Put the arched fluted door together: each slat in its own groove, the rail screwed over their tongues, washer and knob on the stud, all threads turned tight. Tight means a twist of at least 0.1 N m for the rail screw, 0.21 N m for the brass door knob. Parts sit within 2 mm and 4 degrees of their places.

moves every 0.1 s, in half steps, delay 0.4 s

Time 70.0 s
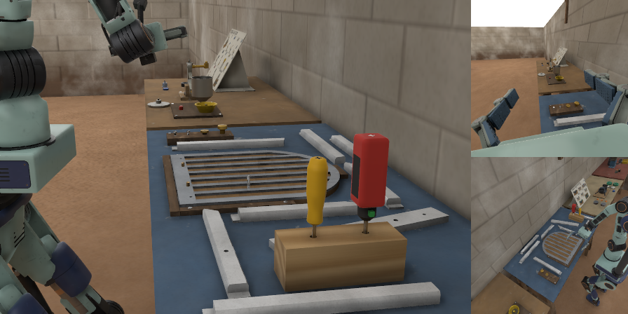C516 R448523591499507600597474503138e399446524

hold
B500498501
B500494504
B501487508
B501481512
B502475515
B502471518
B503468520
B503466522
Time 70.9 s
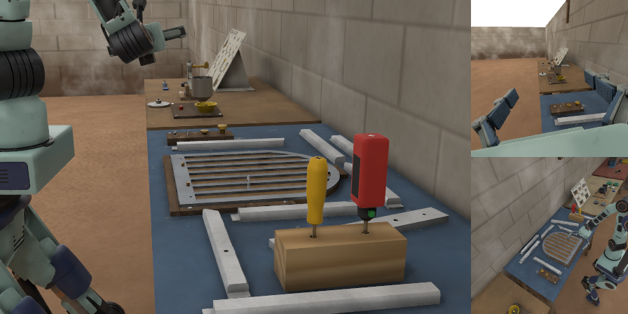C516 R447524589498507600597474504138e399446521

B503465523
B502466522
B502467521
B502470519
B502473517
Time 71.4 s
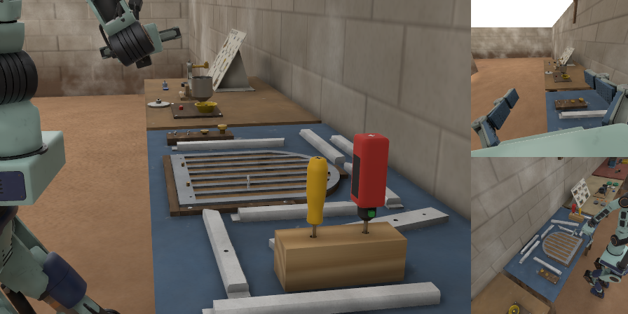C516 R444523577490507599596474511138e401446507

B502478514
B501484510
B500490506
hold
hold
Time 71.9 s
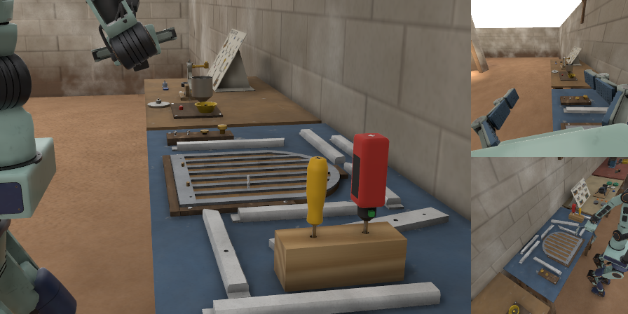C516 R441523565483507598595474518138e404446492

hold
hold
hold
hold
hold
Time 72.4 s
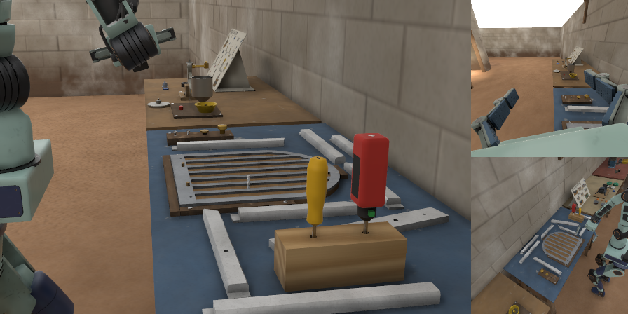C516 R441523563482507598595474520138e405446488

R498502502500498500500
R490506503496492502500
R482512505492486502500
R471520508488478503500
R463528508484472503500
R458534505480464503500
R456542501476460501500e532508508
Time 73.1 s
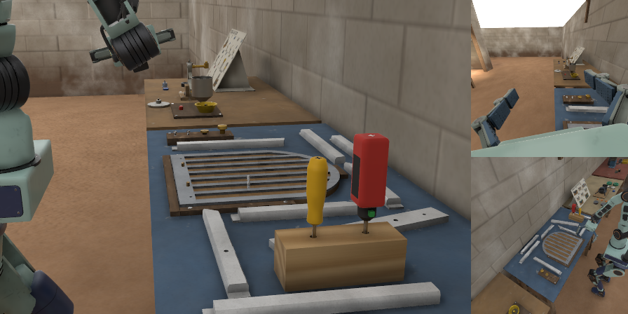C516 R440524563479508597594475522138e406446487

R456552495470456498500e535508514
R458560491464452494500e537510516
R469568484461450490500e541512521
R483574479459450483500e542516529
R503578478457450475500
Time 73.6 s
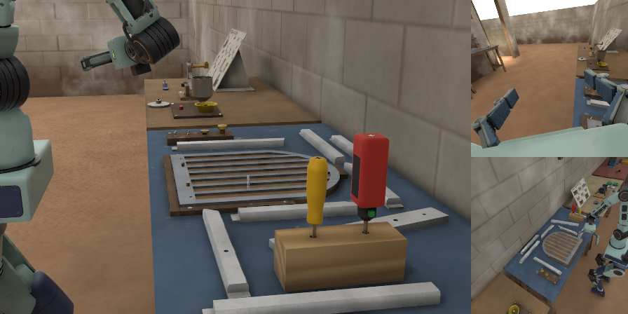C516 R430532564452522585584483552138e412448488

R523578481456452467500
R543578491458456461500
R560576506463458456500
R579572523467460448500
R592562544473464442500
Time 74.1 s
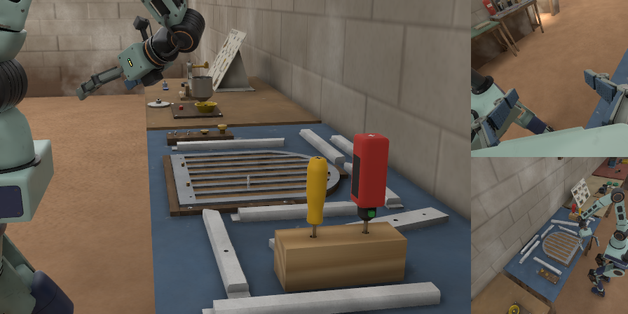C516 R424551560427554541550501587138e424452494

R596550564482466441500e512526573
R595538586490470439500e508526571
R590526604496472440500e498526572
R577514619502474442500e490526572
R566506630507476446500e484526569
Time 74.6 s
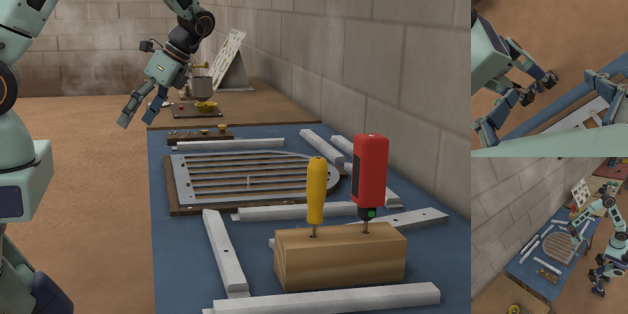C516 R442571563451587493518518597138e434459511

R552496633513478451500e478522563
R538488629517480455500e477520557
R523482624516482461500e475518549
R511480611516484467500e475516543
R504482592516486473500e478512533
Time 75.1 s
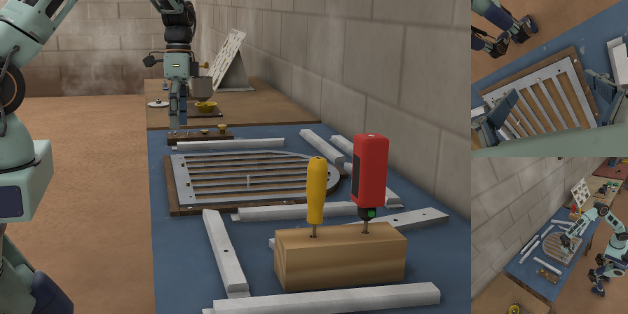C516 R465577592504599483502517599138e434468531

R502484574513488479500e480510525
R499488554511492487500e485506517
R498492532506496492500e489502509
R499496512504498496500e496498502
hold
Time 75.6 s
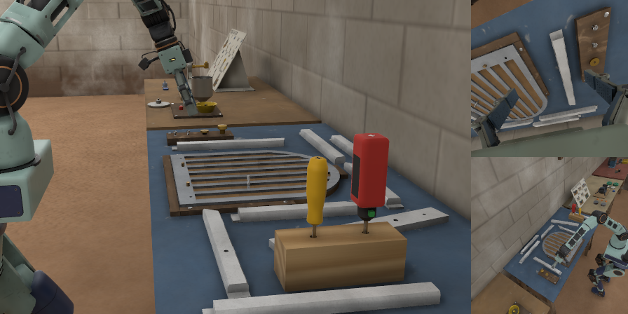C516 R470573624537593499490504599138e429474545

hold
hold
R500526500500500500460
R500550500500500498460
R500560500498498498460
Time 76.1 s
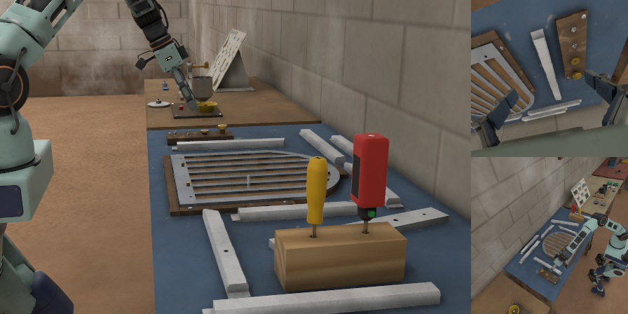C516 R470571632543590506487500599138e426475547

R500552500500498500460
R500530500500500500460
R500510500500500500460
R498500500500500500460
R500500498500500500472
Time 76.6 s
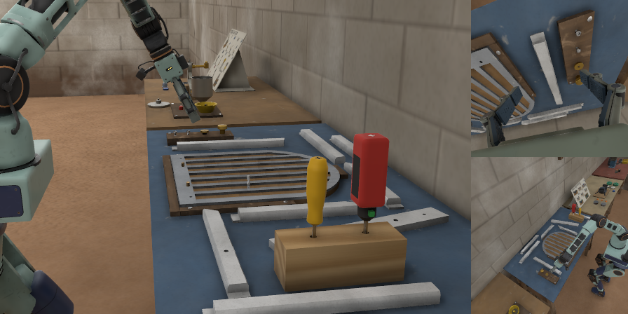C516 R470579632544590506486500599119e427478550

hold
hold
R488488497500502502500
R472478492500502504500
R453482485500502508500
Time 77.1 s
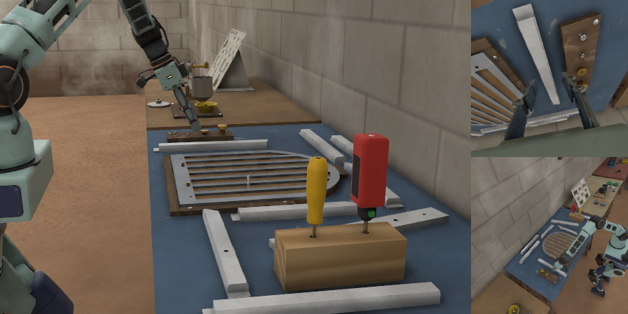C516 R470583632544590506486500599048e427479551

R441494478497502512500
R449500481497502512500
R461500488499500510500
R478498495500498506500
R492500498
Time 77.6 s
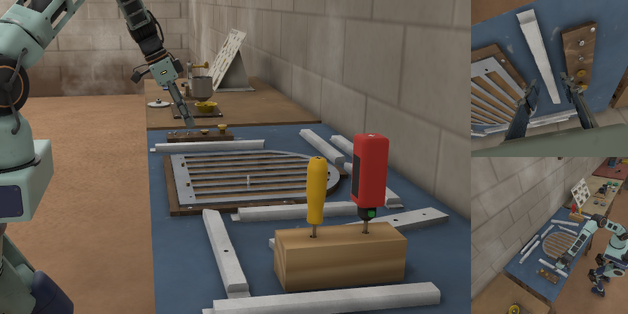C516 R464580630541591505487500599048e425476549

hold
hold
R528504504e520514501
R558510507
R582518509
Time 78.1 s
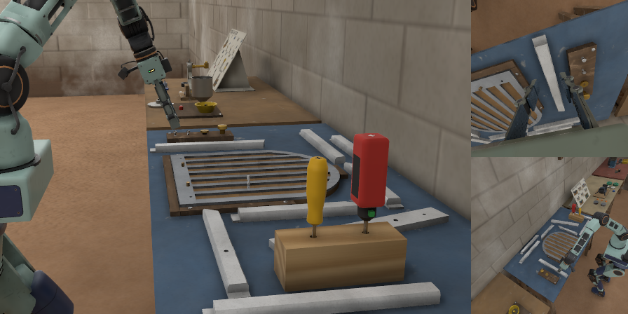C516 R456580627535594505487500599048e424473547

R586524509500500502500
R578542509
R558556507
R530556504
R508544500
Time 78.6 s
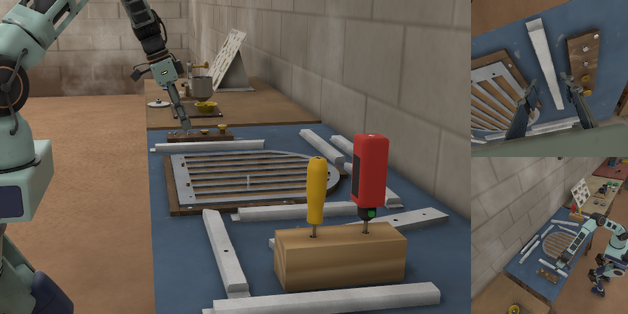C516 R466582628535594504487501599048e430478548

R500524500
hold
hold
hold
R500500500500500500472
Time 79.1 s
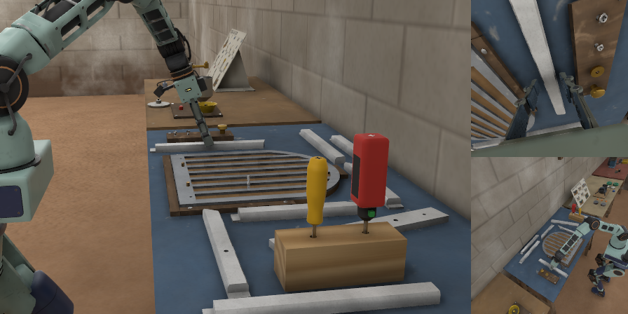C516 R479595630534594504487501599048e437488552

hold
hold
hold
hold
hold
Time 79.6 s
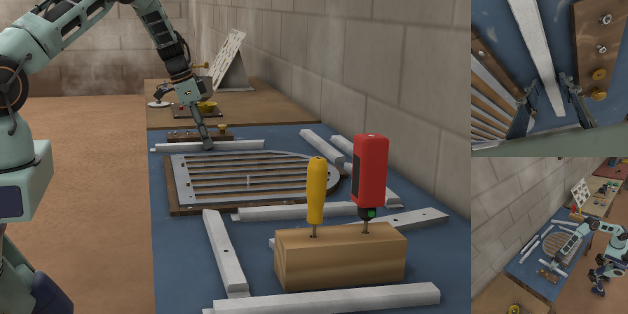C516 R479596630534594504487500599040e436488552

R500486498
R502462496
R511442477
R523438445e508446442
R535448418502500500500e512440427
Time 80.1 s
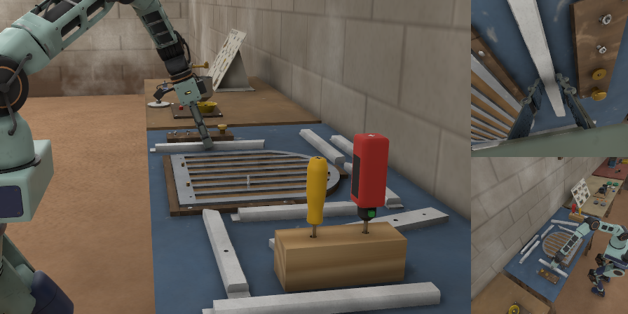C516 R479595630534594504487501599031e437488552

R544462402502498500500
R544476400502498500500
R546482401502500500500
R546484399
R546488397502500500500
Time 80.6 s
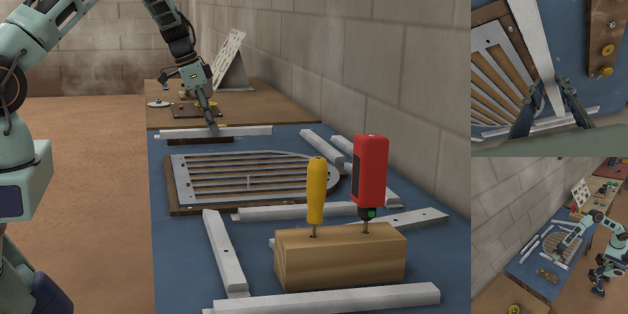C516 R485582616534594506486499599031e437477541

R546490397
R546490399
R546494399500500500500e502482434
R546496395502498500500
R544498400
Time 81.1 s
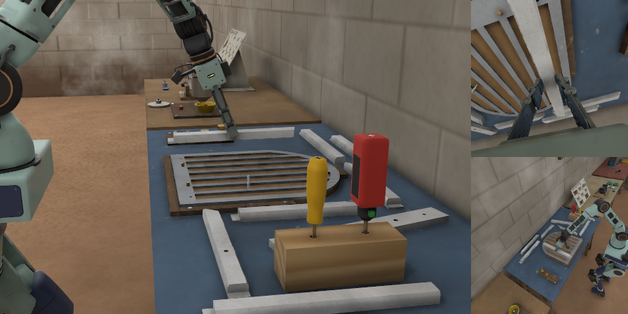C516 R497578589534594509485496599031e437465521

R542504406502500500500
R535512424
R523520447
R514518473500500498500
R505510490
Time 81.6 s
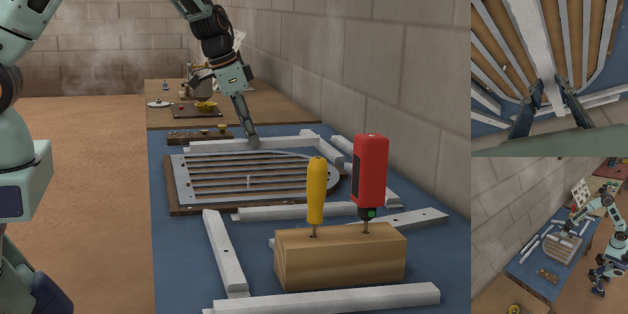C516 R510577561534593511484495599031e438460503

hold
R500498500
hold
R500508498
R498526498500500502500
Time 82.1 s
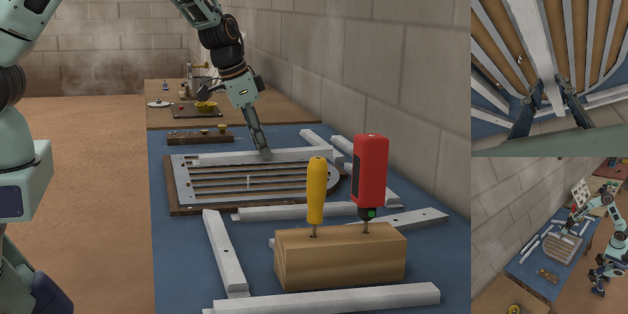C516 R514581551535593512484494598031e439460498

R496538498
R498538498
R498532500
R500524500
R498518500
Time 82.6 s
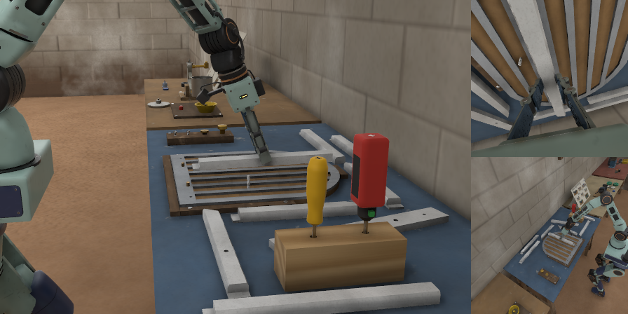C516 R514584551534593511484494599031e441461498

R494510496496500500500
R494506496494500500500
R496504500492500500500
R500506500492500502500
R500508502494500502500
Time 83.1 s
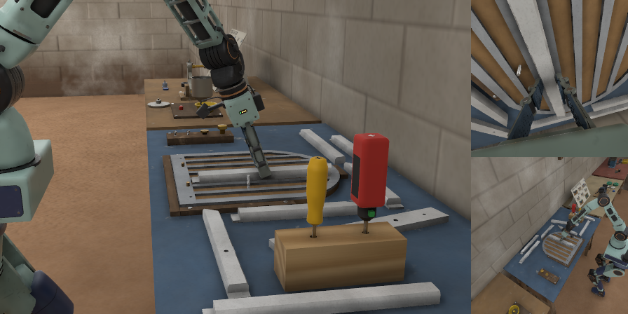C516 R514592551534594511484494599031e444464501

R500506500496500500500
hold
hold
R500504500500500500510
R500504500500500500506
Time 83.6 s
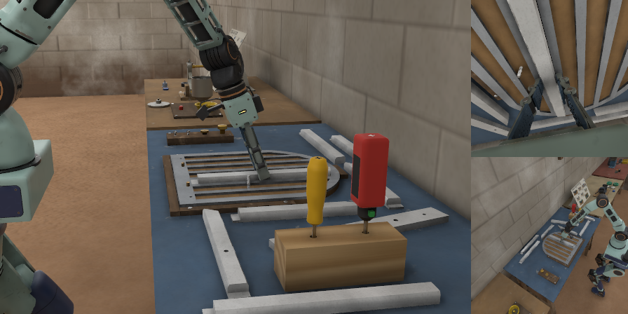C516 R513593551534594505484501599031e444465505

Re506504492
hold
R502496500
R500478496
R499456484500500500505
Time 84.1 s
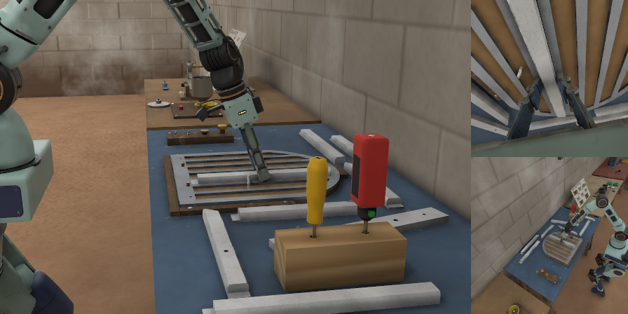C516 R513593551534594505484501599037e444465506

R495452448500500498500
R491464413500500496500
R490476395500502494500
R491484391500502496500
R491488391500502496500
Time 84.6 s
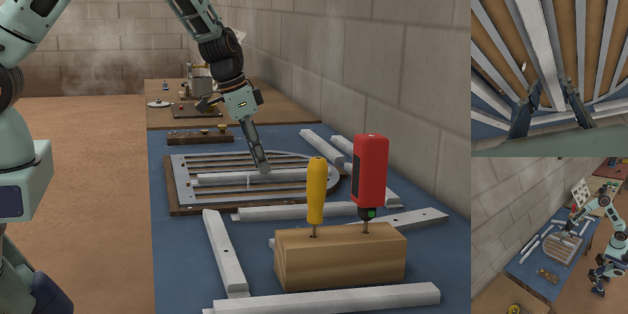C516 R513587548534594505484501599042e443463502

R491490387500502496500
R491490391500500496500
R493492389500500496500
R493494391
R491494389500502496500
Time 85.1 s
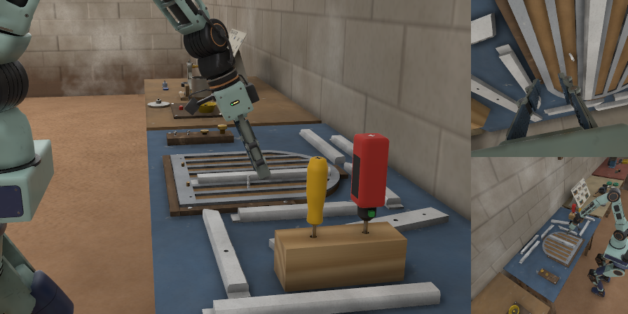C516 R511582520538592505485501599042e430455489

R493494391
R491494387500500496500
R493494389500500496500
R491496389500502496500e464514426
R493496389e463520424
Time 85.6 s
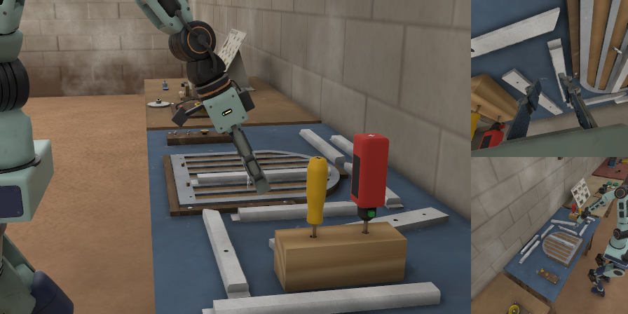C516 R508580490542591506485501599042e421452475

R493496385500502496500e461524423
R493496387e458528425
R491498389500500496500
R493500389498500496500
R493502389498500496500
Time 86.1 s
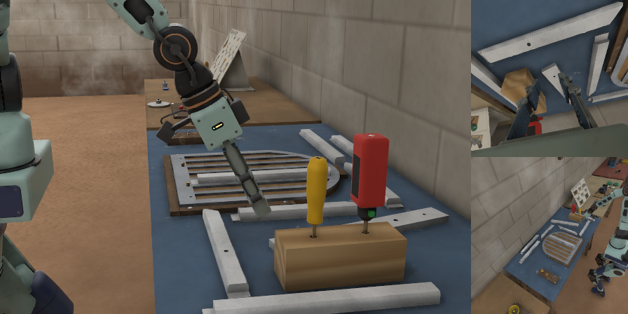C516 R506578460544589506486500599042e412456455

R494504395500502496500
R496508406500502496500
R496512430
R499514452498500498500
R499510476
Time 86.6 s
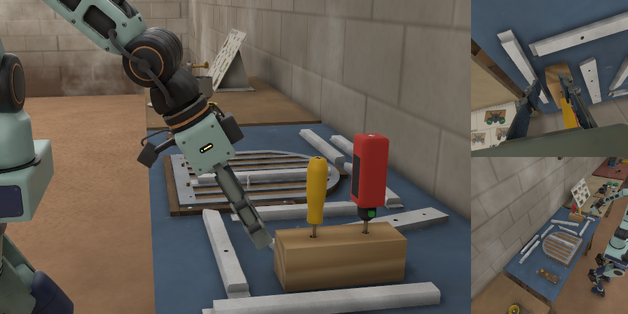C516 R504578430547588506486501599042e401465435

hold
hold
hold
hold
R522502503
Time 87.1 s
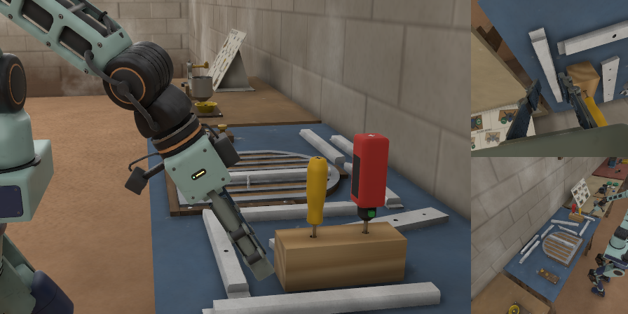C516 R504581416549587507486501599042e396473426

R548506507
R570512510
R581514513500500500500e567530490
R585518513e571536492
R579526511500498500500e572534496
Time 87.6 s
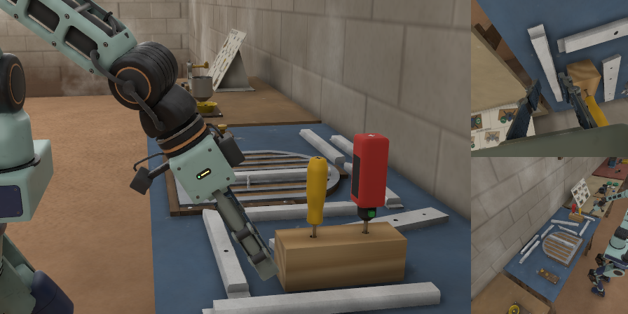C516 R507581416549587506486501599042e398473426

R562538510e562534498
R540548506
R520546501
R506536500
R500520500
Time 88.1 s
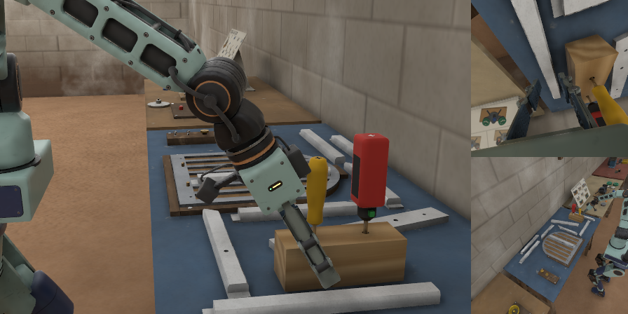C516 R528586420549587507485500599042e416482424

hold
hold
hold
R500500500500500500478
hold
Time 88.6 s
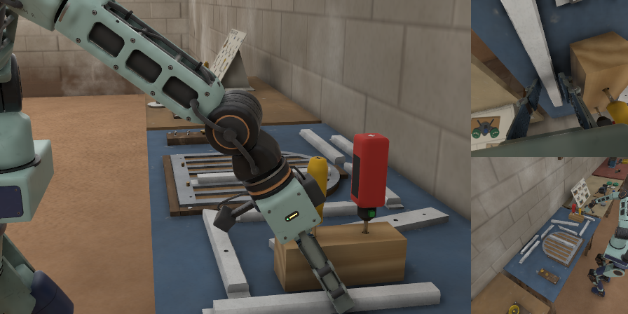C516 R532596420549587507485501599042e424488423

hold
hold
hold
hold
R500496500
R500474500
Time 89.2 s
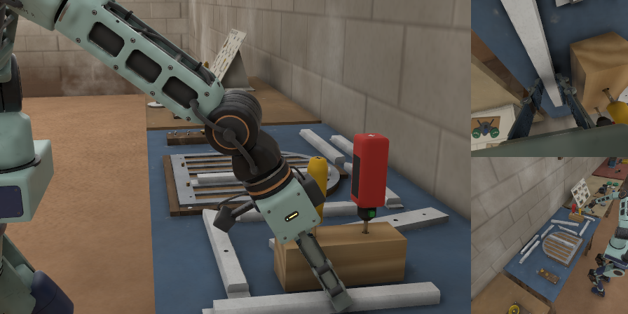C516 R532596420549587507485501599031e424488423

R500444500
R498416500500502500500
R498398504500504498500
R498388506500506498500
R495386510500508498500
R495388516500512498500e469446542
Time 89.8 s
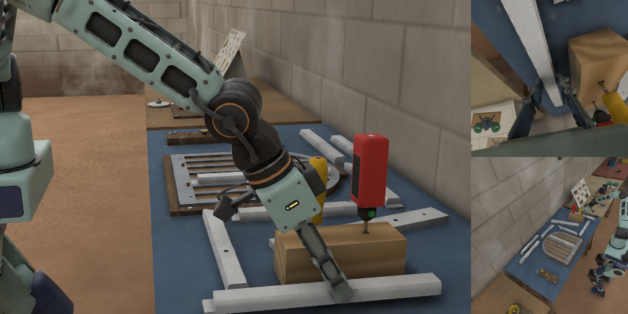C516 R532590420549587507485501599031e422485424

R492390526500514498500
R490396537498516498500
R489402551498516498500
R488418567498516498500
R485434583498516498500
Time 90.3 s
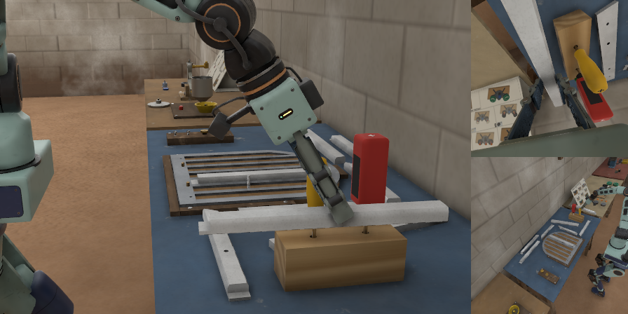C516 R531561422551586503492501600031e414470434

R486454597498514500500
R487472607498510502500e489468581
R489490608500506502500
R489502610500504502500
R489512612
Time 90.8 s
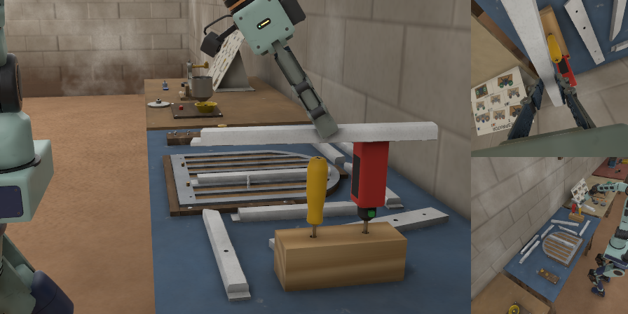C516 R527537438553585493508503600031e407454456

R489520612500500504500
R491526608500498504500
R493530610502494504500
R492534606500494502500e524504503
R492538604500494502500
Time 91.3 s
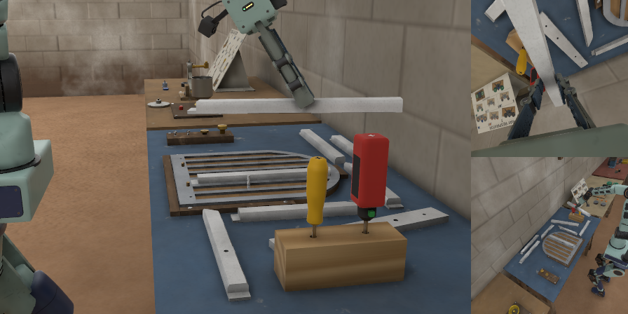C516 R524535468551585488514505599031e405447476

R494540604502492502500
R493542608502490504500
R494544604500490502500
R494546604500490502500
R492548602500490502500e557522515
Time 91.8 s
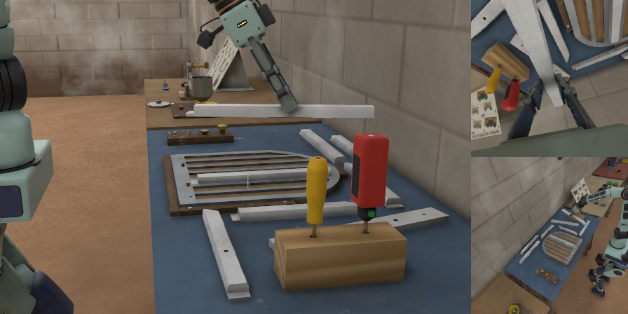C516 R521543496550586489511506599031e410448480

R492548600500488500500e559524518
R492550600500488500500
R494552602500486500500
R494554600500486498500
R492556594500486498500
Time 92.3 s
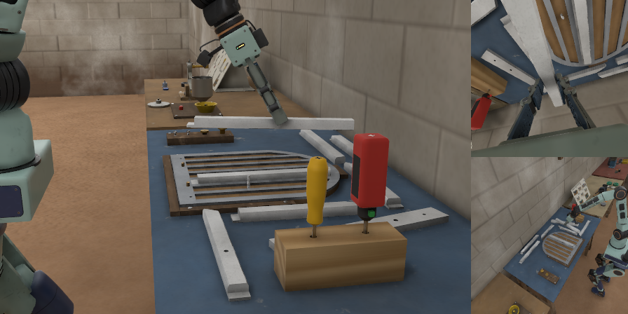C516 R520555525549587493502507600031e424452484

R493556588502486498500e552538541
R493556576500488498500e548540539
R495550552500492498500e536532532
R496540532502494498500
R497522512
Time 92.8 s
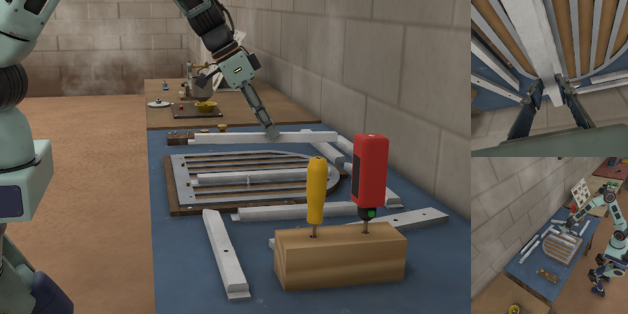C516 R518570552550587498490508599031e440460494

hold
hold
hold
R506512498498500498500
R508524498498502498500
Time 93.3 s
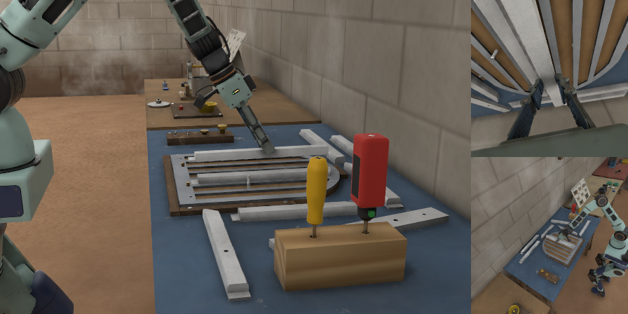C516 R517582565551586502484507598031e448468502

R506532500
R502530500
R500524500
R496520500
R494514502502500500500
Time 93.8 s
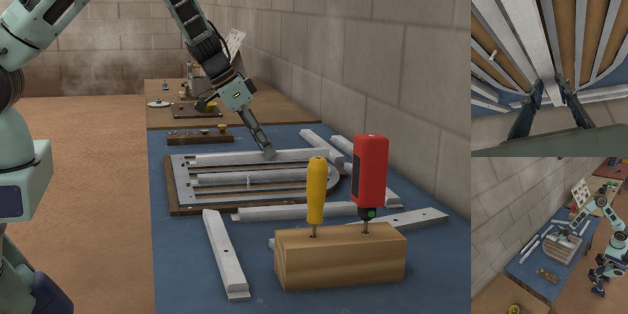C516 R518585564552585502484508598031e450469503

R492508502504500502500
R496504500506500502500
R500504498508500502500
R502506496508500502500
R504506496
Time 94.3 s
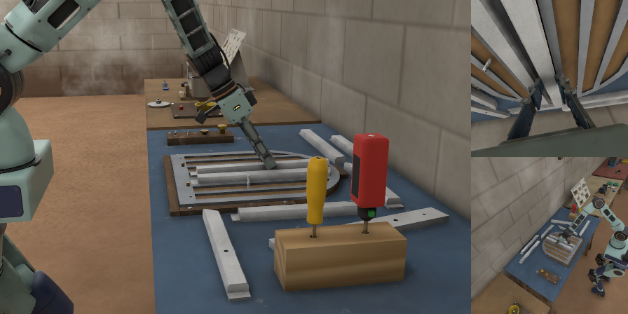C516 R518591564552585502485507599031e452472505

R502504498502500502500
hold
hold
R500502500500500500510
R500502498500500500506
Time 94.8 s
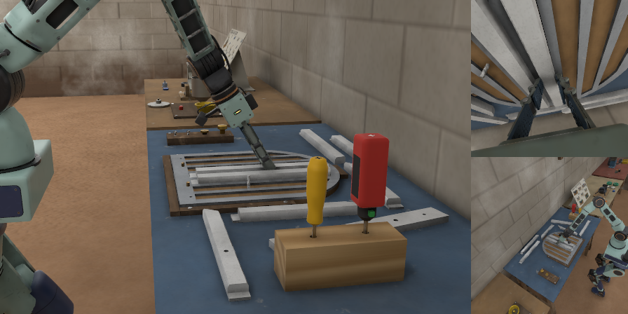C516 R518592564550586507484501599031e453472502

hold
R500500500
R500496502
R500478500
R496458492500494500511
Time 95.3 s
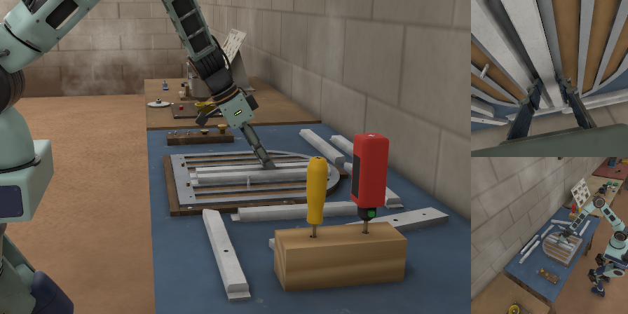C516 R518593564550586508484501599039e453472502

R480452467498476504500e467464442
R466458440498456506500
R459470423498448506500
R455482421498446506500
R453492421498444504500e463494386
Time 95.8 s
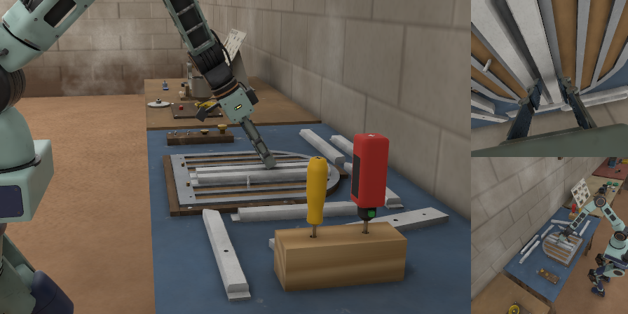C516 R517588563550586508482501598038e450469500

R451494415500442502500e462508373
R449496415500442500500e462526359
R447498415502442500500e466558336
R445498417502440500500
R443496414504438500500
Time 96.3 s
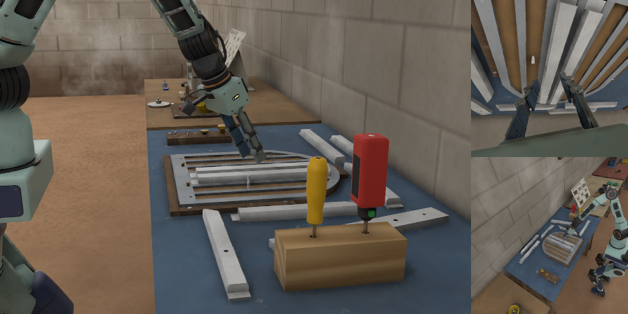C516 R506581544538589526441502580048e438461474

R443496416504438500500
R445498421504440500500
R446500429504444502500
R450502435504448502500
R459506449502456502500
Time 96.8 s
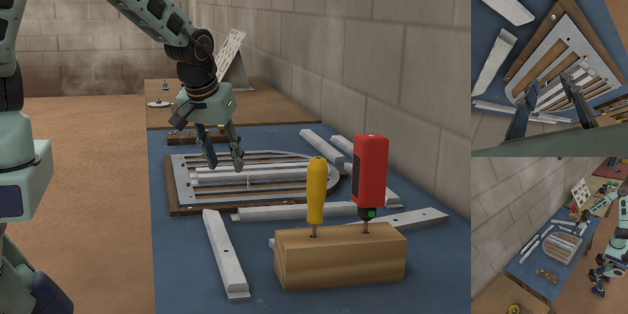C516 R491580521519589542407502537048e427478432

R472510464500468502500
R485510481500482502500
hold
hold
hold
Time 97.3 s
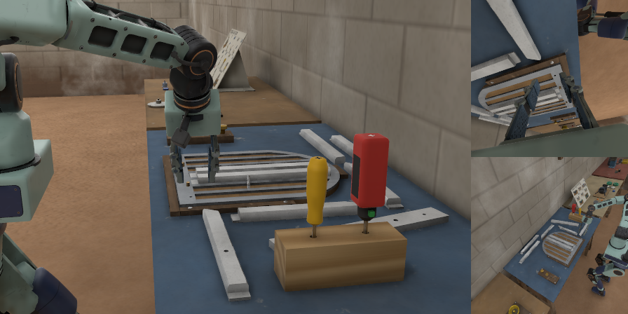C516 R478580502496587549401502489048e416501412

hold
B500499500
B501495500
B502490500
B503485500
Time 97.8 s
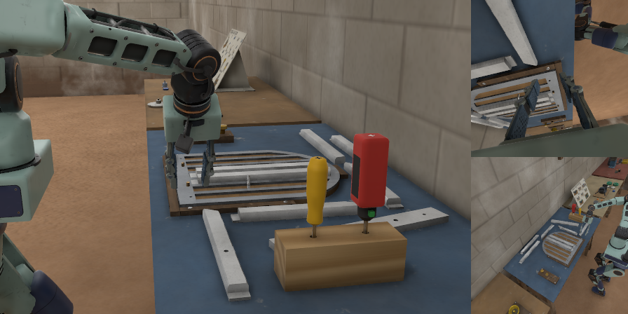C516 R476581500492587549402501482048e415503411

B504480500
B505476500
B505473500
B505470500
B506467500
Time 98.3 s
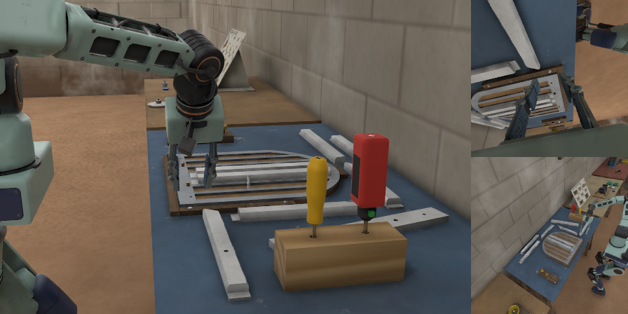C516 R478581495492587548402501482048e417503407

B507465500
B507464500
B507463500
B507463500
B507463500
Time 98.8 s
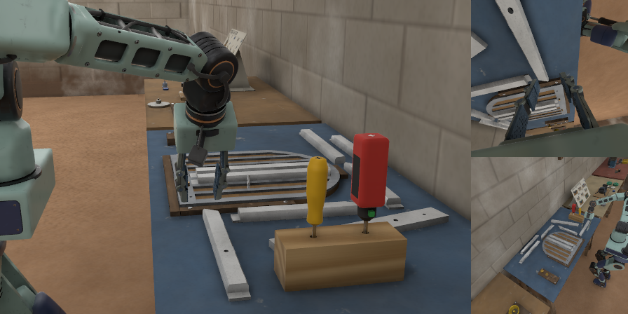C516 R483581480492587548402501482048e422503393

B507464500
B507466499
B506467499
B506470500
B505474501
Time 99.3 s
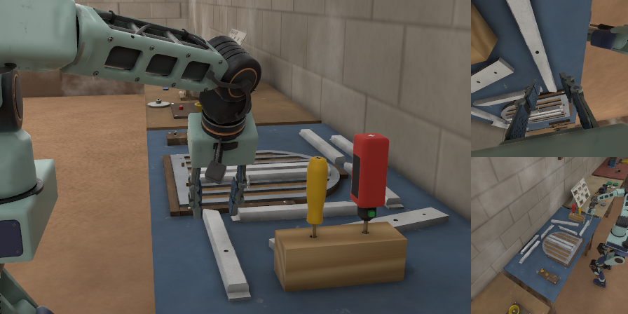C516 R490581461492587548402501482048e429503373

B504478500
B503482500
B503487500
B502491500
hold
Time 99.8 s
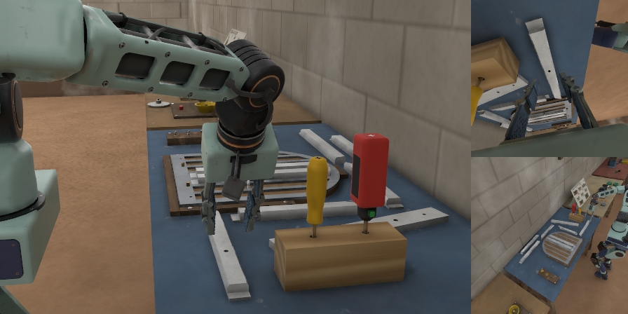C516 R496581445492587549402501482048e435503357

hold
hold
hold
hold
R494504526
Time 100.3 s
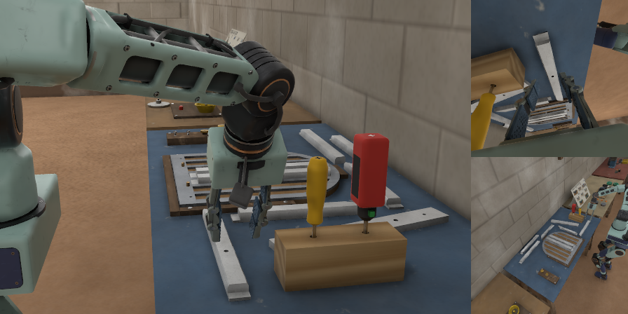C516 R498581440492587549402501482048e437504351

R487510553
R484516575
R481524583
R484538571e553498525
R487552551500502502500
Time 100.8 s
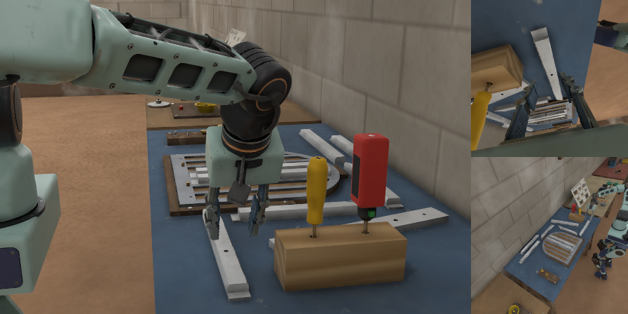C516 R497582444492587549402501482048e438503352

R492552528
R498542508
R500524500502500498500
hold
hold
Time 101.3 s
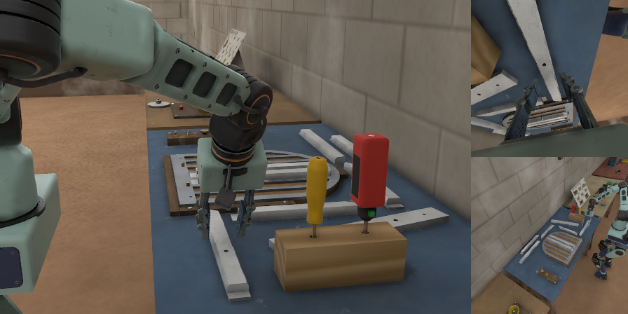C516 R493592462491587548402499482048e452501359

hold
R500500498500500500472
hold
hold
hold
hold
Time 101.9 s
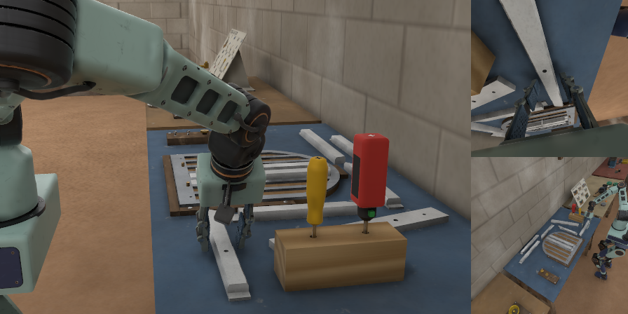C516 R493596462491587549402500482048e454503359

hold
hold
hold
R500488502
R502464504498502500500
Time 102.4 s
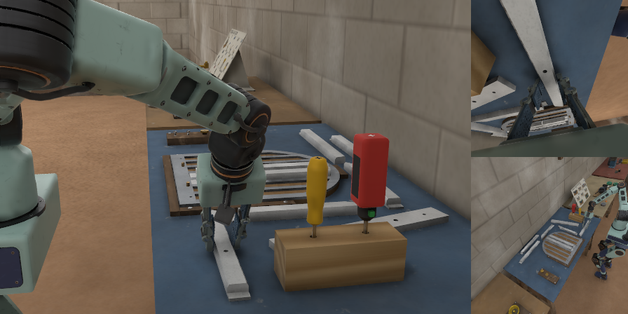C516 R493596462491587549402500482031e454503359

R509448523496514500500
R519444551496532500500
R527452578496546500500e519400581
R533466590494554500500e525382618
R532478598496560500500e519372655
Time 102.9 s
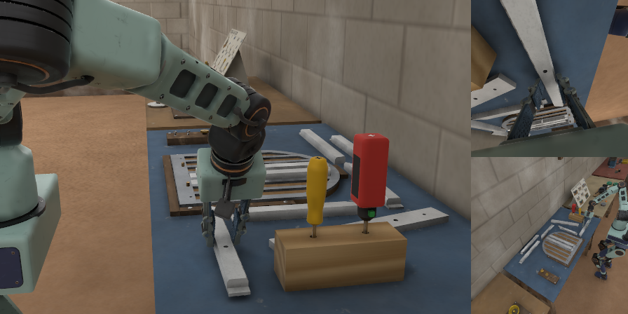C516 R493593462492587548401500483031e453501360

R530486598498560500500e503382679
R528488596498560500500e493404682
R526488594500556500500e490438664
R525488592500556498500e496466638
R524490596500558498500e507490623
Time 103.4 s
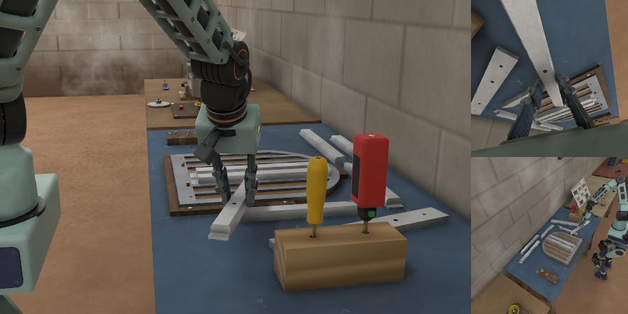C516 R500582482512590543403501526031e458472386

R526494598502558496500e515506617
R524496598502558496500e523520612
R522500597502558494500e530532610
R521506591502554492500
R517510579502546492500
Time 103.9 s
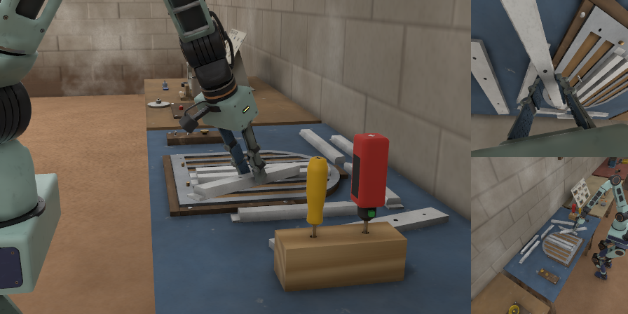C516 R507580509533590530431501572031e458458428

R513518555502532494500
R508522535502520496500
R505514512
R502504502500502498500
hold
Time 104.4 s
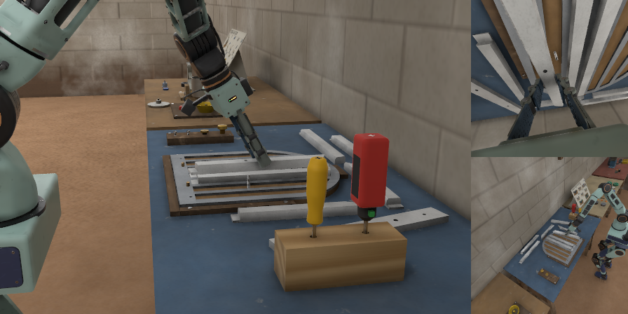C516 R512580534548587511475501597031e464467457

hold
R504504500
R506506500
R504510500
R502510500
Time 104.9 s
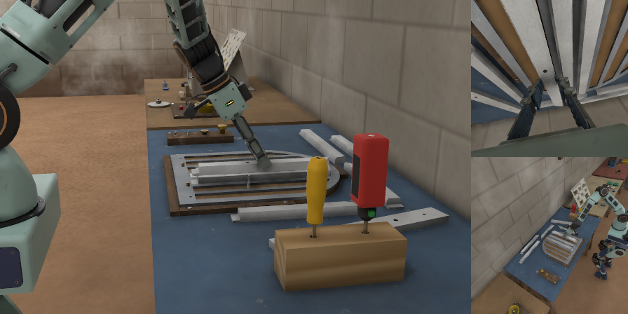C516 R513582539550586508484501599031e466471463

R500512500
R500514500
R502520500506500498500
R502524500510500497500
R502522498508500498500
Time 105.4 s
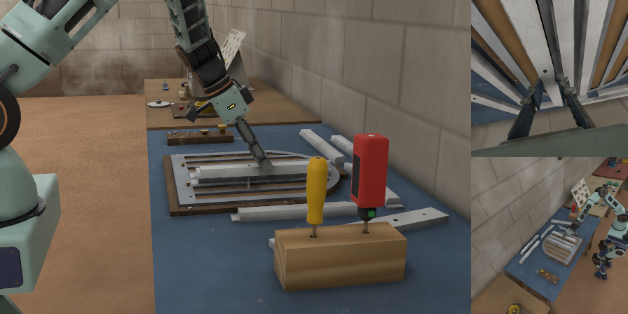C516 R514584539550586508484501599031e467472464

R502520498
R500514496498500500500
R496508496496500500500
R496506498494500502500
R498508498494500502500
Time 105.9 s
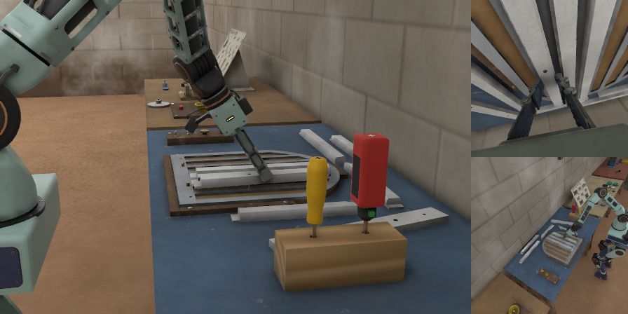C516 R514590539551585512484496599031e467473465

R502508498
R502508500496500500500
Re510510501
R502506498
hold
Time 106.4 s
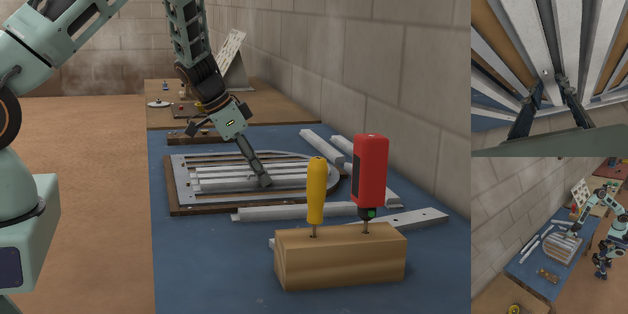C516 R513592539551586509484499599031e468475467

hold
R502506498498500502510
R502506498498500502506
hold
R500504500500500500500
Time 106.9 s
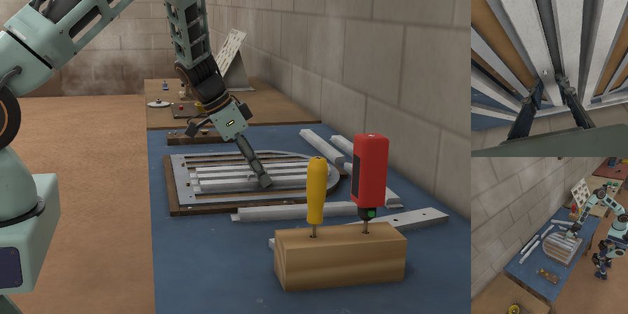C516 R513593539551586508484500599031e469476467

R502490500500498500500
R504466498500496500500
R517450491500480498511
R535454478500456498500
R554466469502440498500
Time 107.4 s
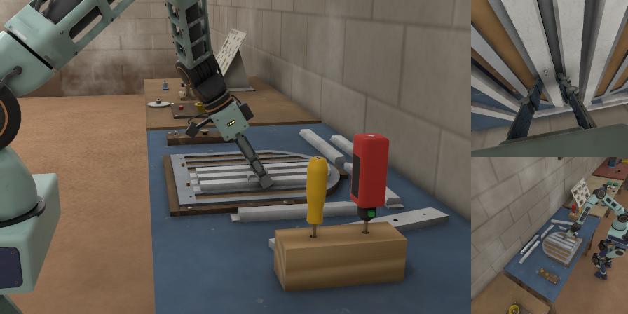C516 R514593539550586508484501599037e470476467

R558478467502434500500
R556486467502436500500e538514398
R554492469502438498500e557542385
R554492469502440496500e569570376
R554492469502442498500
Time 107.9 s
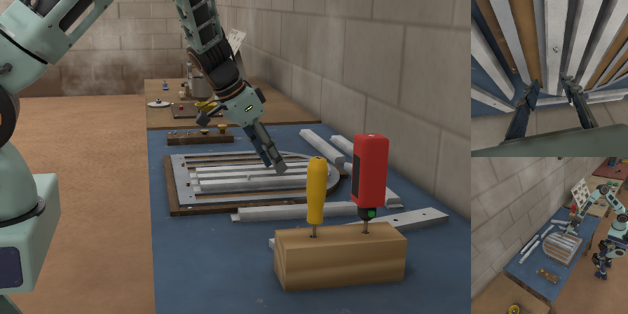C516 R521583535547585522457501590048e469469453

R552494471502442498500
R552496469504438498500
R554498467504436498500
R554502467502438498500
R548506471502442498500
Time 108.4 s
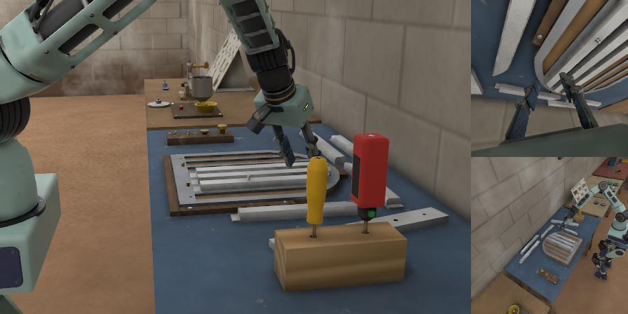C516 R535580526528585544415501552048e484482423

R535512478502454500500
R525514485502466500500
R512510493500482498500
hold
hold
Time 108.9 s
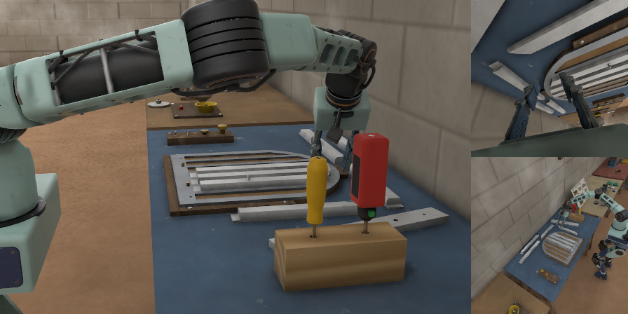C516 R549579517500584555400501499048e495514410

hold
hold
B501502500
B502505500
B503509500
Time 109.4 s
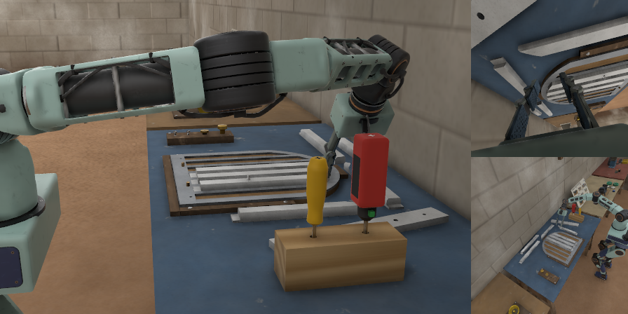C516 R553581515491583555401501483048e498520414

B504513500
B505516500
B506520500
B507523500
B508526500
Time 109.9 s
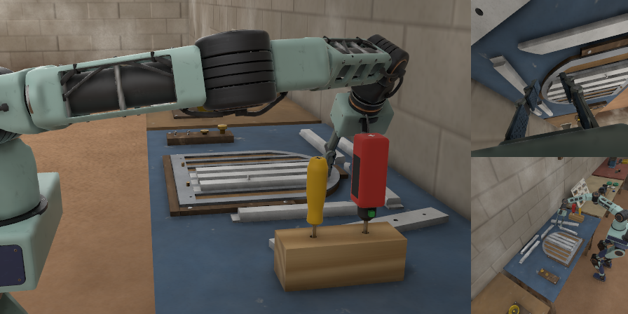C516 R553581517491583555401501483048e498520416

B509528500
B509530500
B510532500
B511534500
B512536500
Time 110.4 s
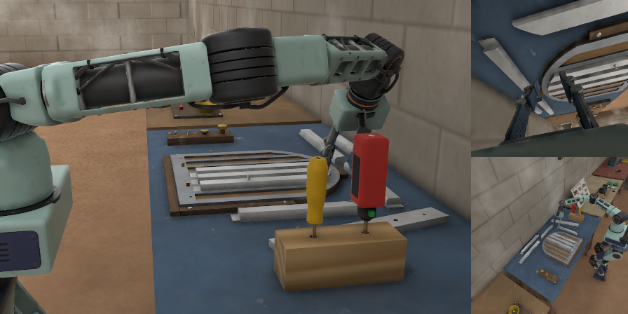C516 R555581529491583555401501483048e500520427

B512537500
B512538500
B512538500
R500500500 B512539500
B512539500
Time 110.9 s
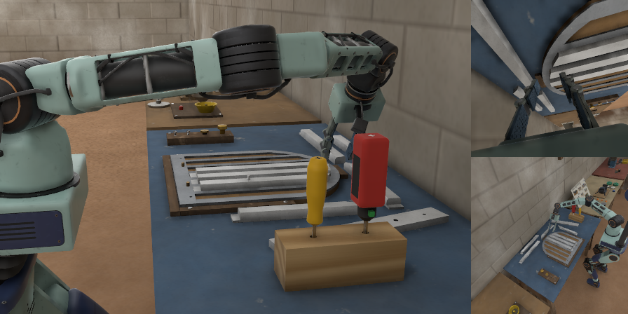C516 R558581547491583555401501483048e502520446

B512538500
B512537500
B511536500
B511535500
B510533500
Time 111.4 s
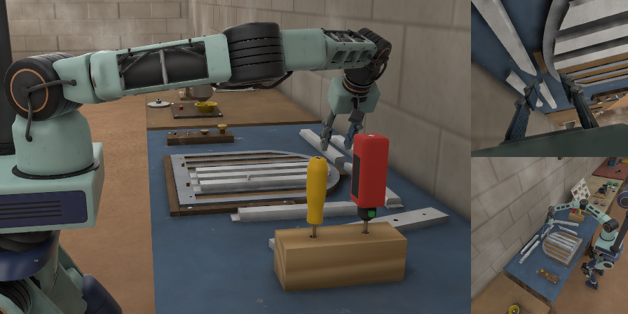C516 R561581569491583555401501483048e506520468

B510530500
B509527500
B508524500
B506521499
B506519499
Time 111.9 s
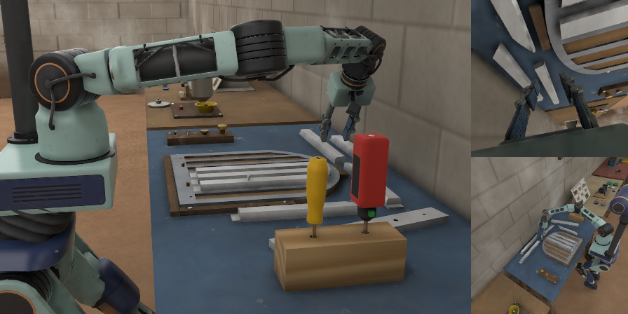C516 R564581589491583555401501483048e509520488

B505515500
B504511501
B502508500
hold
hold
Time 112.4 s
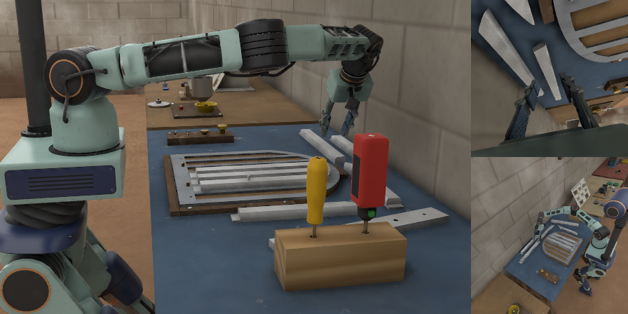C516 R566581602492583555401501483048e511520501

hold
hold
hold
hold
R494504530
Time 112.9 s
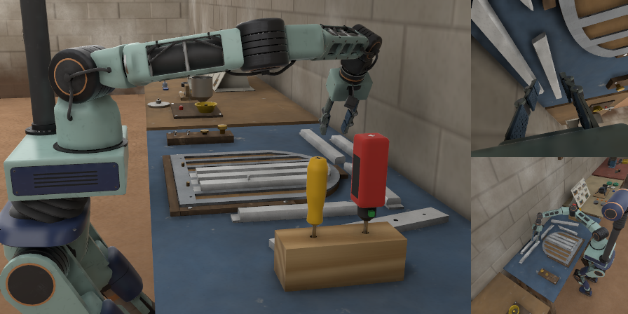C516 R566581606492583555401501483048e511520505

R489508559
R483516585
R483522593
R485538585e510528567
R488550567e507532552
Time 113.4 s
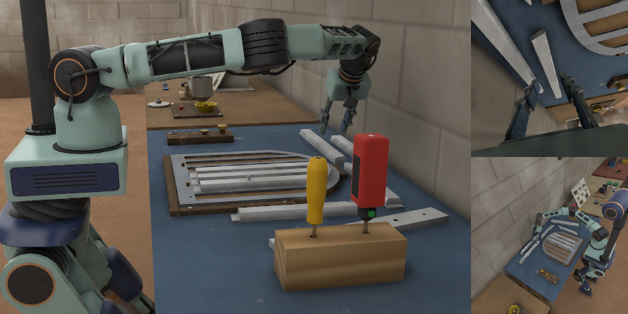C516 R566582610491583555401501483048e511520506

R494552536e504528528
R497544512
R502526498
R500510498
R500500500500500500500
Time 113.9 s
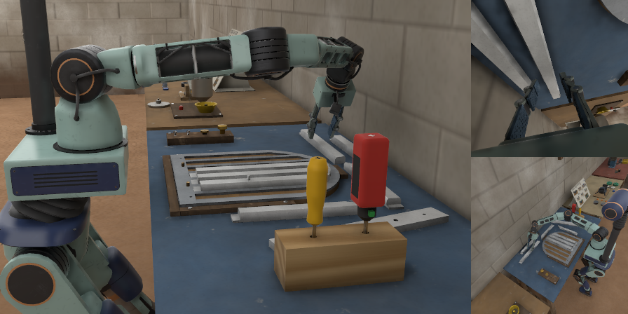C516 R562591631491583554401500483048e514524523

hold
hold
R500498500500500500472
hold
hold
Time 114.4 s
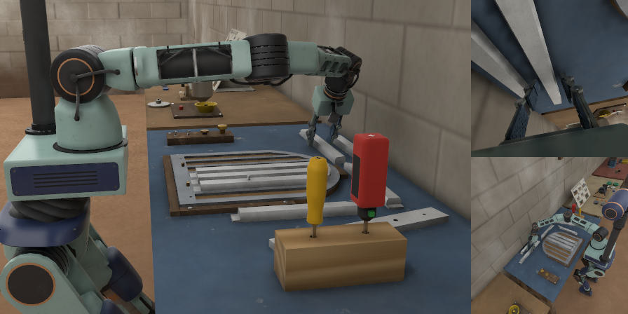C516 R562596631491583555401501483048e514528524

hold
hold
hold
hold
hold
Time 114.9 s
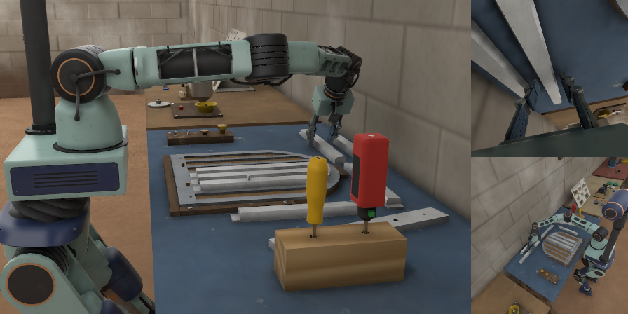C516 R562596631491583555401501483047e514527524

R500498500
R498478498
R494454494500494500500
R477440475500478502500
R459440452500462502500
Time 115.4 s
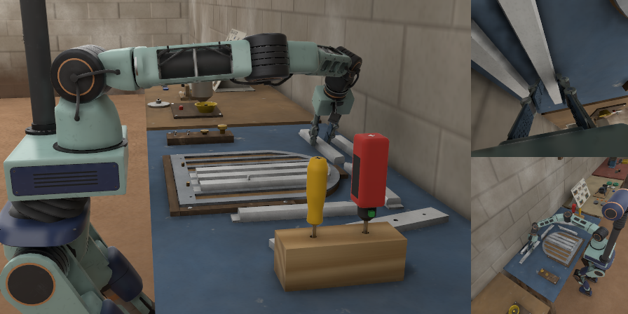C516 R562596631491583555401501483031e514527524

R444452435500448502500
R434468430498442504500e499500480
R434480430496440504500e499506486
R434484426496440504500
R434488426496438504500
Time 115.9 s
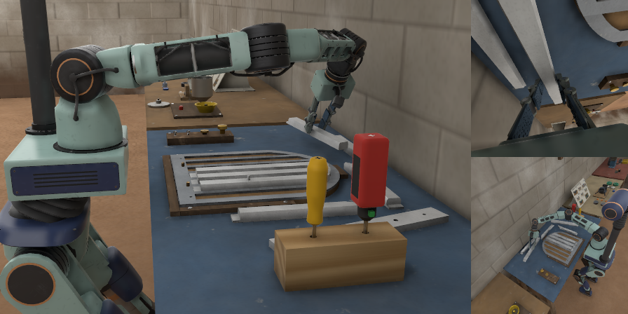C516 R556583624481583552407500464031e513522521

R432490426496436504500
R434492426496438502500
R434494424496440502500e499500484
R434496424496440502500e497496482
R436500424496438502500e493474484
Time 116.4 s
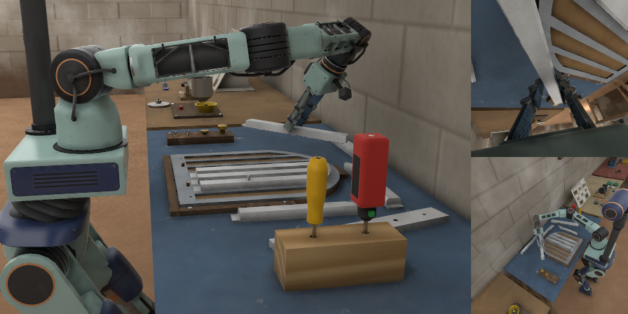C516 R538579604455584531440497420031e513522516

R440502428496442502500e491460487
R447508439496450502500e489460487
R461518454498462502500e493476490
R474522470498476502500
R489516485
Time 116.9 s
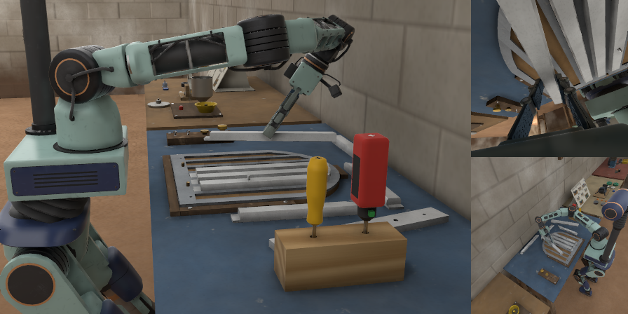C516 R521578584446584500492494401031e512518511

R496506494500496500500
hold
hold
R500516502
R500532502
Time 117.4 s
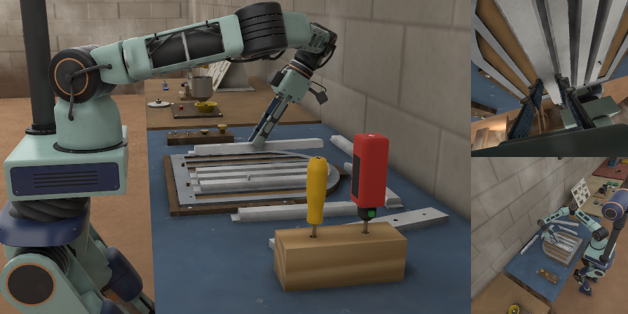C516 R514582575447584485516492402031e510513508

R500536502
R500532500
R500526500
R500522500
R496514502502500500500
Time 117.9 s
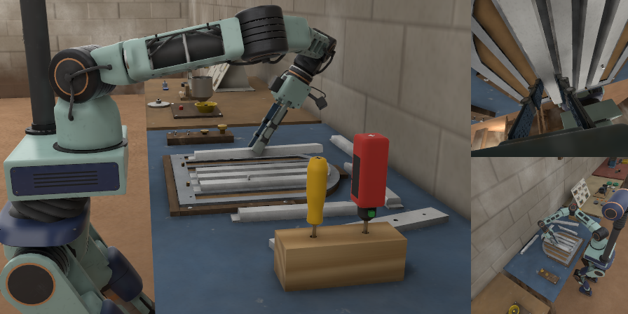C516 R514586576448584485516493402031e511515508

R492508504504500502500
R494504502506500502500
R500504498508500502500
R502506498508500502500
R502506498506500502500
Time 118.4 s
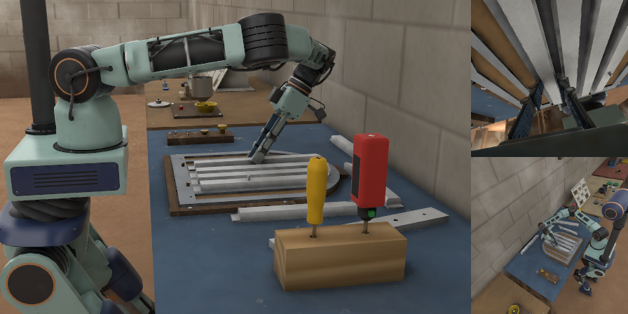C516 R513592576447584486516494402031e511518508

R502504498
hold
hold
R502504500500500500510
R502504500500500500506
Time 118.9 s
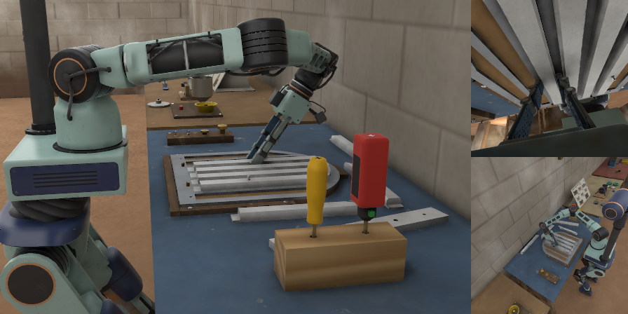C516 R513593575446583491517500401031e511520505

hold
hold
R502488498500502500500
R506464500500504500500e496490494
R530450506500518500505
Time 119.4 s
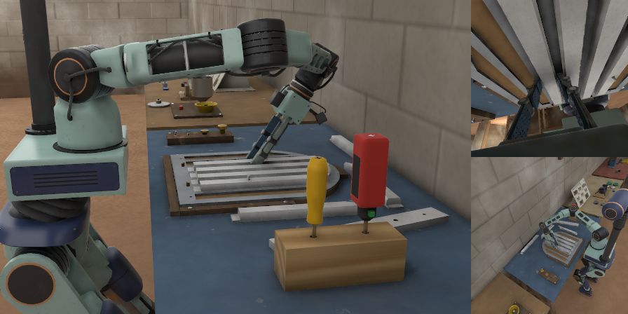C516 R513593576445583491516500401037e511520505

R565456514502542500500
R589468517504558500500
R599478518506566500500
R599488520504566498500e499510486
R601492522504566498500
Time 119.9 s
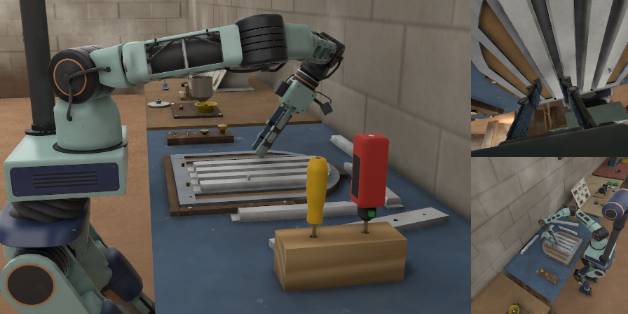C516 R517586577445583497506500400042e511518504

R601494522504566496500
R603496520504566496500
R601496518504566496500
R603498520504568494500
R599500518502564494500e497498490
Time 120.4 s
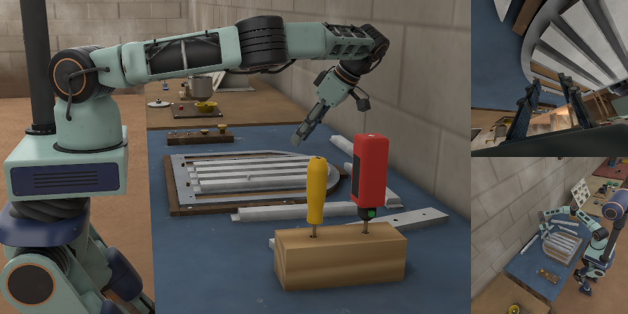C516 R544581582454583532448504415042e510519502

R595502518502562494500e500498496
R579506517502552494500e498496496
R557510513500538496500
R536510508500524496500
hold
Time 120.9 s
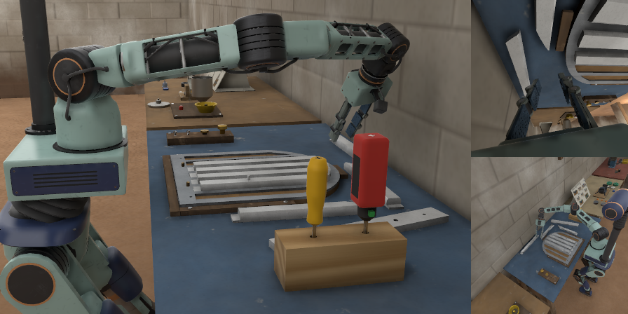C516 R571580587483583553409508459042e510518500

R504502498500504498500
hold
R500502502500500500500
hold
hold
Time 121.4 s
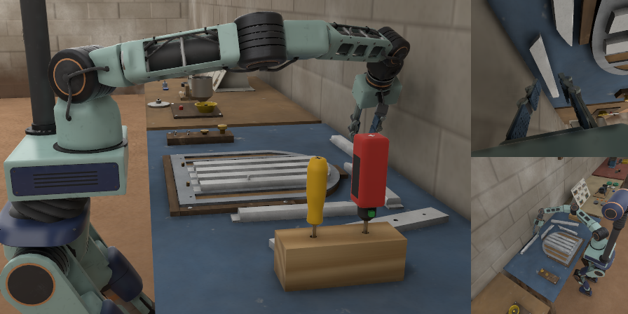C516 R582581589499583556402511483042e510517501

R498504530
R499508560
R499514586
R499520592
R499534586
R500548566
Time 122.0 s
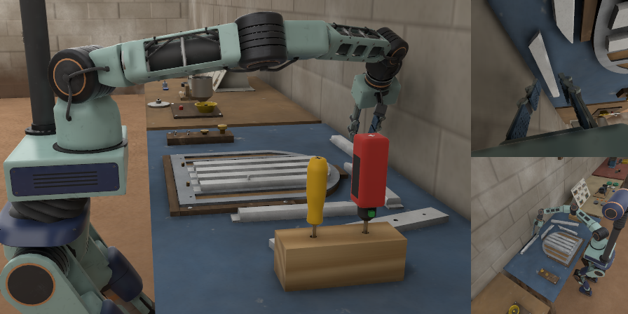C516 R582582593499582557402511483042e510518502

R500550536
R499546512
R502526500500500498500e502518498
Re500510496
hold
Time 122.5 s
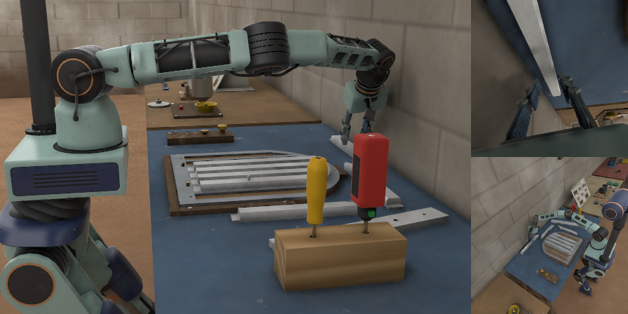C516 R582591614499583556402510483042e513523520

hold
R500500500500500500478
hold
hold
hold
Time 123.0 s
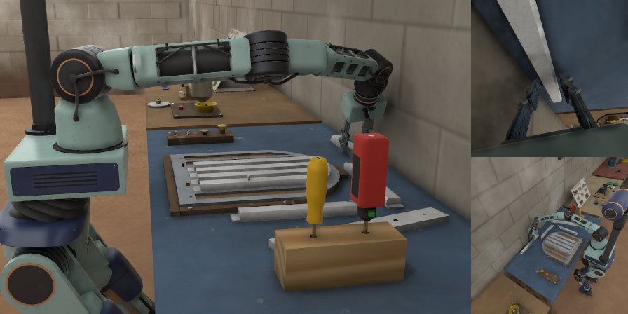C516 R582596615499583556402511483042e514527521

hold
hold
R498496500
R498476500
R492454498500494500500
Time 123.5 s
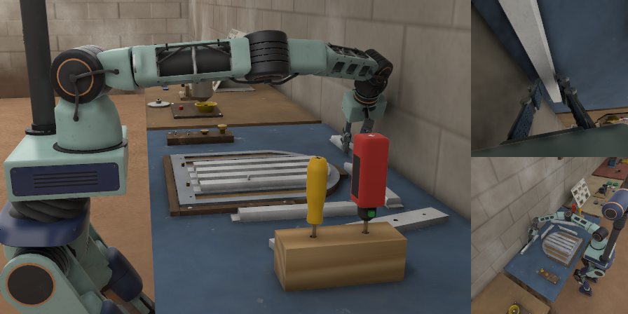C516 R582596615500583556402511483032e514526521

R467442486500478502500
R439442476500462502500
R420452469498450502500
R406468466498444504500e497492480
R400478464498440504500e499498482
R400484462498438504500
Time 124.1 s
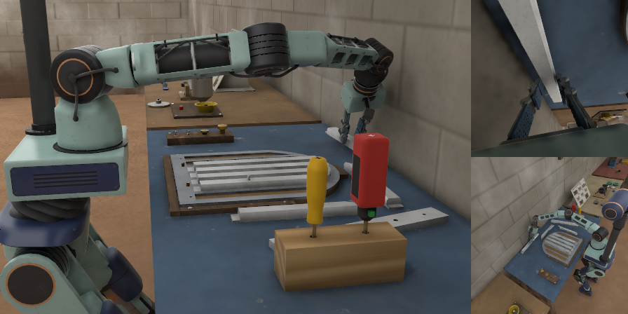C516 R578588614495583556404511476031e513522520

R402488464498438504500
R400492462496438504500
R402492462496440504500
R402492462498438502500e500498496
R402496462498438502500
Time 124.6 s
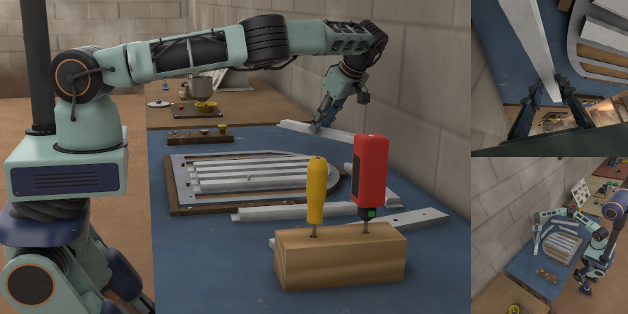C516 R554579604468584545427509432031e512518513

R402500462496438502500
R410504465496444502500
R420508467496450502500
R441518475498462502500
R463522486498476502500e504516502
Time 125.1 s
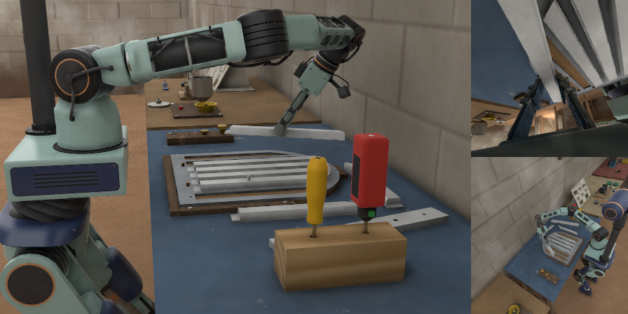C516 R528577594449584518476506403031e511516511

R482514493500488502500e504516500
R494506498500496500500e500504498
hold
hold
R502514502
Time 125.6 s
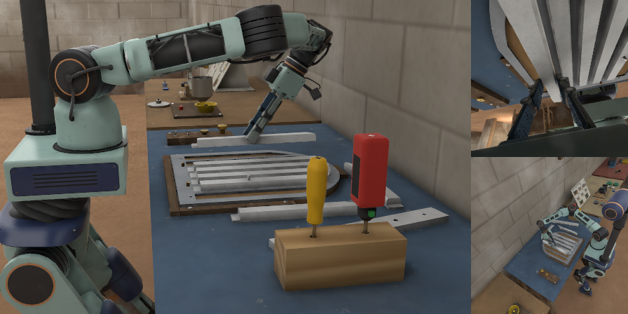C516 R510581587446584494515503401031e511515511

R502530504
R502536502
R500532500
R500528500
R500522500
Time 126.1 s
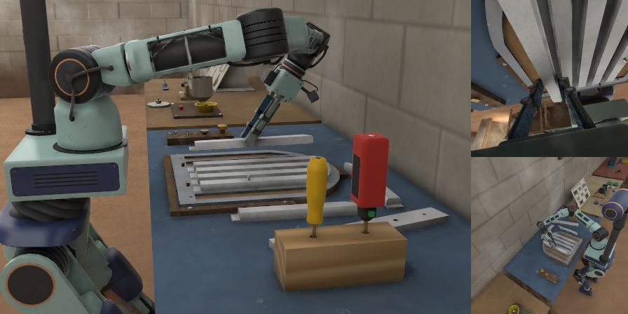C516 R509583586446584493517503401031e511516511

R496514502504500500500
R492506504506500500500
R494504500506500502500
R500506500508500504500
R502508498508500504500
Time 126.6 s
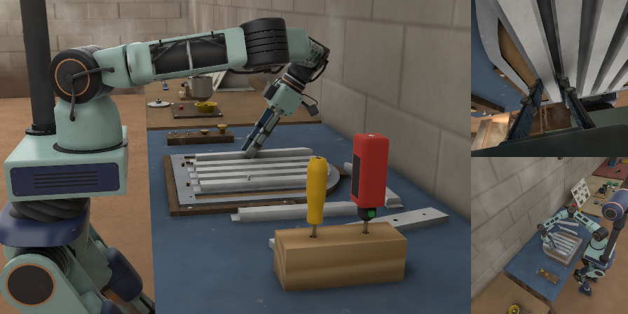C516 R510591587446584493517503401031e512520512

R504508498
R504508500502500500500
hold
hold
R506490500510500499500
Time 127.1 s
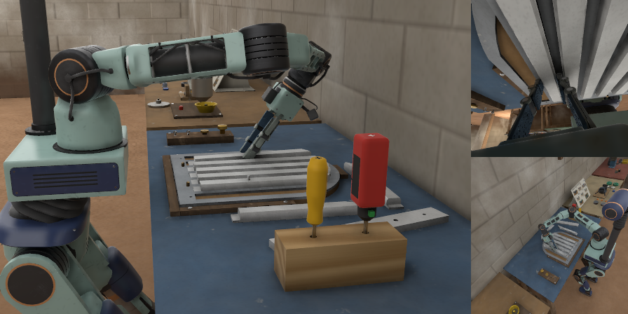C516 R509592587444583498517509402031e512522508

R508476502516500497500
R504476502512500499500
R500494500
R502510500
R500516498e502516498
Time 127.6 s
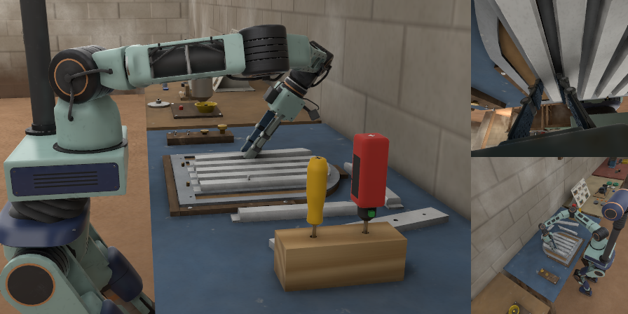C516 R510591586444583502517514402031e512523507

R494512496498500500500
R490508491496500500500
R494506496494500500500
R500506500492500502500
R502508504492498502500
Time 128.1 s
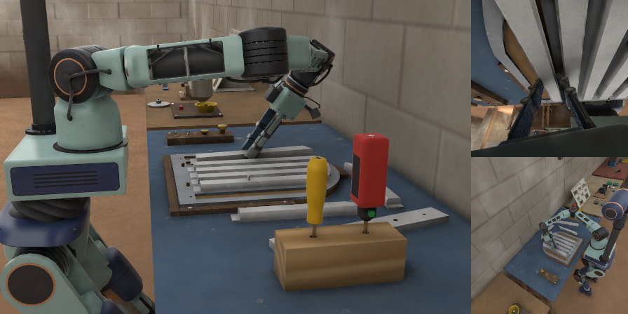C516 R510591587444583505517517403031e512523504

R504510504494498500500
hold
hold
R510490503494500496500
R514476505488500491500
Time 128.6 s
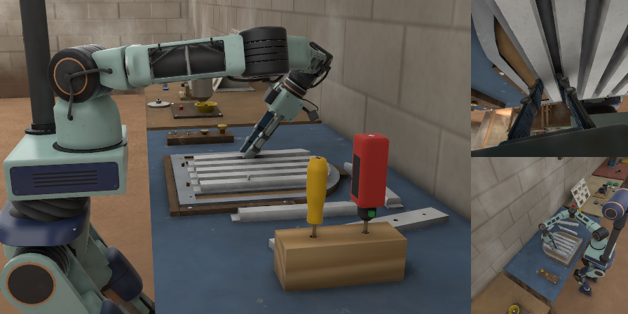C516 R509592586443582499516510402031e512523507

R508478502490500493500
R502494500
R500510500
R498516500
R492512502502500502500
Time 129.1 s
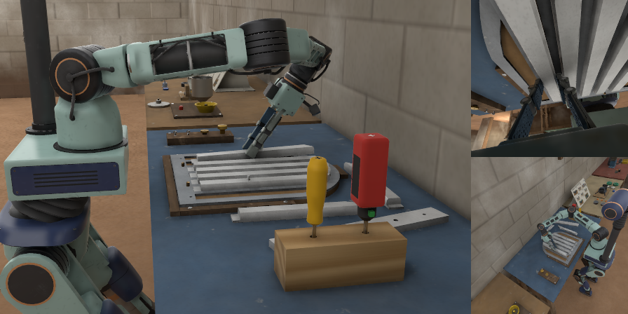C516 R510589587446584494517504401031e512520511

R488508503504498502500
R492506504506498502500
R496506500508500502500
R500506500508500502500
R502508498506500502500
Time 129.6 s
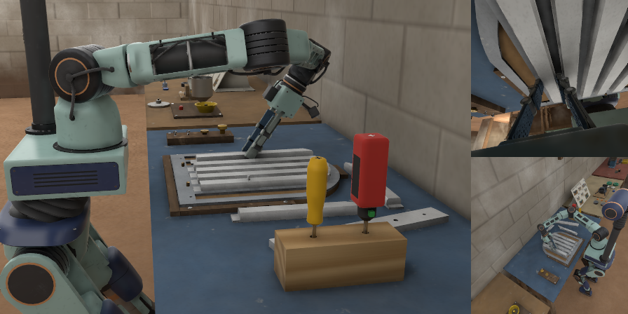C516 R509592587446584495516504401031e512520511

R502510500504500502500
hold
hold
R500492500510500499500
R502476500516500497500e492502461
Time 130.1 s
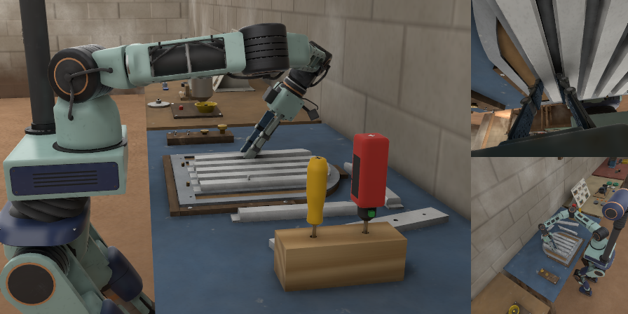C516 R509592587444583499517509402031e512522508

R500476502514500499500e495500476
R500492502e498502492
R502510500
R500516498
R494514496496500500500
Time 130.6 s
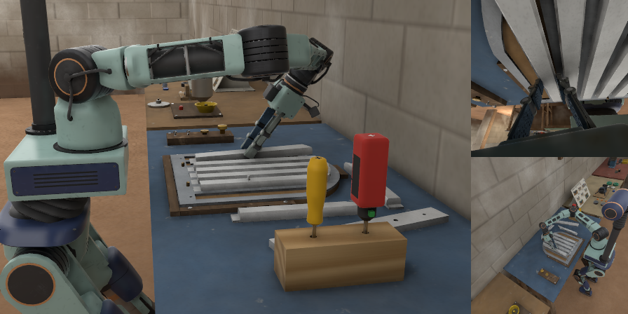C516 R509589587445583505517517403031e512522504

R490508491494500500500
R494506496494500500500
R500506500492500502500
R506508504492498502500
R508510504494498500500
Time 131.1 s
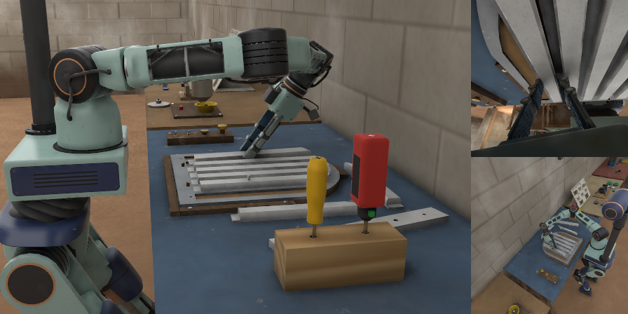C516 R509592586444583504517516403031e511524504

R508510504498500498500
hold
hold
hold
R506490502494500496500
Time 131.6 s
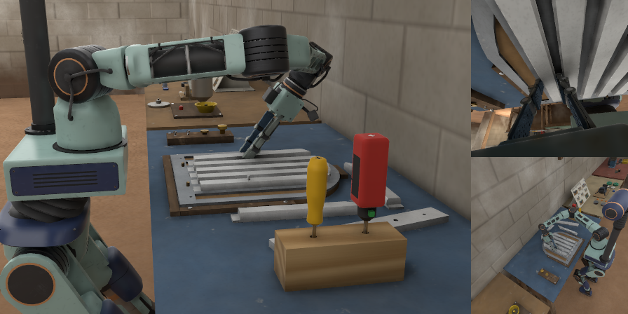C516 R508592586443582499517510402031e512523508

R510476503488500493500
R504478502490500493500
R500494500
R500510500
R500516500
R494512504502500502500
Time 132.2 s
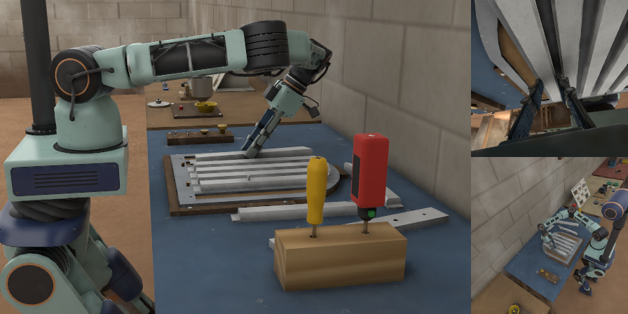C516 R510590587445584495516505401031e512520511

R488508503504500502500
R492506502506500502500
R498506500508500502500
R504506500508500502500e501520486
R506508500508500502500
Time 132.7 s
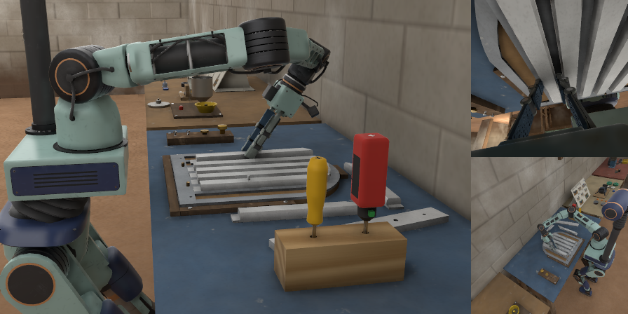C516 R509592587446584494516504401031e512520511

R506510500
hold
hold
R502504500
R498498500
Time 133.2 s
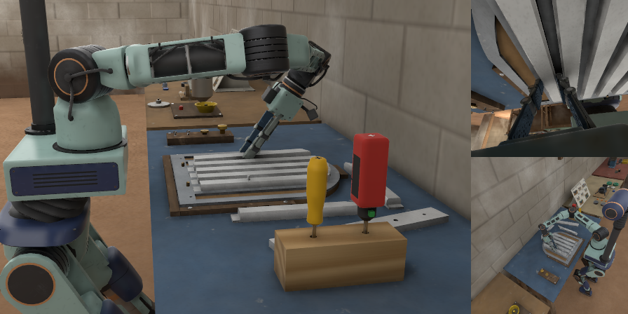C516 R509592586444583498517509402031e512523508

R492498500
R486498499
R492502500500500502500
R500504500
R502506500500500504500
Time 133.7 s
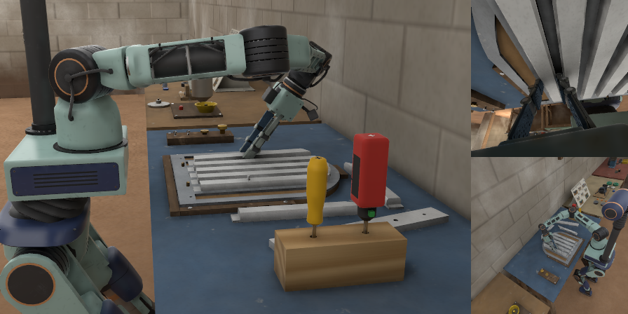C516 R508592586444583499516510402031e512523507

R502506500
R502506500
hold
hold
R502506500500500500510
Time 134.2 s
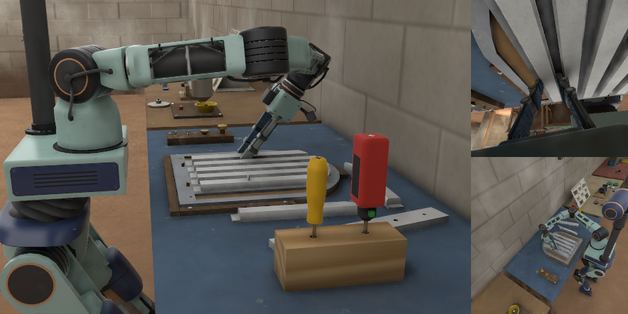C516 R507593586443582499516510402031e512523507

R502506500500500500506
hold
hold
hold
hold
R502492500502502498500
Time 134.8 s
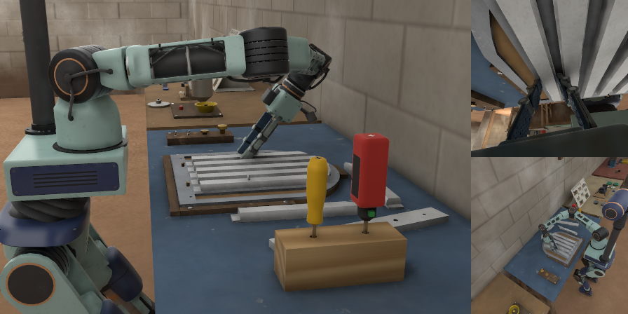C516 R507593586442581499516510402041e512524508

R506468500502506498500
R514452497500522498511
R526456494498544496500
R534468494498558496500e478478433
R536476494500564498500e474480430
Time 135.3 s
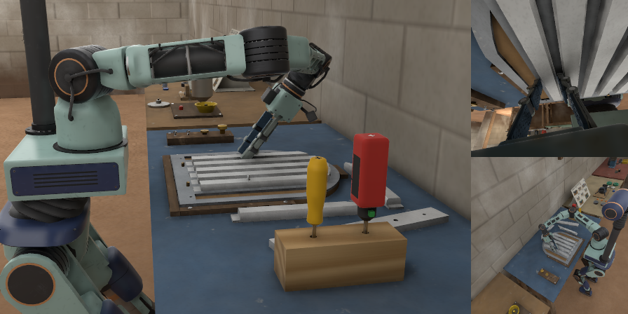C516 R507591586442582500515510402037e512523507

R536484494498564498500e470476432
R534486494498564498500
R536486494498566498500
R537488492498564500500
R537490492498564500500
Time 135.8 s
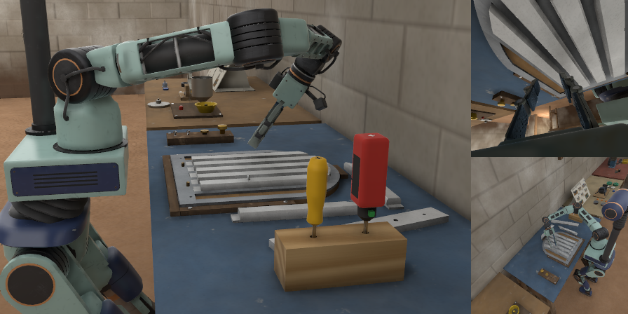C516 R515582585451584524470509405048e507516494

R537492492498564500500e460458462
R535492492498566500500e460454470
R535492492498564500500
R537492492498566500500
R535494492500564502500
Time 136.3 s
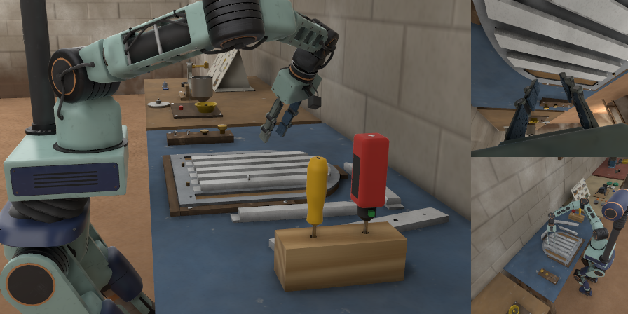C516 R525579583474585545421508440048e498506479

R535494492500564502500
R535496490500564502500
R535496490498566502500
R533496490498566502500
R533496492500566500500
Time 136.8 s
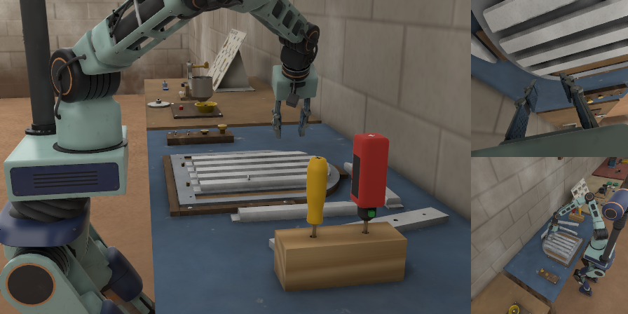C516 R534577581503586551400506496048e487489476

R533498490500566500500
R533498490500564502500
R535496490500566502500e465456618
R533496490500566500500e472474605
R531496490500564500500
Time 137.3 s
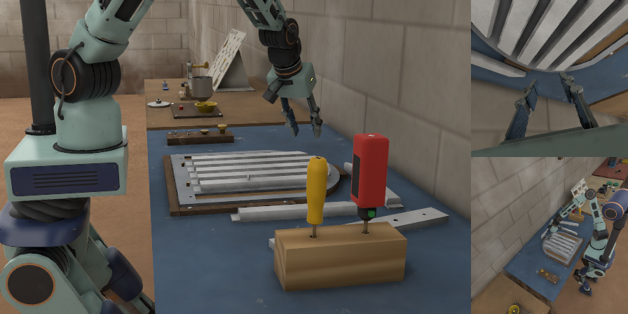C516 R543576579531586540416505554048e475466496

R529498490500562500500
R531498488500564500500
R531500488498566500500
R531502488498566500500
R531504488500566498500
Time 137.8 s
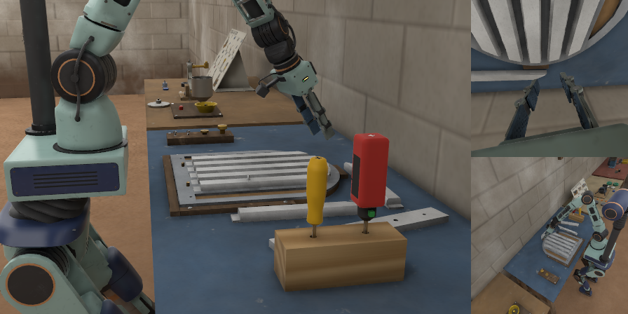C516 R552575576548586517461503592048e467455524

R529504488500566498500
R529502490500566498500
R527504490498564498500
R527504488498564498500
R527506488498564496500
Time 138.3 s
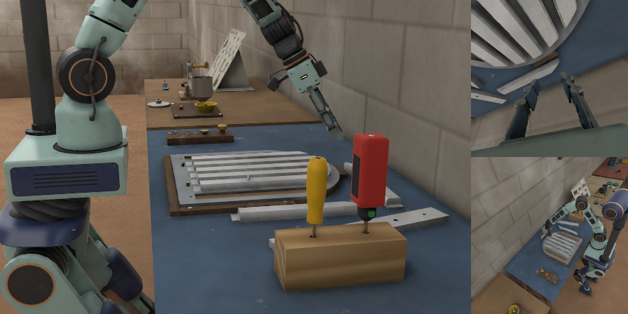C516 R561575573550586487521502598048e469459542

R529506488498564496500
R527508490498564496500
R527512490498562496500
R525514487498558496500
R521518489496550498500
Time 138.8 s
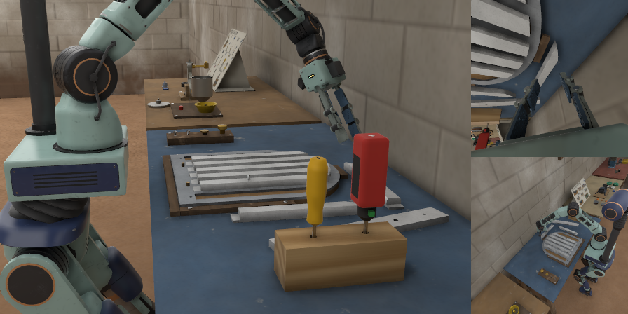C516 R568576570535585460574502568048e480471554

R515522491496536498500
R508522494498522498500
hold
hold
hold
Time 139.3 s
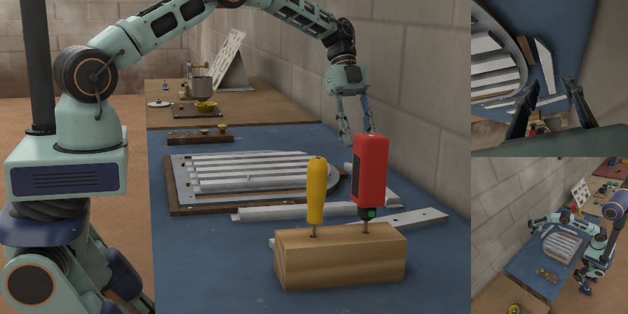C516 R574580567511583445598500520048e493493563

hold
R506502470
R510504436
R511506411e509466452
R512508401
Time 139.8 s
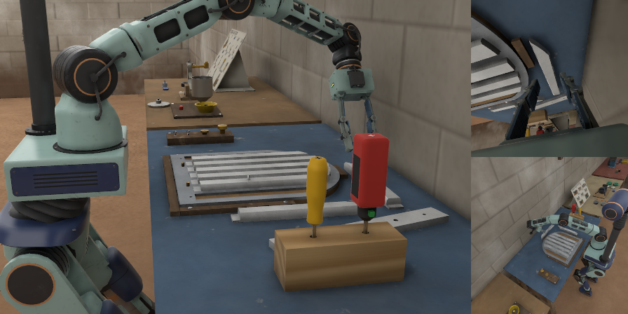C516 R575582567508583444599500514048e496499564

R512512397
R512516399500502500500
R511530409
R510540426
R505546456
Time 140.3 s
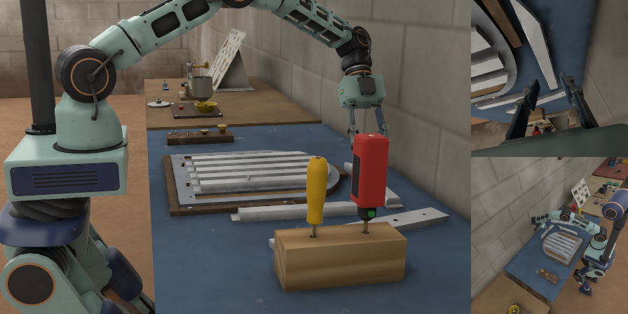C516 R578583547508583445599500514048e497493555

R501544486
R500528502
R500510502
hold
hold
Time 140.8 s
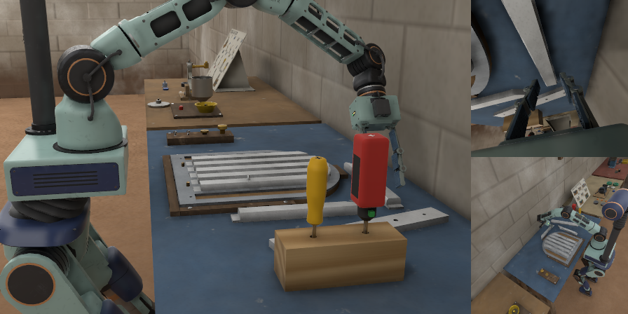C516 R580593528507583445599500513048e500492547

R500498502500500500472
hold
R500500500
hold
hold
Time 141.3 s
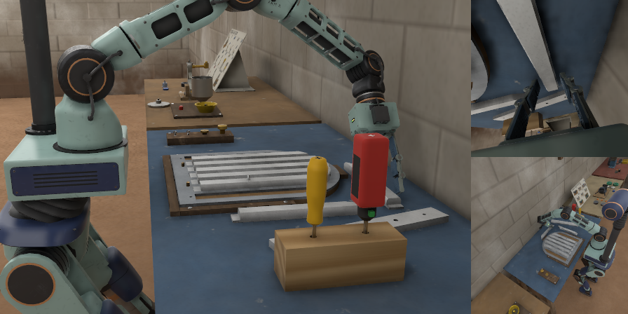C516 R580595528508583444599500513048e501494548

hold
R500496500
R500474500500496500500
R498450500500488500500
R492442502502468502500e463430478
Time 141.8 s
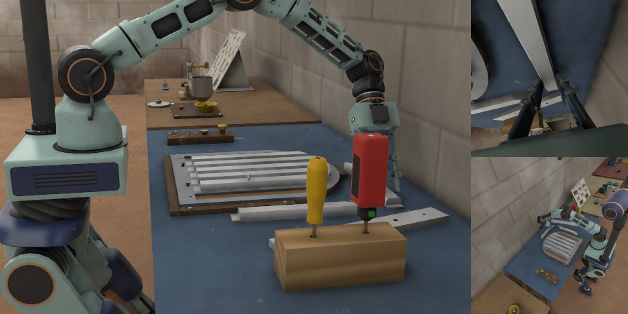C516 R580595528508583444599500514031e501494548

R486448501504448502500
R482460503504438502500
R480472505504436504500
R482480503502434504500
R482482503502436504500
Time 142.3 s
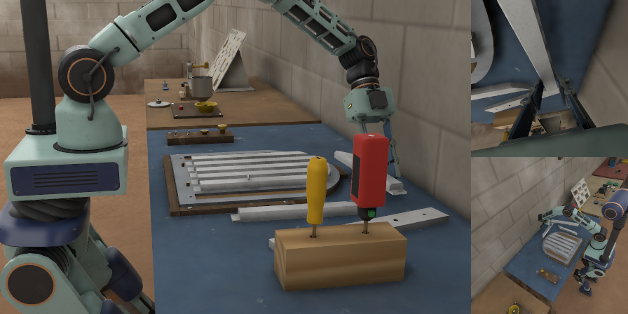C516 R579586528517583447595501531031e496486546

R480486505502438504500
R480488505502436504500
R480490503502436502500
R480490503502436502500
R480492503502438504500
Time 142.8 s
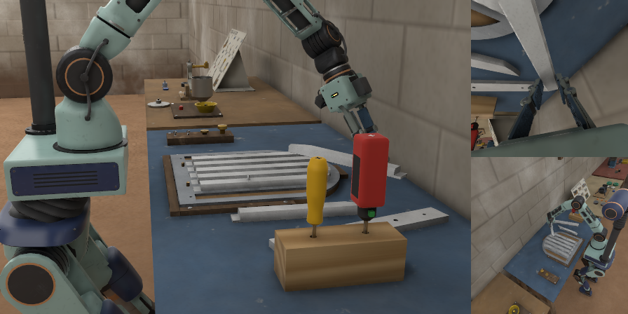C516 R574579529542585466560502580031e481466536

R480494503500438504500
R482494503500438502500
R482494501500440500500e484510393
R482496501502438500500e487522385
R480496505502436502500e489538371
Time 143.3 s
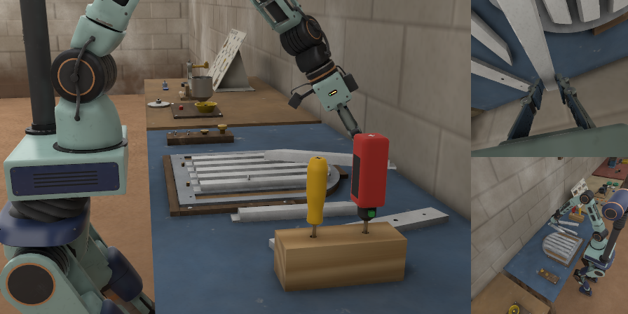C516 R568577530551586495505503600031e470457521

R480494505502436502500
R480494503502436500500
R480496503502434500500
R480496503502436500500
R478498503502436500500
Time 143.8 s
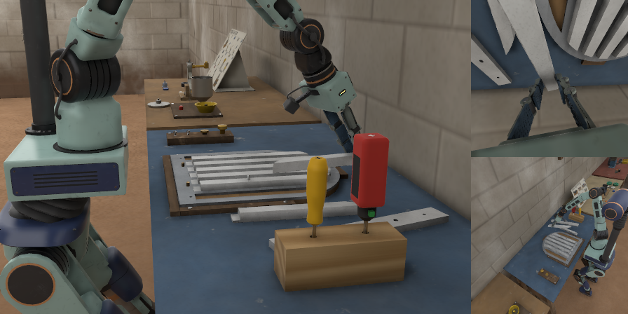C516 R562576531545586523449504586031e466461493

R476500503500436500500
R476500501500436498500
R478500501500436498500
R478502501500434500500
R476502503500436500500
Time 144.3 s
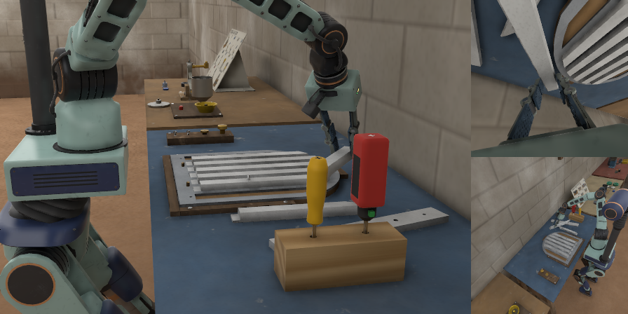C516 R556574532523586545409504540031e466481464

R476502505500436500500
R474502502500434500500
R478504501500436500500
R476502501500436500500e548534529
R476502501500436500500
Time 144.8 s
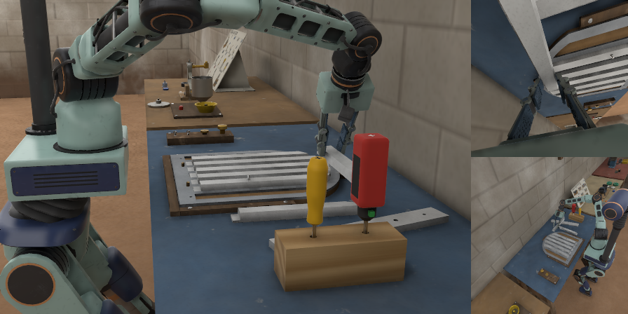C516 R550574532494586551402505481031e475498458

R476506501502436500500
R476506499502436500500
R478506497500436500500
R476506499500436500500
R476510499500434500500
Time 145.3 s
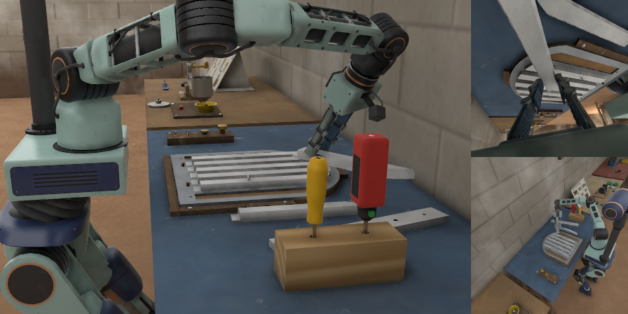C516 R543575532465585540431505428031e487507464

R478512497500438500500e528496544
R480514497500442502500e520492539
R484516497500454502500
R488518497500466500500
R494514498500482500500
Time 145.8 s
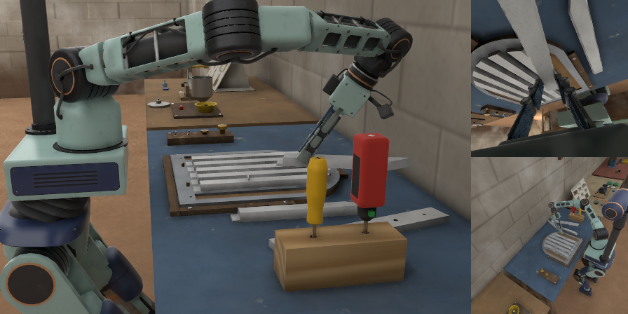C516 R537577531448584514484506401031e497511476

hold
hold
hold
hold
B494500500
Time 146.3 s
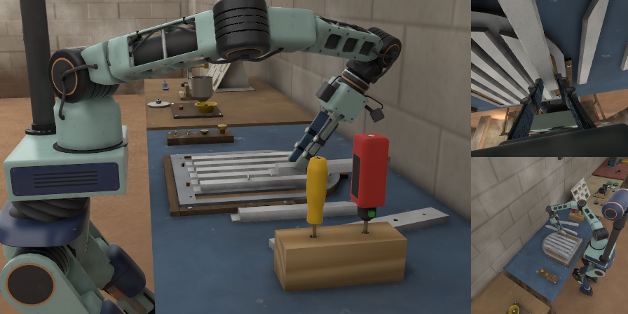C516 R534581530445583496516507402031e501511482

B481499500
R496498500 B465499500
B452499500
B445500500
B444500500
B447499500
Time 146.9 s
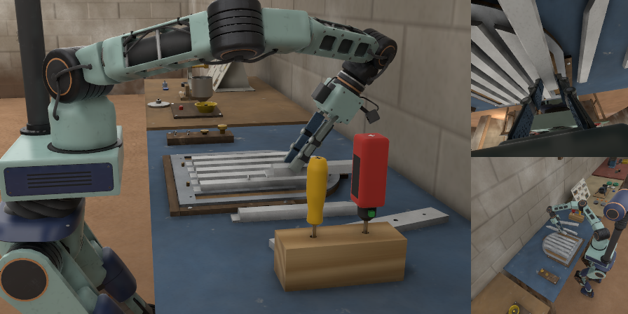C516 R529581529444583497516507401031e498511482

B456499500
B468499500
B484500500
R504502500500498500500
hold
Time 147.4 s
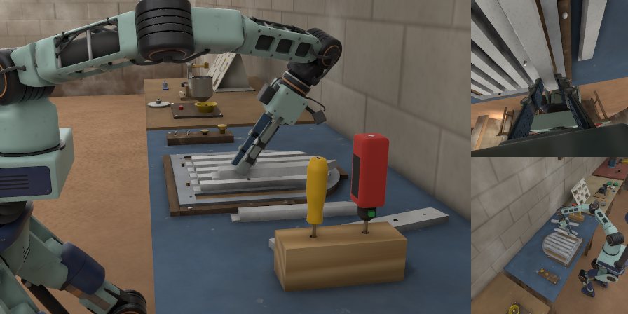C516 R500581524445583497516507401031e470511477

hold
R498498500
hold
hold
R500502500
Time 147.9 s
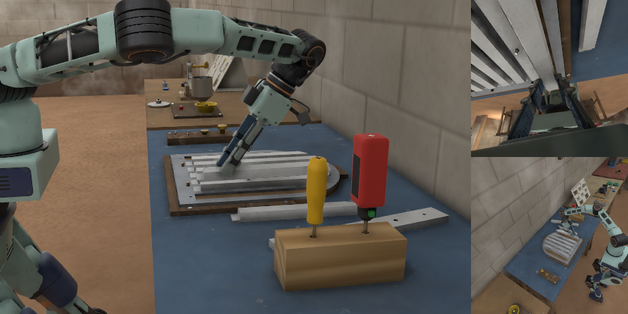C516 R495581523445583496516507402031e462511476

R498516500
R498532500500498498500
R498538498
R498534500
R500530500
R500522500
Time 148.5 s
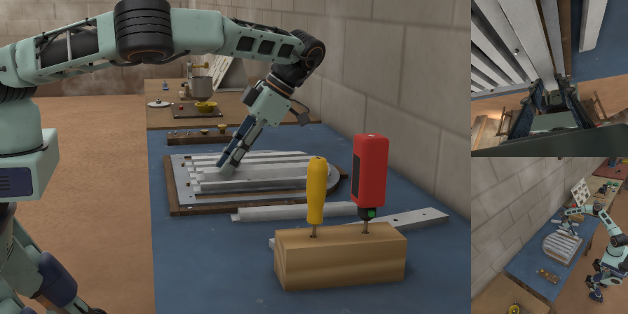C516 R494583523445584496516507402031e462511475

R496512498498500500500
R494506496496500500500
R494508498492500500500
R496506502492500502500
R498506502492500502500
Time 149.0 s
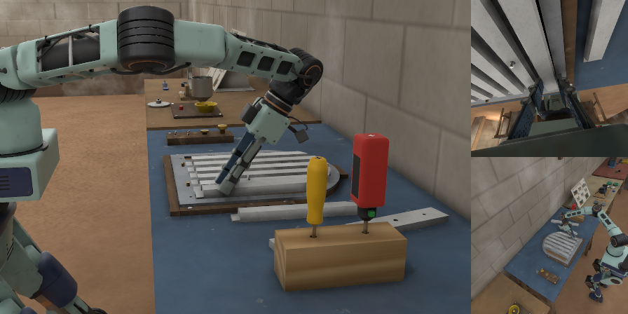C516 R494591523445584496517507402031e463515475

R498508502494500502500
hold
hold
R498508500502500502510
R498508500502500502506
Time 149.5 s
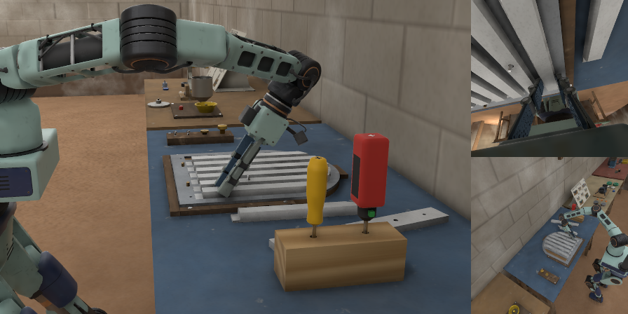C516 R494592523446584491517501401031e464514477

hold
hold
R500498500500500500500
R500478500500504500500
R502458498500510500505e489482489
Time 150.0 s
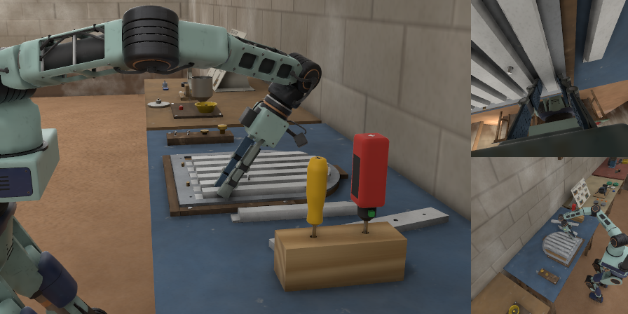C516 R494593523445583490517500401037e464515478

R506454492500530498500e483484475
R511468489500550498500
R513480487500560498500
R513486487500562498500
R513490487500564498500
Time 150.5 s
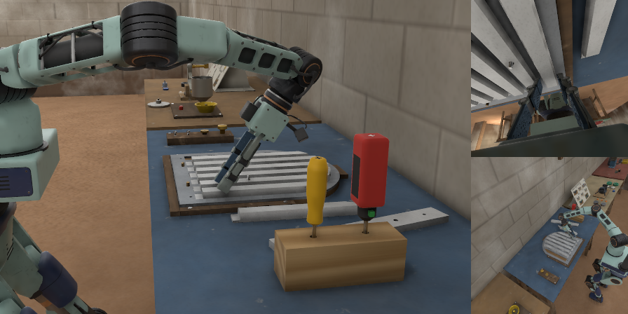C516 R494588523445583492513500401037e463513477

R513492487500564498500
R513492487498564498500e451486447
R513494487498562498500
R515494487498560498500
R515494485500560498500
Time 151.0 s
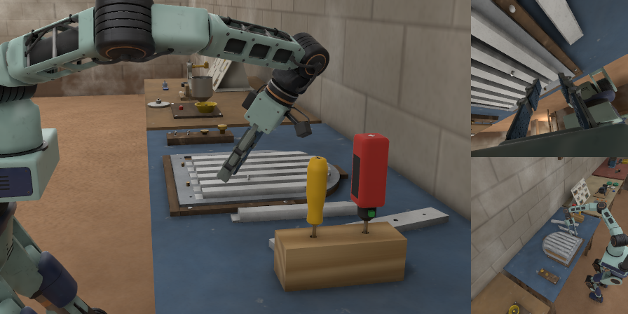C516 R497583520451584520461500408042e455509465

R513496485500562498500
R513496485498562498500
R513496487498562500500
R515496485498564500500e445462483
R515498483498562500500
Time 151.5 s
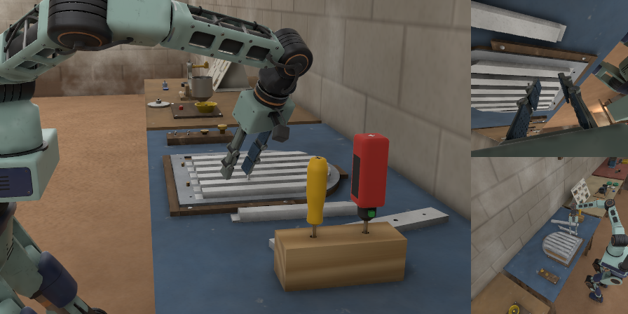C516 R501581516472586543416500445042e441503453

R513498483498562500500
R513498485498562500500
R513496485498562500500
R515498483496562502500
R513498483498562502500
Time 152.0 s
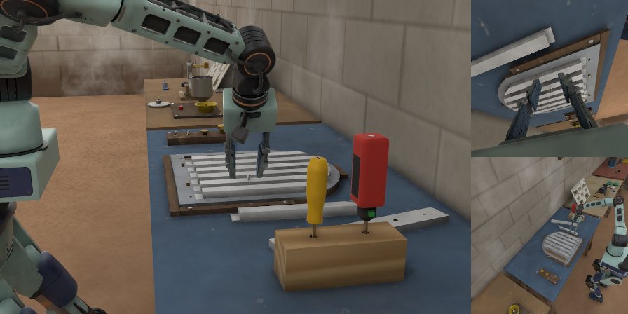C516 R504581512501587549400500501042e426492448

R513498485498562502500
R511500483498562502500
R513500483498562502500
R513502483498562504500
R511502485498558504500
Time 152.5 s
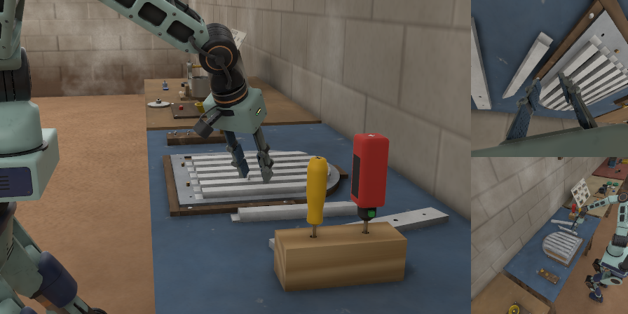C516 R508580508527588539418500557042e417475456

R511504487498552502500
R507506488498542502500
R506508492498530502500
R504504494498516500500
hold
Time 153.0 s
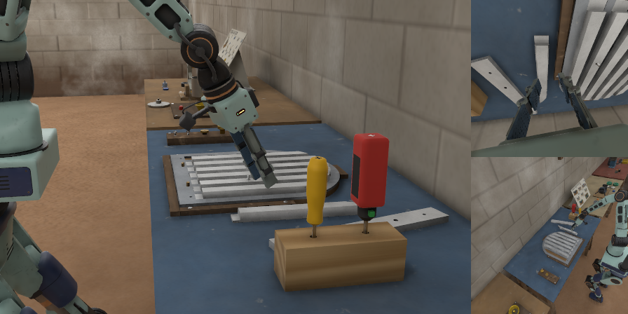C516 R511581504541589517462500593042e418459479

R498500500
hold
R504502500
R524504503
R550508509
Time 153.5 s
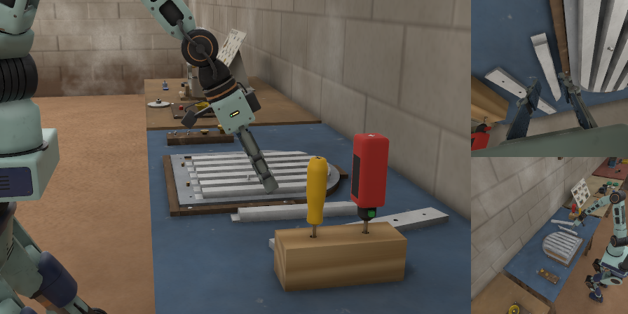C516 R513582502544590506485500599042e422456492

R573516512500500502500
R583524513
R573540512
R552552509
R528550504
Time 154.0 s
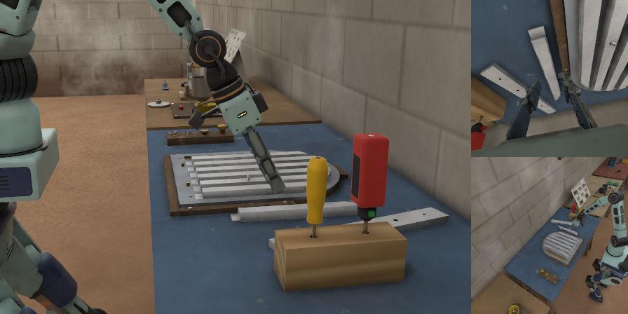C516 R518583503544590506485500599042e426458492

R508540500
R500522500
hold
hold
hold
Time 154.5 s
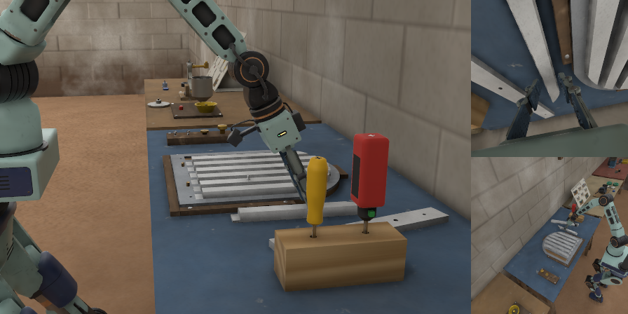C516 R534593505542590506485500599042e442469493

hold
R500500500500500500478
hold
hold
hold
hold
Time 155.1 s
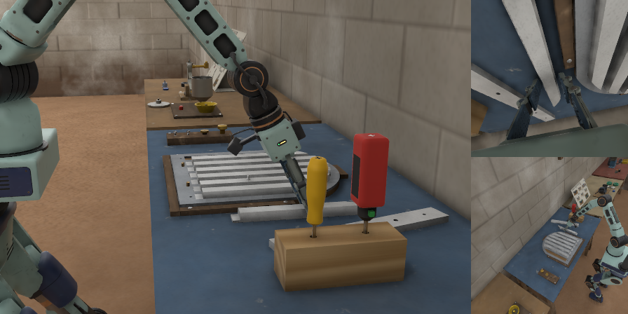C516 R534596505543590506485500599042e444470493

hold
R500496500
R498474504e484490493
R495450514
R485440543
R476446575498500500500
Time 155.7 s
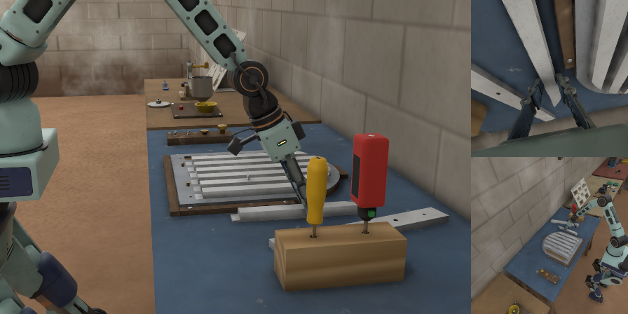C516 R534596505543590506485500599031e444470493

R470460596
R468472604498498500500
R466482606498498500500
R464486608
R464488606498500500500
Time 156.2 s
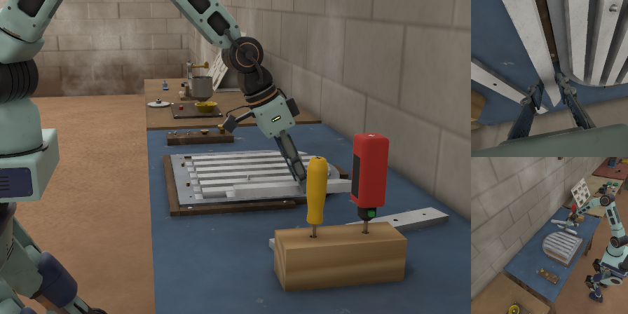C516 R531585514544590506485501599031e437463499

R466490604498500500500
R466492606496498500500
R466494610
R466496608498500500500e485502555
R466498606498500500500e487504551
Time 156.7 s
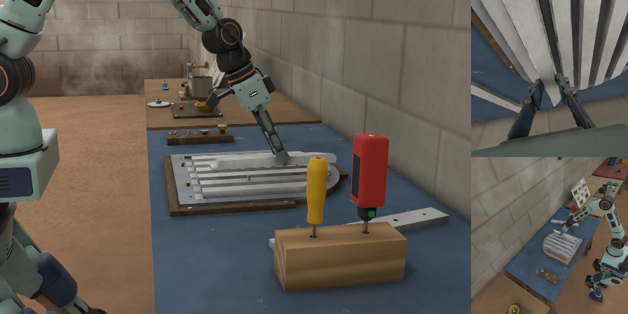C516 R522580543544590504484503599031e430457520

R464498604e489508553
R464500608498498498500e489510555
R466506600
R471510590
R478516569
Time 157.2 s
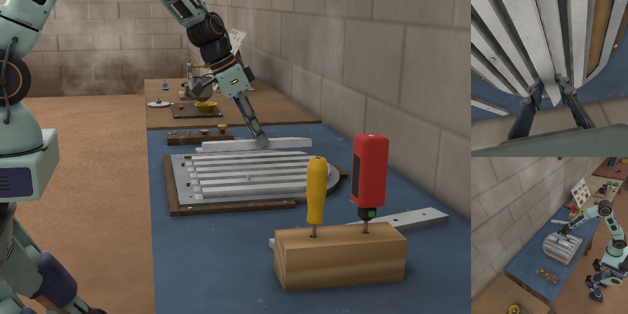C516 R513578571545590502484506599031e425457537

R485522543500500500500
R493516518
R498504506
hold
hold
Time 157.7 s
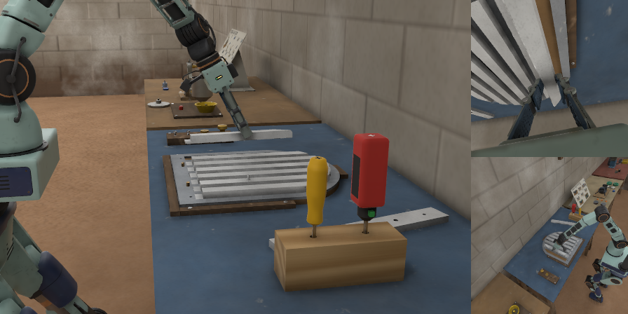C516 R504580597546589501483507598031e424461550

hold
hold
R504514500
R506528498
R504534500
R500528500
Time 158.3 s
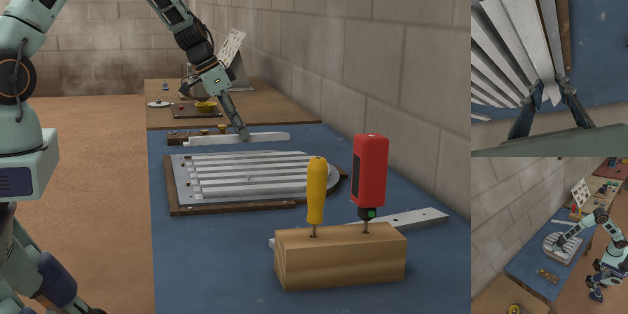C516 R503582599546589501483507598031e424462553

R500526498
R500522498
R494514502
R492506504504500502500
R494506500506502502500
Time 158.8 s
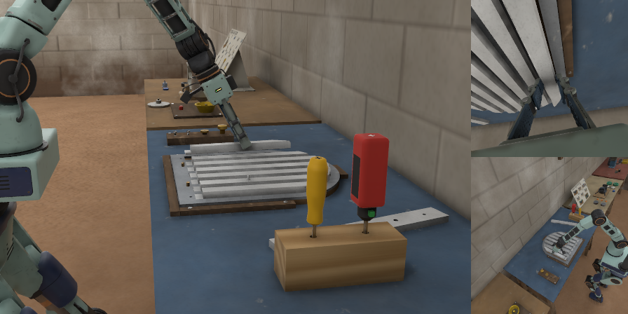C516 R504589599546589501483507598031e426465556

R496508498508502502500
R498508498508500502500
R502508498506500502500
R502508498
hold
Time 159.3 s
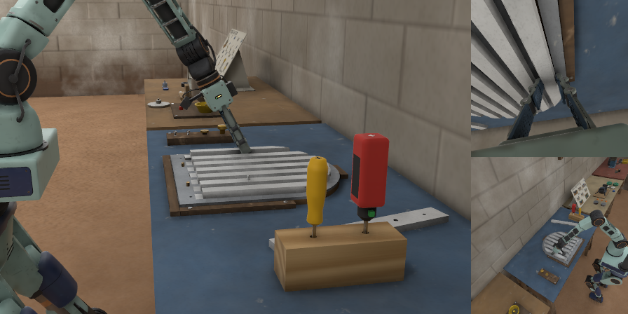C516 R504592599545589503483505599031e427466557

hold
R502502500
R502498500
R504498500500500500500
R504498500
R502502500500500498500
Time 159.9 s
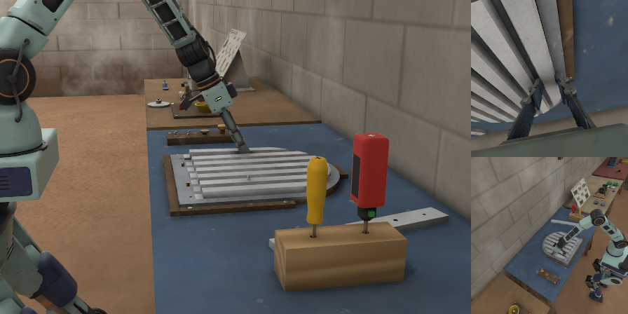C516 R503592599544590507484501599031e428466556

R500504500
R498506500500500498500
R498506500
hold
R498504498
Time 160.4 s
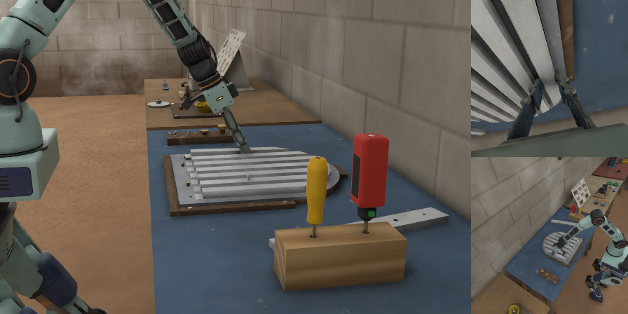C516 R504593599544590507484501599031e428466556

hold
hold
R498504498500500500510
R498504498500500500506
hold
hold
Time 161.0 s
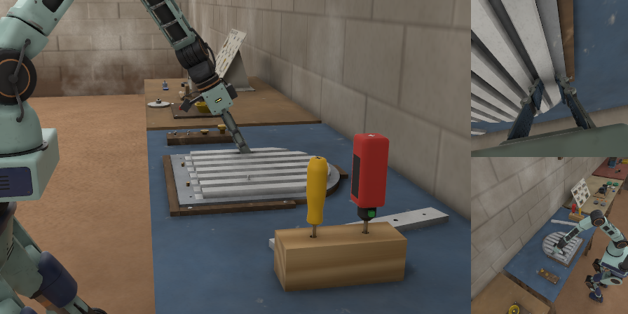C516 R504593599545589507484500599031e427466557

R500492496
R502468492
R514452469500498500528
R530456432500494500500
R542472404500494500500
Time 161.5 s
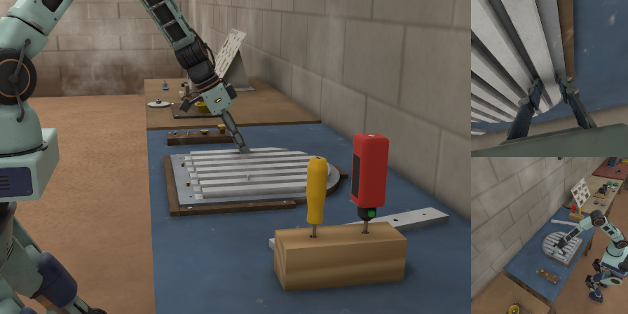C516 R504593599545589507484500599037e426466557

R546482396500494498500
R546486398500494498500
R544490398500494500500
R546492395500494500500
R546492395500494498500
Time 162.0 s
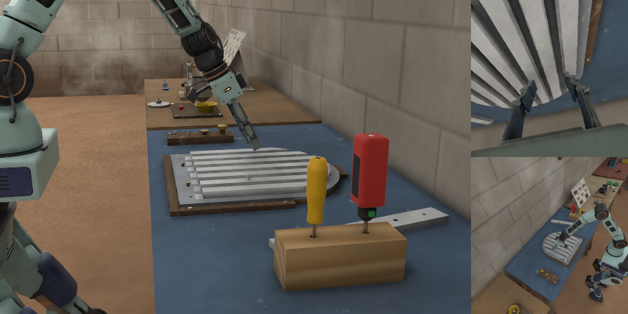C516 R511584583546589509480501598065e427460544

R546494395500494498500
R546494393500494498500
R546496393502494498500
R544496394502492498500
R544496394500492498500
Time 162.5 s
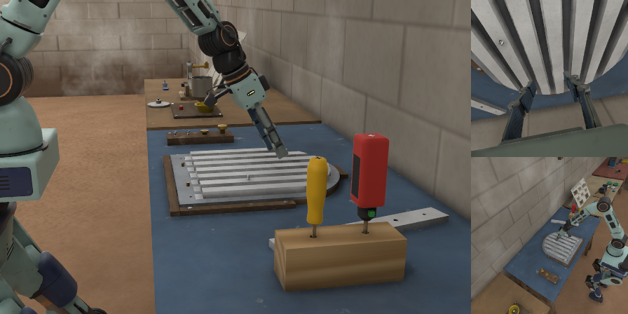C516 R523581555546588511474501597065e433458524

R546496395500494498500
R546496397500494500500e507540406
R544498396500494500500e505546408
R544500394500494498500
R544500394500494496500
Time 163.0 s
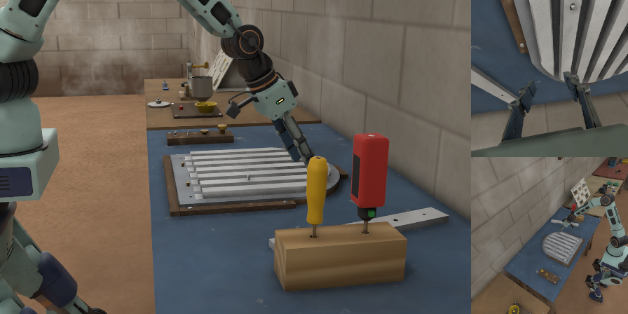C516 R536580526546587515468501595065e437464497

R546500397500494498500
R542502404500494498500
R535506422500496498500
R525510441500498498500
R516508463
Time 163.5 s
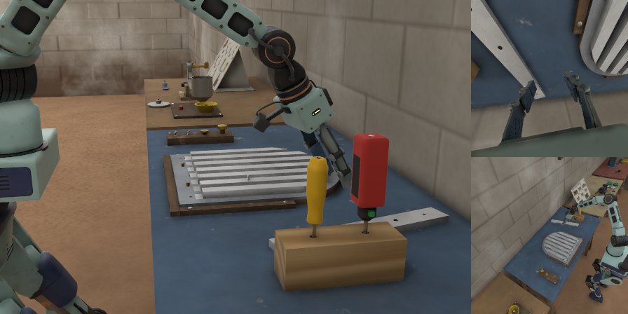C516 R548579498546587518462501593065e439476474

R507504486
hold
R500500500
hold
R510506505
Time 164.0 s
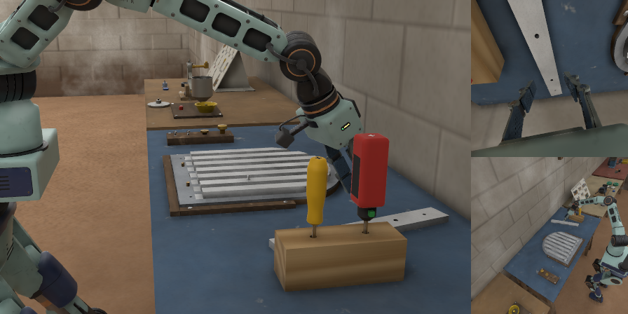C516 R555581481545587520459500591065e441488463

R529518514
R539536518
R531556514
R518560507
R508550502
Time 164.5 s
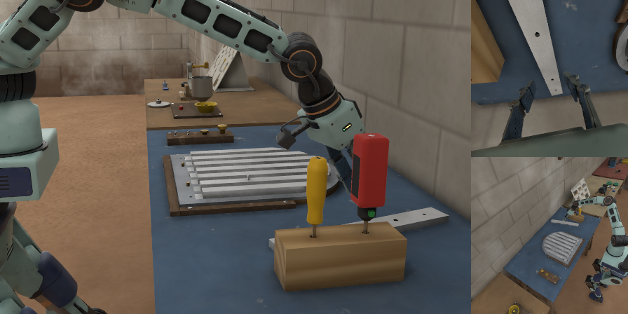C516 R557582482546587520459501591065e442489464

R502530500
hold
hold
hold
hold
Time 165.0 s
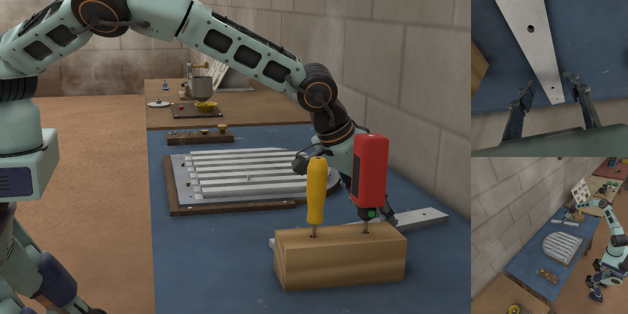C516 R563595485546587520459501591065e450498466

hold
R500500500
R502500500
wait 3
R500500500500500500472
hold
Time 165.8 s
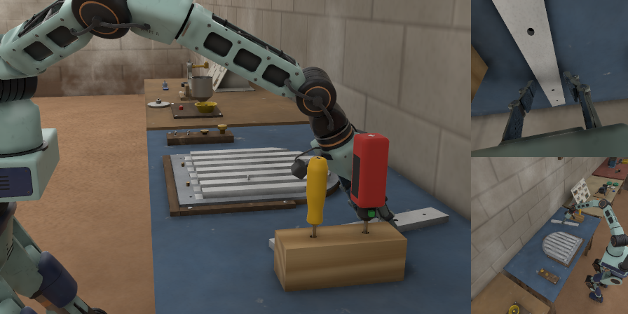C516 R563595485546587520460501591065e451499466

hold
hold
hold
hold
R498486500
R496464504500498500500e488484495
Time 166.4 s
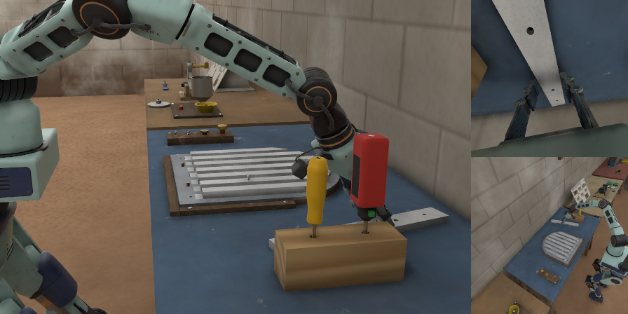C516 R563595485546587520459501591048e451499466

R479444519500492500500e476470493
R450442539500480502500
R429452556500472500500
R420466565500468500500
R416476571502464502500
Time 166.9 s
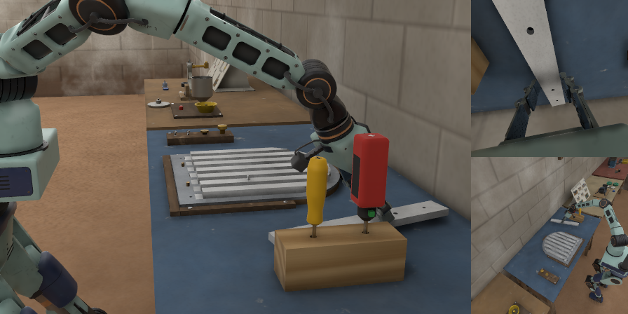C516 R562591486546587520458501591048e449497465

R416482571502464502500
R412484571502464502500
R412486571502464502500
R414488571500464502500
R414492571500464502500
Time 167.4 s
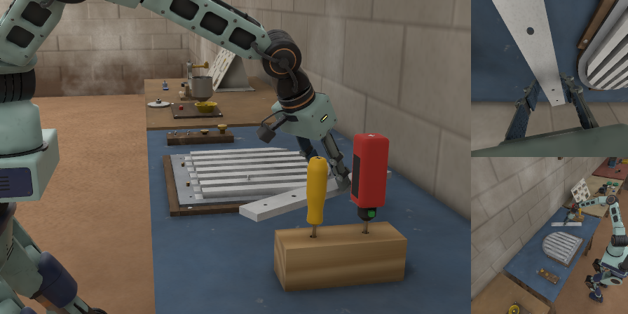C516 R542581502539587531435501576048e438486462

R412492573502464502500e477496487
R414492571502466502500e481498487
R414494571502464502500
R414494569500464502500
R414494571500466502500
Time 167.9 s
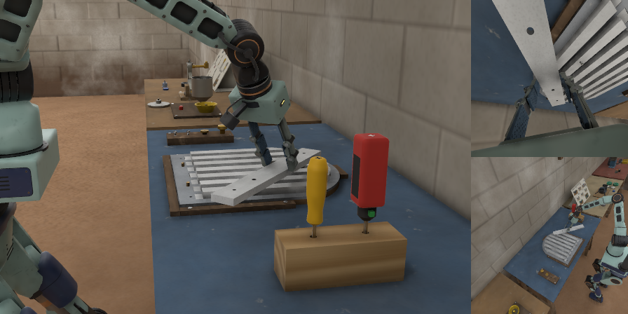C516 R518578521526587542414501551048e428480459

R414494571502466500500
R412496571502464500500
R414500569502464502500
R416502567500466502500
R420506563500468502500
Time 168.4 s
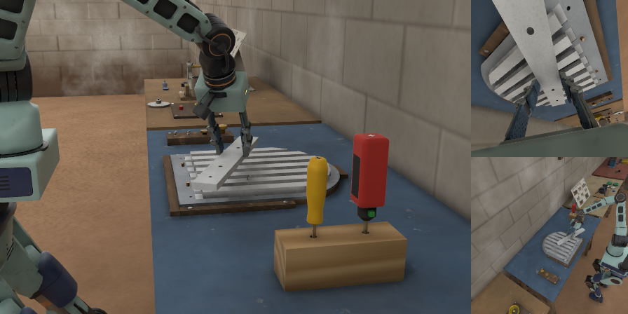C516 R495576540511587548402501521048e424477458

R435510552500474500500
R454518537502482502500
R475516519502490502500
R490508507
hold
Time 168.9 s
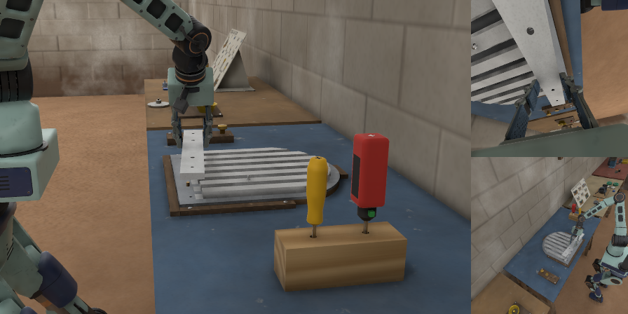C516 R472577557495587549400500490048e426477461

hold
hold
R502514500498500498500
R504528502
R502532502
R502528500
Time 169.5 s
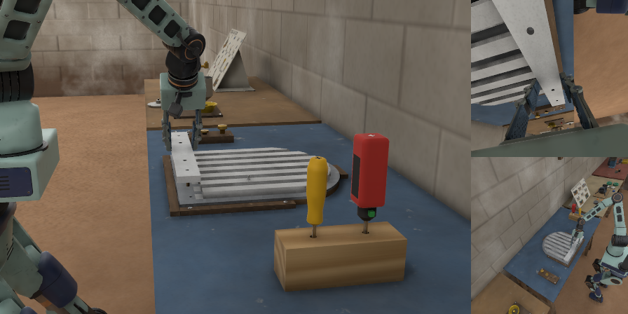C516 R467580561491587549401499484048e430478462

R500522498
R500516500
R502508500
R506504500
R506504500e506510494
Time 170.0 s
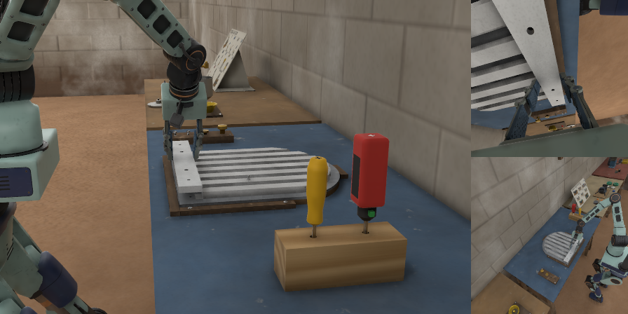C516 R468586561492587549401500484048e433480464

R502506500e506510494
R500508498e504504500
R500510498e504502502
R500512500e504502502
R500512500e504502504
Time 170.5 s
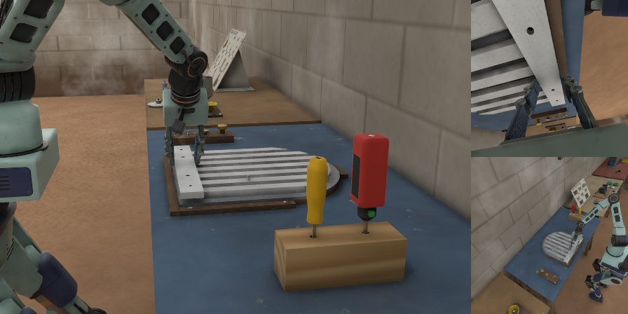C516 R469589562492587548401500483048e436481464

Re502502502
hold
hold
R500504498500500500514
hold
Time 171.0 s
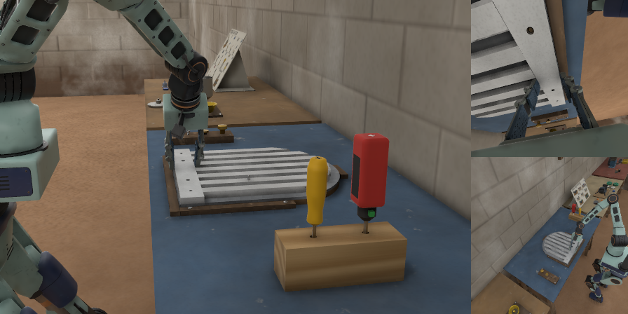C516 R468591562492587548401500484048e437483464

hold
hold
R500486504
R500464506500502500500
R498454526496510500464
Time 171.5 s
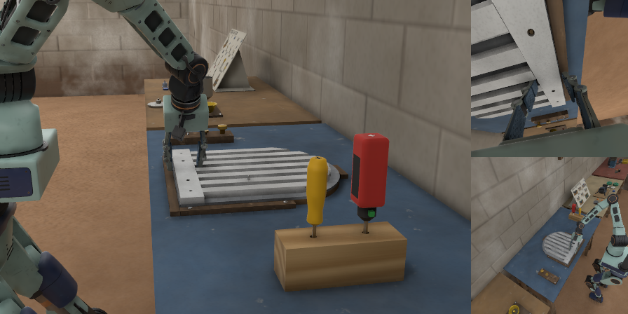C516 R469592561492587549401500484062e437483464

R497462558490522499500
R497474584486530499500
R497484590486534499500
R497490586486534501500
R497494588486534501500
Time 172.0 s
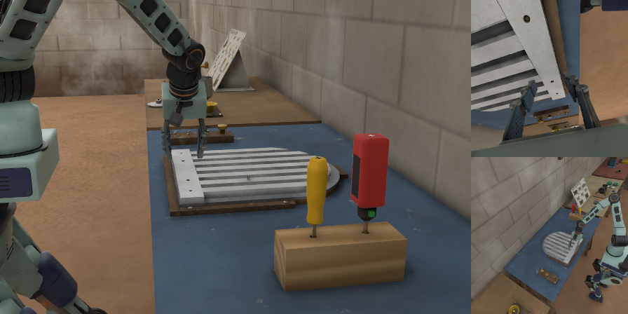C516 R468585565495588547401500489059e434478466

R497496590486536501500
R497496588486536503500
R495496588486534505500
R495498588488534505500
R495498590488534505500e513522591
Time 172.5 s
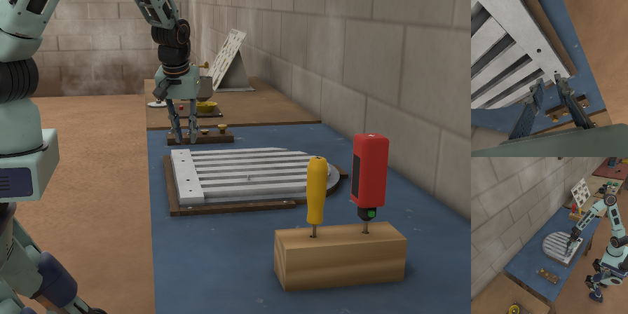C516 R467582589508594534402500520026e432459503

R495500590488534505500e519530587
R495502588488534507500
R495502590488534507500
R495502588490534507500
R495502588491534510500
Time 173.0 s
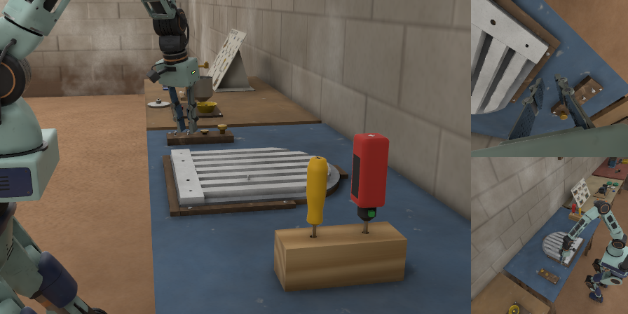C516 R466581613511598518414500551026e432460532

R495504586491534510500
R495506580493532510500
R496506568496526508500
R497508552498518506500
R500508532498512502500
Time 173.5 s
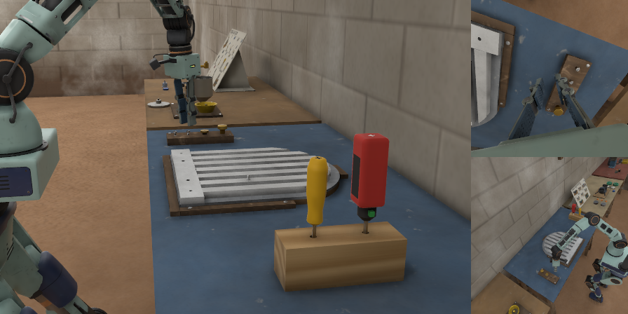C516 R465581637506600504435501576026e437473556

hold
R500502502
hold
hold
R502520502502500500500
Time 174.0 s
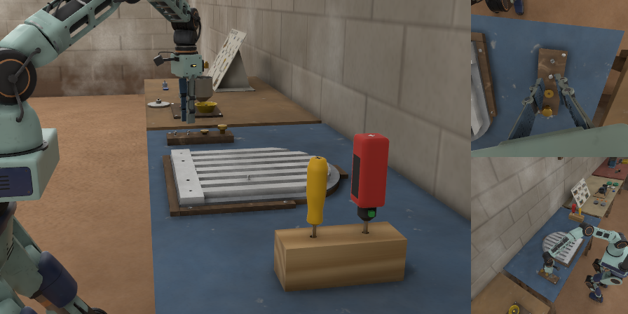C516 R464583651500600498451502587026e437488572

R502538502
R502544500
R500534500
R500518500502500500500
hold
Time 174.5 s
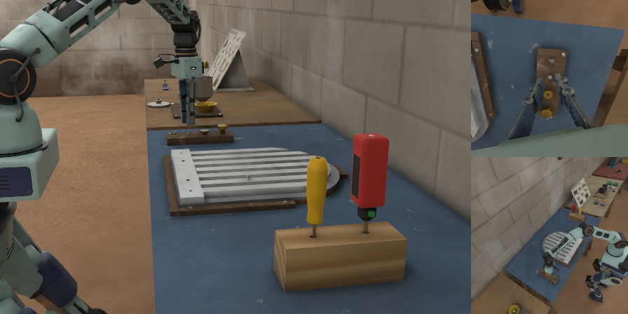C516 R464586652501600499451501587026e437488573

hold
R500500500500500500474
R500500500
hold
hold
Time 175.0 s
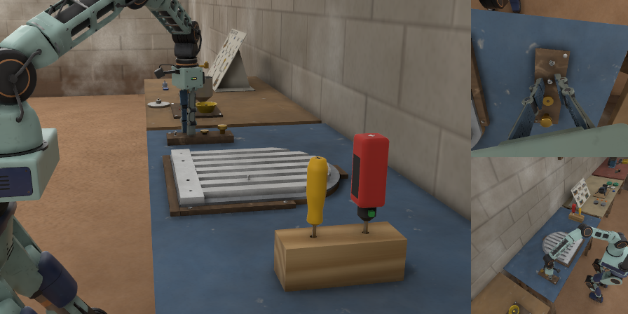C516 R464592652500600500451500587026e438491574

hold
hold
hold
hold
R500488500
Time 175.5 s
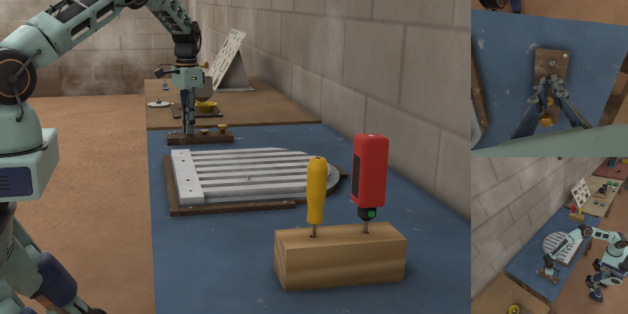C516 R464592652500600500451500587009e438491574

R500476498
R499464486e501478480
R500460466
R502466432
R502476404
R503486388
R501492384
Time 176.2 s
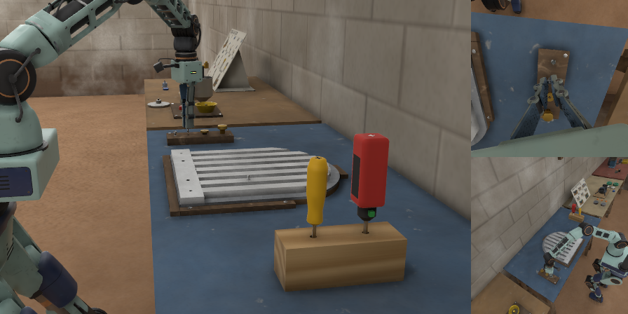C516 R464586649501600500451500587009e438488572

R501496388
R500496390e486456427
R502498390
R504500398
R503504422
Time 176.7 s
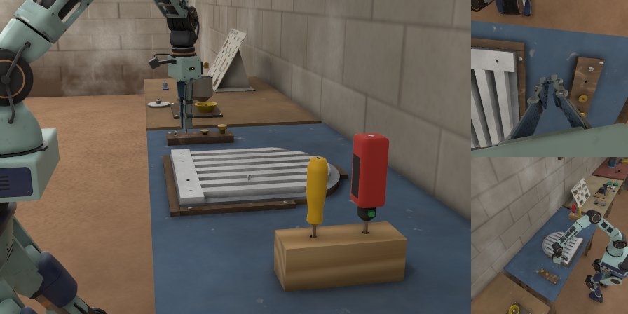C516 R465581622501600501451500587009e437470552

R501506448
R500506474
R501502490
hold
hold
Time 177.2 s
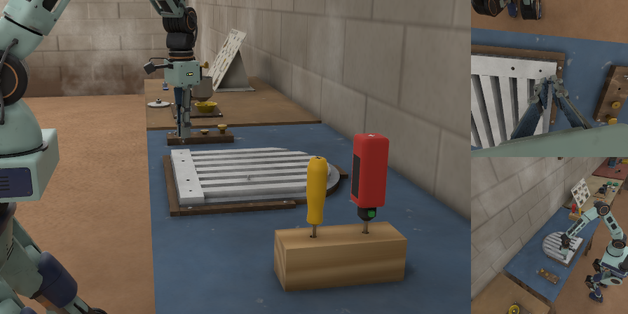C516 R465582597501600501451500587009e431460535

R494514492
R489524481
R491522485
R496514494
R500512500
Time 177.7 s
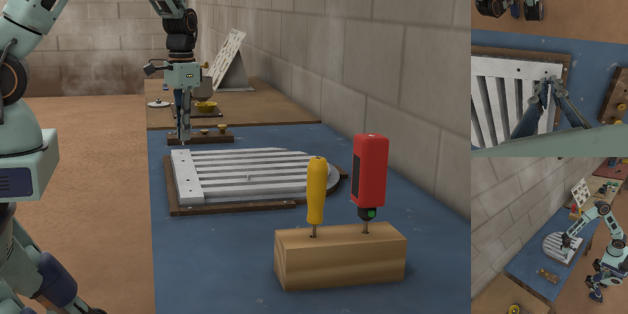C516 R465582595500600500451500587009e431459534

R500512500
hold
hold
R500500500
hold
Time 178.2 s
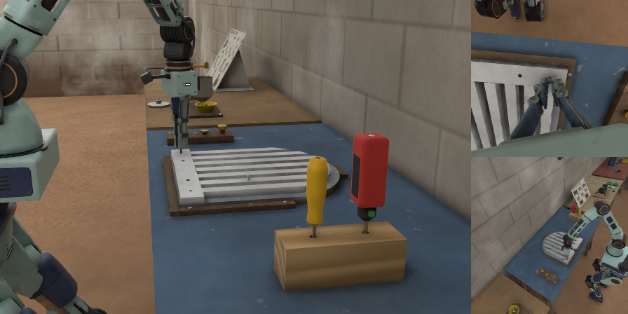C516 R464587592500600500451500587009e432460534

R500502500
R500512500
R500520500
R500516500
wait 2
R500502500500500500512
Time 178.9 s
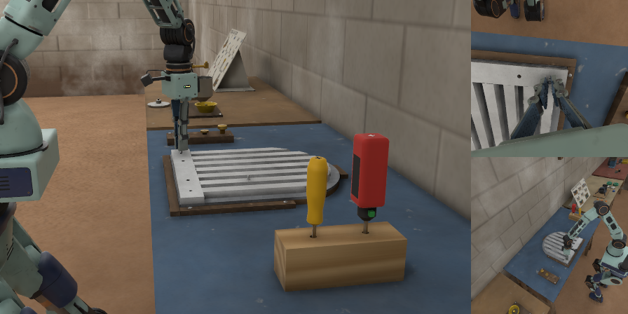C516 R464589592500600500451500587009e433461535

hold
hold
hold
hold
hold
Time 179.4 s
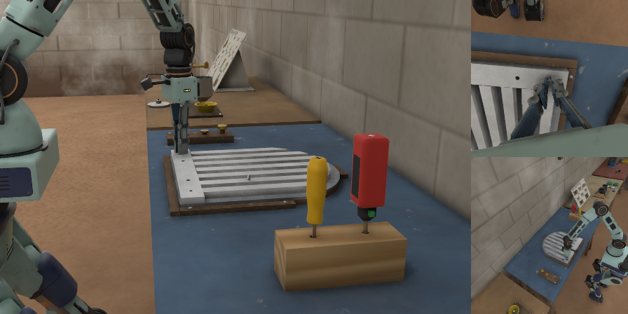C516 R464591592500600500450500587009e433461535

R500490502
R500468506
R496454528502500500504
R490456562
R485470587
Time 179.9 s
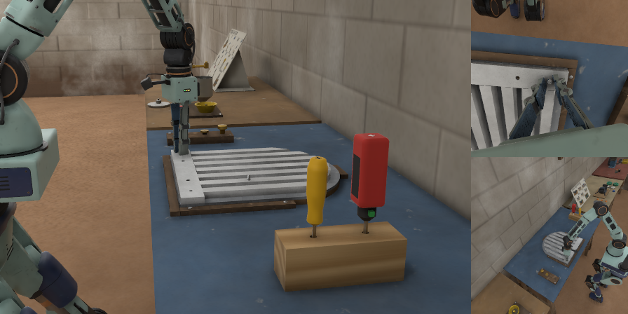C516 R464591592500600500450501587021e433461535

R482484599498500500500e517526553
R482492603
R484496605
R484498603
R482500603
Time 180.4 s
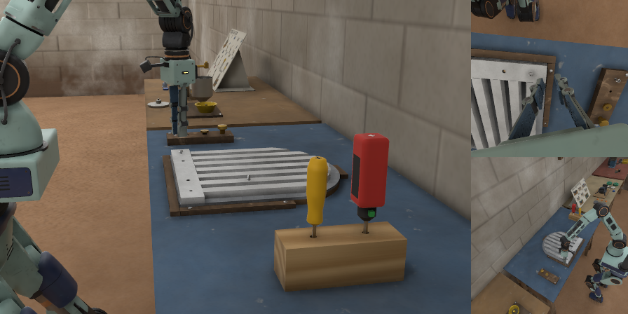C516 R461581606500600500451500587025e431461539

R484502599
R485504593
R487508577
R491512556
R496510534
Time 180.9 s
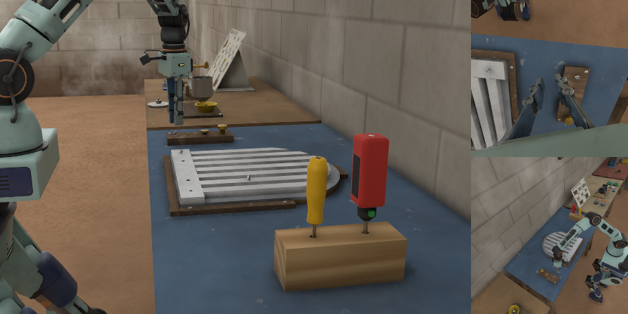C516 R457580634500600499451501587025e434471557

hold
R500500502
hold
hold
R502522500
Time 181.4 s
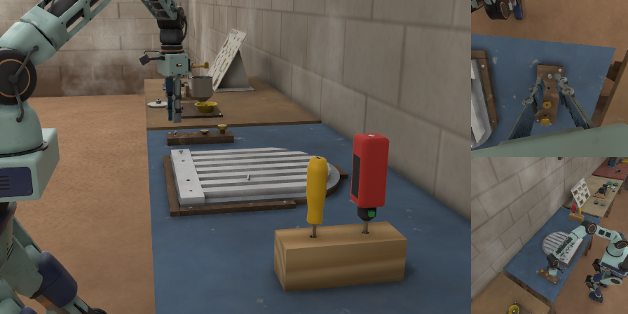C516 R454582650500600499451501587025e434482570

R502544500
R502550500e514524509
R500536500
R500520500
hold
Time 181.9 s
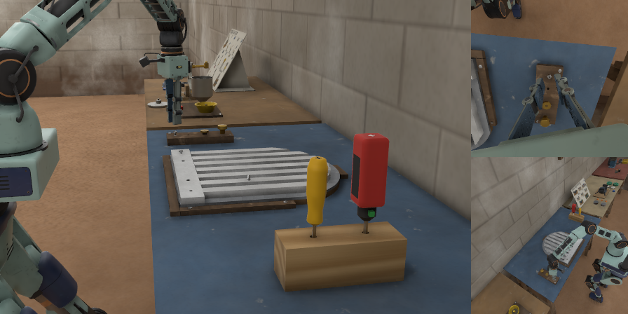C516 R454585650500600500451500587025e434482571

hold
R500500498500502500475
hold
R500500500500500500500
hold
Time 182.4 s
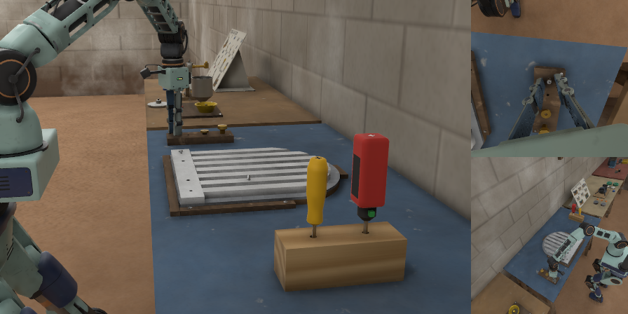C516 R454592650500600500451500587025e436486572

hold
hold
hold
hold
R500488500
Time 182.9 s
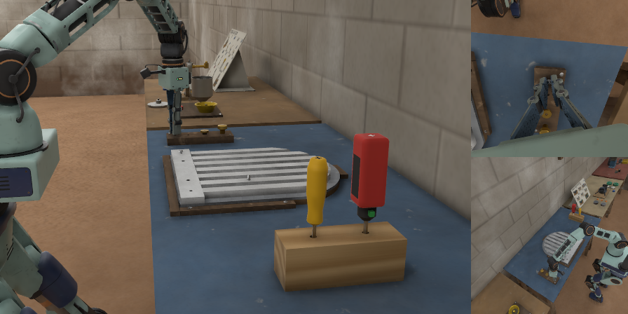C516 R454592650500600500451500587009e436486572

R500476498
R503466482
R508464460500504500500
R516468431500506500500
R520476405498508500500
R520482393498510500500
R520486393500510500500
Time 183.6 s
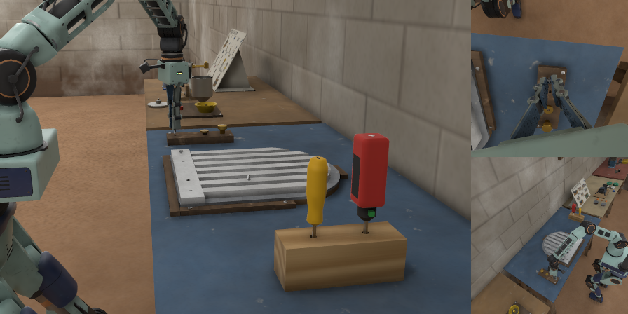C516 R455586648501600500451500587009e435483570

R520488391500510500500e492454425
R521490387498510500500
R520490389498510502500
R520492391498512502500
R522494389498512500500
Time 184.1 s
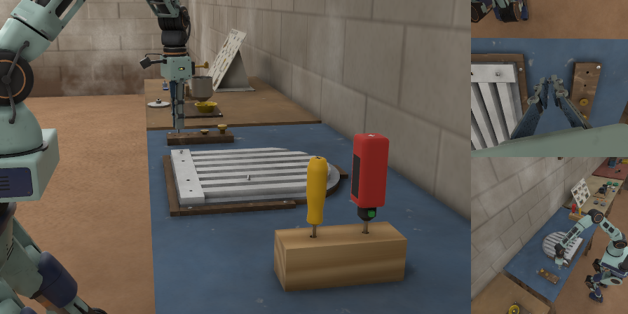C516 R460581621502600501459500591009e433468552

R520494389498512500500
R520494389498510500500
R520496389498510500500
R520498389500512500500
R520498389500512500500
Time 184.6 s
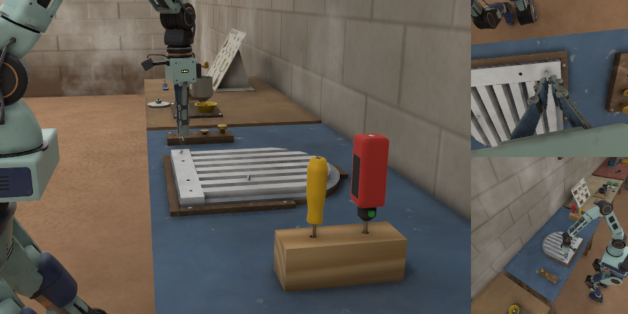C516 R466579591502600500468500595009e427457534

R520498389498512500500
R520500389498512502500
R518504391498512502500
R518504391498512500500
R518506395498512500500
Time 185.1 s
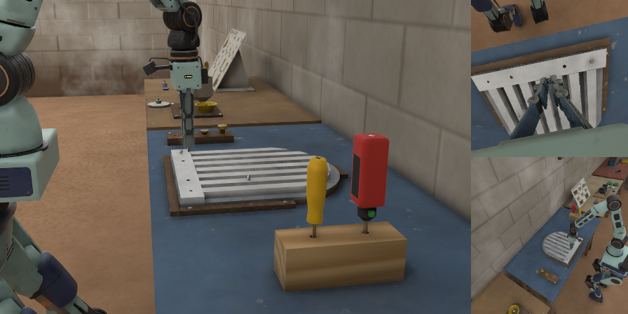C516 R471578561502600501479500598009e418451521

R517510407500512500500e504502468
R512514427498510502500
R507514448498506500500
R505508476
hold
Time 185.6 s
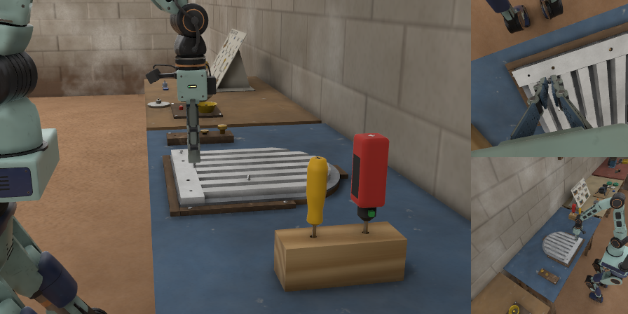C516 R477579532501600500490500599009e415449513

R500500500
hold
R498502498
R490506493500500502500
R483512487
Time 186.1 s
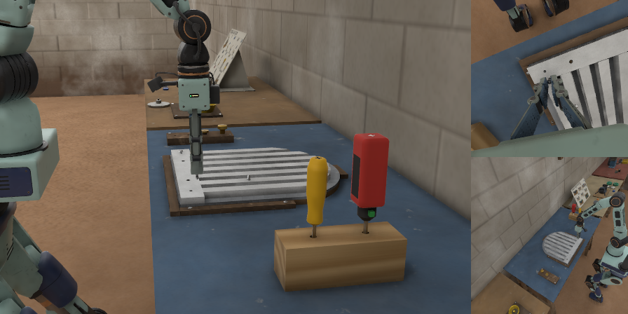C516 R478582523501600500494500600009e416450509

R483516489
R490518493
R498516498
R500514498
R500512500
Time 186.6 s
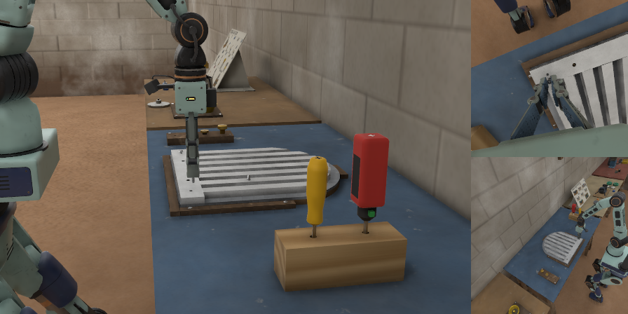C516 R476583521500600500494500600009e416450508

R498512500
hold
hold
hold
R502510502
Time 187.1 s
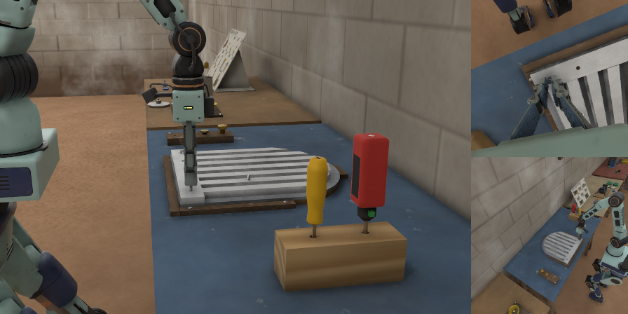C516 R475587520500600500494500600009e419451508

R502520502
R500516500
hold
hold
R500500500500500500512
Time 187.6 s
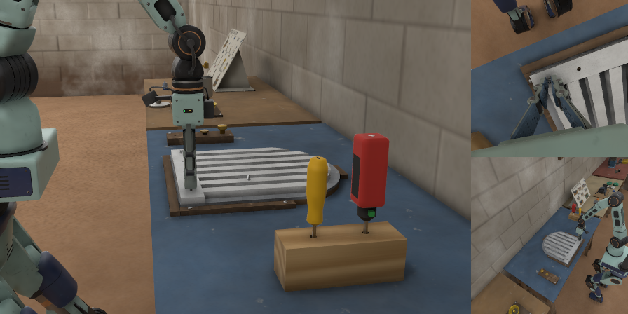C516 R475589521500600500494500600009e420452508

hold
hold
hold
hold
hold
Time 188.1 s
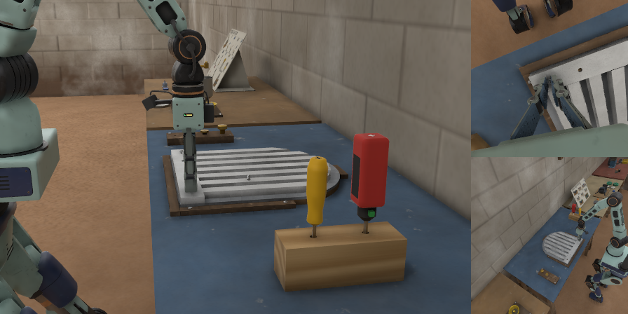C516 R475591521500600500494500600012e421453507

R502488498500502500500
R506464494500504500500
R521444481500512496540
R544440464501524490540
R559446449499534488540
R563454446499536488538
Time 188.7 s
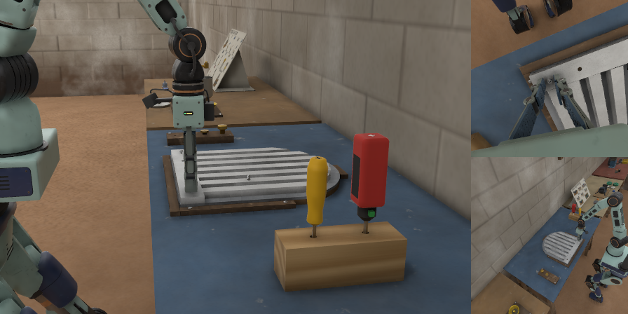C516 R475589520500600500495500600021e421452508

R563458446499536488500
R565460444497538488500
R565462446495538488500
R563464448493536488500
R563464446493536488500
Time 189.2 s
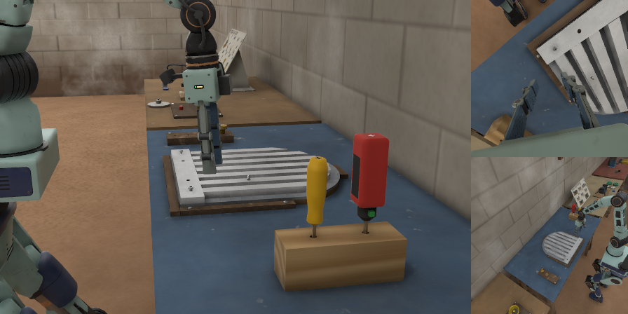C516 R489574509509600498520500598061e414450508

R563464446491536487500
R563466444491536487500
R565466444491536487500
R565466444491536489500e536518496
R565466446489536489500e540522496
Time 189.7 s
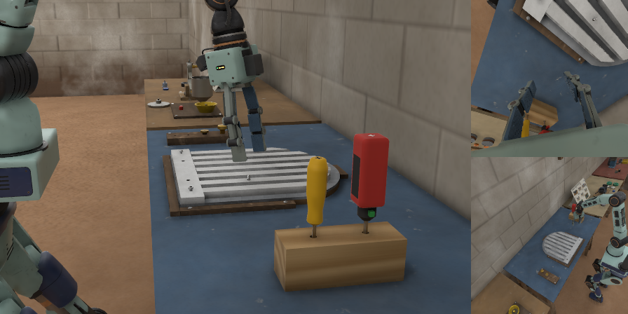C516 R506564494518598489553500585066e417451507

R563466446488536491500
R563466446486536491500
R563468444486536491500
R563466444486536493500
R561468445486534495500
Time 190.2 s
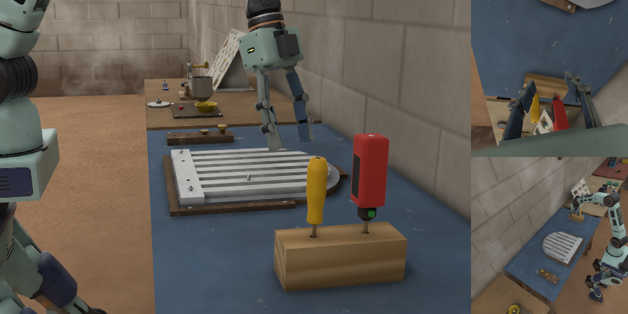C516 R524554479520594473579500562066e427455506

R559470449486534495500
R548476459488528495500
R538480466490520495500
R523486479494512498500
hold
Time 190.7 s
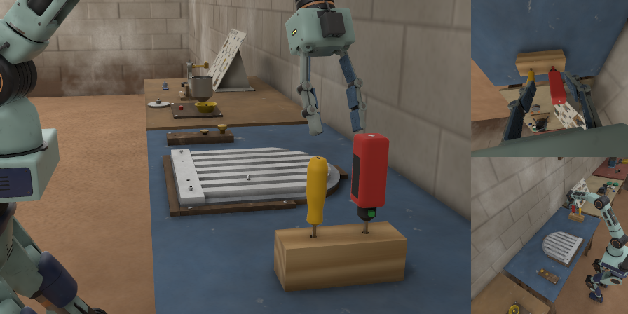C516 R541545465513589457595501532066e444467507

R502500498
hold
hold
R499526482498502500500
R500552464498506500500
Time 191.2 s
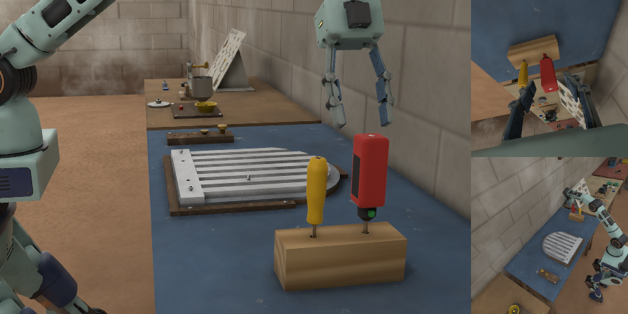C516 R548541459508587451598501518066e455479507

R503574452500506500500
R505576454500504498500
R502564460
R502548472
R501526486
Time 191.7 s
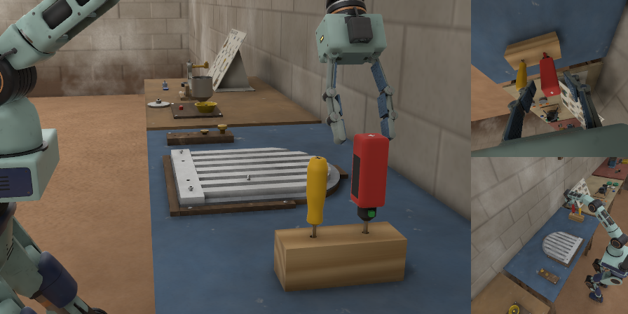C516 R548549453507586450599501516066e456481506

hold
R500498498
R500498500500500500460
R500500500500500500460
R500500500500500500461
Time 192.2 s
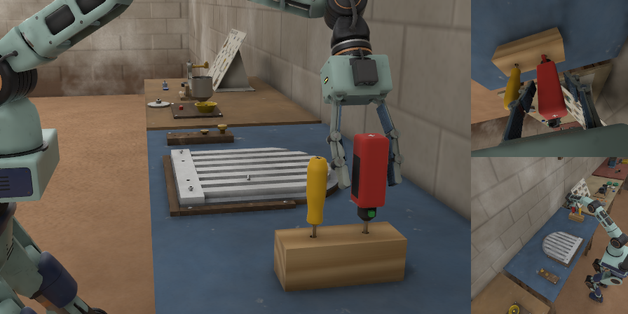C516 R548562446507586450599500515066e459486502

hold
R500500500
hold
hold
hold
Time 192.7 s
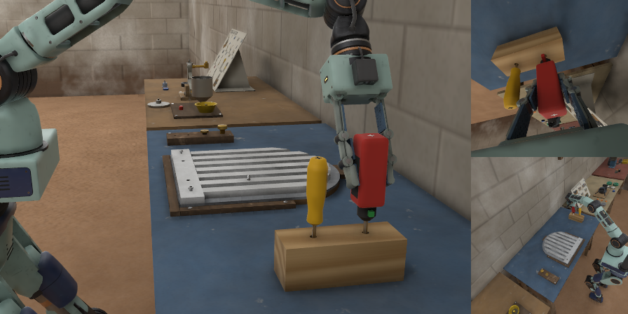C516 R548561446507586450599500515041e459486502

R500474500
R500446500
R500412500
R498402508500496500500
R490428537500478500500
R480462571500460500500e429408522
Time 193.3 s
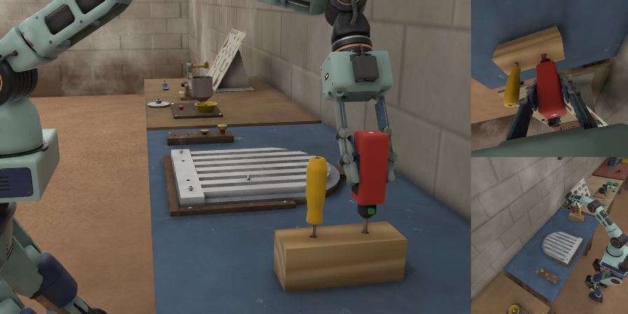C516 R549559446507586450599500515041e459486502

R471482592500448500500
R466488602502442500500
R466494606502440502500
R466494608502438502500
R466496604502440502500
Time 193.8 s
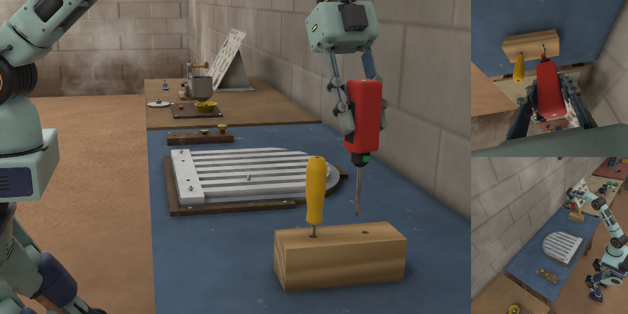C516 R546541456518586452594500535041e450474504

R466498602502440502500
R466500604502440502500
R468500604502442502500
R468500600500442500500
R471502590500446500500
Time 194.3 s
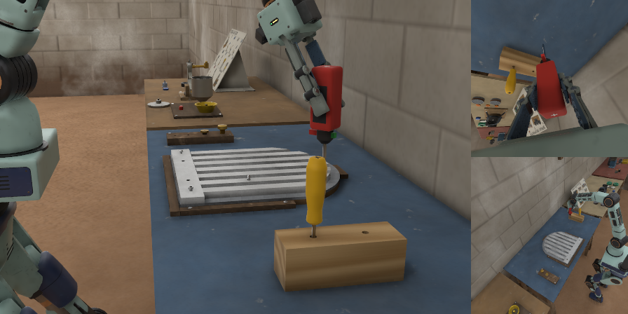C516 R536540484541586470560500580041e426455509

R476508573502456502500
R483512551502470502500
R492510530502482502500
R497502510
hold
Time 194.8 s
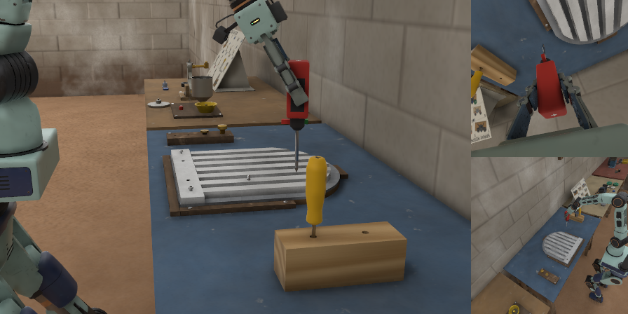C516 R528541511550586494511501599041e412449510

hold
R500498500
B496501500
B485504500
R496496500500500498500 B471507500
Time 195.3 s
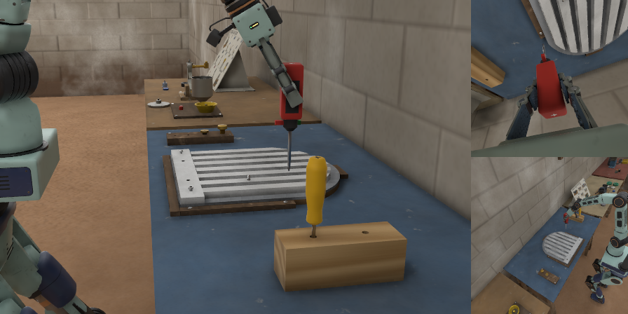C516 R526543516550587500499500600041e411448510

B458510500
B448513500
B443514500
B441515500
B443514500
B449513500
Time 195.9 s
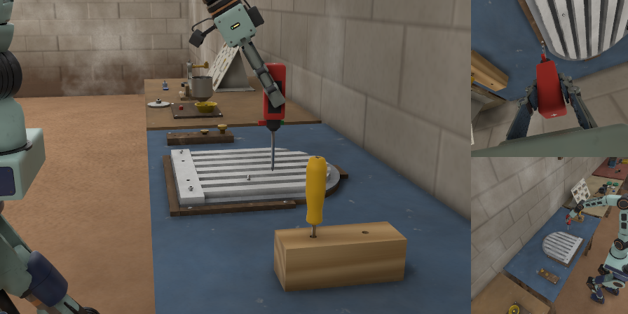C516 R515543517550587500499500600041e399448511

B458510500
B469507500
B483504500
hold
hold
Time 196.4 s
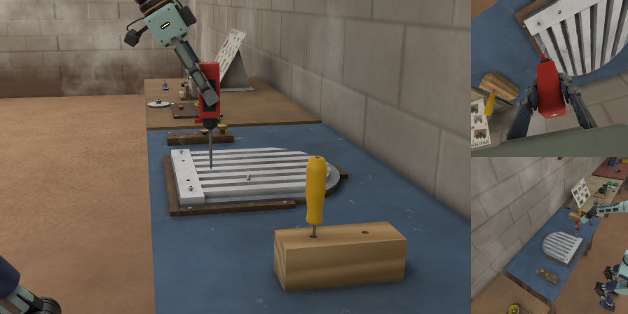C516 R483543520551586500499500600041e367448513

hold
hold
hold
hold
R502518500500500502500
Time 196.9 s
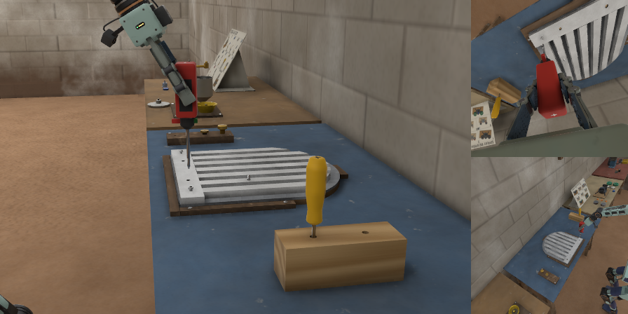C516 R474543520550586500500500600041e358448514

R502538502
R502546502
R500538502
R498522500
R498512500
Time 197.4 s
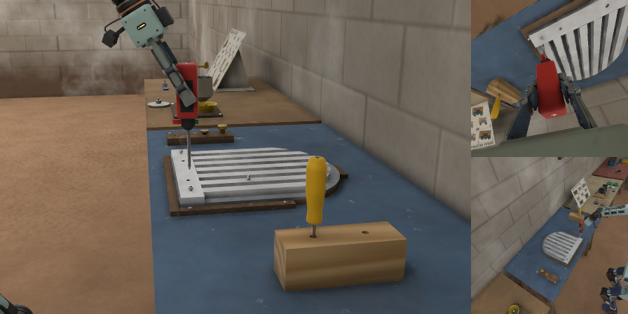C516 R474545520550587500500500600041e360448514

R498508500
R498508500
R498508500500498502500
R498512500
R498514500
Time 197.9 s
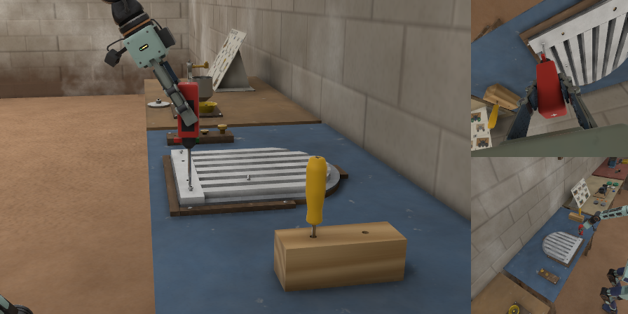C516 R475553521550587500499500600041e364450513

R498516500
R498518500
hold
R498520500
hold
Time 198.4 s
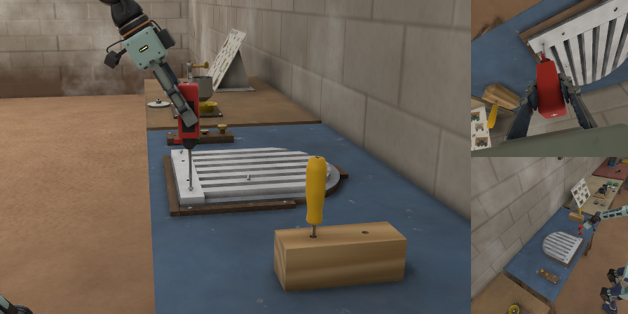C516 R475554521550586501499500600041e364450513

hold
R500520500
hold
R498520500
R498520500
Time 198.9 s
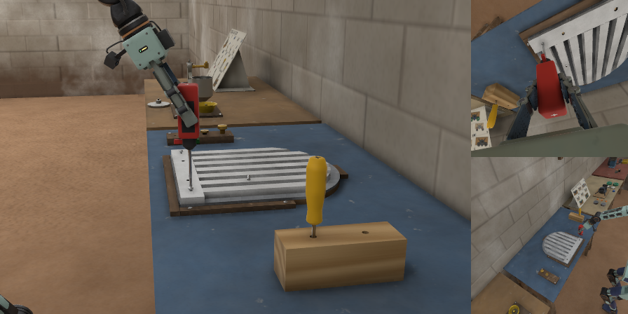C516 R475554521551586501499500600041e364450513

hold
hold
hold
R498518500
hold
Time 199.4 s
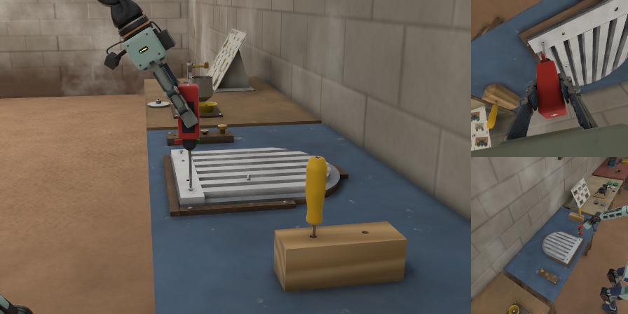C516 R475554521550586501499500600041e364450513

hold
hold
hold
hold
hold
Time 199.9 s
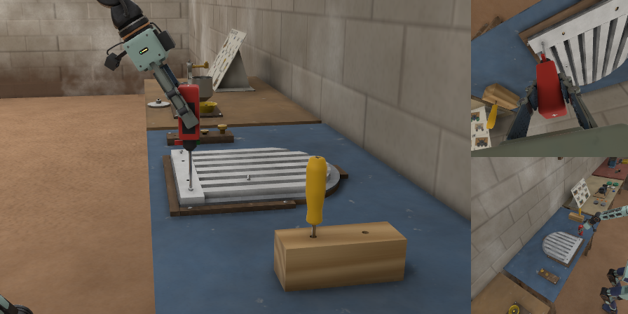C516 R475555521551586501499500600041e364450513

hold
hold
hold
hold
hold
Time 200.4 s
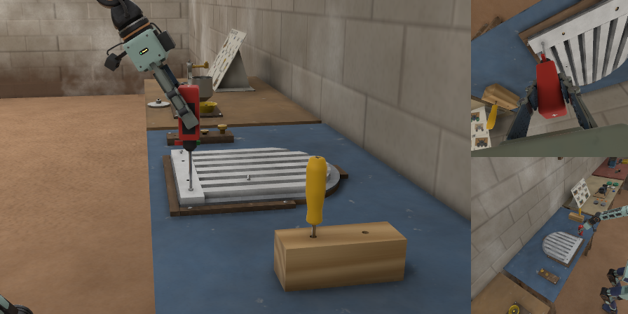C516 R475555521551586501499500600041e365450513

hold
hold
hold
R498516500500502504500
hold
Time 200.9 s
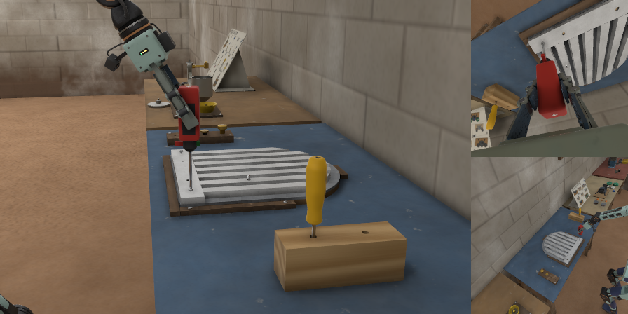C516 R475555521551586501499500600041e365450513

hold
hold
hold
hold
hold
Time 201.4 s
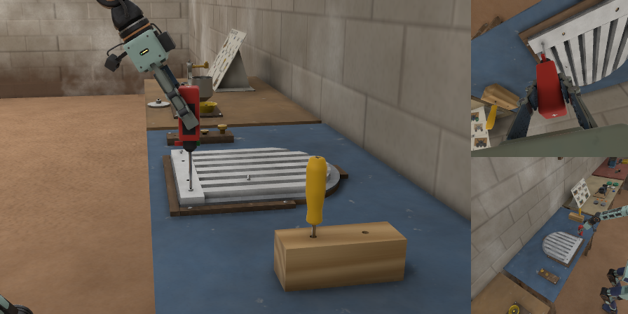C516 R475555521550586501498500600041e365450513

hold
R500510498502504504500
R502504498502500504500
R502500498502498504500
R502494498500496502500
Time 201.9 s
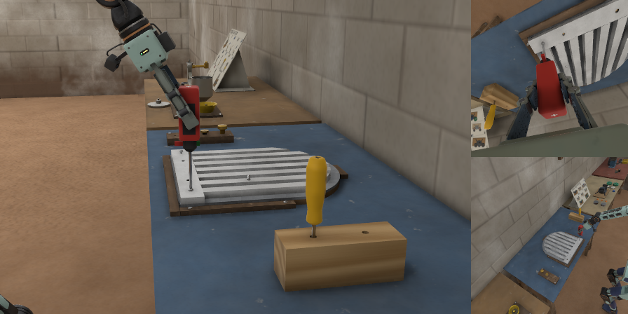C516 R475555521550586501497501600041e365450513

R500488500
R498480502
R495474518500496500500
R494476540500492500500
R490480566500488500500
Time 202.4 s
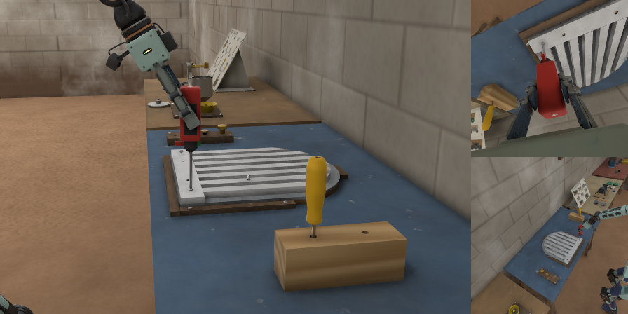C516 R476555521549587503495500600041e365451512

R487484587500486500500
R484488599500484500500
R482490599500482500500
R482492601502480500500
R484492599502480500500
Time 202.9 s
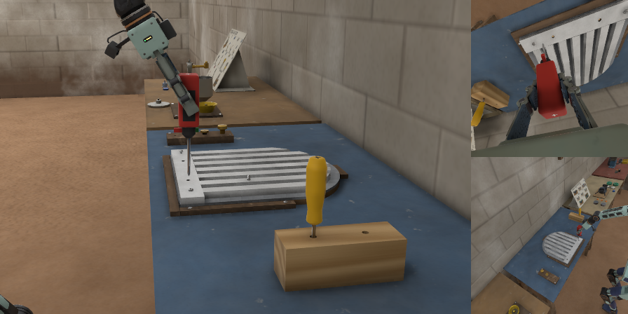C516 R474550531548587506488500599041e363450514

R484494601502482500500
R482494601500482500500
R482496599500482500500
R484496601502482500500
R485500591502484500500
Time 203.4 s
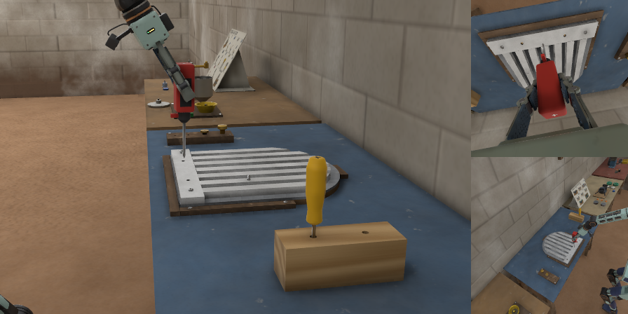C516 R469547558547587514471500596041e362449519

R485500581500484498500
R488506561500488500500e521510509
R494508542502492500500
R497508518
hold
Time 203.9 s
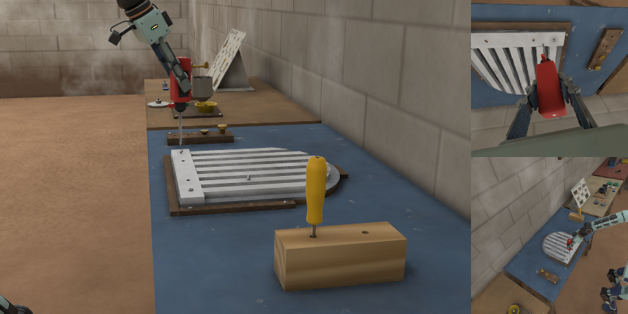C516 R465547584544588521456500590041e367451525

R498498500
hold
R500500500
R502512498498500500500
R504524498
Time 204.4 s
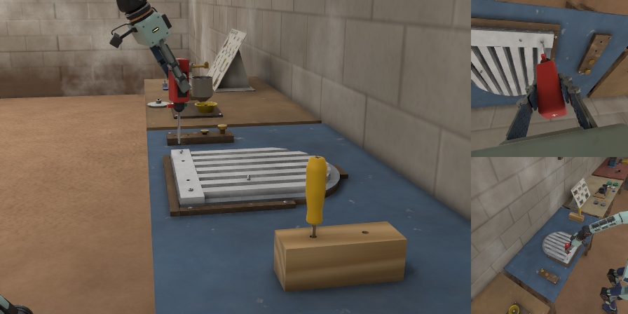C516 R463549592543587524452499588041e370452526

R504524500
R500514500500500498500
R498506500
R500504498
R502508498
R500510498
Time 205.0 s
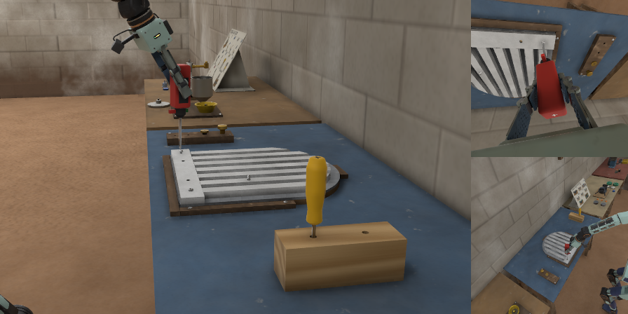C516 R464553592542588523452500588041e372454527

R500512498
R500516498
hold
R500516498
R500518498
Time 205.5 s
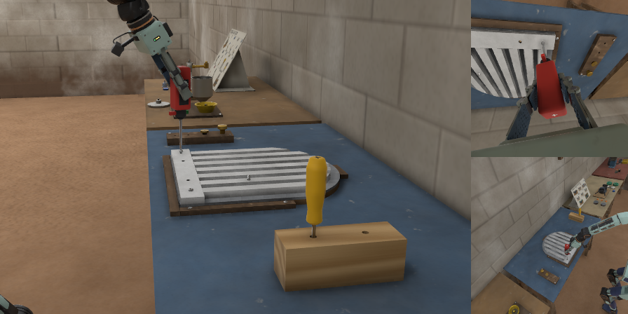C516 R464554592543587524452500588041e372454528

hold
hold
hold
R500518498
hold
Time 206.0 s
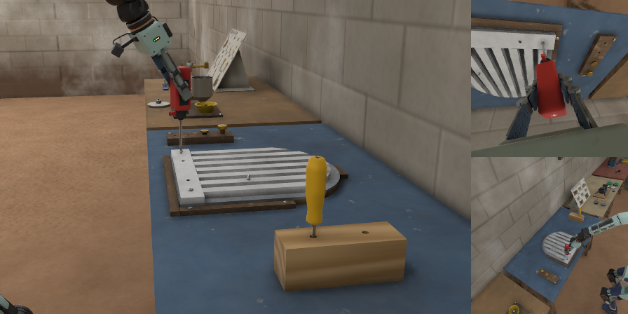C516 R464554592544587524452500588041e372454528

R500518498
hold
R498518498
hold
hold
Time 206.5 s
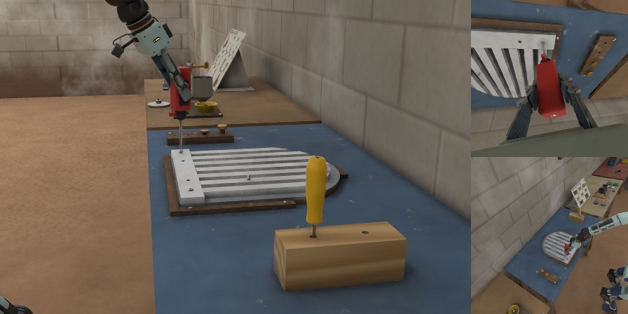C516 R464554592544587524452500588041e373454528

R500518498
hold
hold
hold
hold
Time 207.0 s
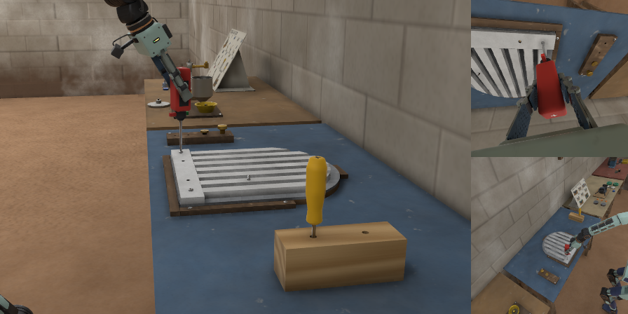C516 R464555592544587524452500588041e372454528

hold
hold
hold
hold
hold
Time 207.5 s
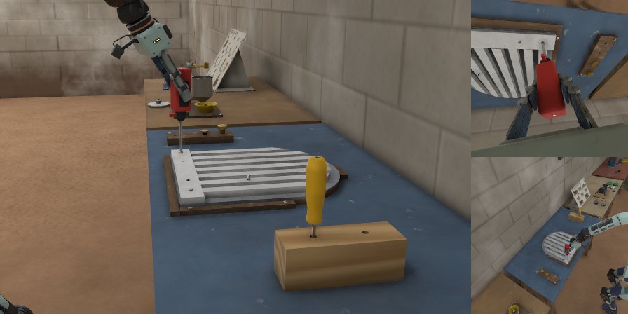C516 R464555592544587524452500588041e373454528

hold
R498514498498500502500
hold
hold
hold
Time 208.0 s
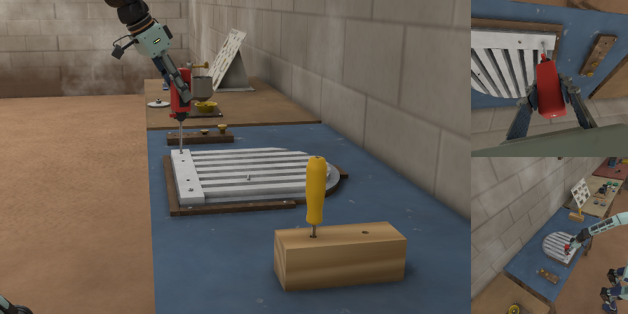C516 R464555592544587524452500588041e373454528

hold
hold
hold
R502510500498502502500
R506504500498498502500
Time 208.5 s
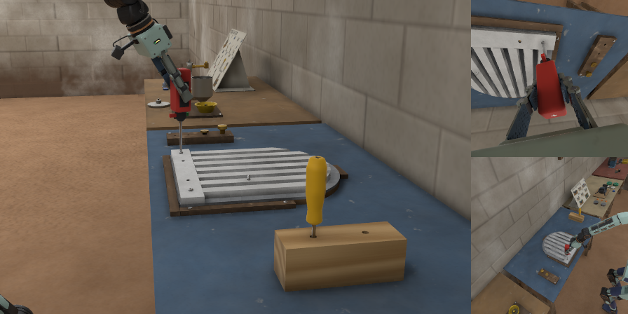C516 R464555592544586525450500586041e373454527

R506500500498496502500
R502494498498494500500
R500488498
R500478498
R500466502
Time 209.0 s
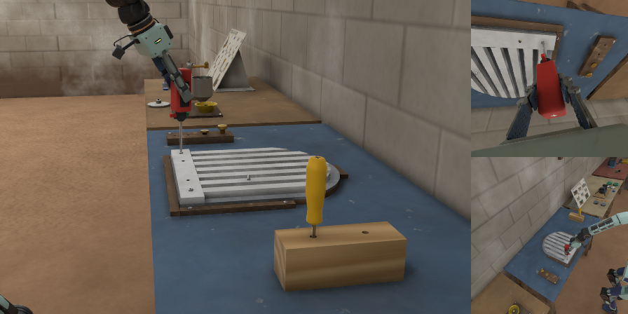C516 R465555592543587525449500586041e374454527

R500460502
R500472500
hold
hold
hold
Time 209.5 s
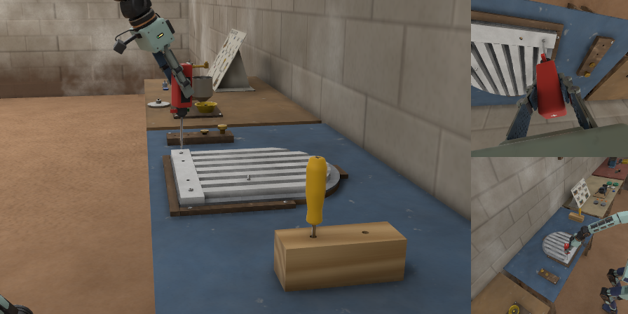C516 R465551592542587525447501585041e373454526

R498498500
hold
R498498500
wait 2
B501500500
B507500500
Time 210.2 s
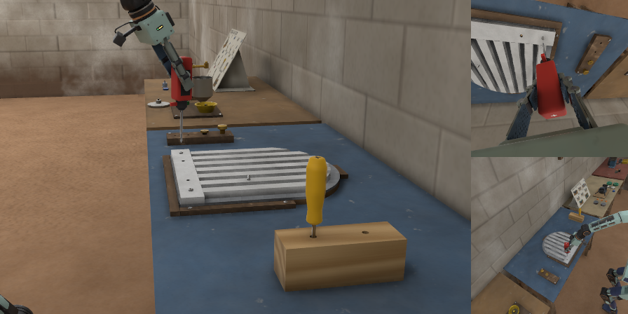C516 R465548592542587525447501585041e371453525

B519500500
B532500500
R504502500500500502500 B543500500
B552500500
B560500500
B564500500
B563500500
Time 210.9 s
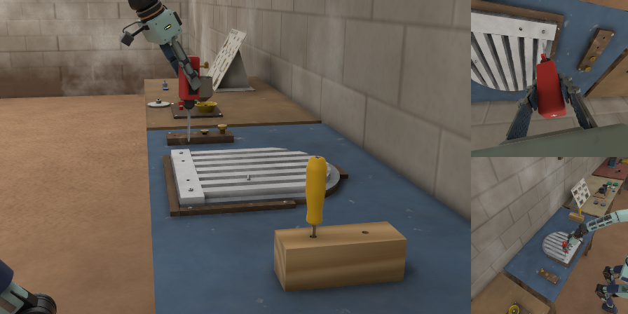C516 R472548593542587525447501585041e378453527

B562500500
B556500500
B549501500
B537501500
B526500500
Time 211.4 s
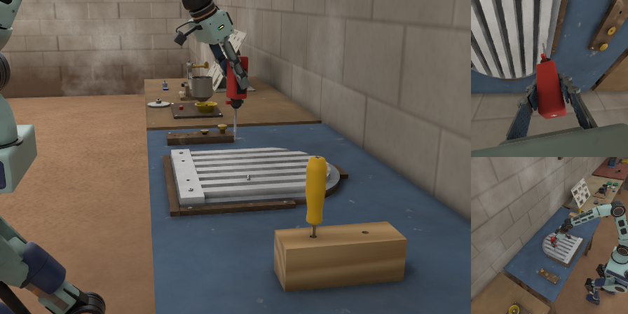C516 R504548598541587525447501585041e410453531

B513500500
hold
hold
hold
hold
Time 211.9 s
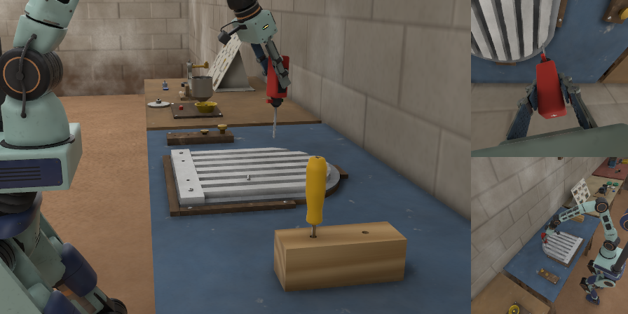C516 R528548603541588525447501585041e434453535

hold
hold
R503494476500508500500
R507490448500518500500
R509486420500528500500
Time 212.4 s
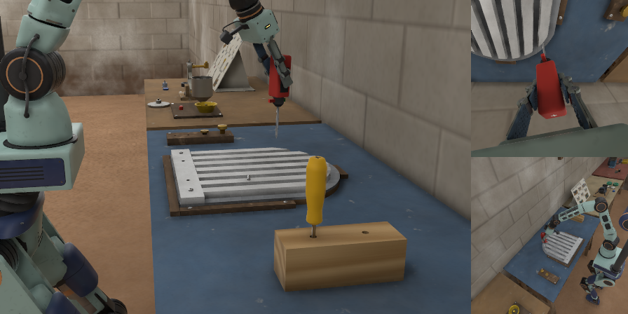C516 R528548603541587525447501585041e434453536

R512486403500536500500
R514488397500538500500
R514488395500538500500
R514488393500538500500
R514488395498538500500
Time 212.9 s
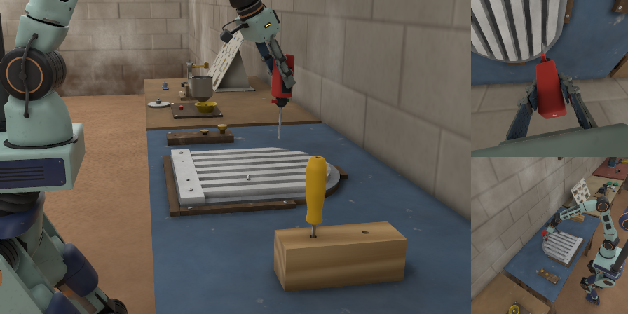C516 R530546593544587520458501591041e431451534

R514488395498538500500
R512490395500538500500
R512490395500538500500
R512488393498540500500
R514490395498538498500
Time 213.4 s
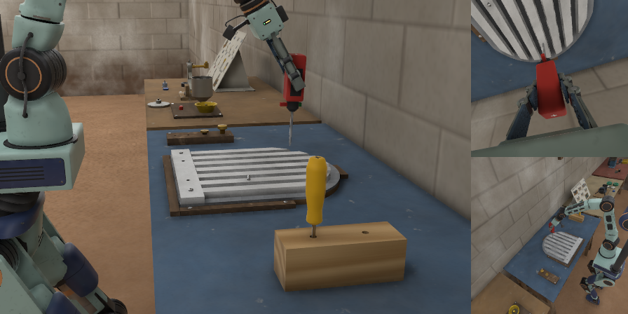C516 R534544564549587504492500600041e424449532

R514490395500538498500
R512490397500538500500
R512490397498538500500
R514490395498538500500
R514490393500538498500e529512480
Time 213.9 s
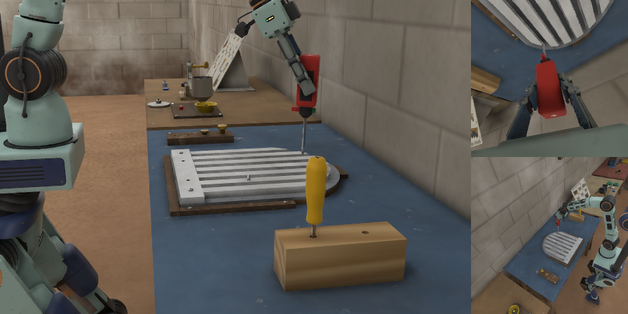C516 R538541535547587486528500596041e424449531

R512492395500538498500
R512492395498538500500
R514490397498538500500
R512492397498538498500
R512492395500538498500
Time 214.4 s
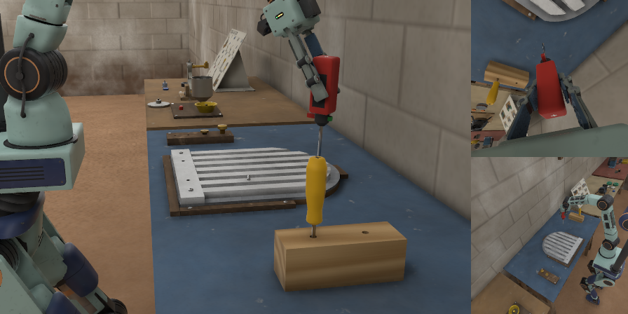C516 R542539507539587471560500580041e431451527

R512492397500538498500
R512494397498538500500
R512496397498538500500
R514498401498536498500
R511500411498532498500
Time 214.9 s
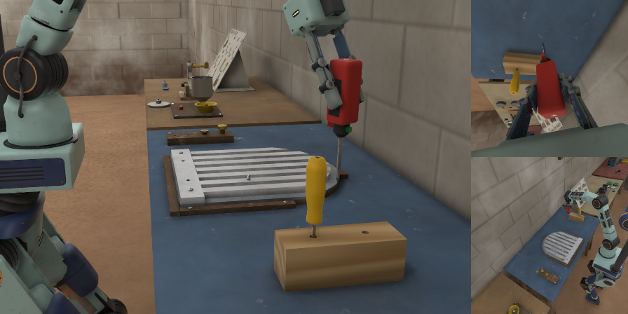C516 R545537478526587459585500553041e442458522

R508506430498524498500
R507510454498516498500
R503506476
R500500494498502500500
hold
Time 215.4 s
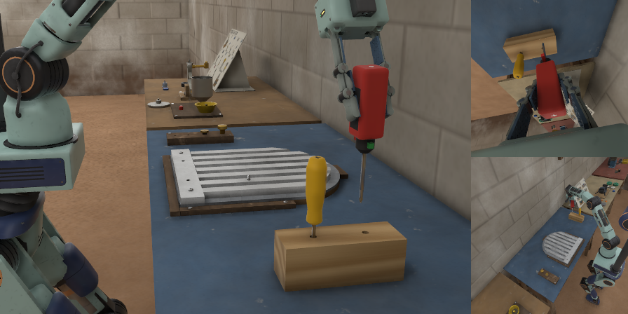C516 R548537451510587452598500521041e458472513

hold
hold
hold
hold
hold
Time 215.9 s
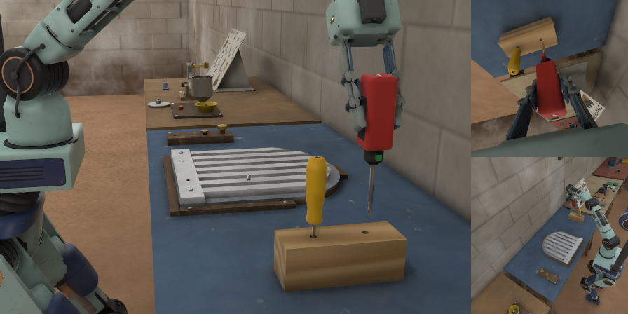C516 R549539445507587451599499514041e462477510

R498496500
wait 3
R496512502
R494524502500500502500
R494528500
R496526500
R498520500
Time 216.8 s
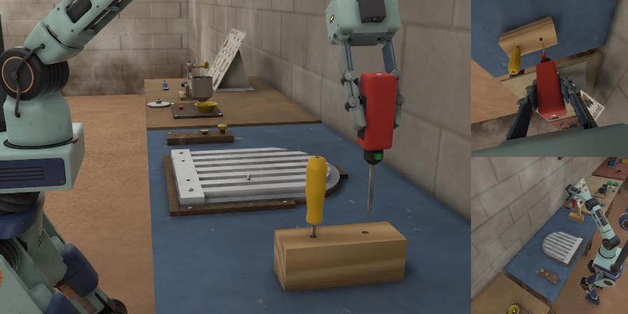C516 R549539445507587451599499514041e462477510

R500514502
R500512502
R500512500
hold
hold
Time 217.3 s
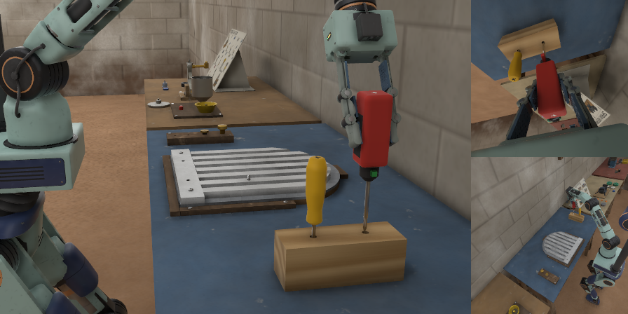C516 R548546445506587451599500514041e462477511

R498498502
hold
R498502502
R500528502e502506492
R500554502
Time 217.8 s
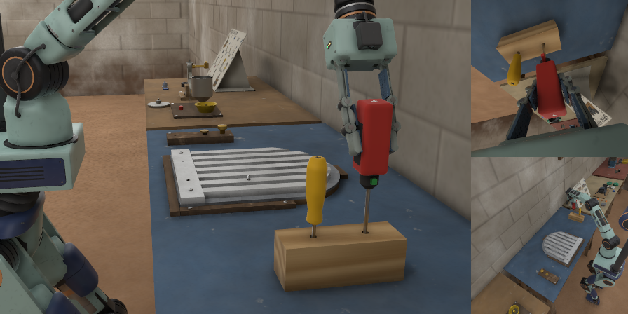C516 R548548445506587451599500514041e463477511

R500562500
R498548500
R498528502
hold
hold
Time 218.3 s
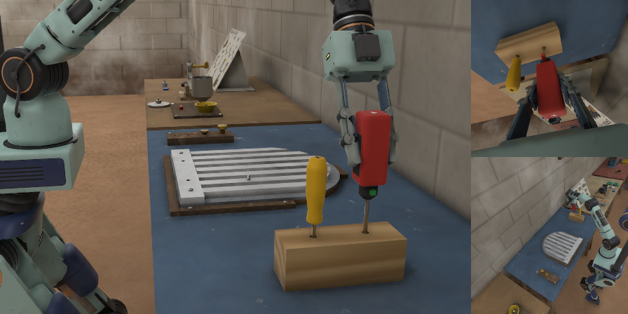C516 R548555445507587450599500514041e463478510

hold
hold
R498500500500500500524
hold
R500500500
hold
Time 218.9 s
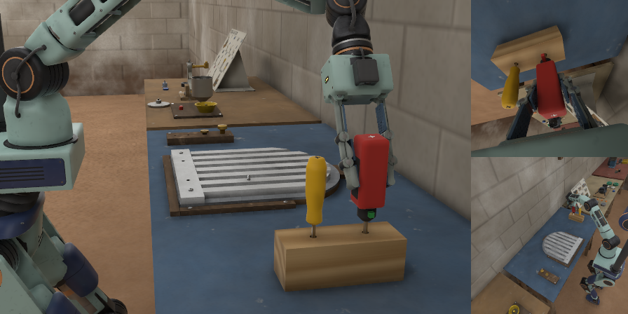C516 R548562445507587450599500514041e464479510

hold
hold
R500488508
R497466520
R496440536
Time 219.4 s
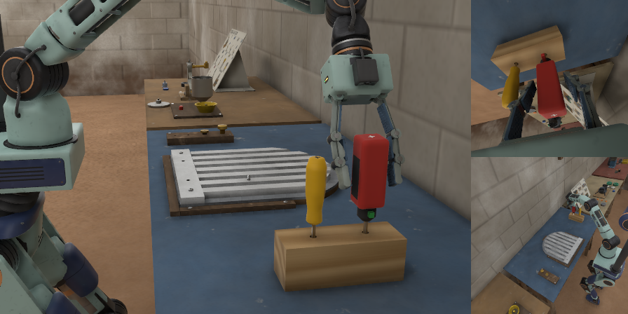C516 R548562445507587450599500514065e464479510

R493422550500498502500
R490416564502492502500
R488422575504484500500
R483434587504476500475
R478450595504470502500
R476466601506464504500
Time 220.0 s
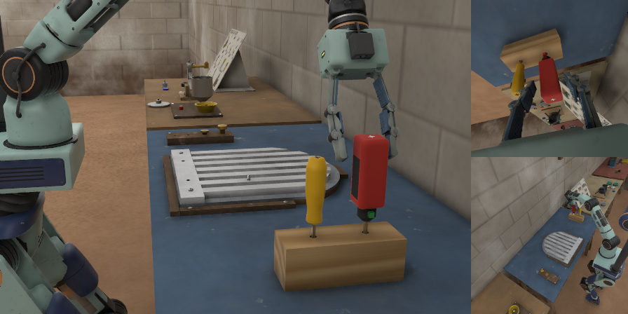C516 R547550452507587450599500514065e461474514

R476478599506462504500
R474486597506462504500
R474494595508464504500
R475500593508464504500
R473504591506462506500
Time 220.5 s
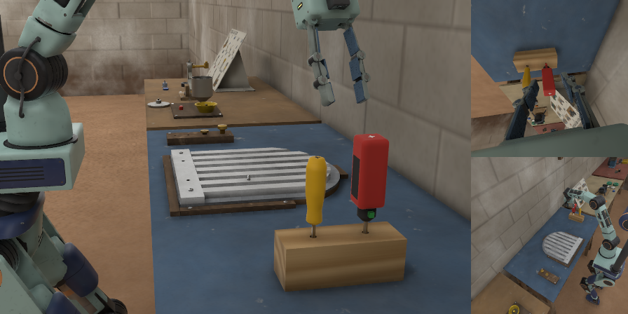C516 R542534475518588456593500538047e445459523

R471506592506462506500
R473510593508462506500
R471514592506462508500
R471516590506464508500
R468518594506462508500
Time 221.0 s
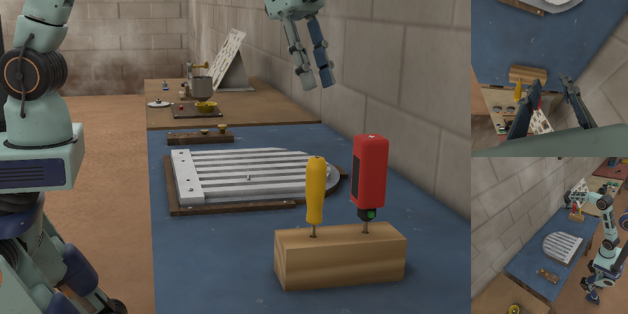C516 R535533501528591469573501568040e430451527

R469520592506462508500
R469522592504464508500
R468522594504462508500
R466524594504462508500
R467526592504464508500
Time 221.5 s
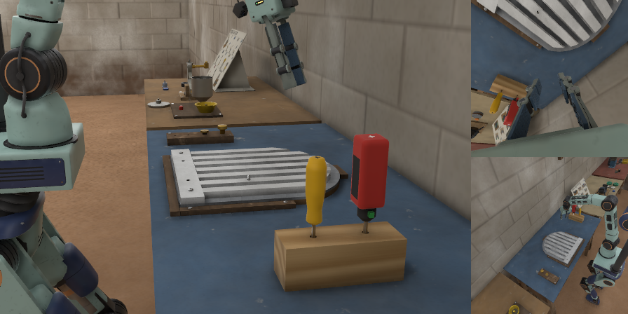C516 R527536526530594483545501589040e421448530

R466528594502462508500
R467528592502462508500e514504503
R465528592501462510500
R467528590499464510500
R464530594500462508500
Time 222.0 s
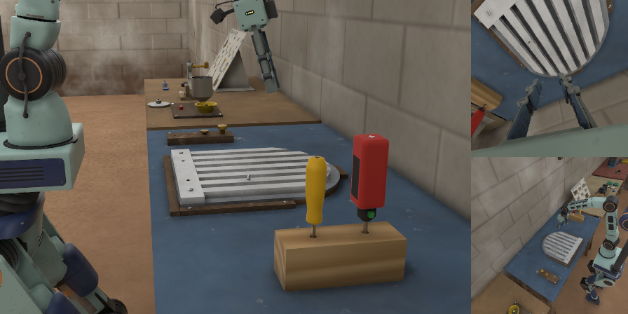C516 R517543551527596496511501599040e419447532

R465532592500462508500
R465530590500464508500
R465530592498464508500
R463532592498462506500
R461534592498460506500
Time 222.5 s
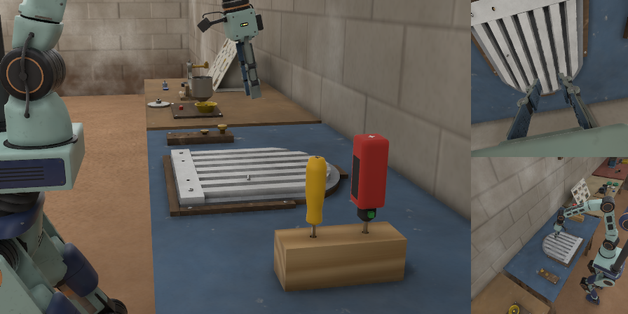C516 R508551577519598503475502597040e424449535

R465532590498462506500
R463534592498462506500
R463536590496462506500
R463534586496464506500
R463534588496462504500
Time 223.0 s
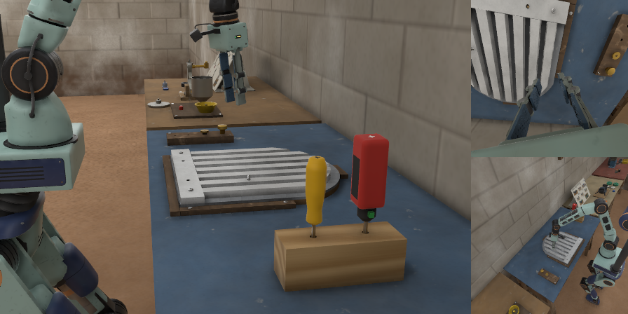C516 R498559601511599506443501582040e433453542

R465534588498462504500
R465534584498464504500
R465536582496462502500e529548556
R463534580496462502500
R468532572498466502500
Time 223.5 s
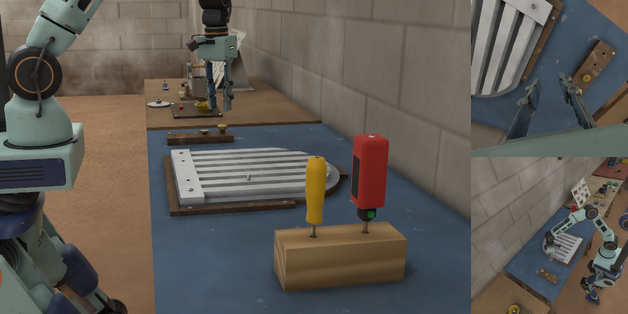C516 R488569626503600503418501557040e445463555

R475528557500472500500
R482526541500478500500
R488518527500486500500
R497508510502494500500
R500500500
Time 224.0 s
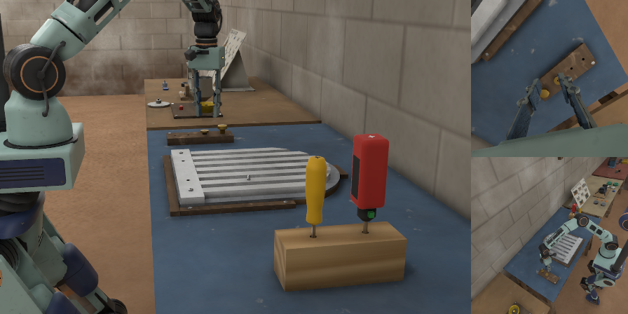C516 R478578648500600500403500525040e451476571

hold
hold
R504522502500500498500
R506544502
R504550500
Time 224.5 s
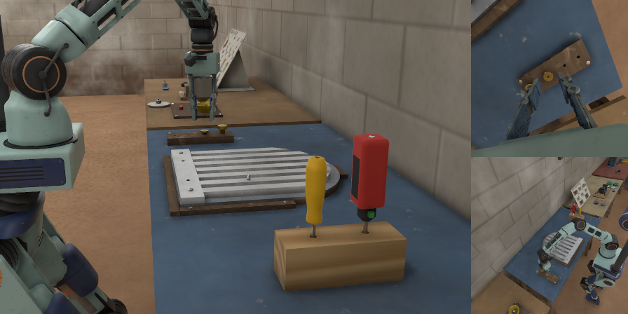C516 R476582654500600500401500514040e452480575

R502536500
R500518500
hold
hold
R500500500500500500471
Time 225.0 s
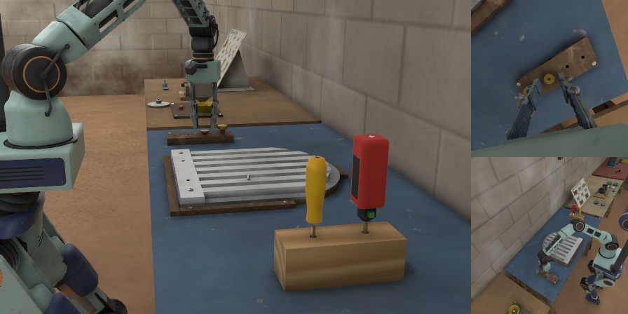C516 R476589654500600500401500514040e453483577

hold
hold
hold
hold
hold
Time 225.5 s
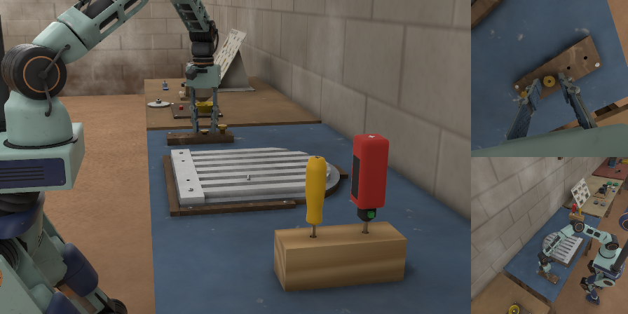C516 R476591654500600500401500514040e454484578

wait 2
R500490500
R500480496
R501470484
R504466464
R510470434
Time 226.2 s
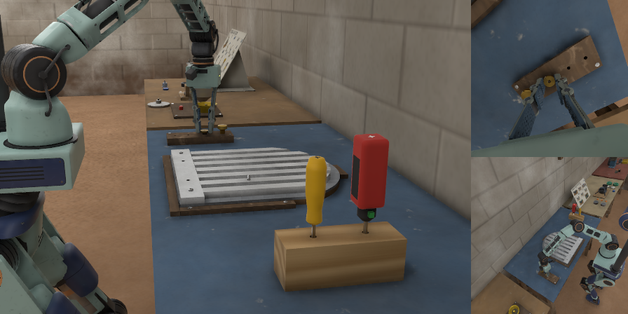C516 R476591654500600500401500514024e454484578

R513480409
R518488393
R522494391500502500500e496460424
R524498391
R526498393500504502500
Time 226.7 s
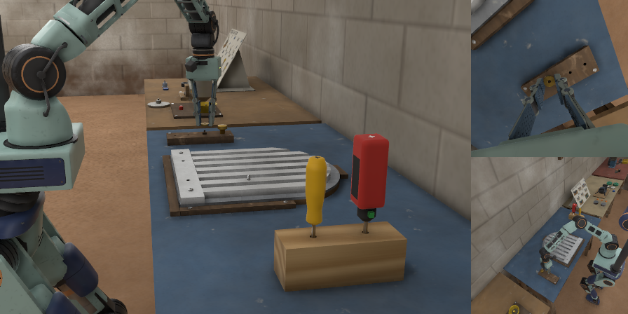C516 R477584646501600500401501514024e452477571

R528498391
R528498391498504500500
R528500391498504500500
R530500396498504500500
R532500394498504500500
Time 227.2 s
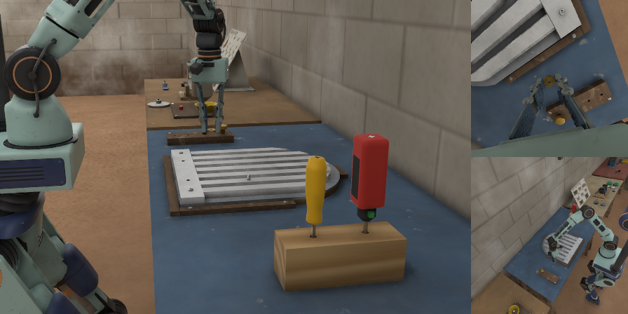C516 R484583617501600501401501516024e450465550

R532500394498504500500
R530502394500504500500
R532500396500506500500
R532500394498506502500
R534500396498506500500e497502454
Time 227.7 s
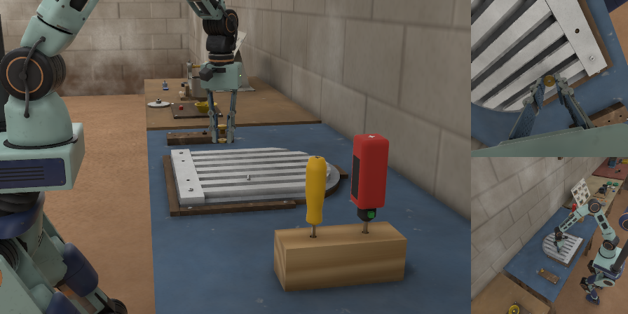C516 R492583588501600501402501519024e445459535

R534502400498506500500
R529502408498504500500
R522502429498504500500
R515502451
R508500472498502500500
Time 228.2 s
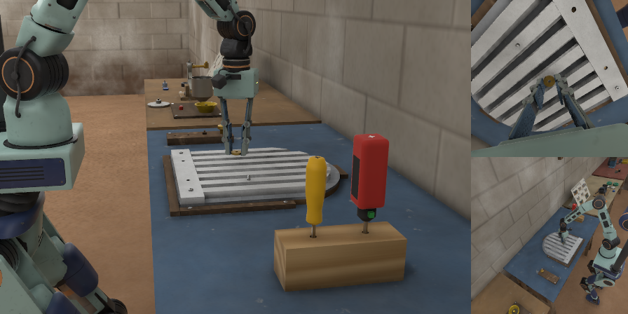C516 R501583559500600501403500524024e443458522

R502500492
hold
hold
R501504486
R502508474
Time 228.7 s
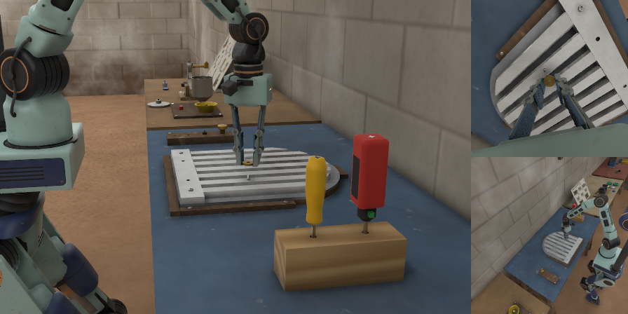C516 R506583542500600500404500527024e443459515

R501514476
R501518486
R500518496
R500514500
R500510500
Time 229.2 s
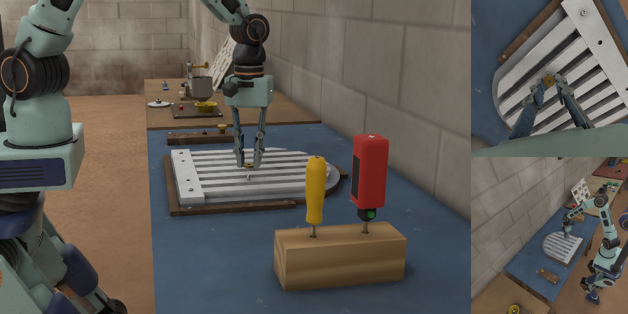C516 R506584540500600500404500527024e443459514

R500510500
hold
R500502500
hold
hold
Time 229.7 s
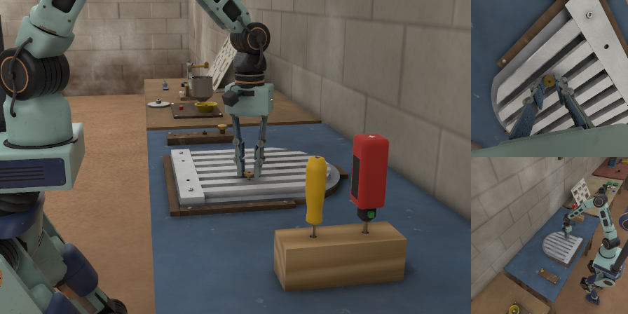C516 R506588538500600500404500527024e445461513

R500508500
R500514500
R500512500
hold
hold
R500504500500500500511
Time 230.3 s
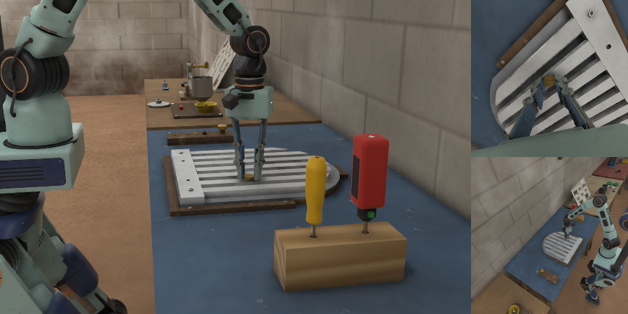C516 R506590538500600500404500527024e446461513

hold
hold
hold
R498492502
R498470506500498500500
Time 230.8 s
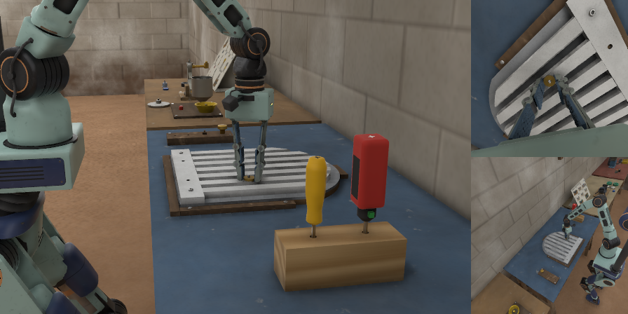C516 R507590538500600500404500527031e446462513

R496456528500486500510
R492458566500470500500
R487472593500458500500
R486480603500452500500
R486486605500450500500
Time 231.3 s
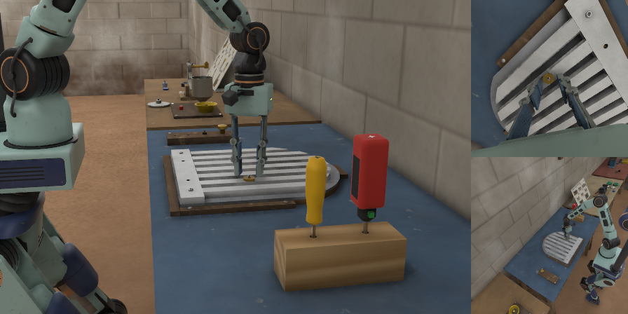C516 R506586539500600500403500526036e445461513

R484490607500450500500e525514525
R484494607500450500500
R486494603500452502500
R484494609502450502500
R484496605502452500500
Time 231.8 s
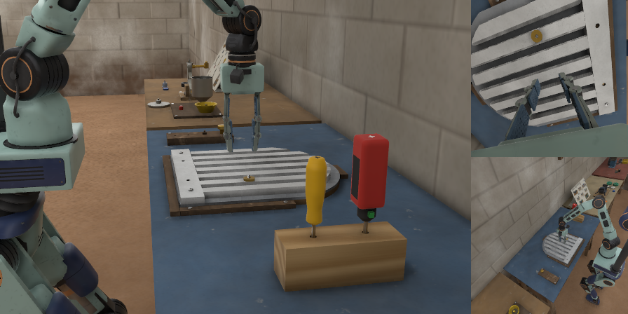C516 R502580565500600499401500484045e445459521

R484496605502452500500
R486498607500450500500
R486498607500450498500
R484498607502452500500
R484496607502450500500
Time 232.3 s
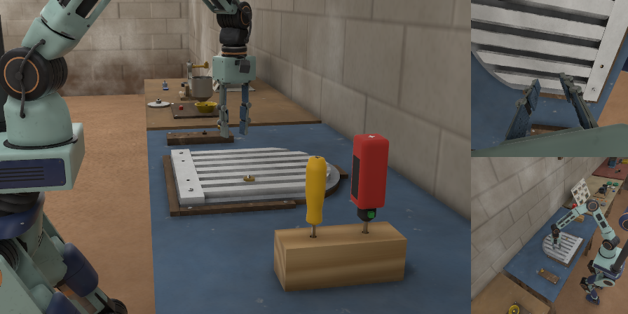C516 R498578593500600499419499442045e453465530

R486498605502450500500
R484500605502452498500
R484500607502452498500
R486502605502452500500
R486504595502456500500e508556573
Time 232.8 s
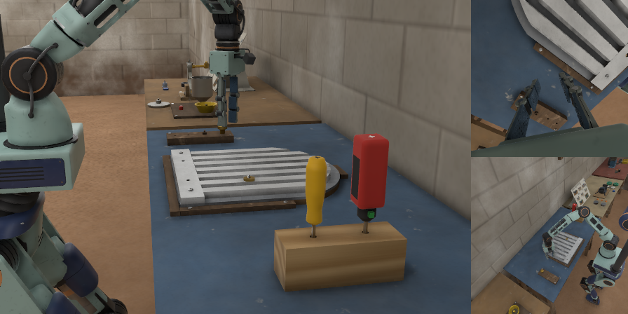C516 R494577622500600499454499411045e461475546

R489506580502464498500
R491508560502472498500
R494506536502482498500
R499504514
hold
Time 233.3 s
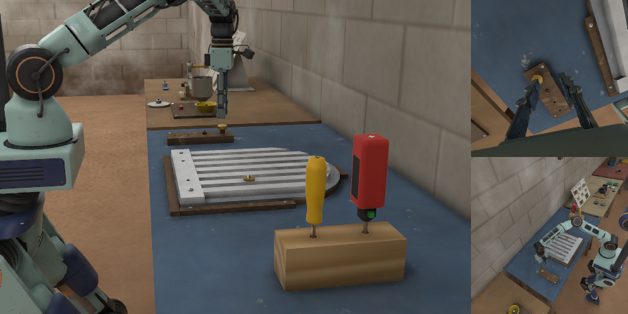C516 R490578649499600499496499400045e465488566

hold
hold
R504526500
R508552500
R506558500
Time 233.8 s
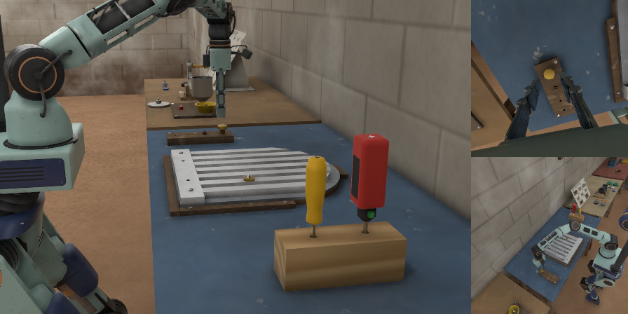C516 R489579656500600500507500400045e464494573

R502546498
R500526498
hold
hold
R500498500500502500470
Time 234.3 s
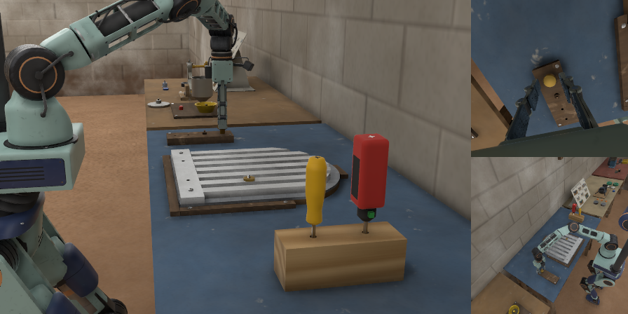C516 R490588656500600500506500400045e465497574

hold
hold
hold
hold
hold
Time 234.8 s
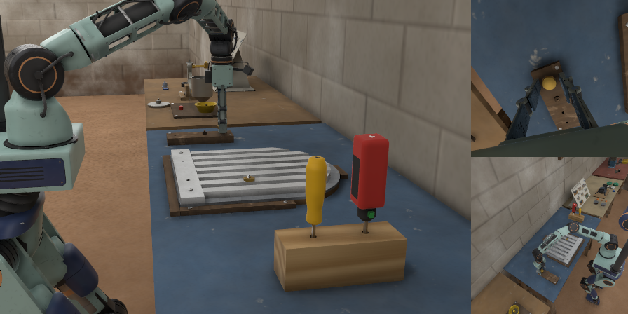C516 R490591656500600500506500400040e466498574

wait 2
R500492500
R500480498
R503468484500498500500
R504464464
R506466432500496500500e510456434
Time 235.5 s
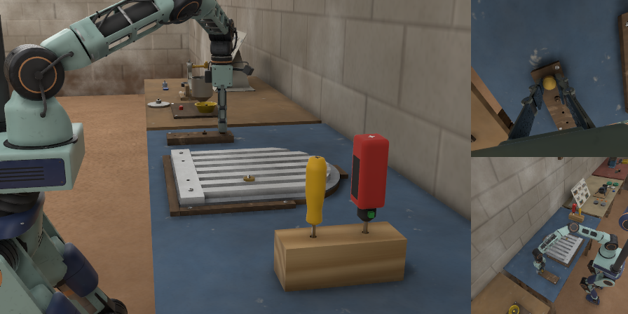C516 R490590656500600500506500400028e466498574

R510474402e513450413
R512484389500496502500
R511490384498494502500
R511492384498494502500
R511494386498496502500
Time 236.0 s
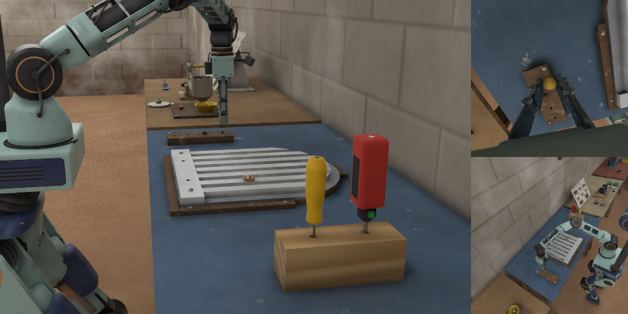C516 R491582645501600500508500400028e466491566

R512496389500496502500
R513498385500494502500e481474411
R511496384498494502500e479478413
R511498386498496500500
R513498387498496500500
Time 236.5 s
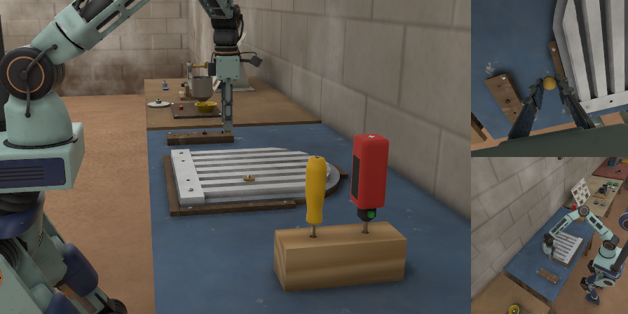C516 R494580614501600500512500401028e466478541

R512498389500494502500
R513498385498494502500
R513500385498496500500
R512500389500496500500
R510502390500494500500e464500434
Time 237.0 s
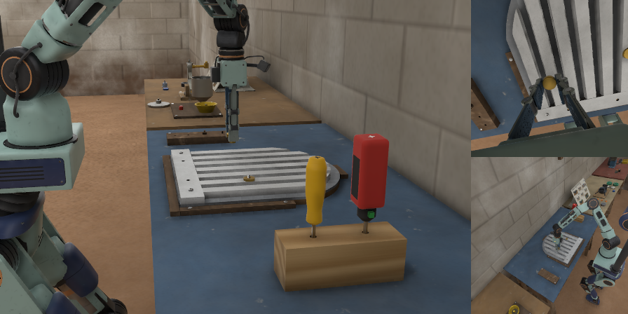C516 R498580583501600500517500401028e458471518

R510502392
R510502402498496500500
R509504422
R507506446498498500500
R504504472498498500500
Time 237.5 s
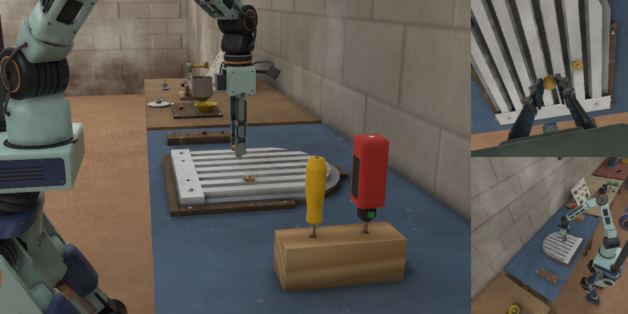C516 R501580553501600501522500403028e448468498

R501502490
hold
hold
R514512503
R526524504500500502500
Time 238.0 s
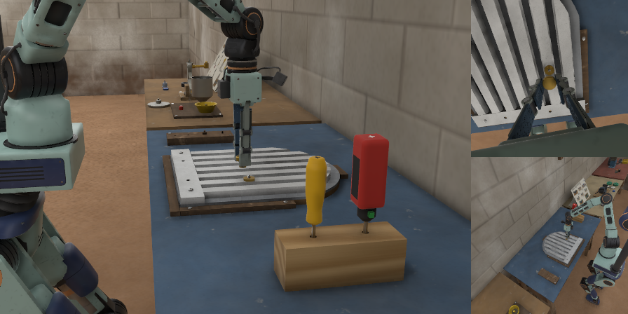C516 R503581537501600500524500403028e442469489

R522524501
R508516500
R500510500
R498510500
hold
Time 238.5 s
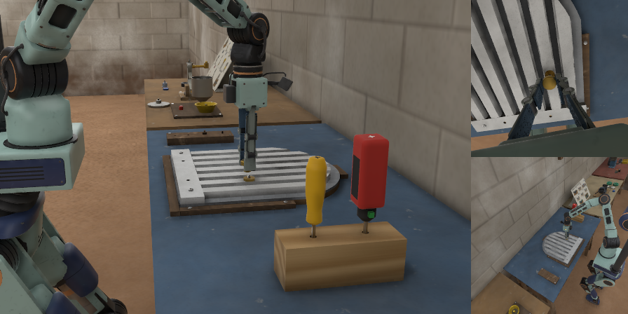C516 R506584538499600499525500403028e446471490

hold
R500504500500546500500
R500504500500592500500
R500504500500610500500
R500504500498610500500e496476538
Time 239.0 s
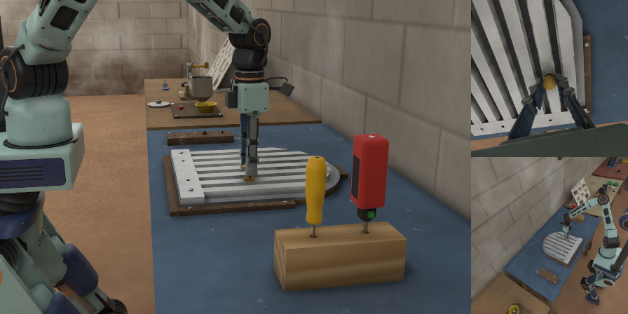C516 R506586537500600499525499403028e447473490

R500504500498612500500
R500504500500612500500
R500504500500612500500
R502504500500612500500
R502504500500614500500
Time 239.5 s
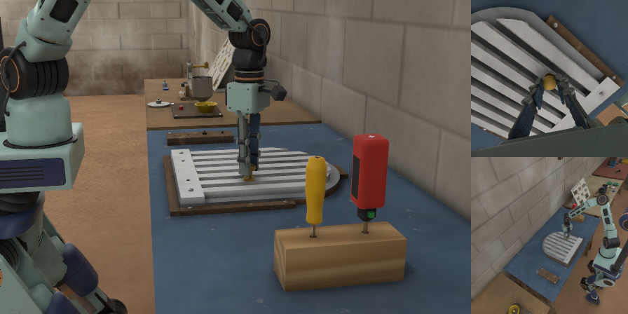C516 R506586538500600499445499417028e446467497

R502504500500612500500
R502504500500612500500
R502504500498610500500
R502504500498610500500e498492530
R502504498500614500500
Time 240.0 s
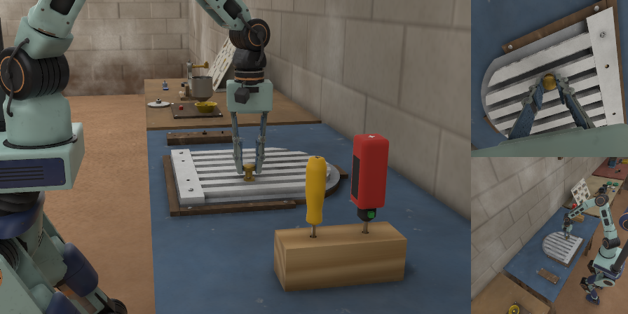C516 R506586538500600500400500506028e444462508

R502504498500612498500
R502504498500612498500
R502502498500610500500
R502502498498612500500
R502502498498614500500
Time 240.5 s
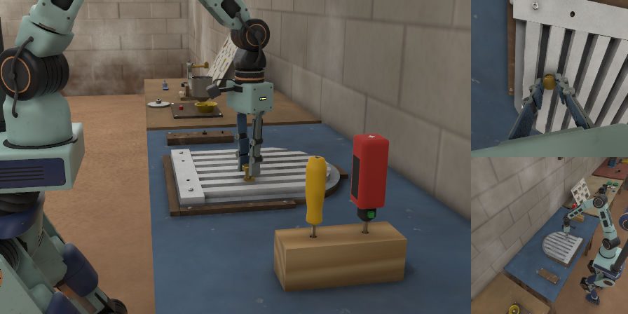C516 R506586538500600499453500588028e444459517

R502502498500612498500
R502502498498610498500e499498524
R502502498498612500500
R502502498500610498500
R502502498500614498500
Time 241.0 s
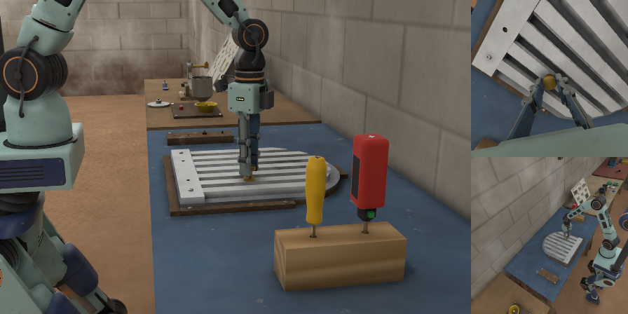C516 R506586538500600500551501586028e443458526

R502502498500612500500
R502502498498610498500
R502502498498610498500
R502502496500610498500
R502502496500610498500e499502522
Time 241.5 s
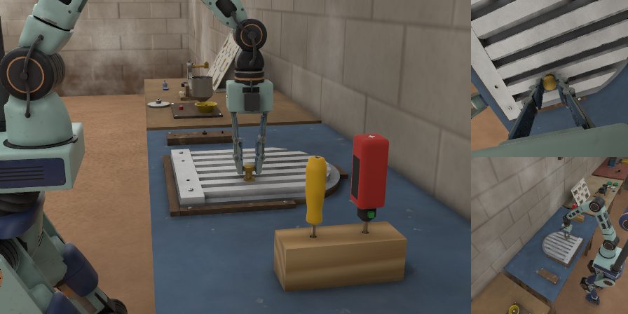C516 R506586538500600500600500499028e442457533

R502502496498610498500
R502502496498610500500
R502502496498602498500e499510554
R502500496498562498500
R502500496498522500500
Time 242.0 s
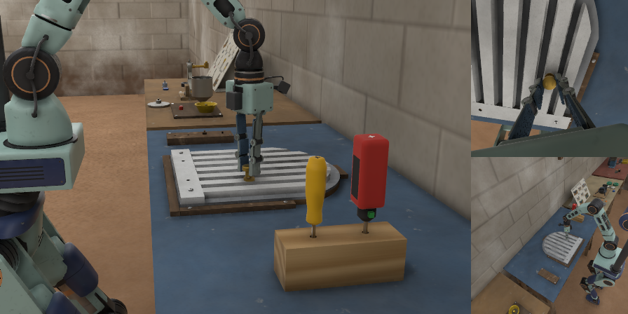C516 R506586538500600500550500414028e442457540

R504500496498504500500
hold
hold
R502498496
R502494496
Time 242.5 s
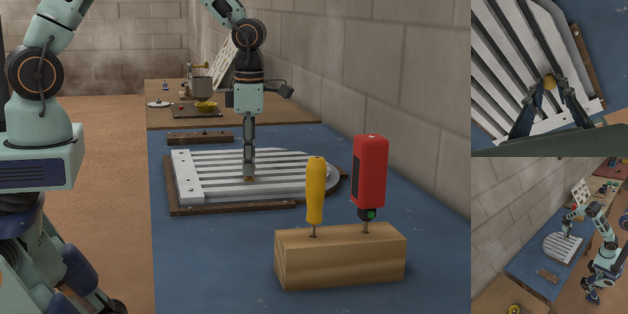C516 R506586538500600500493500400028e441459548

hold
hold
R502498496e499502512
R502502496498500500514e501504516
Re501504510
hold
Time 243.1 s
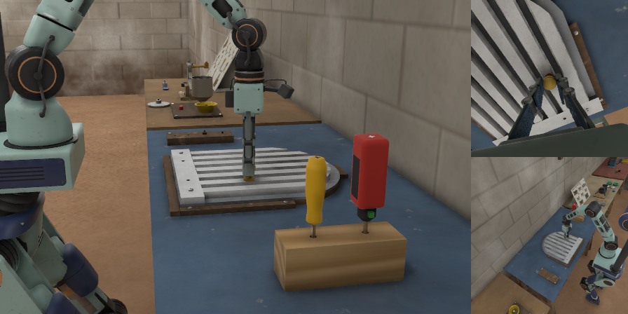C516 R506586538500600500493500400028e441459548

hold
R500500500500490498500
R500502500500452500500e500500504
R500500500500414502500
R500500502500396502500
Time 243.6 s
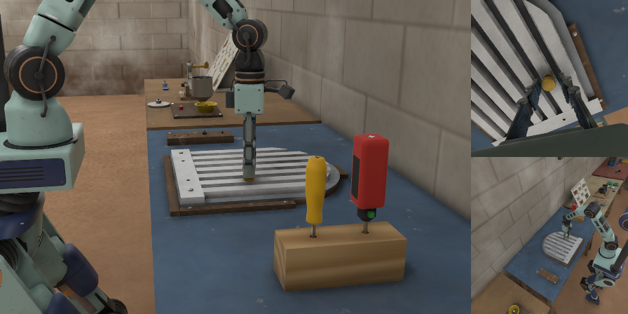C516 R506587537500600499493499400042e442459550

R500500500500390500500
R500500500500390500500
R500500500500392500500
R500500500500390500500
R500500500500390502500
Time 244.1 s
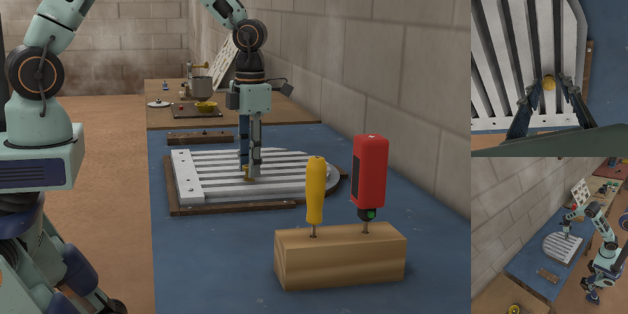C516 R506587538500600499546499411042e442459548

R500500500500390502500
R500500500500388502500
R500500500500390500500
R500500500500392500500
R498500500500392502500
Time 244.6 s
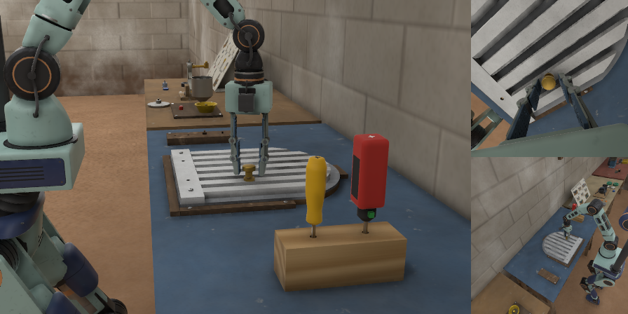C516 R506587538500600499600500493042e442458541

R500500500500392502500
R500500500500390502500
R500500500500390500500
R500500500500390500500
R500500500500388502500
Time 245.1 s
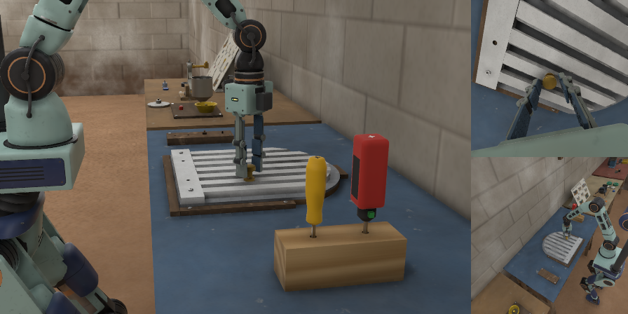C516 R506587538500600499557501582042e442457533

R500502502500390502500
R500502502500392500500
R500500500500390500500
R500498500500392500500
R500500500500390502500e504508462
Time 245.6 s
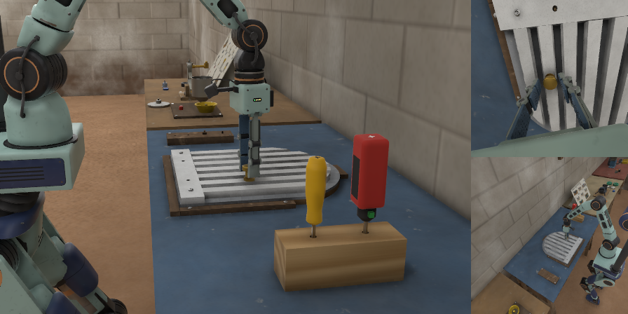C516 R506587537500600499458501591042e443458526

R498500500500392502500
R500500500500390500500
R500500500502390500500
R500502500500390502500
R500500500500392500500
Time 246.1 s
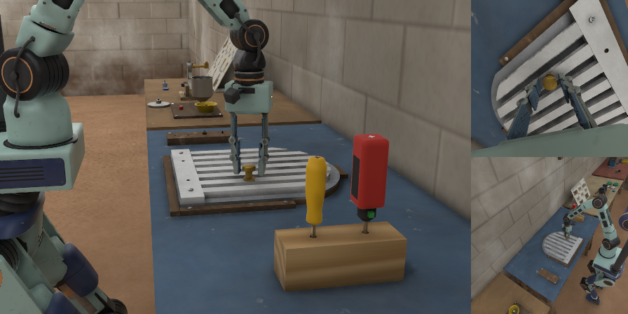C516 R506587538500600499401500511042e444459518

R500500502500392500500
R498500500500390500500e507520452
R500500500500392500500
R500500500500400500500
R500500502500436500500
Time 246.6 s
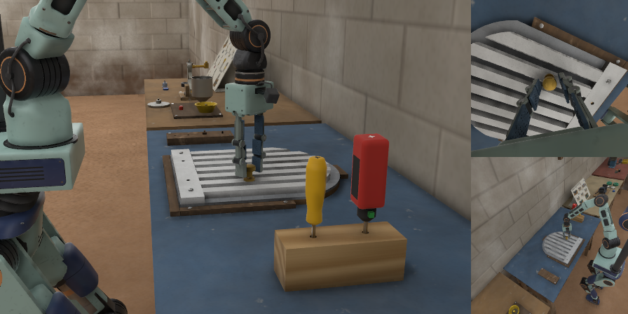C516 R506587538500600499439499420042e445462509

R500502500502478502500
hold
R500500500500500500473
hold
hold
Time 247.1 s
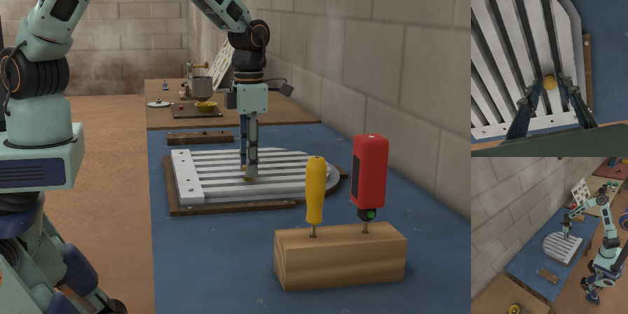C516 R506587538501600499524499403042e446466499

hold
hold
hold
hold
hold
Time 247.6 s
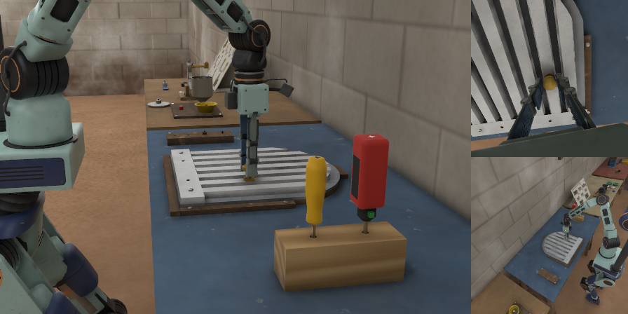C516 R506587538500600499525499403029e446467498

R500500500500546500500
R500500500500592500500
R500500500500610500500
R500500500500608500500
R502500500500612500500
R502500500500608500500
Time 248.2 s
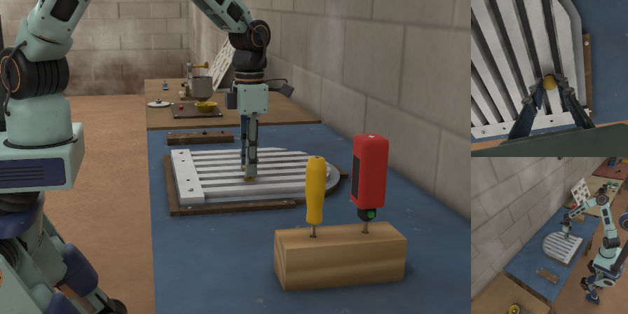C516 R506587538500600499513499401028e446466500

R502500500500610500500
R502500500498610500500
R502500500498608500500
R502500498498608498500e494492526
R502500498500610498500
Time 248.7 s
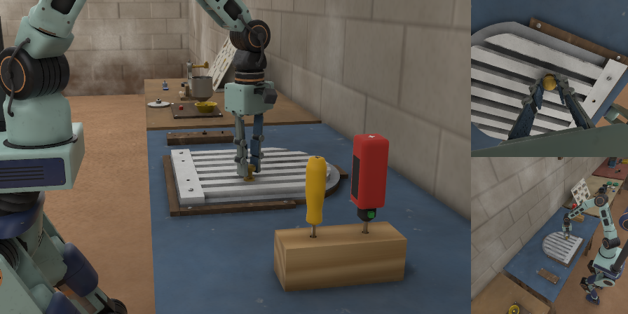C516 R506587538500600500422500438028e445461510

R502500498500610500500
R502500498500610500500
R502500498498612500500
R502500498498610500500
R502500498500608498500
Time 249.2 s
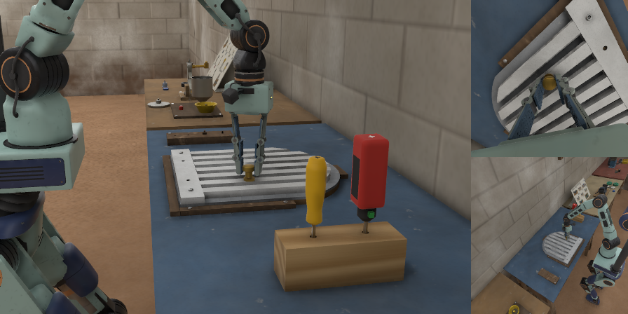C516 R506587538500600500407500536028e444459518

R502500498498608498500
R502500498498608500500
R502500498500610500500
R502500498498610498500
R502500498498610498500
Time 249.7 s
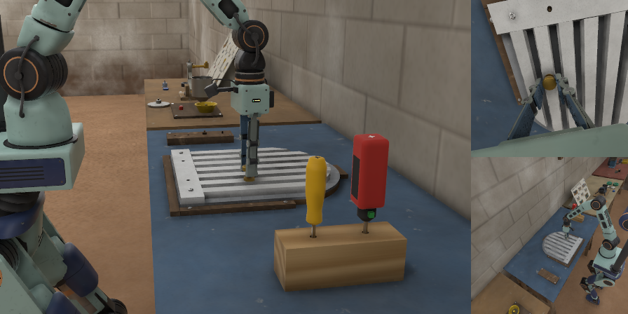C516 R506587538500600500483500599028e443458527

R502500498498610498500
R502500498500608500500
R502500496500608500500
R502498496498608498500
R502498496498612498500e497502522
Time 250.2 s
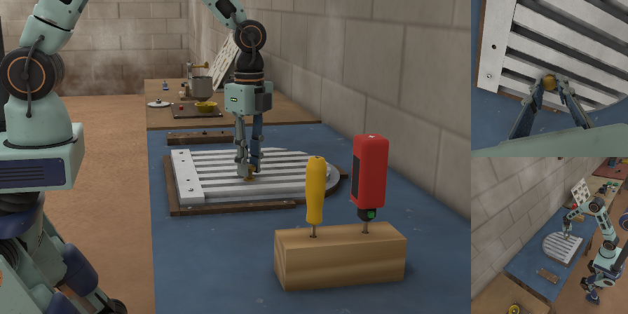C516 R506587538500600499576500565028e442457535

R502498496498610498500
R502498496500608498500
R502498496498610498500
R502498496498610498500
R502498496498610498500
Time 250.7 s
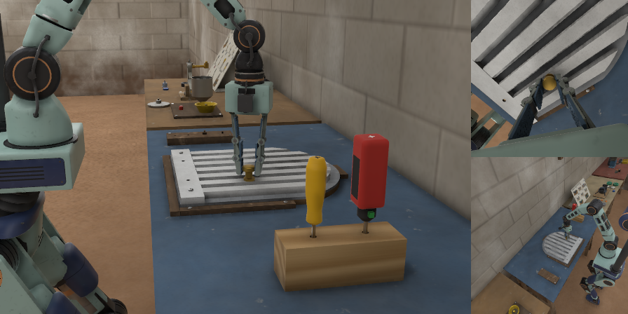C516 R506587538500600500595500469028e442458541

R502498496498604498500e497510544
R502498496498566498500
hold
R502498496498504500500
hold
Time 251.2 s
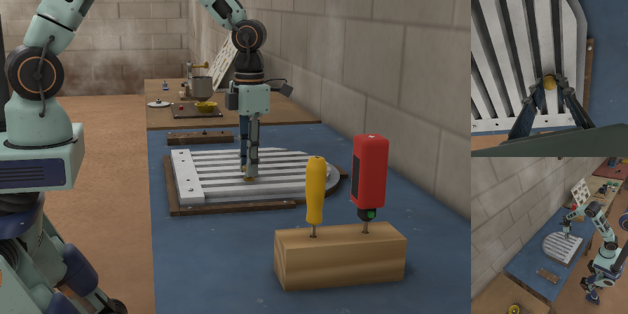C516 R506587538500600500523500403028e442459549

hold
R502498496498498500514
hold
hold
hold
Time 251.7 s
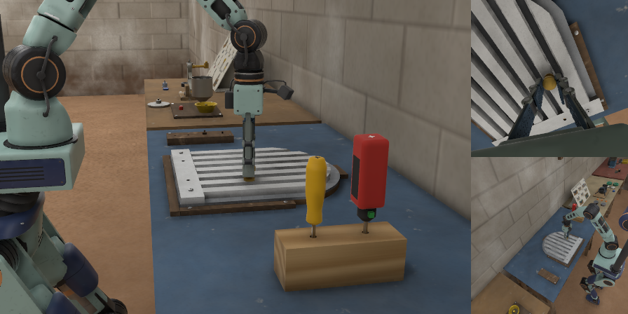C516 R506587538500600500493500400028e441460553

R500502500500492500500
R500500500500454500500
R500500500500412502500
R498500500500392502500
R500500500500390500500
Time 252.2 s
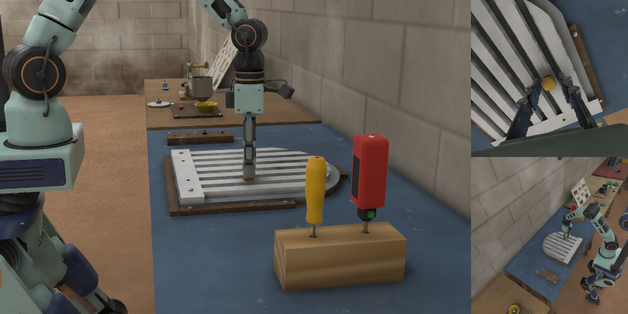C516 R506587538500600499494499400042e441460553

R500500500500390500500
R500500500500392502500
R500500500500390502500
R500500500500390500500
R500500500500392500500
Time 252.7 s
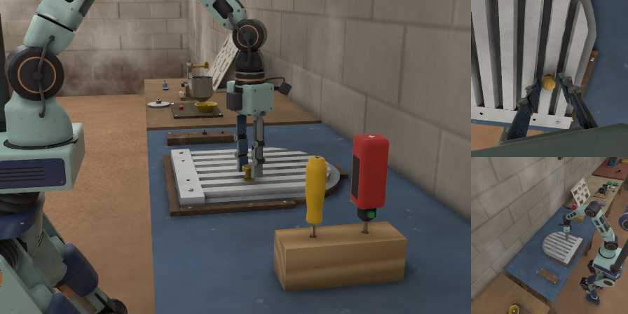C516 R507587538500600499564499423042e442459547

R500500500500390502500
R500500500500392502500
R500500502502390502500
R498500502502390500500
R500500500500390500500
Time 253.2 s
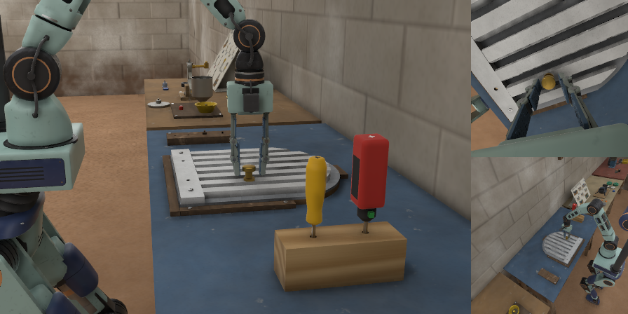C516 R506587537500600499599500515042e442458540

R500500500500390500500
R500500500500390502500
R498500500500390502500
R500500500500390500500
R500500500500392500500
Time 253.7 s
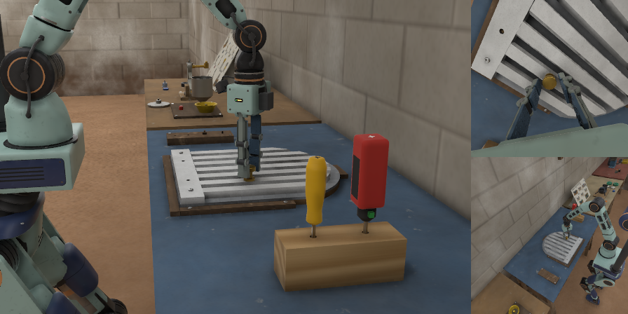C516 R506587538500600499538501592042e442457533

R500500500500392500500
R500500500500390500500
R500500500500390502500
R500500500500392502500
R500500500500390500500
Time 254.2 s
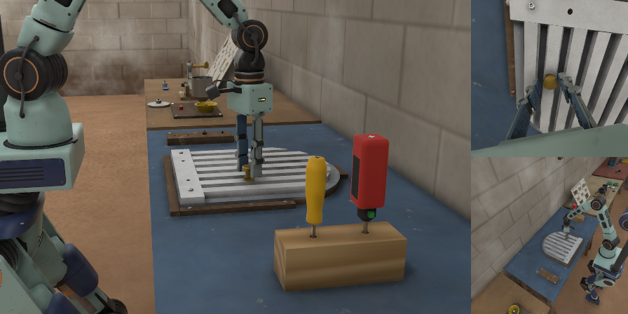C516 R506587538500600499440501580042e443458526

R500500500500390500500
R500500500500390500500
R500500500500390500500e504512460
R498502500500392500500
R500500500500390500500
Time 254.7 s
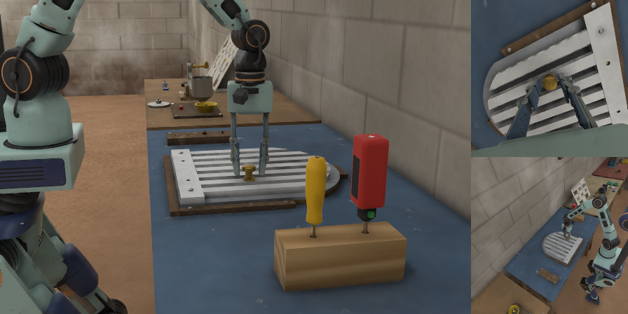C516 R506587537500600499400500490042e444459518

R500500502500390500500
R500500502500390502500
R500502500500398502500
R502500500502438500500
R500500500502476500500
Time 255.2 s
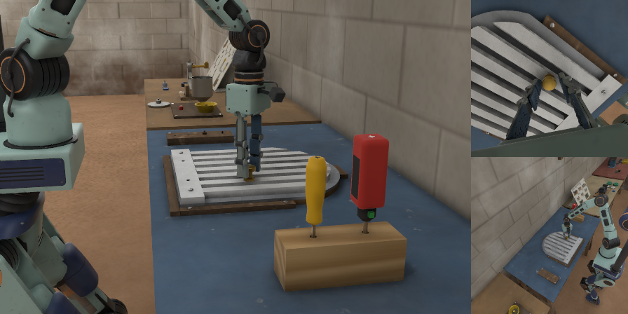C516 R506587537500600499457499410042e445462508

R498500500500496500500
R500500500500500500473
hold
hold
hold
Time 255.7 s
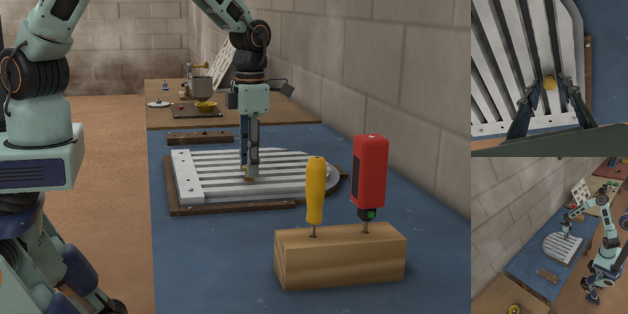C516 R506587538500600499526499403042e446466501

hold
hold
hold
hold
R500500500500546500500
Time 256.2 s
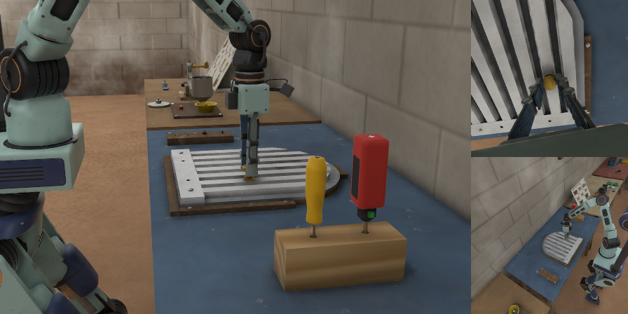C516 R506587538500600499526499403028e446466501

R500500500500592500500
R500500500500610500500
R500500500500612500500
R500500500500610500500
R500500500498610500500
R500500500498608500500
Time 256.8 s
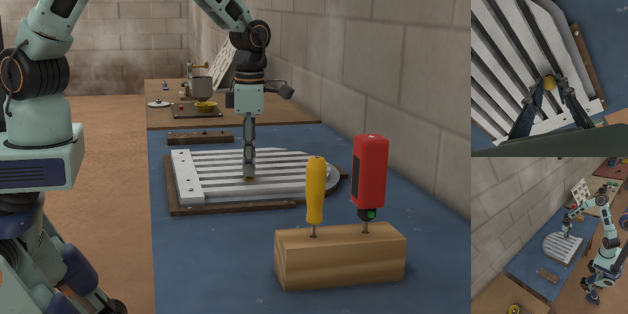C516 R506587538500600499483499402028e445464504

R500500500498610500500
R500500500500608500500
R502500500500610500500
R502500500500610500500
R502500500498610500500
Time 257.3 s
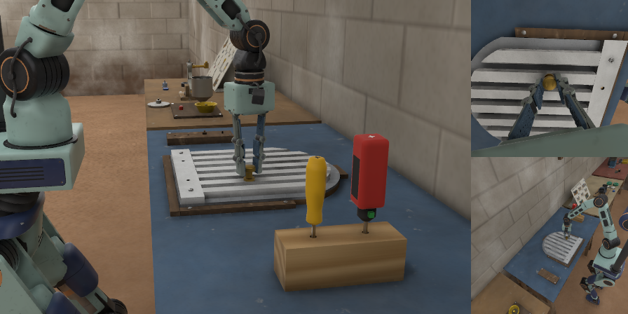C516 R506587538500600499406500465028e444460514

R502500500498610500500
R502500500500610498500
R502500498500608498500
R502500498500612498500
R502500498500612500500
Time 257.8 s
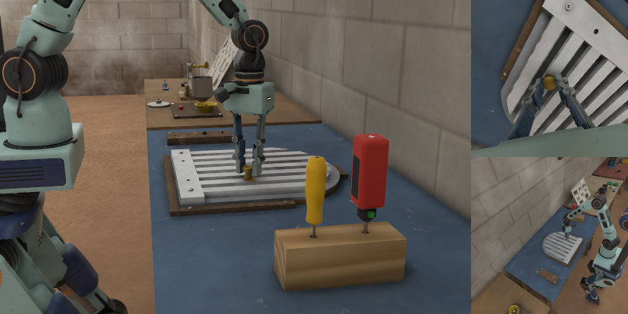C516 R506587538500600499422500562028e443458523

R502500498500610500500
R502500498498608498500e499500520
R502500498498610498500
R502500496500610500500
R502500496500608500500
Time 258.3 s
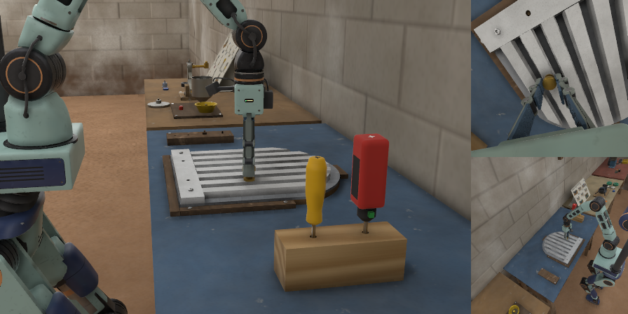C516 R506587538500600500513500599028e442457531

R502500496498610498500
R502500496498612498500
R502500496498610498500
R502500496498608498500
R502500496498608498500
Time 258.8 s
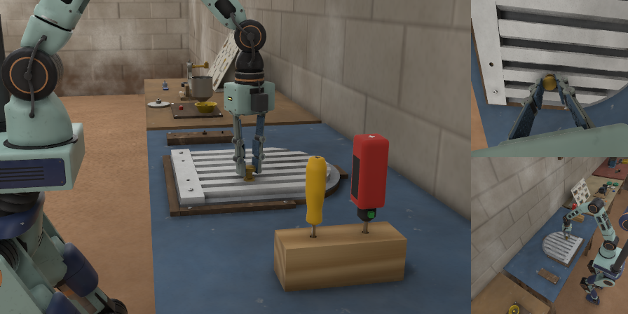C516 R506587538500600500592500540028e442457537

R502498496498610498500
R502498496498610498500
R502498496498610498500
R502498496498610498500
R502498496498604498500
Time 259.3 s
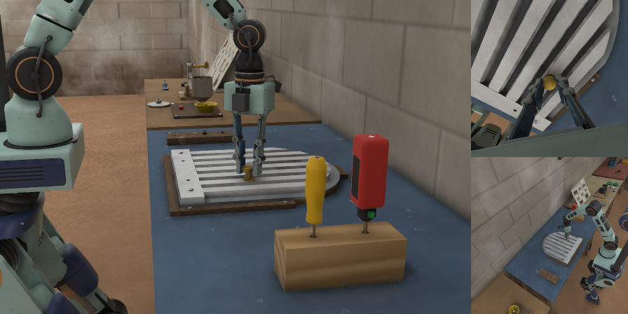C516 R506587538499600500582500442028e442458545

R502498496498564498500
R502498496498522498500
hold
hold
R502498496498498500514
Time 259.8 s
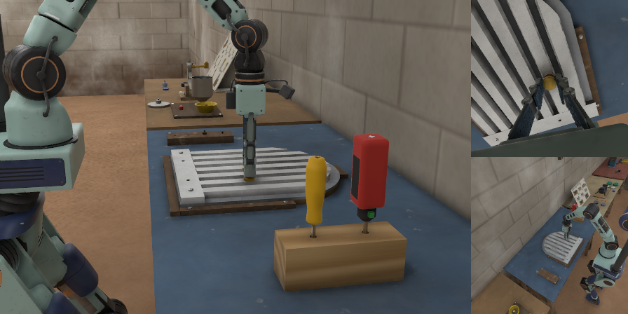C516 R506587538500600500498500400028e442460553

hold
hold
hold
R498502500498492500500
R498502500500456500500
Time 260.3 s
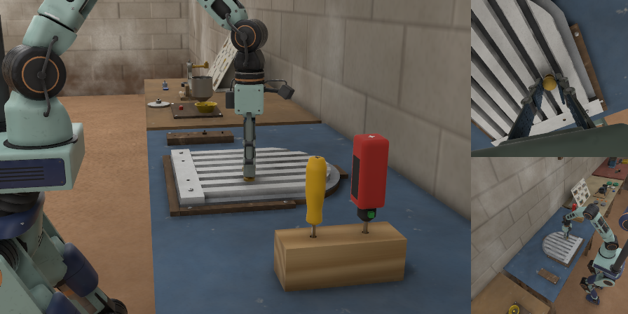C516 R507587538500600500494500400033e441460554

R500500500500414502500
R500500498500394502500
R500500500500392500500
R500500502500392500500
R500500500500394502500
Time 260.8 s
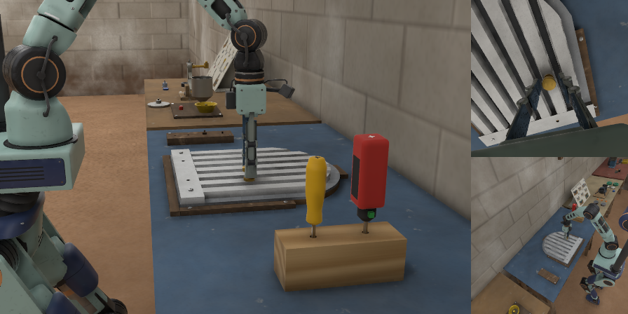C516 R506587538500600499517499401042e441460553

R500500500500392502500
R500500500500390500500
R500498500500394500500
R500500500500392502500
R500500500500394502500
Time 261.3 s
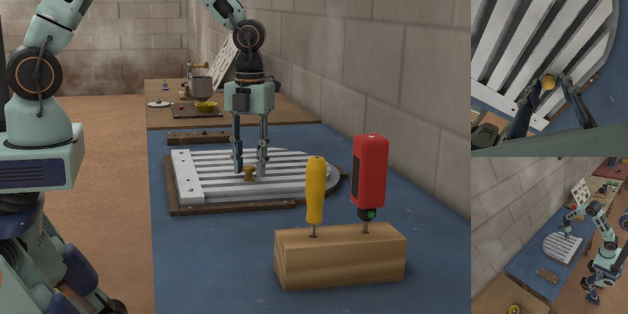C516 R506587538500600499593500463042e442458545

R500500500500394502500
R498500500500392502500
R500500500500392502500
R500500500500392500500
R500500502502390500500
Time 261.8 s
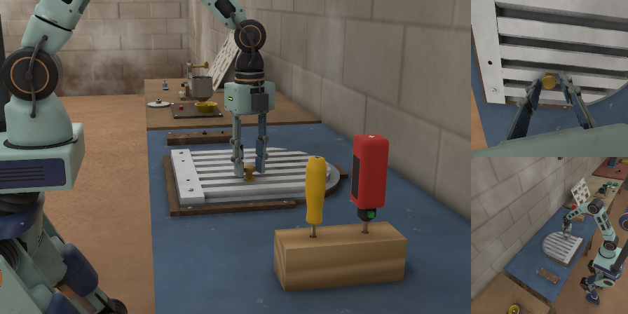C516 R507587537500600499581500559042e442457538

R500500500500394502500
R500500500500394502500
R500500502500392500500
R500500500500392500500
R500502500500394502500
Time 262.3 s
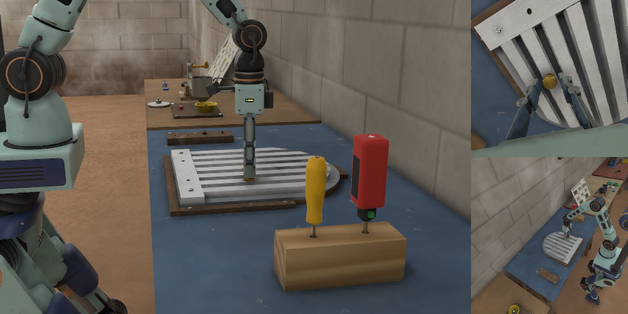C516 R506587538500600499492501600042e442457531

R500502500500394502500
R500500500500392500500
R498498500500392500500
R500500500500392500500
R500500500500392502500
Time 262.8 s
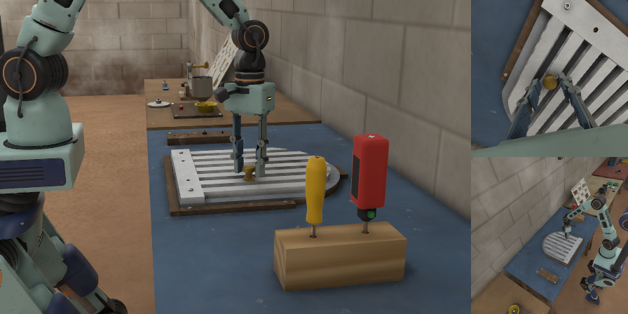C516 R506587538500600499411500546042e443458524

R500500502500392502500
R500500502502392500500
R500500500502392500500
R500500498500392500500
R500500500500392500500
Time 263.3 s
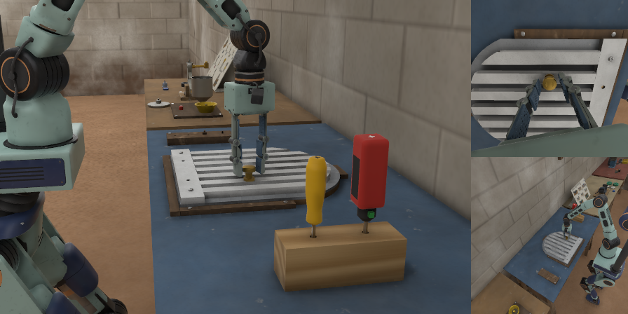C516 R506587538500600499414499449042e444460516

R498502502500400500500
R500500500500436500500
hold
hold
R500502500500500500473
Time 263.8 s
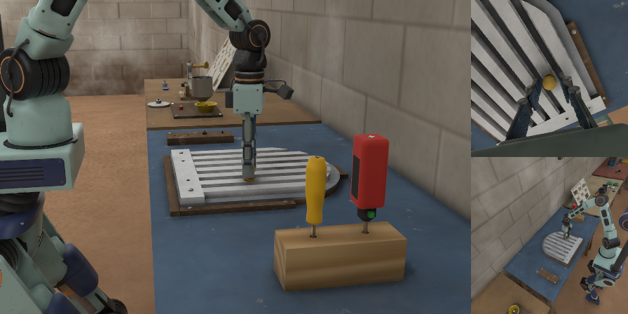C516 R506587538500600499498499400042e445463507

hold
hold
hold
hold
hold
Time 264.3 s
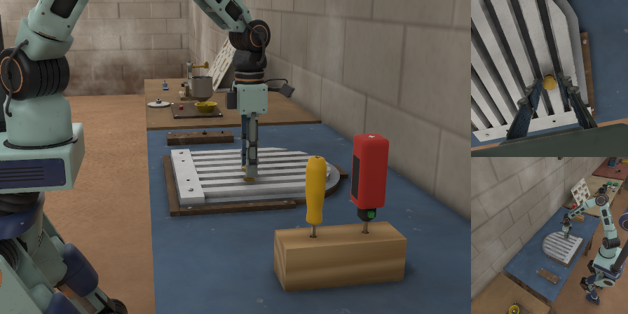C516 R507587538500600499517499401036e445464504

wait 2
R500500500500546500500
R500500500500590500500
R500500500500606500500
R500500500500608500500
R500500500500608500500
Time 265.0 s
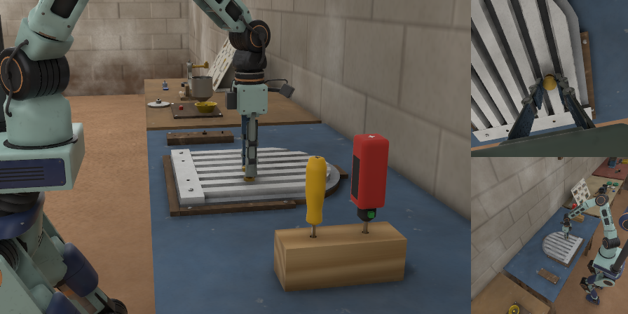C516 R507587538500600499517499401028e445464504

R500500500500608500500
R500500500500608500500
R500500500500606500500
R500498500500606498500e497494524
R502498500498606498500
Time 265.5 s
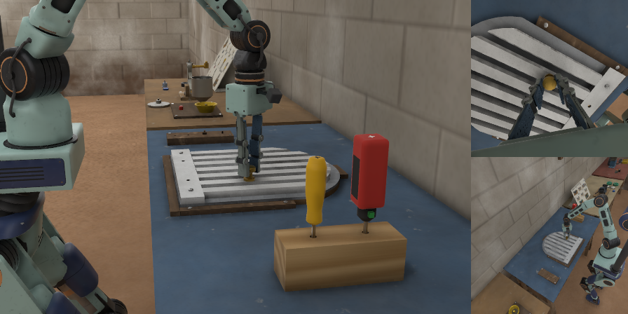C516 R506587537500600499430499428028e444461513

R502498500498608500500
R502498500500608498500
R502498500500608498500
R502498500500608498500
R504498500498608498500
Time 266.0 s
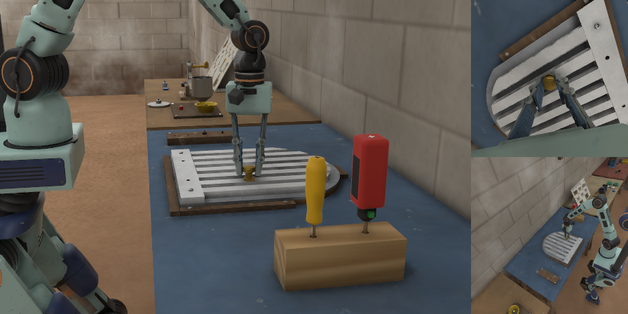C516 R506587537500600499402500520028e443459521

R504498498498608498500
R504498498498608498500
R504498498498608498500
R504498498498608498500
R504498496498608498500
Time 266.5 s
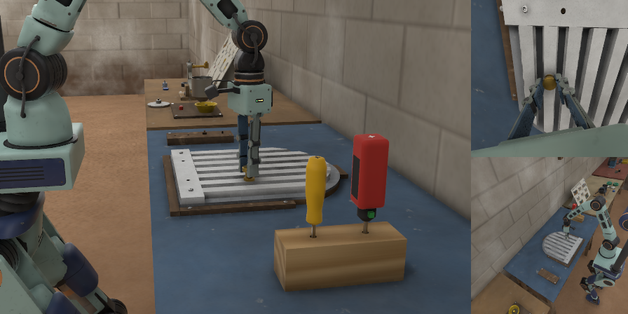C516 R506587538500600500465500594028e443458528

R504498496498608498500
R504498496498608498500
R504498496498608498500
R502498496498610498500
R502498494498610498500
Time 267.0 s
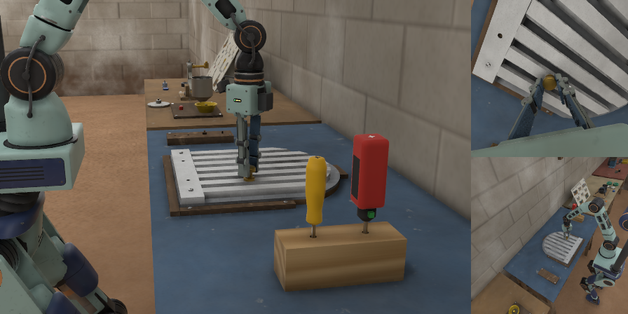C516 R506587538500600500561500580028e442457536

R502498494498606498500
R502498494498606498500
R502498494498604498500e497502522
R502498494498586498500
R502498494498566498500
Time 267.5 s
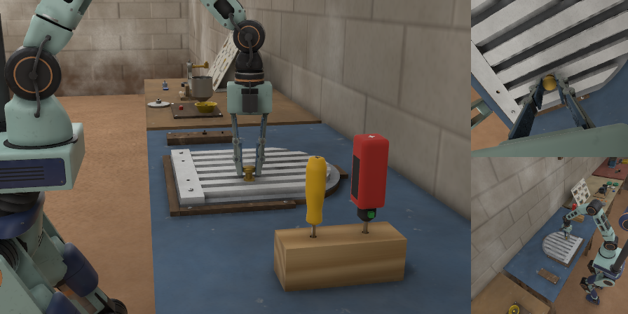C516 R506587538500600500600500490028e442458543

R502498496498546498500
R502498496500534500500
R502498496500518500500
hold
hold
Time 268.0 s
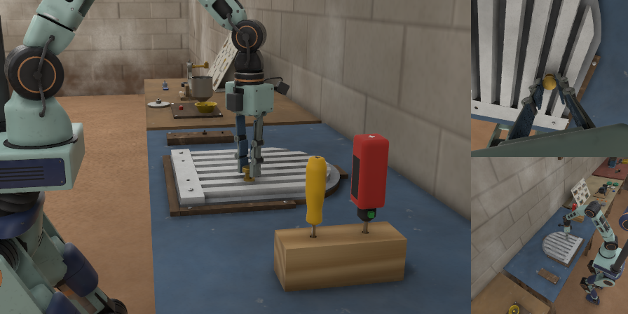C516 R506587538500600500560500420028e442459549

R502498496498534498500
R502498496498558498500
R502498496498544500500
R502498496500516500500
hold
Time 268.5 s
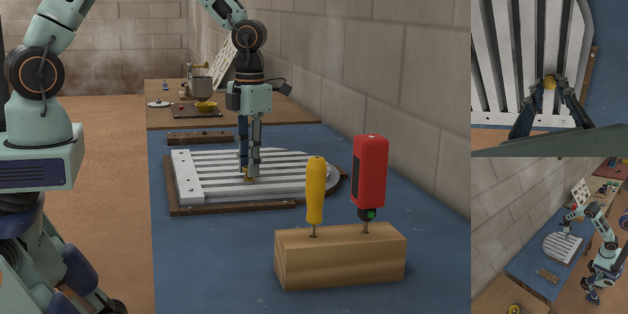C516 R506587538500600500547500412028e442459550

hold
R500498496500500500517
hold
hold
hold
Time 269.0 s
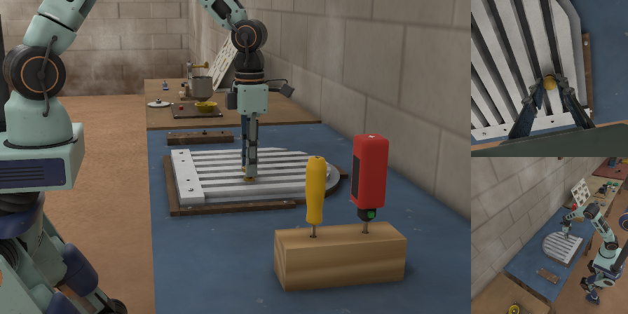C516 R506587538500600500520500402028e442460553

R500490500
R500470500
R500448500500500496505
R502432500501502488500
R504432500501502480500
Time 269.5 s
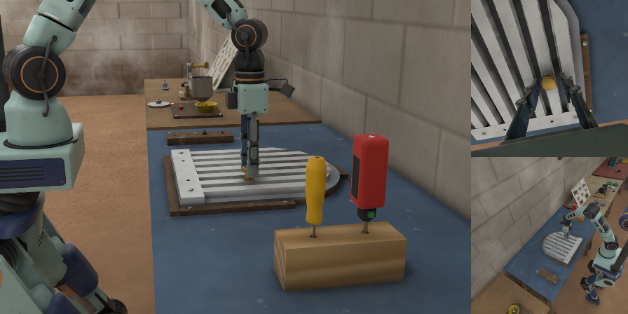C516 R506587538500600500520500402045e441460553

R508448500502500472500
R508460500502500468500
R508466498502500468500
R508470500502500470500
R508474500502500472500
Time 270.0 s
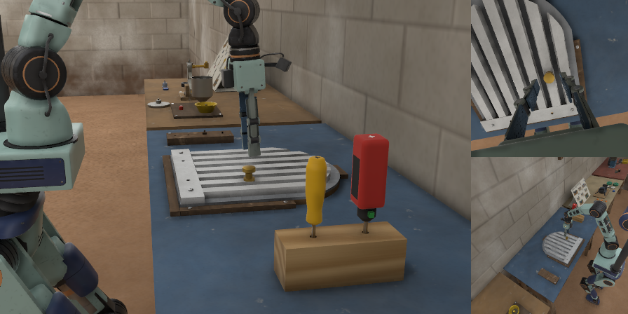C516 R507573538509600500519498402050e430453549

R506480502501500476500
R504484500501500482500
R504490500499500490500
hold
R500500500500500500500
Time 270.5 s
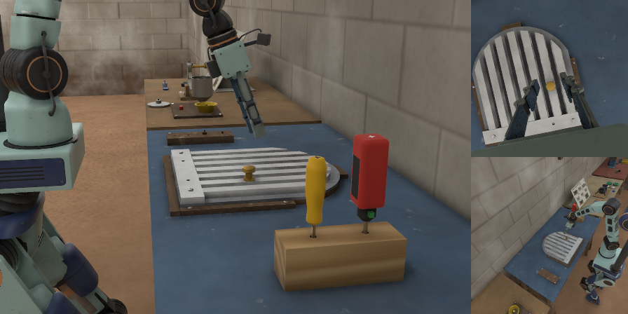C516 R509564538537593502518495402050e413446539

hold
hold
hold
hold
hold
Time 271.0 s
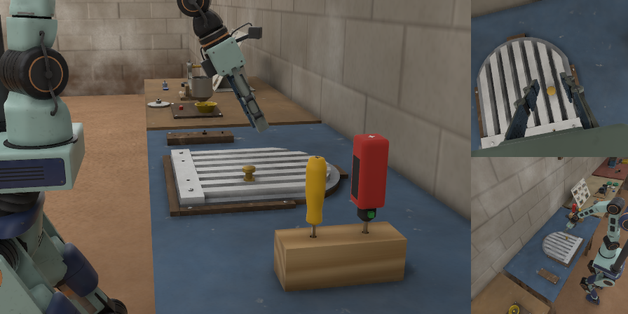C516 R510561538545589502518493402050e409445536

hold
hold
hold
hold
hold
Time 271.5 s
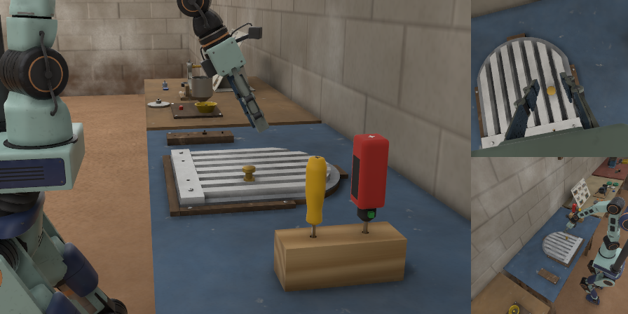C516 R510561538545589502518494402050e409445536

hold
hold
hold
hold
hold
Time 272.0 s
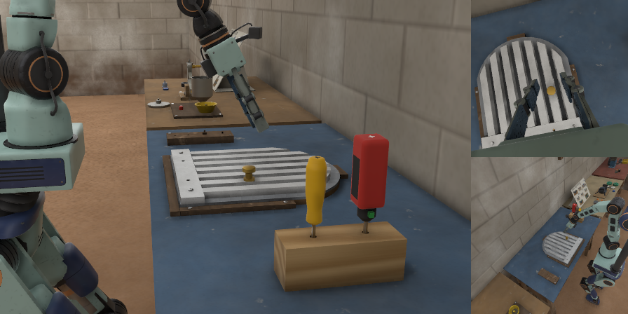C516 R510561538545589502518493402050e409445536

done
